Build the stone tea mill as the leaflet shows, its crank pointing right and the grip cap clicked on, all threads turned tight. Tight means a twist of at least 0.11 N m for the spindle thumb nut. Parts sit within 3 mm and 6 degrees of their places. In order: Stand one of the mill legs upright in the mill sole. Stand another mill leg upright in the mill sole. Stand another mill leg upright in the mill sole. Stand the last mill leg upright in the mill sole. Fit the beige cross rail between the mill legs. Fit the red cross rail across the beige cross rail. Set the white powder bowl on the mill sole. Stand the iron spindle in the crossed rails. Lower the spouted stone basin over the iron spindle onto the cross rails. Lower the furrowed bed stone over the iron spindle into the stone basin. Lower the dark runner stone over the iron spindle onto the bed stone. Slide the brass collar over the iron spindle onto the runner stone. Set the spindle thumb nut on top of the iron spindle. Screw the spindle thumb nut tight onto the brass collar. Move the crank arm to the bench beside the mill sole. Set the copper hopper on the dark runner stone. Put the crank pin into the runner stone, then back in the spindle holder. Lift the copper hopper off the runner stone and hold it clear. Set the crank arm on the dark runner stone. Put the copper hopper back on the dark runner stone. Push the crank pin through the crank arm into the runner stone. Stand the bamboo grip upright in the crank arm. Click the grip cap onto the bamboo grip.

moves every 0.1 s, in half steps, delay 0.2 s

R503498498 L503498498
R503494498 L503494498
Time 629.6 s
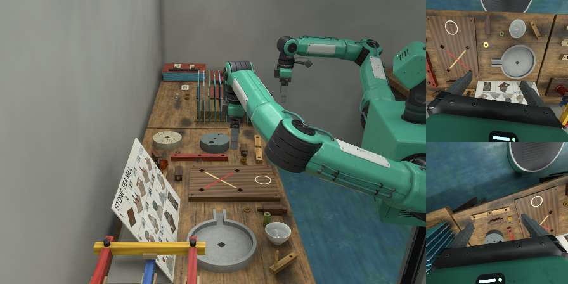C526 R580644654501600500487500401110e670600675 L523639535500600499488499401110e549599447

R503486498e497486500 L502486499e500490503
R500474497e496472501 L500474497e500478503
R500462497e496460501 L502464496e498466501
R503454498e497454500 L502456496e500460503
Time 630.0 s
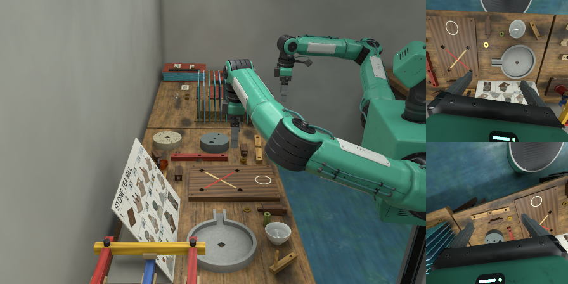C526 R580641654501600500488500401110e670598675 L523636535500600499488499401110e549596448

R503444498e498448497 L503444498e501454504
R503444498e496450498 L503444498e501456504
R503452498e496454498 L503452498e499458506
R502460499e496458501 L500462497e498462504
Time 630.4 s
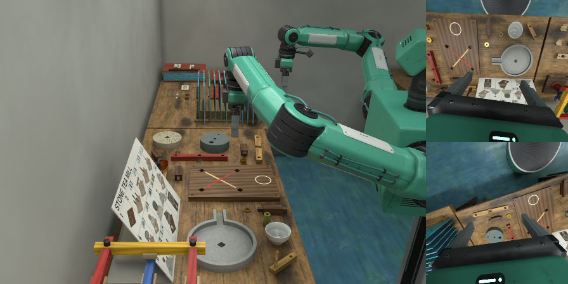C526 R580632654501600500488500401110e670590675 L523627535500600499488499401110e549589448

R502460499e496456501 L502460499e498460504
R502452496e497452500 L503454498e500456503
R502454496e497454500 L503454498e500458503
R503456498e497456500 L502456496e500460503
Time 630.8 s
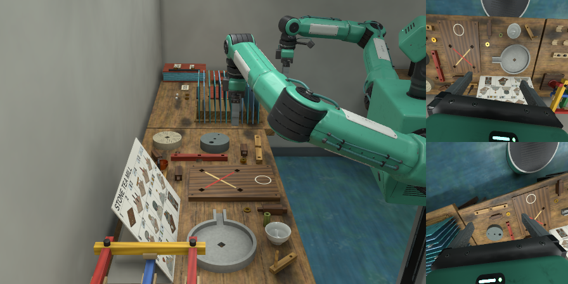C526 R580623654501600500488500401110e670581675 L523618535501600499488499401110e549580448

R503456498e497456500 L502456496e498462504
R503454498e497456500 L500456497e498460504
R503456498e496456501 L503458498e498460504
R503456498e496454501 L503456498e500458503
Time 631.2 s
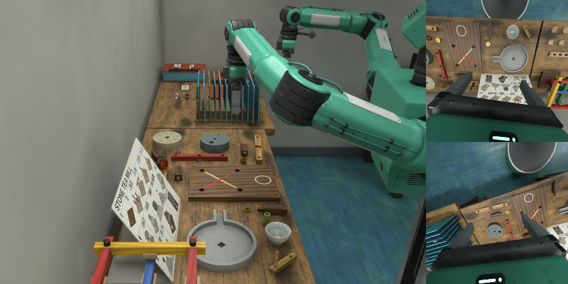C526 R580613654501600500488500401110e670572675 L523609535500600499488499401110e549571448

R503454498e494452499 L503454498e500458503
R502454496e494454499 L502454496e500458503
R502456496e494456499 L502456496e500460503
R503462498e496460501 L500462497e498464504
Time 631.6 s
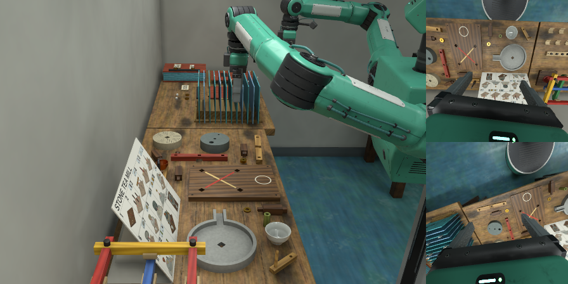C526 R580604654501600500488500401110e670563675 L523600535500600499488499401110e549562448

R502472499e497464502 L502472499e497468502
R502484499e497478502 L503484498e497480502
hold
hold
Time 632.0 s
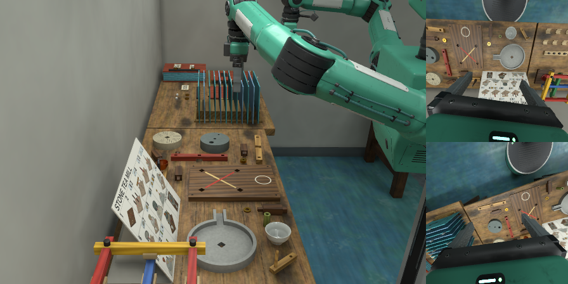C526 R580598654501600500488500401110e670555675 L523593535501600499488499401110e549553448

hold
hold
hold
L506510498500500497500
L511526502499500496500
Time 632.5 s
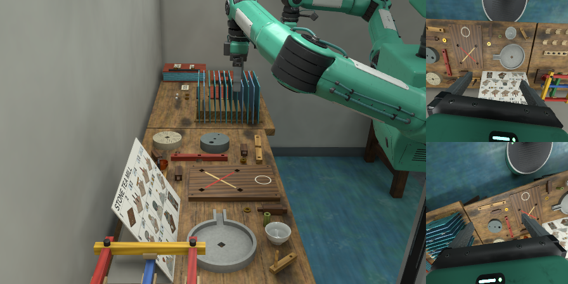C526 R580598654501600500488500401110e670554675 L523593535501600499488499401110e549552447

L521560505499498488500
L531592509499496481500
L537614510498496477500
L538618512498496477500e479568515
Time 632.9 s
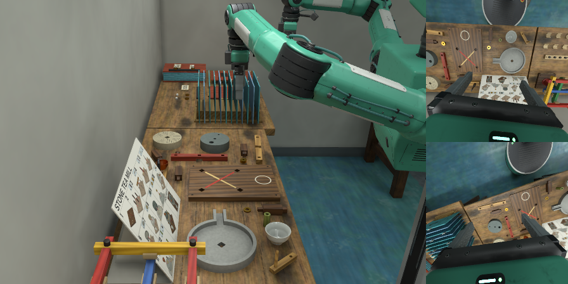C526 R580597654501600500488500401110e670554675 L526602536507600499489500401110e547556448

L541618512498498477500e483566517
L541618512498498477460
L541618512498496477460
L539618514500496476460
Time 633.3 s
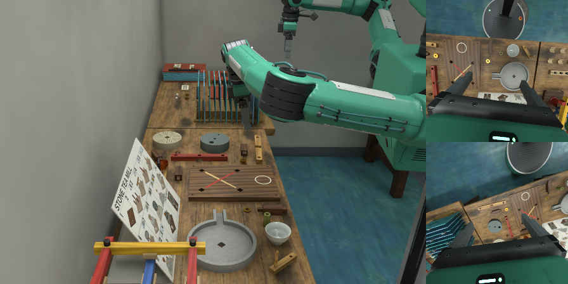C526 R580598654501600500488500401110e670554675 L534627539524597497491499400110e543570450

L539618514500496476475
L539618514498496477500
L539618514499496478500e501582529
L539618514501496477500e505582531
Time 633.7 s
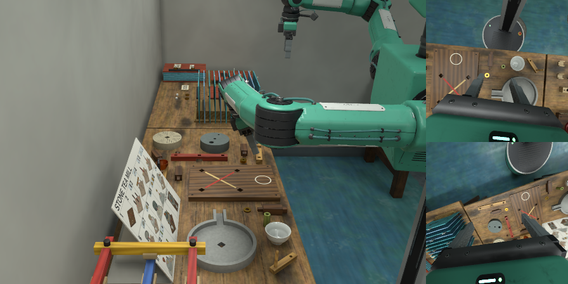C526 R580597654501600500488500401110e670554675 L542653543541591497494499400060e541588454

L539616514500496476500
L539616514500496476500
L539618514499496478500
L538614512499496478500
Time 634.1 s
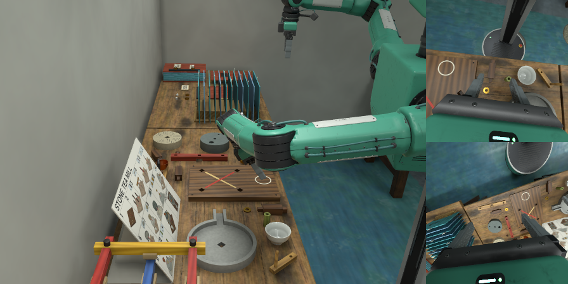C526 R580597654501600500488500401110e670554675 L550678546556583497496499400060e542606460

L534600513500498480500
L526580508501498484500
L518546504501498492500
L507518500
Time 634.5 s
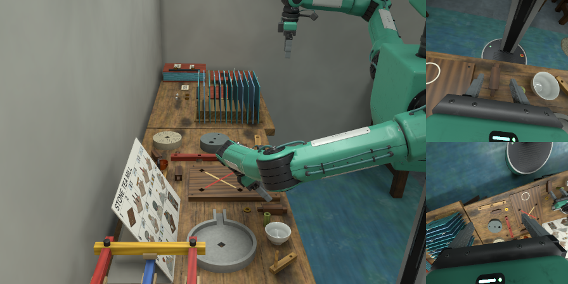C526 R580597654501600500488500401110e670554675 L557701549569572498498499400060e547625468

hold
hold
hold
hold
hold
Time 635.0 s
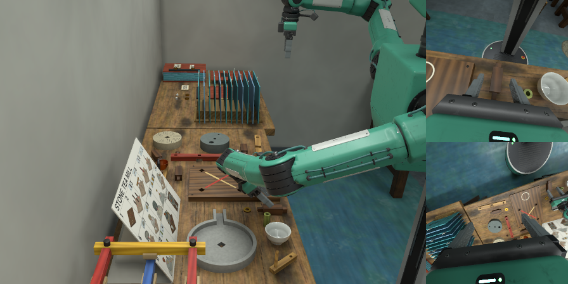C526 R580597654501600500488500401110e670554675 L558705550571571499499500400060e550630470

L503498498
L503500498
L500506497
L500516497
L500534497
L500548497499498498500
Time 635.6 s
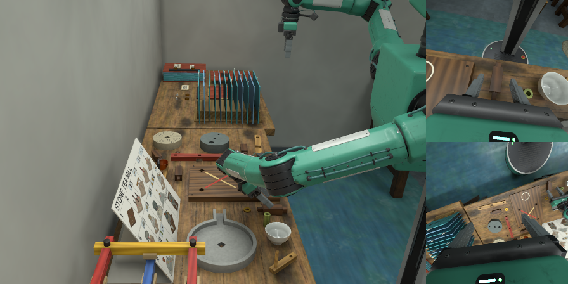C526 R580597654501600500488500401110e670554675 L558706550571571499499500400060e550630470

L500542497
L502526499
L500510497
hold
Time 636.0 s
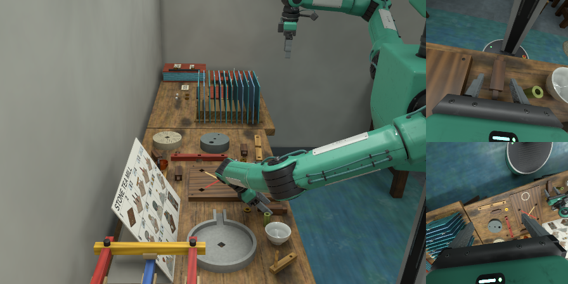C526 R580597654501600500488500401110e670554675 L558715550571570499500499400060e553636474

hold
L502498499501500502460
L502498499501500502460
L502498499500500500460
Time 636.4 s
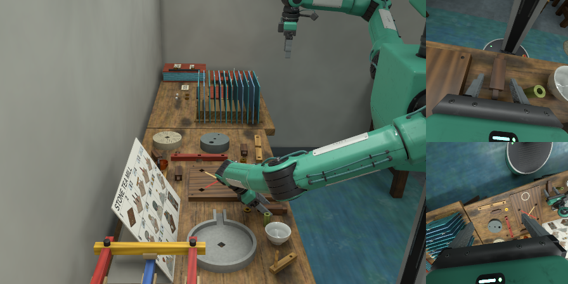C526 R580597654501600500488500401110e670554675 L558716550571570499500499400058e553636473

L502498499500500500463
hold
hold
hold
hold
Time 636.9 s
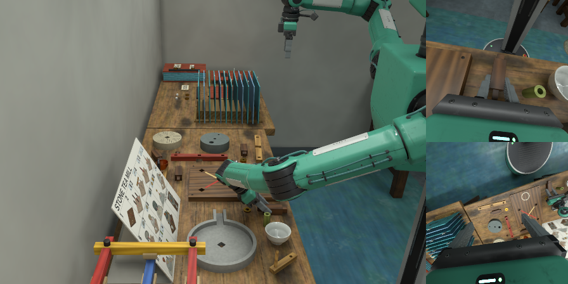C526 R580597654501600500488500401110e670554675 L558716550571571499500499400029e553636474

hold
L502498496
hold
hold
L503496498
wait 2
L499488498
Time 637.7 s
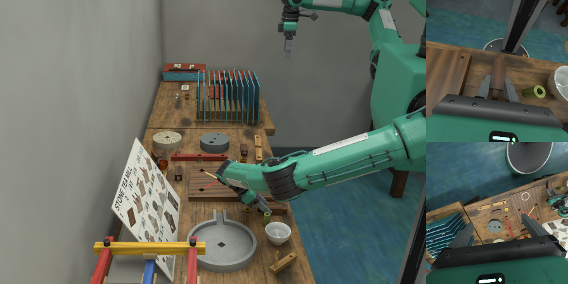C526 R580597654501600500488500401110e670554675 L558716549571571499500499400029e553636473

L493472500500504507500
L467448509500512524500e476442508
L436428521503522545500e467410519
L403416536509532567500e466390527
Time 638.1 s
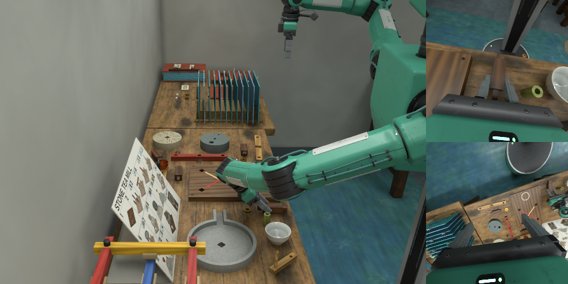C526 R580597654501600500488500401110e670554675 L557712550568573498498499400029e550630473

L381416547515540583500e471382528
L368426553523544590500
L366442557531546591500
L364466561539544588500
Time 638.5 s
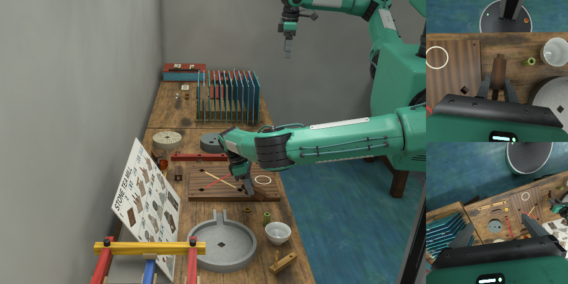C526 R580598654501600500488500401110e670554675 L538698557530595493478500403029e545612476

L368488563545544583500
R502498496 L381506561548542574500
L403512553547536562500
L437516536535526541500
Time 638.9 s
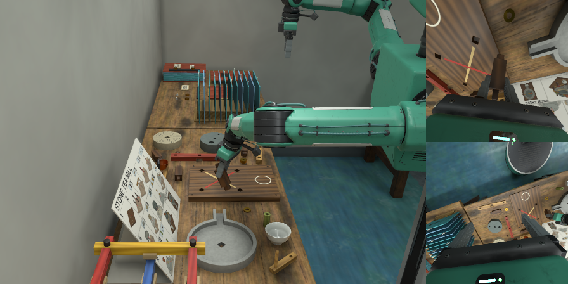C526 R580597654501600500488500401110e670554675 L510690570469593519447500415029e543600476

L470516517518514522500
L491510504509504509500
L499504498
hold
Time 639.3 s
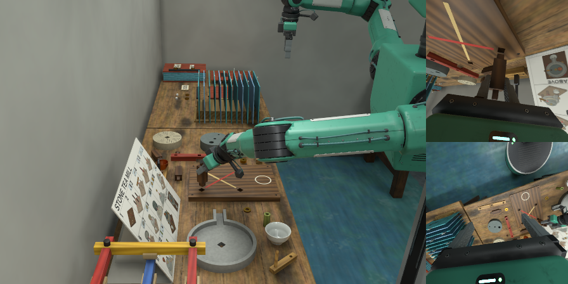C526 R580597654501600500488500401110e670554675 L495693579449572547431500427029e544609473

L502500496500500500500
hold
hold
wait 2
L502502496
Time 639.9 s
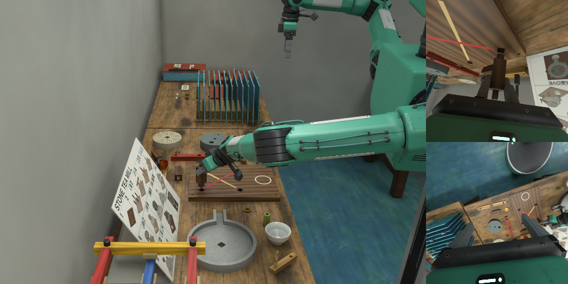C526 R580597654501600500488500401110e670554675 L494694579449571548431500427029e544611472

L504508495
L504516495
L502522496
L503526498
L503528498
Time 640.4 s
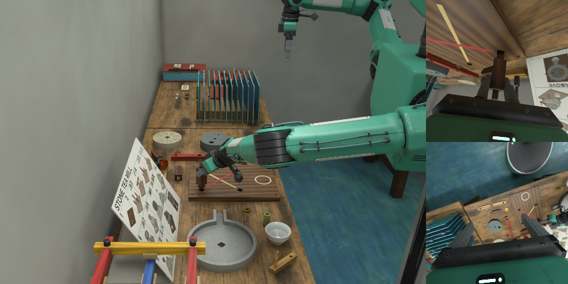C526 R580597654501600500488500401110e670554675 L495697578449571548431500427029e544614473

L502530496
L500532497499500498500
L497534500496500495500
L497528500
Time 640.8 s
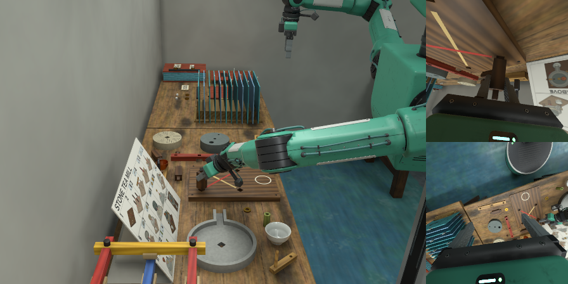C526 R581597654501600500488500401110e670554675 L495700578448570549431500427029e545617473

hold
hold
hold
hold
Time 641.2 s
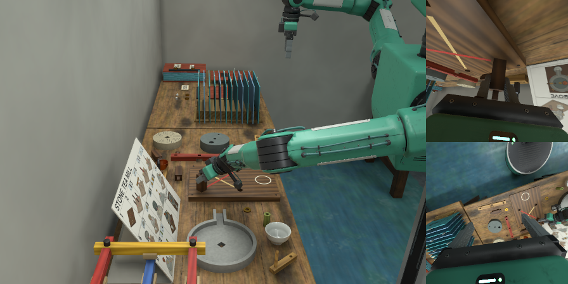C526 R581597654501600500488500401110e669554675 L494703579449571548431500427029e546617475

hold
hold
L499516498499500498517
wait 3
L505488496
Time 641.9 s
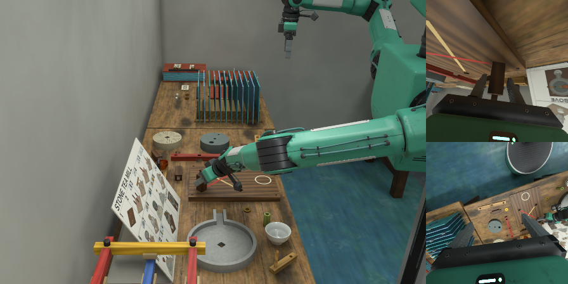C526 R580598654501600500488500401110e670554675 L494705579449572548431500427046e546619476

L505482496
L503464498
L500438497
L500418497
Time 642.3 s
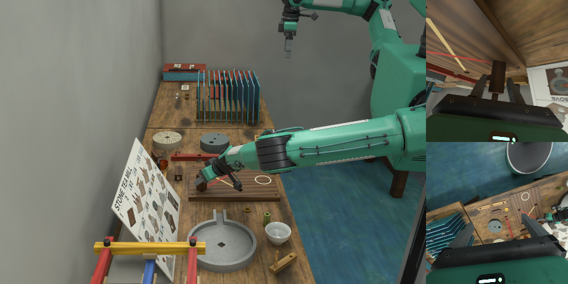C526 R580597654501600500488500401110e670554675 L494703579449572548431500428046e545616475

L502408496
L503404498
L502402499
L500404497
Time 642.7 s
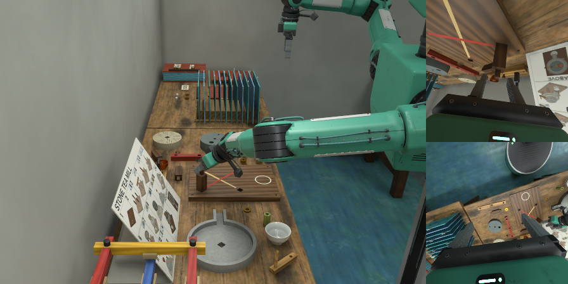C526 R580597654501600500488500401110e670554675 L494688579449572548431500427046e543606472

L500406497
L502404499
L503404498
L502406496
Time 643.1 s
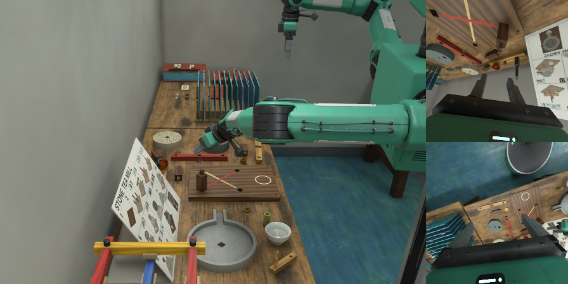C526 R580597654501600500488500401110e670554675 L494666579449572548431500427046e541589468

L500410497
L502426499
L502452499
L503476498
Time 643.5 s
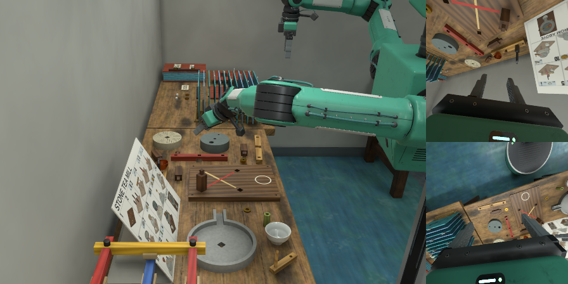C526 R580597654501600500488500401110e670554675 L494649578449572548431500427046e542579466

L502492496
hold
hold
hold
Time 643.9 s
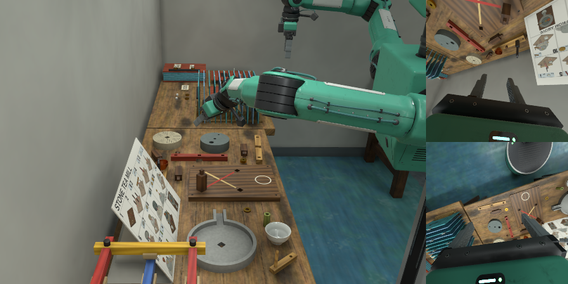C526 R580597654501600500488500401110e670554675 L494642579450572548431500428046e542575465

B502498502
B507490508
B516480517
B524469525
L495504506 B531461532
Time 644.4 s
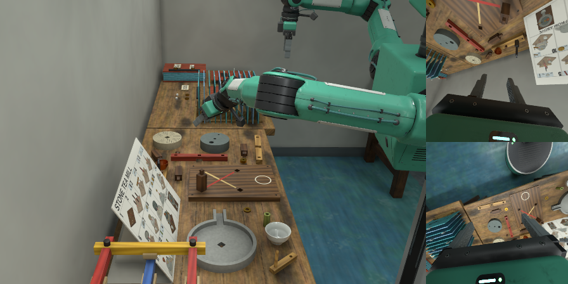C526 R579597654501600500488500401110e667554677 L493642578449571548432500427046e542576466

B536455537
B540452541
B541451542
B540452541
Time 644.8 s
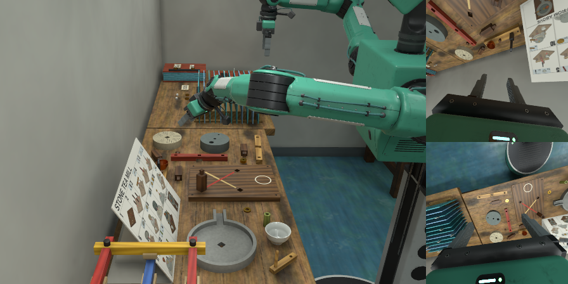C526 R556598663501600500497500400110e643554693 L477643580445572543439500421046e536576472

B536456537
B531462532
B524470525
B516479517
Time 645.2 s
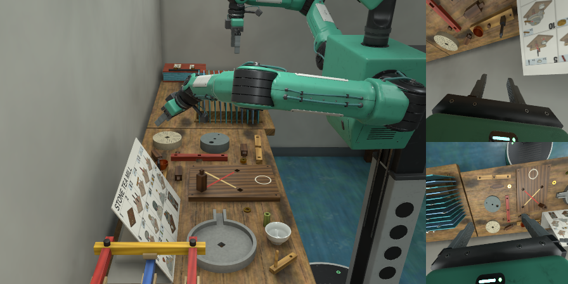C526 R525598671501600500509500400110e608554711 L457643579441572536448500414046e528576478

B507490509
hold
hold
hold
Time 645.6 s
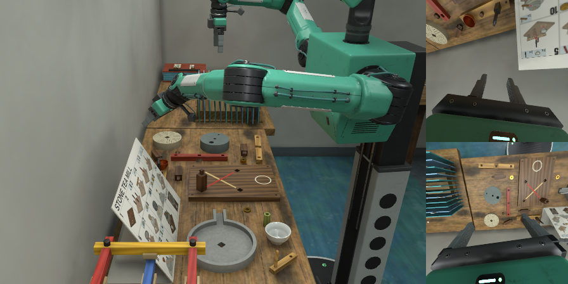C526 R510598673501600500515500401110e592554717 L447643578439572533453500412046e525575480

hold
hold
hold
hold
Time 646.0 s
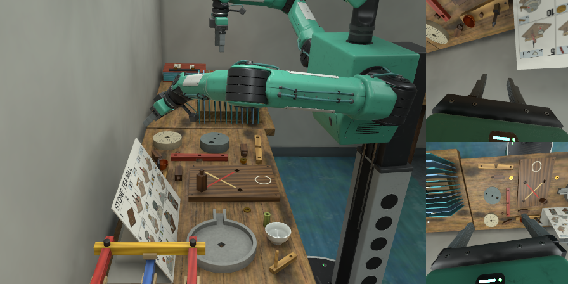C526 R511597672501600500515500401110e592554717 L449642577438572533453500412046e525576481

hold
R509508499500506497500
R513528501501512494500
R524562502501528487500
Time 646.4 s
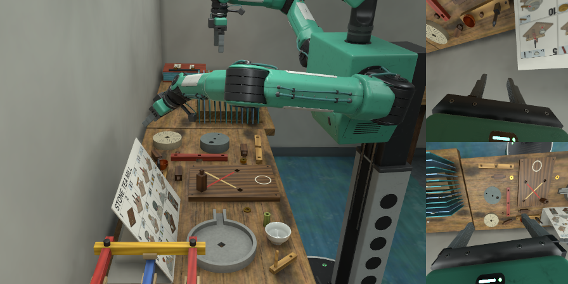C526 R511597673501600500515500401110e592554717 L448642577438572533453500412046e525576481

R536590501499542481500
R543610501498552477500
R547616500497554475500
R549618499495556476500e502518506 L503498498
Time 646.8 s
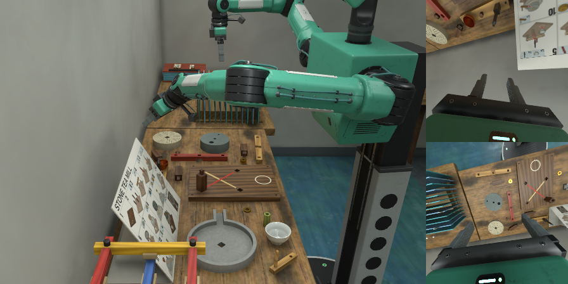C526 R515610673510600499496499400110e592558719 L448643577439572533453500412046e525576481

R546616499492556476460e501512504
R545616497489556478460
R542618497486556481462
R542616497484556482500
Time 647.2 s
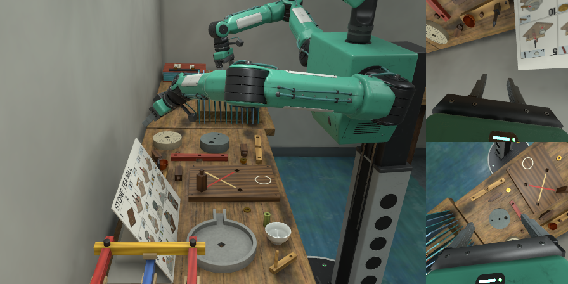C526 R525638674526595486452500412087e592563720 L448643577438572533453500412046e525576481

R541616495483554483500
R539616496481554484500
R536616496481556487500
R535614497480556490500
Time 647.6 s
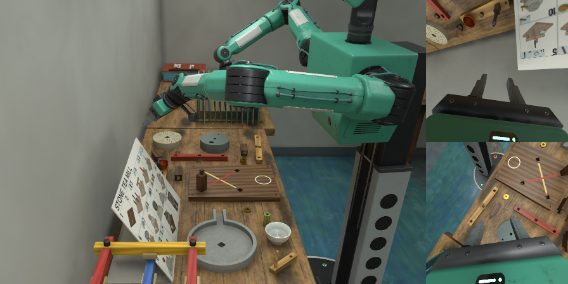C526 R533663673529588463421500439060e592567721 L448643577439572533453500412046e525576481

R534614495477556492500
R534612495476554495500
R530606498479550495500
R523580501484538499500
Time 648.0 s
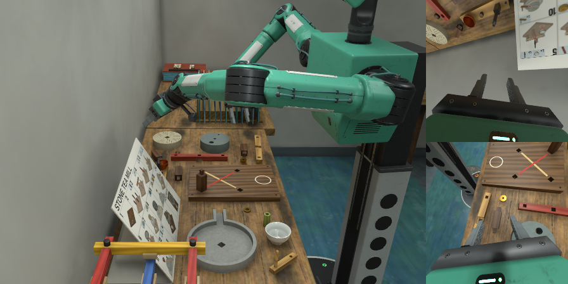C526 R539688672515578439403500476060e590577723 L448643577439572533453500412046e525576481

R514550499490526500500
R508522497
hold
hold
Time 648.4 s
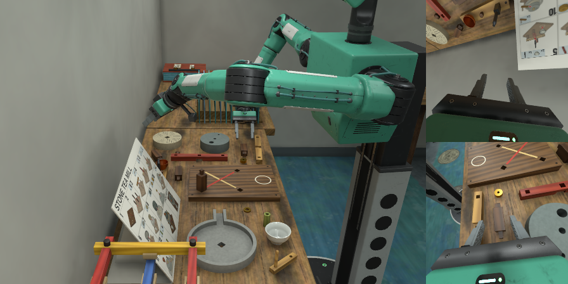C526 R543704672500570429400501501060e589585724 L448643577439572533453500412046e525576481

R502496499
hold
hold
hold
hold
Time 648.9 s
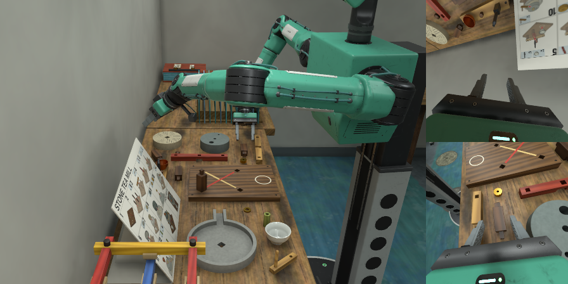C526 R543704672500571429400501501060e589585724 L448643577439572533453500412046e525576481

R503494498
hold
R503496498
hold
hold
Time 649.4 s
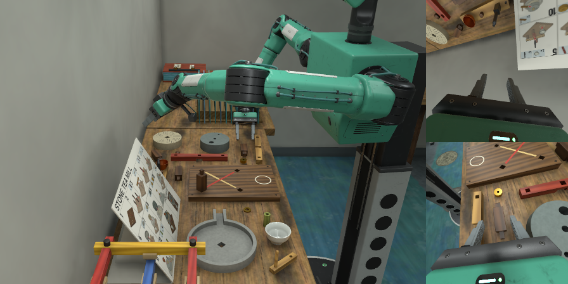C526 R543703672500571429400501501060e589584724 L448643577439572533453500412046e525576481

R499498496498502501500
R498500494
R497506492
R497516492498500501500
R500534493
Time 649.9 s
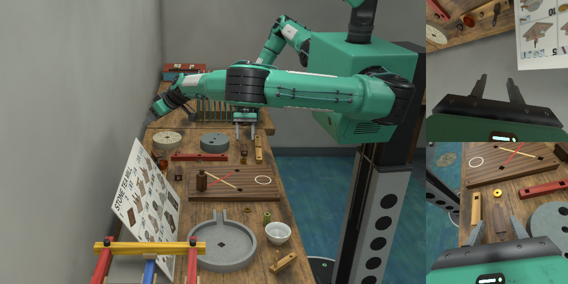C526 R543704671499570429400500502060e589585724 L448643577438572533453500412046e525576481

R502548496
R502546499
R503532500
R504514499
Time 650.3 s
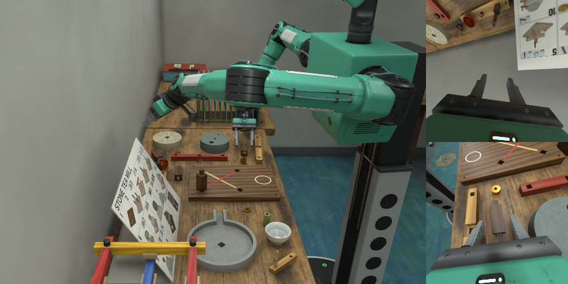C526 R542713670499569428400500502060e588594724 L448643577439572533453500412046e525576481

R503504498
hold
hold
R502496499501500502460
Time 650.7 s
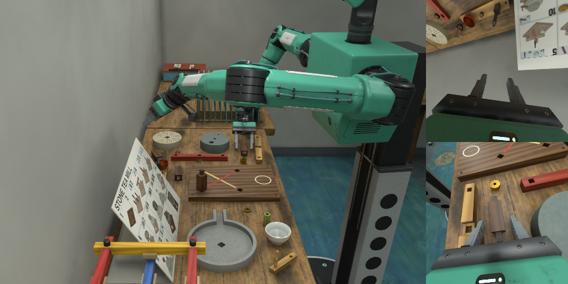C526 R542715670499569428400500502060e587596723 L448643577438572533453500412046e525576481

R502496499501500502460
R502498499500500500460
R502498499500500500466
hold
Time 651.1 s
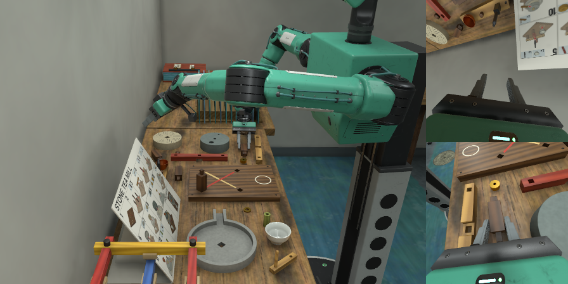C526 R542715670498569428400500502030e587596723 L448643577438572533453500412046e525576481

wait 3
R502488496
R500472493504494499500
R490446483516478501500
R481424470525460504500
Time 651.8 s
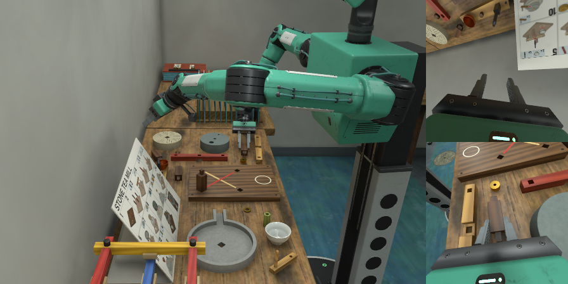C526 R542713670500570429400500500029e588593724 L448643577439572533453500412046e525576481

R471418459533444508500
R467426457538436512500
R458436456543430518500
R449446450546422526500
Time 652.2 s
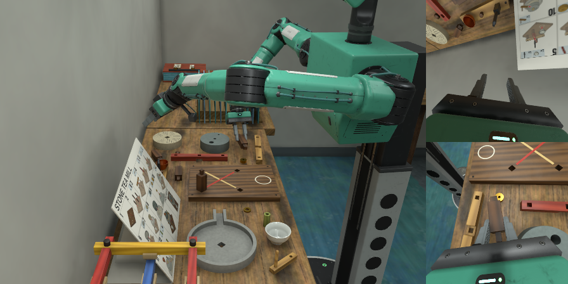C526 R538699664516583447405499469029e588588724 L448643577438572533453500412046e525576481

R439460446544418537500
R433478442540416545500
R432492436532414551500
R430498430524414554500
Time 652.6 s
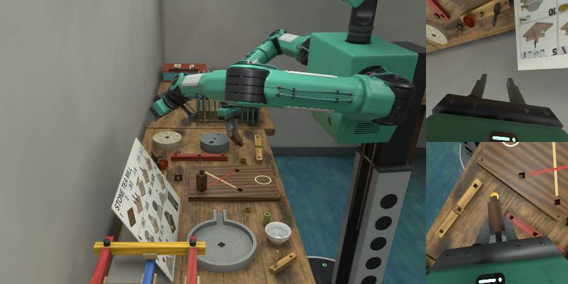C526 R526689654515598486437499423029e583600722 L448643577439572533453500412046e525576481

R430498427515412558500
R432496423506412560500
R433496418496412560500
R435500414487412557500
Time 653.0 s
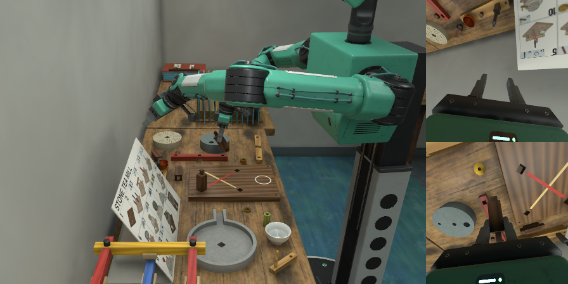C526 R509688637472596498503499400029e574619716 L448643577439572533453500412046e525576481

R442506416480416551500
R452514424476424545500
R467520440477440534500
R481518464485464521500
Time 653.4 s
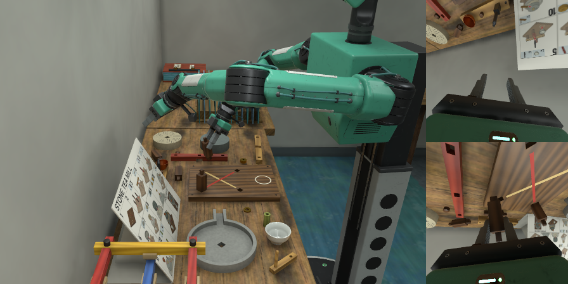C526 R497689622450581468554500416029e574622715 L448643577438572533453500412046e525576481

R494512485491484509500
R502508496
hold
hold
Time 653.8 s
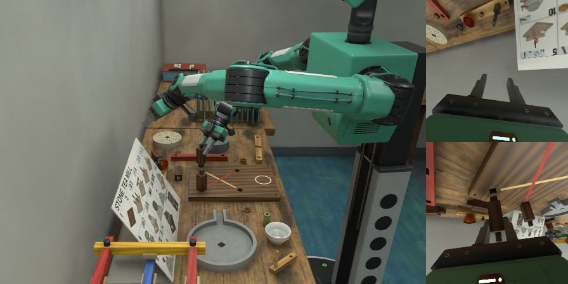C526 R492692615451570449572500430029e573624714 L448643577439572533453500412046e525576481

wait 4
R503498498
R503500498503500500500
R504508499
R504516499e492502496
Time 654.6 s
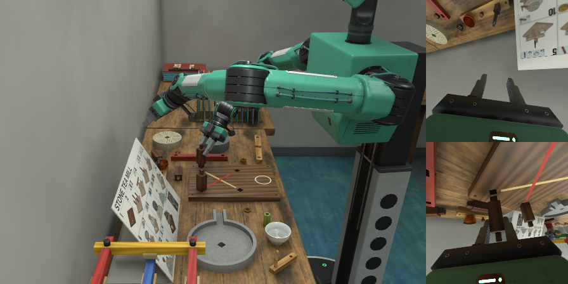C526 R493693615451571449572500430029e573624714 L448643577438572533453500412046e525576481

R504522499e494508495
R504526499502498499500
R504530499
R502528499
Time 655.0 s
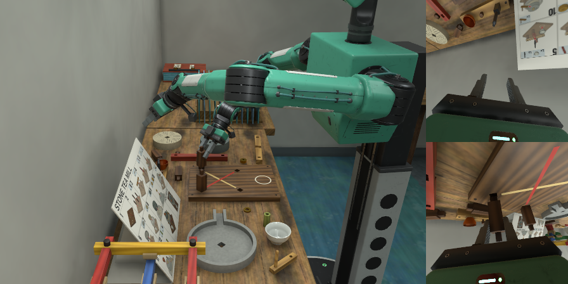C526 R493696615450571450572501430029e572625713 L448643577438572533453500412046e525576481

R500532497502502499500
R499532496505502496500
hold
R500516497
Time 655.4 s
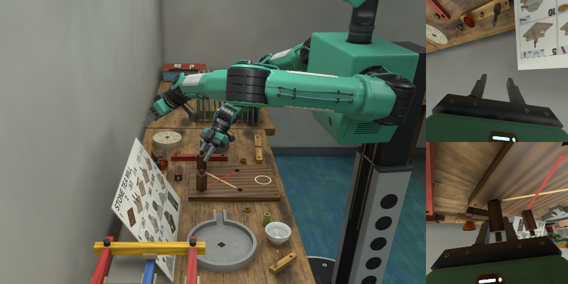C526 R493700615451571450572501431029e572627712 L449642577438572533453500412046e525576481

hold
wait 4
R500516497502500499517
hold
hold
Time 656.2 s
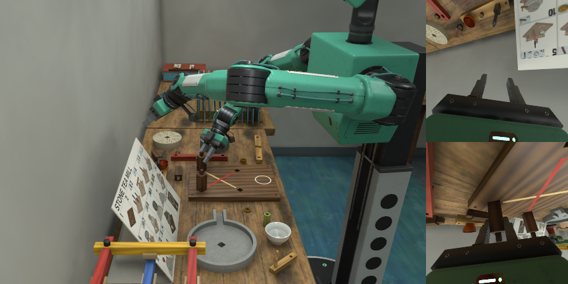C526 R493701615451572450572501430029e572628712 L448643577438572533453500412046e525576481

R500500497502500499500
R506490498 L510494493499500498500
R506478498 L518492484496500495500
R502456499 L535486463491500484500
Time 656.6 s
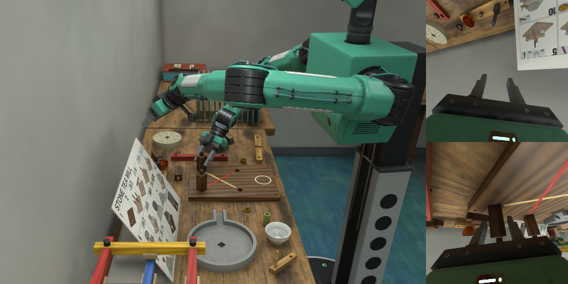C526 R492704615452573451572500431046e571629711 L448643577439572533453500412046e525576481

R502432499 L556476435483500470500
R496420495506494495500 L577466412478500459500
R490426490515486487500 L590462403476500453500
R477450485534472475504 L594460398474500450500
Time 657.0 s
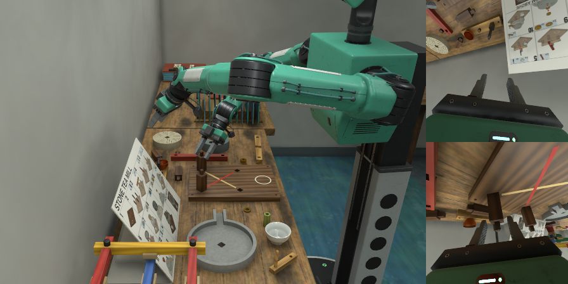C526 R493694615453573451572501431046e571625713 L456639568450583526453499412046e527570476

R464480481553458464500 L592460399474500450500
R455500478567446459500 L587460405475500452500
R449506477576442462500 L575464416478500456500
R446516480582442470500 L559472438485500469500
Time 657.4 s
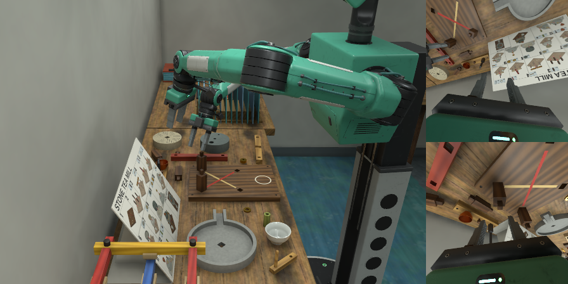C526 R487685612479592467587502450050e557623707 L475631547481598509453500412046e533561465

R444534484586444480500 L534484465491500484500
R449554487576450489500e398504352 L517492485495500494500
R459572490559462497500 Le497498507
R472572495538476502500
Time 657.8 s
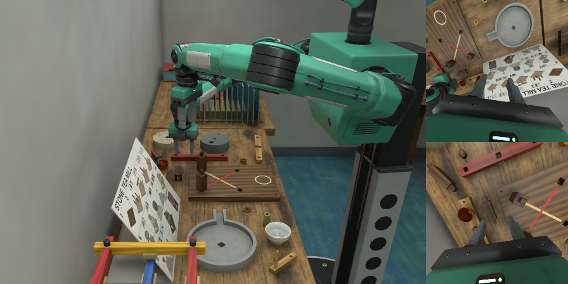C526 R475690609502598520600499490050e528626679 L485627536500600500453500412046e537558460

R489554498520488503500
R498532501
hold
R502504499
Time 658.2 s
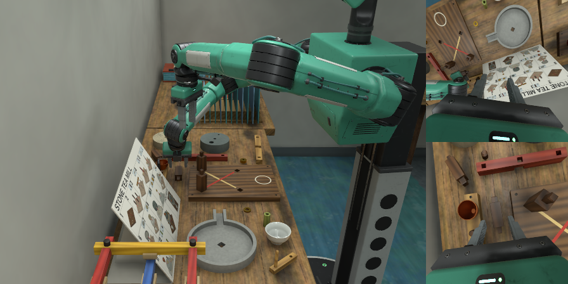C526 R470703608498590543600499505050e519629661 L485627536500600500453500412046e537557460

hold
hold
hold
hold
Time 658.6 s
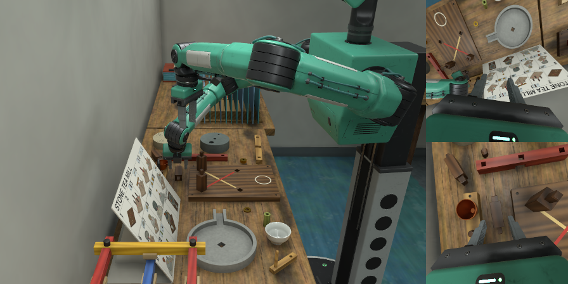C526 R470704608498590543600500505050e519630660 L485627536500600500453500412046e537557460

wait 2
R503498500
hold
R501498502
hold
R503498500
R503500500
R503506500
R504516499
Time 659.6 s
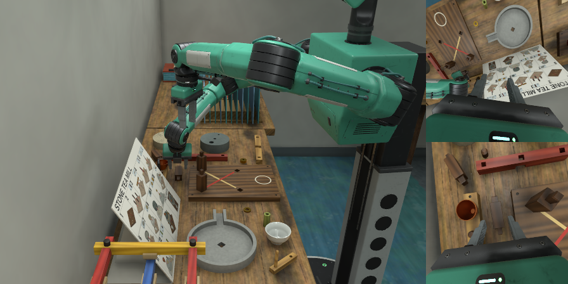C526 R470704608498590543600500505050e519630661 L485627536500600500453500412046e537557460

R503534498
R503548498499500498500
R503544498
R503530498
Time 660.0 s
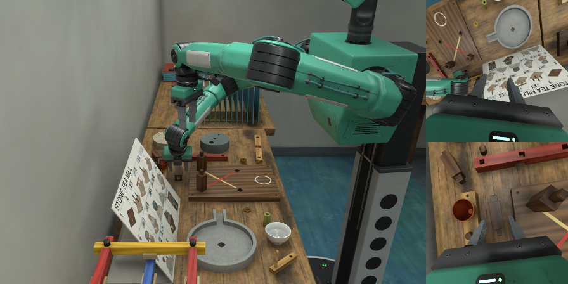C526 R470708608498590543600500505050e520632660 L485626536500600500453500412046e537557460

R502514499
hold
hold
R503498500500500500460
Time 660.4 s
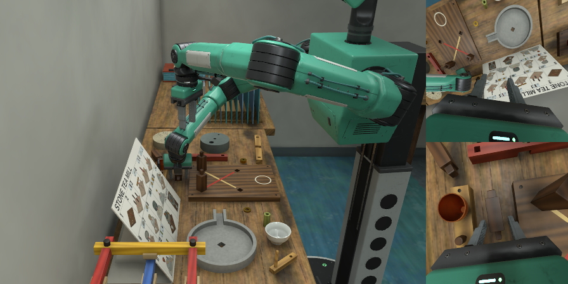C526 R470716608499591542600499505050e521635658 L485627536500600500453500412046e537557460

R503498500500500500460
R503498500500500500460
R502498499501500502490
R502498499501500502490
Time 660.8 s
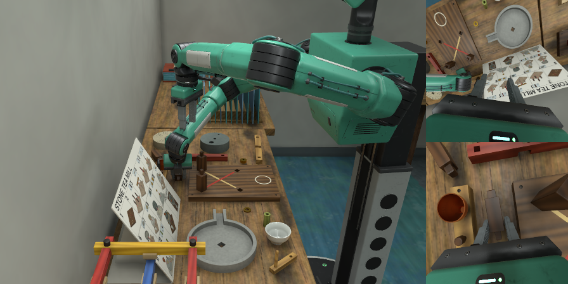C526 R470716608499591542600499505030e521635658 L485627536500600500453500412046e537557460

R502498499500500500490
hold
hold
hold
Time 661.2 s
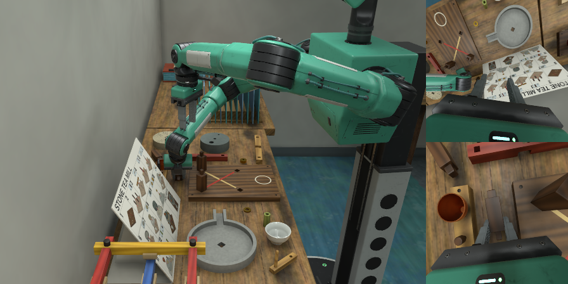C526 R470716608499591542600499505029e521635658 L485627536500600500453500412046e537557460

hold
R503486500
R503470500
R500442500
R500420500
R502406499e487458517
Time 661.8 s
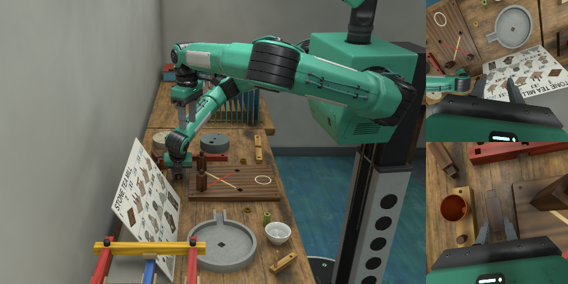C526 R471713608499591542600499505029e520634659 L485627536500600500453500412046e537557460

R507404500497500500500e490456520
R523404501484494499500
R544406503468484496500
R575408508443472489500
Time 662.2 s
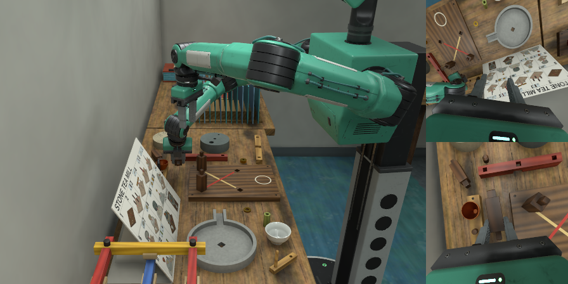C526 R471695608498591541600500505029e519626663 L485627536500600500453500412046e537557460

R606414510423464482500
R627436512412458474500
R634468512409456467500
R634512512412456460500
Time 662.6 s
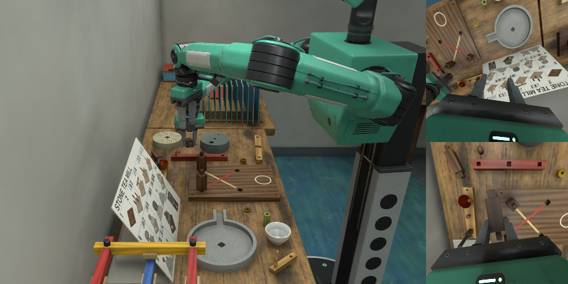C526 R485677609500600505597498524029e531619687 L485627536500600500453500412046e537557460

R634550514414456453500
R632572518421460449500e563536526
R621574521431464449500
R591558516452472461500
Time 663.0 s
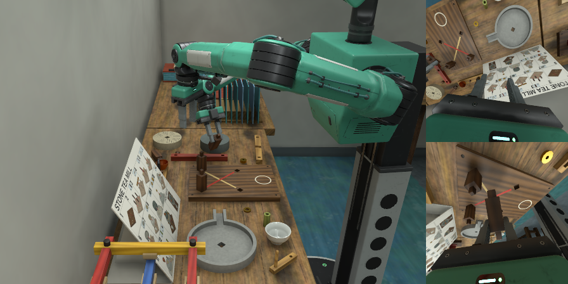C526 R513678612535580451583498556029e556620707 L485626536500600500453500412046e537557460

R557540511471482477500
R528522505487490489500
hold
hold
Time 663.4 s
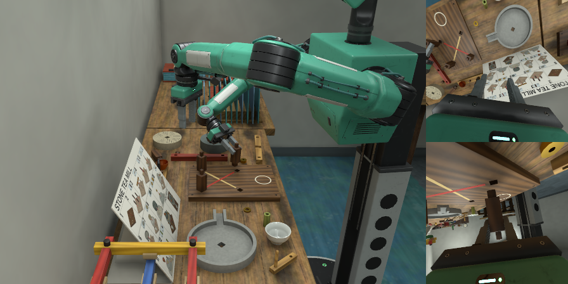C526 R532690616564544437570501572029e561629707 L485627536500600500453500412046e537557460

hold
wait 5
R502498496
hold
hold
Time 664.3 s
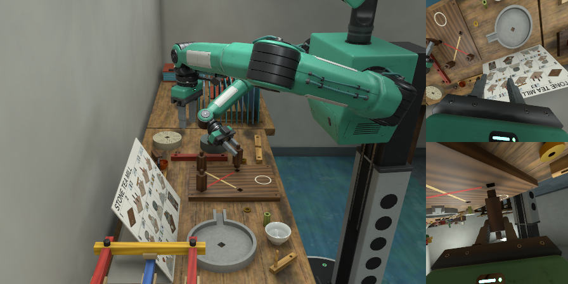C526 R533691616566542438568501573029e561630706 L485627536500600500453500412046e537557460

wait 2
R503500498
R503506498500500497500
R503512498
R503520498
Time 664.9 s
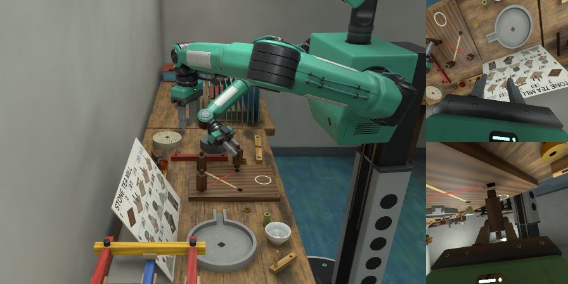C526 R533691615566542438568501573029e561630706 L485627536500600500453500412046e537557460

R503526498
R502528499
R503528498501500502500
R505532496504502505500
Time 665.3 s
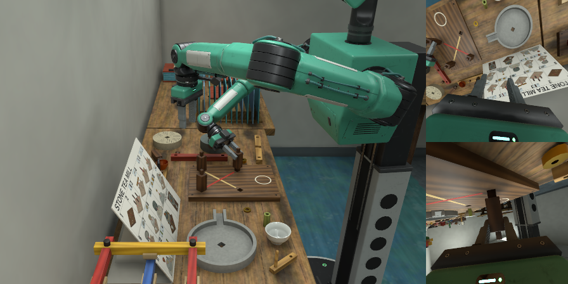C526 R533695615567541438568500573029e560633705 L485627536500600500453500412046e537557460

R506530495
R505524496505500504500
hold
R506512495502500503500
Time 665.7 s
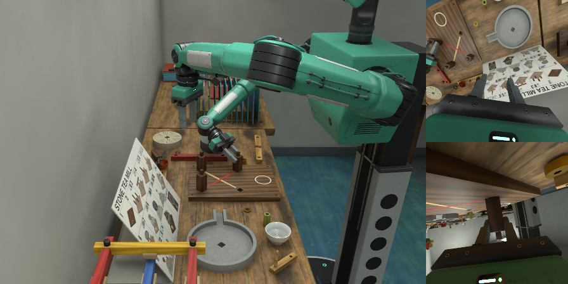C526 R533699615566541437569500573030e560634703 L485627536500600500453500412046e537557460

hold
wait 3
R506512495501500502517
hold
hold
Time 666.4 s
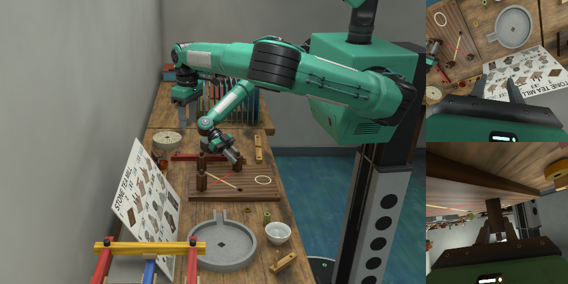C526 R533700615566542438569500573029e560635703 L485627536500600500453500412046e537557460

hold
R502490499
R502480499
R502458499e497476510
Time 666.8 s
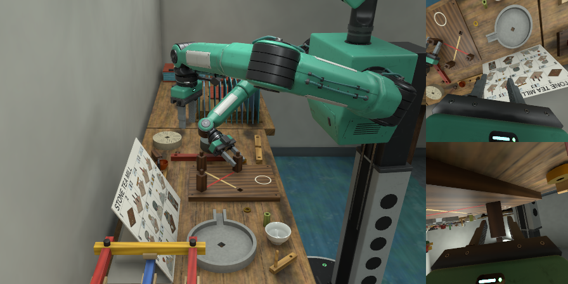C526 R533702615566543438569500573046e560635703 L485626536500600500453500412046e537557460

R502432499e498462518
R491420501504510502500
R475426506509524506500
R451446514518544512500
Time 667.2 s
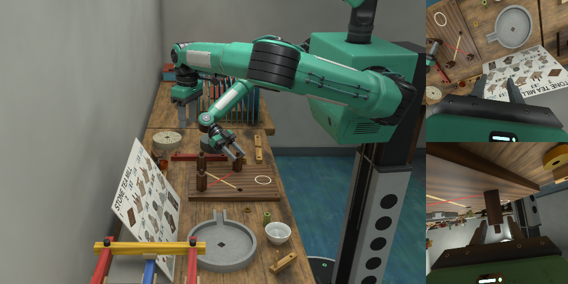C526 R533693615566543438569500573046e560630706 L485626536500600500453500412046e537557460

R425478522529566513500
R408498530538582512500
R400506535542590507500
R402506539541588502500
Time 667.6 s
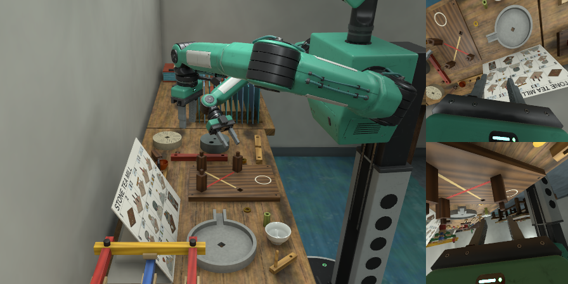C526 R521683619536559428591496542046e569615715 L485626536500600500453500412046e537557460

R408506540538584495500
R412504539536582489500
R416504541536584481500
R419502541534586475514e452510478
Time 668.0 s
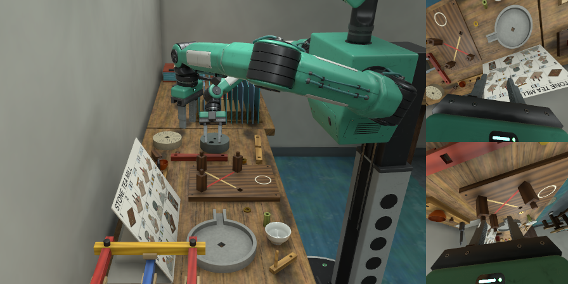C526 R503685626497578437599492486046e571610717 L485626536500600500453500412046e537557460

R417502543529590469500
R417502545524592465500
R418504544518594460500
R422502542513596456500
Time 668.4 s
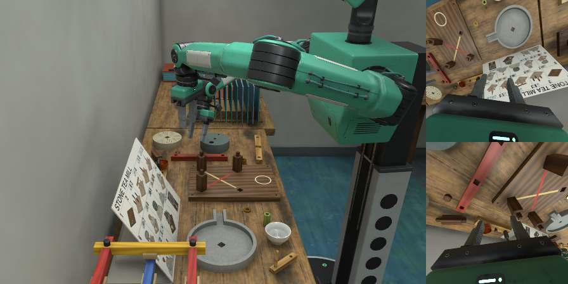C526 R485685635482592466570488429060e563612714 L485626536500600500453500412046e537557460

R424504538504596455500
R424510535496596456500e426524438
R425534532487596458500e432530433
R422556529481594460500e435540424
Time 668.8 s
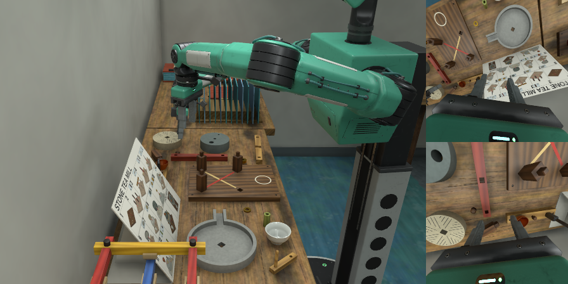C526 R467686644495599483504484401060e548618703 L485627536500600500453500412046e537557460

R423570526475592466500
R425566522473588473500
R441546518476570480500
R461522511483548490500
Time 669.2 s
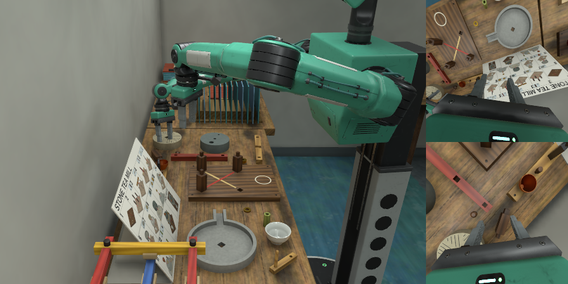C526 R450696650509594468436481425060e535625689 L485627536500600500453500412046e537557460

R481504504492526499500
hold
hold
R502496499500500500500
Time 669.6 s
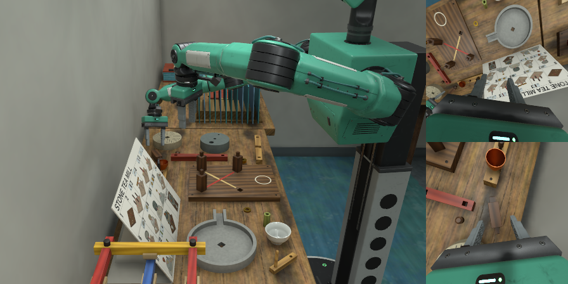C526 R440703653504588453412481457060e530630679 L485627536500600500453500412046e537557460

hold
hold
hold
hold
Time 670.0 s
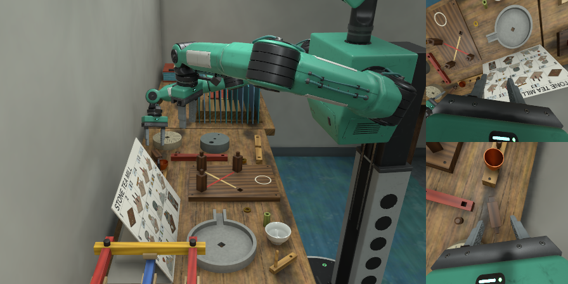C526 R440703653503588453411481458060e530630679 L485627536500600500453500412046e537557460

R504498499
hold
hold
R504496499
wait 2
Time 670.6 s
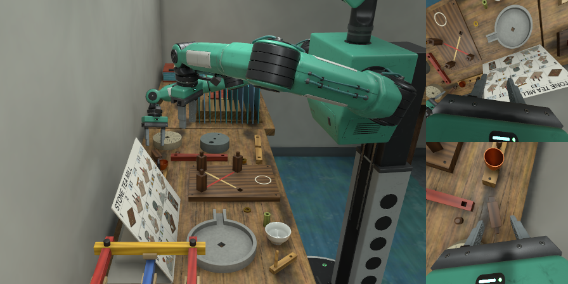C526 R440703653503588453411481458060e530630679 L485627536500600500453500412046e537557460

hold
R503504498
R502516496
R504534495503500500500
R504548495
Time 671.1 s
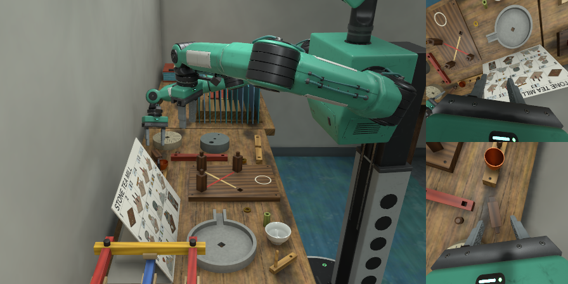C526 R440703653503588453411481458060e530630679 L485626536500600500453500412046e537557460

R503544498
R504528499
R504512499
hold
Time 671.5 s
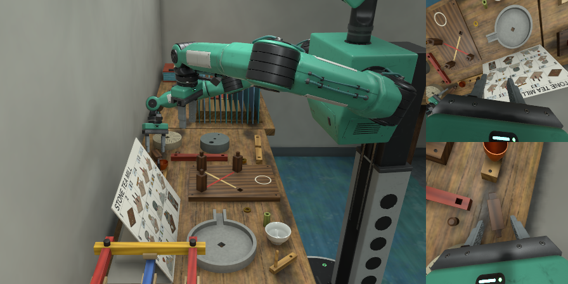C526 R440712653503589454411481458060e528634673 L485627536500600500453500412046e537557460

hold
R503494498500500500460
R503496498500500500460
R503496498500500500460
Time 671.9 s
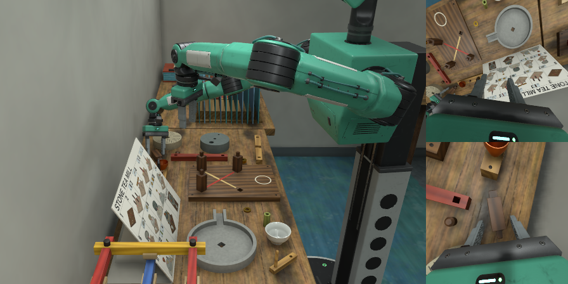C526 R440714653503589454411481458060e527634672 L485626536500600500453500412046e537557460

R503496498500500500461
hold
hold
hold
hold
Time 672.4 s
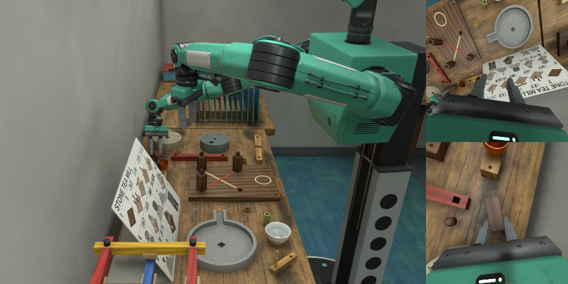C526 R440714653503589454411481458029e527634672 L485627536500600500453500412046e537557460

hold
hold
R503494498
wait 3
R506484498501498502500
R511470495502496503500
R524450485509488506500e522478551
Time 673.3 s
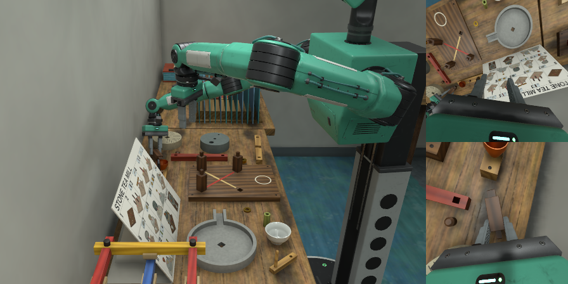C526 R440714653503589454411481458029e527634672 L485627536500600500453500412046e537557460

R540434474515480507500e530466565
R556424465521470512500
R570424454525462517500
R581422444528456522500
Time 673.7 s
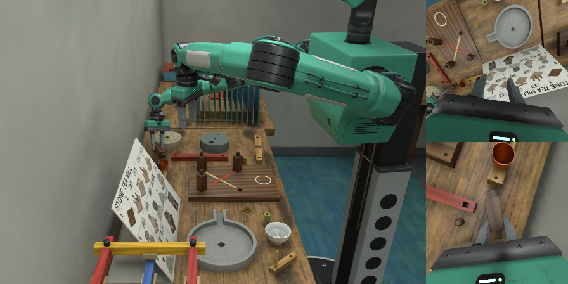C526 R444705650503592460416481449029e533630683 L485626537500600500453500412046e537557460

R589416438532450527500
R594406432532446531500
R596402428529444536500
R595406424525444538500
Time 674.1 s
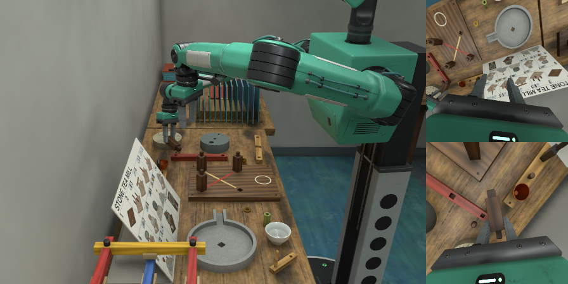C526 R460689640497598481439483423029e542621697 L485627536500600500453500412046e537557460

R595428424520444542500
R595452419517446544500e516488515
R593474418511446546500
R592486416507446547500
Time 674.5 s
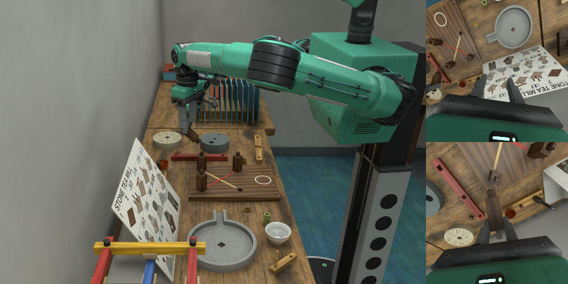C526 R480672625473596494478488403029e549614705 L485626536500600500453500412046e537557460

R594498415502446548500
R596506414497448547500
R598528410490448547500
R598552410487450547500e534566495
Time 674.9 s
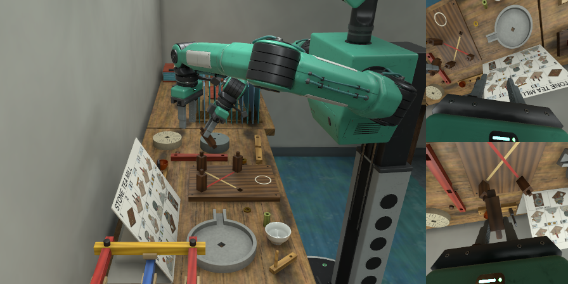C526 R499669609446583484520494402029e553616707 L485627536500600500453500412046e537557460

R599570411480450544500e542572490
R597578415478452541500e548576488
R581574431482462530500
R558560453487474519500
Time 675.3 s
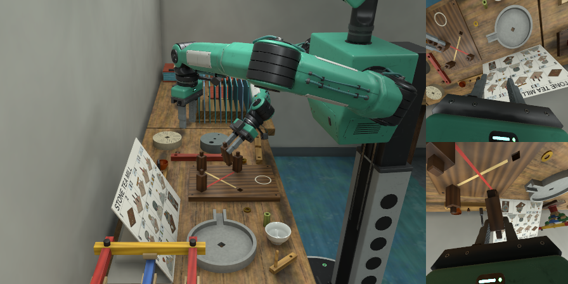C526 R521681588433555451558499419029e563634705 L485627536500600500453500412046e537557460

R530536476493484510500
R511514492
R502502499
hold
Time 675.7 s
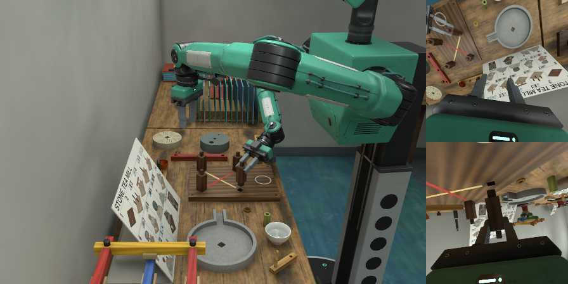C526 R531691579436542436571500429029e567641703 L485626536500600500453500412046e537557460

hold
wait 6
R502500499
R500502500
hold
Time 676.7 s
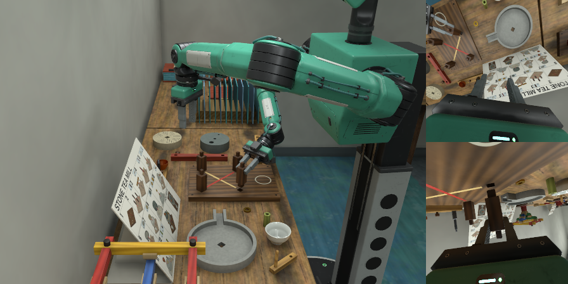C526 R531691579436542436571501430029e567641703 L485627536500600500453500412046e537557460

R502498499
hold
hold
R502498499498500501500
R502500499497500502500
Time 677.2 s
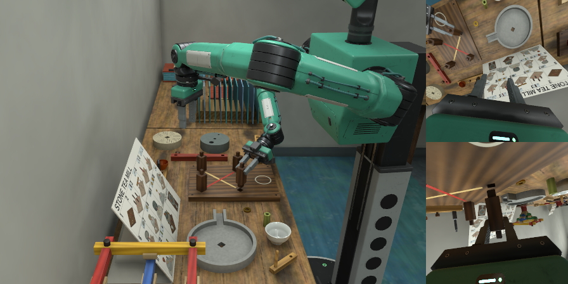C526 R531692579436542436571501430029e567641703 L485627536500600500453500412046e537557460

R502506499497500502500
R503512498495500504500
R503520498
R502526499
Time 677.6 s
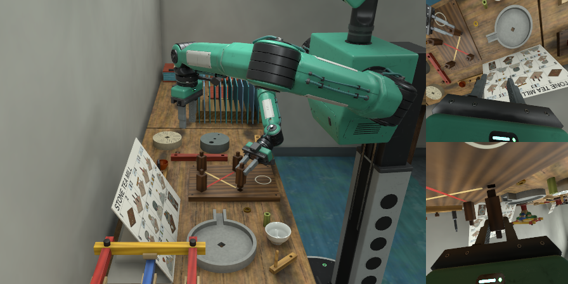C526 R531693579435539434571500430029e569642703 L485627536500600500453500412046e537557460

R502528499
R502530499502500499500
R502530499504500495500
R499528498505500494500
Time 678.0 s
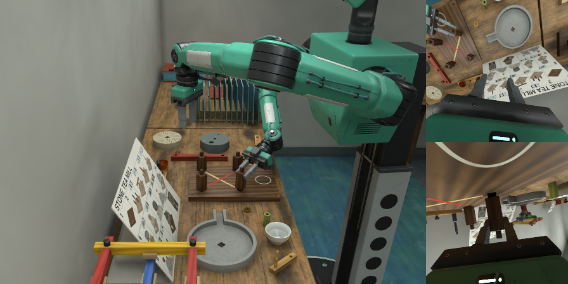C526 R531697579435537434571500430029e570644702 L485626536500600500453500412046e537557460

R500520497505500494500
R502518499
Re488500494
hold
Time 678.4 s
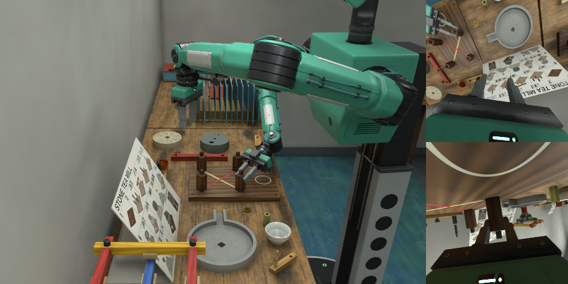C526 R530699579435539435571500430029e570645701 L485626536500600500453500412046e536557460

hold
hold
hold
R502518499504502495517
hold
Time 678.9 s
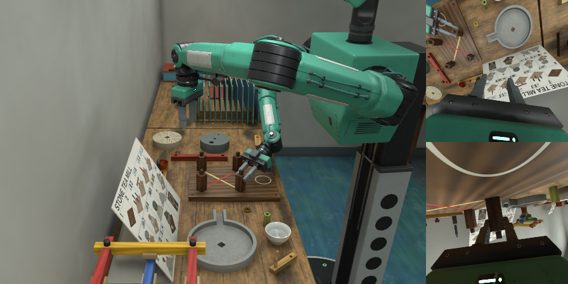C526 R530699579435539435571500430029e569645701 L485627536500600500453500412046e536557461

R499506496500500497500
hold
R506490501
R504480499
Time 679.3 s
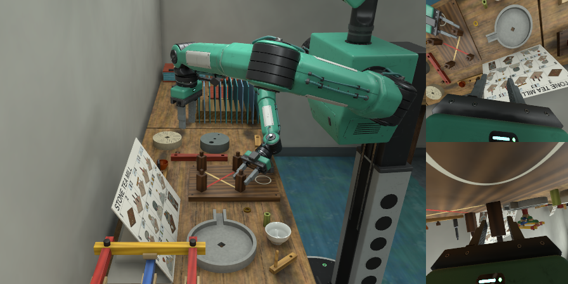C526 R530702579436541435571499430046e569645701 L485627536501600500453500412046e537557460

R502460499
R500434500
R505420511503498498500
R513424528510494493500
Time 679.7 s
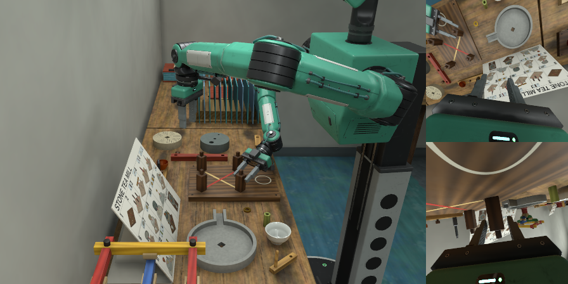C526 R530698579436541435571499430046e568644702 L485626536500600500453500412046e537557460

R522448558517486485500e499396553
R533478590525478480500e520366565
R536500607530476476512e540358565
R538506608532476477500
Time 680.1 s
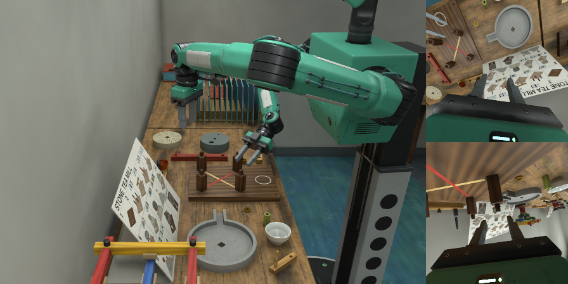C526 R534683588444552435576500435046e569622713 L485627536500600500453500412046e537557460

R535508603532478479500
R534506599532478482500
R530506597530478483500
R534510601531478485500
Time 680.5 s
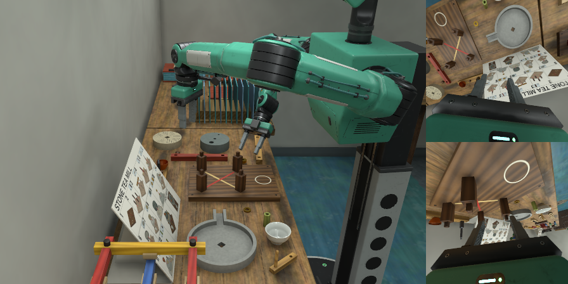C526 R540684608463572441585500447058e578603721 L485626537500600500453500412046e537557460

R538518613535476484500
R541532626540472484500
R542558630544470486500
R542580633545470487500
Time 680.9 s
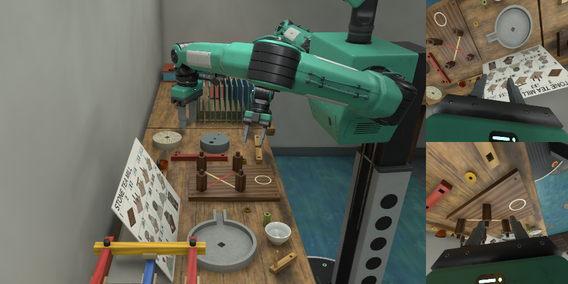C526 R547687630481587455592500462058e594589724 L485626536500600500453500412046e537557460

R537588633547472490500
R535576623544474493500
R529548598535480494500
R519522568525486497500
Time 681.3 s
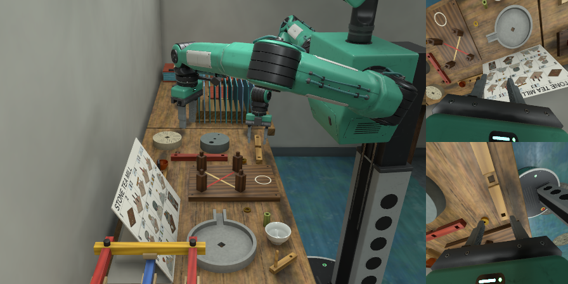C526 R556703660498599486599500484058e596586725 L485627536500600500453500412046e537557460

R510508535513492501500
R505502511
R503498500503500500500
R502498499
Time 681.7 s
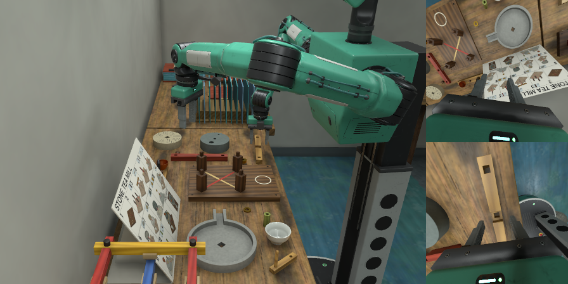C526 R559708673500600500600500493058e597585725 L485626536500600500453500412046e537557460

hold
hold
hold
R500508497
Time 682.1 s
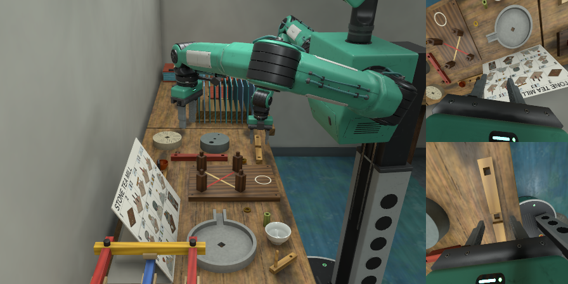C526 R560708673500600501600500493058e596585725 L485627536500600500453500412046e537557460

R500518497
R502536499
R502546499
R502538499
R502520499
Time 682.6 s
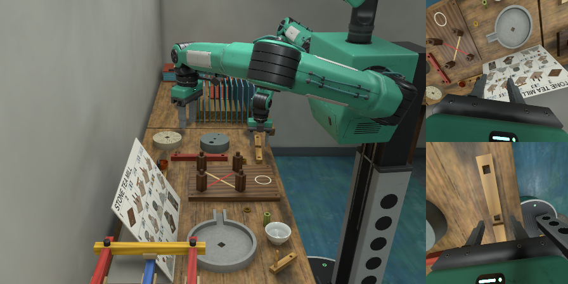C526 R559714673500600501600500493058e592590724 L485627536500600500453500412046e537557460

hold
hold
R502498499
R502498499500500500460
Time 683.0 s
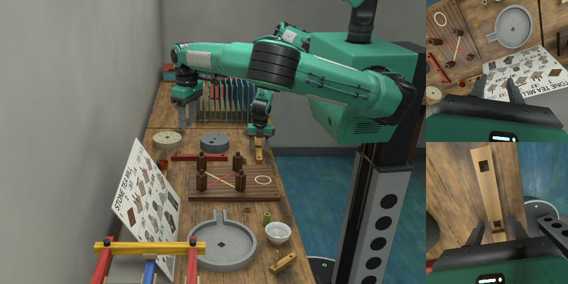C526 R559718673500600501600500493058e590592724 L485627536500600500453500412046e537557460

R502498499500500500460
R502498499500500500460
R502498499500500500467
hold
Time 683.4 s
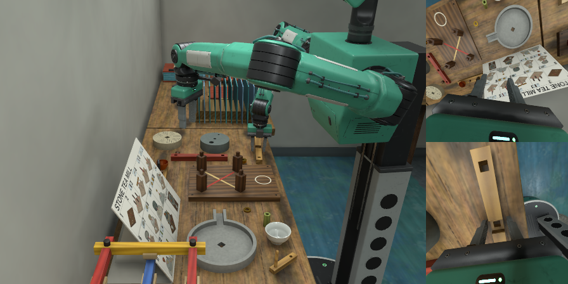C526 R559718673500600501600500493028e590592724 L485627536500600500453500412046e537557460

hold
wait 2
R500486497
R496472491501506502500
R485444472501524502500
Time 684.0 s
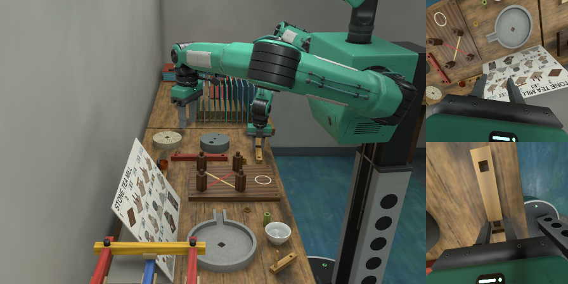C526 R559718673500600501600500493028e590592724 L485627536500600500453500412046e537557460

R471420447500546500500
R453406418500568500500
R442404399500584500500
R436404391498590501500
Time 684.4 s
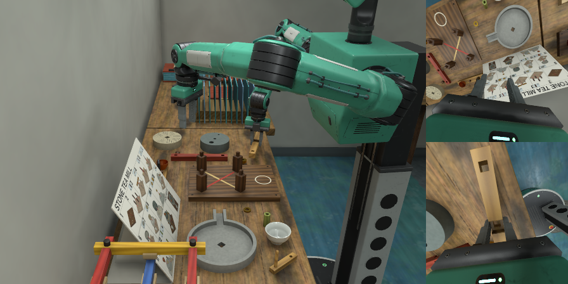C526 R554705665500600501595500469028e592589724 L485626536500600500453500412046e537557460

R436408391497592500500
R435426389499594498500e391552468
R435446389500594500500e372554452
R433470390501594502500e367552438
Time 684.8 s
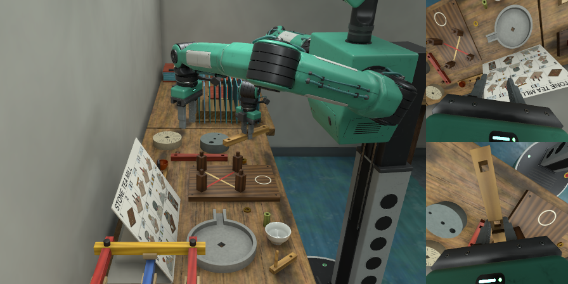C526 R539684640501600500549500413028e575600720 L485627536500600500453500412046e537557460

R436490388498596501500e373552427
R435502389498596501500
R436506391500594500500
R441514397500588500500
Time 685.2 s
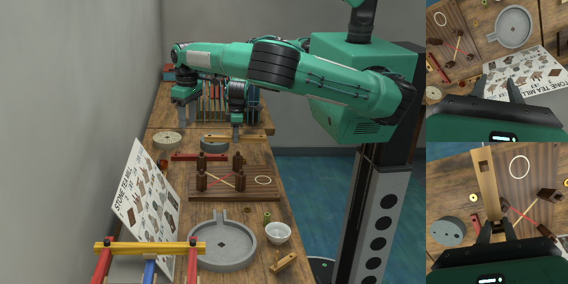C526 R527681620500600501491501400028e554608710 L485627536500600500453500412046e537557460

R450522410498576501500
R467522440500552503500
R483518470500528503500
R496508491
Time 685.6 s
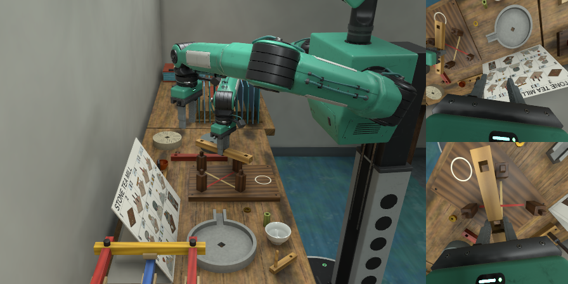C526 R514684600501600501437501422028e535620692 L485627536500600500453500412046e537557460

hold
R503498500500500500500
hold
hold
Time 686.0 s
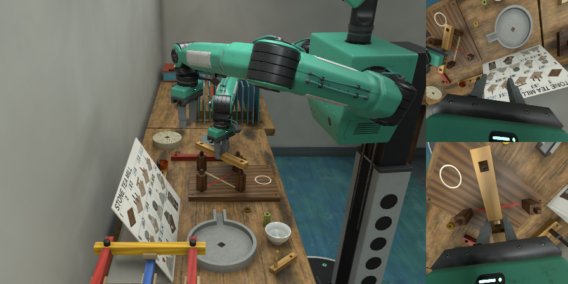C526 R513686598500600501431500427028e533623688 L485626536500600500453500412046e537557460

R502498499
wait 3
R500498500
R500504500
R500512500
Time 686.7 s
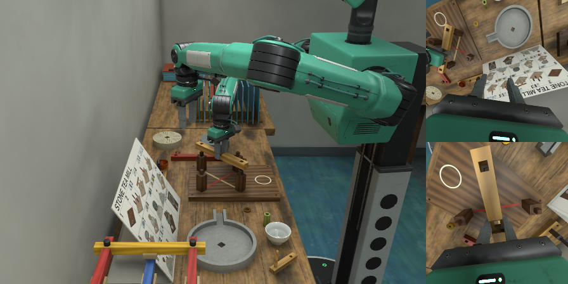C526 R513686598500600501431500427028e533623688 L485627536500600500453500412046e537557460

R503520500
R504524499
R503528498e498506494
R502530499
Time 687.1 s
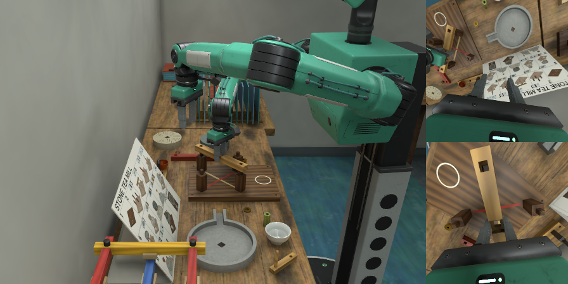C526 R513690598500600501431500427028e534624688 L485626536500600500453500412046e537557460

R502524499
R503516500
R503512500
hold
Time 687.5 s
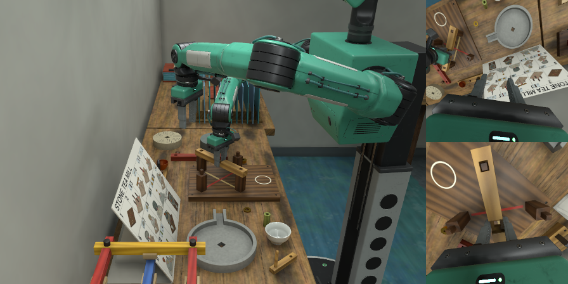C526 R513695598500600500431501427028e534625687 L485626536500600500453500412046e537557460

hold
hold
hold
R501512502500500500516
hold
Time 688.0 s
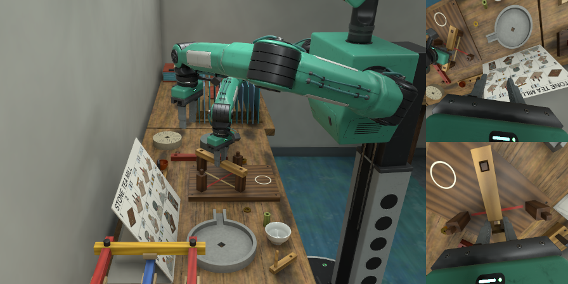C526 R513695598500600501431501427028e534625687 L485627536500600500453500412046e536557460

R502508499
hold
hold
R503488498
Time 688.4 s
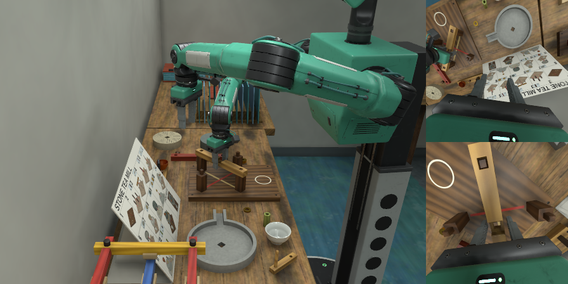C526 R513697598501600501431501427044e534626687 L485627536501600500453500412046e537557460

R503476500
R499454508501496502500
R495440521500492500500
R486446549500478500500
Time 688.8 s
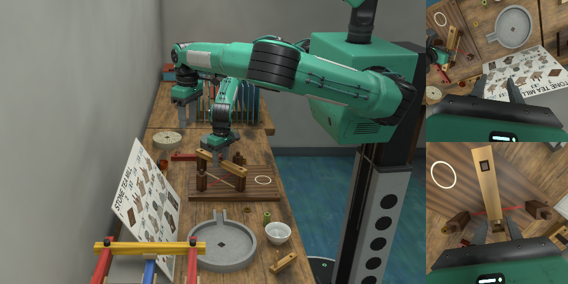C526 R513693598500600501431501427044e534625687 L485626536500600500453500412046e537557460

R480466581500464500514
R470484605500454500500
R467498618500450500500e561450567
R465514622500448500500
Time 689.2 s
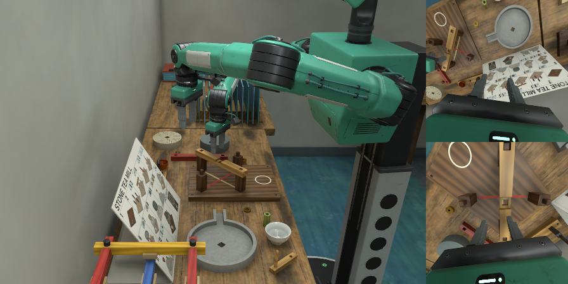C526 R509684611500600500447500415056e539617696 L485627536500600500453500412046e537557460

R466530621501446502500
R469556611501450502500
R473578599500456500500
R480584568500468500500
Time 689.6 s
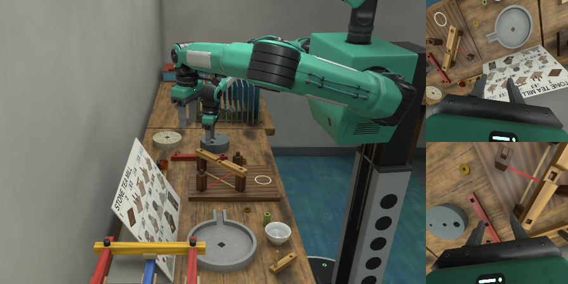C526 R502689636500600500482500402058e552609709 L485626536500600500453500412046e537557460

R490576537503482500500
R498550511
R501524502501498502500
R503506498
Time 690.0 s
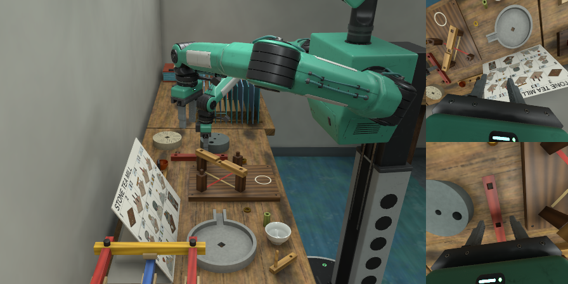C526 R498706649501600500501500400058e556611710 L485627536500600500453500412046e537557460

hold
hold
hold
hold
R500508497
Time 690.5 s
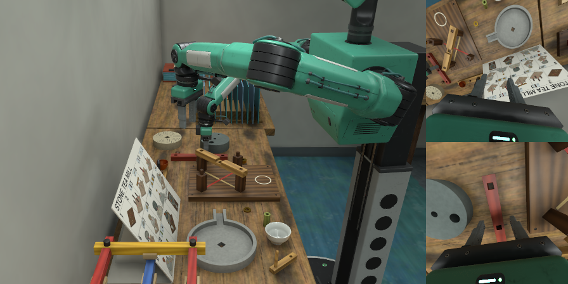C526 R498707649500600500502500400058e556612710 L485626536500600500453500412046e537557460

R500520497
R503536498
R503544498e485516486
R502534499
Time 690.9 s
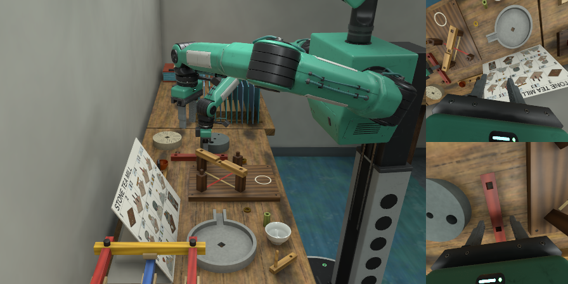C526 R497711649500600500502500400058e556614709 L485626536500600500453500412046e537557460

R500514497
hold
R503498500
R503498500500500500460
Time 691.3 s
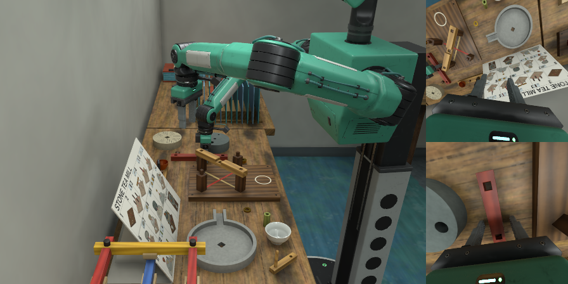C526 R497717649500600500501500400058e554616707 L485627536500600500453500412046e537557460

R502498499500500500460
R502498499500500500460
R502498499500500500473
hold
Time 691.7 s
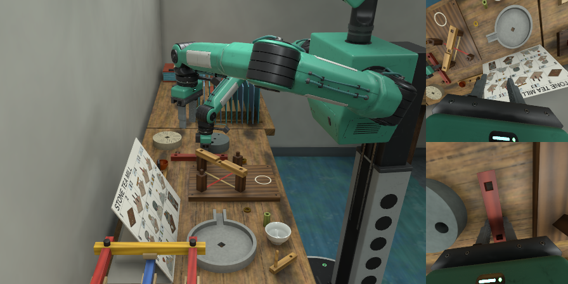C526 R497717649500600500501500400028e554616708 L485627536500600500453500412046e537557460

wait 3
R502486499
R502470499
R502442499
R503418498
R503404498
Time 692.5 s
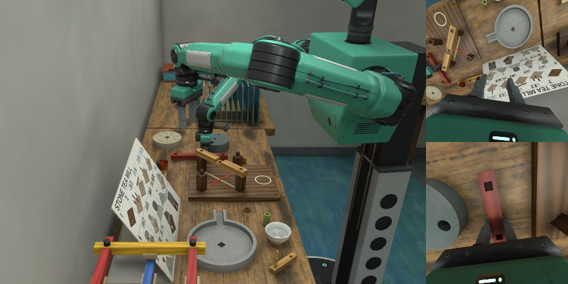C526 R497715649501600500502500400028e554615708 L485627536500600500453500412046e537557460

R503402498
R504404492500496500500
R509408481500490500500
R522422452500478500500e488480497
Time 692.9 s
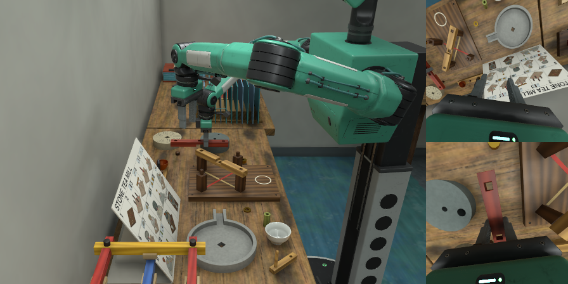C526 R498696649500600500502500400028e558608712 L485626536500600500453500412046e537557460

R536440420500464500500
R545466396501452502500
R551488387500446500500
R553502383500444500500
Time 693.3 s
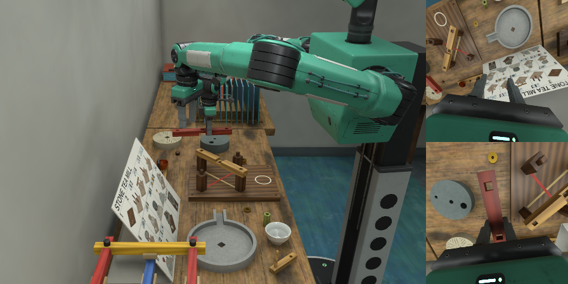C526 R502680640500600500517500402028e557604712 L485626536500600500453500412046e537557460

R552508384500444500500e424528439
R549516393500450500500
R540520412500458500500
R529522442500472500500
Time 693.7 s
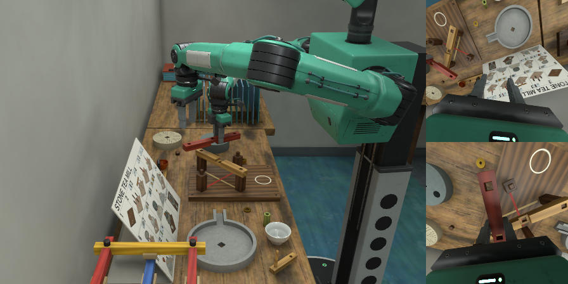C526 R513680613500600501559501419028e540611699 L485627536500600500453500412046e537557460

R516516471500486500500
R506506491
hold
R502498499
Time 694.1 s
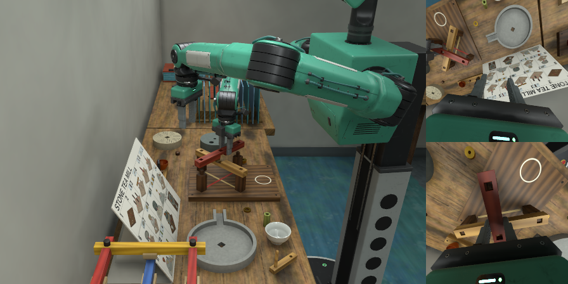C526 R518685603500600501572501431028e535615693 L485627536500600500453500412046e537557460

hold
hold
R502498499498500501500
hold
hold
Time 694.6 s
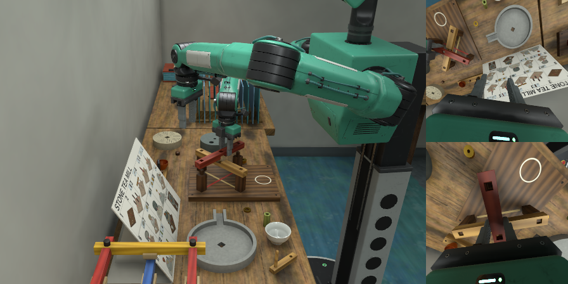C526 R518685603500600501572501430028e535616692 L485627536500600500453500412046e537557460

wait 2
R503498500
R503504500
R503510500
R502518499501498502500
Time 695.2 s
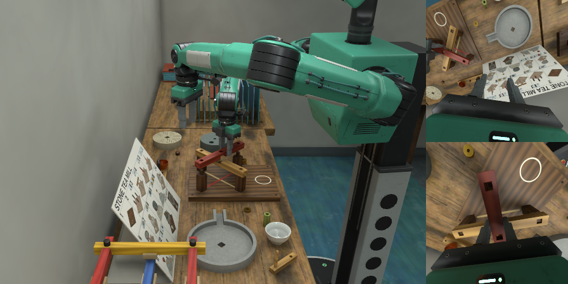C526 R518685603500600500572501430028e535616693 L485627536500600500453500412046e537557460

R502524499
R502528499
R502528499
R502524499
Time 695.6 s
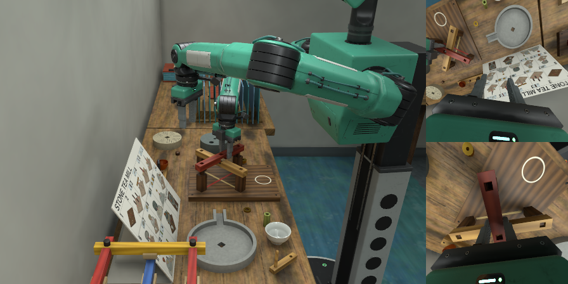C526 R518689603499600501572501431028e535617692 L485627536500600500453500412046e537557460

R502520499
R502512499
R502512499
hold
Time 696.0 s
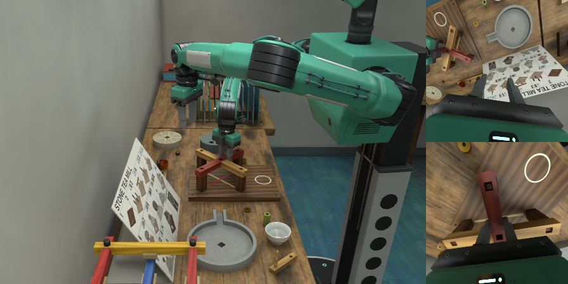C526 R518694603499600501572501431028e536620692 L485626536500600500453500412046e537557460

hold
hold
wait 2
R502512499500500500516
hold
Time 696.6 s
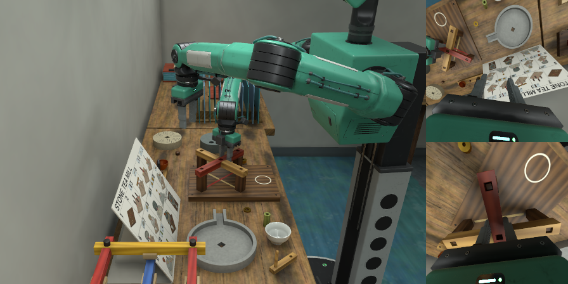C526 R518694603499600501572501431028e536620692 L485627536500600500453500412046e537557460

hold
hold
R504492499
R504484499
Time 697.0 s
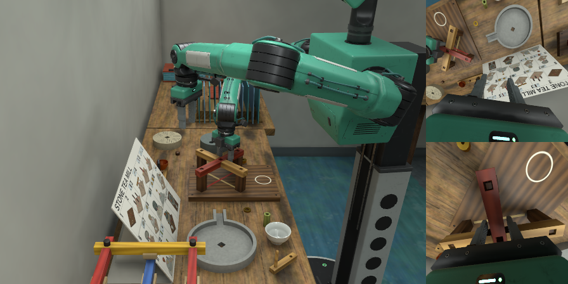C526 R517696603499600501572501431044e536621692 L485627536501600500453500412046e537557460

R504466495
R506448488500496500500
R516444464500488500500e472482478
R532458432500478500500
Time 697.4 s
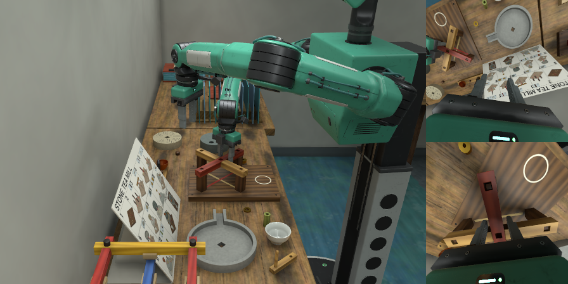C526 R518690602499600501573501432044e535618692 L485626536500600500453500412046e537557460

R544476404500470500500
R551490389500464500500
R553496383500462500540
R555498381500462500540e442524369
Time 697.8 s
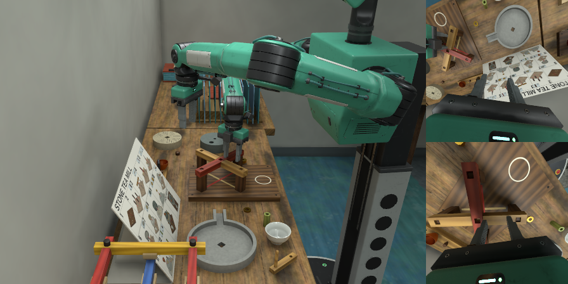C526 R525684588499600500583501445044e527619682 L485627536500600500453500412046e537557460

R555498381500462500540e449516364
R554498384500462500535
R554500384500462500500
R556504383500462500500
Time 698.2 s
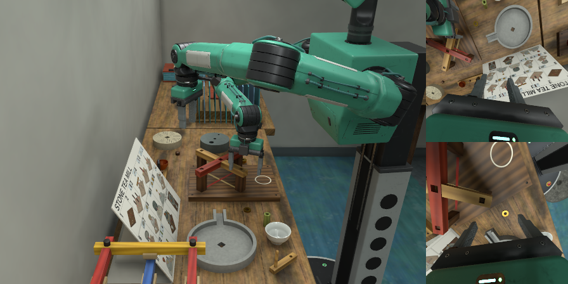C526 R535684563499600501595501470104e515624656 L485627536500600500453500412046e537557460

R556520383500462500500
R554544384500462500500
R553564385497462500500
R551572387497462500500e532530381
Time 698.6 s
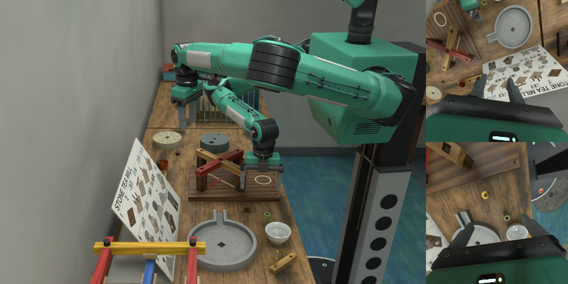C526 R548689535499600502600501502110e512630619 L485627536500600500453500412046e537557460

R547562402498468501500
R535536425498476501500
R520516456498484501500
R509504481
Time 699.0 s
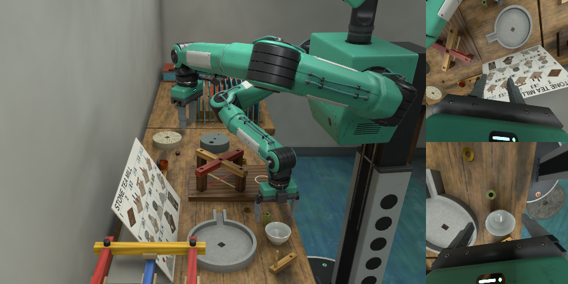C526 R557700516499600502597501523110e518635600 L485627536500600500453500412046e537557460

hold
hold
hold
hold
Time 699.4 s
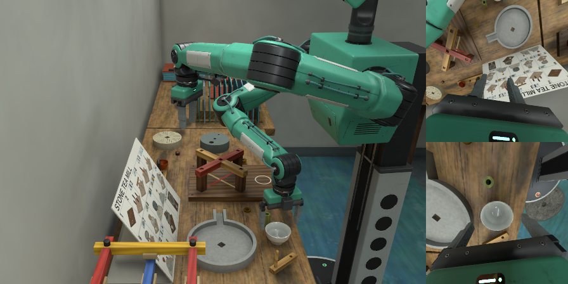C526 R558702512499600501596501528110e520636594 L485627536500600500453500412046e537557460

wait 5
R501498504
hold
hold
hold
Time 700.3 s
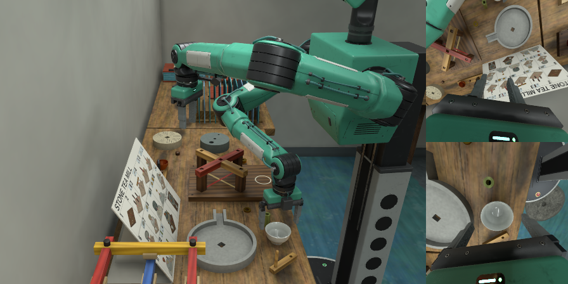C526 R558702512499600501596501528110e520636595 L485627536500600500453500412046e537557460

R502508503
R502518503500500497500
R501536504
R501546504
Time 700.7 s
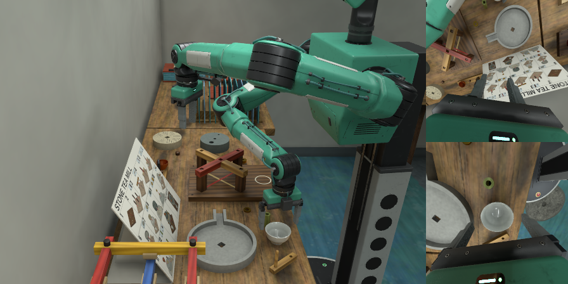C526 R558703512499600501596501528110e520636595 L485627536500600500453500412046e537557460

R502540503
R502524503
hold
hold
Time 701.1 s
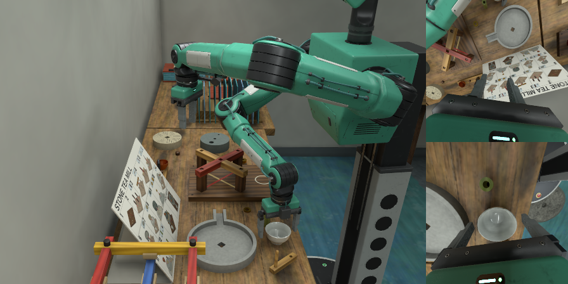C526 R558711512500600501596499528110e522640596 L485627536500600500453500412046e537557460

hold
R503498500500500500470
hold
hold
R501498502
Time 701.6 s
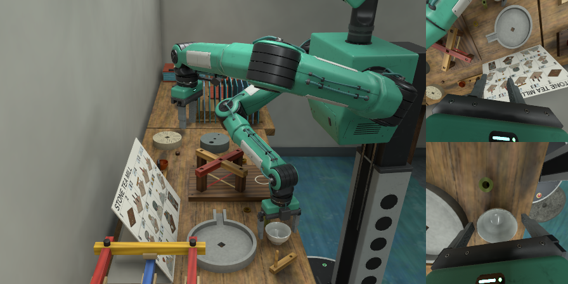C526 R558712513500600501596499528100e523641596 L485627536500600500453500412046e537557460

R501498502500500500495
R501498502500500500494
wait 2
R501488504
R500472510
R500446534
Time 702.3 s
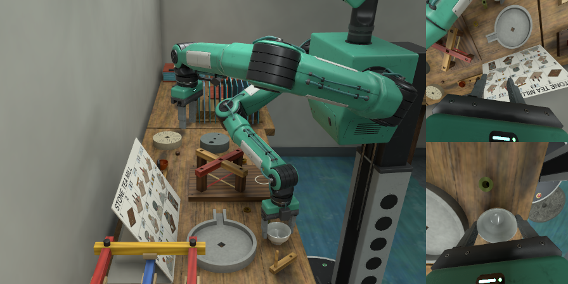C526 R558711513500600501596499528083e522640596 L485627536500600500453500412046e537557460

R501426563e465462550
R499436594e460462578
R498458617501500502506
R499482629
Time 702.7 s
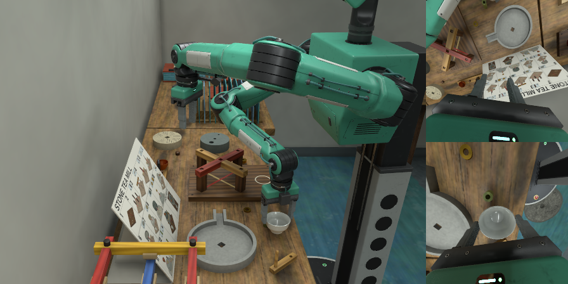C526 R558700521500600501596500528084e518636601 L485626536500600500453500412046e537557460

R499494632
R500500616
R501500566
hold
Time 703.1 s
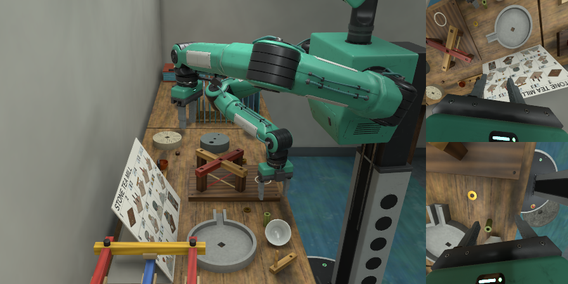C526 R557696548499600501596501528080e513632624 L485627536500600500453500412046e537557460

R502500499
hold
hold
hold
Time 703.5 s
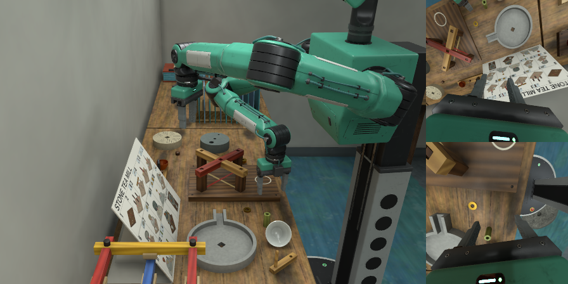C526 R557697553499600501596500528080e513631632 L485627536500600500453500412046e537557460

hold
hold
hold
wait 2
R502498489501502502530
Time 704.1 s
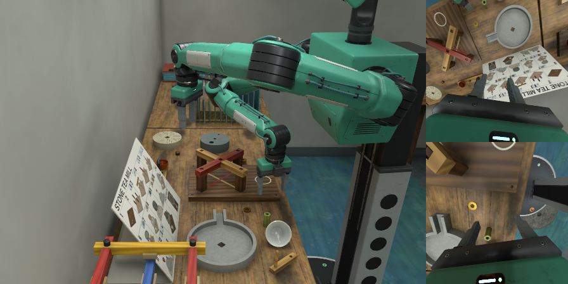C526 R557697553499600501596500528080e513631632 L485627536500600500453500412046e537557460

R503496473504506502500
R503494439511512502500
R502492407517518503500
R504490386520522503500
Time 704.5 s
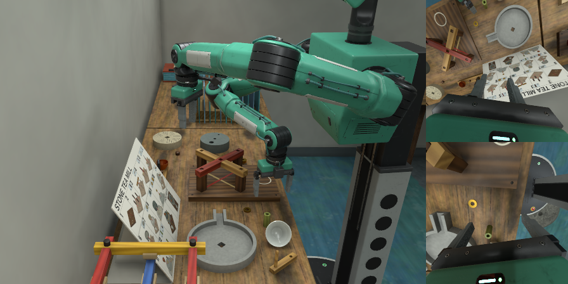C526 R557696549498600504597501525110e513632628 L485627536500600500453500412046e537557460

R505490380521524505500
R506488382520524503500
R506490392517522503500
R504492423511516502500
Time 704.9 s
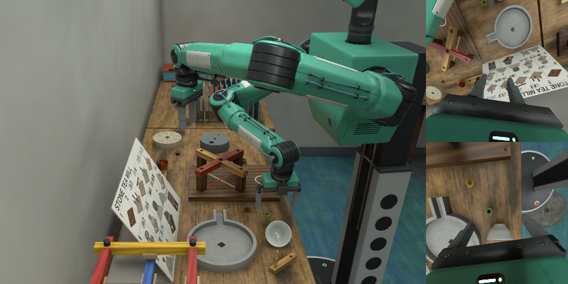C526 R558695525498598519600500509110e517634601 L485627536500600500453500412046e537557460

R502494454507510503500e520490449
R500496483
R500498497500502500500
hold
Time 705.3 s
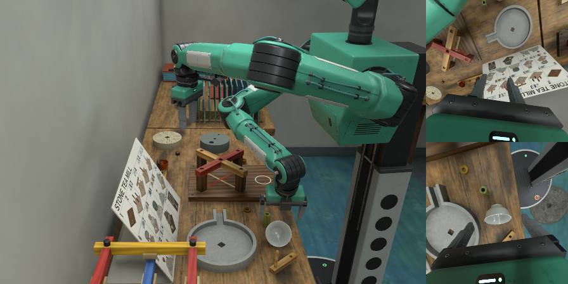C526 R559693510500596527600501498110e524633582 L485627536500600500453500412046e537557460

hold
hold
R501506502
R501518504500502500500
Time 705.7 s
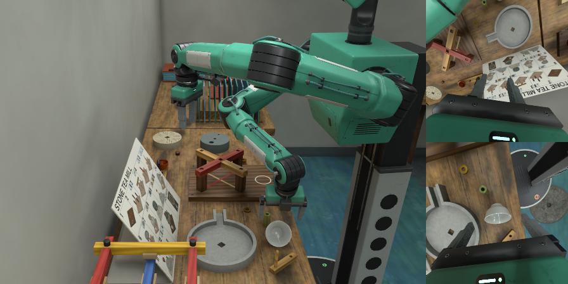C526 R559693510500596527600500498110e525632581 L485627536500600500453500412046e537557460

R501538504500504500500
R501552504
R502560503500502500500
R501560502
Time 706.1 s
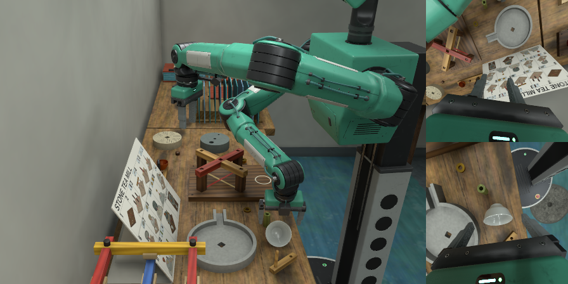C526 R558699510501596527600500496110e525634581 L485627536500600500453500412046e537557460

R501548502
R501532502
R502516503
hold
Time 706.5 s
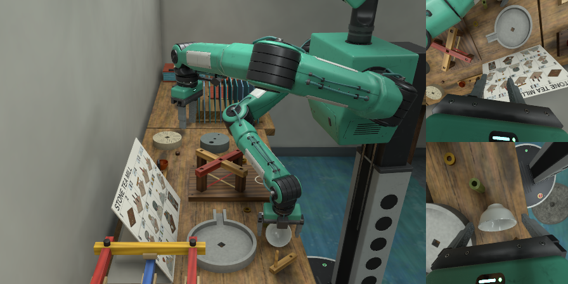C526 R558710510501596527600500495110e529640581 L485627536500600500453500412046e537557460

hold
R501498502500500500469
hold
hold
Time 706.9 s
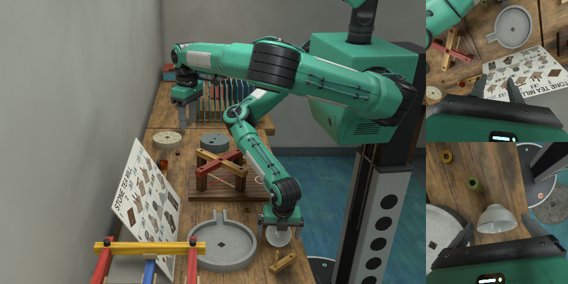C526 R558712510501596527600500495110e529641581 L485627536500600500453500412046e537557460

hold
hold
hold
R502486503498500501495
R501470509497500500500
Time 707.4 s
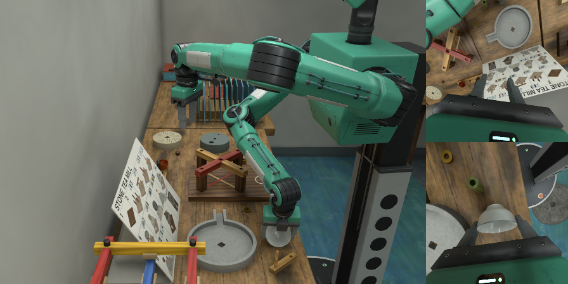C526 R558712510501596527600500495082e529641581 L485627536500600500453500412046e537557460

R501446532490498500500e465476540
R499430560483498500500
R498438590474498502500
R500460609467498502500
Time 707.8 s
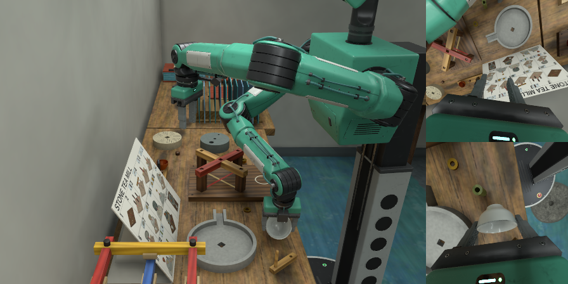C526 R558704514501597522600500496083e526639585 L485626536500600500453500412046e537557460

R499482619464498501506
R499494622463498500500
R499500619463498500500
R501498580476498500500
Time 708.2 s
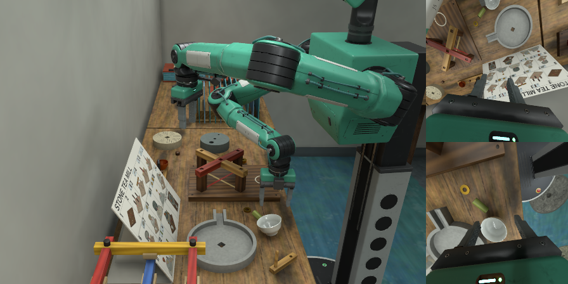C526 R557697536499600498600501498079e516636614 L485627536500600500453500412046e537557460

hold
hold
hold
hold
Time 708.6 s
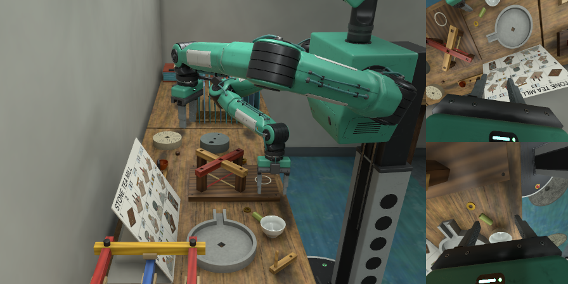C526 R557697550499599483600501499079e517637641 L485626536500600500453500412046e537557460

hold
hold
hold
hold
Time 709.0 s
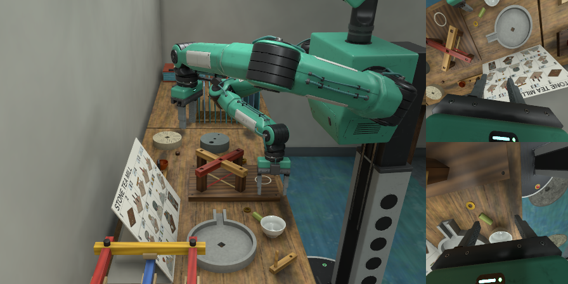C526 R557697550499599484600501499079e517637641 L485627536500600500453500412046e537557460

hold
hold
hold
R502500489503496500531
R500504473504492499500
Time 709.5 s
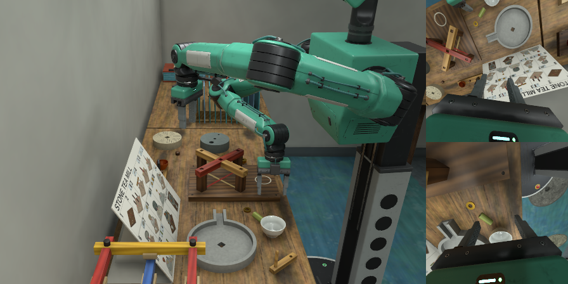C526 R557697550499599484600501499079e517637641 L485627536500600500453500412046e537557460

R498508440510482500500
R496514409516474501500
R495516390518468504500
R495516395518470504500
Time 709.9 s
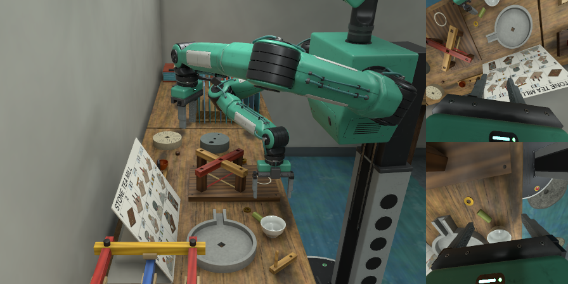C526 R557699541500599489600500508110e515636625 L485627536500600500453500412046e537557460

R498510425512478503500
R501504460506488501500
R501500487501494502500
hold
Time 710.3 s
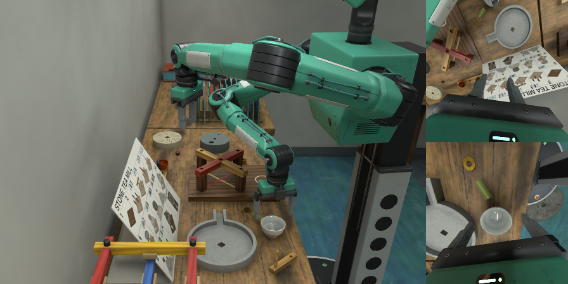C526 R556701523500600500597500525110e516635606 L485627535500600500453500412046e537557460

hold
hold
hold
R500506500
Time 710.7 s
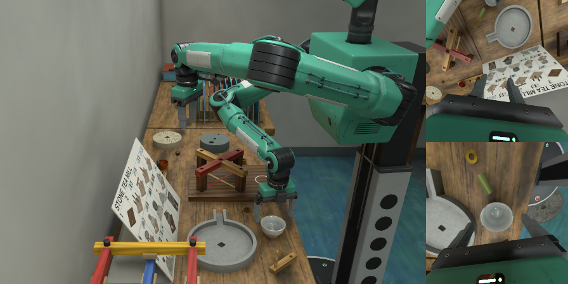C526 R556702521499600501596500528110e517634603 L485627536500600500453500412046e537557460

R500518500
R501536502
R501548502e508516501
R500540503
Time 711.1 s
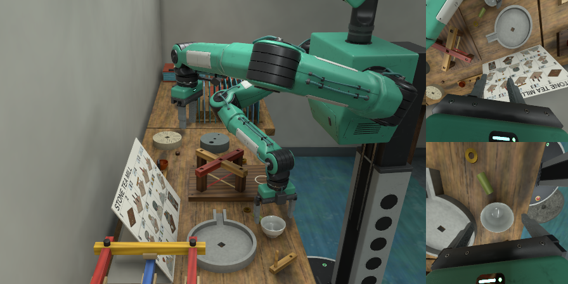C526 R555704521499600501596500528110e518636603 L485627536500600500453500412046e537557460

R501522502
R501508502
hold
hold
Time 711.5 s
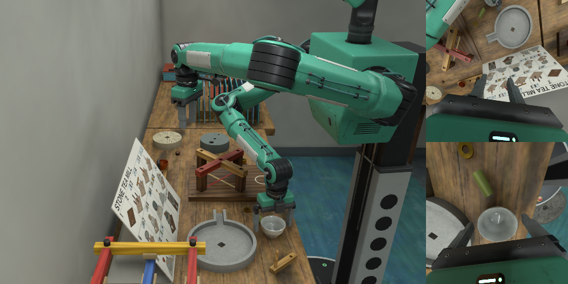C526 R555711521499600501596500528110e519638603 L485627536500600500453500412046e537557460

R501498502500500500466
hold
hold
hold
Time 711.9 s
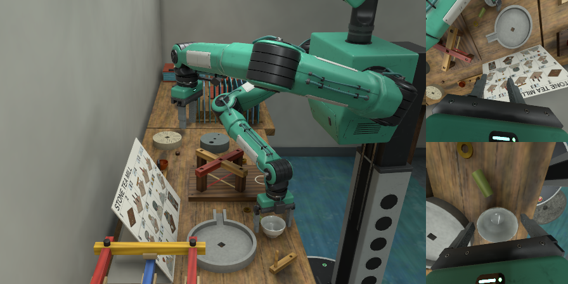C526 R555712521499600501596500528095e519638603 L485627536500600500453500412046e537557460

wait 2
R501494502
R501486502500500500490
R503480500
R503480500
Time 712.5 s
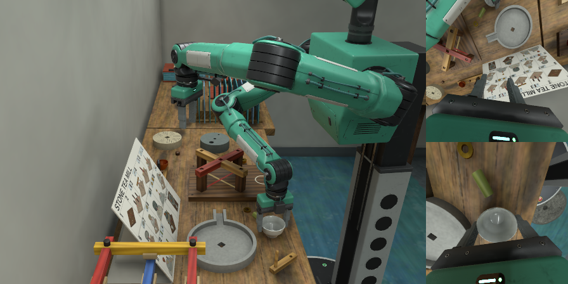C526 R555712521499600501596500528083e519638603 L485627536500600500453500412046e537557460

R501484502
R501492502
hold
hold
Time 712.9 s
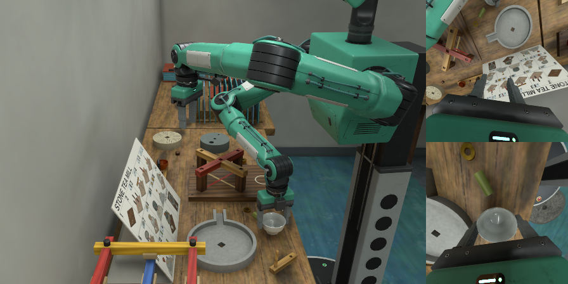C526 R555708521499600501596500528083e518637603 L485627536500600500453500412046e537557460

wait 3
R501492509
R501486522
R502476548
R504468574
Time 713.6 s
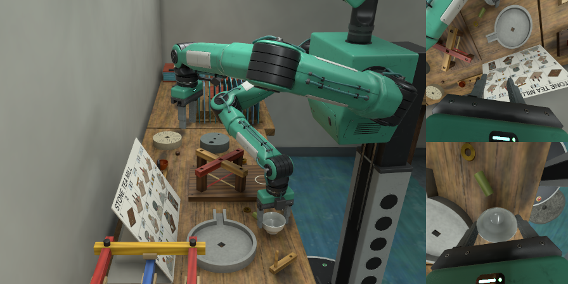C526 R555708521499600501596500528083e518637603 L485627536500600500453500412046e537557460

R502472595
R502482602
R503492606e487482595
R505496605e493480596
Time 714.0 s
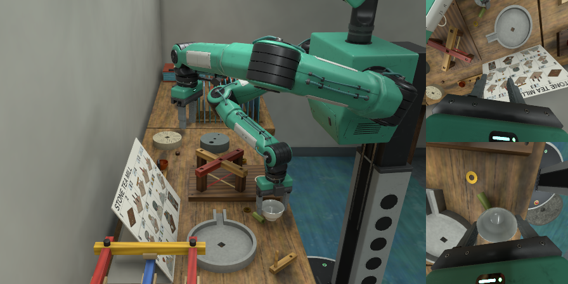C526 R555702535499600500596501528083e514634616 L485627536500600500453500412046e537557460

R505498605e500482599
R503500604e508484603
R503500604e512480605
R503498604e518474608
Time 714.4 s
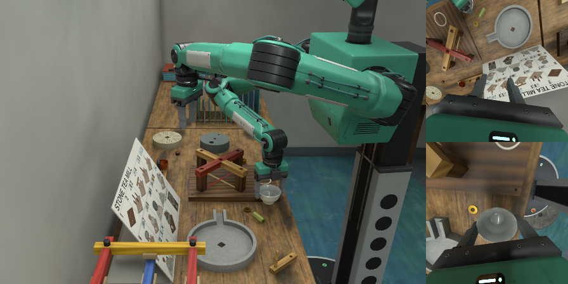C526 R556701557499600500596501528083e513630636 L485626536500600500453500412046e537557460

R502498605e525472610
R503500604e532468610
R503500599e537466606
R503498589e542466596
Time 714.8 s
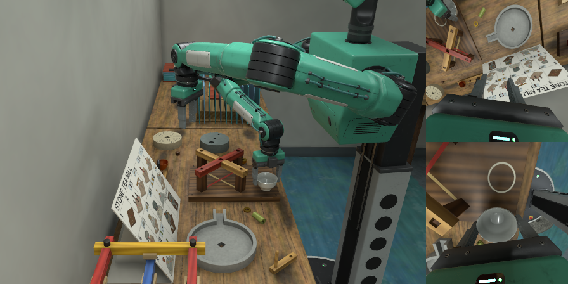C526 R556702579499600500596501528083e517626659 L485626536500600500453500412046e537557460

R504500564e533474570
R504498536
R502500516
hold
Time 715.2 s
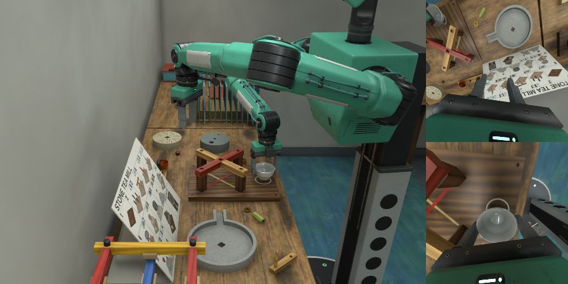C526 R556702597499600500596501528083e525620679 L485626536500600500453500412046e537557460

R502502499
R502504499
hold
R502500499
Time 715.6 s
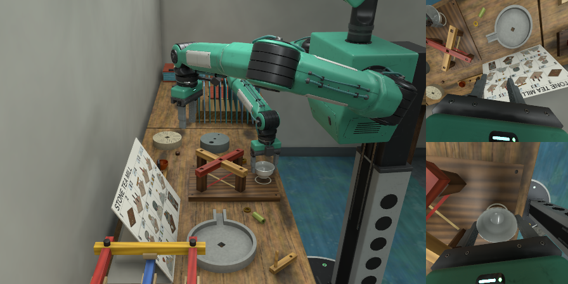C526 R556703599499600501596500528083e527619681 L485627536500600500453500412046e537557460

hold
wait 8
R503498498
R504498495
hold
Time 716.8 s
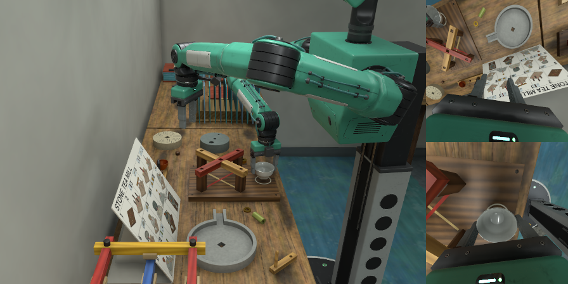C526 R556703599499600501596500528083e527619681 L485627536500600500453500412046e537557460

hold
hold
R503500500
R503502500
R503510500
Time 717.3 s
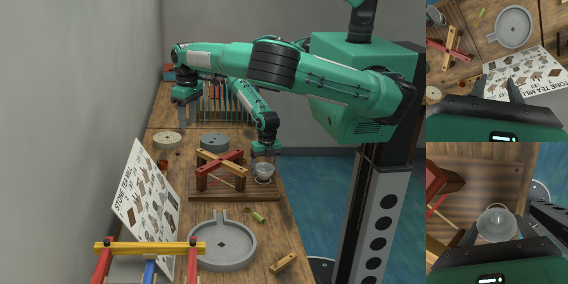C526 R556703599499600501596500528083e526620681 L485627536500600500453500412046e537557460

R503518500
R502516499
R502508499
R502502499
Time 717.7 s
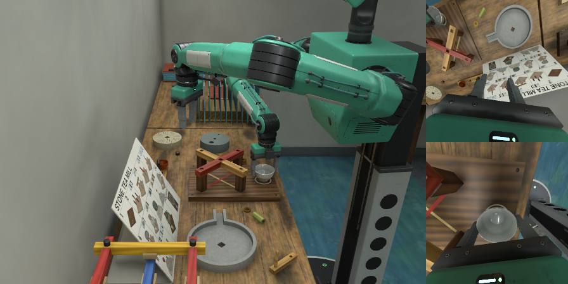C526 R557706599499600501596500528083e527621681 L485627536500600500453500412046e537557460

hold
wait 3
R502500499500500500517
hold
hold
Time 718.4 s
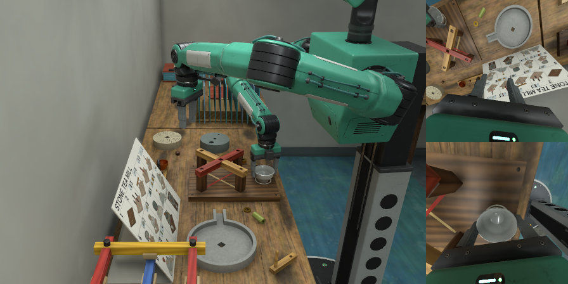C526 R556707599499600501596501528083e527621680 L485627536500600500453500412046e537557460

R502500499
R502494499
R502482499
R492458499500504500500
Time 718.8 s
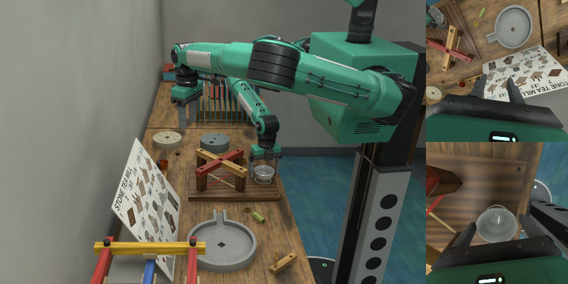C526 R556707599499600501596501528100e527622680 L485627536500600500453500412046e537557460

R475432496500508500500
R447414491500516500500
R413406486501524502500e485422511
R391414482502532499500
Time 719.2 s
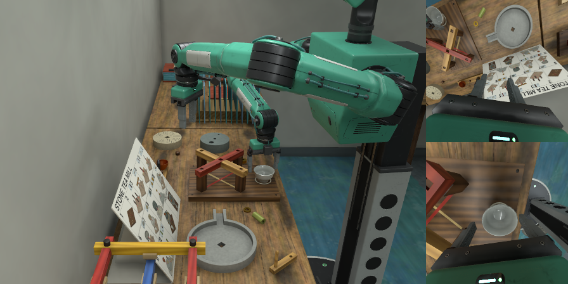C526 R553696599499600501597500524100e526613683 L485626536500600500453500412046e537557460

R380428481500536500500
R377452480500536500460
R376478481500536500460
R374494480500536500460e480486475
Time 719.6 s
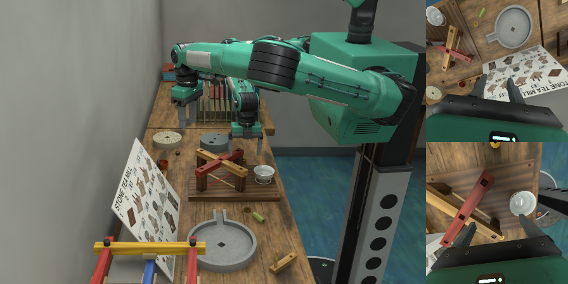C526 R533681596500600501600500504100e524602684 L485627536500600500453500412046e537557460

R376498481501536502474
R376498481500538503500
R377498480500538503500
R377500480500536503500e472504451
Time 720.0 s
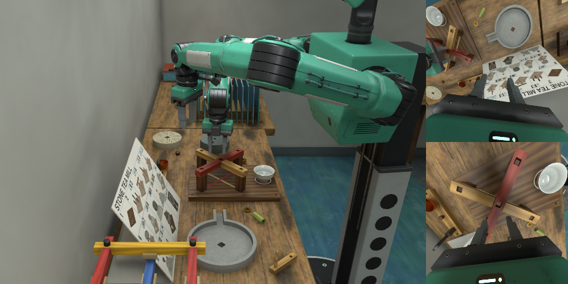C526 R503678591501600501597500474042e520599678 L485627536500600500453500412046e537557460

R376500481500536500500e470500445
R376498481500536500500
R378498482501536502500
R394500483500532503500
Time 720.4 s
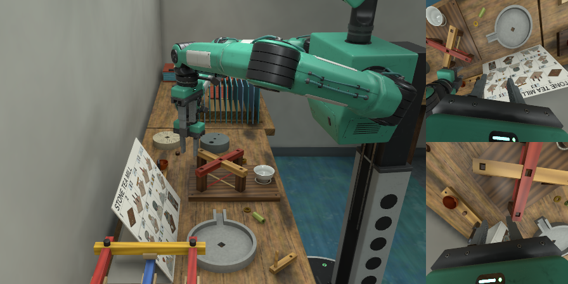C526 R480678588501600500588499452042e515600670 L485626536500600500453500412046e537557460

R419500487500524503500
R451500494501514502500
R480500497
R497500500
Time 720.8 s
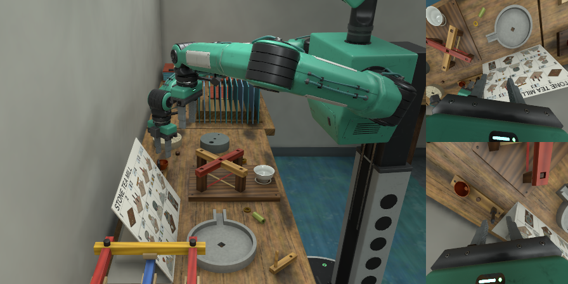C526 R457677584501600499575499434042e510602658 L485627536500600500453500412046e537557460

hold
hold
hold
hold
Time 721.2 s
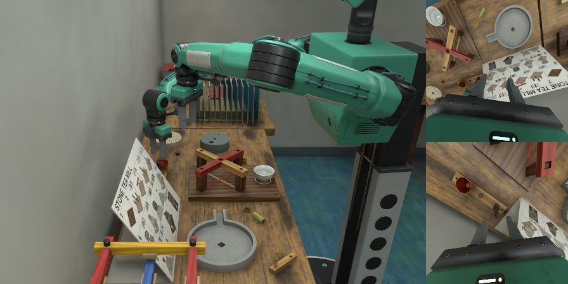C526 R454678584501600500573499432042e510602656 L485626536500600500453500412046e537557460

hold
R503504500501502502500
R501516502
R500536500500504500500e498518484
R500552500e499526481
R502560499e499528481
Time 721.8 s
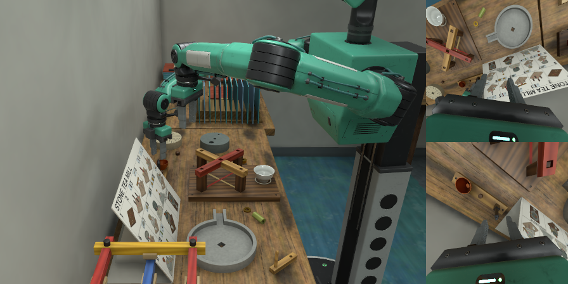C526 R454679584500600500573500431042e510603656 L485626536500600500453500412046e537557460

R503560500
R503544500
R504528499
R502512499
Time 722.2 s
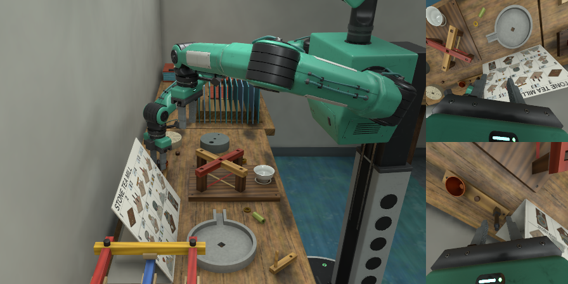C526 R454692584501600500572500430042e510608653 L485627536500600500453500412046e537557460

hold
hold
R503496500500500500460
R503496500500500500460
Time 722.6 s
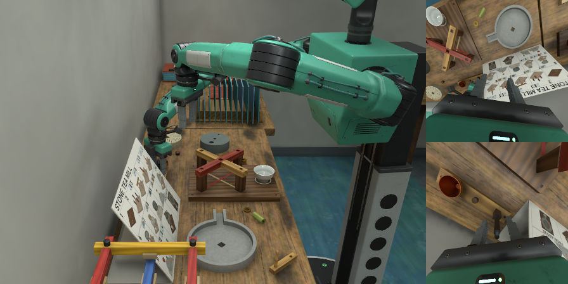C526 R454696584501600500572500430042e510611652 L485626536500600500453500412046e537557460

R503498500500500500464
hold
hold
hold
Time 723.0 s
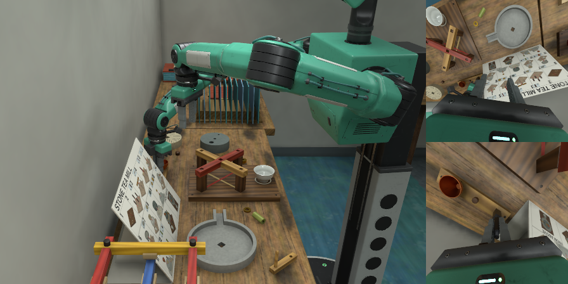C526 R454696584501600500572500430012e510611652 L485627536500600500453500412046e537557460

R503486500
R506472501
R516442501500496500500
R534416505500488500500
R568400512500474500500e512444558
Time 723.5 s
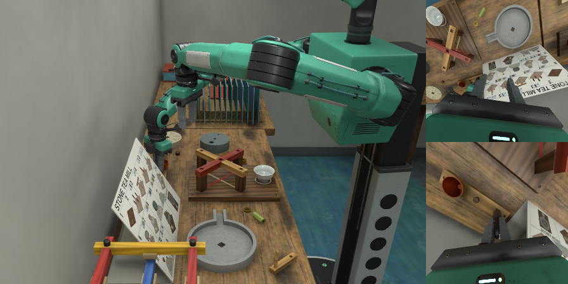C526 R454692584500600500572500430012e510610653 L485627536500600500453500412046e537557460

R597400521500464500500e520444569
R619408528500456500500e529452575
R624420529499454498500e534456574
R629450528500452497500
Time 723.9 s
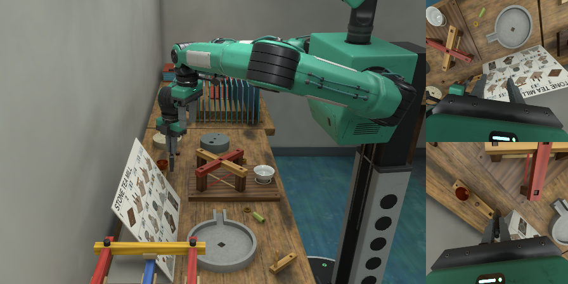C526 R473671588499600500587501450012e515597669 L485626536500600500453500412046e537556460

R628474526502452499500
R625488526502452499500
R620496527499454498500
R595500523499464498500e525498531
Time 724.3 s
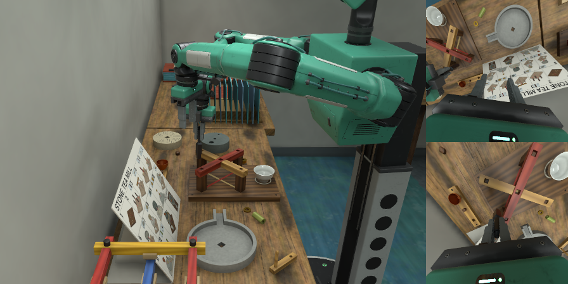C526 R495664594499600501598501478012e520593680 L485626536500600500453500412046e537557460

R567500514502476499500
R534498505502486499500
R513500501
R504502499
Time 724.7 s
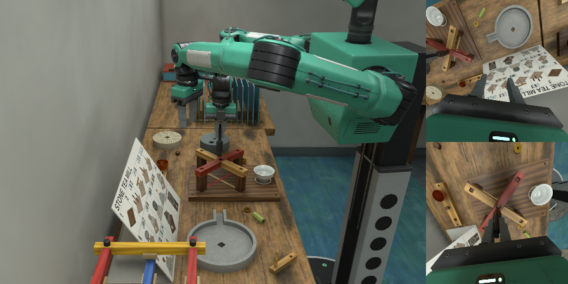C526 R513664598499600501600501501012e526592687 L485626536500600500453500412046e537557460

hold
R504500499
R503500498
hold
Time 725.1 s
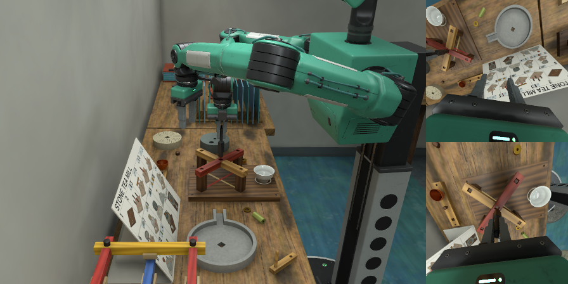C526 R513665598500600501600500502012e526593688 L485627536500600500453500412046e537557460

hold
hold
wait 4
R503496500501500502500
R503498500503500500500
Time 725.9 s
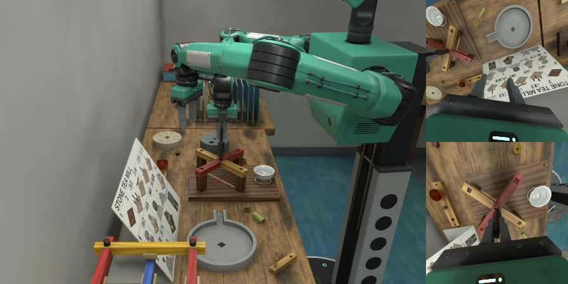C526 R513666598500600501600500502012e526593688 L485627536500600500453500412046e537557460

R503502500506500501500
R502508499506500501500
R502516499
R502522499502502499500
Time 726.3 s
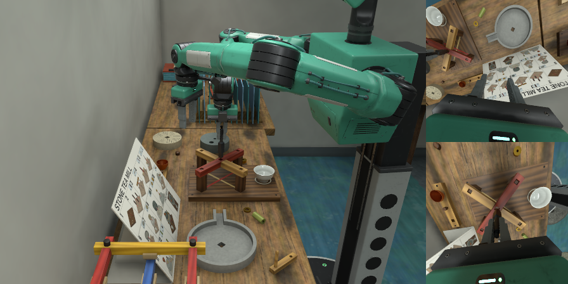C526 R513667598499600504600500502012e525593686 L485627536500600500453500412046e537557460

R503526500
R503526500
R503522500
R503516498
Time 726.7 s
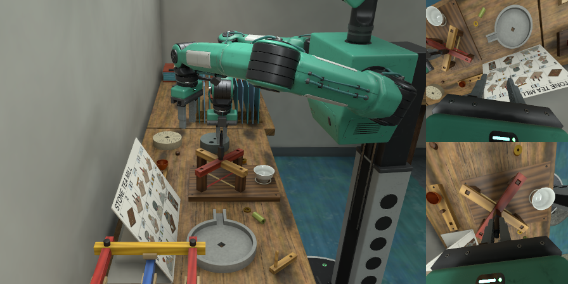C526 R513672598500600504600500501012e525596686 L485627536500600500453500412046e537557460

R503508498
R503508498
hold
hold
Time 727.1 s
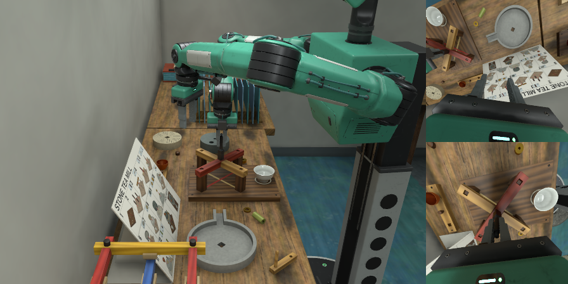C526 R513674598500600505600500501012e524597685 L485626536500600500453500412046e537557460

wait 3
R502508499500500500516
hold
hold
R504498499
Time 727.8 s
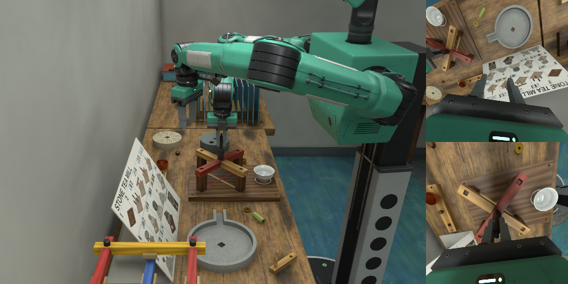C526 R513674598500600505600500501022e524598685 L485627536500600500453500412046e537557460

R506492501 L508502497500496500500
R504482499 L514512492500490500500
R502460499 L526534481500476500500
R502436499e501462504 L545562467500456500500
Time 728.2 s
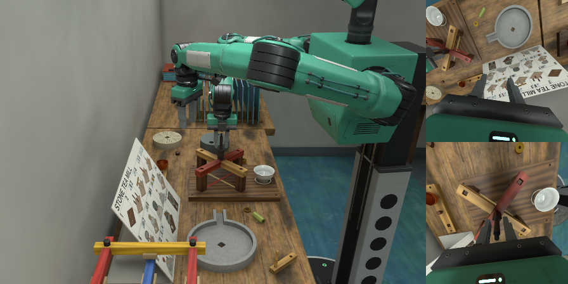C526 R513675598500600505600500501028e525598685 L485627536500600500454500411046e537557460

R502430496e501462504 L560584457500442500500
R503448493 L569592452500434500500e517522456
R498472480500502500500 L571596451500432500490e517524456
R487488455500506500500 L569596452500430500500e515526459
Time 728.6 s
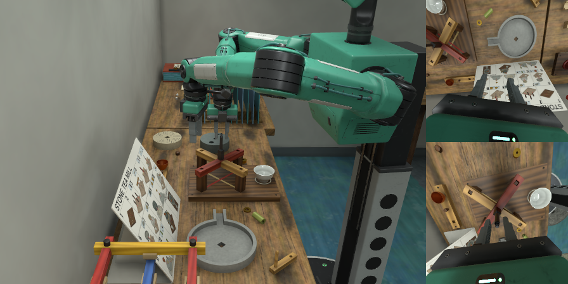C526 R513664598500600504600500501028e525592686 L493639531500600499481499402046e539560453

R479500424500508500500 L569598452500430500500e515534462
R471506395500512500500 L569596452500430500500e514538465
R468524380498516501508 L569598452502430499500e514544465
R467548376497516500500 L569596452502430499500e516552464
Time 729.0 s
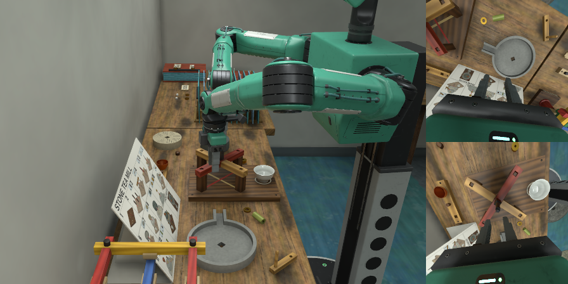C526 R511661590500600504600500498028e519590678 L508659521500600499531499405036e543565445

R467572376497516500500 L570596454500430500500e524582451
R467588376497516502500 L570596454500432500500e533596444
R467594376497516502500 L570596454500432500500e544606441
R467594376497516502500e493540426 L568596454500430500500e548600450
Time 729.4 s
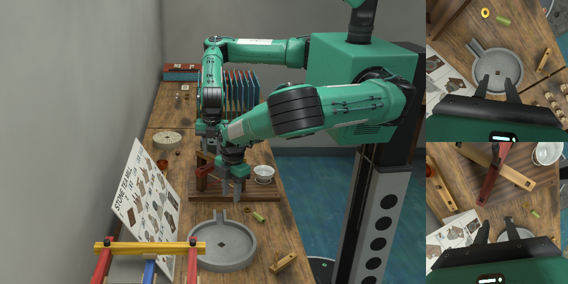C526 R503670564501600504599499486036e508597653 L522680511501600500573499432036e547577436

R465594377497516502500e504572369 L564586459498436501500
R463592377500516503500e518578361 L551568468498450501500
R467586383498514501500e528568364 L533544481500466500500
R467570393497514502500 L516522491
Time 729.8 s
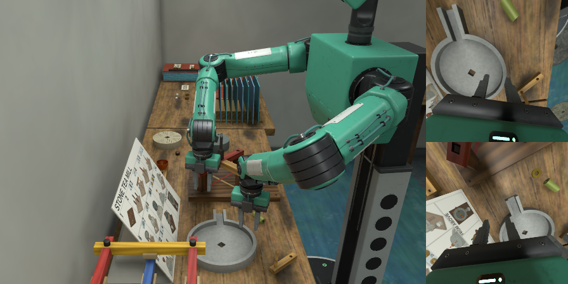C526 R496689538501600502597500475036e506610626 L536700501501600500597499474036e557597425

R475546414497512502500 L504504499500496500500
R485520449
R492504479
R496498495498502501500
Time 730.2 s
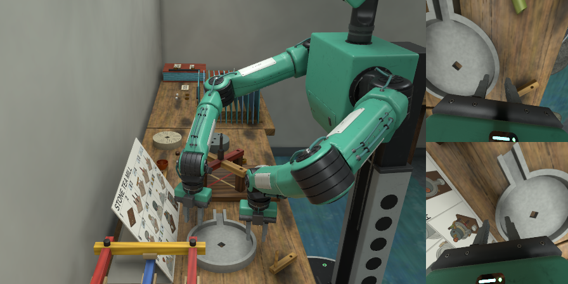C526 R489704514501600501594499465036e512621600 L540707498501600500599499489036e560601423

hold
hold
hold
hold
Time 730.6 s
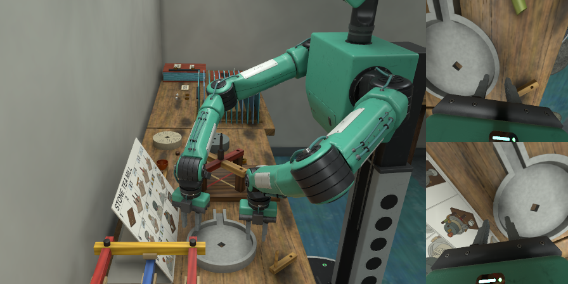C526 R488705511501600500593499464036e514622596 L540707498501600500599499489036e560601423

hold
L502498503
hold
R501498504 L502498506
L502498506
R501498504
hold
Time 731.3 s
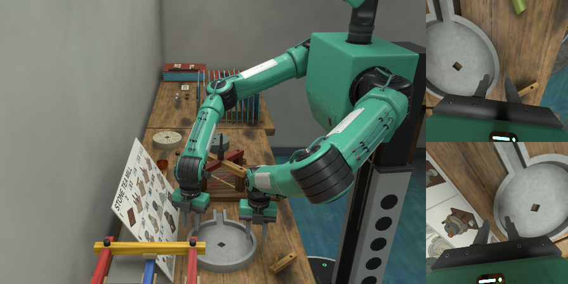C526 R488705511501600500593499464036e513622597 L540706499501600500599499489036e560601423

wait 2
R502500503501500502500 L501502502498498501500
R504510505 L500510503
R504522505 L501520504
R502532503 L502530503e504532502
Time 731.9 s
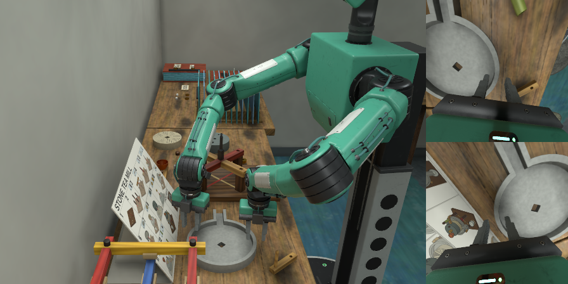C526 R488705512500600501593500464036e513622597 L540707499501600500599499490036e559601424

R501534502 L501532502e513544498
R501526502500498500500 L503526500e512536499
R501514502 L501514502
R502504503 L502506503
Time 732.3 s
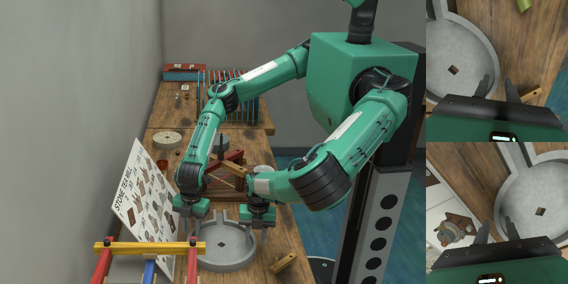C526 R488712512500600501593500464036e516626595 L540713499501600499599499490036e561609424

hold
L501498502
R501498502500500500464 L500496500500500500464
hold
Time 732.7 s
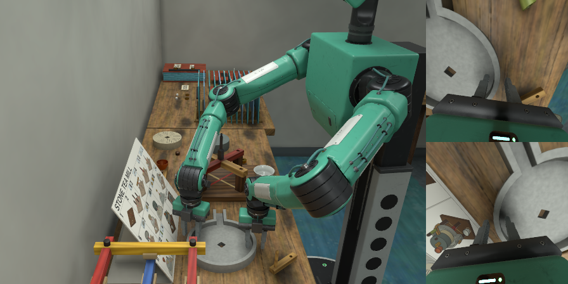C526 R488714512500600501593500464036e516627595 L540715499500600499599499490036e561610424

L501498502
hold
hold
hold
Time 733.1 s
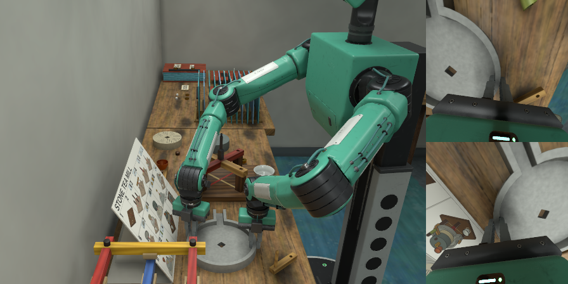C526 R488714512500600501593500465011e516627595 L540715499501600500600499490012e561610424

R501494502 L502494503
R501486502 L502488503
R501468502 L502470503
R502446503 L504448505
R504424512498504501500e478456524 L504426509500506500500
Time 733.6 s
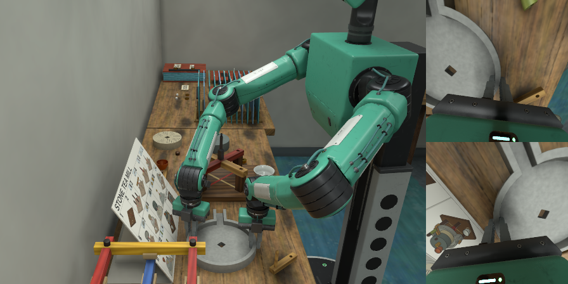C526 R488712512501600501593500464012e515626595 L540713499501600500600499491012e561609424

R506408525498508501500 L502410513500512500500
R507402554498518501500 L499406526501520502500
R511406581498528501500 L495410538501530502500e478446511
R518410608498536501500 L492412550498538501500
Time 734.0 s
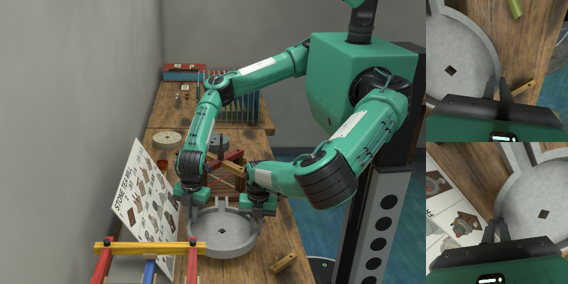C526 R489699516501600501592500460012e511619601 L540700500501600499599499487012e562603422

R522410622500540500500e481452627 L489412557498544501500
R528410628500544500500e490450630 L487412561501548502500
R531408625500544500500e502452629 L485412561501548502500
R535406623500546500500e513452627 L481412563500548500500
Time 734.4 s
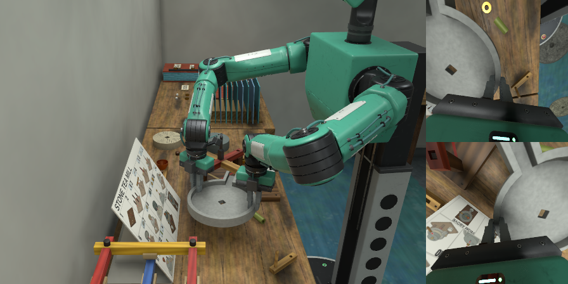C526 R492682538500600501578501437012e506610625 L537683510501600499592499461012e555593426

R536408622499546498500e524458628 L478414565500548500500
R537410619497546500500e533458624 L475418568500546500500
R539416615497544500500e541462618 L472422570501546502500
R541430611499544498500e548464614 L471438573501546502500
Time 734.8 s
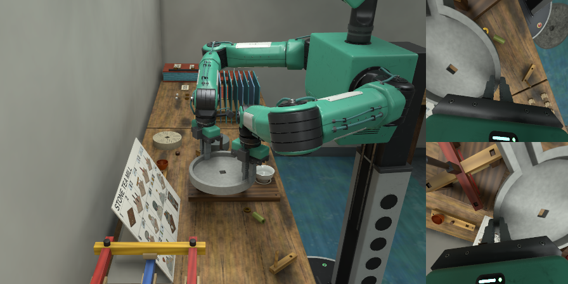C526 R499665564500600502553502415012e508600652 L533665522501600499574499433012e547582435

R541448608499546498500e554474606 L469454574501548502500
R543466604497546500500e564490606 L466472576500546500500
R543480600497546500500e570498600 L465484577500546500500
R545488596497546500500e574494592 L465494582501546502500
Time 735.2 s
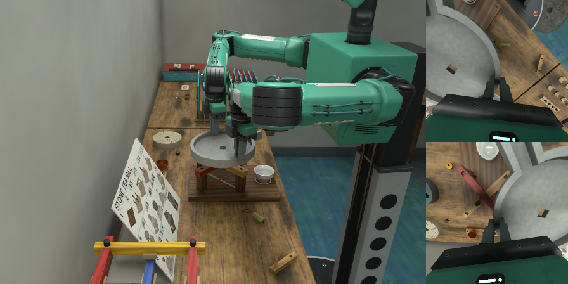C526 R507654588500600502524502403012e518593676 L526654537500600499548499412012e539575448

R545490593497546500500e580494587 L465496585501546502500
R543488587498544501500 L463494586501546502500
R543488580498542501500 L465494585501544502500
R535490566498538501500 L471496575501538502500
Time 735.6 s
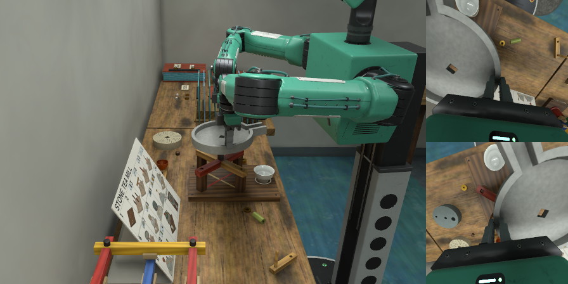C526 R517654611501600502487502401012e538592700 L516654557500600499514499401012e528576469

R528490549498530501500 L476496559500530500500
R518490529498518501500 L487494537502520499500
R511490512498510501500 L495494516503512500500
L500494503
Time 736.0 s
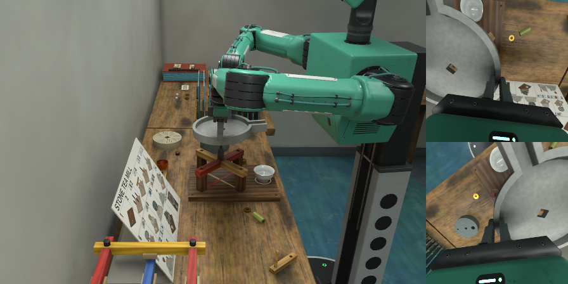C526 R523654622501600502467502406012e549592708 L511654570500600499493499400012e525578480

hold
L503494498500502500500
R502490499
hold
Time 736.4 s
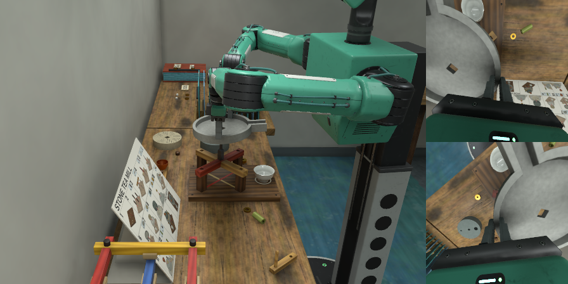C526 R523654623501600502464502407012e552592710 L510654571500600499490499400012e524578482

hold
hold
R501490494498500504500 L505494496500502503500
R501492494497500507500 L504494495500502507500
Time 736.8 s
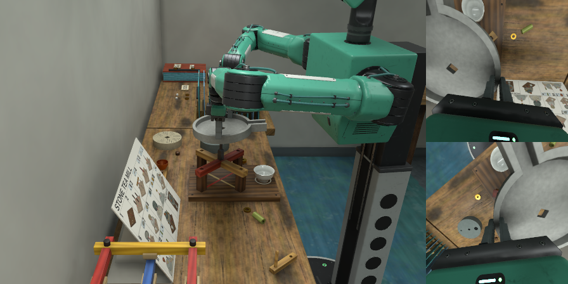C526 R523654623501600502464502407012e552592710 L510654572500600499490499400012e524578482

R501498494498500511500 L504498495500502510500e501490502
R501506494498500511500 L505506496500502510500
R500520497 L505522496
R500534497498500504500 L503536498501502502500
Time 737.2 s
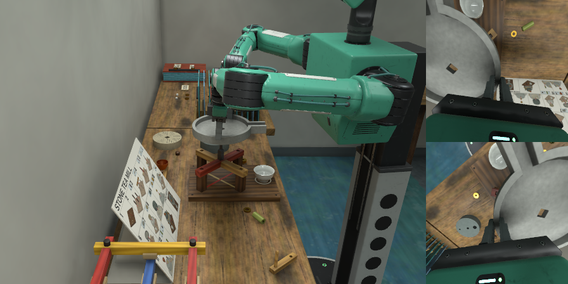C526 R523655623496600502464501407012e552593710 L510655571495600500491499400012e524577482

R502544496 L503546498
R503546498e500512500 L504550499500502500500
R503544498e498510497 L506548498
R503542498e496516495 L506546498
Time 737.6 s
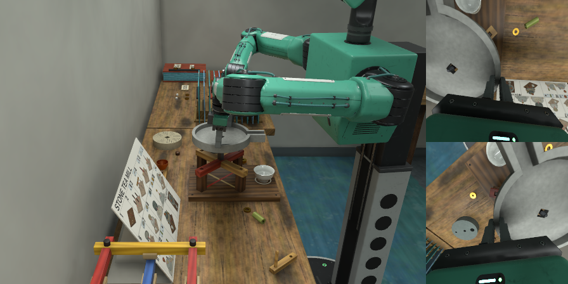C526 R522666623494600502464500407012e551597710 L510665571493600500491499400012e524583483

R505532496e498516497 L506536498
R503518498e500508500 L506524498
R502502496 L503506498
hold
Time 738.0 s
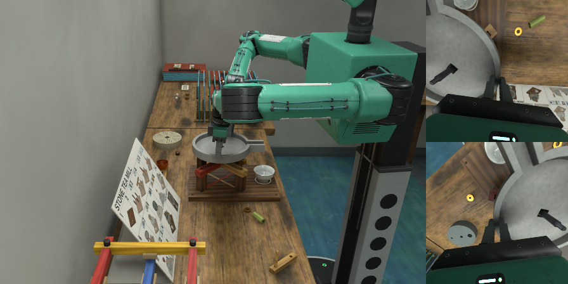C526 R523675623494600502464500407012e550599709 L510674571493600500491499400012e523587484

L504494499
R503490498
hold
hold
hold
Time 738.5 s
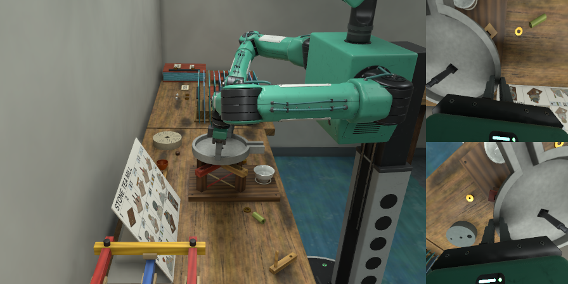C526 R523676623494600502464500407012e550600709 L510675571493600500491499400012e523588484

R502494496 L506496498
R503500498 L506502498
R503512498497500502500 L507516500501502502500
R503522498 L507526500
R503528498 L506530498
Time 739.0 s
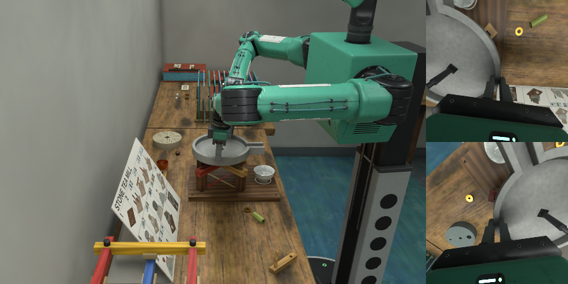C526 R523677623494600502465500406012e550600708 L510676571493600500491499400012e523589484

R502524496 L504528499498502501500
R503516498 L506520498
R503502498 L506508498
R502496496
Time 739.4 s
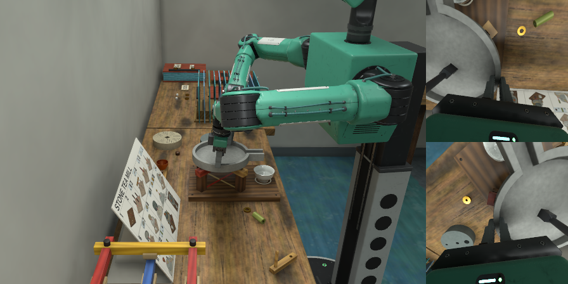C526 R522685623493600502465500406012e549604708 L510684571492600499492499400012e523594486

hold
hold
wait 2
R502500496498500501525 L506506498500502500524
hold
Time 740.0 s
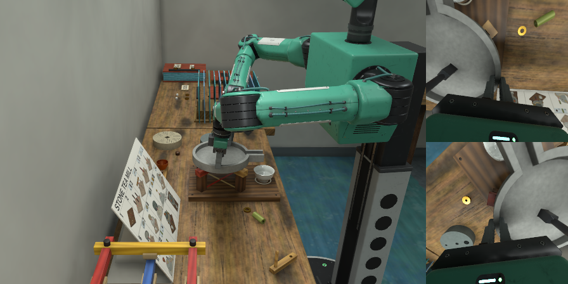C526 R522685623493600502465500406012e549604708 L510684571492600499492499400012e523594486

hold
hold
R504490499 L502494499
R504474499 L502484499
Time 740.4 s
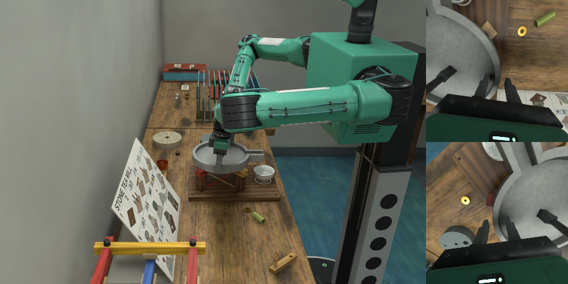C526 R522685623493600501465499406037e549604708 L511685571492600499491499400036e523594486

R503456498 L502464499
R503440498e503470508 L502436496
R502446499e503472508 L502416496
R502468499e501488502 L503406498
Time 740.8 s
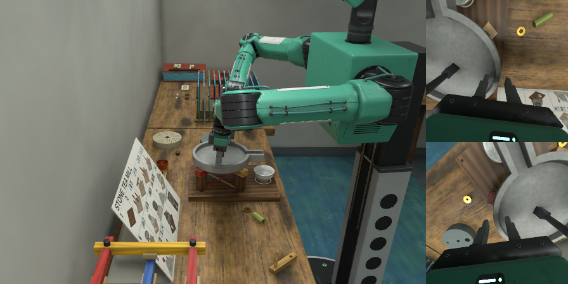C526 R523677623493600501465498406037e550600709 L511678571492600499491499400036e523590485

L503410500
L502416499
L502434499
L503460498
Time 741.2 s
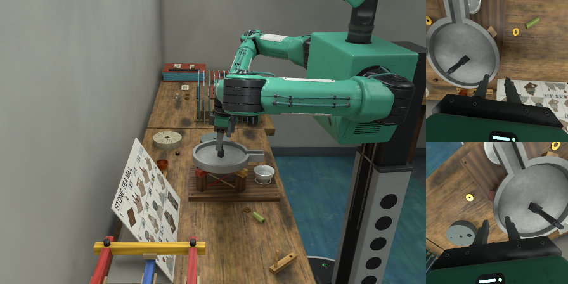C526 R523673623493600501465499406037e551599709 L511661571492600500491499400036e524582483

L503484498
hold
hold
hold
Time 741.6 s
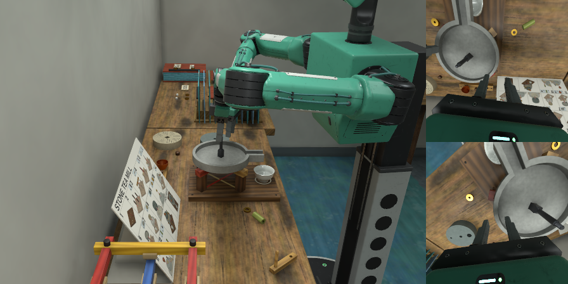C526 R523673623493600501465499406037e551599709 L511654571492600499491499400036e524577482

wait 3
R504498495 L504498495
L503498493e502492499
Le502492499
hold
hold
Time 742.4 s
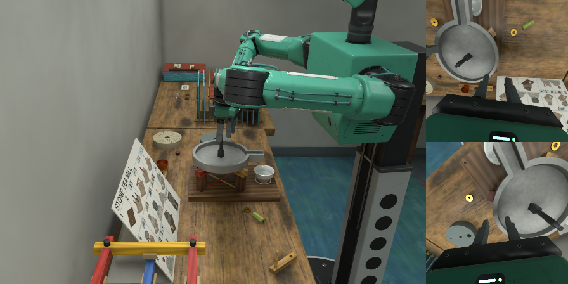C526 R523674622493600501465499406037e550599709 L511654570492600499491499400036e525576481

hold
B500497499
B501489498
B502478496
B504467493
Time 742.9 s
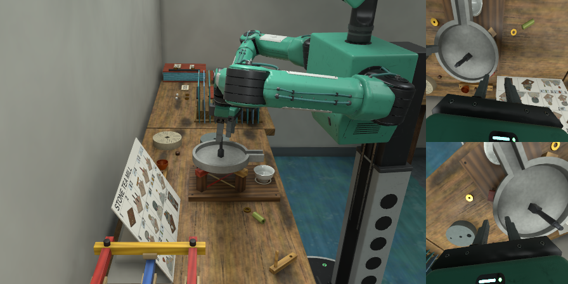C526 R523673622493600501465499406037e551599709 L511654571492600500491499400036e525575482

B504457490
B505449489
L502498503 B505443488
B506438487
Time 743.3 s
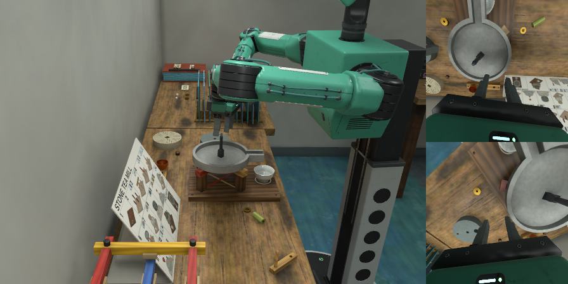C526 R521673636493600502463499407037e550599723 L508654585492600500489499401036e520576496

B506435486
B507434486
B506435486
B506438486
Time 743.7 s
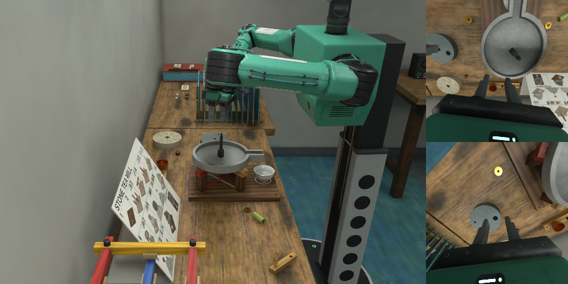C526 R518673666493600502460499409037e551599751 L503654615492600500485499401036e512575526

B505444487
B505451489
B504459491
R503496493 B503468493
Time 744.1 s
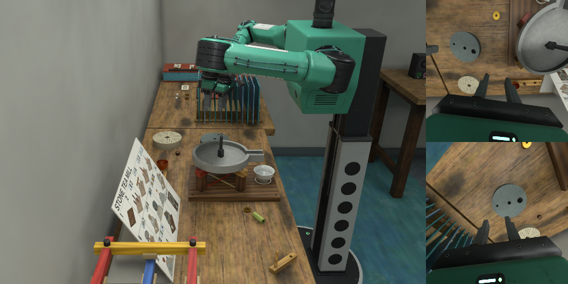C526 R516674700493600502456498410037e552599785 L499654649492600500481498402036e503575561

B502479496
B501490498
hold
hold
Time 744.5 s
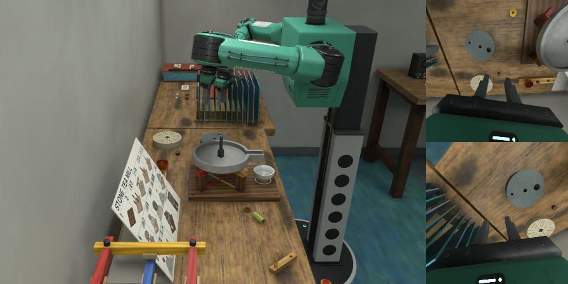C526 R515674713493600502454498411037e553599795 L497654663492600500479498402036e501575572

hold
hold
hold
hold
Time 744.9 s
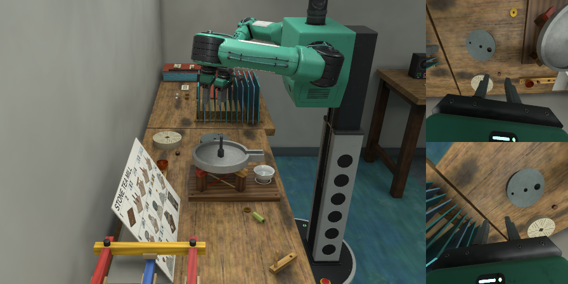C526 R515673712493600502454499411037e553599796 L497654662492600501479499402036e501575573

hold
hold
R490502497500496500500 L497508500500494500464
R475508496500488500500 L488524504500486500500
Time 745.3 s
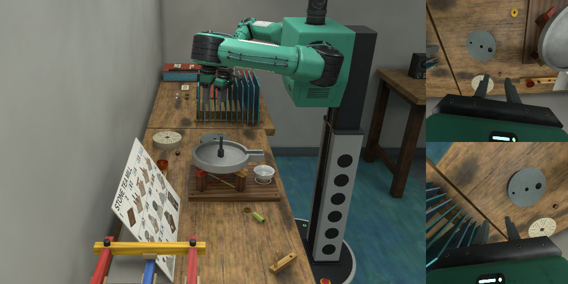C526 R515673713493600502454499411037e553599796 L497654663492600500479499402036e501575573

R443522492499472498500 L470554509500470497500
R413534489500458497464 L453580514500454497500
R392540487500450497500 L440598516501442494500
R385542484502448499500e429510453 L438604517502438496500
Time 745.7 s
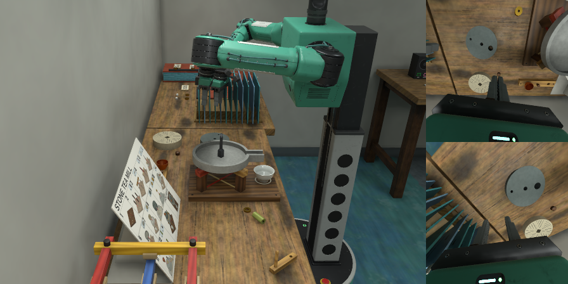C526 R507677712494600501467499406035e547601792 L493662664494600499495499400000e499583577

R383542486502446499500e427508447 L440606519503438498500
R383540486502446499500 L441606521503438498500
R385540487502446499500 L440604519503438498500
R386542486502446499500 L441598518503442498500
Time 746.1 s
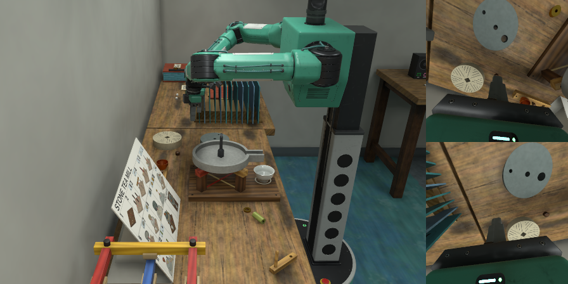C526 R485685710496600500500500400000e535602784 L481682668497600498533499406000e499595583

R383542486502446499500 L455576516504454499500
R383542486502446499500e432524413 L470550509503468500500
R386542486503446500500 L488524504501484502500
R392538487503448500500 L497506500501494502500
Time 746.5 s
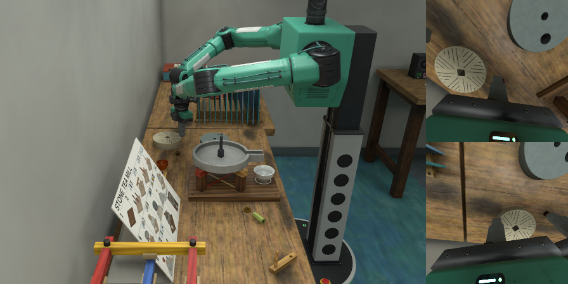C526 R460694707499600499538499407000e522608771 L469702672501600499567499426000e502611593

R416530489503460500500
R445518493501474502500
R476508498501486502500
R493500500
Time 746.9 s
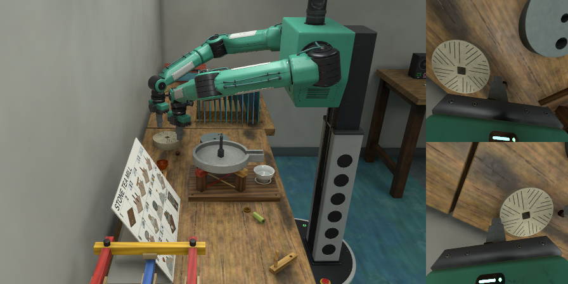C526 R438703704502600500568499426000e511613752 L467706673500600499573499432000e503613595

R500496500
hold
hold
hold
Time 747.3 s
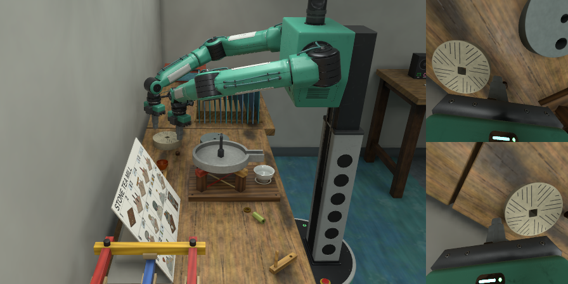C526 R435704704501600500572499431000e509615749 L467706673500600499573499431000e503613595

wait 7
R503500498 L500502497
R503514498498500501500 L500514497
R502528496 L502528496
R503538498 L503538498
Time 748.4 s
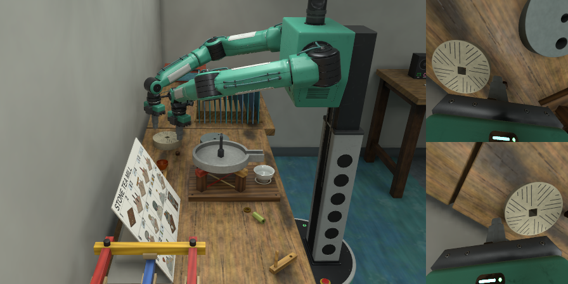C526 R435704704501600500572499431000e509615749 L467706673500600499573499431000e503613595

R505540496 L502540499500500500500
R505532496e498518480 L500532500
R508520494e495510484 L497518502
R512504489 L491506509
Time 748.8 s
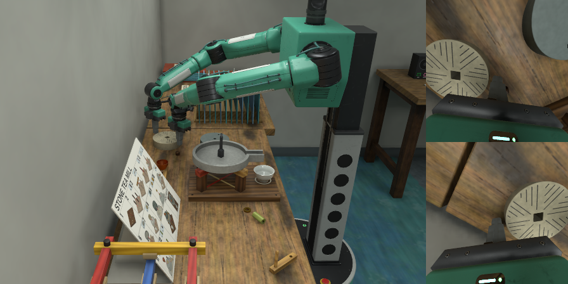C526 R435713704501600499572499431000e509620746 L467715673501600499573499431000e505619598

R518500484 L488498511
R515496487 L490496510
R513498488 L491498509
hold
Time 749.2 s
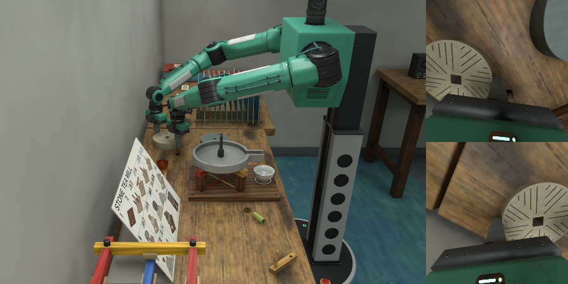C526 R436715702500600499572500431000e509620746 L465716674501600499573499431000e506621601

R513498483
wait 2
R513494483 L491494509
R513488483 L491486509
R513468483 L491468509
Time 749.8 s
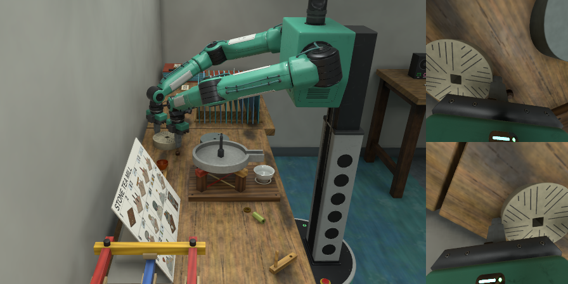C526 R436715703499600500572501430000e510620746 L465716674501600498573498431000e506621602

R513446481 L493444507
R520426476499502498500 L497422500502504503500
R528416467498506497500e496456515 L503412488502508503500
R542410455496514498500e501456522 L508406470502514503500
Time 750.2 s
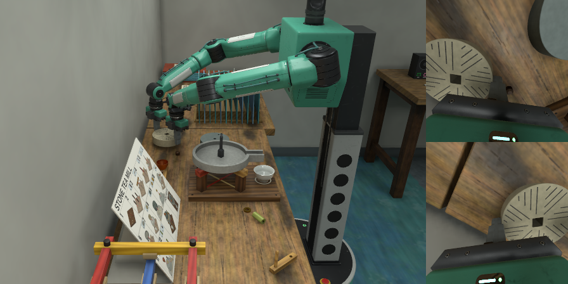C526 R437707703499600501571501430000e510616750 L465709674502600498572497431000e504616599

R555410443496522498500e504460522 L515404449501522502500
R573410430496528498500e500462517 L522406432503532500500
R581410421498534497500 L528406423504536502500e492432400
R587410415496536498500 L529406417504538502500e499430402
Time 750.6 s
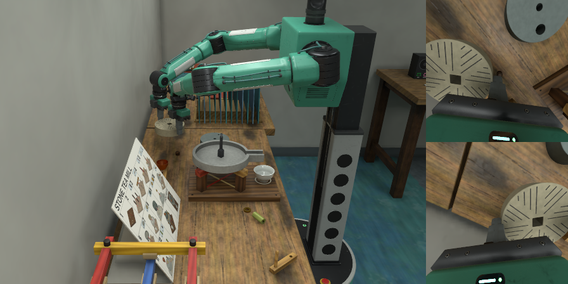C526 R444692697499600501562501421000e511608755 L468694665501600497563497423000e501606588

R587408412496538498500 L527404418503540500500
R590410413496538498500 L530406422503540500500
R588410410497538500500 L529406425503540500500
R586412408497538500500 L531410426503540500500
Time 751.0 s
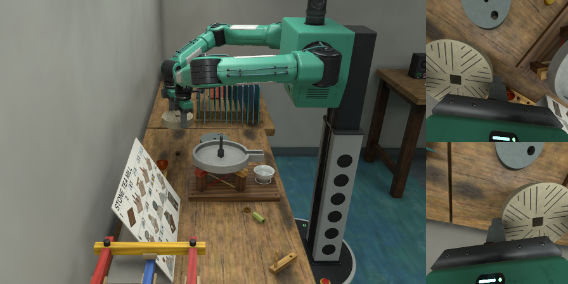C526 R460675684500600502538502407000e511600758 L475677646501600498540498408000e500592566

R588414407497538500500e479466464 L532412428503540500500e517474456
R589428404496536501500e476470456 L533426429503540500500e534458421
R587444402496536501500e471478447 L534444431506540501500
R586466401496538501500e468492439 L535464435506540501500
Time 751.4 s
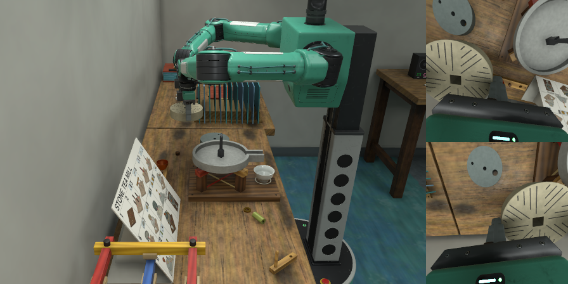C526 R479658667499600503507503400000e508591753 L482659626501600497509497400000e508580542

R583480400496538501500e467500430 L534478438503540500500
R582488399496538501500e468504422 L535488440502542499500
R579488398496538501500e468502412 L537490441502542499500
R579488398496538501500e471502405 L539490445503540500500
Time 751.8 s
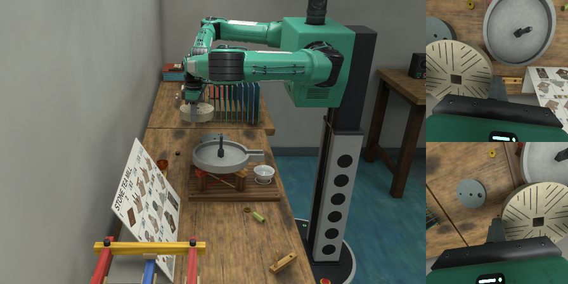C526 R493655652499600503483503402000e504590744 L487656611500600498485498401000e514577529

R578490397494540502500e476504399 L542490445504540499500
R577488395494540502500 L543492447504542499500
R574490395497538502500 L543492450502542499500
R567490402497536502500 L542492455502538499500
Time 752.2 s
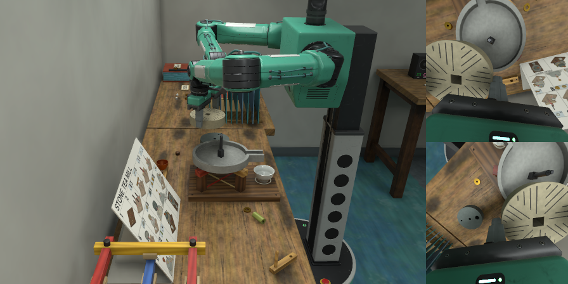C526 R510655633500600503456502410000e498591726 L493656596500600498458498409000e525577515

R557490412495534504500 L542492462502534499500
R540490432495526504500 L537492476502526499500
R522490452495516504500 L529492489502518499500
R507490473496508501500 L521494502502510496500
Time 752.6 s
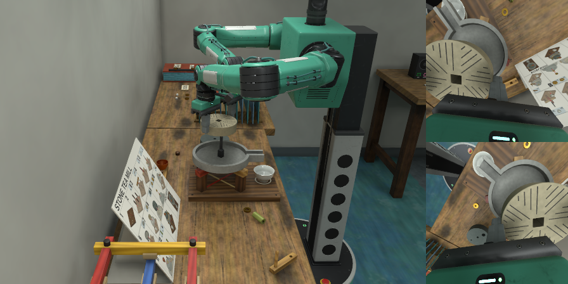C526 R524655616500600503435502424000e496593704 L499656584499600498436498423000e536578504

R497490485496504501500
hold
L515492514502502499500
hold
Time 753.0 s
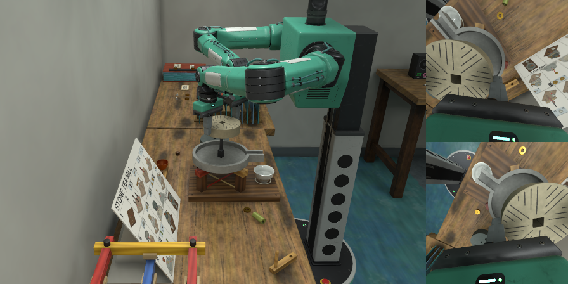C526 R527655612500600503432502427000e497593698 L501656582500600498432499426000e539579502

hold
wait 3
L513492515
R490490493497502502500 L513494515503502498500
R490494493498502501500 L513500518505502496500
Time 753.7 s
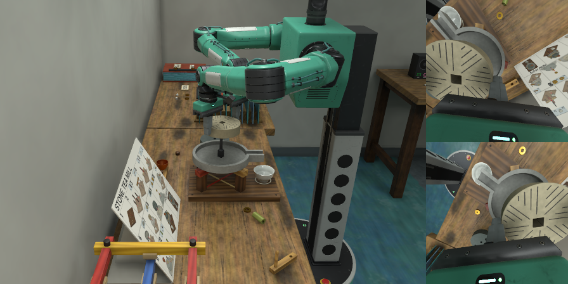C526 R527655612500600503432502427000e497594698 L501656582500600498432498427000e539579502

R491500494 L513508518505504496500
R491518494498502501500e500502497 L513522518
R490534493e500514497 L513536515
R490544493 L515546514e489520505
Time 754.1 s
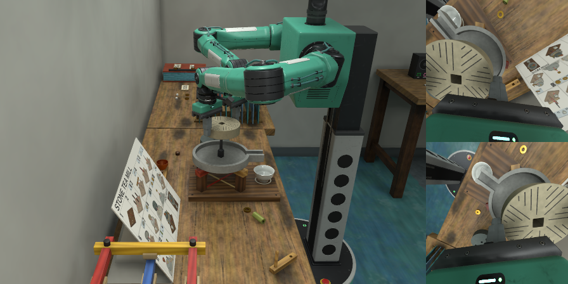C526 R527657612501600504431503428000e497594698 L500658583501600499431500428000e538580502

R490546493 L517548513e489520505
R490546493 L515550514e487524507
R491546491 L515548514e485526511
R491538491 L515540514e487520509
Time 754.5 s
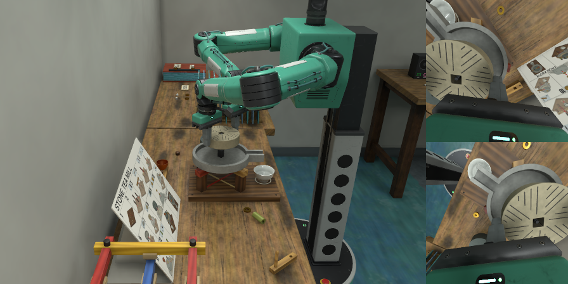C526 R527668613502600504431504428000e497599697 L500669583500600499431500428000e537584503

R490526493 L515528514e490516507
R490510493 L515512514e494508505
L517500513503500498500
hold
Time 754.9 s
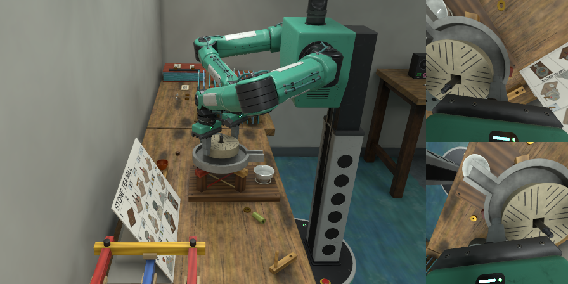C526 R527677612502600504431504428000e498604697 L500678583500600499431500428000e535588504

L515492514
hold
hold
hold
hold
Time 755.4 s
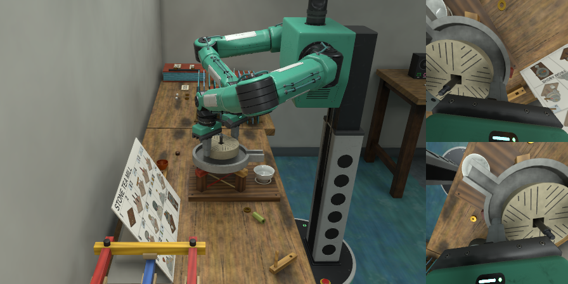C526 R527677612502600504431504428000e498605697 L500678583500600500431500427000e535589504

hold
R490496493 L515498514
R490502493 L515504514
R491514494 L516516515
R491522494498500504500 L515524517
R490520493 L515522514
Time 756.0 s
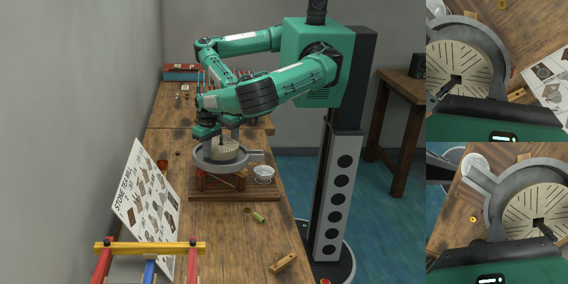C526 R527678613501600504431504428000e498605697 L500680583500600500431500427000e535589504

R490510493 L515512514
L515502514
R490500493
hold
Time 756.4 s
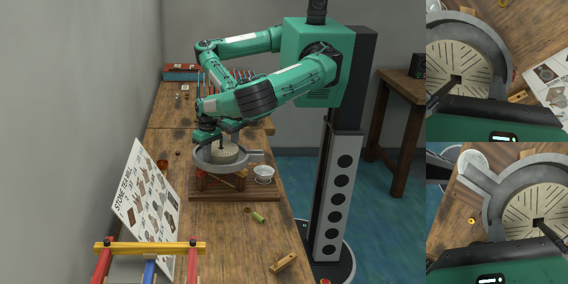C526 R527683613501600504431503428000e498608697 L500684583500600500431500427000e534592505

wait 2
R494500495 L509502509
R497500500 L505502504
R501500502 L502502499
R505500506 L496502495
R505494506 L496498495
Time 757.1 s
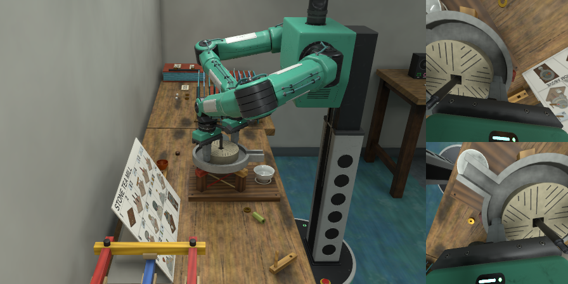C526 R527683613500600503431502428000e498608697 L500684583501600500431501428000e534592505

R504486505
R502474503
R502468503 L501496502
R502474503 L501490502
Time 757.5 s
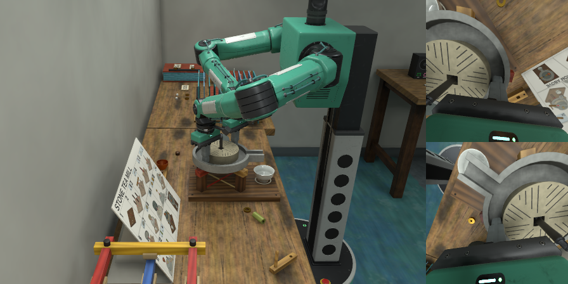C526 R527682613500600503431502428000e498608697 L499684582501600501431502428000e534592505

R503484510500502500500 L502478503
R502490533500504500500 L501458512
R501494563500506500500e496490560 L499442526500502500500
R501498598498508501500e500488592 L496450560500506500500e461474535
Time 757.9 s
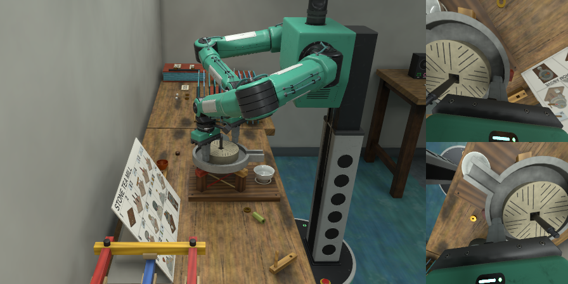C526 R527677614500600503430502428000e498605699 L499682582501600501431502428000e535591504

R501500620498510501500e505488617 L492468592498508501500
R500502630500512500500e514490628 L489484614498510501500
R500506630500512500500e525494630 L489494624500510500500
R503526626500512500500e536504632 L490504626500510500500
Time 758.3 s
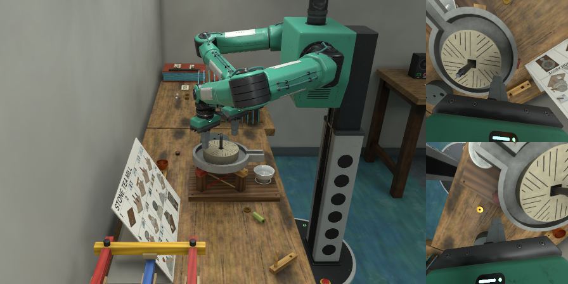C526 R527676632499600502426501432000e498603717 L498673593501600501429501430000e527587511

R503550626500512500500e549516630 L490516626500510500500
R504574628500512500500e562528630 L489542629500510500500
R502586629500512500500e573530625 L488568630501512502500
R501584628500512500500e579522616 L488586627500512503500
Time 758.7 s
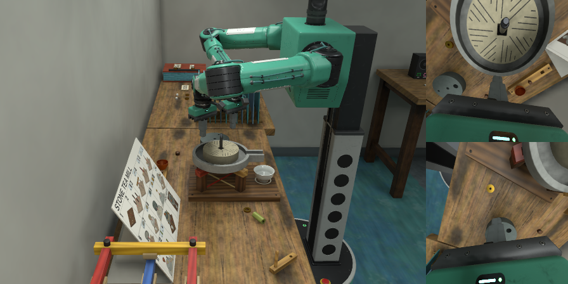C526 R527682659499600502421500439000e505604744 L495674619501600500424501435000e511588533

R501570618500510500500e586522606 L487590625500510503500
R502546592501508502500e582524589 L489588624501510502500
R502520560501506502500e559514558 L489578619501510502500
R501506529 L492554595501508502500
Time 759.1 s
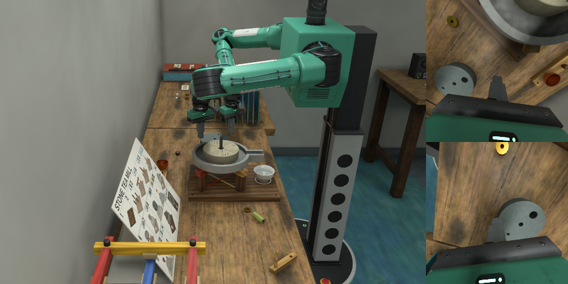C526 R527701688500600501415500447000e526611774 L492693650501600499418500442000e501604568

L492528567501506502500
L493510535501504502500
L499502513
hold
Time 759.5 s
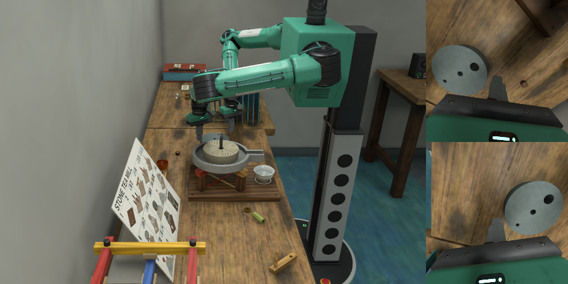C526 R527703694499600501414500448000e530611778 L490703668501600499415500447000e501611583

hold
hold
hold
hold
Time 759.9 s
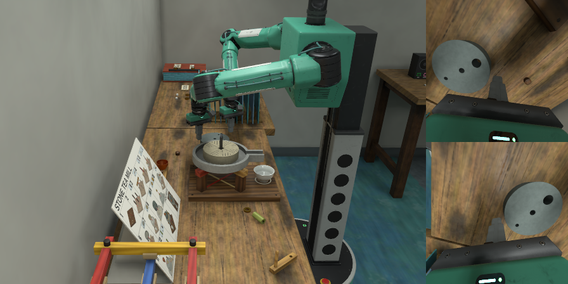C526 R527703694499600501414500448000e530611778 L490703670500600499415500447000e501611585

hold
hold
hold
R500498497
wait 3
R502500499 L502500499
R502502499 L502502499
R502514499 L502514499
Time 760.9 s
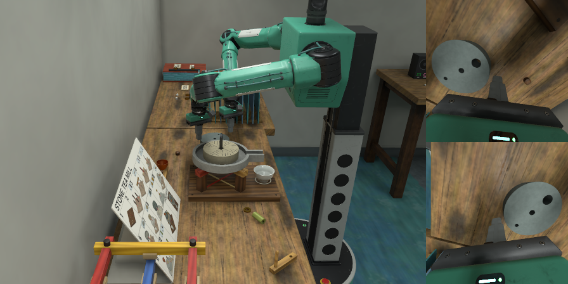C526 R527702694499600501414500448000e530611778 L490703669500600499415500447000e501611585

R502528499 L502528499501502502500
R503540498 L502540499
R502542499 L503542500
R500532497 L506532501
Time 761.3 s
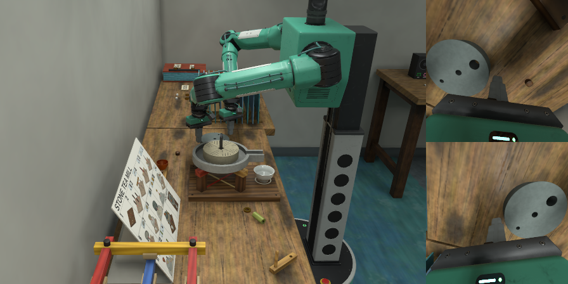C526 R527707694499600501414500448000e530613777 L490708669500600500415500448000e502613586

R494518495e491506487 L510518503
R489506488 L516508505
R482500486 L520500508
R486498488 L517498507
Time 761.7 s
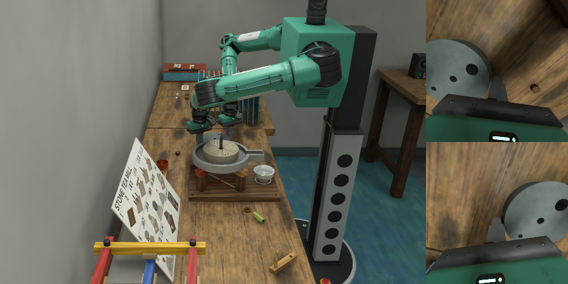C526 R525713693499600501414500448000e529617775 L491714670500600500415500448000e503618588

R486498491 L516498508
hold
R485498489 L517498510
hold
hold
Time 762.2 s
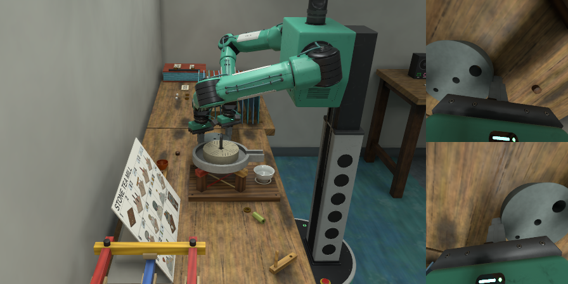C526 R525713692501600502415502448000e528617774 L492714671499600499415498447000e503618589

R486494491 L517494510
R486488491 L517488510
R486468491 L517468510
R487446489 L519446509
R488424484498500504500e491458504 L521426502503500498500
R488414474498498504500 L523416491503498498500
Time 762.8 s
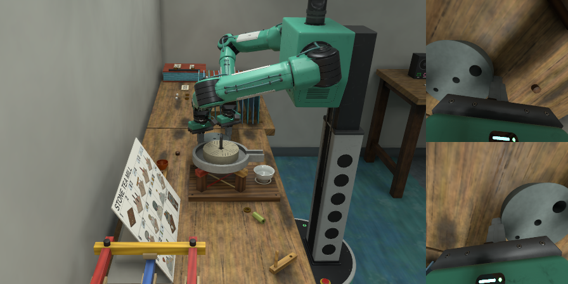C526 R524712692501600502415502448000e527616774 L491713671499600499415498447000e503617588

R487408455498494504500 L524410468503496498500
R486408436498492504500 L525410445502492496500
R486408416498490504500e442462443 L525410425500490497500
R488408405498488504500 L527410414503490498500
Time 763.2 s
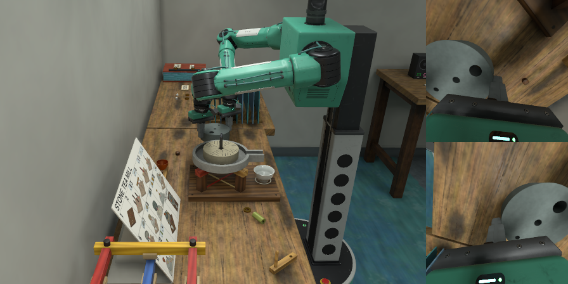C526 R525697689501600502416502446000e525609774 L492698667499600499416498446000e500607581

R490408401498488504500 L530410409503488498500
R489408399498488504500 L530410409503488498500
R489408399498486504500e443454408 L530410409503488498500
R489408399498486504500e448446404 L530410409502488496500
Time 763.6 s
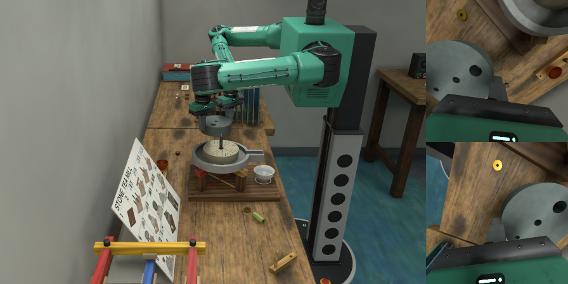C526 R525680672501600502421502439000e513603760 L494681647499600499421498439000e501595561

R488410398496486505500 L530412409500488497500
R488414398496486505500 L529416410500488497500
R491428398498488504500 L530430412503488498500
R489442397498486504500 L530446412503488498500
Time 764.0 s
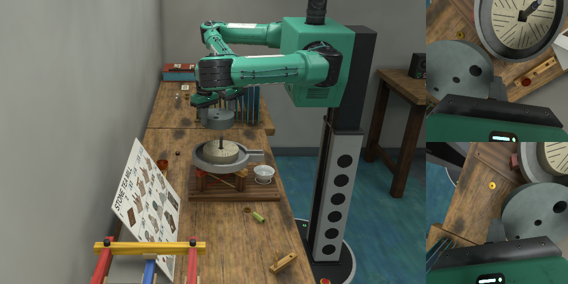C526 R525663654501600502427502432000e503594741 L497664626499600499427498431000e509584538

R489462397496486505500 L527466411502486496500e564482417
R488476398495486504500 L527480414500486497500
R489486399495486504500 L526488417502488499500
R490488404495488504500e496492409 L525490422502488499500
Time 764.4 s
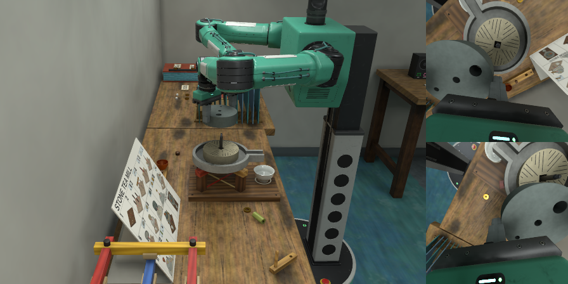C526 R525653635501600503434503425000e498589722 L499654605499600499434499425000e522579518

R490488418495490504500 L525492440503490498500
R490486435495492504500 L522492459503492498500
R490488458495494504500 L520490483
R491488474 L517490503502498499500
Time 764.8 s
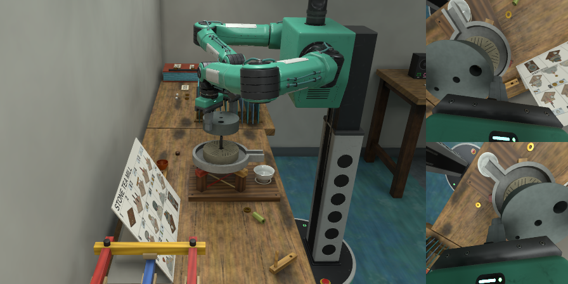C526 R525653618501600503441503420000e496589705 L502654585499600499441499419000e537580503

R491488484 L515492514
hold
hold
hold
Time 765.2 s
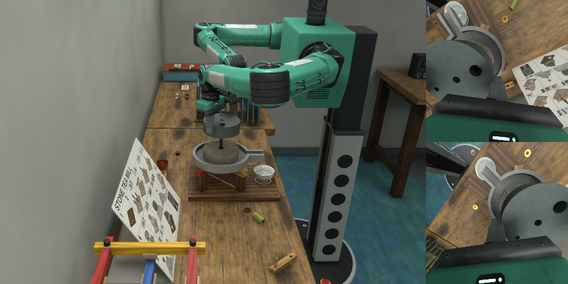C526 R525653614501600503443503418000e496589700 L502654581499600499443498418000e542581499

hold
hold
hold
R490488490
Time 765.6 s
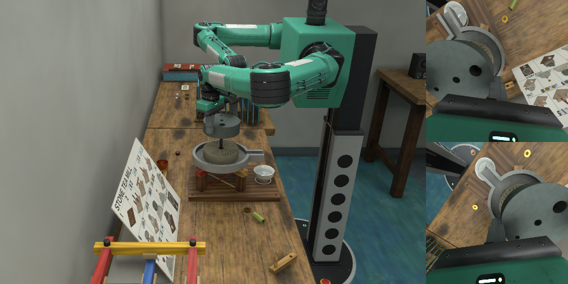C526 R525653614501600503443503418000e496589700 L502654580499600499443499418000e542581499

R491490491498500504500 L515492521
R493496493 L515500521
R493504493498500504500 L516510523504500499500
R491520491 L515524521
R490528490 L514530519503500498500e487510507
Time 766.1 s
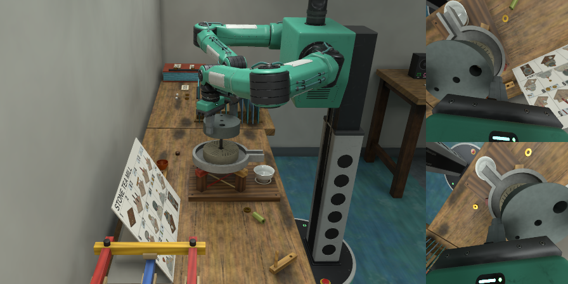C526 R525654614501600503443503418000e496589700 L503655581499600499443499418000e542581499

R491520487 L513522518
R489504488 L513506518
R492492489 L514496519
hold
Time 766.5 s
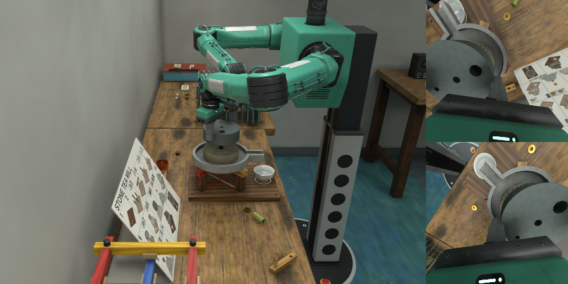C526 R524661614501600504443503418000e496593700 L502662581499600500443499418000e541583500

hold
hold
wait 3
R492492489 L515494517
R491498487 L515500517
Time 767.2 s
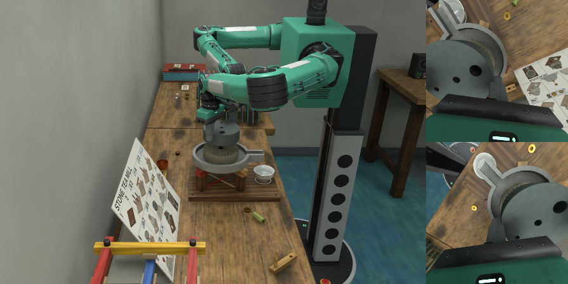C526 R525661615501600504443503418000e496593700 L503662581499600500443499418000e541584500

R491510487498498504500 L515514517
R491520487 L515526517503500498500
R492528489 L516532518
R492528489 L514532519
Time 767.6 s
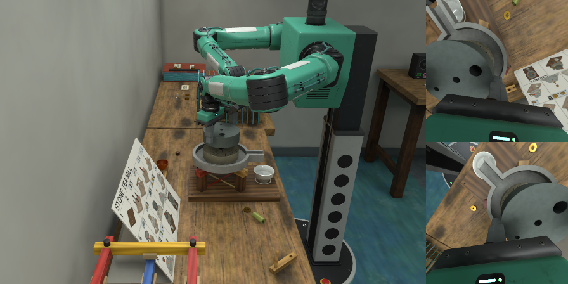C526 R525664614500600504443504418000e497595700 L503665581499600500443499418000e541585500

R492524489 L514526519
R491516487 L513518518
R491504487 L513508518
hold
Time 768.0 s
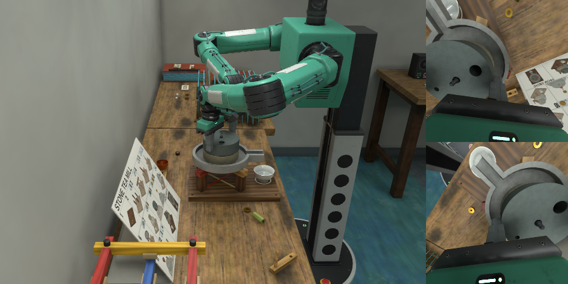C526 R524672614500600504443504418000e497600699 L503673581499600500444499417000e539589501

hold
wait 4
R494502492 L511504512
R498502497 L506504505
R500502500 L502504499
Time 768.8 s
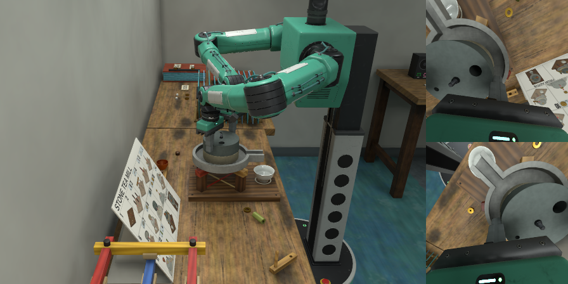C526 R524672614500600504443503418000e497600699 L503673581499600500444500417000e539589501

R502500503 L497502492502500499500
R504496505 L495492494
R504488505e498488501 L500476497e504484495
R504476505e498478501 L509454496
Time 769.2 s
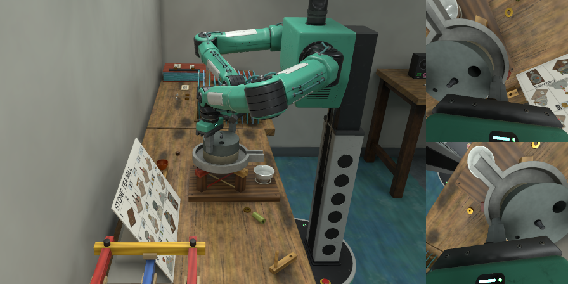C526 R524672614499600503443502418000e497600700 L502673580500600501443501418000e540589500

R504468505e498480504 L522442489500498500500
R504472505 L547452469500496500500
R504482509500498500500 L573478447499494498540
R503490532500486500500 L591516434497494500540
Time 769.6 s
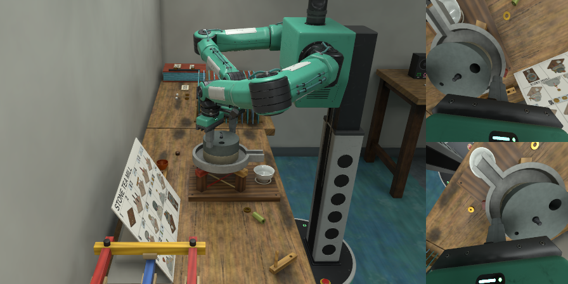C526 R524668615499600503443502418000e497597700 L504666579500600502444501417000e544585498

R503496562500474500500 L601552427497492500540e613526448
R506498597500462500500 L602576429499492498531e617528457
R507498619499452498500 L598586434499492498500
R508500627499448498500 L579592448497494500500
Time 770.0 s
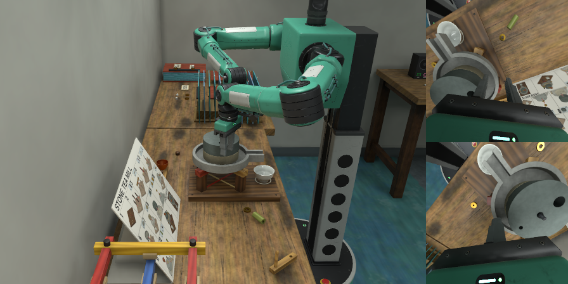C526 R525666621499600503452502413000e496595706 L521668565500600501448501415046e564589487

R507500626499450498500 L555592463497496500500
R506500607500456500500e528482608 L528592480
R505500583500466500500e527482582 L510592493500498500500
R505500548502480499500 L502592499e455534513
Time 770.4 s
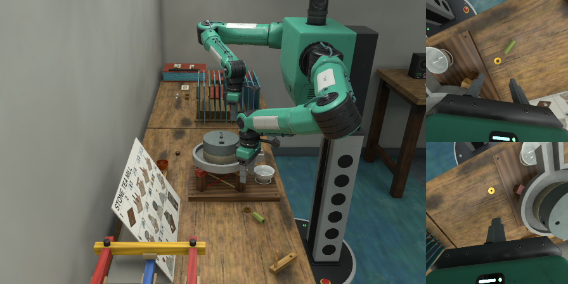C526 R526666646499600501485501401000e500592733 L537687554500600500452500412058e582594482

R502500520502492499500 L500586500e455538516
R502500506 L503570500e461530514
L501546502
L502522503
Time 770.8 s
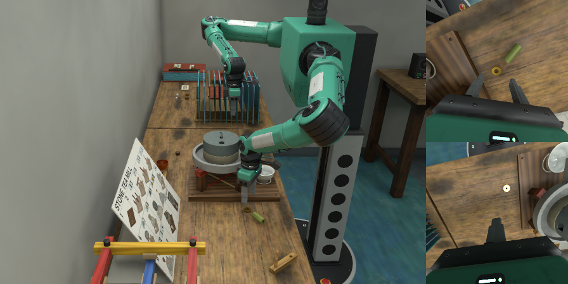C526 R527666658499600501502501400000e504590744 L539707553501600500453500412058e574600484

hold
hold
hold
R501498502
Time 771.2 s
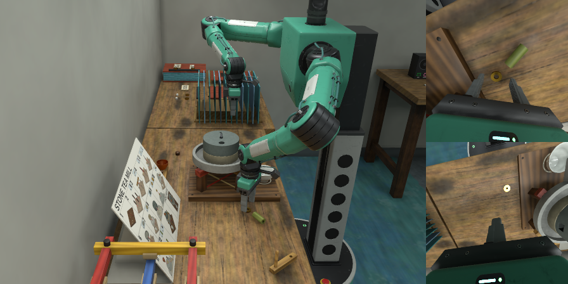C526 R527666658499600501502501400000e504590744 L539714553500600500453500412058e571603486

R501498502
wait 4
R504500505 L501498504
R502500506
hold
hold
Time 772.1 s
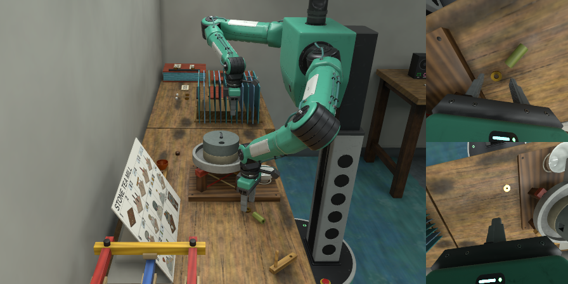C526 R527666658499600501502501400000e504590744 L538713553500600500453500412058e570603486

hold
L502512503
L502524503
L502524503
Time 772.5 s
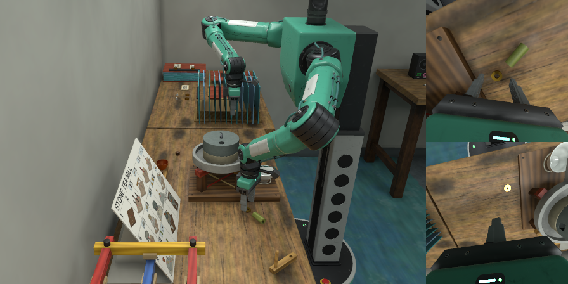C526 R527666658499600501502501400000e504590745 L538714553500600500453500412058e570603486

L502516503
L501508502
hold
hold
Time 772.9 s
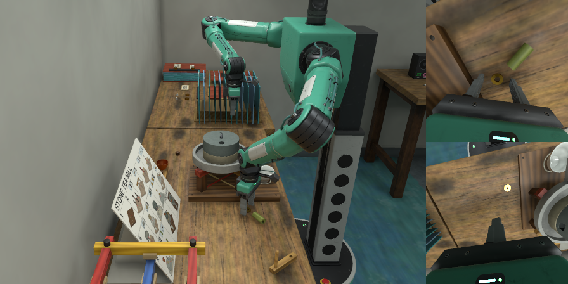C526 R527666658499600501502501400000e504590745 L538718553500600500453500412058e568605487

L502498503500500500460
L502498503500500500460
L502498503500500500460
L501498502500500500475
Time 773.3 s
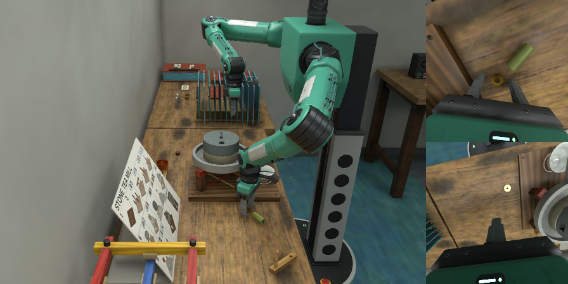C526 R527666658499600501502501400000e504590745 L538719553500600500453500412035e567606487

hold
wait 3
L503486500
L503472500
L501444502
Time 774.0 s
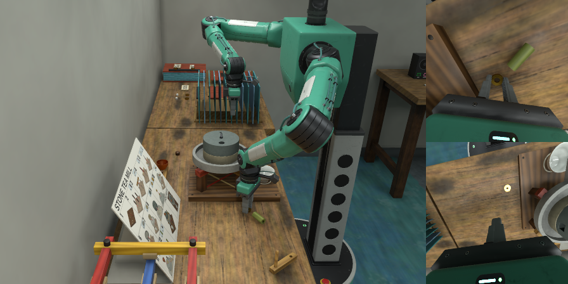C526 R527666658499600501502501400000e504590745 L538719553500600500453500412025e567606487

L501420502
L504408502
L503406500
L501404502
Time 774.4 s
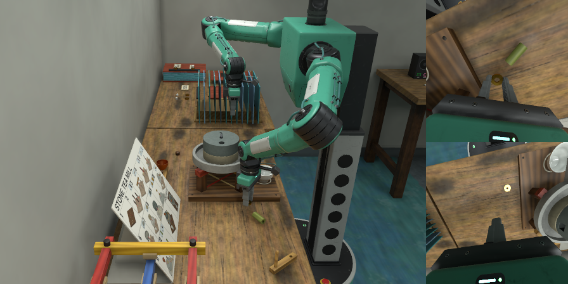C526 R527666658499600501502501400000e504590745 L538706553500600500453500412026e576600484

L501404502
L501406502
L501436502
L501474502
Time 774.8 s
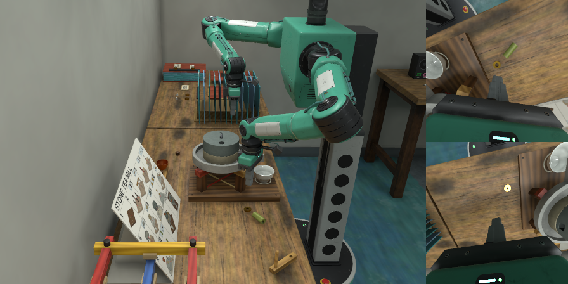C526 R527666658499600501502501400000e504590745 L538686553500600500453500412000e587595482

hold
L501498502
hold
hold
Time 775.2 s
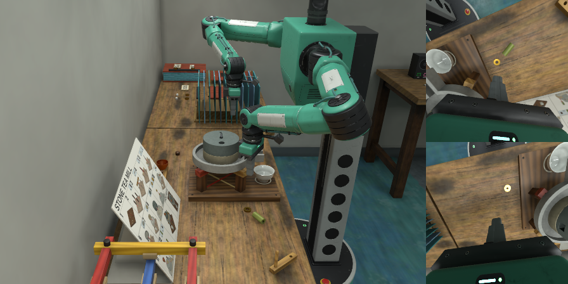C526 R527666658499600501502501400000e504590745 L538680553500600500453500412000e588594481

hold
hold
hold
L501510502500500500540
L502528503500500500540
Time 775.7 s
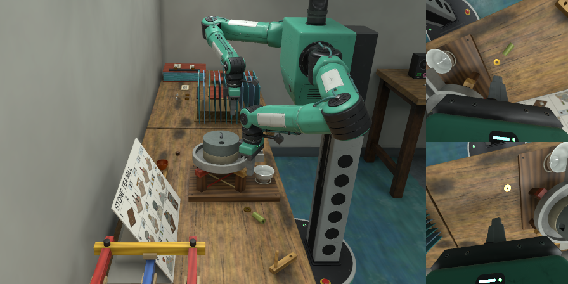C526 R527666658499600501502501400000e504590745 L539680553501600500453500412000e588594481

L502564503500500500540
L502596503498500501535
L502614503
L502612503
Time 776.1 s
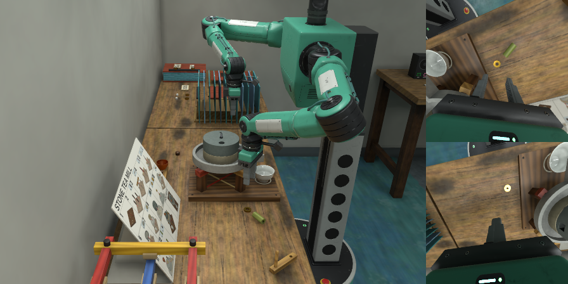C526 R527666658499600501502501400000e504590745 L539690553501600500453500412051e585595482

L504586502e450530516
L504554502
L501524502
hold
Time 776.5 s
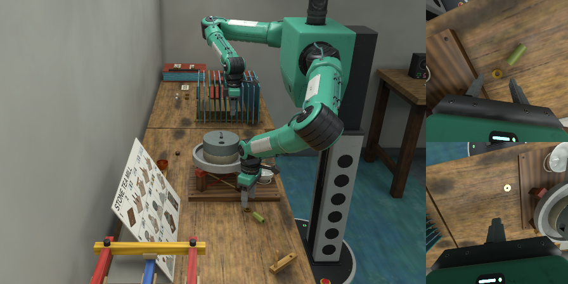C526 R527666658499600501502502400000e504590745 L539711554500600500453500412058e573603485

hold
hold
hold
L501512502
L501526502
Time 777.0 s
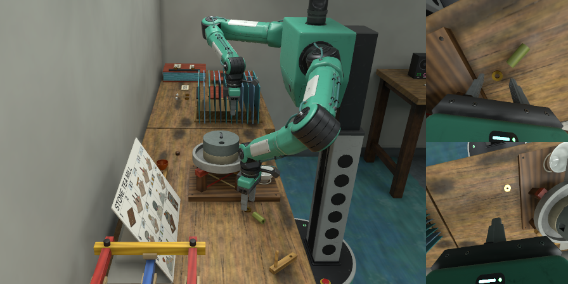C526 R527666658499600501502501400000e504590745 L539713554500600500453500412058e571604486

L503528500
L503520500
hold
L501500502
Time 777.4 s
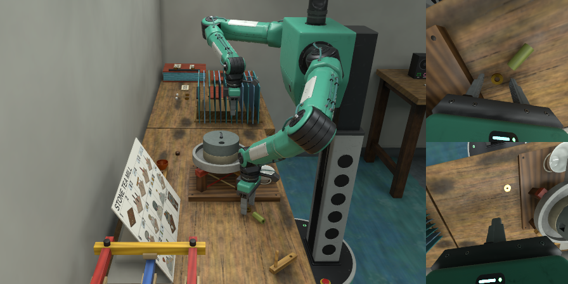C526 R527666658499600501502501400000e504590745 L539718553500600500453500412058e569606487

hold
L501498502500500500460
L501498502500500500460
L501498502500500500460
L501498502500500500463
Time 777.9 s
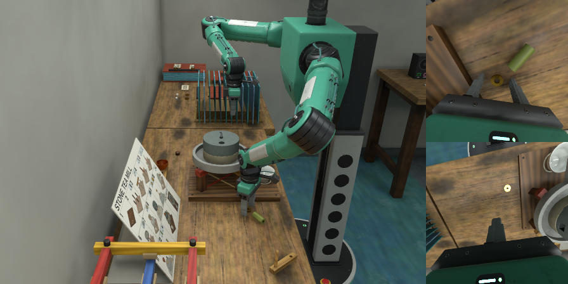C526 R527666658499600501502501400000e504590745 L539719553500600500453500412058e569607487

hold
hold
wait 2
L501492502
L501486502
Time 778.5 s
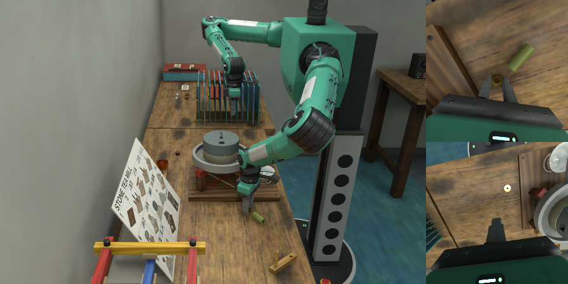C526 R527666658499600501502501400000e504590745 L539719553500600500453500412025e569607487

L502478503
L504472502
L503478500
L501490502
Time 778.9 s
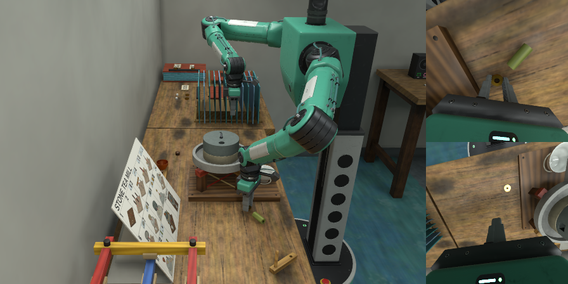C526 R527666658499600501502501400000e504590745 L539715553500600500453500412025e571605486

hold
hold
hold
hold
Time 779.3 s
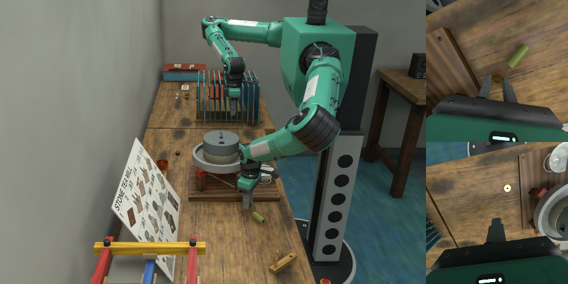C526 R527666658499600501502501400000e504590745 L539714553500600500453500412025e571605486

hold
L501486502
L501470502
L501444502
L504422502
L504408502
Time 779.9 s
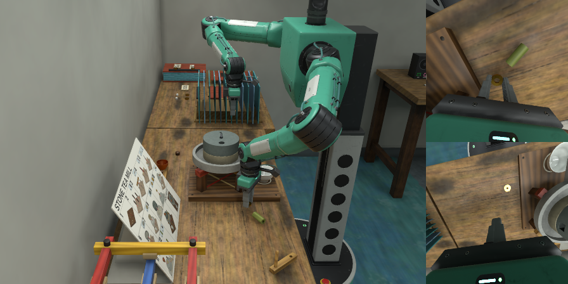C526 R527666658499600501502501400000e504590745 L538711553500600500453500412025e572603485

L502404503
L495404511
L489404523
L474406553e447484511
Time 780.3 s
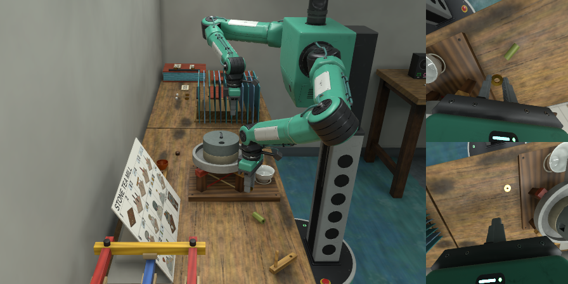C526 R527666658499600501502501400000e504590745 L539691554500600500453500412025e583596482

L458406582
L443404603
L439408611
Re498500501 L439428613e348470573
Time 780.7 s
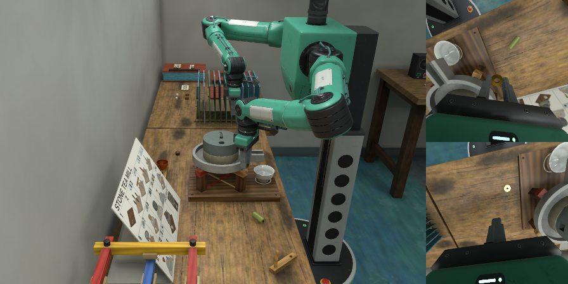C526 R527666658499600502502502400000e504590745 L532671566500600500453500412025e566593486

L443452613e359472582
L450474598
L460492578
L476498549
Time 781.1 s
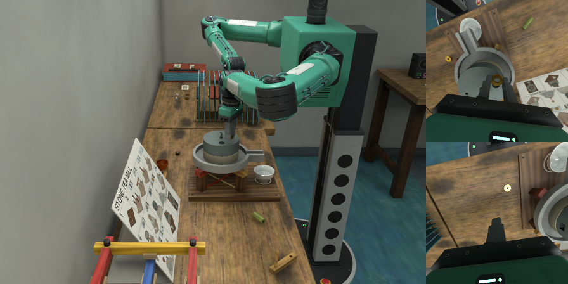C526 R527666658499600502502502400000e504590745 L520659586501600499453500412025e543588498

L491500521
L499500506
L503502500
L503504500
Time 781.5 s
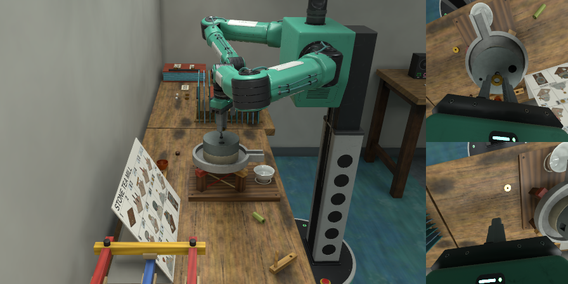C526 R527666659499600501502501400000e504590745 L514658597500600499453500412025e531588508

hold
hold
L503500500
hold
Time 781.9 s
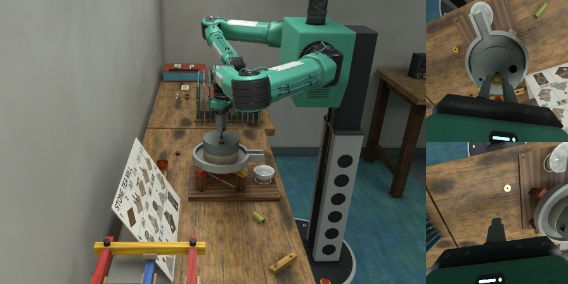C526 R527666659499600501502501400000e504590745 L514659598500600500453500412025e531588508

hold
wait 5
L502504499497500500500
L502512499
L501520502
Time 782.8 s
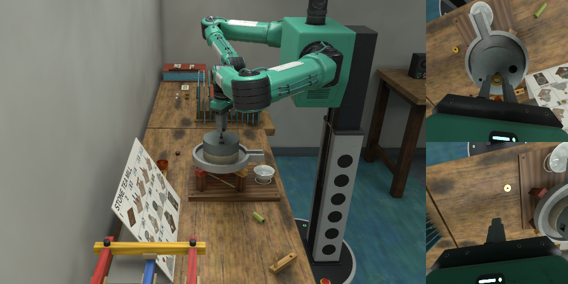C526 R527666658499600501502501400000e504590745 L514659597500600500453500412025e531588508

L502524503
L503524500
L503522500
L503514500
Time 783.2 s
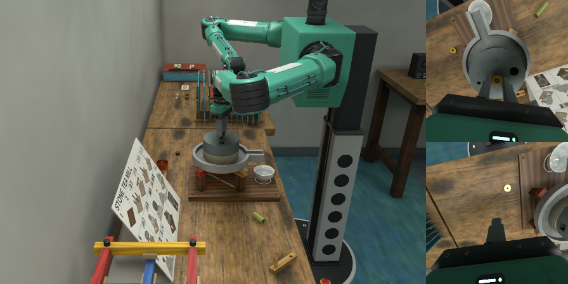C526 R527666658499600501502501400000e504590745 L514664597501600498452499412025e530590509

L501506502
hold
hold
hold
hold
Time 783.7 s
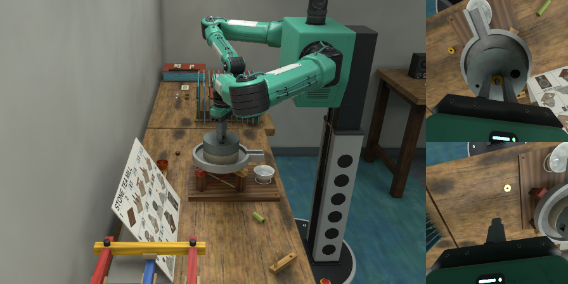C526 R527666658499600501502501400000e504590745 L514666597501600499453499412025e530592509

hold
L501500502500500500519
hold
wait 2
R504504499500494500540 L503494500
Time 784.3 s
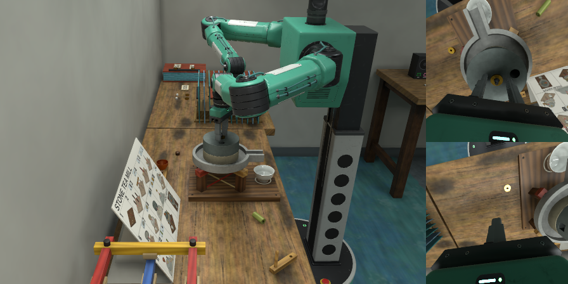C526 R527666658499600501502501400000e504590745 L514666597501600499453499412044e530592509

R508514497500486500540 L504484499
R513540488500466500540 L507460483
R524574478500436500538 L516430457e546460462
R534600468500414500500e482552437 L525418425e584458432
R537612463500404500500e482552424 L532424398e619470419
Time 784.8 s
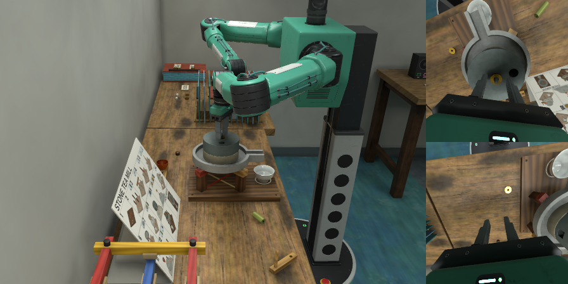C526 R528670657499600501514501401040e503592742 L514663596501600499452499412044e531591507

R536614461500400500500e485552417 L535444381
R537614463500400500500e488550415 L535472378500500500500
R532598469498414501500e494542423 L535490378
R525574480498434501500 L535498378
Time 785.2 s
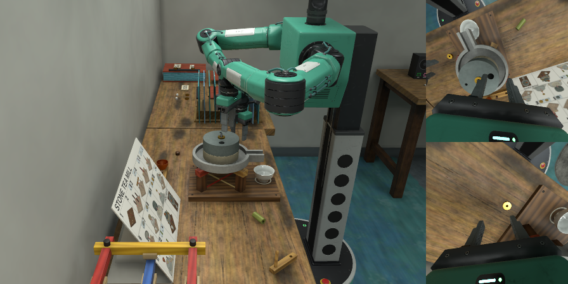C526 R534693650500600502573502431059e499604727 L520648576500600499453499412044e555584491

R516542488500460500500 L536498385
R508516497500482500500 L533498395
L526498420
R500500503 L515498452
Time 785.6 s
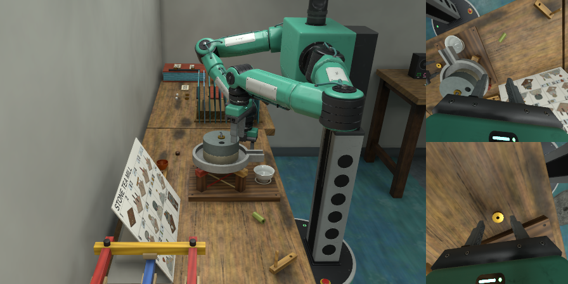C526 R539710644499600502597501474059e499611714 L527647551500600500452500412044e588589481

L506498478
L503500493500500500500
hold
hold
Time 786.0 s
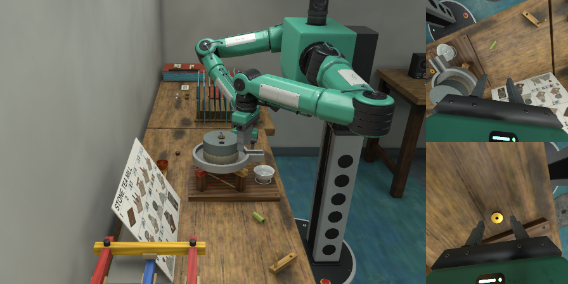C526 R539710644499600502597501476059e499611713 L531647538501600500452500412044e603592481

hold
hold
hold
R502512503
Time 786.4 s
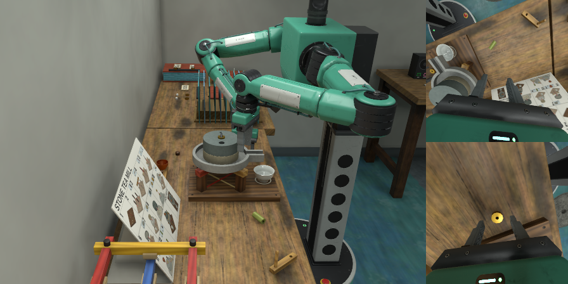C526 R539710644499600502597501476059e499611713 L531647538500600500452500412044e603592481

R504526502
R504532502
R504530502497500500500
R501518502
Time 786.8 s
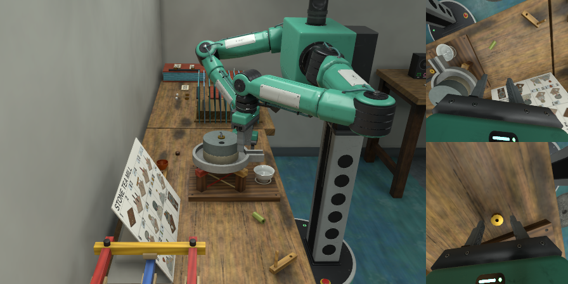C526 R540714644499600502597501476059e499613713 L531647538501600500452500412044e603592481

hold
hold
R503498500500500500460
R503498500500500500460
R502500503500500500460
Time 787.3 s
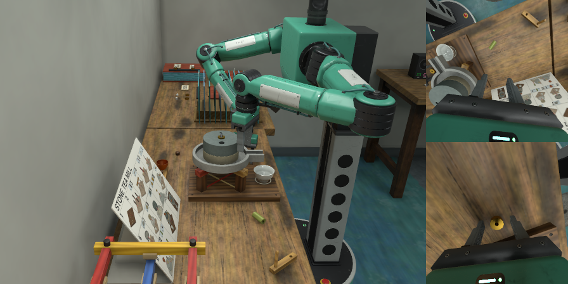C526 R540717644499600500597501476059e500616714 L531647538500600500452500412044e603592481

R502500503500500500462
hold
hold
hold
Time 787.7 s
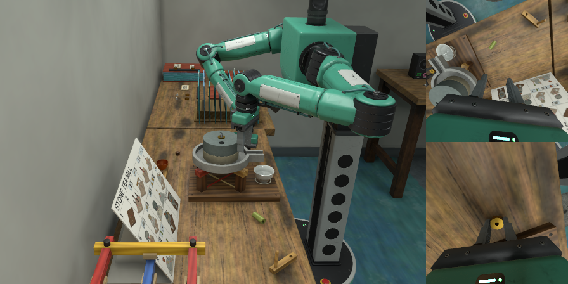C526 R540717644499600501597501476027e500616714 L531647538500600500452500412044e603592481

hold
R501488502
R501472502
R501444502e491458501
R501420502e490442503
R501406502e490436510
R501406502e491432509
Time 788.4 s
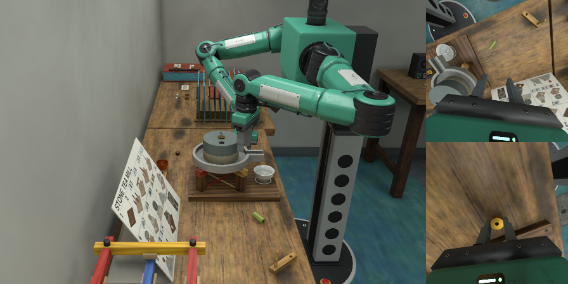C526 R540711644499600500597501476027e499612714 L531647538501600500452500412044e603592481

R501406502
R499404498
R491404484500492500500
R481406467500482500500
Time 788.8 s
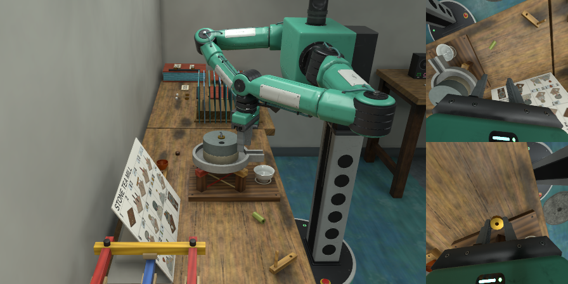C526 R540689644499600501597501476027e497594717 L531647538501600500452500412044e603592481

R463406435500466500500
R447404410500456500500
R441404395500448500500
R439406391500446503500 L501498502
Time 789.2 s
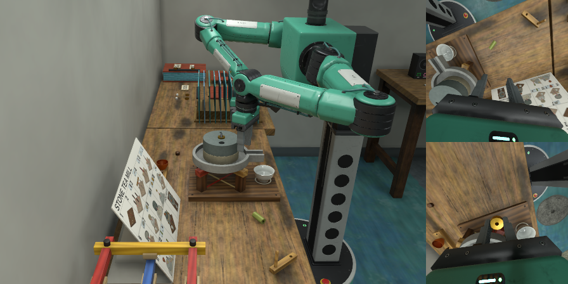C526 R534669634500600501600500494027e497580710 L531647538500600500452500412044e603592481

R437420392498446501500
R441440397498448501500
R448466411498454501500e507500431
R461486432498464501500
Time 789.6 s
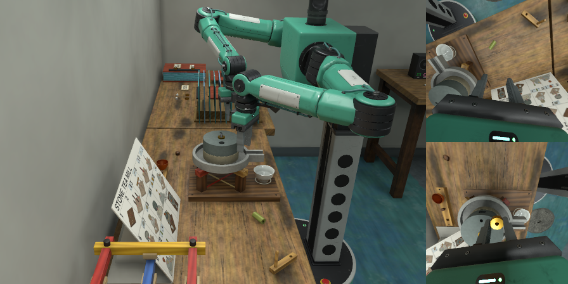C526 R521651611500600501595499532027e498574696 L531647538501600500452500412044e603592481

R477498462498480501500
R492502486498492501500
R499502498
R501504502
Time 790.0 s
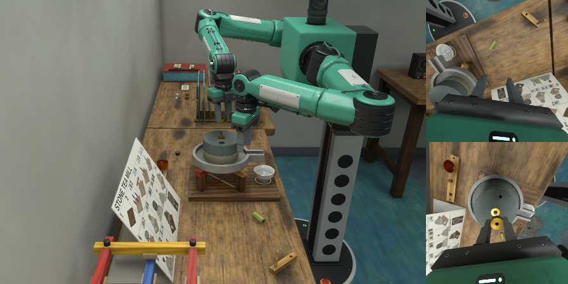C526 R514648599501600501586499551027e499575689 L530647538501600500452500412044e603591481

R502504503
hold
R502500503
hold
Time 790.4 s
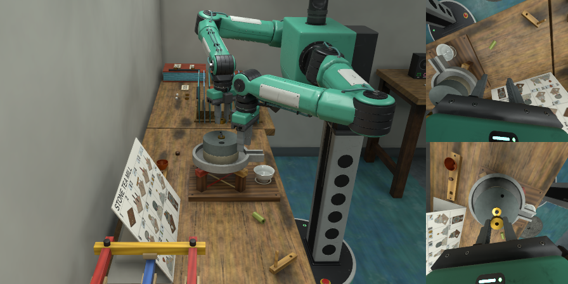C526 R514649598500600501586499552027e499576688 L531647538500600500452500412044e603591481

hold
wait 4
R501500502
R501504502
R503514500501500502500
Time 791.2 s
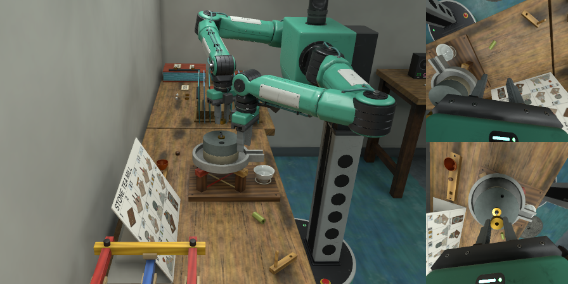C526 R514649598500600501586499552027e499576688 L531647538500600500452500412044e603591481

R503522500
R501526502
R501528502
R502528503
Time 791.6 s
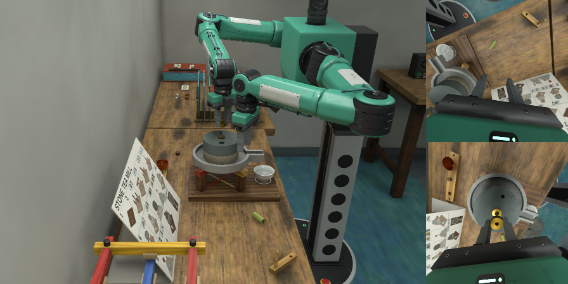C526 R514653598500600501586499552027e499577687 L531647538500600500452500412044e603591481

R502528503
R502524503
R502520503e501506494
R502510503
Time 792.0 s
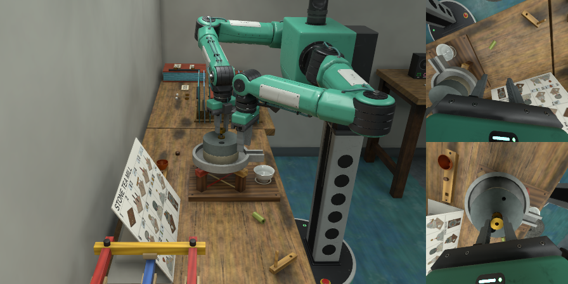C526 R513660598500600501586500552027e499581687 L530647538500600500452500412044e603591481

hold
hold
hold
hold
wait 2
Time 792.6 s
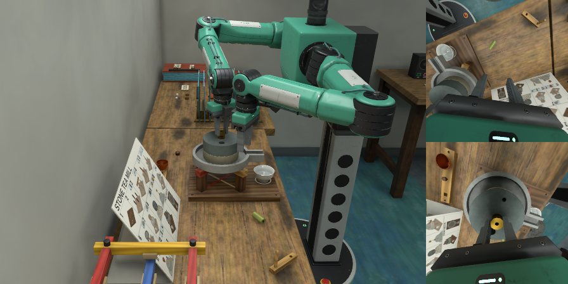C526 R513661598500600501586500552027e499582686 L531647538500600500452500412044e603592481

R501504502500544500500
R501504502500588500500
R502504503500608500500e501496494
R502504503500610500500
R502504503500612500500e503492493
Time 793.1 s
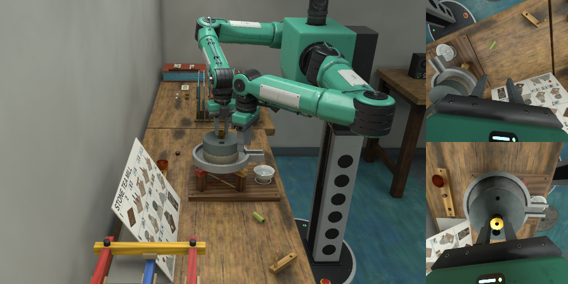C526 R513661598500600501599500514027e499582686 L531647538500600500452500412044e603592481

R502504503500612500500
R502504503500612500500e503492493
R502504503500612500500
R504504502500612500500
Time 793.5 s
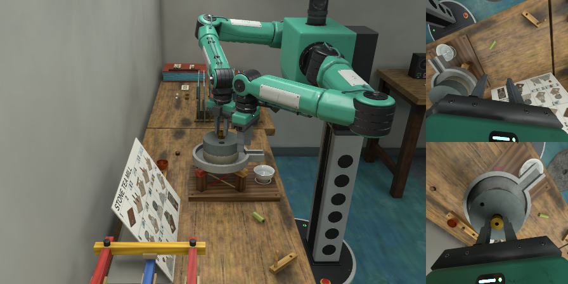C526 R513661598500600501579501439027e499579686 L531647538500600500452500412044e603592481

R504504502500612500500e503492493
R502504503500612500500
R502504503498612501500e504486495
R502504503498610501500
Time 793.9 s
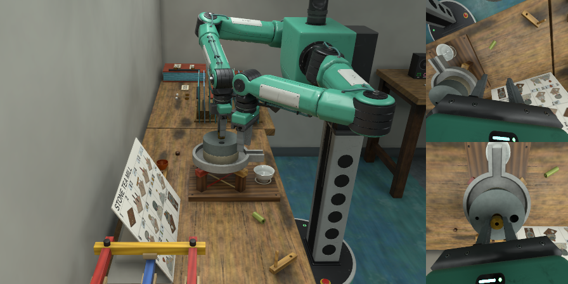C526 R513661598499600502501502400027e500576684 L531647538500600500452500412044e603591481

R503504500500610500500e504488492
R503504500500612500500
R504504502498606501513e504486492
R502504503498568501500
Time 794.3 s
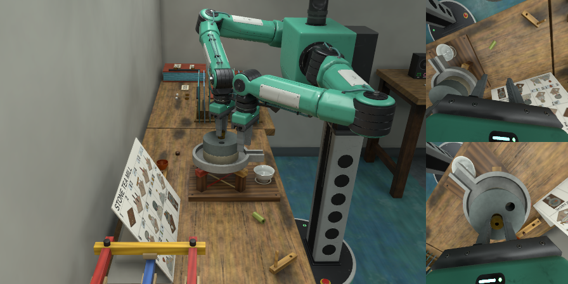C526 R513661598500600502437501423027e500574684 L531647538500600500452500412044e603592481

hold
hold
hold
hold
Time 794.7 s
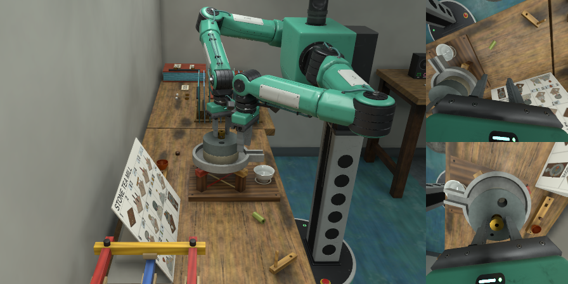C526 R513662598499600502411500454040e501572683 L530647538501600500452500412044e603592481

hold
R503498500500452500500
R503498500500404500500e495520504
R502498503500382500500
R502498503500380500500e496516505
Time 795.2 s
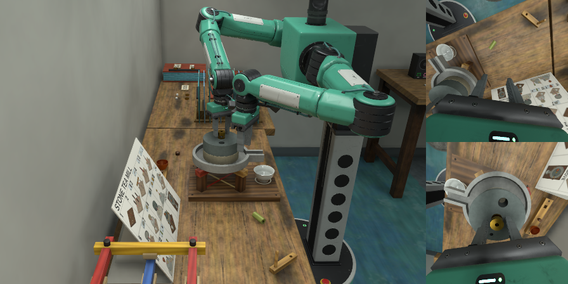C526 R513662598499600501424500435040e500574683 L531647538500600500452500412044e603592481

R501498502500380500500
R501496502500380500500
R502498503500380500500e497518502
R502498503500380500500
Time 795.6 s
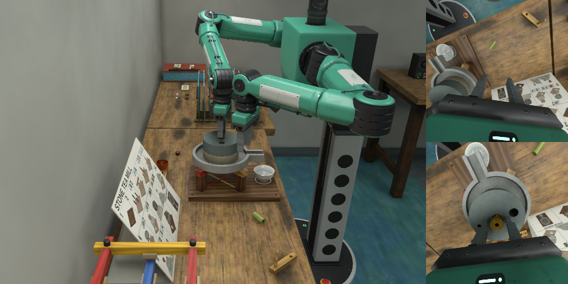C526 R513662598499600501490501400040e500576684 L530647538501600500452500412044e603592481

R501498502500380500500e499512498
R503498500500380500500
R504498502500380500500
R502498503501380502500e498512501
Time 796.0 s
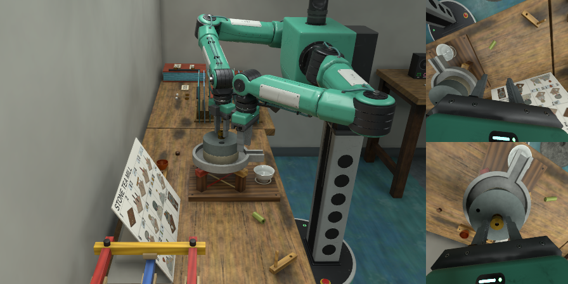C526 R513662598500600501570501428040e499579686 L531647538500600500452500412044e603591481

R502498503501380502500
R504498502500380500500e500504497
R503498500500380500500
R501496502500380500500
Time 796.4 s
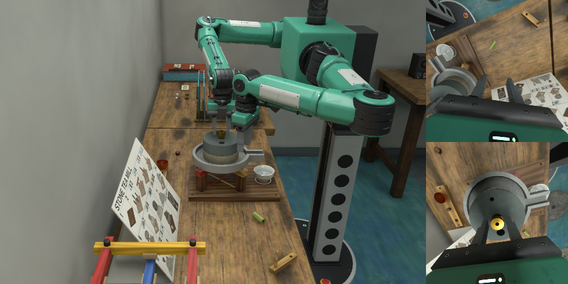C526 R513662598499600502600501508040e499582686 L530647538500600500452500412044e603591481

R501498502500380500500e498512501
R502498503500380500500
R502498503498380501500e500504500
R502498503500380500500
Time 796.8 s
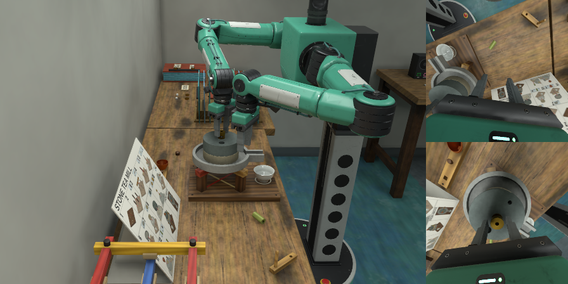C526 R513661598500600501558499581040e498583686 L530647538500600500452500412044e603591481

R501496502500382500500
R501496502500380500500e500504497
R501498502500380500500
R502498503500388500460
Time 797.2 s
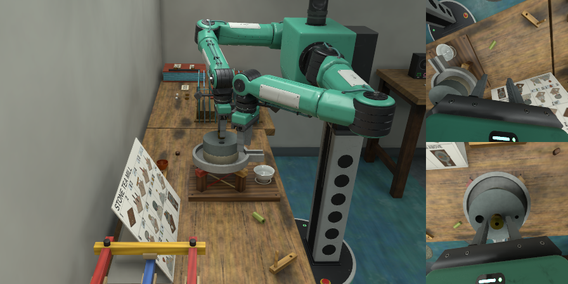C526 R513661598500600501475499597040e498585687 L531647538500600500452500412044e603592481

R504498502498428501500
hold
R502500503500496500500
hold
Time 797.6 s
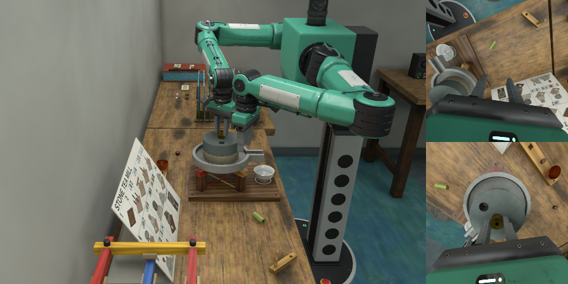C526 R513661598499600501416499554029e498586687 L530647538500600500452500412044e603592481

hold
R502500503500548500500e501496494
R502500503500596500500
R502500503500620500500e501494494
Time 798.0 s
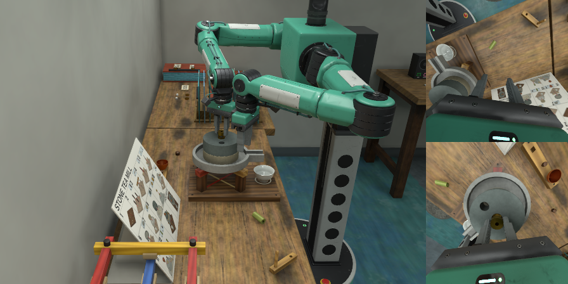C526 R513661598499600501423499563029e498585687 L531647538501600500452500412044e603592481

R504500502500620500500 Le497504500
R503498500500620500500e503492493
R501498502500620500500
R501498502500620500500e501494494
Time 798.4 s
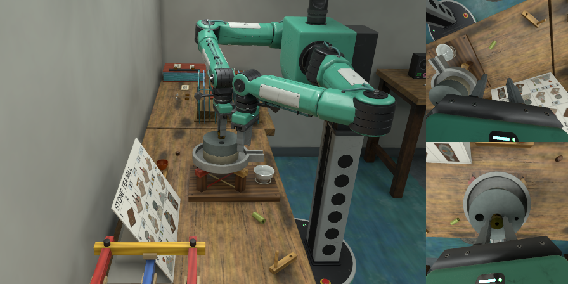C526 R513661598500600501487499599027e498584687 L531647538501600500452500412044e603591481

R501498502500620500500
R501500502498620501500e503490493
R502498503498620501500
R501498502500620500500
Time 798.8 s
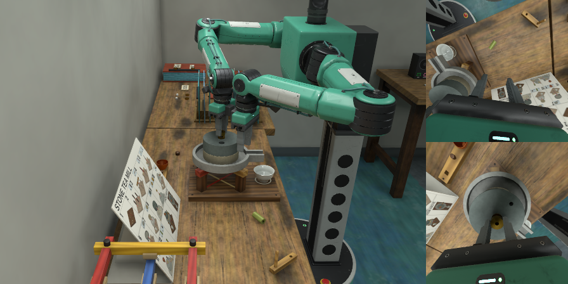C526 R513661598500600501568499573027e498583687 L531647538501600500452500412044e603591481

R501498502500620500500e501494494
R502498503498620501500
R502500503498620501500e503488493
R502498503500620500500
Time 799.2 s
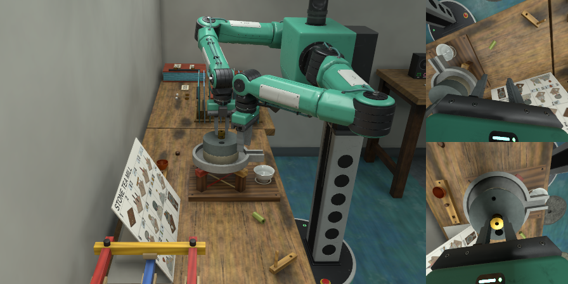C526 R513661598500600501600500495027e499581686 L530647538500600500452500412044e603592481

R504498502500620500500e503490493
R504498502500620500500e504484492
R502498503500620500500
R502498503500620500500
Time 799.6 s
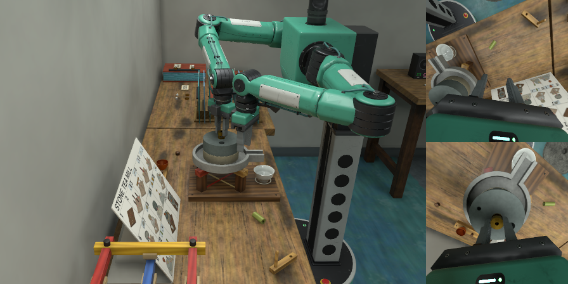C526 R513661598499600501561501421027e499579686 L530647538500600500452500412044e603592481

R502498503500620500500e503488493
R501498502498620501500
R503498500498622501500e504484492
R501498502500620500500
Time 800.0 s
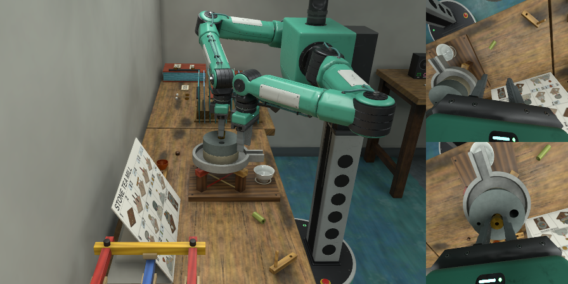C526 R513661598499600501468501405027e500575684 L530647538500600500452500412044e603591481

R501498502498612501513e506482491
R503498500498572501500
R504498502498528501500
hold
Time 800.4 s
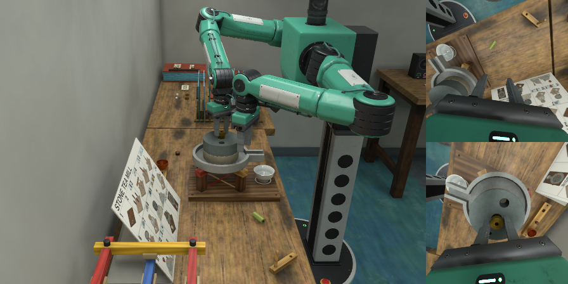C526 R513661598499600501414500449040e501572683 L530647538501600500452500412044e603592481

hold
hold
hold
R501500502500452500500
R501500502500404500500e495520504
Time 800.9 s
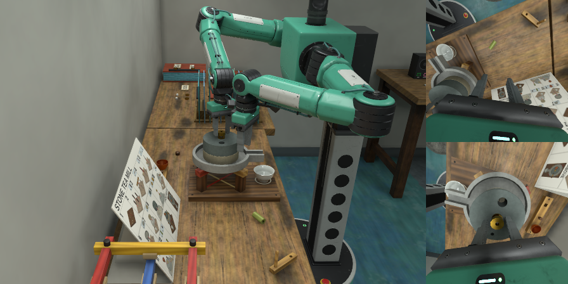C526 R514661598499600501411500454040e501571683 L530647538500600500452500412044e603592481

R501498502500384500500
R502498503500382500500
R502498503500382500500e497518502
R502498503501382502500
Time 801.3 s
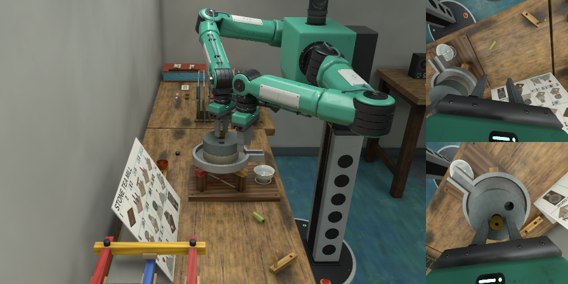C526 R513661598500600501457501410040e500576685 L530647538500600500452500412044e603592481

R501498502501382502500
R503500500500382500500e498512501
R501498502500382500500
R502498503500382500500
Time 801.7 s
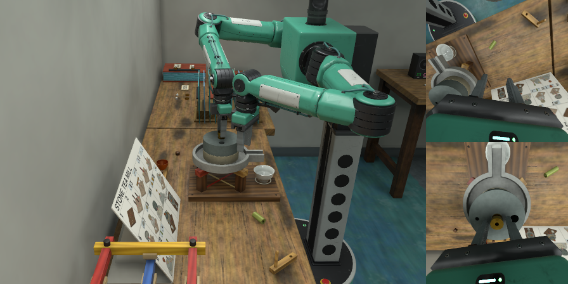C526 R513662598499600501531501405040e499578685 L531647538500600500452500412044e603592481

R502498503500382500500e498512501
R502500503500382500500
R503498500500382500500
R503498500500384500500e499514498
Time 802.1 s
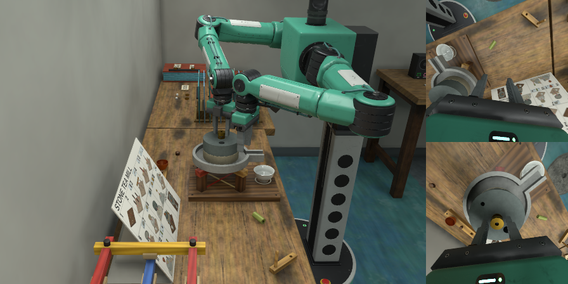C526 R513662598500600501592501461040e499580686 L530647538500600500452500412044e603592481

R501498502501382502500
R502500503500382503500e500504497
R504500502500382500500
R502498503500382500500
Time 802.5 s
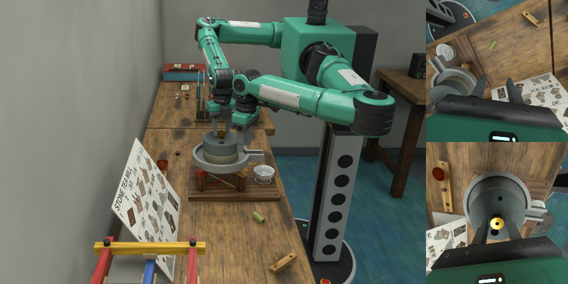C526 R513661598500600501590500544040e499582686 L530647538500600500452500412044e603591481

R502498503500384500500e498512501
R502498503500382500500
R501498502500382500500e500504497
R501500502500390500460
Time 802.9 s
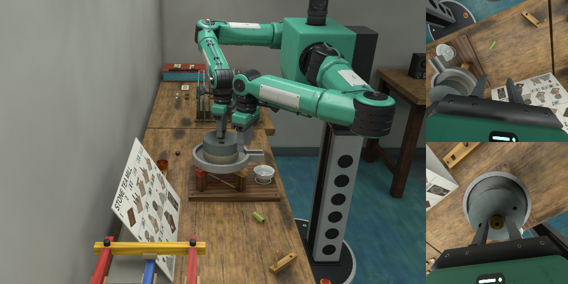C526 R513662598500600501526499597040e498584687 L530647538500600500452500412044e603592481

R501498502500430500500
hold
R502498503498496501500
hold
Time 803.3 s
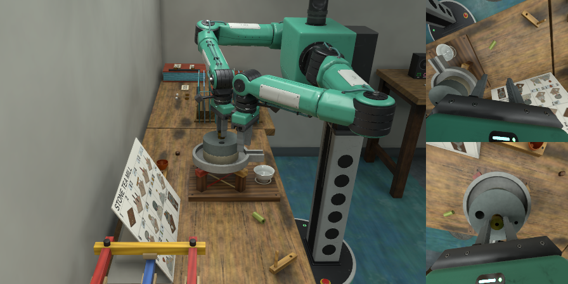C526 R513662598500600502454498589029e498585687 L530647538500600500452500412044e603592481

hold
R503498500500548500500e501498494
R503498500500596500500
R501498502500616500500e500496497
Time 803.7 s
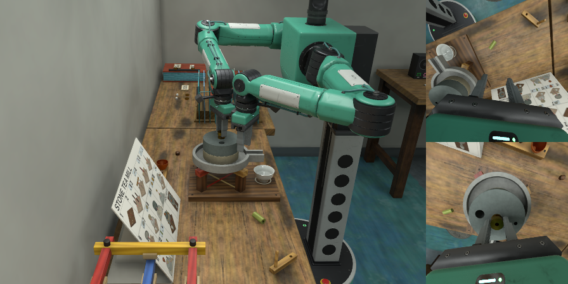C526 R513662598499600501453499588029e498585687 L531647538500600500452500412044e603592481

R501498502500616500500e502490496
R501498502498618501500
R504498502498618501500
R501498502498618501500e500494497
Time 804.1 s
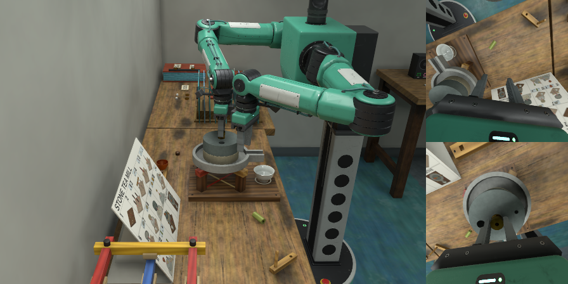C526 R513662598500600502537499593029e499583686 L531647538501600500452500412044e603593481

R501498502500618500500
R501498502500618500500e503488493
R504498502498618501500
R504498502498618501500
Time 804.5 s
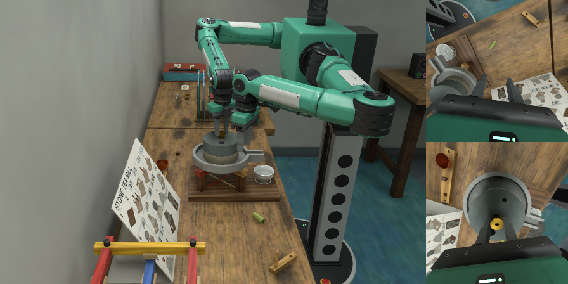C526 R513662598500600502594500533029e499582686 L531647538500600500452500412044e603592481

R501498502500618500500e501494494
R501498502500618500500
R501498502500618500500e503488493
R502498503498618501500
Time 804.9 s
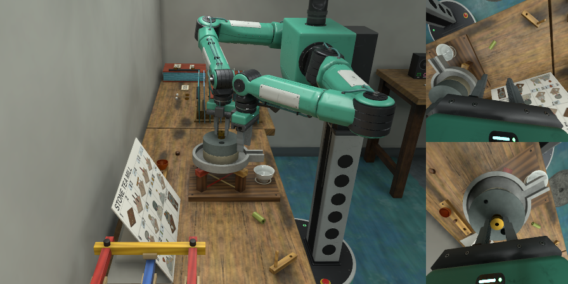C526 R513662598500600502587501450029e499580685 L530647538500600500452500412044e603591481

R502498503498618501500e502490496
R501498502498618501500e502490496
R501498502500618500500e504486492
R501498502500618500500
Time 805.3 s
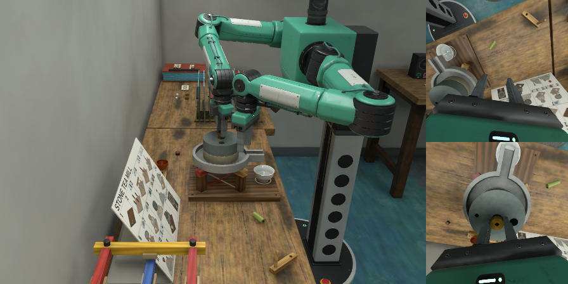C526 R513662598499600501529502404029e499578685 L531647538501600500452500412044e603591481

R501498502498618501500e504486495
R502498503498618501500
R501498502498610501511e504484492
R501498502498570501500
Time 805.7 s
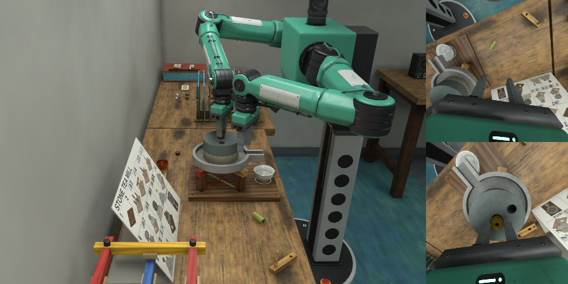C526 R513662598500600502447501415029e500575684 L531647538500600500452500412044e603592481

R501498502500528500500
hold
hold
hold
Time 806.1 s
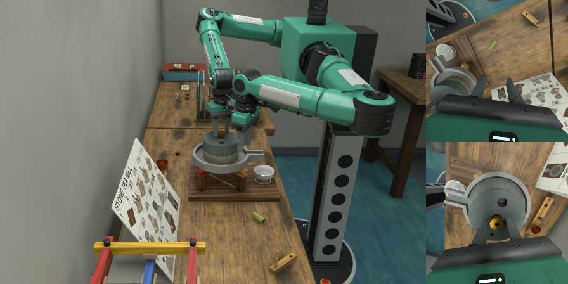C526 R513662598500600501411500454040e501573683 L531647538500600500452500412044e603592481

R504498502498452501500
R504498502498404501500e497516502
R502500503500384500500
R501498502500382500500
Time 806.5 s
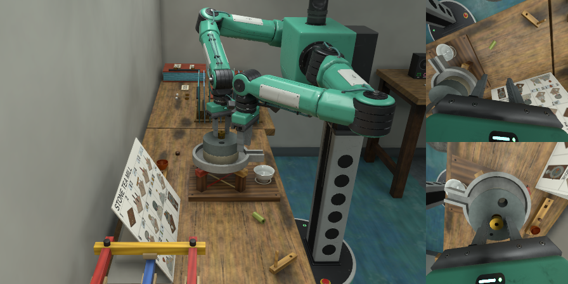C526 R513662598500600501424500435040e500574684 L531647538500600500452500412044e603592481

R501498502500382500500e497518502
R502498503500382500500
R501498502500382500500e499512498
R501500502500382500500
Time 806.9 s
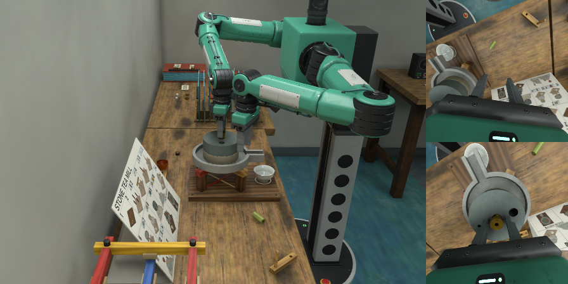C526 R513662598500600501488501401040e499577685 L530647538500600500452500412044e603592481

R502498503501382502500
R502498503500382500500e498512501
R504498502500382500500
R503500500500382500500e500506500
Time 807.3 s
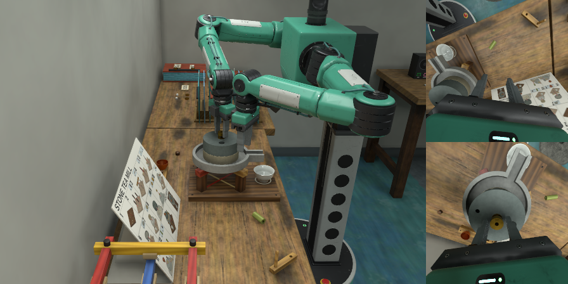C526 R513662598500600502575501434040e499580686 L531647538500600500452500412044e603592481

R503500500500382500500
R501498502500382500500
R502496503498384501500e498510501
R502498503498382501500
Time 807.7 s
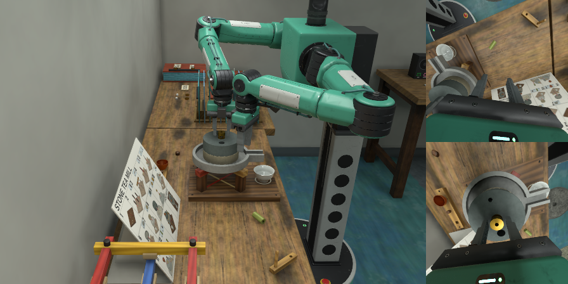C526 R513662598500600501600500503040e499582686 L531647538501600500452500412044e603592481

R502500503500382500500
R501500502500382500500e500506497
R501498502500384500500
R504498502501382502500
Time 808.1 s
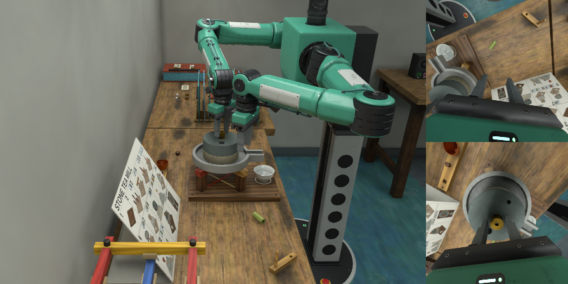C526 R513662598500600501563499577040e498584687 L531647538500600500452500412044e603592481

R502498503500382500500e500506497
R501498502498390501460
R501498502498430501500
R504498502500472500500
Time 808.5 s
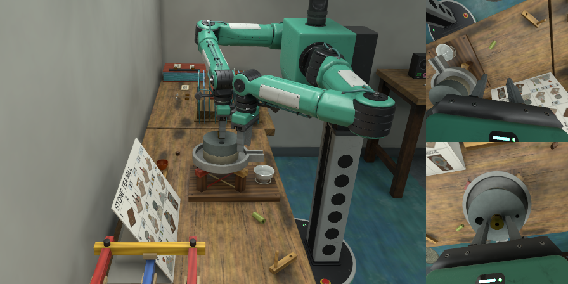C526 R514662598500600502483498599040e498585687 L531647538500600500452500412044e603592481

hold
hold
hold
R502498503500548500500
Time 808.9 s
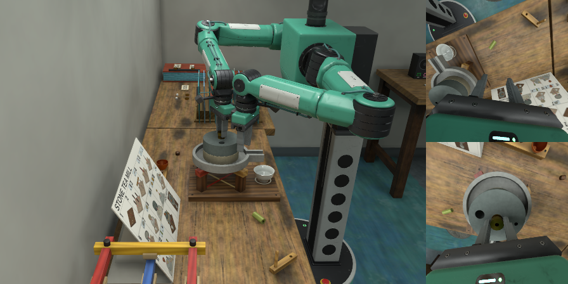C526 R513662598499600501453499588029e498585687 L530647538500600500452500412044e603593481

R502498503500596500500e500500497
R501498502500616500500e501494494
R501498502500618500500
R502498503500618500500e502490496
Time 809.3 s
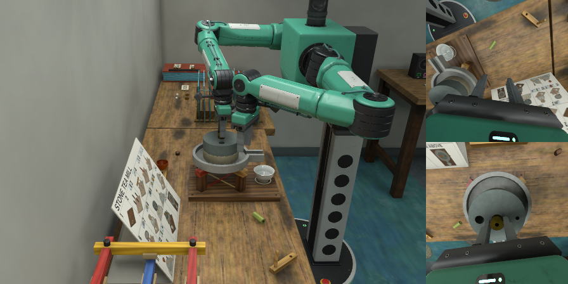C526 R513662598500600501506499600029e498585687 L530647538500600500452500412044e603592481

R502498503500618500500
R503498500500618500500
R503498500500618500500e501496494
R502498503500618500500
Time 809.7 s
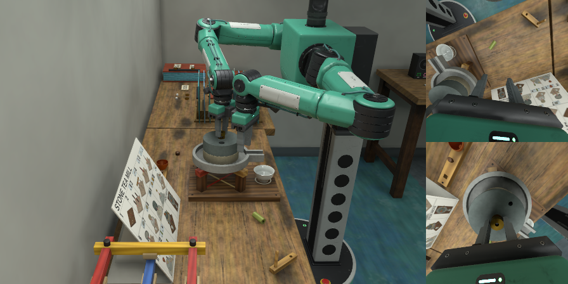C526 R513662598500600501572499569029e499583686 L531647538501600500452500412044e603593481

R502498503498618501500e502488496
R501498502498618501500
R501498502500618500500e503490493
R501498502500618500500
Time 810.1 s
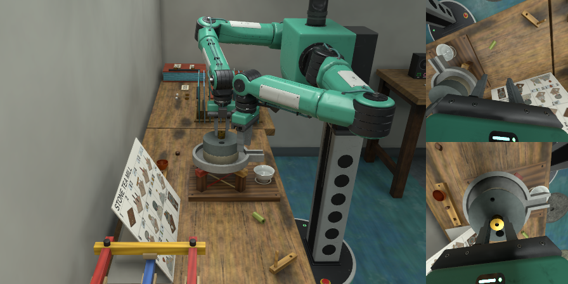C526 R513662598499600501600501491029e499582686 L531647538501600500452500412044e603593481

R501498502498618501500e502488496
R502498503498618501500
R502498503498618501500e504484495
R501498502498618501500
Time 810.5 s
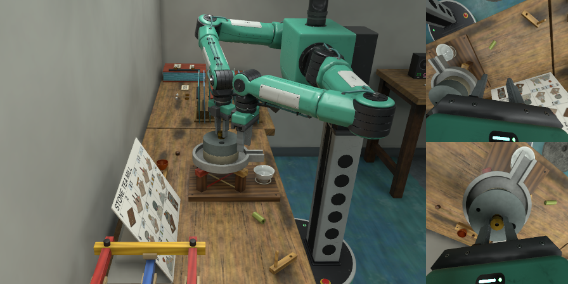C526 R513662598500600502558501419029e499579685 L530647538500600500452500412044e603593481

R501498502500618500500e504484492
R501498502500618500500
R501498502498618501500e504486492
R501498502498618501500e506482491
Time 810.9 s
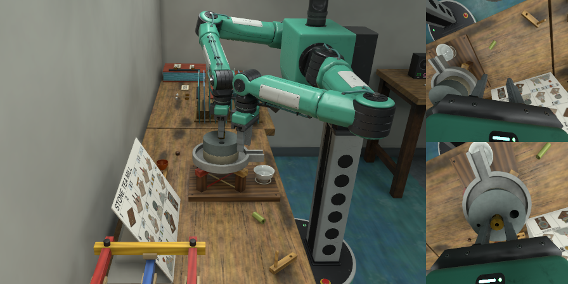C526 R513663598500600502466502406029e500575684 L531647538500600500452500412044e603593481

R501498502498610501511
R501498502498570501500
hold
R502498503500504500500
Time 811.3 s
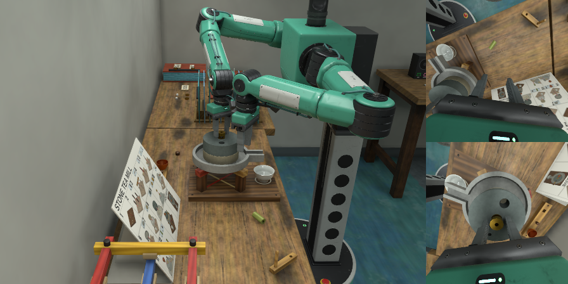C526 R513663598500600501414500449040e501572683 L531647538500600500452500412044e603593481

hold
R504498502
hold
hold
hold
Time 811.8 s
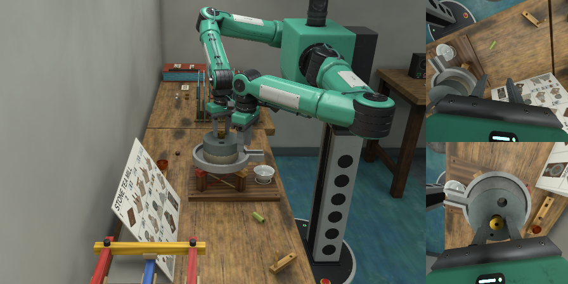C526 R513663598500600501411500454040e501572683 L530647538500600500452500412044e603593481

R501498502500452500500e499506498
R501498502500406500500
R501498502500384500500
R502500503500382500500e495522506
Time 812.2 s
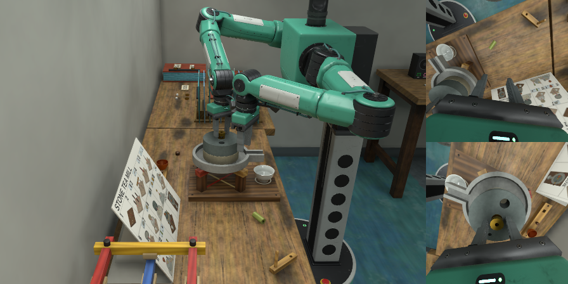C526 R513662598500600501424501435040e501572683 L531647538500600500452500412044e603593481

R502498503500382500500
R502498503500382500500e498512501
R501498502500382500500
R501498502500382500500
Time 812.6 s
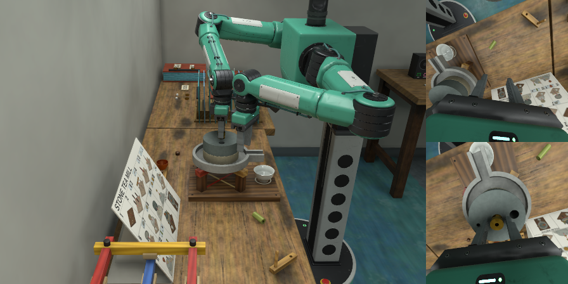C526 R513662598500600501499501400040e500576684 L530647538501600500452500412044e603593481

R501498502500382500500e497518502
R502498503500382500500
R502498503498382501500e498510501
R504498502500382500500
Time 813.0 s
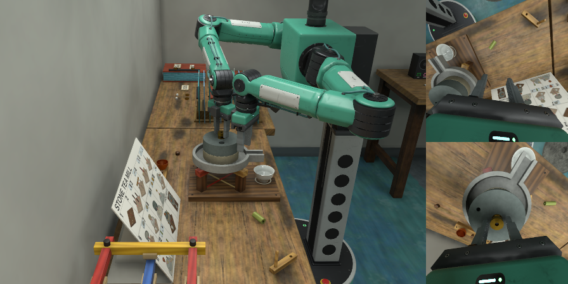C526 R513662598500600501575501434040e499580685 L530647538500600500452500412044e603593481

R503498500500384500500
R503498500500384500500e499514498
R501498502500382500500
R502498503500382500500e500504500
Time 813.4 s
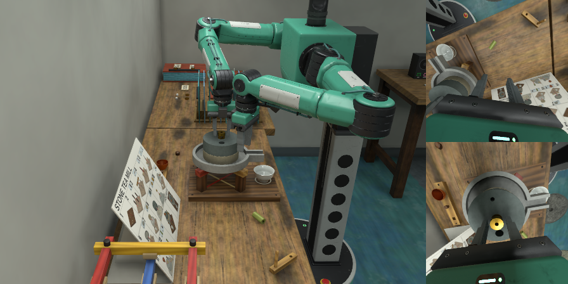C526 R513662598500600501599500513040e499582686 L531647538500600500452500412044e603593481

R502500503498382501500
R502498503498382501500
R504498502500382500500e499510498
R501498502501382502500
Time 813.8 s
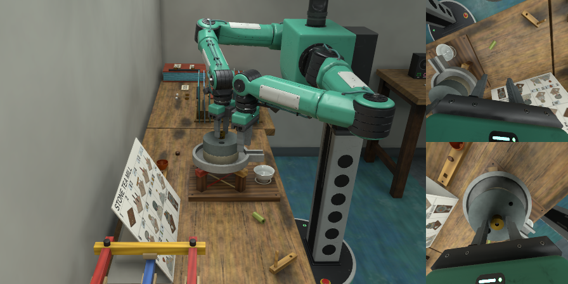C526 R513662598500600501555499584040e499584687 L531647538500600500452500412044e603593481

R501498502501382502500
R503498500500390500460e500506500
R501498502499430498500
R502498503500472500500
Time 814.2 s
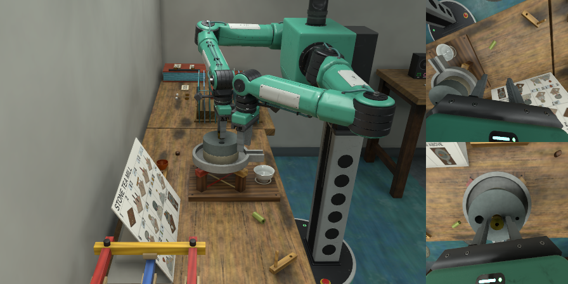C526 R513662598499600502473498596040e498586687 L531647538501600500452500412044e603592481

hold
hold
hold
R502498503500548500500
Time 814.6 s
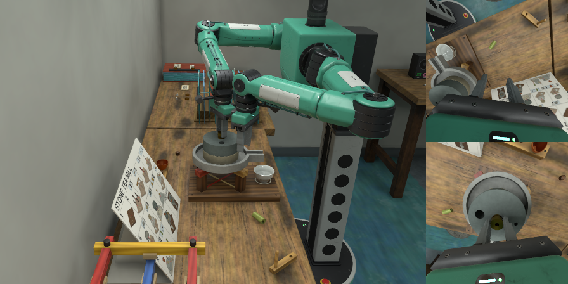C526 R513662598500600502453498588027e498586687 L530647538500600500452500412044e603593481

R502498503500596500500e500498497
R502498503500618500500
R502498503500618500500e503490493
R503498500500618500500
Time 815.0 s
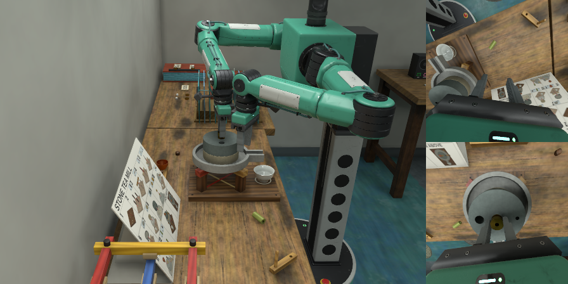C526 R513662598500600501495499600027e498585687 L530647538500600500452500412044e603593481

R503498500500618500500
R503498500500618500500e501496494
R502498503498618501500
R502498503498618501500e502488496
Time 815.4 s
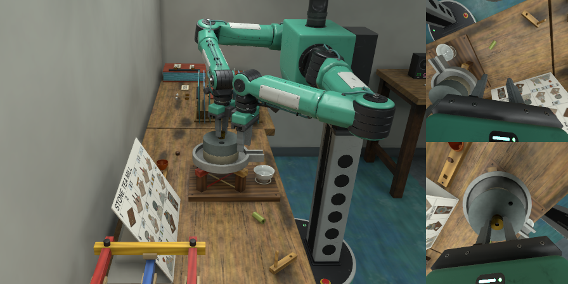C526 R513662598500600501572499569027e499584686 L530647538500600500452500412044e603593481

R501498502500618500500
R501498502500618500500e503488493
R501498502500618500500
R501498502498618501500
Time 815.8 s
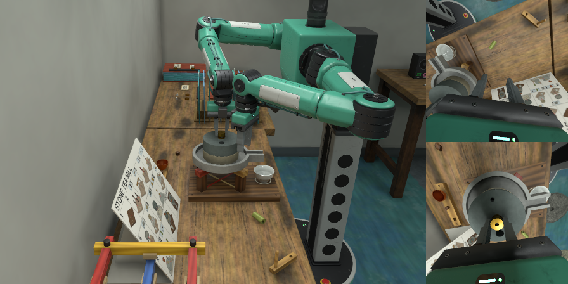C526 R513662598500600502598501480027e499581686 L531647538500600500452500412044e603593481

R501498502498618501500e502490496
R501498502498618501500
R501498502498618501500e504484492
R501498502498618501500
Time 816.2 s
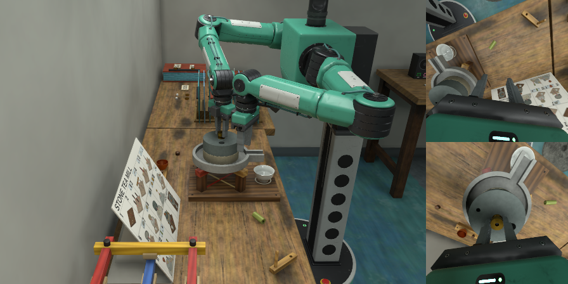C526 R513663598500600502549501413027e499579685 L531647538500600500452500412044e603593481

R501498502498618501500e504484492
R501498502498618501500
R501498502498618501500e504484492
R501498502498618501500
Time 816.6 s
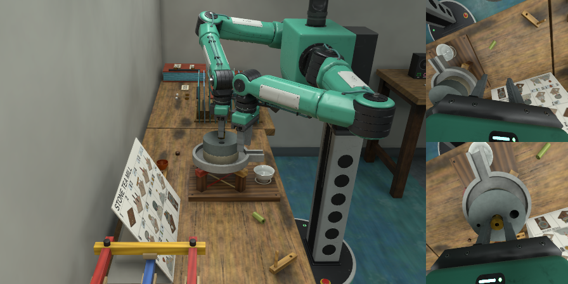C526 R513663598500600502476501403027e500576684 L530647538500600500452500412044e603593481

R501498502500610500513e506482491
R501498502500570500500
R502498503498526501500
R504498502498504501500
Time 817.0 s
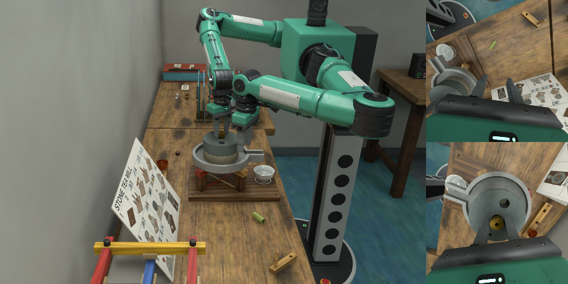C526 R513663598500600502412501452040e501572683 L530647538501600500452500412044e603593481

R502498503
hold
hold
hold
R503498500500452500500
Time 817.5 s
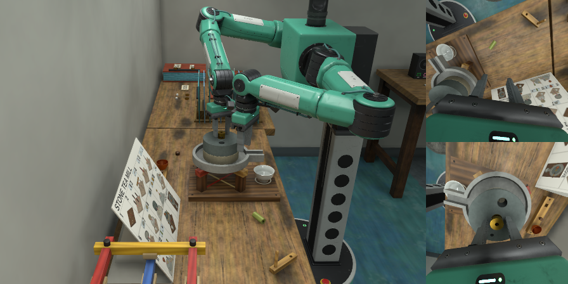C526 R513663598500600501411500454040e501572683 L530647538500600500452500412044e603593481

R502498503500404500500
R502498503500384500500e495520504
R501498502500384500500
R503498500500382500500
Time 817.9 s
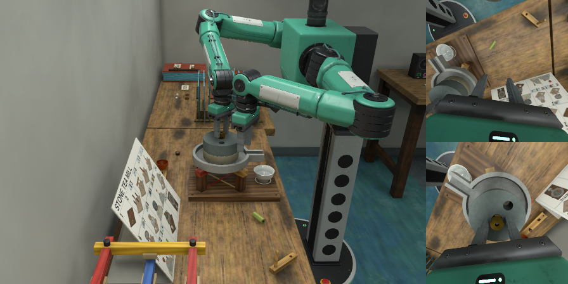C526 R513663599500600501448501414040e500575684 L530647538500600500452500412044e603593481

R502500503500382500500e497518502
R502500503500382500500
R501498502498382501500
R501498502498382501500e498512501
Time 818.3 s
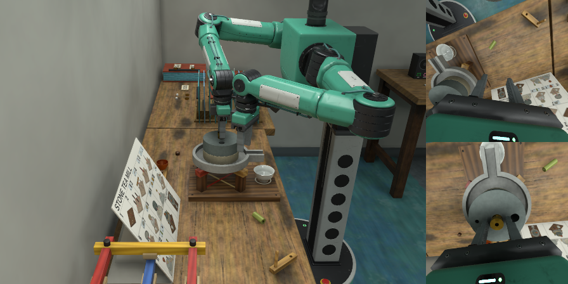C526 R513663598500600501520501402040e500578685 L530647538501600500452500412044e603593481

R502498503501382502500
R504498502501382502500
R503498500500382500500e498512501
R501498502500382500500
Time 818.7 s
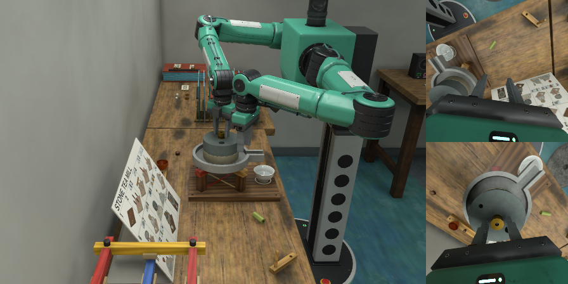C526 R513663598499600501592501461040e499581686 L531647538500600500452500412044e603593481

R501498502500382500500
R502498503500382500500e499512498
R502498503500384500500
R502500503500382500500
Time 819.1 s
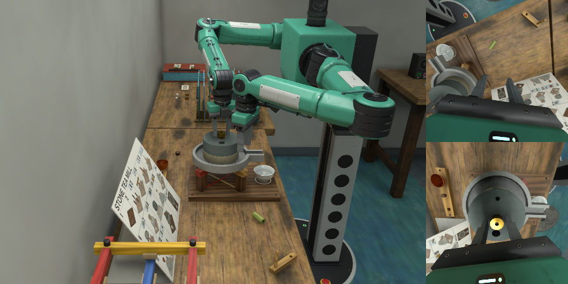C526 R513663598500600501594500534040e499583686 L530647538500600500452500412044e603593481

R502500503500382500500e500508497
R501498502498382501500
R503496500498382501500
R504498502500382500500e500504497
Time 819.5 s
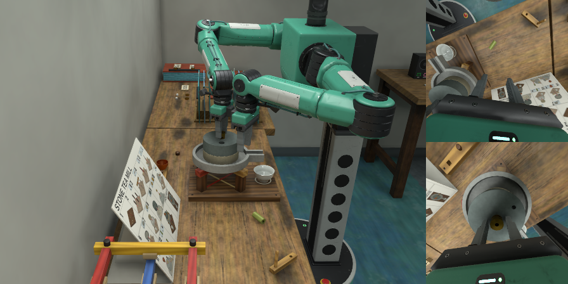C526 R513663598500600501536499593040e498585687 L530647538501600500452500412044e603593481

R502498503501390502460
R501498502498430501500
R501498502498474501500
R501498502500496500500
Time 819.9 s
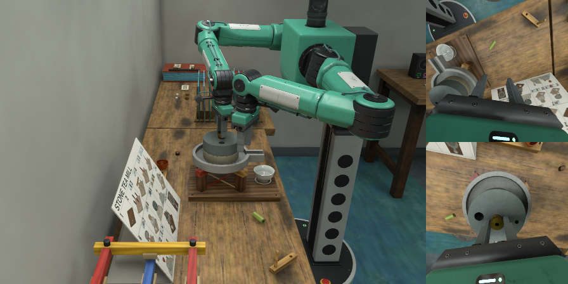C526 R513663598499600502458498591029e498585687 L531647538501600500452500412044e603593481

hold
hold
hold
R501498502498550501500
R501498502498600501500e500494497
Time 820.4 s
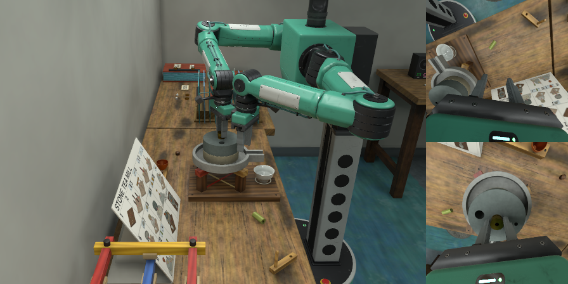C526 R513663598500600502453498588029e498586687 L531647538500600500452500412044e603593481

R501498502500622500500
R501498502500622500500e501492494
R504498502498622501500
R504498502498624501500e502490496
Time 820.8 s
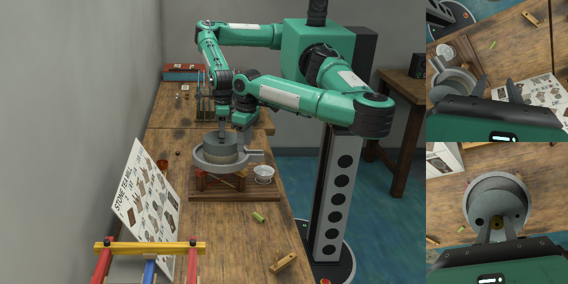C526 R513663598500600501509499600029e498585687 L530647538500600500452500412044e603593481

R501498502500624500500
R501498502500624500500
R501498502500624500500e500494497
R502498503498624501500
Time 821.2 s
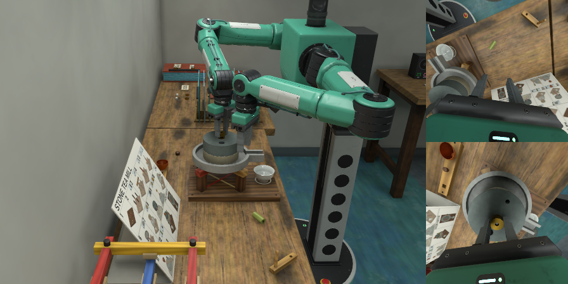C526 R513663598500600501583499555029e499583686 L531647538501600500452500412044e603593481

R502498503498622501500e503488493
R502498503500624500500
R502498503500624500500e504484492
R502498503500624500500
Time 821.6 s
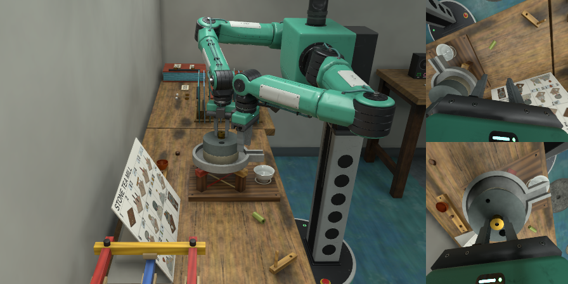C526 R513663598500600501595501470029e499582686 L531647538501600500452500412044e603593481

R502498503500622500500
R504498502500624500500e503488493
R504498502500624500500
R503498500500616500500e504484492
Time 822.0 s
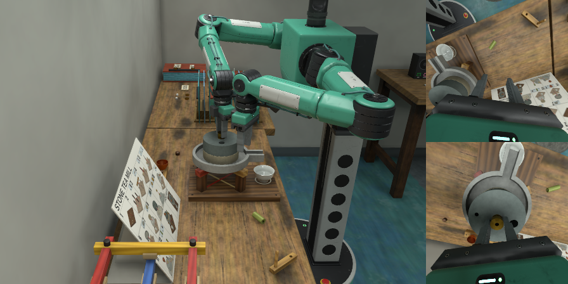C526 R513663598500600501536501407029e499579685 L530647538501600500452500412044e603593481

R501498502498574501500
R501498502498528501500
hold
hold
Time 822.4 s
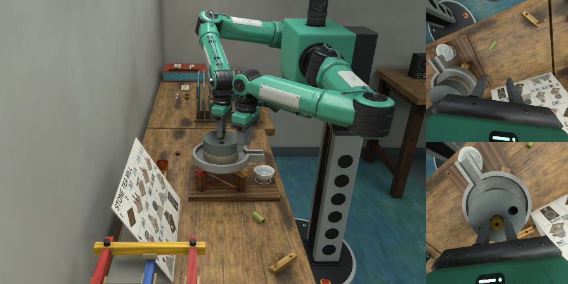C526 R513663598499600501462501407029e500576684 L531647538501600500452500412044e603593481

R503498500500502500516
hold
hold
R502498503
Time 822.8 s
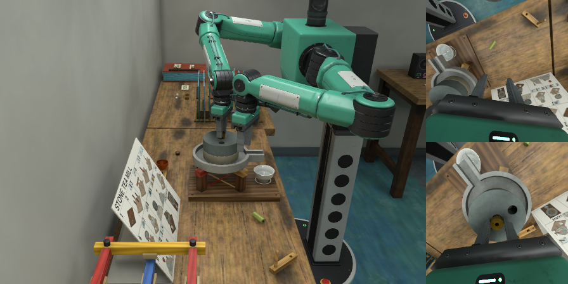C526 R513663598500600502460501408041e500576684 L531647538500600500452500412044e603593481

R502488503
R502470503
R502454503
R502446503
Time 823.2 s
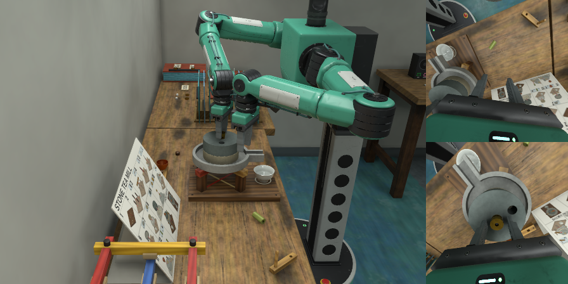C526 R513662598500600502460501409045e500575684 L530647538501600500452500412044e603593481

R501456502
R501478502
R501494502
hold
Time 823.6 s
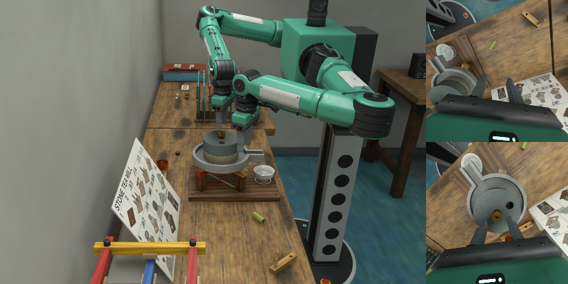C526 R514652598500600501460501409045e501570686 L531647538500600500452500412044e603593481

R502498503
B500502501
B498508502
B497517504
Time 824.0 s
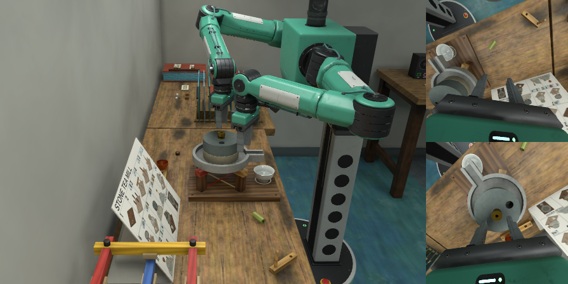C526 R514652598500600501460501408045e501570686 L531647538501600500452500412044e603593481

B495527507
B493536510
B491544512
B490551513
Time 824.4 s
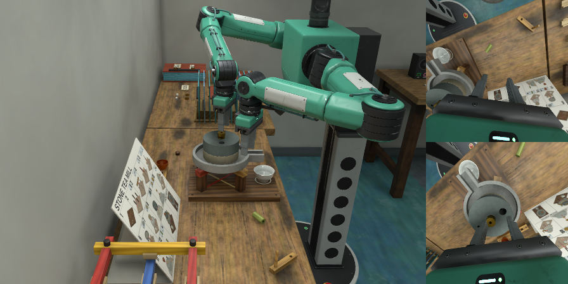C526 R516652589500600501461501408045e502570678 L534647529501600500454500411044e607593474

B489556515
B488559516
B488562517
B488564517
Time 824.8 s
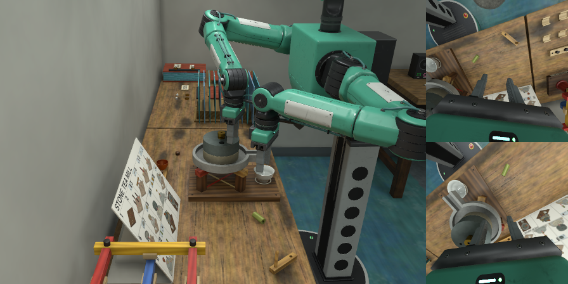C526 R523652563500600502465501406045e505570653 L544647503501600500457500409044e618593454

B487564517
B487562517
B488559516
B490555515
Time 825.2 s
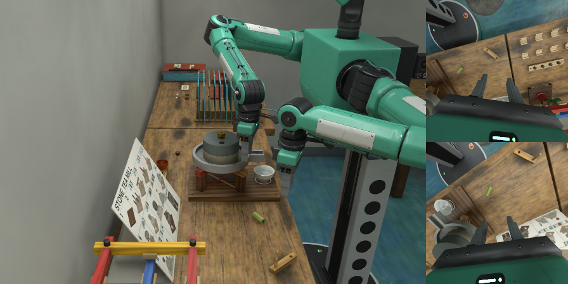C526 R534652532500600502470501405045e511570621 L557647473501600500462500408044e633593428

B491549513
B492542512
B493535509
B495527507
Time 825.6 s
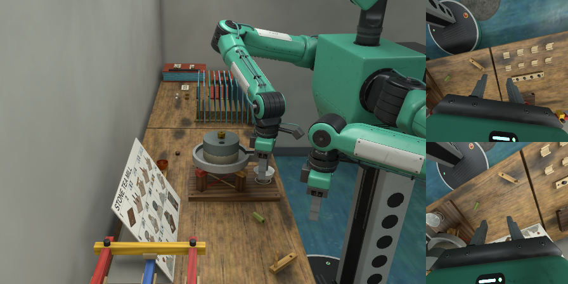C526 R543652506499600502474501404045e517570594 L569647449500600500466500406044e648593405

B497517505
hold
hold
hold
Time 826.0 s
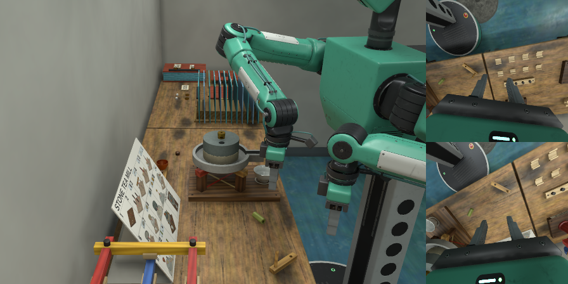C526 R548652494499600502476502403045e521570580 L575647438500600500468500405044e655593394

hold
hold
hold
hold
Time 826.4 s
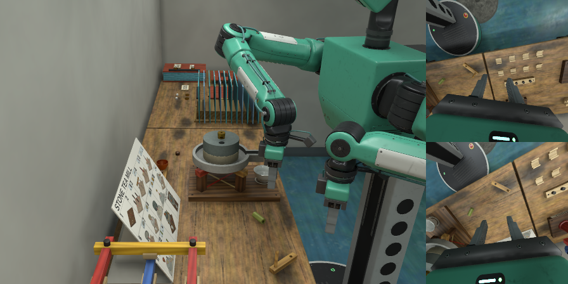C526 R548652495499600501476501403045e521570579 L575647439500600500468500405044e656593394

hold
hold
hold
hold
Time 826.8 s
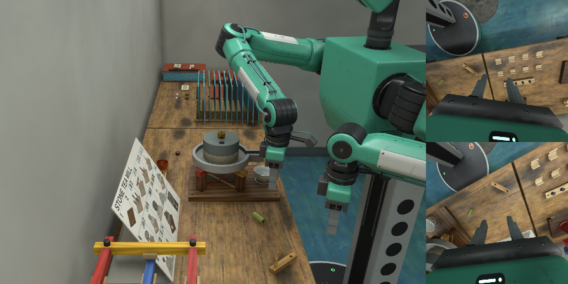C526 R548652495499600501475501403045e521570579 L575647439501600500468500405044e656593394

R506510498500494500505
R508526494500482500500
R514558485500462500500
R521588478500444500500
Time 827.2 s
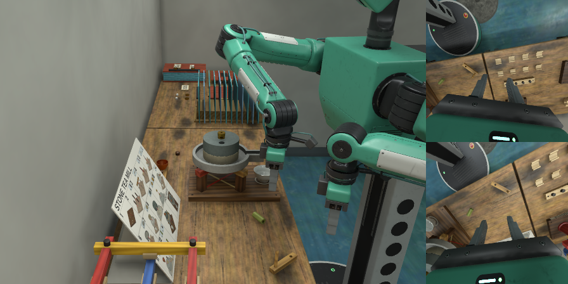C526 R549655494499600502481501402050e521572578 L575647439500600500468500405044e656593394

R528610470500432500500e514576448
R528616467498428501500e520576446
R529616469498428501500
R526608471498432501500e521606468
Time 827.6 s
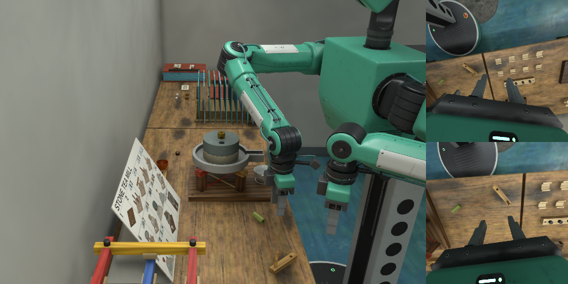C526 R552673489500600502520502402050e522583571 L575647439501600500468500405044e656593394

R521584478497446500500e517606483
R515556487500464500500e516584491
R506526495500484500500e509546499
Re505518496
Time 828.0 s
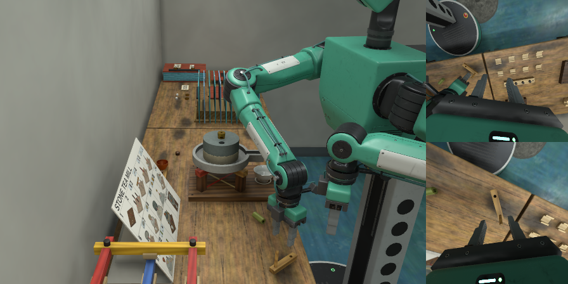C526 R557694483500600501560501420050e527603564 L575647439500600500468500405044e656593394

R502498503498500501500
hold
hold
hold
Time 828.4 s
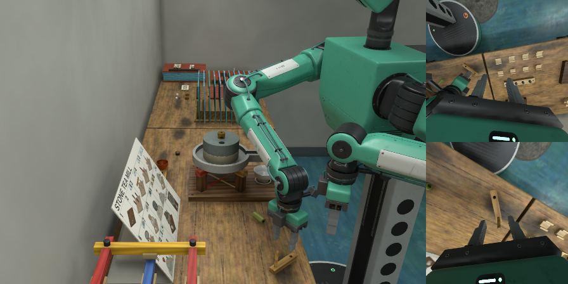C526 R558696483499600501564501423050e527608564 L575647439500600500468500405044e656593394

R501506502 Le500488500
R501516502e506528505
R503536500e512554506
R501554502500498500500
R501562502500498500500
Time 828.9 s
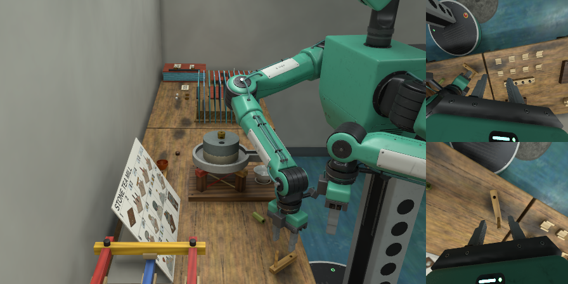C526 R558699482499600501563501423050e529614564 L575647439500600500468500405044e656591394

R501562502e521566505
R502558503
R501548504
R500528503
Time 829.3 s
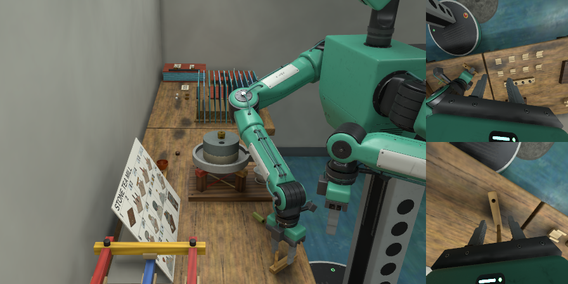C526 R558710482500600501564501423050e531622565 L575647438500600500468500405044e656591394

R501512502
hold
hold
R501496502500500500460
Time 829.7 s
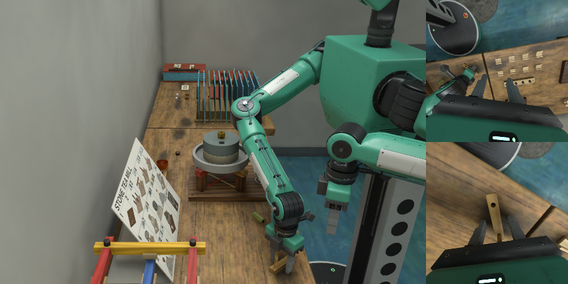C526 R557718482500600501564501423050e534628565 L575647439500600500468500405044e656592394

R501498502500500500460
R501498502500500500460
R502498503500500500471
hold
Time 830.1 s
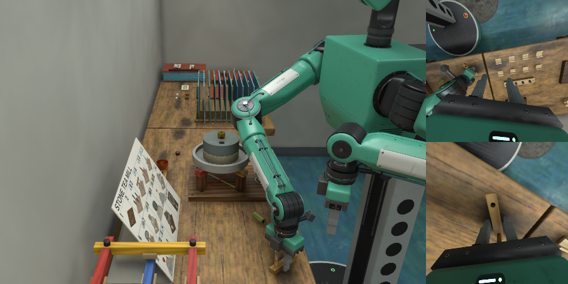C526 R557718482500600501564501423020e534628565 L575647439500600500468500405044e656592394

hold
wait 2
R501486504
R498470511500504500500
R492444533500514500500
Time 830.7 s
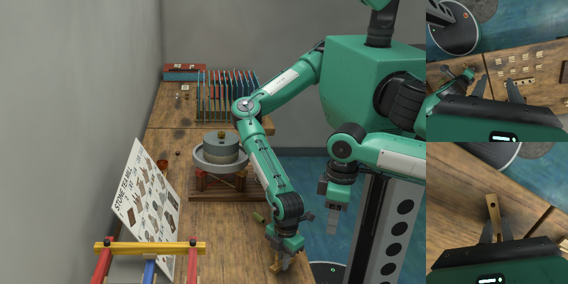C526 R558717482500600501564501423019e534628565 L575647439500600500468500405044e656592394

R482422560500526500500
R474408590500538500500e439446586
R466404613500546500500e437440607
R464402625500550500500e443440620
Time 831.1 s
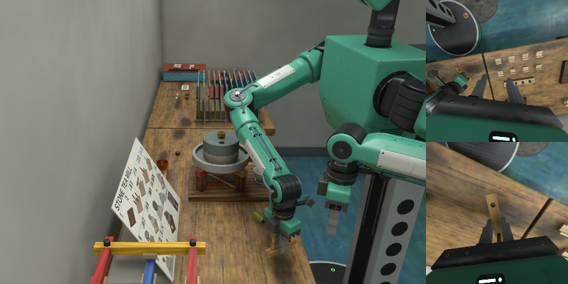C526 R554702494499600501550501413019e524620577 L575647439500600500468500405044e656591394

R465402626502552499500e454444627
R465404626502554499500e466446631
R464404625502554499500e477444635
R464402627502552499500e489444639
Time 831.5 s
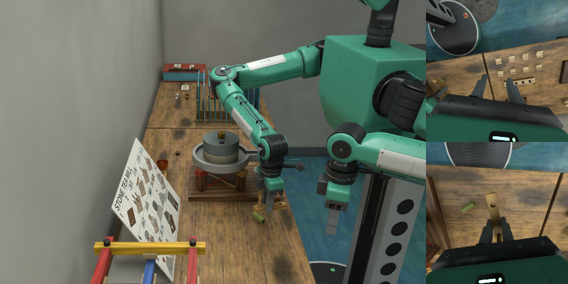C526 R546682519499600500515500401019e514607604 L575647439500600500468500405044e656592394

R464404627502552499500e500440640
R465404626502552499500
R464406625502554499500
R464416625503554500500
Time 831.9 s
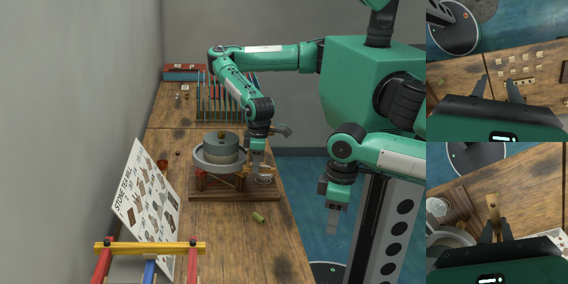C526 R539665542499600500482500402019e513598626 L575647439500600500468500405044e656592394

R465432626500552500500
R464458627500552500500e565476638
R464482627502554499500e573488628
R463494626502552499500e580496617
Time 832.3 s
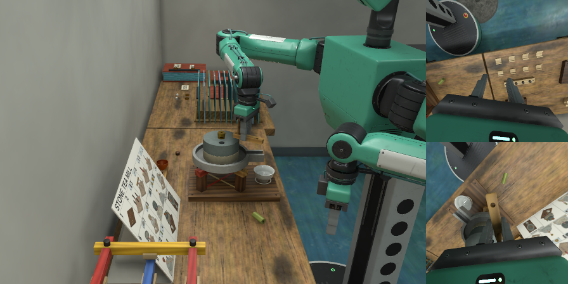C526 R531648571499600500443500418019e524588664 L575647439500600500468500405044e656592394

R464498625502552499500e588502612
R464500625501552502500e594502603
R464502625501552502500
R463510623500552500500
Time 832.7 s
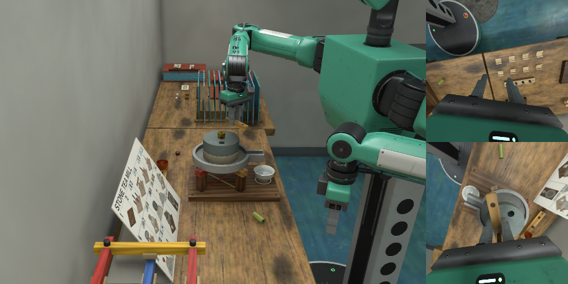C526 R524648594500600500419500442019e538587682 L575647439500600500468500405044e656591394

R465530622500550500500
R467554618501548502500
R470576608503546500500
R477586578500534500500
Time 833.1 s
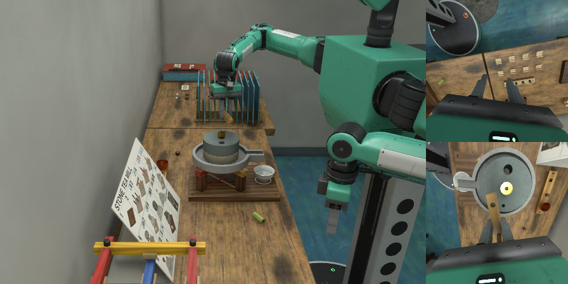C526 R516654622500600500402500480019e563591702 L575647439500600500468500405044e656592394

R485584548500520500500e513508508
R494560522501508502500
R499534506
R504514499
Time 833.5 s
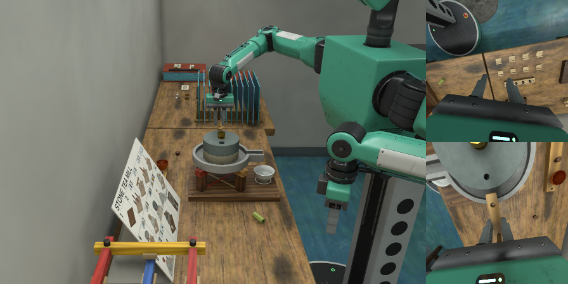C526 R512669634501600500400501497019e568593705 L575647439500600500468500405044e656592394

R502504499
hold
hold
hold
hold
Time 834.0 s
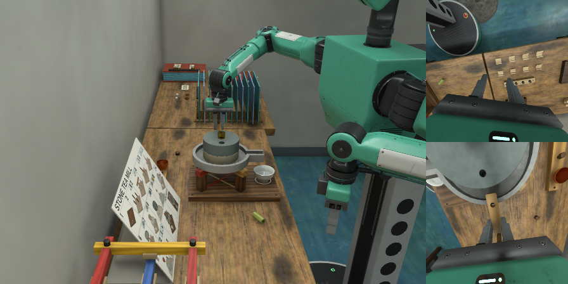C526 R512673634500600501400500497019e567594705 L575647439500600500468500405044e656592394

hold
R503498500
hold
R503498498
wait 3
R503498500
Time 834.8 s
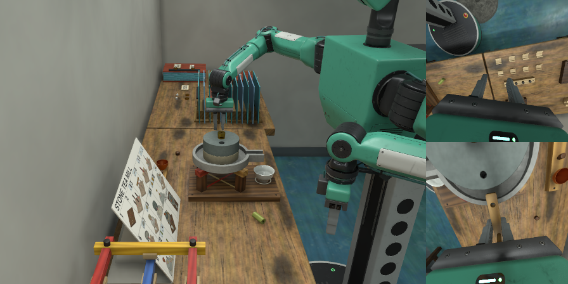C526 R512673634500600501400500497019e567594704 L575647439500600500468500405044e656592394

R504498499500502500500
R506498495497502500500
R507498490
R507498483
R504498475
R503500470
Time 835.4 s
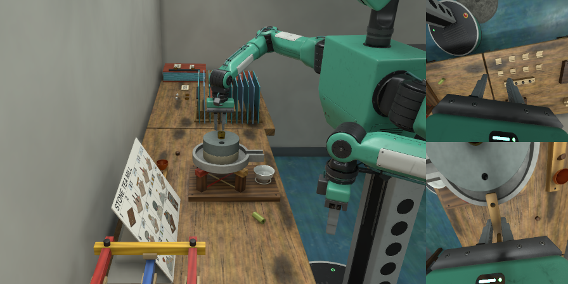C526 R512673633500600499400500498019e567594705 L575647439500600500468500405044e656592394

R503500463
R503496453
R503492449
R504492450
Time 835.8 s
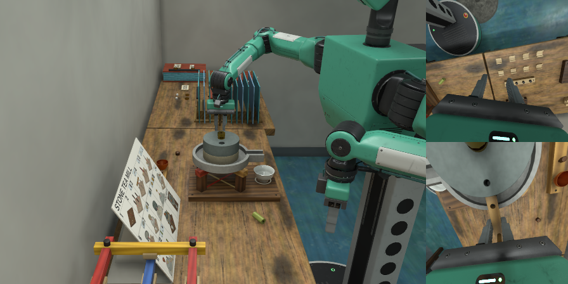C526 R513673630500600501400500499020e564595703 L575646440501600500468500405044e656592394

R503492456
R503494466
hold
hold
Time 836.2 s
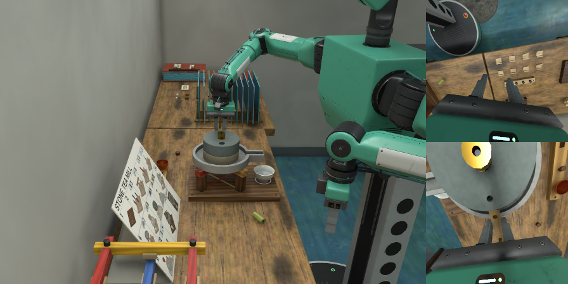C526 R513673624501600501400501498020e559595700 L575647439501600500468500405044e656592394

R503490483
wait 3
R503490480
R502490479
R502492476
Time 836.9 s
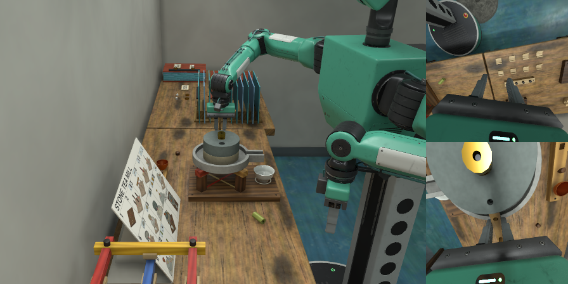C526 R513673623501600501400501498019e558595699 L575646439501600500468500405044e656592394

R501492474
R502490476
hold
hold
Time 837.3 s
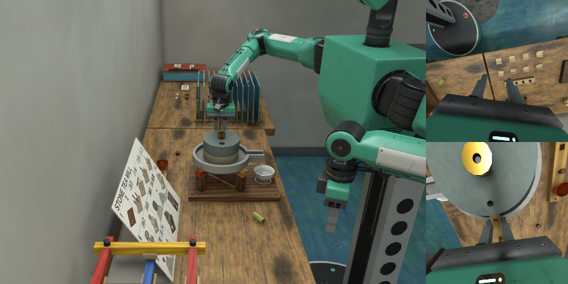C526 R513674622501600501400501499020e557596699 L575646440501600500468500405044e656592394

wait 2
R502490479
R501490474
R502490472
R501490474
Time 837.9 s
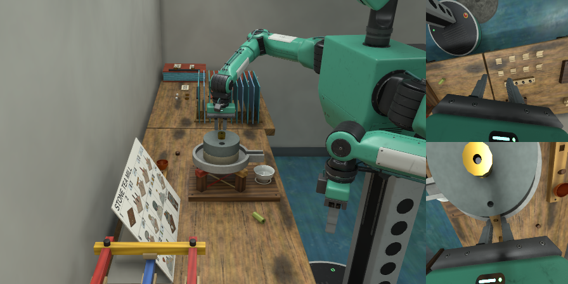C526 R513674622501600501400501498019e557596699 L575646440501600500468500405044e656592394

hold
R502488482
hold
hold
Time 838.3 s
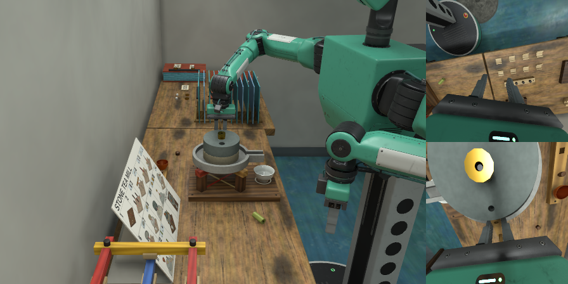C526 R513674620501600501400501498020e556596698 L575646439501600500468500405044e656592394

hold
R502488482
R502488479
hold
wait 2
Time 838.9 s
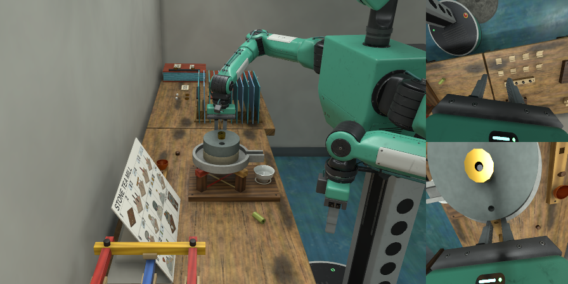C526 R513674620500600501400501498020e556596698 L575646440501600500468500405044e656592394

hold
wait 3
R502490482496500501517
hold
hold
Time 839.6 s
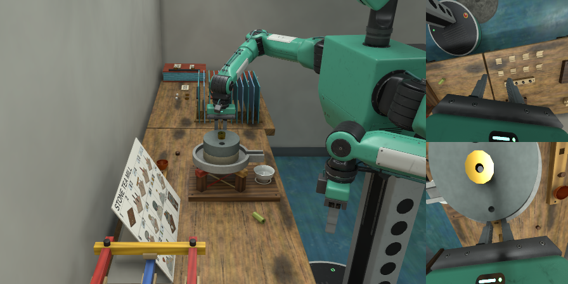C526 R513674619501600501400501498020e555596697 L575646439501600500468500405044e656592394

hold
R502492499
R502480499
R503460500
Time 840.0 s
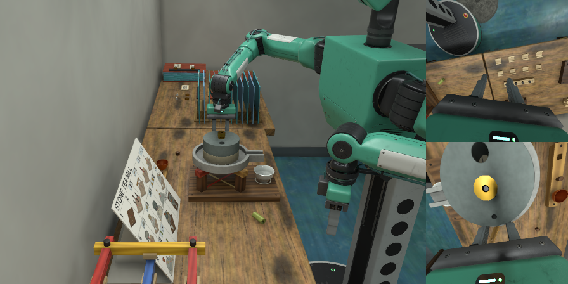C526 R513673617500600500400500498037e555596697 L575647438500600500468500405044e656592394

R503434500
R501430502e505478504
R498448501e500482500
R481472501500498500500e488486494
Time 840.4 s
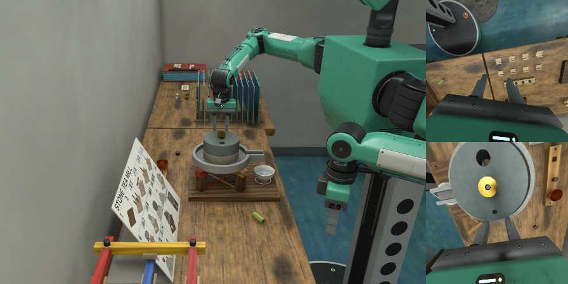C526 R513665617500600500400500498036e556594698 L575647439501600500468500405044e656592394

R454488501500494500500
R421498500500490500540
R396504499500486500540
R380522498501484502538
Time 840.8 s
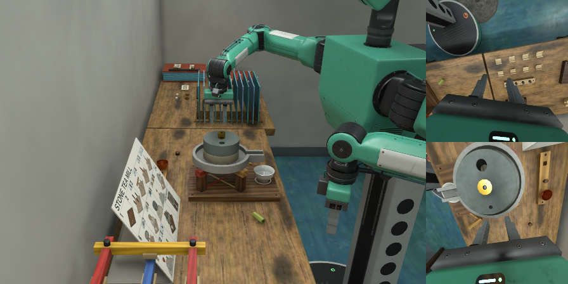C526 R509657617500600499400500496036e555591697 L575647439500600500468500405044e656592394

R374546500501482502500
R374570500501482502500e430524430
R374586500501484502500e432532423
R380592498500484503500e437540420
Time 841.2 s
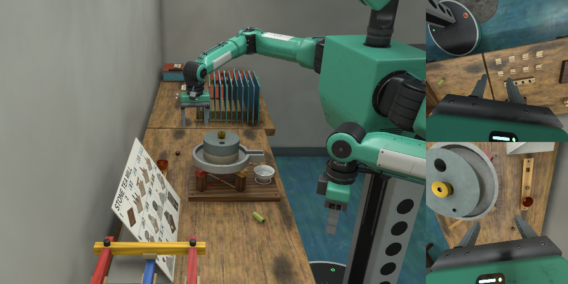C526 R484662616501600500401501485080e543593687 L575647439500600500468500405044e656592394

R396596499500486503500e443548418
R424594501502490503500e458550429
R457590502502494503500e472546444
R484576502
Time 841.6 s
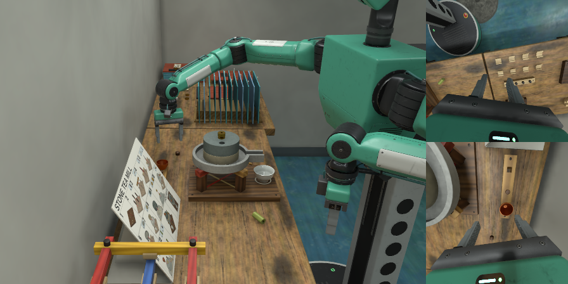C526 R459681616502600499403501474080e530601671 L575647439501600500468500405044e656592394

R497552502
R501526502
R504510502
hold
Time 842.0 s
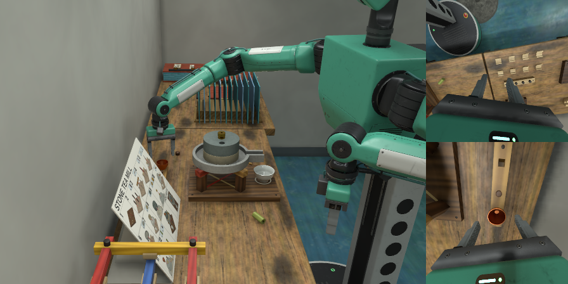C526 R453697615501600500404501472080e526609663 L575647439500600500468500405044e656592394

hold
R501498502
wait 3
R501510502
R502522503
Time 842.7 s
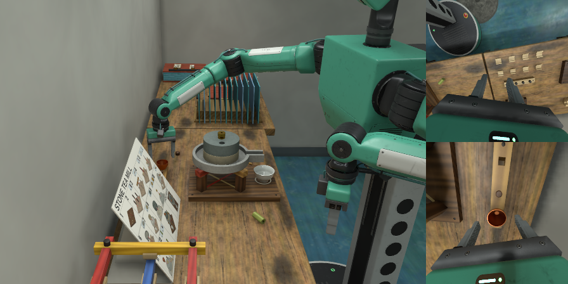C526 R453698615500600500404500472080e526609663 L575647439500600500468500405044e656592394

R504536505500498500500
R502540503
R503528500
R503512500
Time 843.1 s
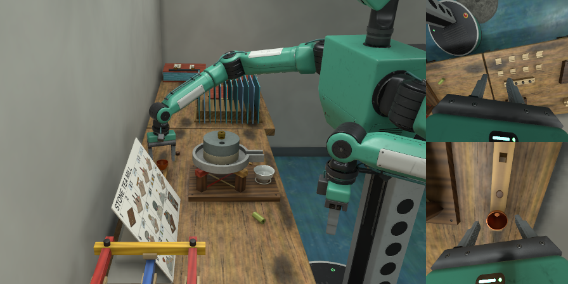C526 R453704616501600500404501471080e526612662 L575647439500600500468500405044e656592394

hold
hold
R501498502500500500464
hold
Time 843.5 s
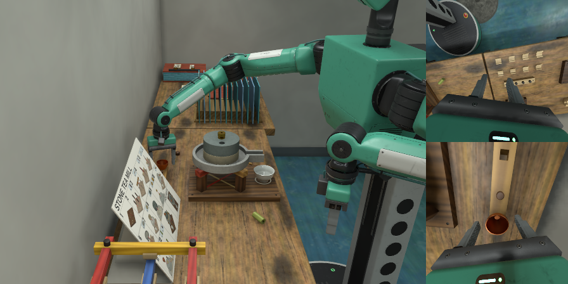C526 R453707616500600500404500471080e526614661 L575647439500600500468500405044e656592394

hold
hold
hold
hold
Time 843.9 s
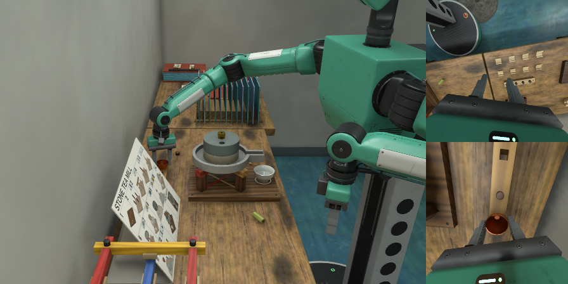C526 R453707616501600500404501471049e526614660 L575647439500600500468500405044e656592394

R501498502498500501493
hold
R503498500500500500500
R503498500
R503498500500500500504
hold
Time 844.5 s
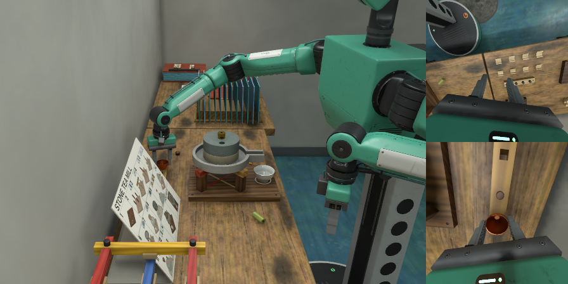C526 R453707616500600500404500471049e526614661 L575647439500600500468500405044e656592394

hold
R501486502
R501470502
R501442502
R503420500e500458517
R503406500e501452519
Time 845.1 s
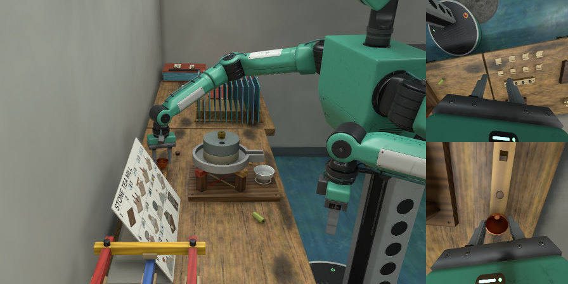C526 R453703616500600500404500471049e527612663 L575647439501600500468500405044e656592394

R503404500e503454518
R508404497e506460518
R515404494e505458516
R542404482
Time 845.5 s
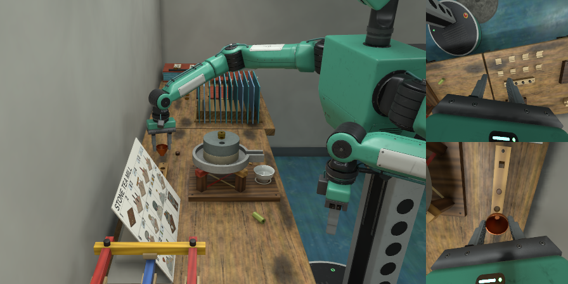C526 R453684616500600500404500471049e528602668 L575647439500600500468500405044e656592394

R568404468
R596404455500502500500
R610406448e521462532
R617424443e516466523 Le494500499
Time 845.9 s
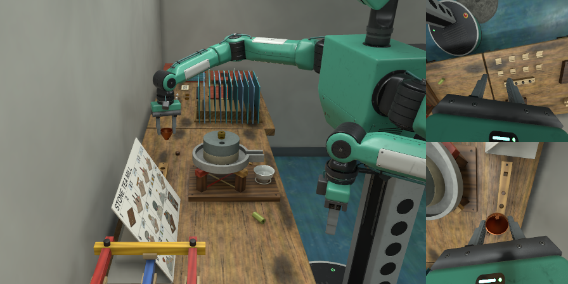C526 R461666612500600500404500471049e531595673 L575647439501600500468500405044e656591394

R618446442e510474510
R618474442 Le494502499
R618496445
R613510445
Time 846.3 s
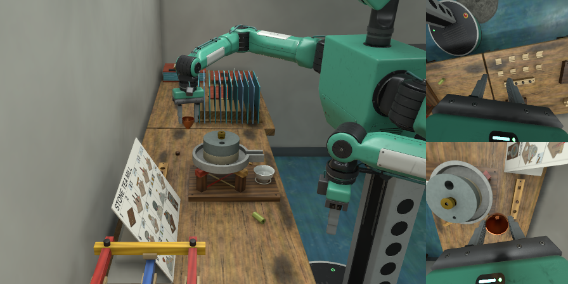C526 R485650601499600501404499471049e535588679 L575647439501600500468500405044e656592394

R606524448
R578524461499502498500
R550524476
R523516491
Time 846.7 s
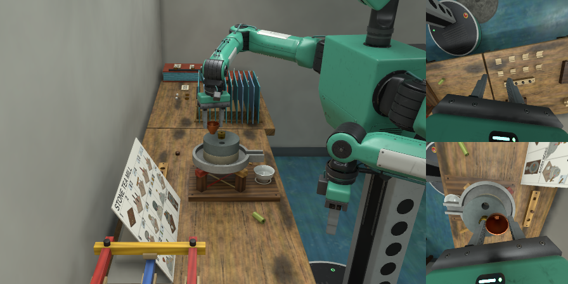C526 R508652590499600501404499471049e534588678 L575647439501600500468500405044e656592394

R509508499
hold
hold
hold
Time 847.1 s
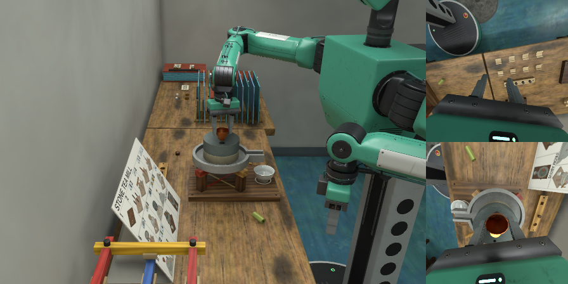C526 R514656586500600501404500472049e533590677 L575647439501600500468500405044e656592394

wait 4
R501498502497500500500
R503498500496500498500
R503504500493500497500
R501508502493500497500
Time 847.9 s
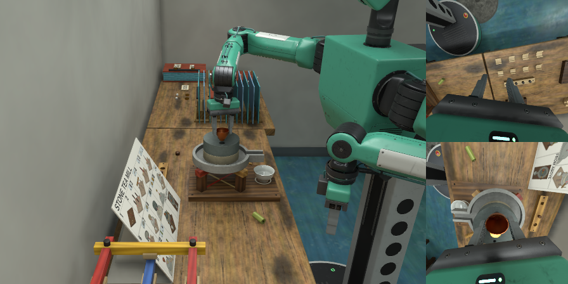C526 R514656586500600500404500472049e533590677 L575647439500600500468500405044e656592394

R501516502494500499500
R501522502
R502522503
R502514503
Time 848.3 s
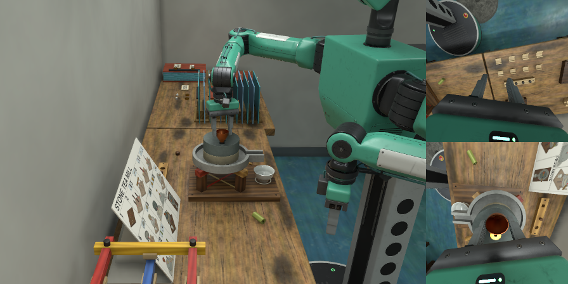C526 R514658586501600496404500472049e534592678 L575647439500600500468500405044e656592394

hold
R501512502
hold
hold
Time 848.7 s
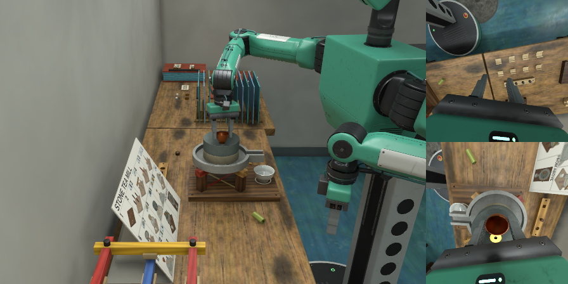C526 R514660587501600496404500472050e535592679 L575647439500600500468500405044e656591394

hold
R501510502
R501514502
R501516502
R501516502
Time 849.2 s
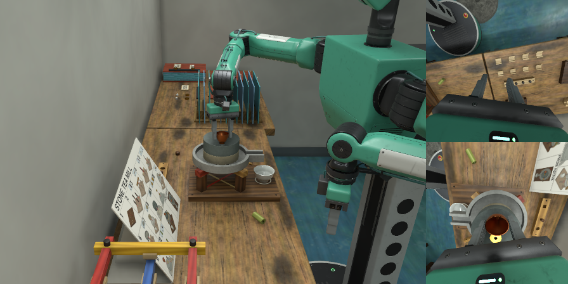C526 R514660587501600496404500472050e535593679 L575647439500600500468500405044e656592394

hold
R503510500
hold
hold
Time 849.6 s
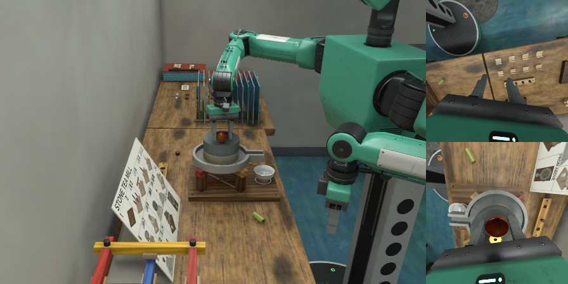C526 R514661587501600496404500472049e535593679 L575647439500600500468500405044e656592394

hold
R501500502
R501492502
R503484500
R503482500
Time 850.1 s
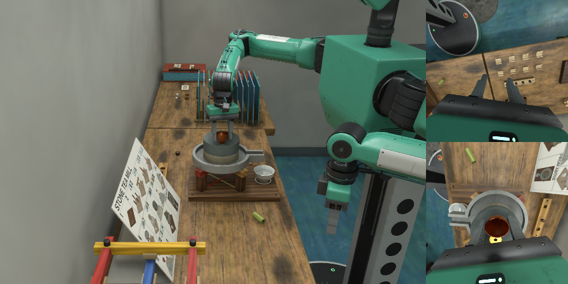C526 R514661587501600496404500472049e535593679 L575647439501600500468500405044e656592394

R504488502
hold
R501498502
hold
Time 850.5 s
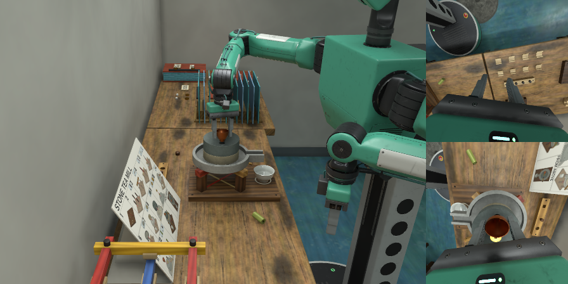C526 R514659587501600496404500472049e535592679 L575647439500600500468500405044e656592394

hold
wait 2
R501498502503500500500
R501498502507500500500
R501502504512500499500
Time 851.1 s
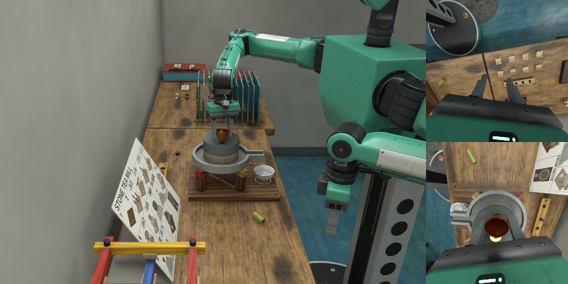C526 R514659587501600496404500472049e534592678 L575647439500600500468500405044e656592394

R501504504517498500500
R502508503514498499500
R501514502510500500500
R502518503
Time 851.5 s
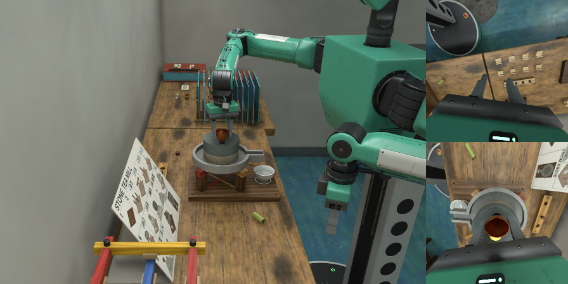C526 R514659587502600504404503472049e532592675 L575647439500600500468500405044e656592394

R502518503
R501514502
R501512502
R501508502
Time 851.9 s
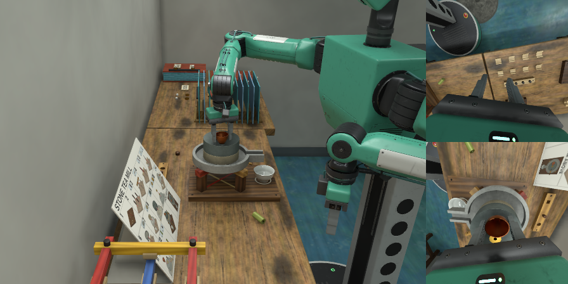C526 R514663587502600508404504472049e530593673 L575647439500600500468500405044e656592394

hold
hold
hold
hold
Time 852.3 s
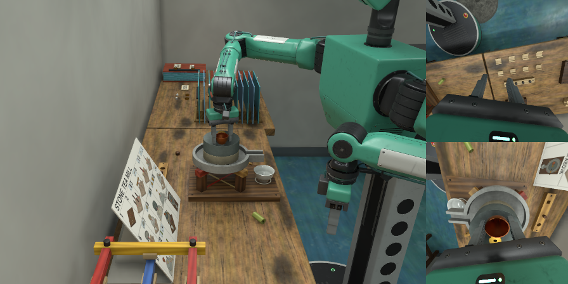C526 R514664587501600508404503472049e530593673 L575647439500600500468500405044e656591394

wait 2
R501510502
R501514502
R501516502e498502497
R501518502e498504497
Re498504497
hold
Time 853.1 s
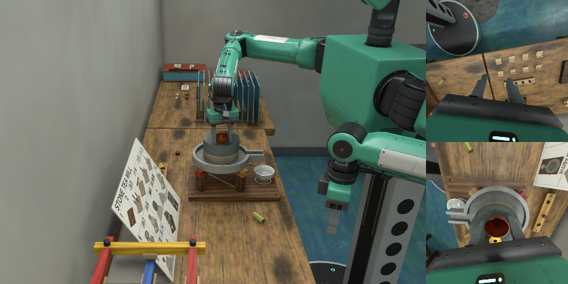C526 R514664587501600508404503472049e530593673 L575647439500600500468500405044e656591394

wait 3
R501518502
R501520502
R501522502
R500524503
hold
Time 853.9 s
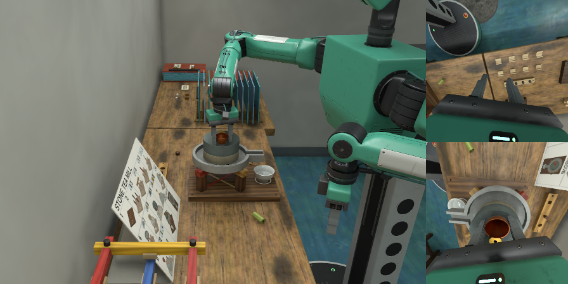C526 R514664587502600509404505472049e530593672 L575647439500600500468500405044e656591394

hold
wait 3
R500524503498500501517
hold
hold
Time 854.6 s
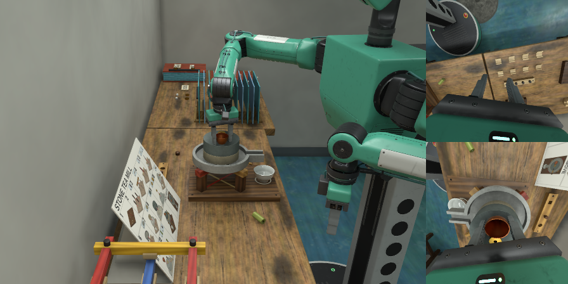C526 R514664587503600509404505472049e530593672 L575647439500600500468500405044e656592394

hold
R496514501
R497504502
R494478502500500497500
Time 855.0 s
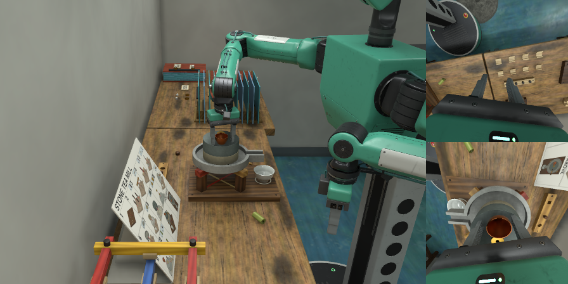C526 R514665587501600508404503472064e530593673 L575647439500600500468500405044e656592394

R490444503
R477428509500504500500
R450442516498508501500
R418478523497510500479e500488500
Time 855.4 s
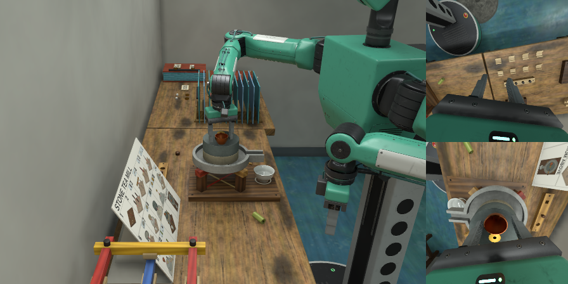C526 R512660587502600508404504472066e530591673 L574647439501600500468500405044e656592394

R391518527496512501500e493504490
R378552529496514501500e487520482
R375576531497516502500
R376590530495516504500
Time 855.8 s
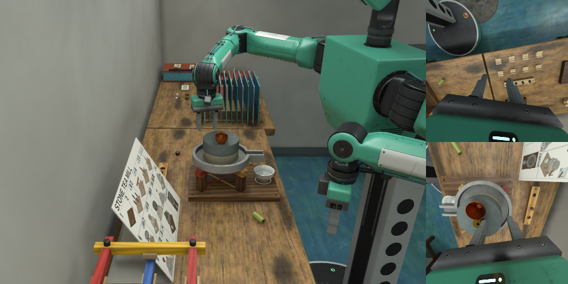C526 R497654591502600505402503479045e531589673 L575647439500600500468500405044e656592394

R379594531496514505500
R386596530496514505500e470546445
R400596525498512504500
R427596518498508504500
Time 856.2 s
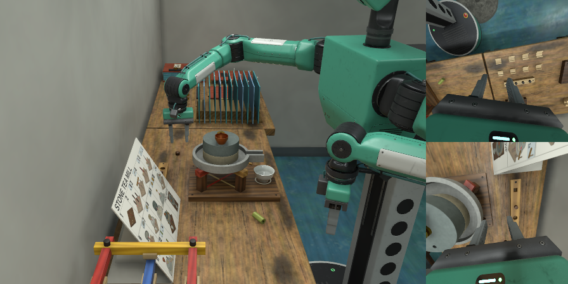C526 R470671597502600502401502490045e526597667 L575647439500600500468500405044e656592394

R460596509
R486582505500502503500
R500562503
R503536500
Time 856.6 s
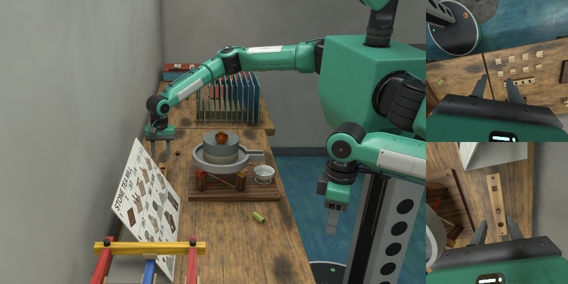C526 R454691600501600500400501497045e522607656 L575647439501600500468500405044e656592394

R503516500
hold
hold
hold
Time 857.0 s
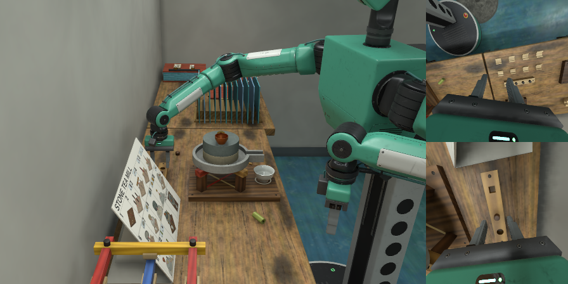C526 R453700601501600500400501497045e522613654 L575647439500600500468500405044e656592394

R501498502
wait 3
R501512502
R502524503e498510487
R502534503e499514486
R502532503e499516486
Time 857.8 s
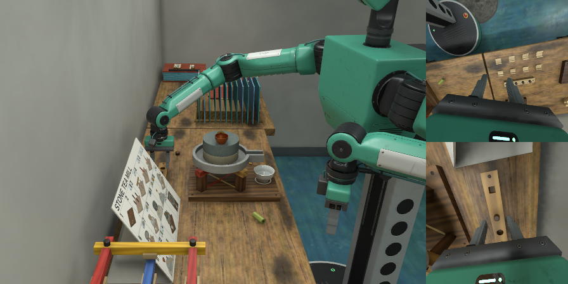C526 R453701601501600500400501497045e522613654 L575647439500600500468500405044e656592394

R502522503
hold
R501498502
R503498500498500501460
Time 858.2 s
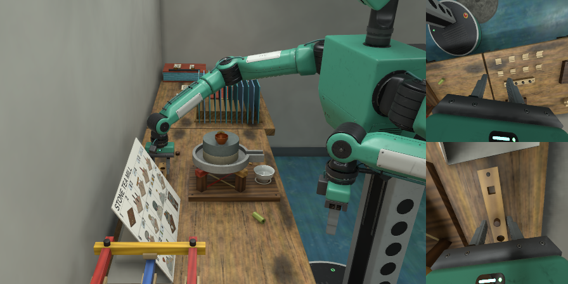C526 R453708601501600500400501497045e522616652 L575647439501600500468500405044e656591394

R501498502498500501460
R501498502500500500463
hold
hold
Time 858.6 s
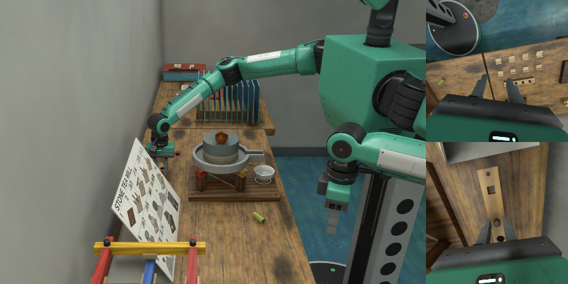C526 R453708601500600500400500497016e522616652 L575647439500600500468500405044e656591394

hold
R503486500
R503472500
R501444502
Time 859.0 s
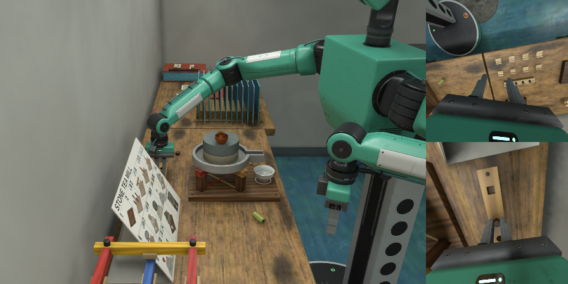C526 R453708601501600500400501497014e522616652 L575647439500600500468500405044e656591394

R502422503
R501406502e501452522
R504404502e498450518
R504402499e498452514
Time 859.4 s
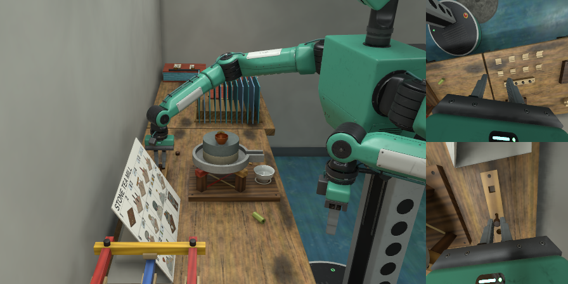C526 R453697601500600500400500497016e523611655 L575647439501600500468500405044e656591394

R511404502
R534404505
R563406512
R594404514
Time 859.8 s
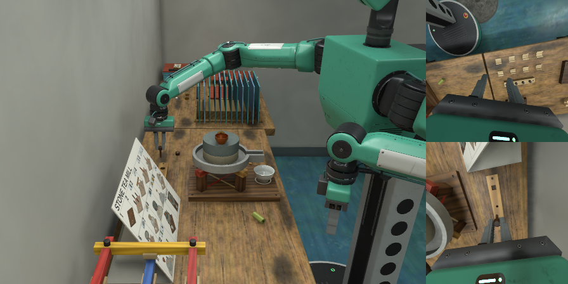C526 R454677601500600500400500497014e523600660 L575647439501600500468500405044e656592394

R616408517e548456574 Le494498499
R627426519e555462573
R630450520e555478566
R629476518500502497500e553494560
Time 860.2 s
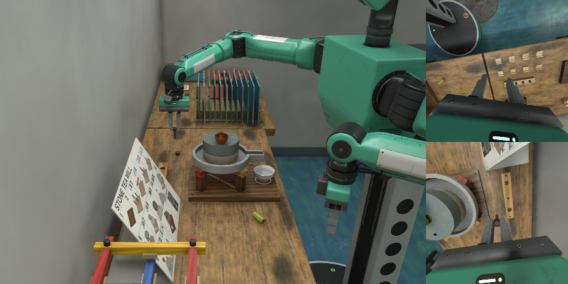C526 R472658604499600500400499497014e532591675 L575647439501600500468500405044e656592394

R626492517e553498553 Le494496499
R619500518e550500545
R605502515
R570498508
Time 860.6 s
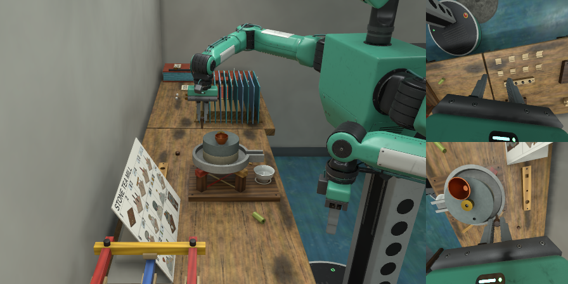C526 R498651607499600501400499498014e544588688 L575647439500600500468500405044e656591394

R538502505
R514504502
R504504499
R502504499
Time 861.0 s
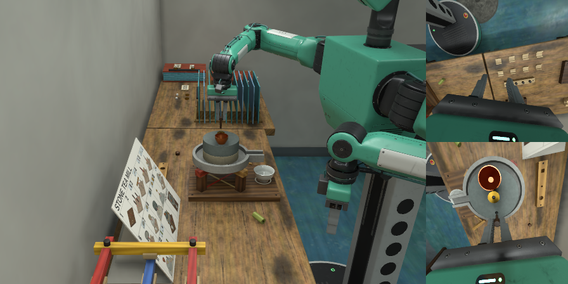C526 R514651610500600501400500498014e551589694 L575647439500600500468500405044e656592394

hold
R502502503
hold
hold
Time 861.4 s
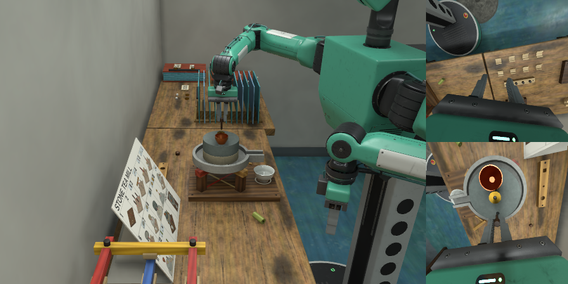C526 R514652609500600501400500498014e551589694 L575647439501600500468500405044e656592394

hold
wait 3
R502498499
R502500499
R502504499
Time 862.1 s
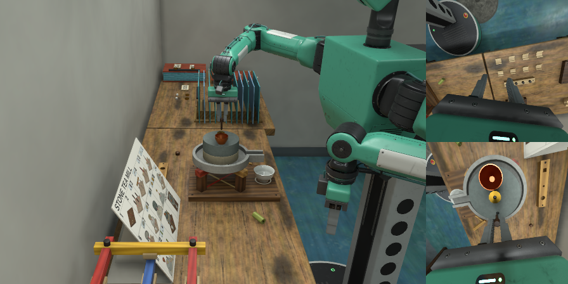C526 R514652610500600501400500498014e551589694 L575647439500600500468500405044e656592394

R500510500
R500518500
R501526502
R503530500
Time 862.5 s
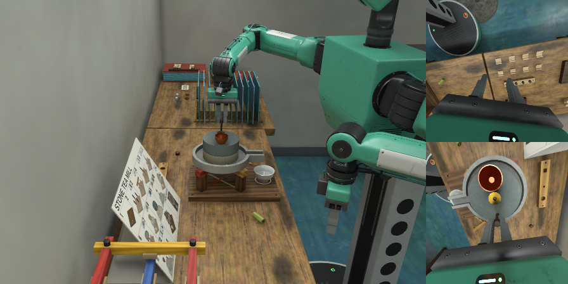C526 R513654609500600501400500498014e550590694 L575647439500600500468500405044e656592394

R503530500
R504530502
R502528503
R501522502
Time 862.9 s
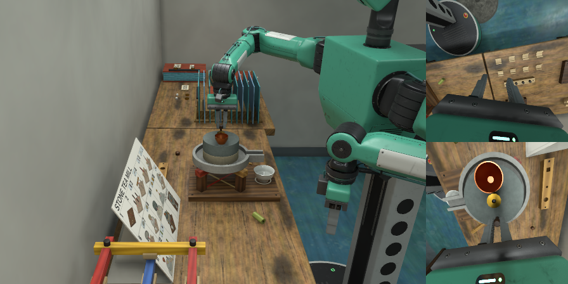C526 R513661609500600501400500498014e550592693 L575647439500600500468500405044e656592394

R503516500
R503508500
hold
hold
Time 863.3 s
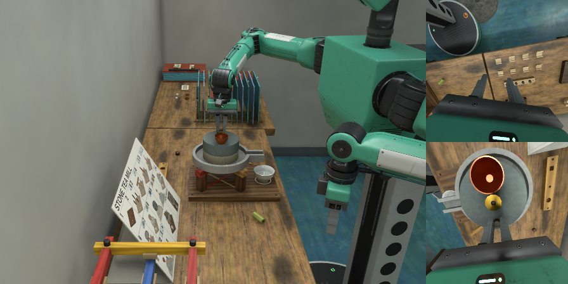C526 R513665609500600501400500498014e550594693 L575647439500600500468500405044e656592394

R503504500500500500500
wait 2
R503492500
R503476500e498488497
R500446500e498474501
R492424499
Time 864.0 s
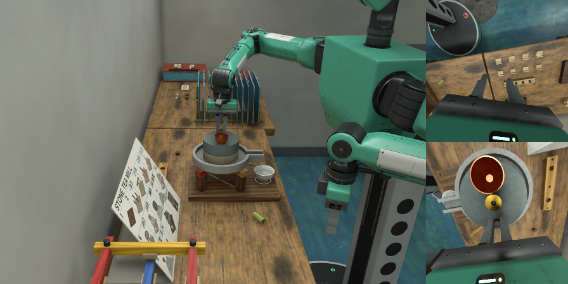C526 R513664609500600501400500498014e550593693 L575647439501600500468500405044e656592394

R465430496
R433452492
R402492487
R383528486
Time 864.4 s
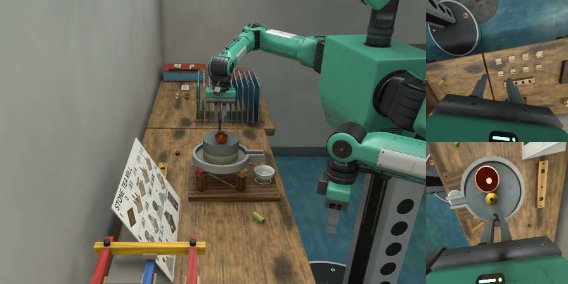C526 R510652609500600501400500498014e549589693 L575647439500600500468500405044e656592394

R375562484e438518438
R375582484500498503500e437524430
R375592484 Le497498500
R378594485
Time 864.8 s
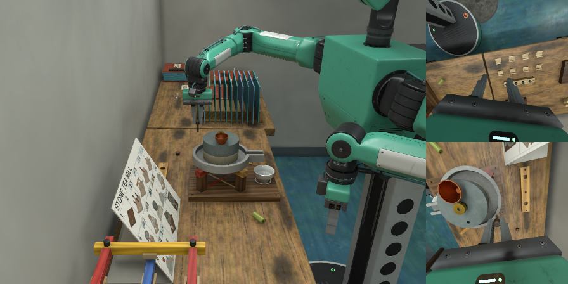C526 R484658605501600501400501498014e535591679 L575647439501600500468500405044e656592394

R389594486
R407598491
R439594495
R472592498
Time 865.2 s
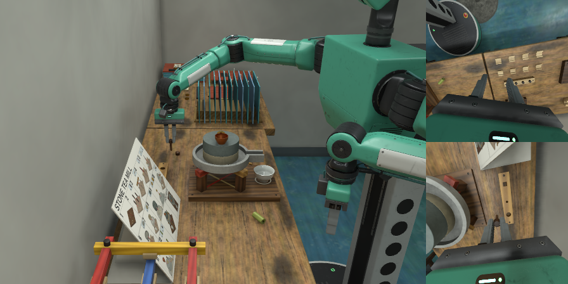C526 R462675602501600500400501497014e526598665 L575647439500600500468500405044e656591394

R494578502
R502558503
R503530500
R501512502
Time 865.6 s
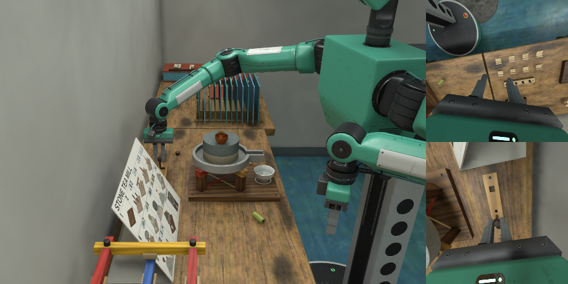C526 R453694601501600500400501497014e522609656 L575647439500600500468500405044e656592394

hold
hold
hold
hold
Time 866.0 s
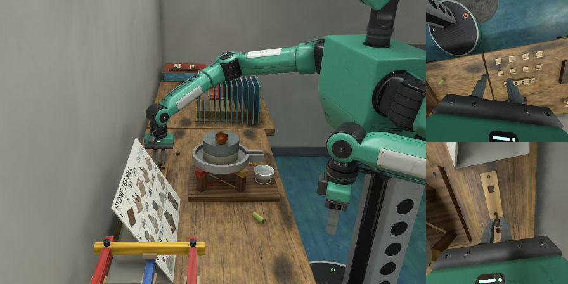C526 R453698601500600500400500497014e522611654 L575647439500600500468500405044e656591394

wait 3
R504498502
R504498502500500497500
R504502502
R504506502500498497500
R504514502502498499500
R504520502
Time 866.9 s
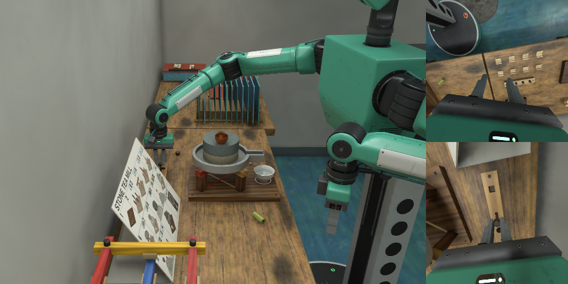C526 R453698601501600500400501497014e522611654 L575647439500600500468500405044e656591394

R501526502
R501526502e497510485
R503526500
R501522502
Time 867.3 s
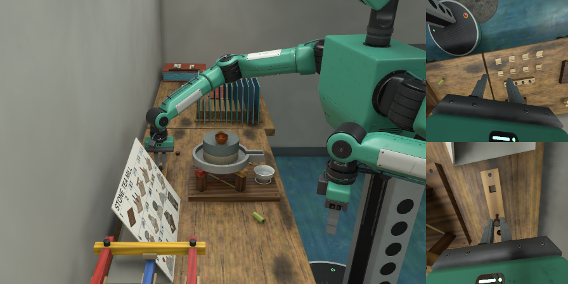C526 R453703601502600501400502496014e522614653 L575647439500600500468500405044e656591394

R501514502
R501506502
hold
hold
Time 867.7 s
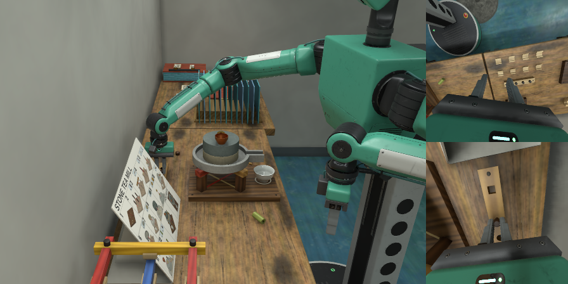C526 R453708601502600501400502496014e522616651 L575647439500600500468500405044e656592394

hold
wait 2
R501498502500500500518 L498498514500502500500
L491500529500504500500
R504488502 L477502561500508500500
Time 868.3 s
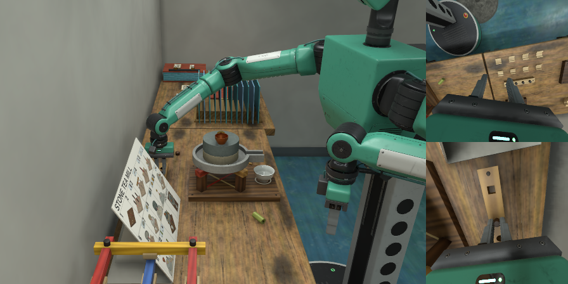C526 R453708601502600501400502496014e522616651 L575647439500600500468500405044e656592394

R509472506500496500500 L465502592500512500500
R529444516500482503500 L455502612500514500500
R554422527499466506500 L452502618500516500500
R582408542496446508500e547438609 L456504620500516500500e332480520
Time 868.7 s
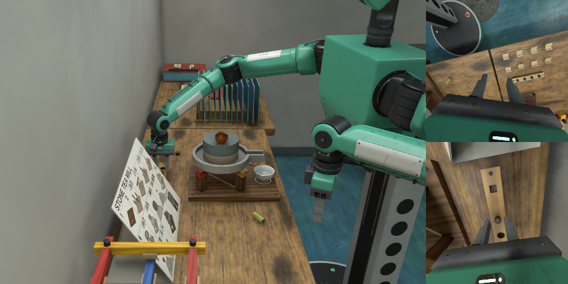C526 R456702602501600501400501491032e523612656 L567648456501600500460500408044e634588392

R605404550496432508500 L457502622501516502500
R617402556494426509500 L455502619501516502500
R619404555494424509500 L455504619501516502500
R617412553493424507500 L452504618500516500500e349492577
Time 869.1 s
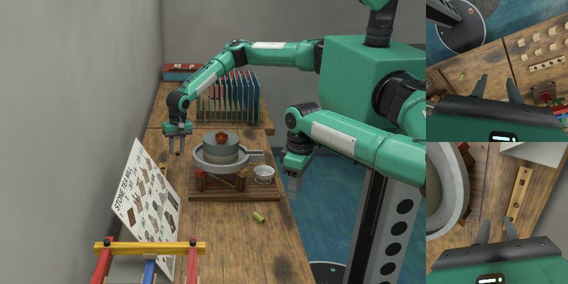C526 R472685610495600499411495455032e532602674 L559648478501600499451500413044e608586396

R621426551492424506510 L452504618500516500500e360490589
R621454551491424504500 L452504618501516502500e374496596
R622482553491424501500 L454506617501516502536e390504597
R622504550490424500500 L454504617501516502500e401504601
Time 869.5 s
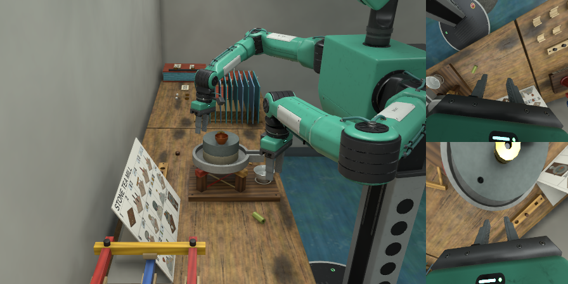C526 R496669621492599489448486416041e554594697 L548650502501600499441500419044e576584412

R623526551490424500500 L454504614501516502500e412506608
R623554551489424498500 L453502616501516502500e422506613
R623578551489426498500 L453506616502516499500e432512614
R613588547490430497500e559496514 L453506616502516499500e442510614
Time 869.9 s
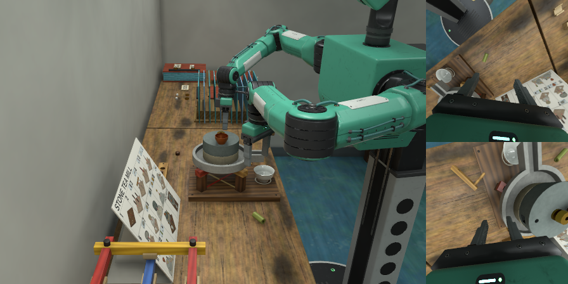C526 R521672632499598479500479402042e579593709 L538651528500600499432499427080e554584434

R598590540492440496500 L453506613501516502500
R569590527495458496500 L453504613501516502500
R538582515499478498500 L452502614501516502500
R514560505500492500500 L452504614501516502500
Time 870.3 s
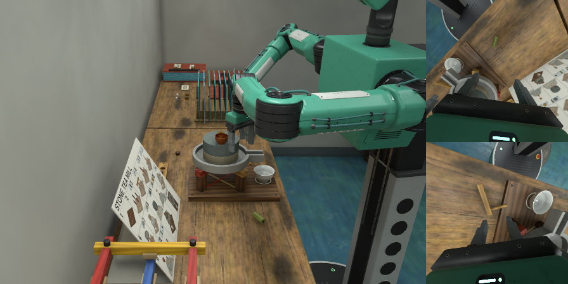C526 R543691642513596475543472414042e593592713 L528652552501600499424500435080e541586459

R504536499500498500500 L453504613501516502500
R503514498 L458502599501514502500
L467502581501512502500
L480500547
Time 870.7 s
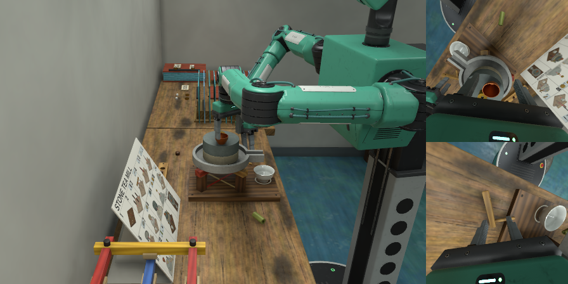C526 R546703643515596475548471417042e588594712 L518654577501600499417500444080e536588484

L490498517
R500498497
L499498496501500502500
hold
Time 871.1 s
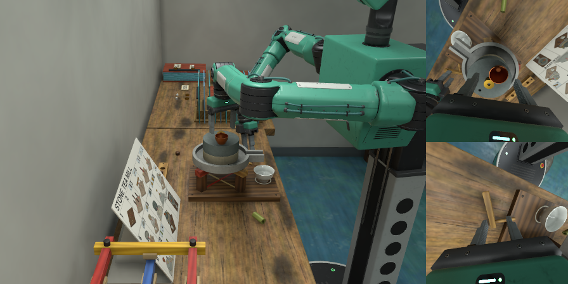C526 R546703643515596475548471417042e588594712 L514654587501600499415500448080e535590497

hold
hold
hold
hold
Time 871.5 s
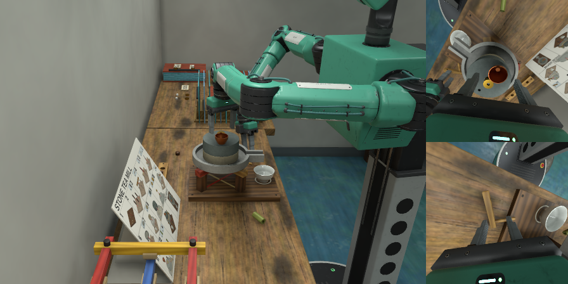C526 R546703643515596475548471417042e588594712 L513654587500600499415500448080e535589497

R502498496 L503498493
hold
L504498495
hold
hold
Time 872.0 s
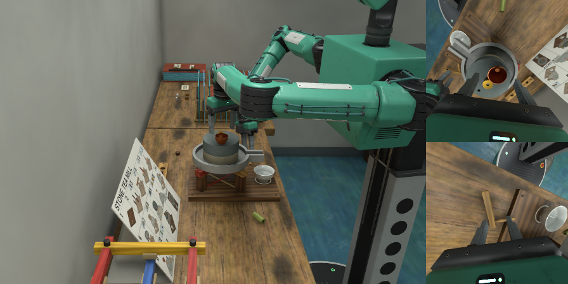C526 R546703643515596475548471417042e587594712 L513654586500600499415500448080e535589496

R502498499500500500487
R502502499
R501508502 L503502498
R500522507 L503512498
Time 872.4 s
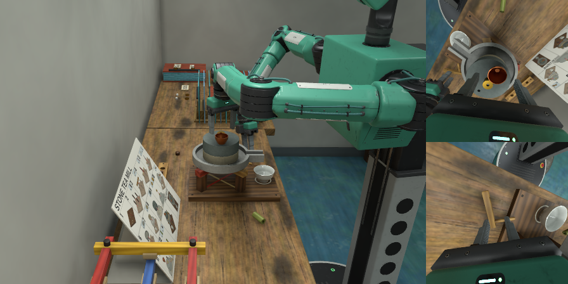C526 R545703643515596475548471417029e587595712 L514654586500600499415500448080e535589496

R500532510 L503524498
R500532507 L503532498
R502526503501500502500 L502534499
R504526499 L502526499
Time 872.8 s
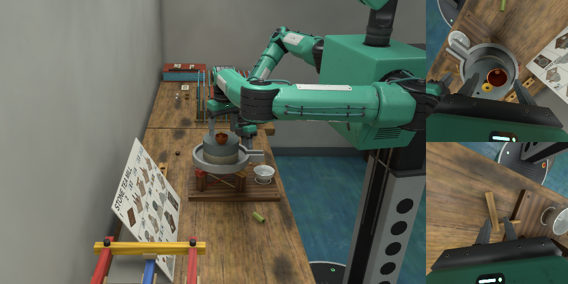C526 R545708644515596475548471417029e585596711 L514658586500600499415500448080e535591496

R505526494 L503516498
R507522493
R504514495
R502506496
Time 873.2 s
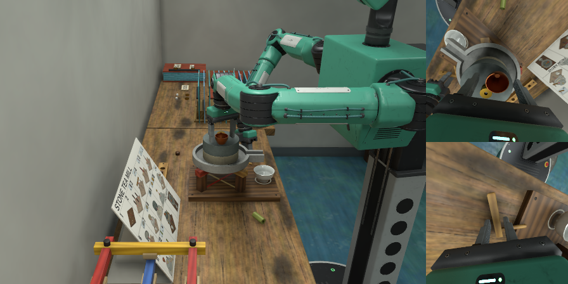C526 R546714644514596475548472417029e582598710 L514663585500600499415500448080e536594496

hold
hold
R502498499500500500471 L503498498501502502464
hold
L502498499500500500500
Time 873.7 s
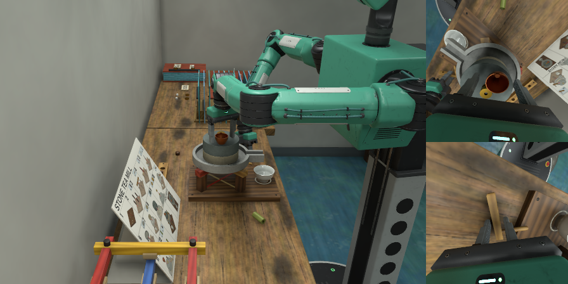C526 R546716644514596476548472417029e580599710 L514663586500600499415500448080e536594496

R503496498 L502498499
hold
hold
R502498499 L503498498500500500494
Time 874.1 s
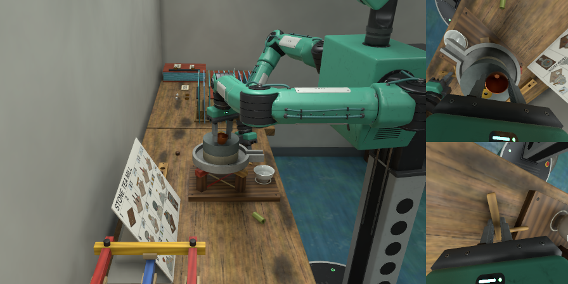C526 R546716644514596475548472417015e580599710 L514663586500600499415500448049e536594496

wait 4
R502492499 L502494499
R502484499500504500500 L502488499
R498470504503516500500 L503480498
R494460512506532501500 L503474498
R485464523508560501500 L505478496
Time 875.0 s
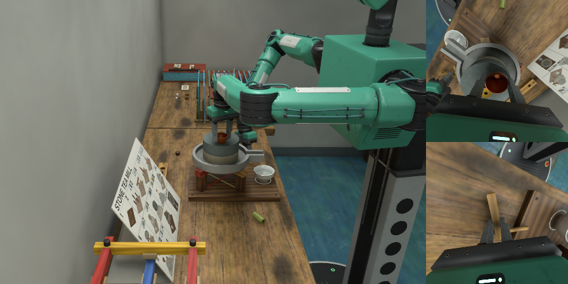C526 R546715644514596475547471417015e581598710 L514662586500600499415500448049e535594496

R477478534512584503500 L503484490
R476490542513598501500 L498492467
R474496546514602499500 L493498436
R474498546515604497500 L491506403
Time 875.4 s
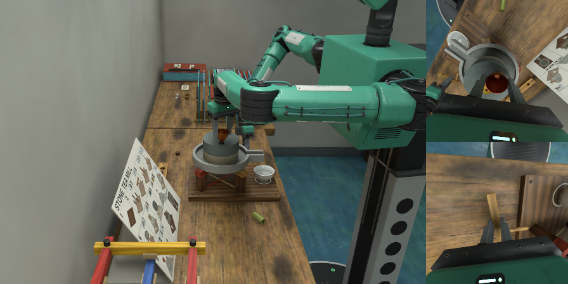C526 R542708649504597478511478403015e589594712 L514658585500600499415500448049e535592495

R476498545513604493500 L491518381
R478498545511604492500 L491544371
R481500546509604489500 L491570371
R483508544506600488500 L490584374
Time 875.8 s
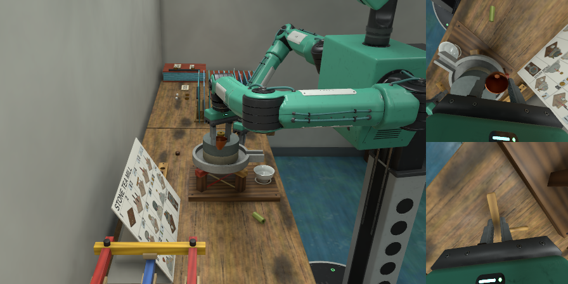C526 R536708660493599491433489426015e591593713 L511661563500600500415500448049e537593472

R485518541505592489500 L490590377500500500500
R489530530504568492500 L493592394
R495532516502542496500 L496592419
R499526506500518497500 L497586455
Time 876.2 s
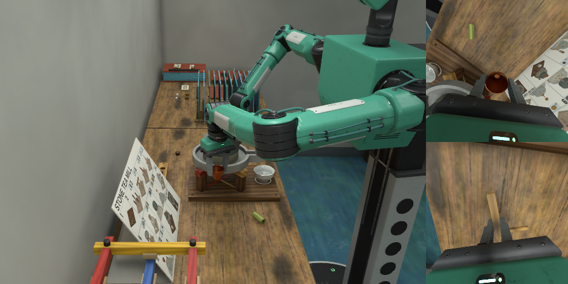C526 R532711669499600499401498486015e588595712 L509679537501600500415500448049e544602453

R501516502500506500500 L500578480
L501552494
L503526498
L502506499
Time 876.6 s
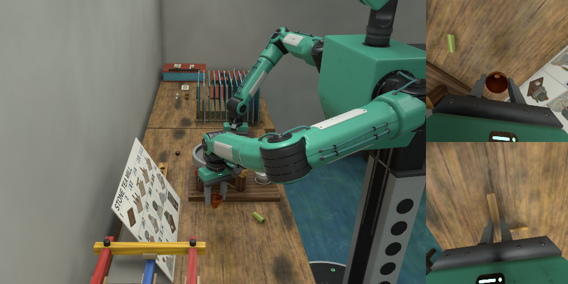C526 R531716670500600500400500498015e585597711 L508695529501600500415501448049e546609451

hold
hold
R502498499
hold
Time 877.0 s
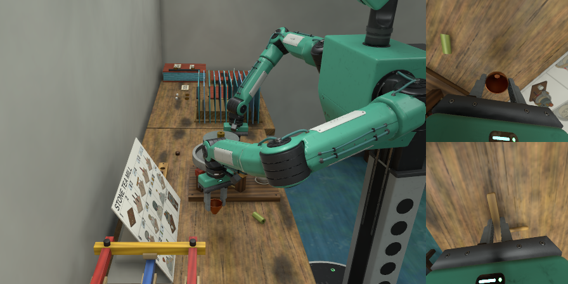C526 R531716670500600500400500498015e585597711 L508699529500600500415500448049e547611451

hold
hold
hold
L503498500
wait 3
R502498499500500500521
hold
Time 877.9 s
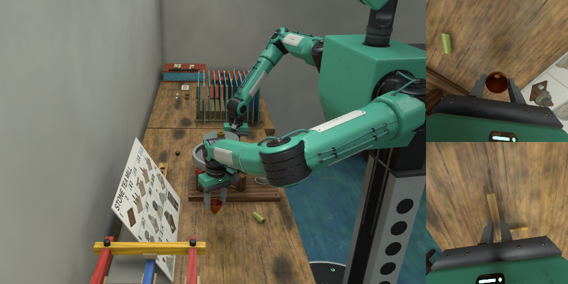C526 R531716670500600500400500498015e585597711 L508699529500600500415500448049e546611451

hold
hold
R503492498
R503484498
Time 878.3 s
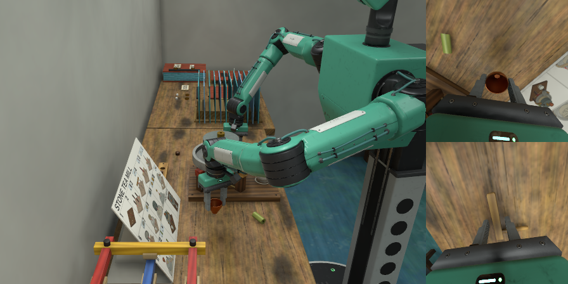C526 R531716670500600500400500498036e585597711 L508699529500600500415500448049e546611451

R499468498493490500500
R492448499484474499500
R486444498475458496500
R486460498469444491500
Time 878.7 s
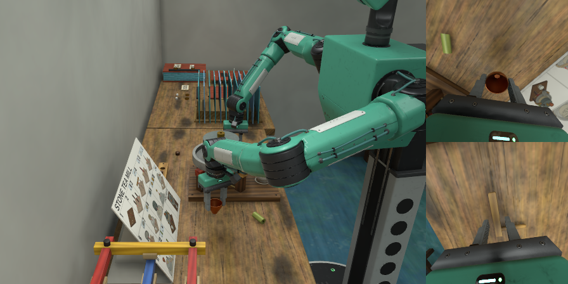C526 R530710670501600494401500490036e589594712 L508699529501600500415500448049e546611451

R484476499463436487504
R483488500460426479500
R482494503457418472500
R484500505460414465500
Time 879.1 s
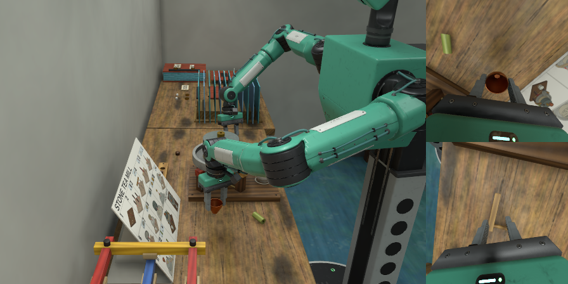C526 R528704670514596475411501454040e589594712 L508699529500600500415500448049e547611451

R485506511465412459500e372562439
R486510515473412453500e363566419
R484508519482414451500
R489504515492428459500
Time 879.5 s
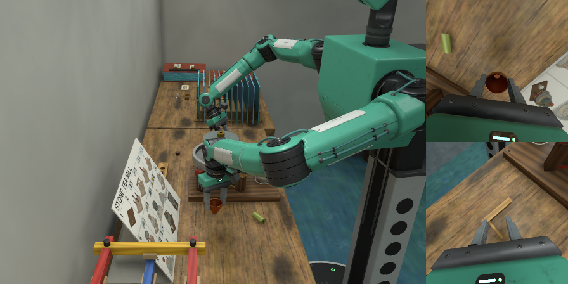C526 R524705672556578471455499410040e569604705 L508699529500600500415500448049e546611451

R492500513499448471500
R497496510501472484500
R502498506501488494500
hold
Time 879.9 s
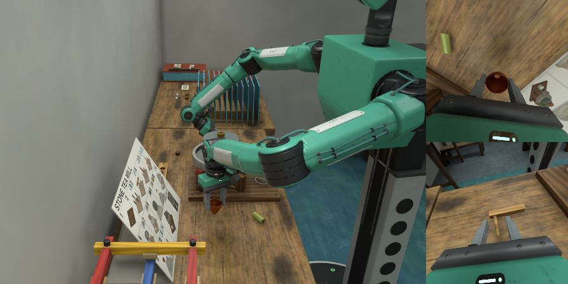C526 R520706675582557499500498400040e548615687 L508699529501600500415500448049e546611451

hold
hold
hold
hold
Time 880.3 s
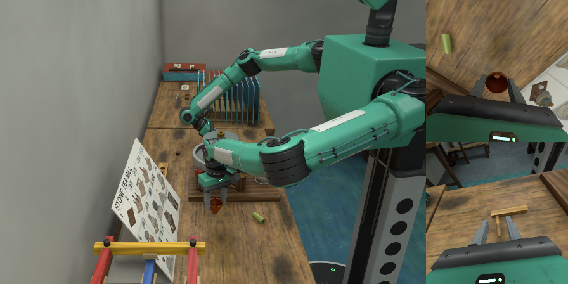C526 R520706676582557500501498400040e547615687 L508699529500600500415500448049e547611451

R504506499
R504518499
R504536499
R503544500
R504534499
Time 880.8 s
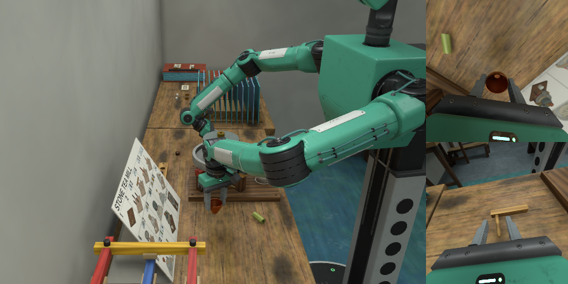C526 R521708676582557500501498400040e547617686 L508699529500600500415500448049e547611451

R503514498
R503502498
hold
R503498500501500502460
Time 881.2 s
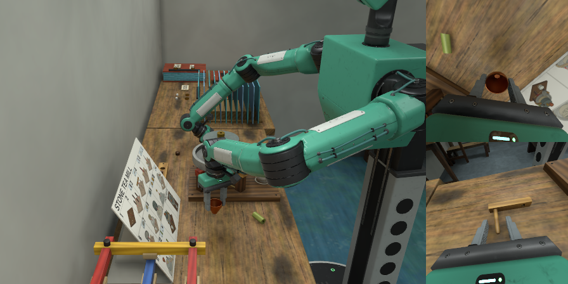C526 R521715676582557500501498400040e545621683 L508699529501600500415500448049e546611451

R502498499
hold
hold
hold
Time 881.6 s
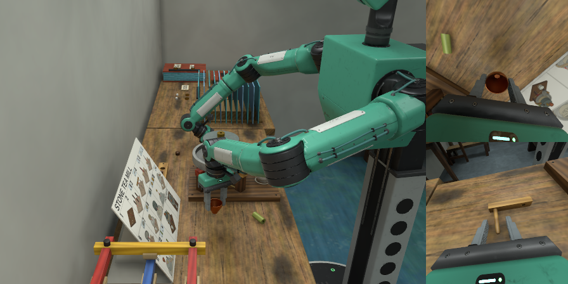C526 R521715676582558500501499400040e546621683 L508699529500600500415500448049e546611451

hold
hold
hold
hold
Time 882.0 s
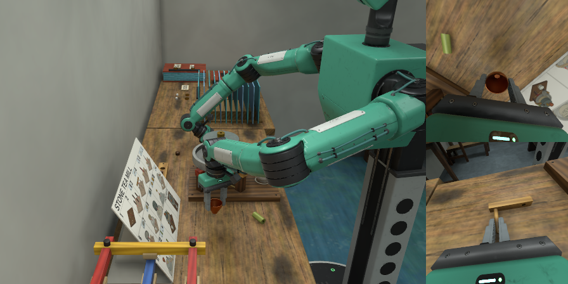C526 R521715676582558500501499400008e545621683 L508699529500600500415500448049e546611451

hold
R502486499
R502472499500500507500e505474516
R500450500500500527500
R499434498499500550500
R498444497498502576500
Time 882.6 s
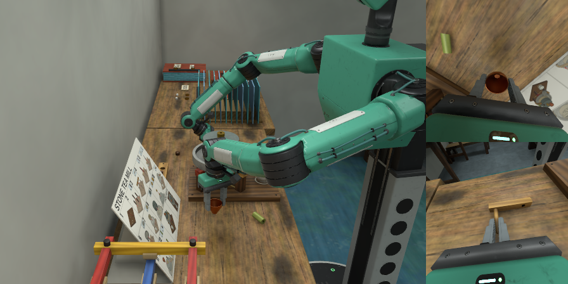C526 R521712676579561501502499400008e546619685 L508699529501600500415500448049e546611451

R494466495498502593500
R489486495498502603500
R484496495498500603500
R485496493498500586500
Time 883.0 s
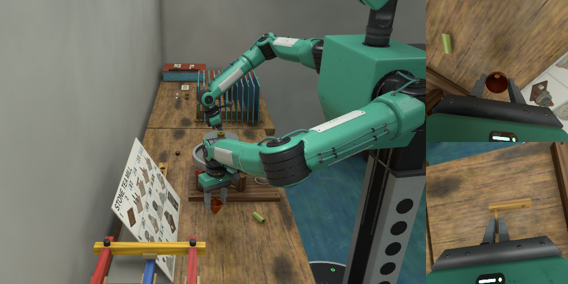C526 R519703676534594501501500400008e569601705 L508699529500600500415500448049e546611451

R490494493498498568500
R492496496499498560500
R496496498500500554500
R499494498498500546500
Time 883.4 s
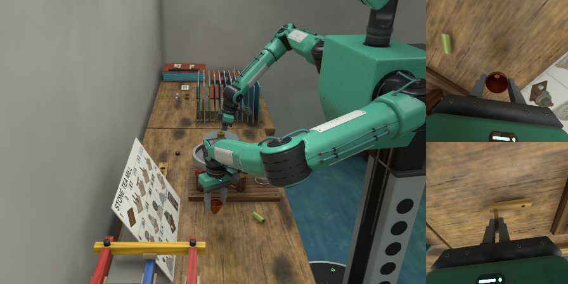C526 R516703675475597500501501400009e591592713 L508699529500600500415500448049e547611451

R499494496499498540500
R499496496498498528500
R499496496499500516500
hold
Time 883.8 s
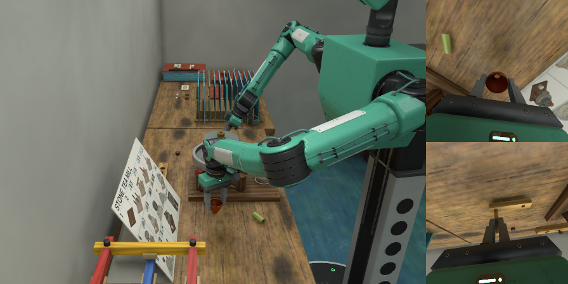C526 R515702675445584500501501400009e598590714 L508699529500600500415500448049e546611451

hold
hold
hold
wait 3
R502500499
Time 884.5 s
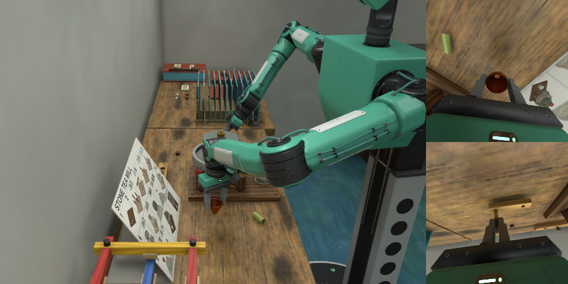C526 R515702675442581500500500400009e598590714 L508699529500600500415500448049e546611451

R502504499502500499500
R502510499500500497500
R500516497499500496500
R502514499
R502508499502500499500
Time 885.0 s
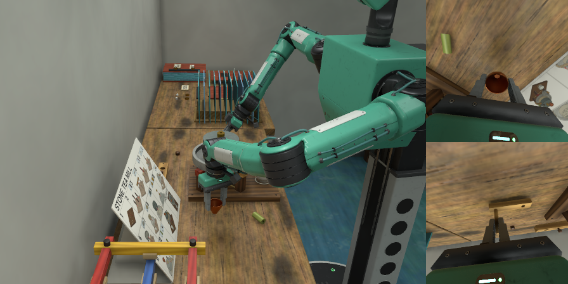C526 R514704675443582500500500400009e597590714 L508699529500600500415500448049e546611451

R503502498502500499500
R503500498
hold
hold
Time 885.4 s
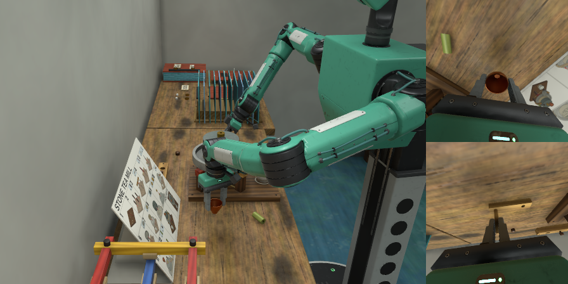C526 R514706675444583501500501400009e595591714 L508699529500600500415500448049e546611451

hold
R502498499500500500517
hold
hold
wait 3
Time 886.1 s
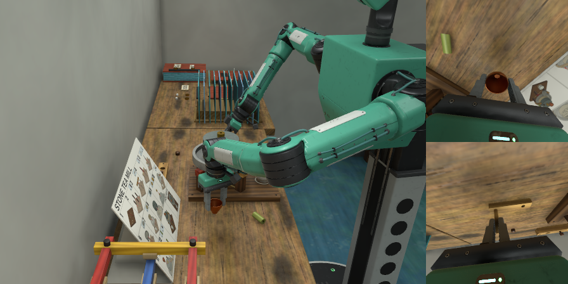C526 R514706675444583500500501400009e595591714 L508699529500600500415500448049e546611451

hold
hold
R502490499
R503480498
R502458499502506499500
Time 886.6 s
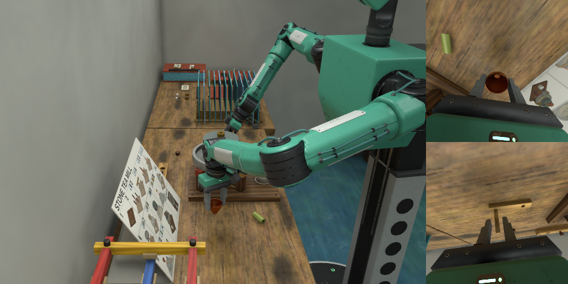C526 R514706675444583500500501400026e595591714 L508699529500600500415500448049e546611451

R502434499501518494500e535488507
R502428499498538487500
R504444495494564477500
R504470492489582471525
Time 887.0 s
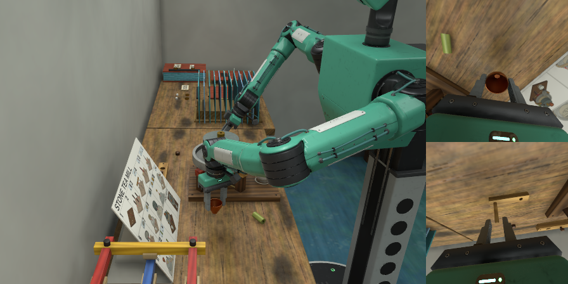C526 R514698675446584504495501400026e600589714 L508699529501600500415500448049e546611451

R503492488485592469500
R502508486479598471500
R503516480474600474500
R502520479470596479500
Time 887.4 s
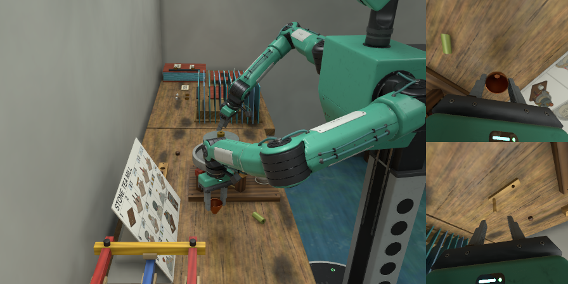C526 R515691674470593520444500417051e594592713 L508699529500600500415500448049e546611451

R501520477468594486500
R500514480473580493500e482502496
R499506486480556497500e492498499
R499500491487532499500e494498499
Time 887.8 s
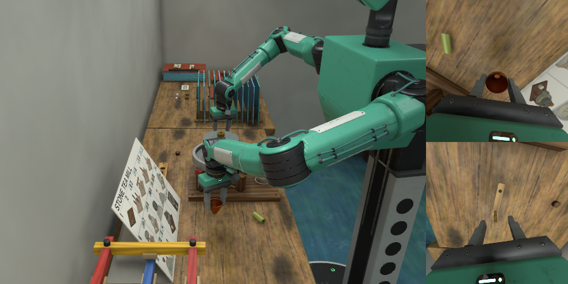C526 R515695670497600510403500474051e584595711 L508699529500600500415500448049e546611451

hold
hold
hold
hold
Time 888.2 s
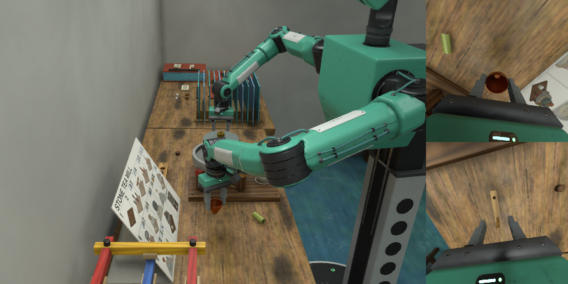C526 R514696668501600499400501502051e583595711 L508699529500600500415500448049e547611451

hold
R504506499501502502500
R504516499
R504534499500502500500
R502552499500502500500
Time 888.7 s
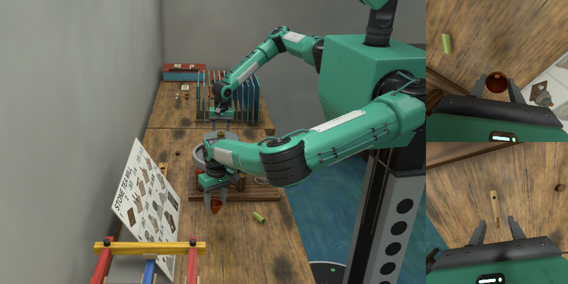C526 R515697668500600500400500503051e583595711 L508699529500600500415500448049e547611451

R502562499
R502562499
R504556499
R503546498
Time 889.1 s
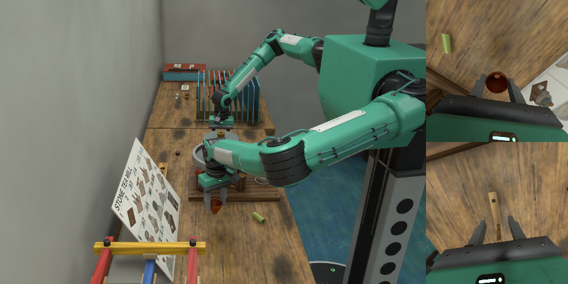C526 R515709668500600500400500504051e579598709 L508699529500600500415500448049e546611451

R502526499e479508491
R502510499
hold
hold
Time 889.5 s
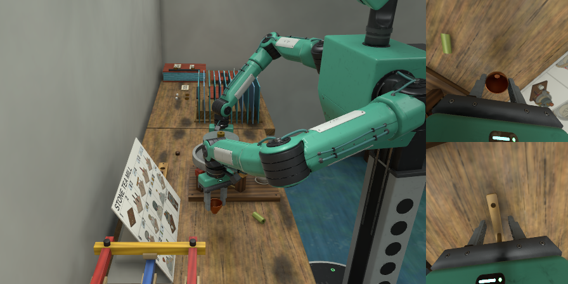C526 R515717668500600500400500504051e574601707 L508699529500600500415500448049e546611451

R502496499500500500460
R502496499500500500460
R502498499501500502460
R502498499501500502473
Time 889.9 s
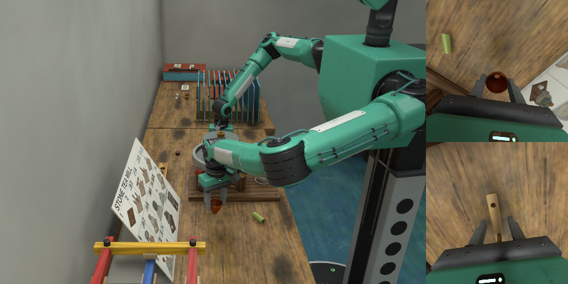C526 R515717668500600500400500504038e574601707 L508699529500600500415500448049e546611451

hold
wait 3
R502486499
R502470499
R502442499
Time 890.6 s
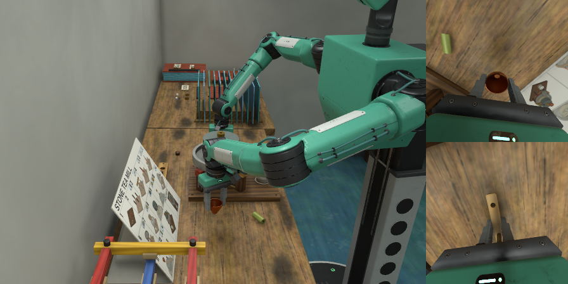C526 R515717668500600500400500504019e574601707 L508699529500600500415500448049e546611451

R503420498
R503406498
R504404492499500498500
R501404470
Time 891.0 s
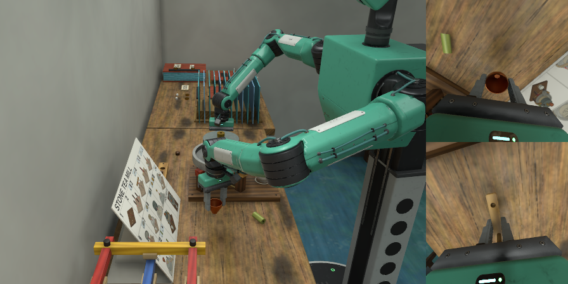C526 R515704668499600500400499504019e582596710 L508699529501600500415500448049e546611451

R497404445
R494406413500498500500
R494412389500496500500
R495436380500496500500
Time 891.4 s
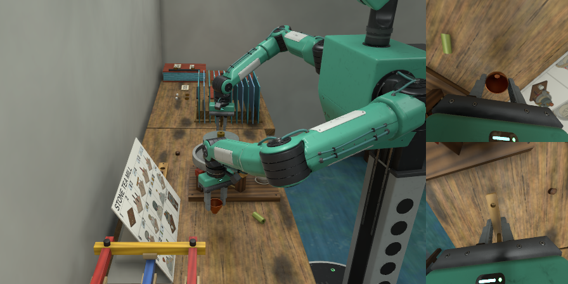C526 R515684661500600500400500504019e584594711 L508699529500600500415500448049e547611451

R496460389500496500500e422504470
R497482421e436500472
R499492454e462506481
R502500479e481506491
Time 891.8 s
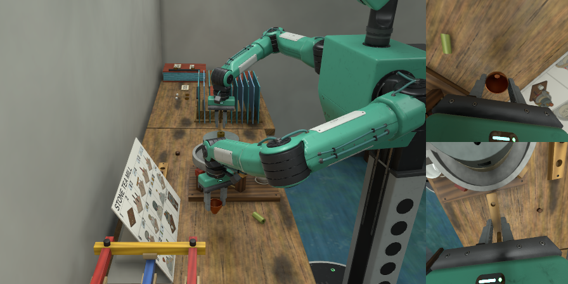C526 R513672637500600501400500500019e570595706 L508699529501600500415500448049e546611451

hold
R502498499
hold
hold
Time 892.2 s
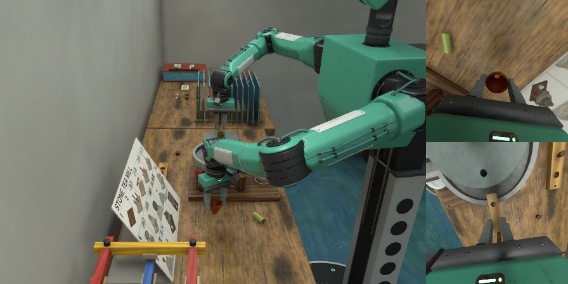C526 R513672634500600500400500501019e569595705 L508699529500600500415500448049e546611451

hold
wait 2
Re490486497
hold
Re486480495
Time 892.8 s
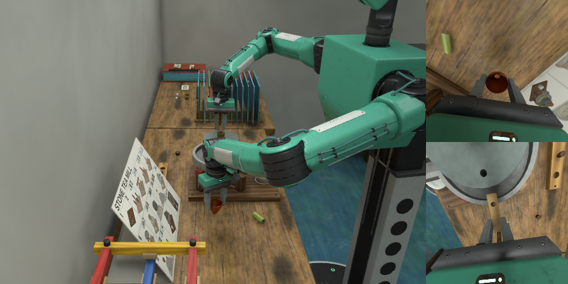C526 R513673634500600500400500501019e568595705 L508699529500600500415500448049e546611451

Re485478493
R502496499500498500500e488474494 Le500502503
Re486472491
R502496499500500500500e487470492 Le498500504
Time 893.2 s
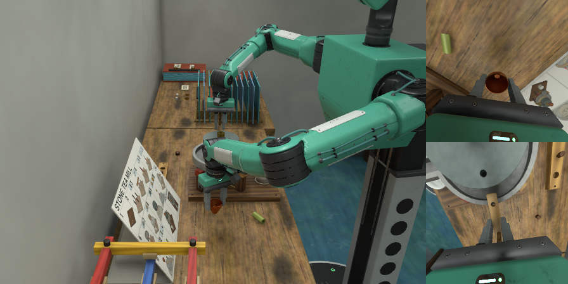C526 R513673634500600500400500500019e567591705 L508699529500600500415500448049e546611451

Re486472491
Re486470491
Re485470489
hold
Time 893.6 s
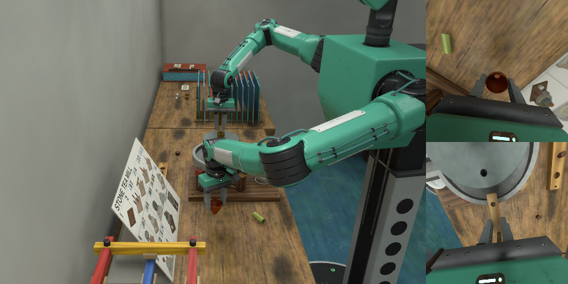C526 R513673634500600500400500500019e565586704 L508699529501600500415500448049e546611451

Re490486493
hold
hold
hold
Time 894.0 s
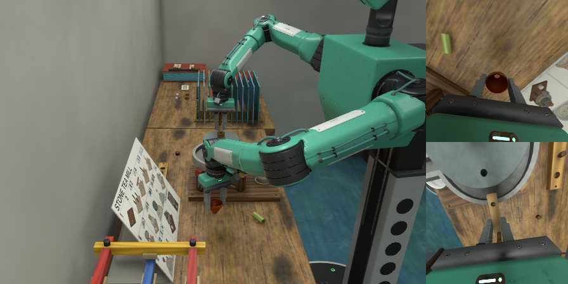C526 R513672634500600500400500500019e564581702 L508699529500600500415500448049e546611451

hold
R502496496
R504494495498500501500e500508500
R505492489496500501500e506516505
R505490486493500500500e504514502
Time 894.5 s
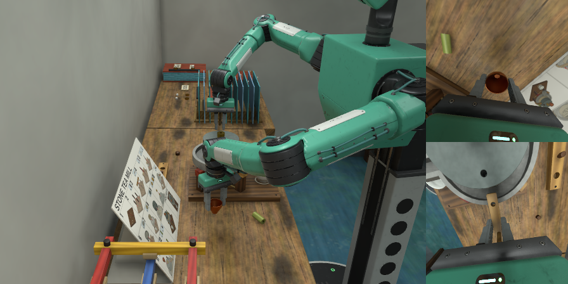C526 R513672633500600500400500500019e564581702 L508699529500600500415500448049e546610451

R505490489e500506500
R503494493497500500500e501510502 L502498499
Re496506498
R503498498
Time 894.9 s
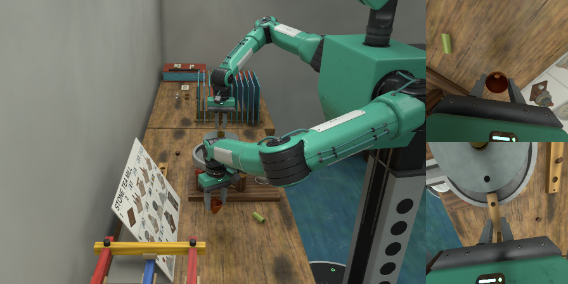C526 R513671631500600496400500500019e565583703 L508699529500600500415500448049e546611451

hold
hold
hold
hold
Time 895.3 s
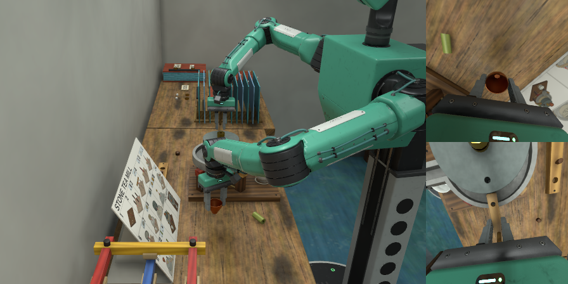C526 R513671631500600496400500500019e566584703 L508699529500600500415500448049e546611451

hold
R502496496
R501498494e493506497
R501498492e493510497
R503500490e494512499
R501498492500500503500
hold
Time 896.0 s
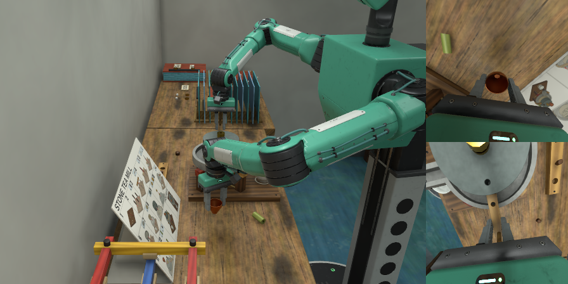C526 R513671630500600496400500500019e565585703 L508699529500600500415500448049e546611451

hold
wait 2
R502496496
R503496493
R502496486
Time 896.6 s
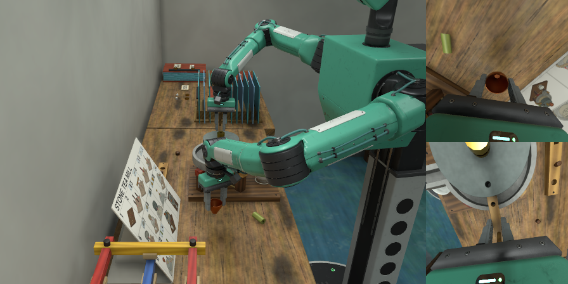C526 R513671630499600496400499500019e565586703 L508699529500600500415500448049e546611451

R502498479
R504498475
R504496475
R504496475499500498500
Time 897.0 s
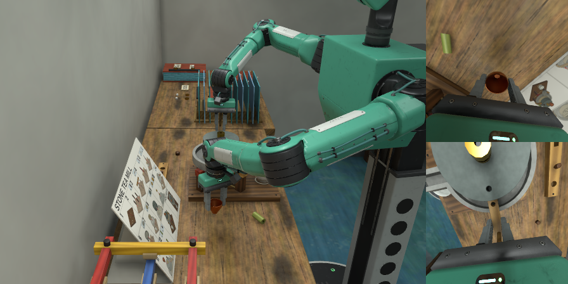C526 R513671627499600496400499500019e563586702 L508699529500600500415500448049e546611451

R502496476
R504496478
R503496480
R503496488
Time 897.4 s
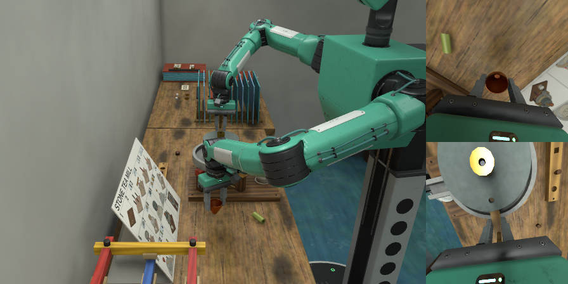C526 R513671622500600496400500500019e559585700 L508699529501600500415500448049e546611451

R503496493
hold
hold
hold
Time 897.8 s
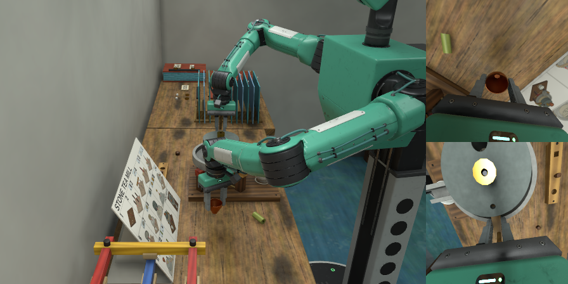C526 R513671620500600496400500500019e557585698 L508699529500600500415500448049e546611451

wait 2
R502496496
R499496496498498501500
R498496497498494501500
R496496495498494501500
R498496497498496501500
hold
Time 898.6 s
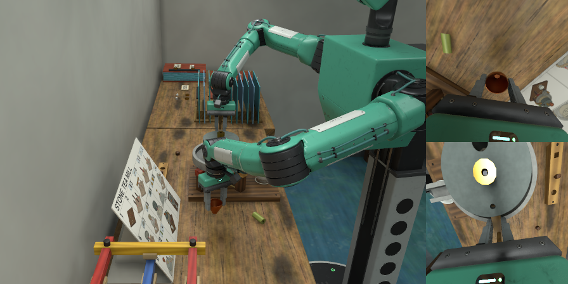C526 R513671620500600496400500498019e557585698 L508699529500600500415500448049e546611451

hold
R500496497498500501500
R502496496498502501500
hold
hold
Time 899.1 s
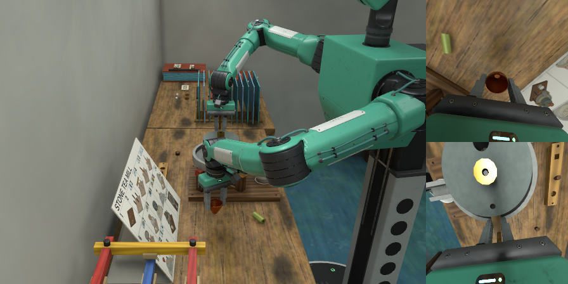C526 R513671620500600496400500497019e557585698 L508699529500600500415500448049e546611451

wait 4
R502498496500500500517
hold
R500498497
hold
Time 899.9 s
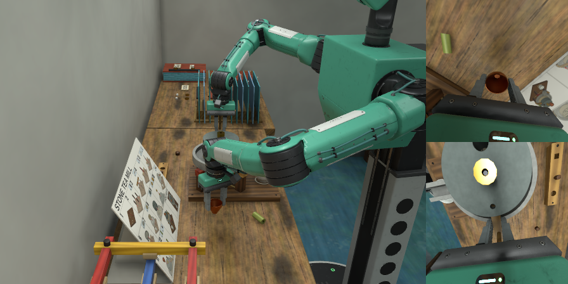C526 R513671620500600496400500497029e556585698 L508699529500600500415500448049e546611451

R503492500
R503480500
R503458498
R503432498
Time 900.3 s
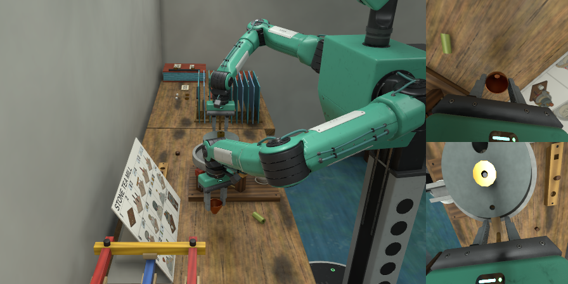C526 R513671620500600496400500497036e557585698 L508699529500600500415500448049e546611451

R501418487500492500500
R497420468500478500500e481470484
R490442438503456500464e445464458
R482470407504434502500e412464426
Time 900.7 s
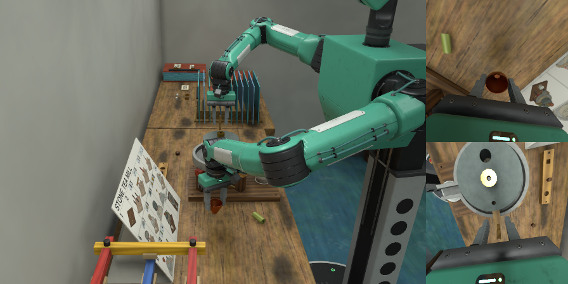C526 R513658619500600496400500495036e559583700 L508699529500600500415500448049e546611451

R477496383504418502500e395472406
R476510374504410502500e393480390
R479532382504414502500
R481558395502424503500
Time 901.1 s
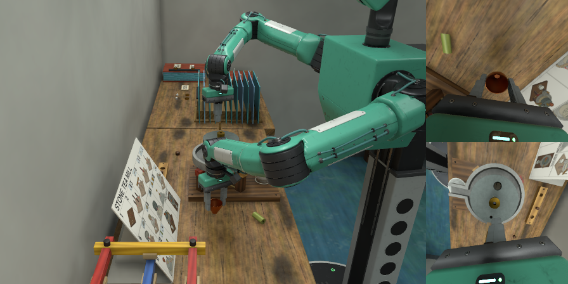C526 R509651602501600498412500453000e543575686 L508699529500600500415500448049e546611451

R485572422500442503500
R493566456500466503500
R497548482498486501500
R500522497498496501500
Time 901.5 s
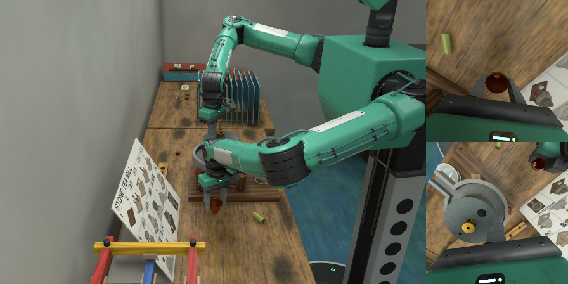C526 R504662580501600501449501414000e526578665 L508699529500600500415500448049e546611451

R501506502
R503498500
hold
hold
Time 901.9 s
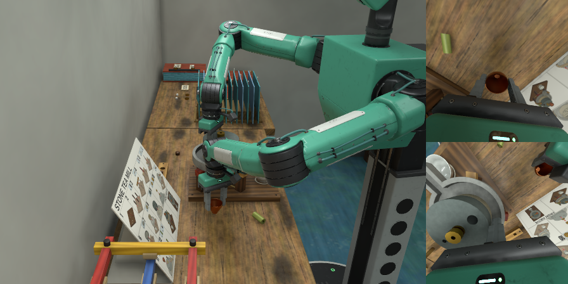C526 R503668578500600500455500411000e524582663 L508699529500600500415500448049e546611451

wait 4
R503498500
R505498504
R506498505e501494502
R507498507
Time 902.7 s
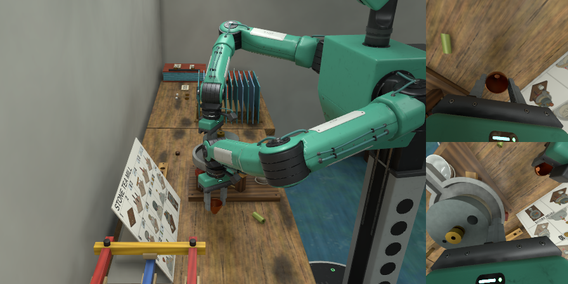C526 R503668578500600500455500411000e524582663 L508699529500600500415500448049e546611451

R506498508
R505498506
R506498505
hold
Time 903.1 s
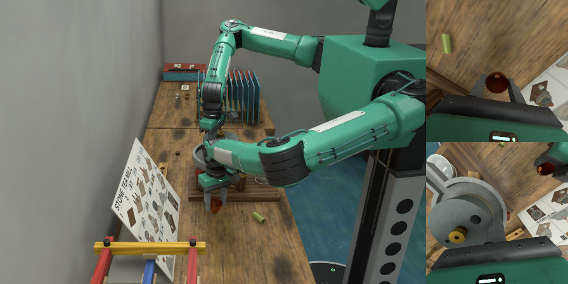C526 R504668580500600500455500411000e525581664 L508699529500600500415500448049e546611451

hold
hold
hold
hold
hold
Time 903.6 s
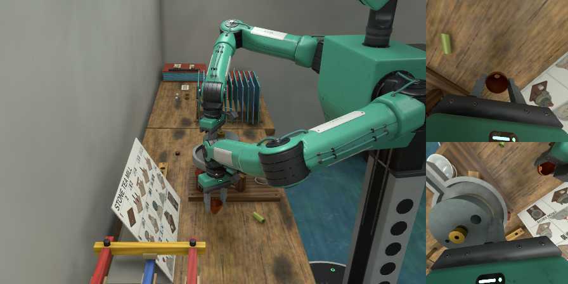C526 R504668580500600500455500411000e525581665 L508699529500600500415500448049e546611451

hold
hold
R506498505
hold
R506498505
R506498505
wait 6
R503498500
R499498496
R499498491
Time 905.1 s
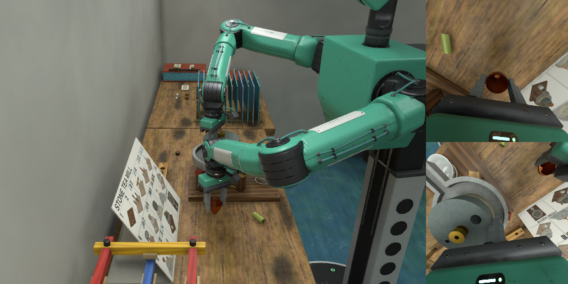C526 R505668580499600500455500411000e526581665 L508699529500600500415500448049e546611451

R499498491
R500490493
R500480497
R502468499
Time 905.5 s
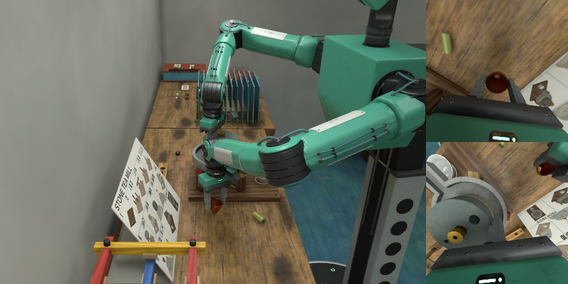C526 R504668579500600500455500411000e525581664 L508699529500600500415500448049e546611452

R503464500
R498470501
R489482505500500500540 L502496499
R463492517500500500540 L502486499
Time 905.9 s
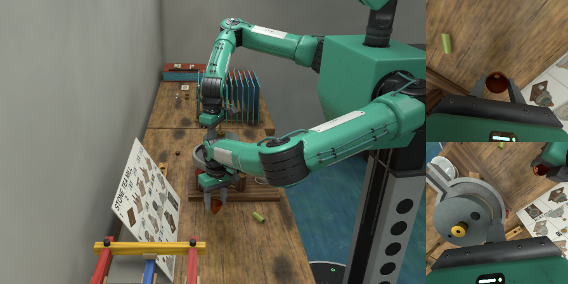C526 R504663579500600500455500411000e526579664 L508699529500600500415500448049e546611451

R432500529500502500538e500502500 L502472499
R407512542e496508495 L502446503
R392528548500502500500 L503422515
R387554552501502502500 L508406541
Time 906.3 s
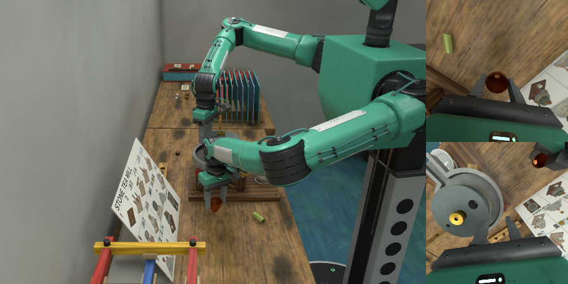C526 R496661582500600500455500411046e526578666 L508696529500600500415500448049e546609451

R384576552501502502500 L511402573499500498500
R387588549501502502500e475556459 L515404603
R394592547e473562448 L515404620499500498500
R420592536500502503500e475564449 L516410624499500498500
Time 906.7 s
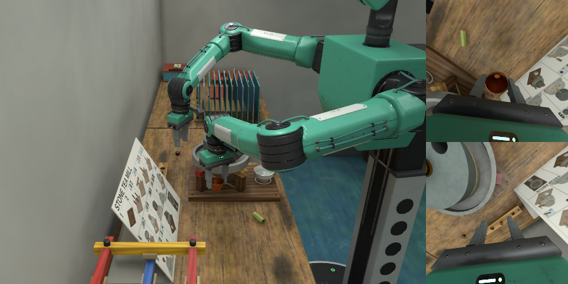C526 R472671593501600500453501412046e524585663 L509678538500600500415500448049e543600455

R449592525e482562454 L519418625499500498500
R475580510 L519442622499500498500
R494562499 L518470618
R502536496 L513490597
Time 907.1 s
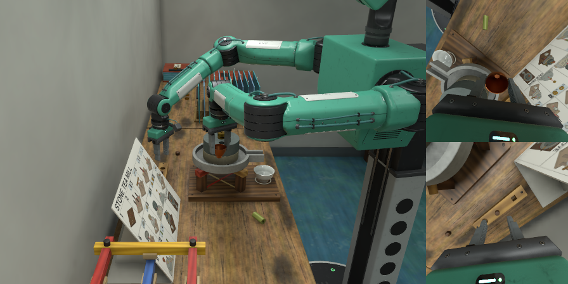C526 R454691601501600500452500412046e520597654 L512660564502600498415501448049e537592476

R503514498 L510496569500500500500
L507498534
L504500509
L502502499
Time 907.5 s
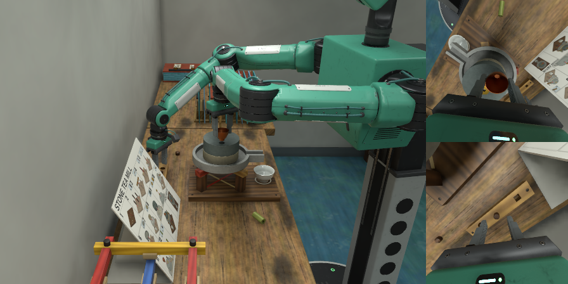C526 R453700601501600499452500412046e519603652 L514656585503600497415501448049e535591496

R503498498 L500502497
L502502499
hold
L503500498
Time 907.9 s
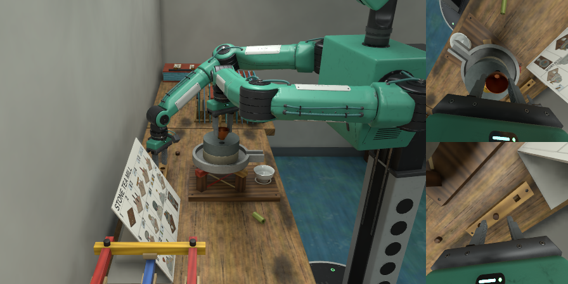C526 R453700601500600500452500412046e519603651 L514657586503600497415501448049e536591498

hold
hold
hold
hold
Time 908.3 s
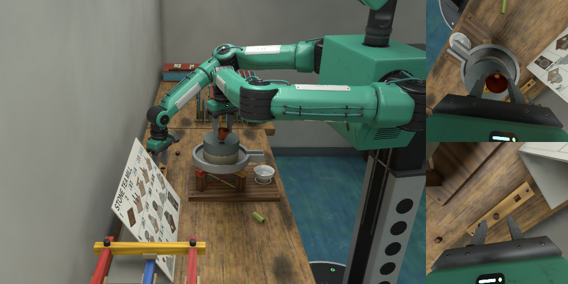C526 R453700601500600499452500412046e519603652 L514657586503600497415501448049e536591498

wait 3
L502498499
L502502499500500497500
L502508499
L500516497
L500520497
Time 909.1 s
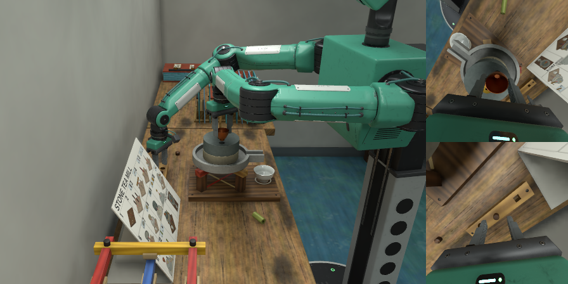C526 R453700601500600499452500412046e519603652 L514658586504600497415502448049e536592498

L503518498
L503514498
L503508498
hold
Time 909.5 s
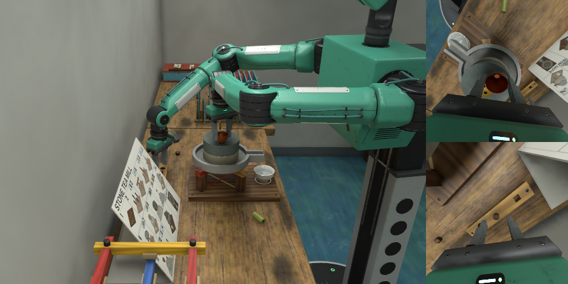C526 R453700601500600500452500412046e519603652 L514662586504600497415502448049e536595498

hold
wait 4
L502500499500500500517
hold
hold
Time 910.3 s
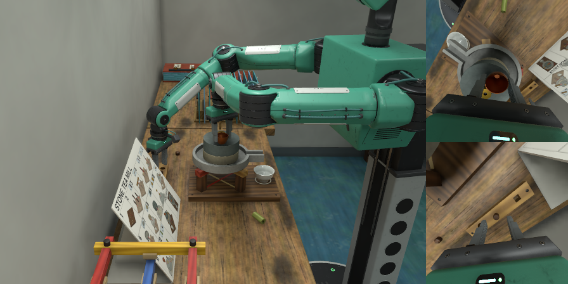C526 R453700601500600499452500412046e519603652 L514663586504600497415502448049e536595498

hold
R502504499 L503494498
R504516499 L503492498
R506528498 L503486498
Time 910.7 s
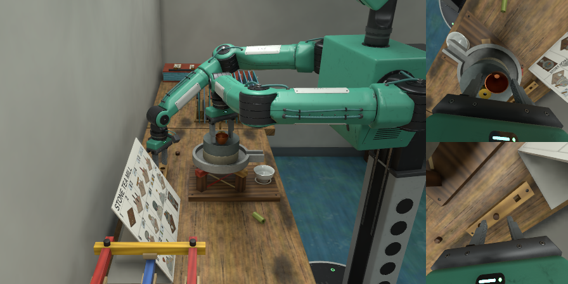C526 R453700601500600499452500412046e519603652 L514663586504600497415502448066e536595499

R504532499502500499500 L503478498
R504526499502500499460 L503476498
R504512499501500502460 L505482496
R502500499501500502462 L516494481496498498500
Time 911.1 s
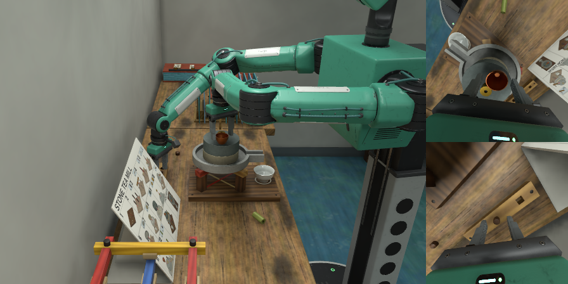C526 R453707601501600500452501412046e519606650 L514660586504600497415502448066e536593498

L531504458488498494500
L550526429481496491486
L568552406476496488500
L578574392473494483500
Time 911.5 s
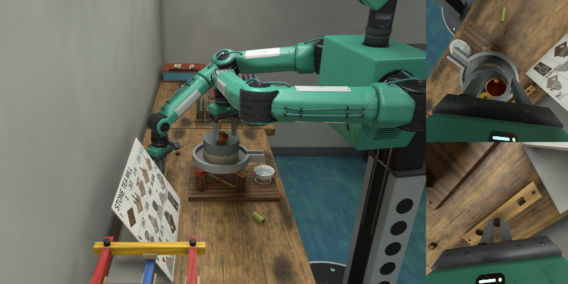C526 R453708601501600500452501412014e519608649 L518660580507599492415501447064e535592496

L581586387472494481500
L581592387472494481500
L581592390472496481500
L570590405475496483500
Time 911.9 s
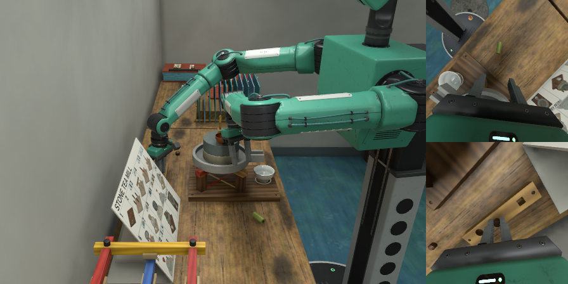C526 R453708601501600500452501412014e519608649 L534676558519595474418500443052e536598485

L552590433482498488500
L532588459490498493500
L514584482
L505566494
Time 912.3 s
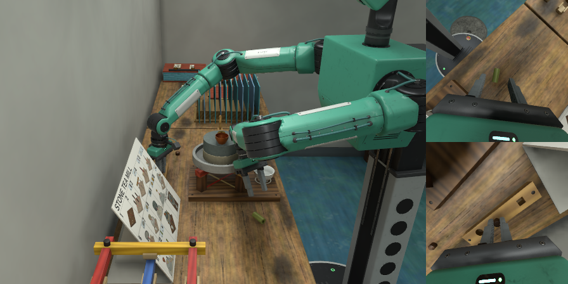C526 R453708601501600500452501412014e519608649 L546695541529587460419500441052e538609478

L502540499
L500516500
L502504499
hold
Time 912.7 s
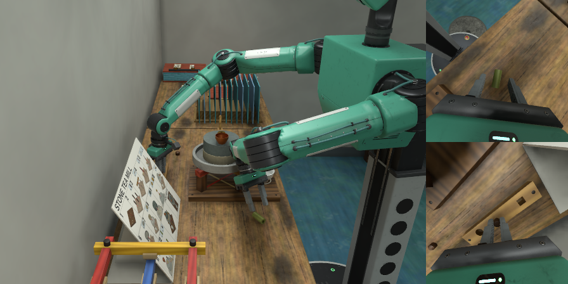C526 R453708601501600500452501412014e519608649 L547707540530586459419500441052e540617480

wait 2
R504486499
R504470499
R502442499e499468508
R502420499e499454513
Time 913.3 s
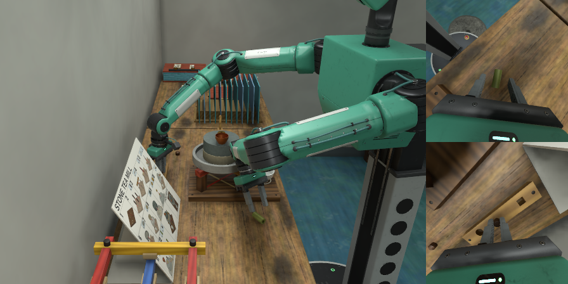C526 R454707601501600500452501412014e519607649 L547707540530586459419500441052e540618480

R503404498e504450519
R504402499e503454518
R504402499e505454516
R510404500e508456521
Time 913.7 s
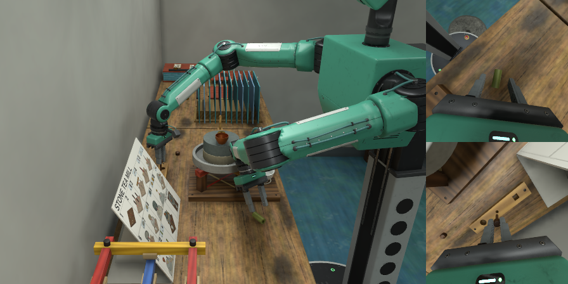C526 R454692601500600500452501412014e520598654 L547707540530586459419500441052e540617480

R533400501e517452534
R564404506e530446552
R595404513e545446569
R618406516499500498500e553454577
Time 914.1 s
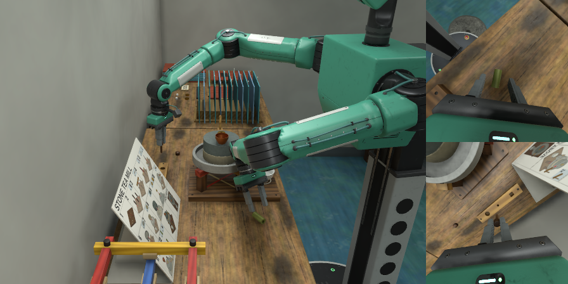C526 R456672601500600501452501412014e523587660 L547707540530586459419500441052e540617480

R629426518e559470578
R631448517e558480569
R631476517e557492562
R627490515e554500555
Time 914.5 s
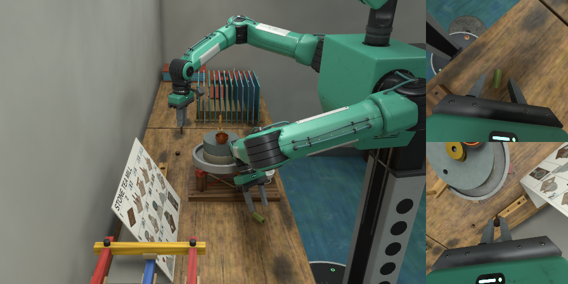C526 R479654605499600500452500412014e534577677 L547707540530586459419500441052e540617480

R618500513e548506546
R603500512
R569500510
R537500503
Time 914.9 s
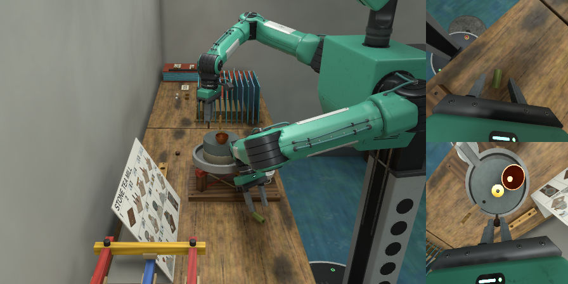C526 R504651609500600500452500412014e546576689 L547707540530586459419500441052e540618480

R513502498
R503504498
R502502499
R504502499
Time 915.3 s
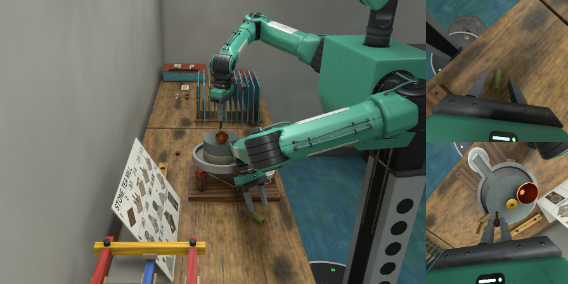C526 R514651610500600501452501412014e550578693 L547707540530586459419500441052e540618480

hold
hold
hold
hold
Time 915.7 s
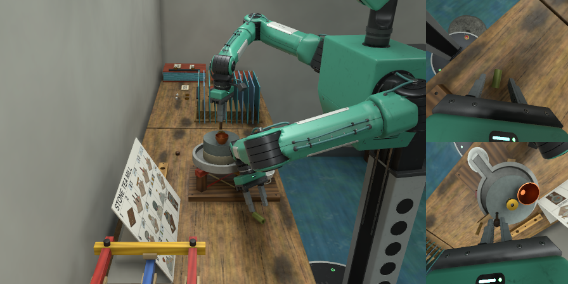C526 R514652610500600501452501412014e550578693 L547707540530586459419500441052e540618480

hold
R502498499
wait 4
R503500498
R503504498
R503510498
R502518499
R503522500
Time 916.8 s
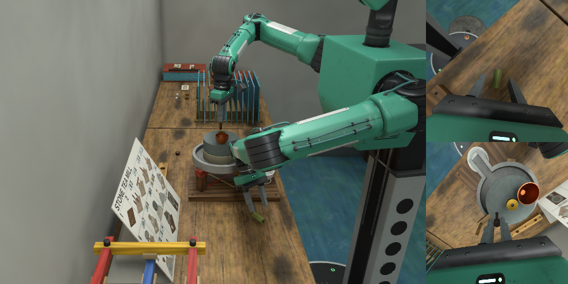C526 R514653610500600501452501412014e550578693 L547707540530586459419500441052e540618480

R503524500
R503524498
R503524498
R502522499
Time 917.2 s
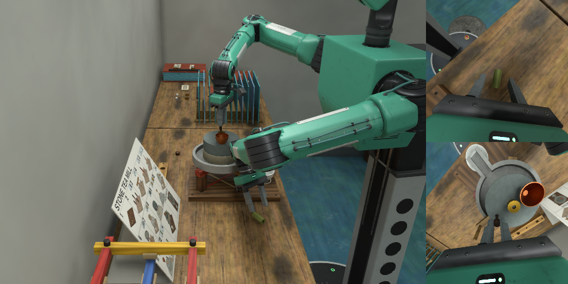C526 R513658610500600501452501412014e549580693 L547707540530586459419500441052e540618480

R502522499
R503520498
R503514498
R502506499
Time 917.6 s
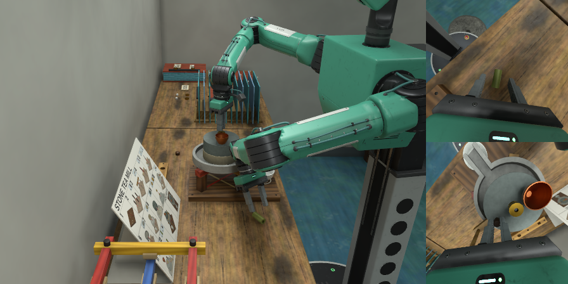C526 R513663610500600501452501412014e548582692 L547707540530586459419500441052e540618480

hold
hold
hold
hold
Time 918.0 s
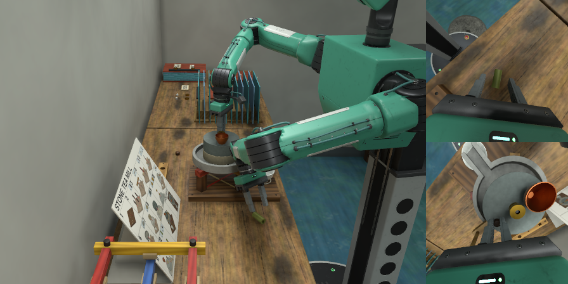C526 R513665610500600501452501412014e548583692 L547707540530586459419500441052e540618480

hold
R502502499500500500517
hold
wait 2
R502494499 L502504499
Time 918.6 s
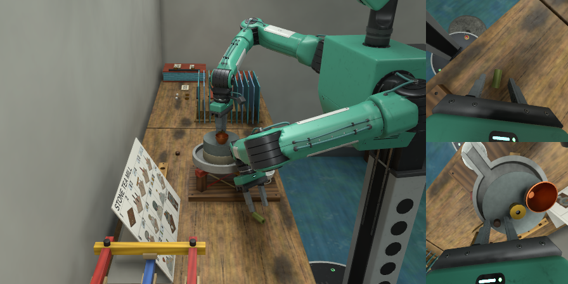C526 R513665610501600500452501412031e548583692 L547707540530586459419500441052e540618480

R503488498e498488497 L502512499500502500500
R496476505500504500500 L499526498500504500500
R486460515500508500500 L499542498
R465460537500518500500 L500544500500502500500
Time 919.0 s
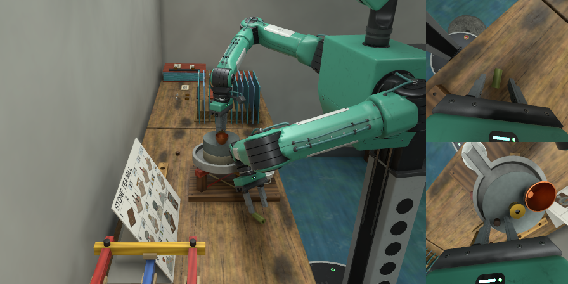C526 R513664610501600500452501412031e548582692 L547709540530586459419500442052e540619480

R441470562501528502500 L500530500
R425498581500536500520 L502512499501502502460
R417530587500540500500 L502504499501500502460
R414560589500542500500e498518501 L502500499500500500460
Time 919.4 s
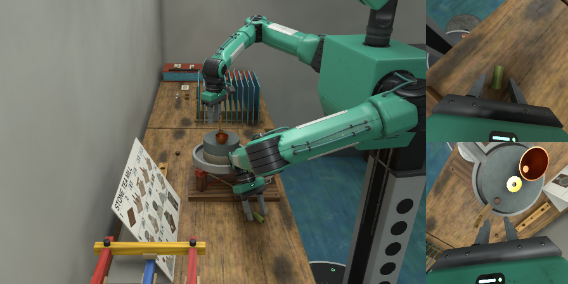C526 R502658623501600500436500423044e554581696 L546717540529586459418500443050e541623483

R412580590501542502500e482520488 L502498499500500500472
R414590592501542502500e475522483
R415594591501540502500e464528474
R417594587501538502500
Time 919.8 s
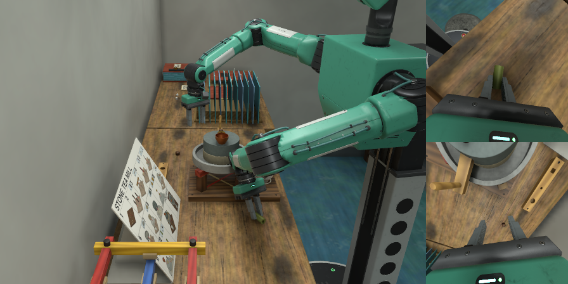C526 R483673642501600499416501446051e552586695 L546717540529586459418500443020e541623483

R426592578502536503500
R443594558502528503500
R467594533501516502500
R487586512501506502500e469542463
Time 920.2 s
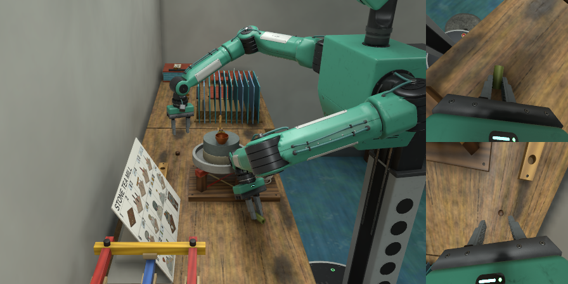C526 R467693658501600499405501469051e544594688 L546717540529586459418500443019e541623483

R498570501e476534470
R502548496e481530477
R503524498e491520487
Re494508492
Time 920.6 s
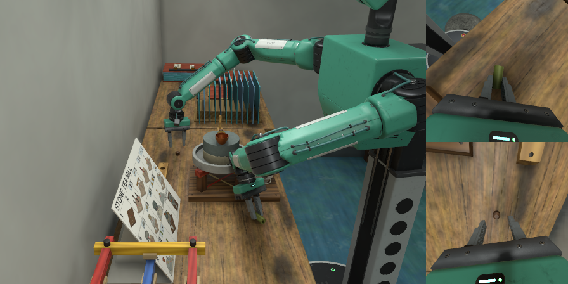C526 R465708660501600499404501472051e540600684 L546717540529586459418500443019e541623483

hold
hold
hold
hold
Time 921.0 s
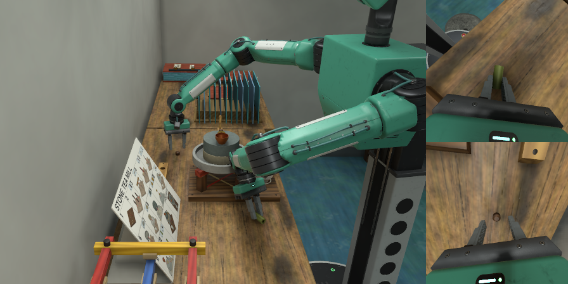C526 R465710660500600500404500472051e539602682 L546717540529586459418500443019e541623483

L502488499
L502472499
L502444499
L503420498
L503406498
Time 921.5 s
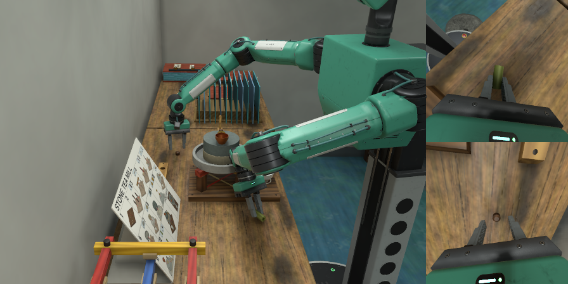C526 R465710660500600500404500472051e539602682 L546713540529586459418500443019e541622482

L503404498
L502404499
L503406500
L498406514505500504500e493442493
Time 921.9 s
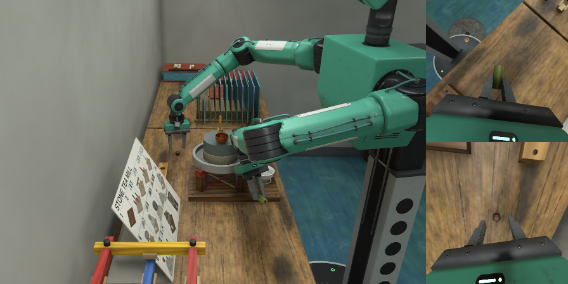C526 R465710660500600500404500472051e539602682 L546694540528587459418500443019e539611478

L489406533514500509500
L475406568528500519500
L464410600541500530500
L456408623550500535500
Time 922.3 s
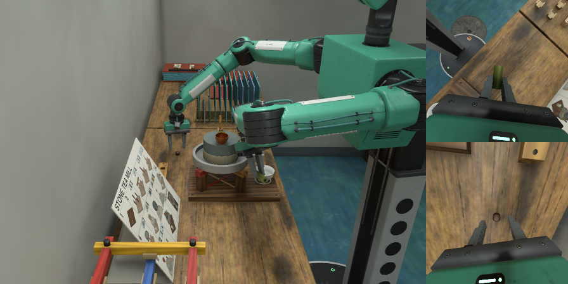C526 R465710660500600500404500472051e539602682 L543672547522592468418500443019e537596475

L452408631554502537500
L451414634556502541500
L451424634558502539500
L451448634558500539500
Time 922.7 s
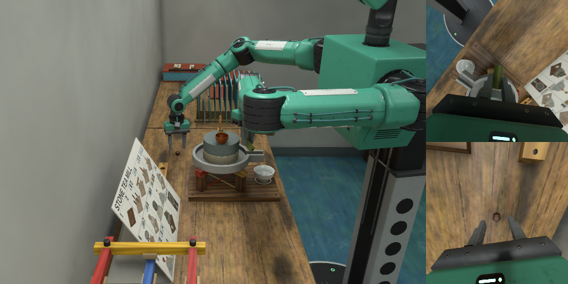C526 R465710660500600500404500472051e539602682 L534656571499600500417499444019e536590478

L448472633558500539500
L451488634558500539500
L452490631557500538500
L454490624554502537500
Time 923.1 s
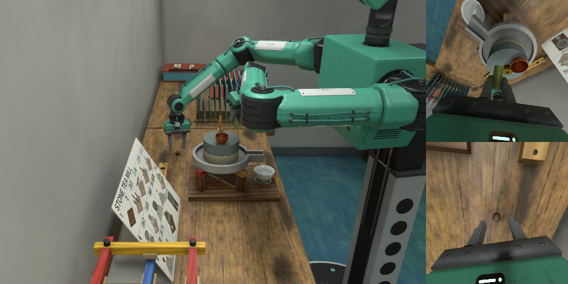C526 R465710660500600500404500472051e539602682 L523646599472588539418499443019e536591484

L462490611550502535500
L474492580538500525500
L485496548523500515500
L494500519511500509500
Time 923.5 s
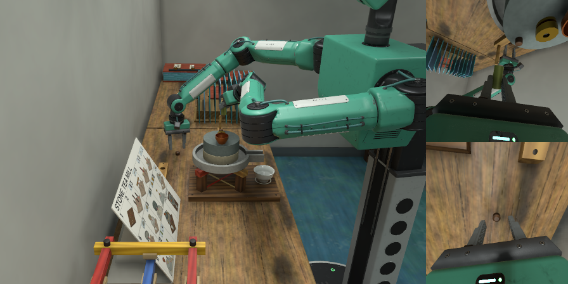C526 R465710660500600500404500472051e539602682 L514644624454559566417499444019e537605494

hold
L503504498
hold
L502502499
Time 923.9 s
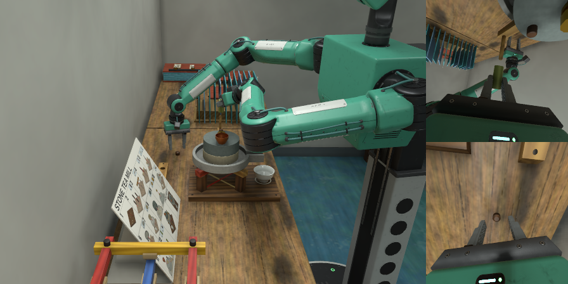C526 R465710660500600500404500472051e539602682 L513644628451552570417499444019e538612497

hold
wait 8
L502500499
L503506500
L503514500502498499500
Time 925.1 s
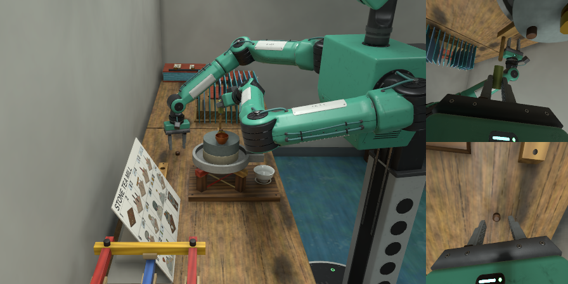C526 R465710660500600500404500472051e539602682 L512645628451552570417499444019e538613497

L502520499
L502524499e507526503
L502526496
L503528498
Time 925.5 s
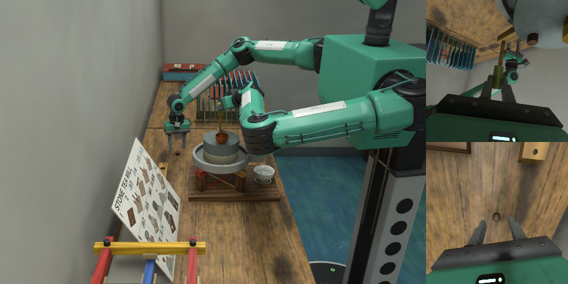C526 R465710660500600500404500472051e539602682 L512649629451552570418500443020e539617497

L503526498
L503526498
L503526498
L503526498
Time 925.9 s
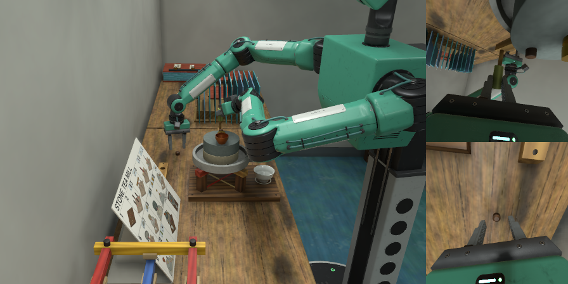C526 R465710660500600500404500472051e539602682 L512654629451552570418500443019e540620497

L503526498
L503526498
L502522499
L500516497
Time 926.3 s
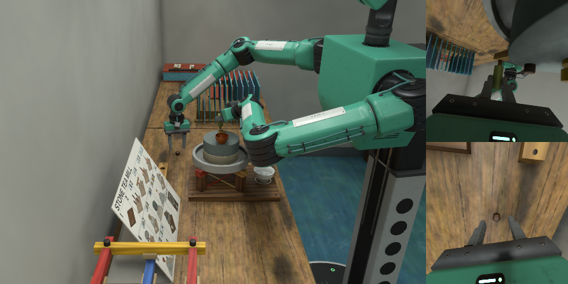C526 R465710660500600500404500472051e539602682 L512660628451552570418500443019e541624497

L503508498
hold
hold
L503500498500500500500
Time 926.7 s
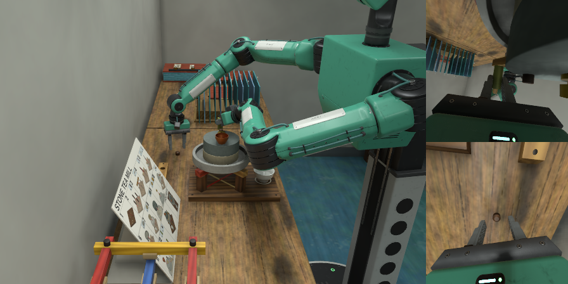C526 R465710660500600500404500472051e539602682 L512663628451552570418500443019e542626497

hold
hold
hold
L503500498500500500523
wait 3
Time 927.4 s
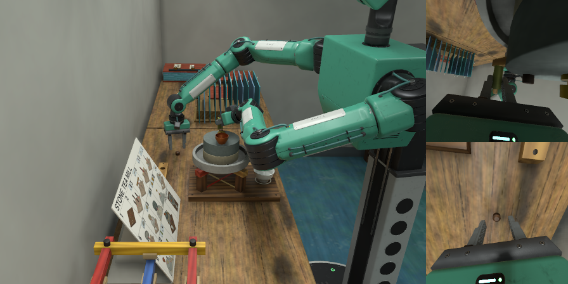C526 R465710660500600500404500472051e539602682 L512664628451551570418499443032e542627497

R503504500 L502490499
R503518500500502500500 L503480498
R503528498 L509458489
R503530498 L520432473
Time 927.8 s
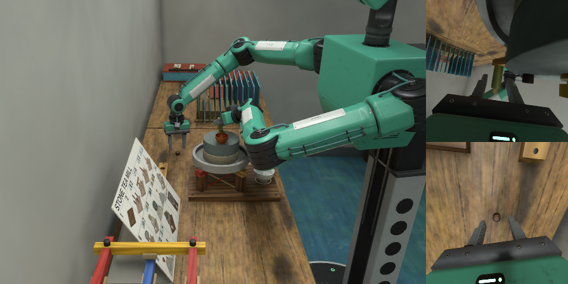C526 R465712660501600500404500472051e539603682 L512662628451551570418500443042e542626497

R504522499500500500460 L535426445
R503508498498500501460 L555442419
R503498498500500503463 L566464403e504496410
R502496499501500502500 L568484399e513508409
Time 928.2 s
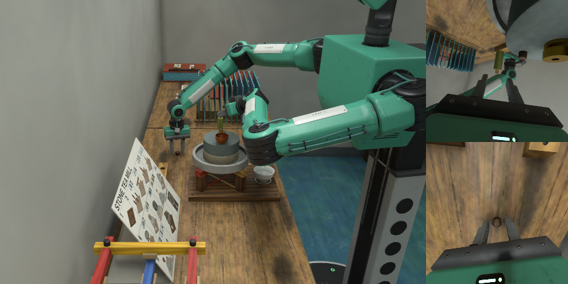C526 R465717660501600499404501473026e538606680 L517650621451551570418500443042e540620491

L558496413e515510422
L540500439e513508446
L524502468
L511502487
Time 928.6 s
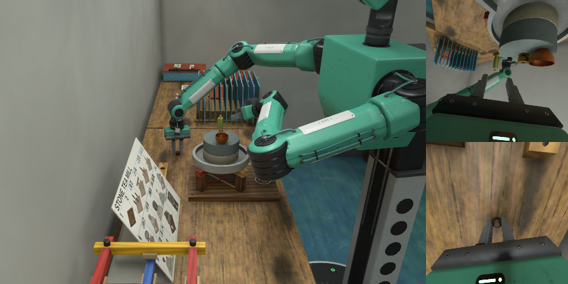C526 R465717660500600499404500473020e538606680 L530647600451551570418500443042e542620471

hold
hold
R503496498
L503498498
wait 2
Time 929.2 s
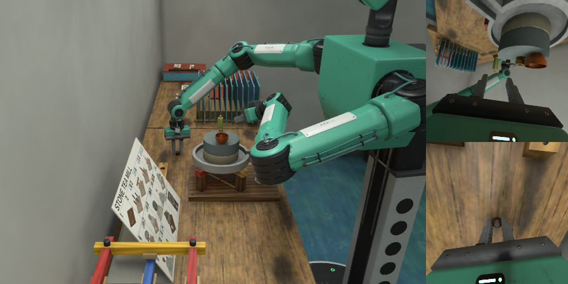C526 R465717660500600499404500473020e538606680 L531647599451551570418500443042e543621469

R502486499
R502470499
R503442498e507466513
R503418498
R503404498
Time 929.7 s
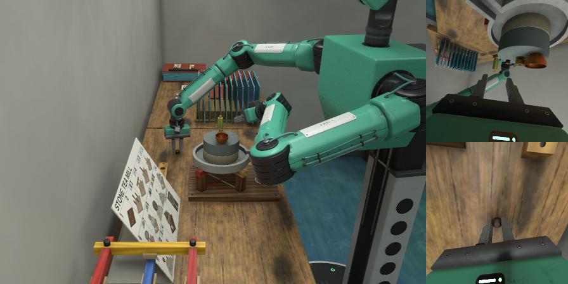C526 R465713660500600499404500473020e539603682 L531647599451551570418500443042e543621469

R503402498
R503402498e516458518
R506402498
R521402488
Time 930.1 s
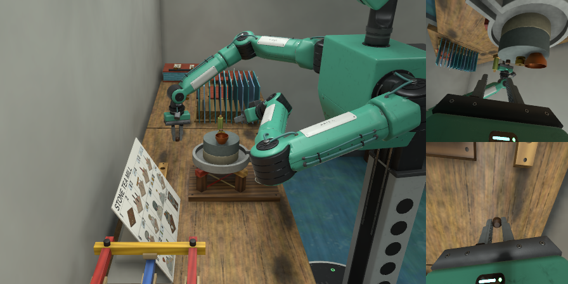C526 R465696660500600499404500472020e543595687 L532647599451551570418500443042e543621469

R542404472499500498500
R569402452
R592404436
R604404429499500498500e556478536
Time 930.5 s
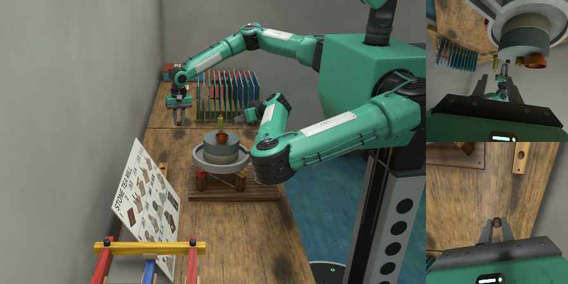C526 R469676657500600499404500472020e549587693 L531648599451551570418500443042e543620469

R608406427e547482528
R611422425496500498500e540486521
R608444424
R598470431
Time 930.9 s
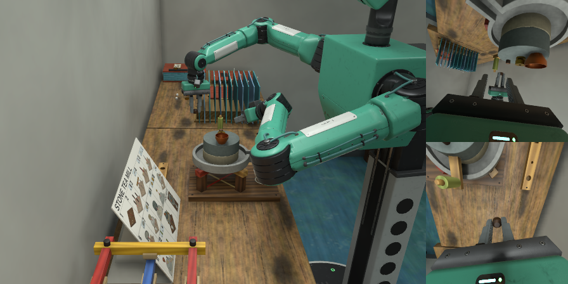C526 R490656644499600499404499472020e562583701 L532647599451551570418500443042e543621469

R584490442
R558500461
R531500478
R513500491
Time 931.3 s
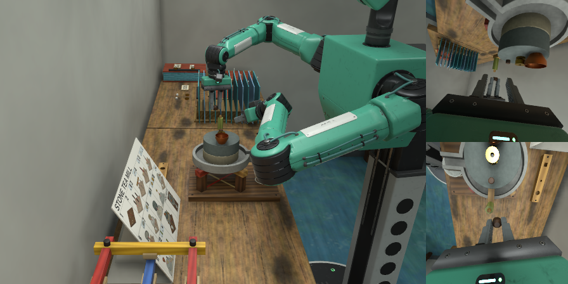C526 R510649631500600498404499472020e567582704 L532647599451551570418500443042e543621469

R505502496
R503504498
hold
R503500498
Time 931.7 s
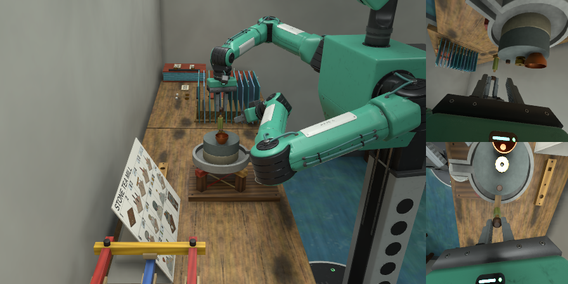C526 R513649628500600498404500472020e567583704 L531647599451551570418500443042e543621469

hold
hold
R502498499
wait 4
R502500499
R502506499500498500500
R502512499
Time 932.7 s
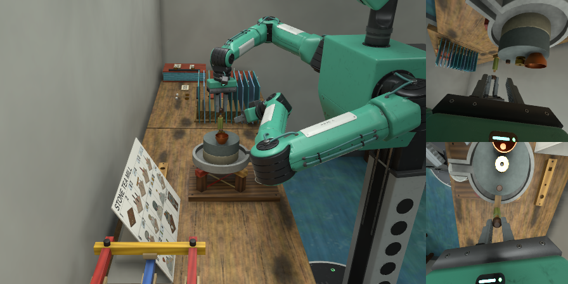C526 R513650628500600498404500472020e567583704 L531647599451551570418500443042e543621469

R502520499
R503526498
R503524498
R503518498
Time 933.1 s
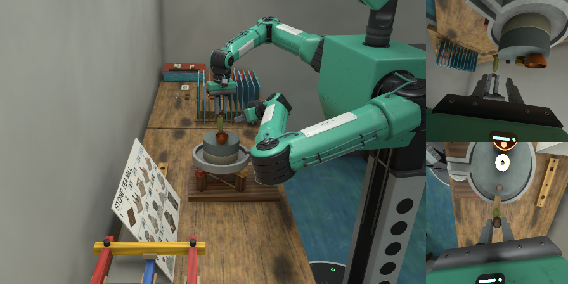C526 R513653628501600498404500471020e566583704 L531647599451551570418500443042e543621469

R503512498
hold
R503510498
hold
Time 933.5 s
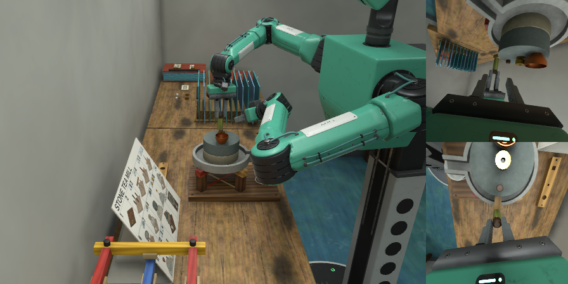C526 R513656628500600498404499471020e566584704 L532647599451551570418499443042e543621469

R503510498500500500500
R503508498
hold
hold
R503504498
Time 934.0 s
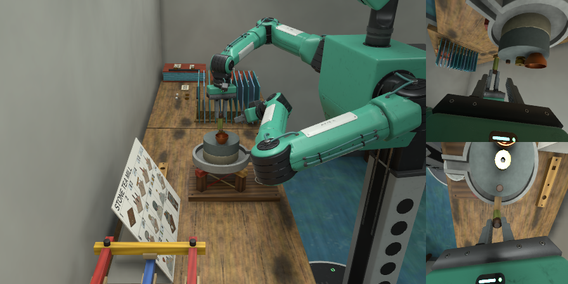C526 R513656628500600498404499471020e566584704 L532647599451551570418500443042e543621469

R503500498
R504494495
R504490495
R504490495
hold
R503494498
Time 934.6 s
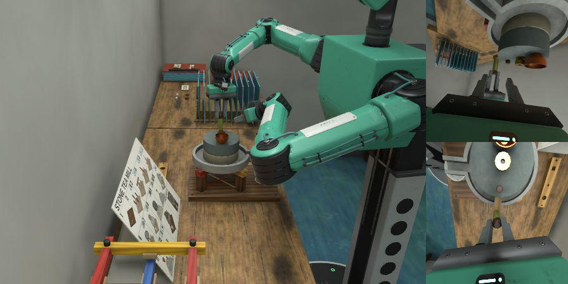C526 R513656628500600498404500471020e566584704 L531647599451551570418500443042e543621469

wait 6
R503498498
R503500498
R503502498
hold
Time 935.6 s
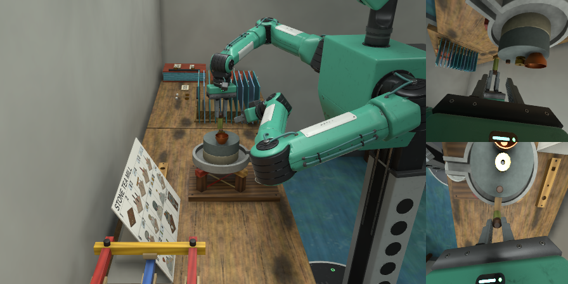C526 R513656628500600498404500471020e566584704 L531647599451551570418500443042e543621469

hold
R502500499
hold
hold
hold
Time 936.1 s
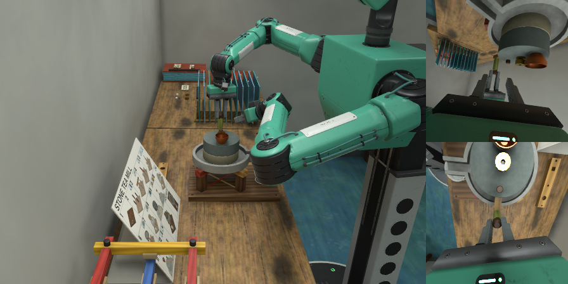C526 R513656628500600498404499472020e566584704 L532647599451551570418500443042e543621469

R503500498500500500517
hold
hold
hold
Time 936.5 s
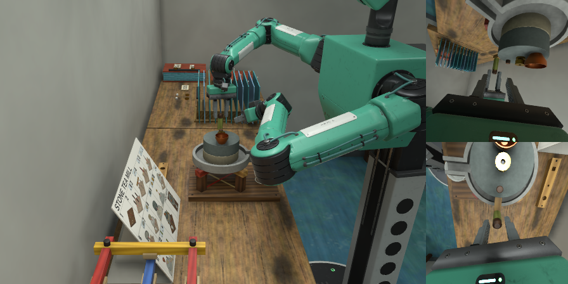C526 R513656628500600498404500472037e566584704 L531647599451551570418500443042e543621469

R503490500
R504480502
R503458518
R502432543
R500412569
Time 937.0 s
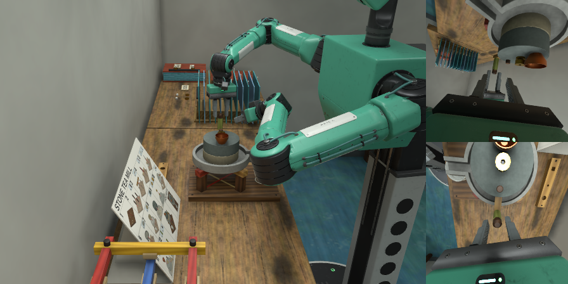C526 R513655628500600498404500472037e566584704 L531647599451551570418500443042e543621469

R501404583
R502414575
R502434548
R500456520
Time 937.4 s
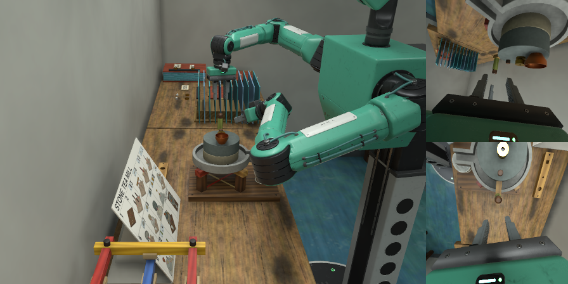C526 R513638641500600497404499471037e578586709 L532647599451551570418500443042e543621469

hold
R502494499
hold
hold
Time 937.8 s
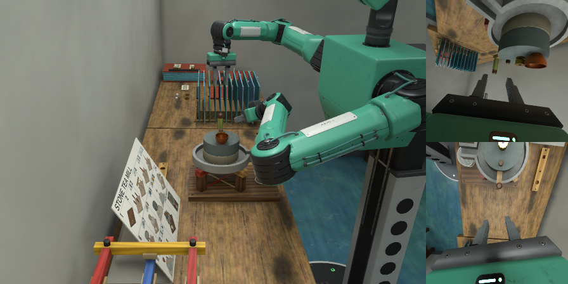C526 R513629647500600498404499471037e582586710 L531647599451551570418500443042e543621469

hold
hold
hold
hold
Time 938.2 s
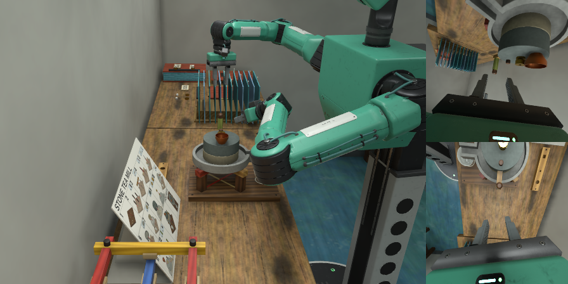C526 R513629648500600498404500471037e582586710 L532647599451551570418500443042e543621469

hold
hold
hold
hold
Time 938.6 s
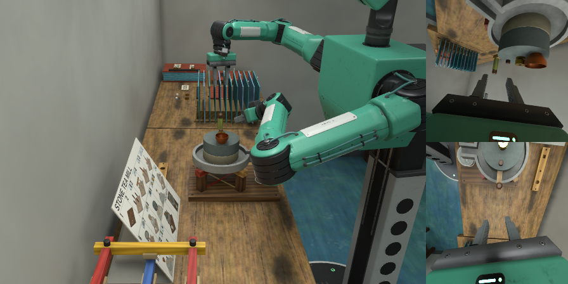C526 R513629648500600498404500471037e582586710 L531647599451551570418500443042e543621469

hold
hold
hold
hold
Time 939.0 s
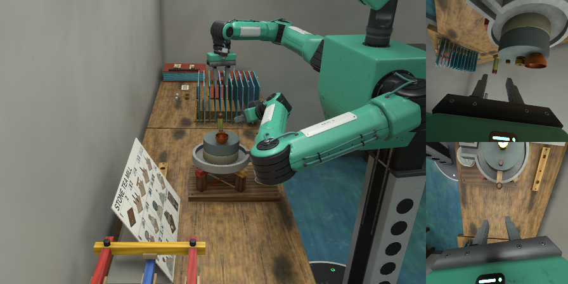C526 R513629648500600498404500471037e582586710 L531647599451551570418500443042e543621469

done
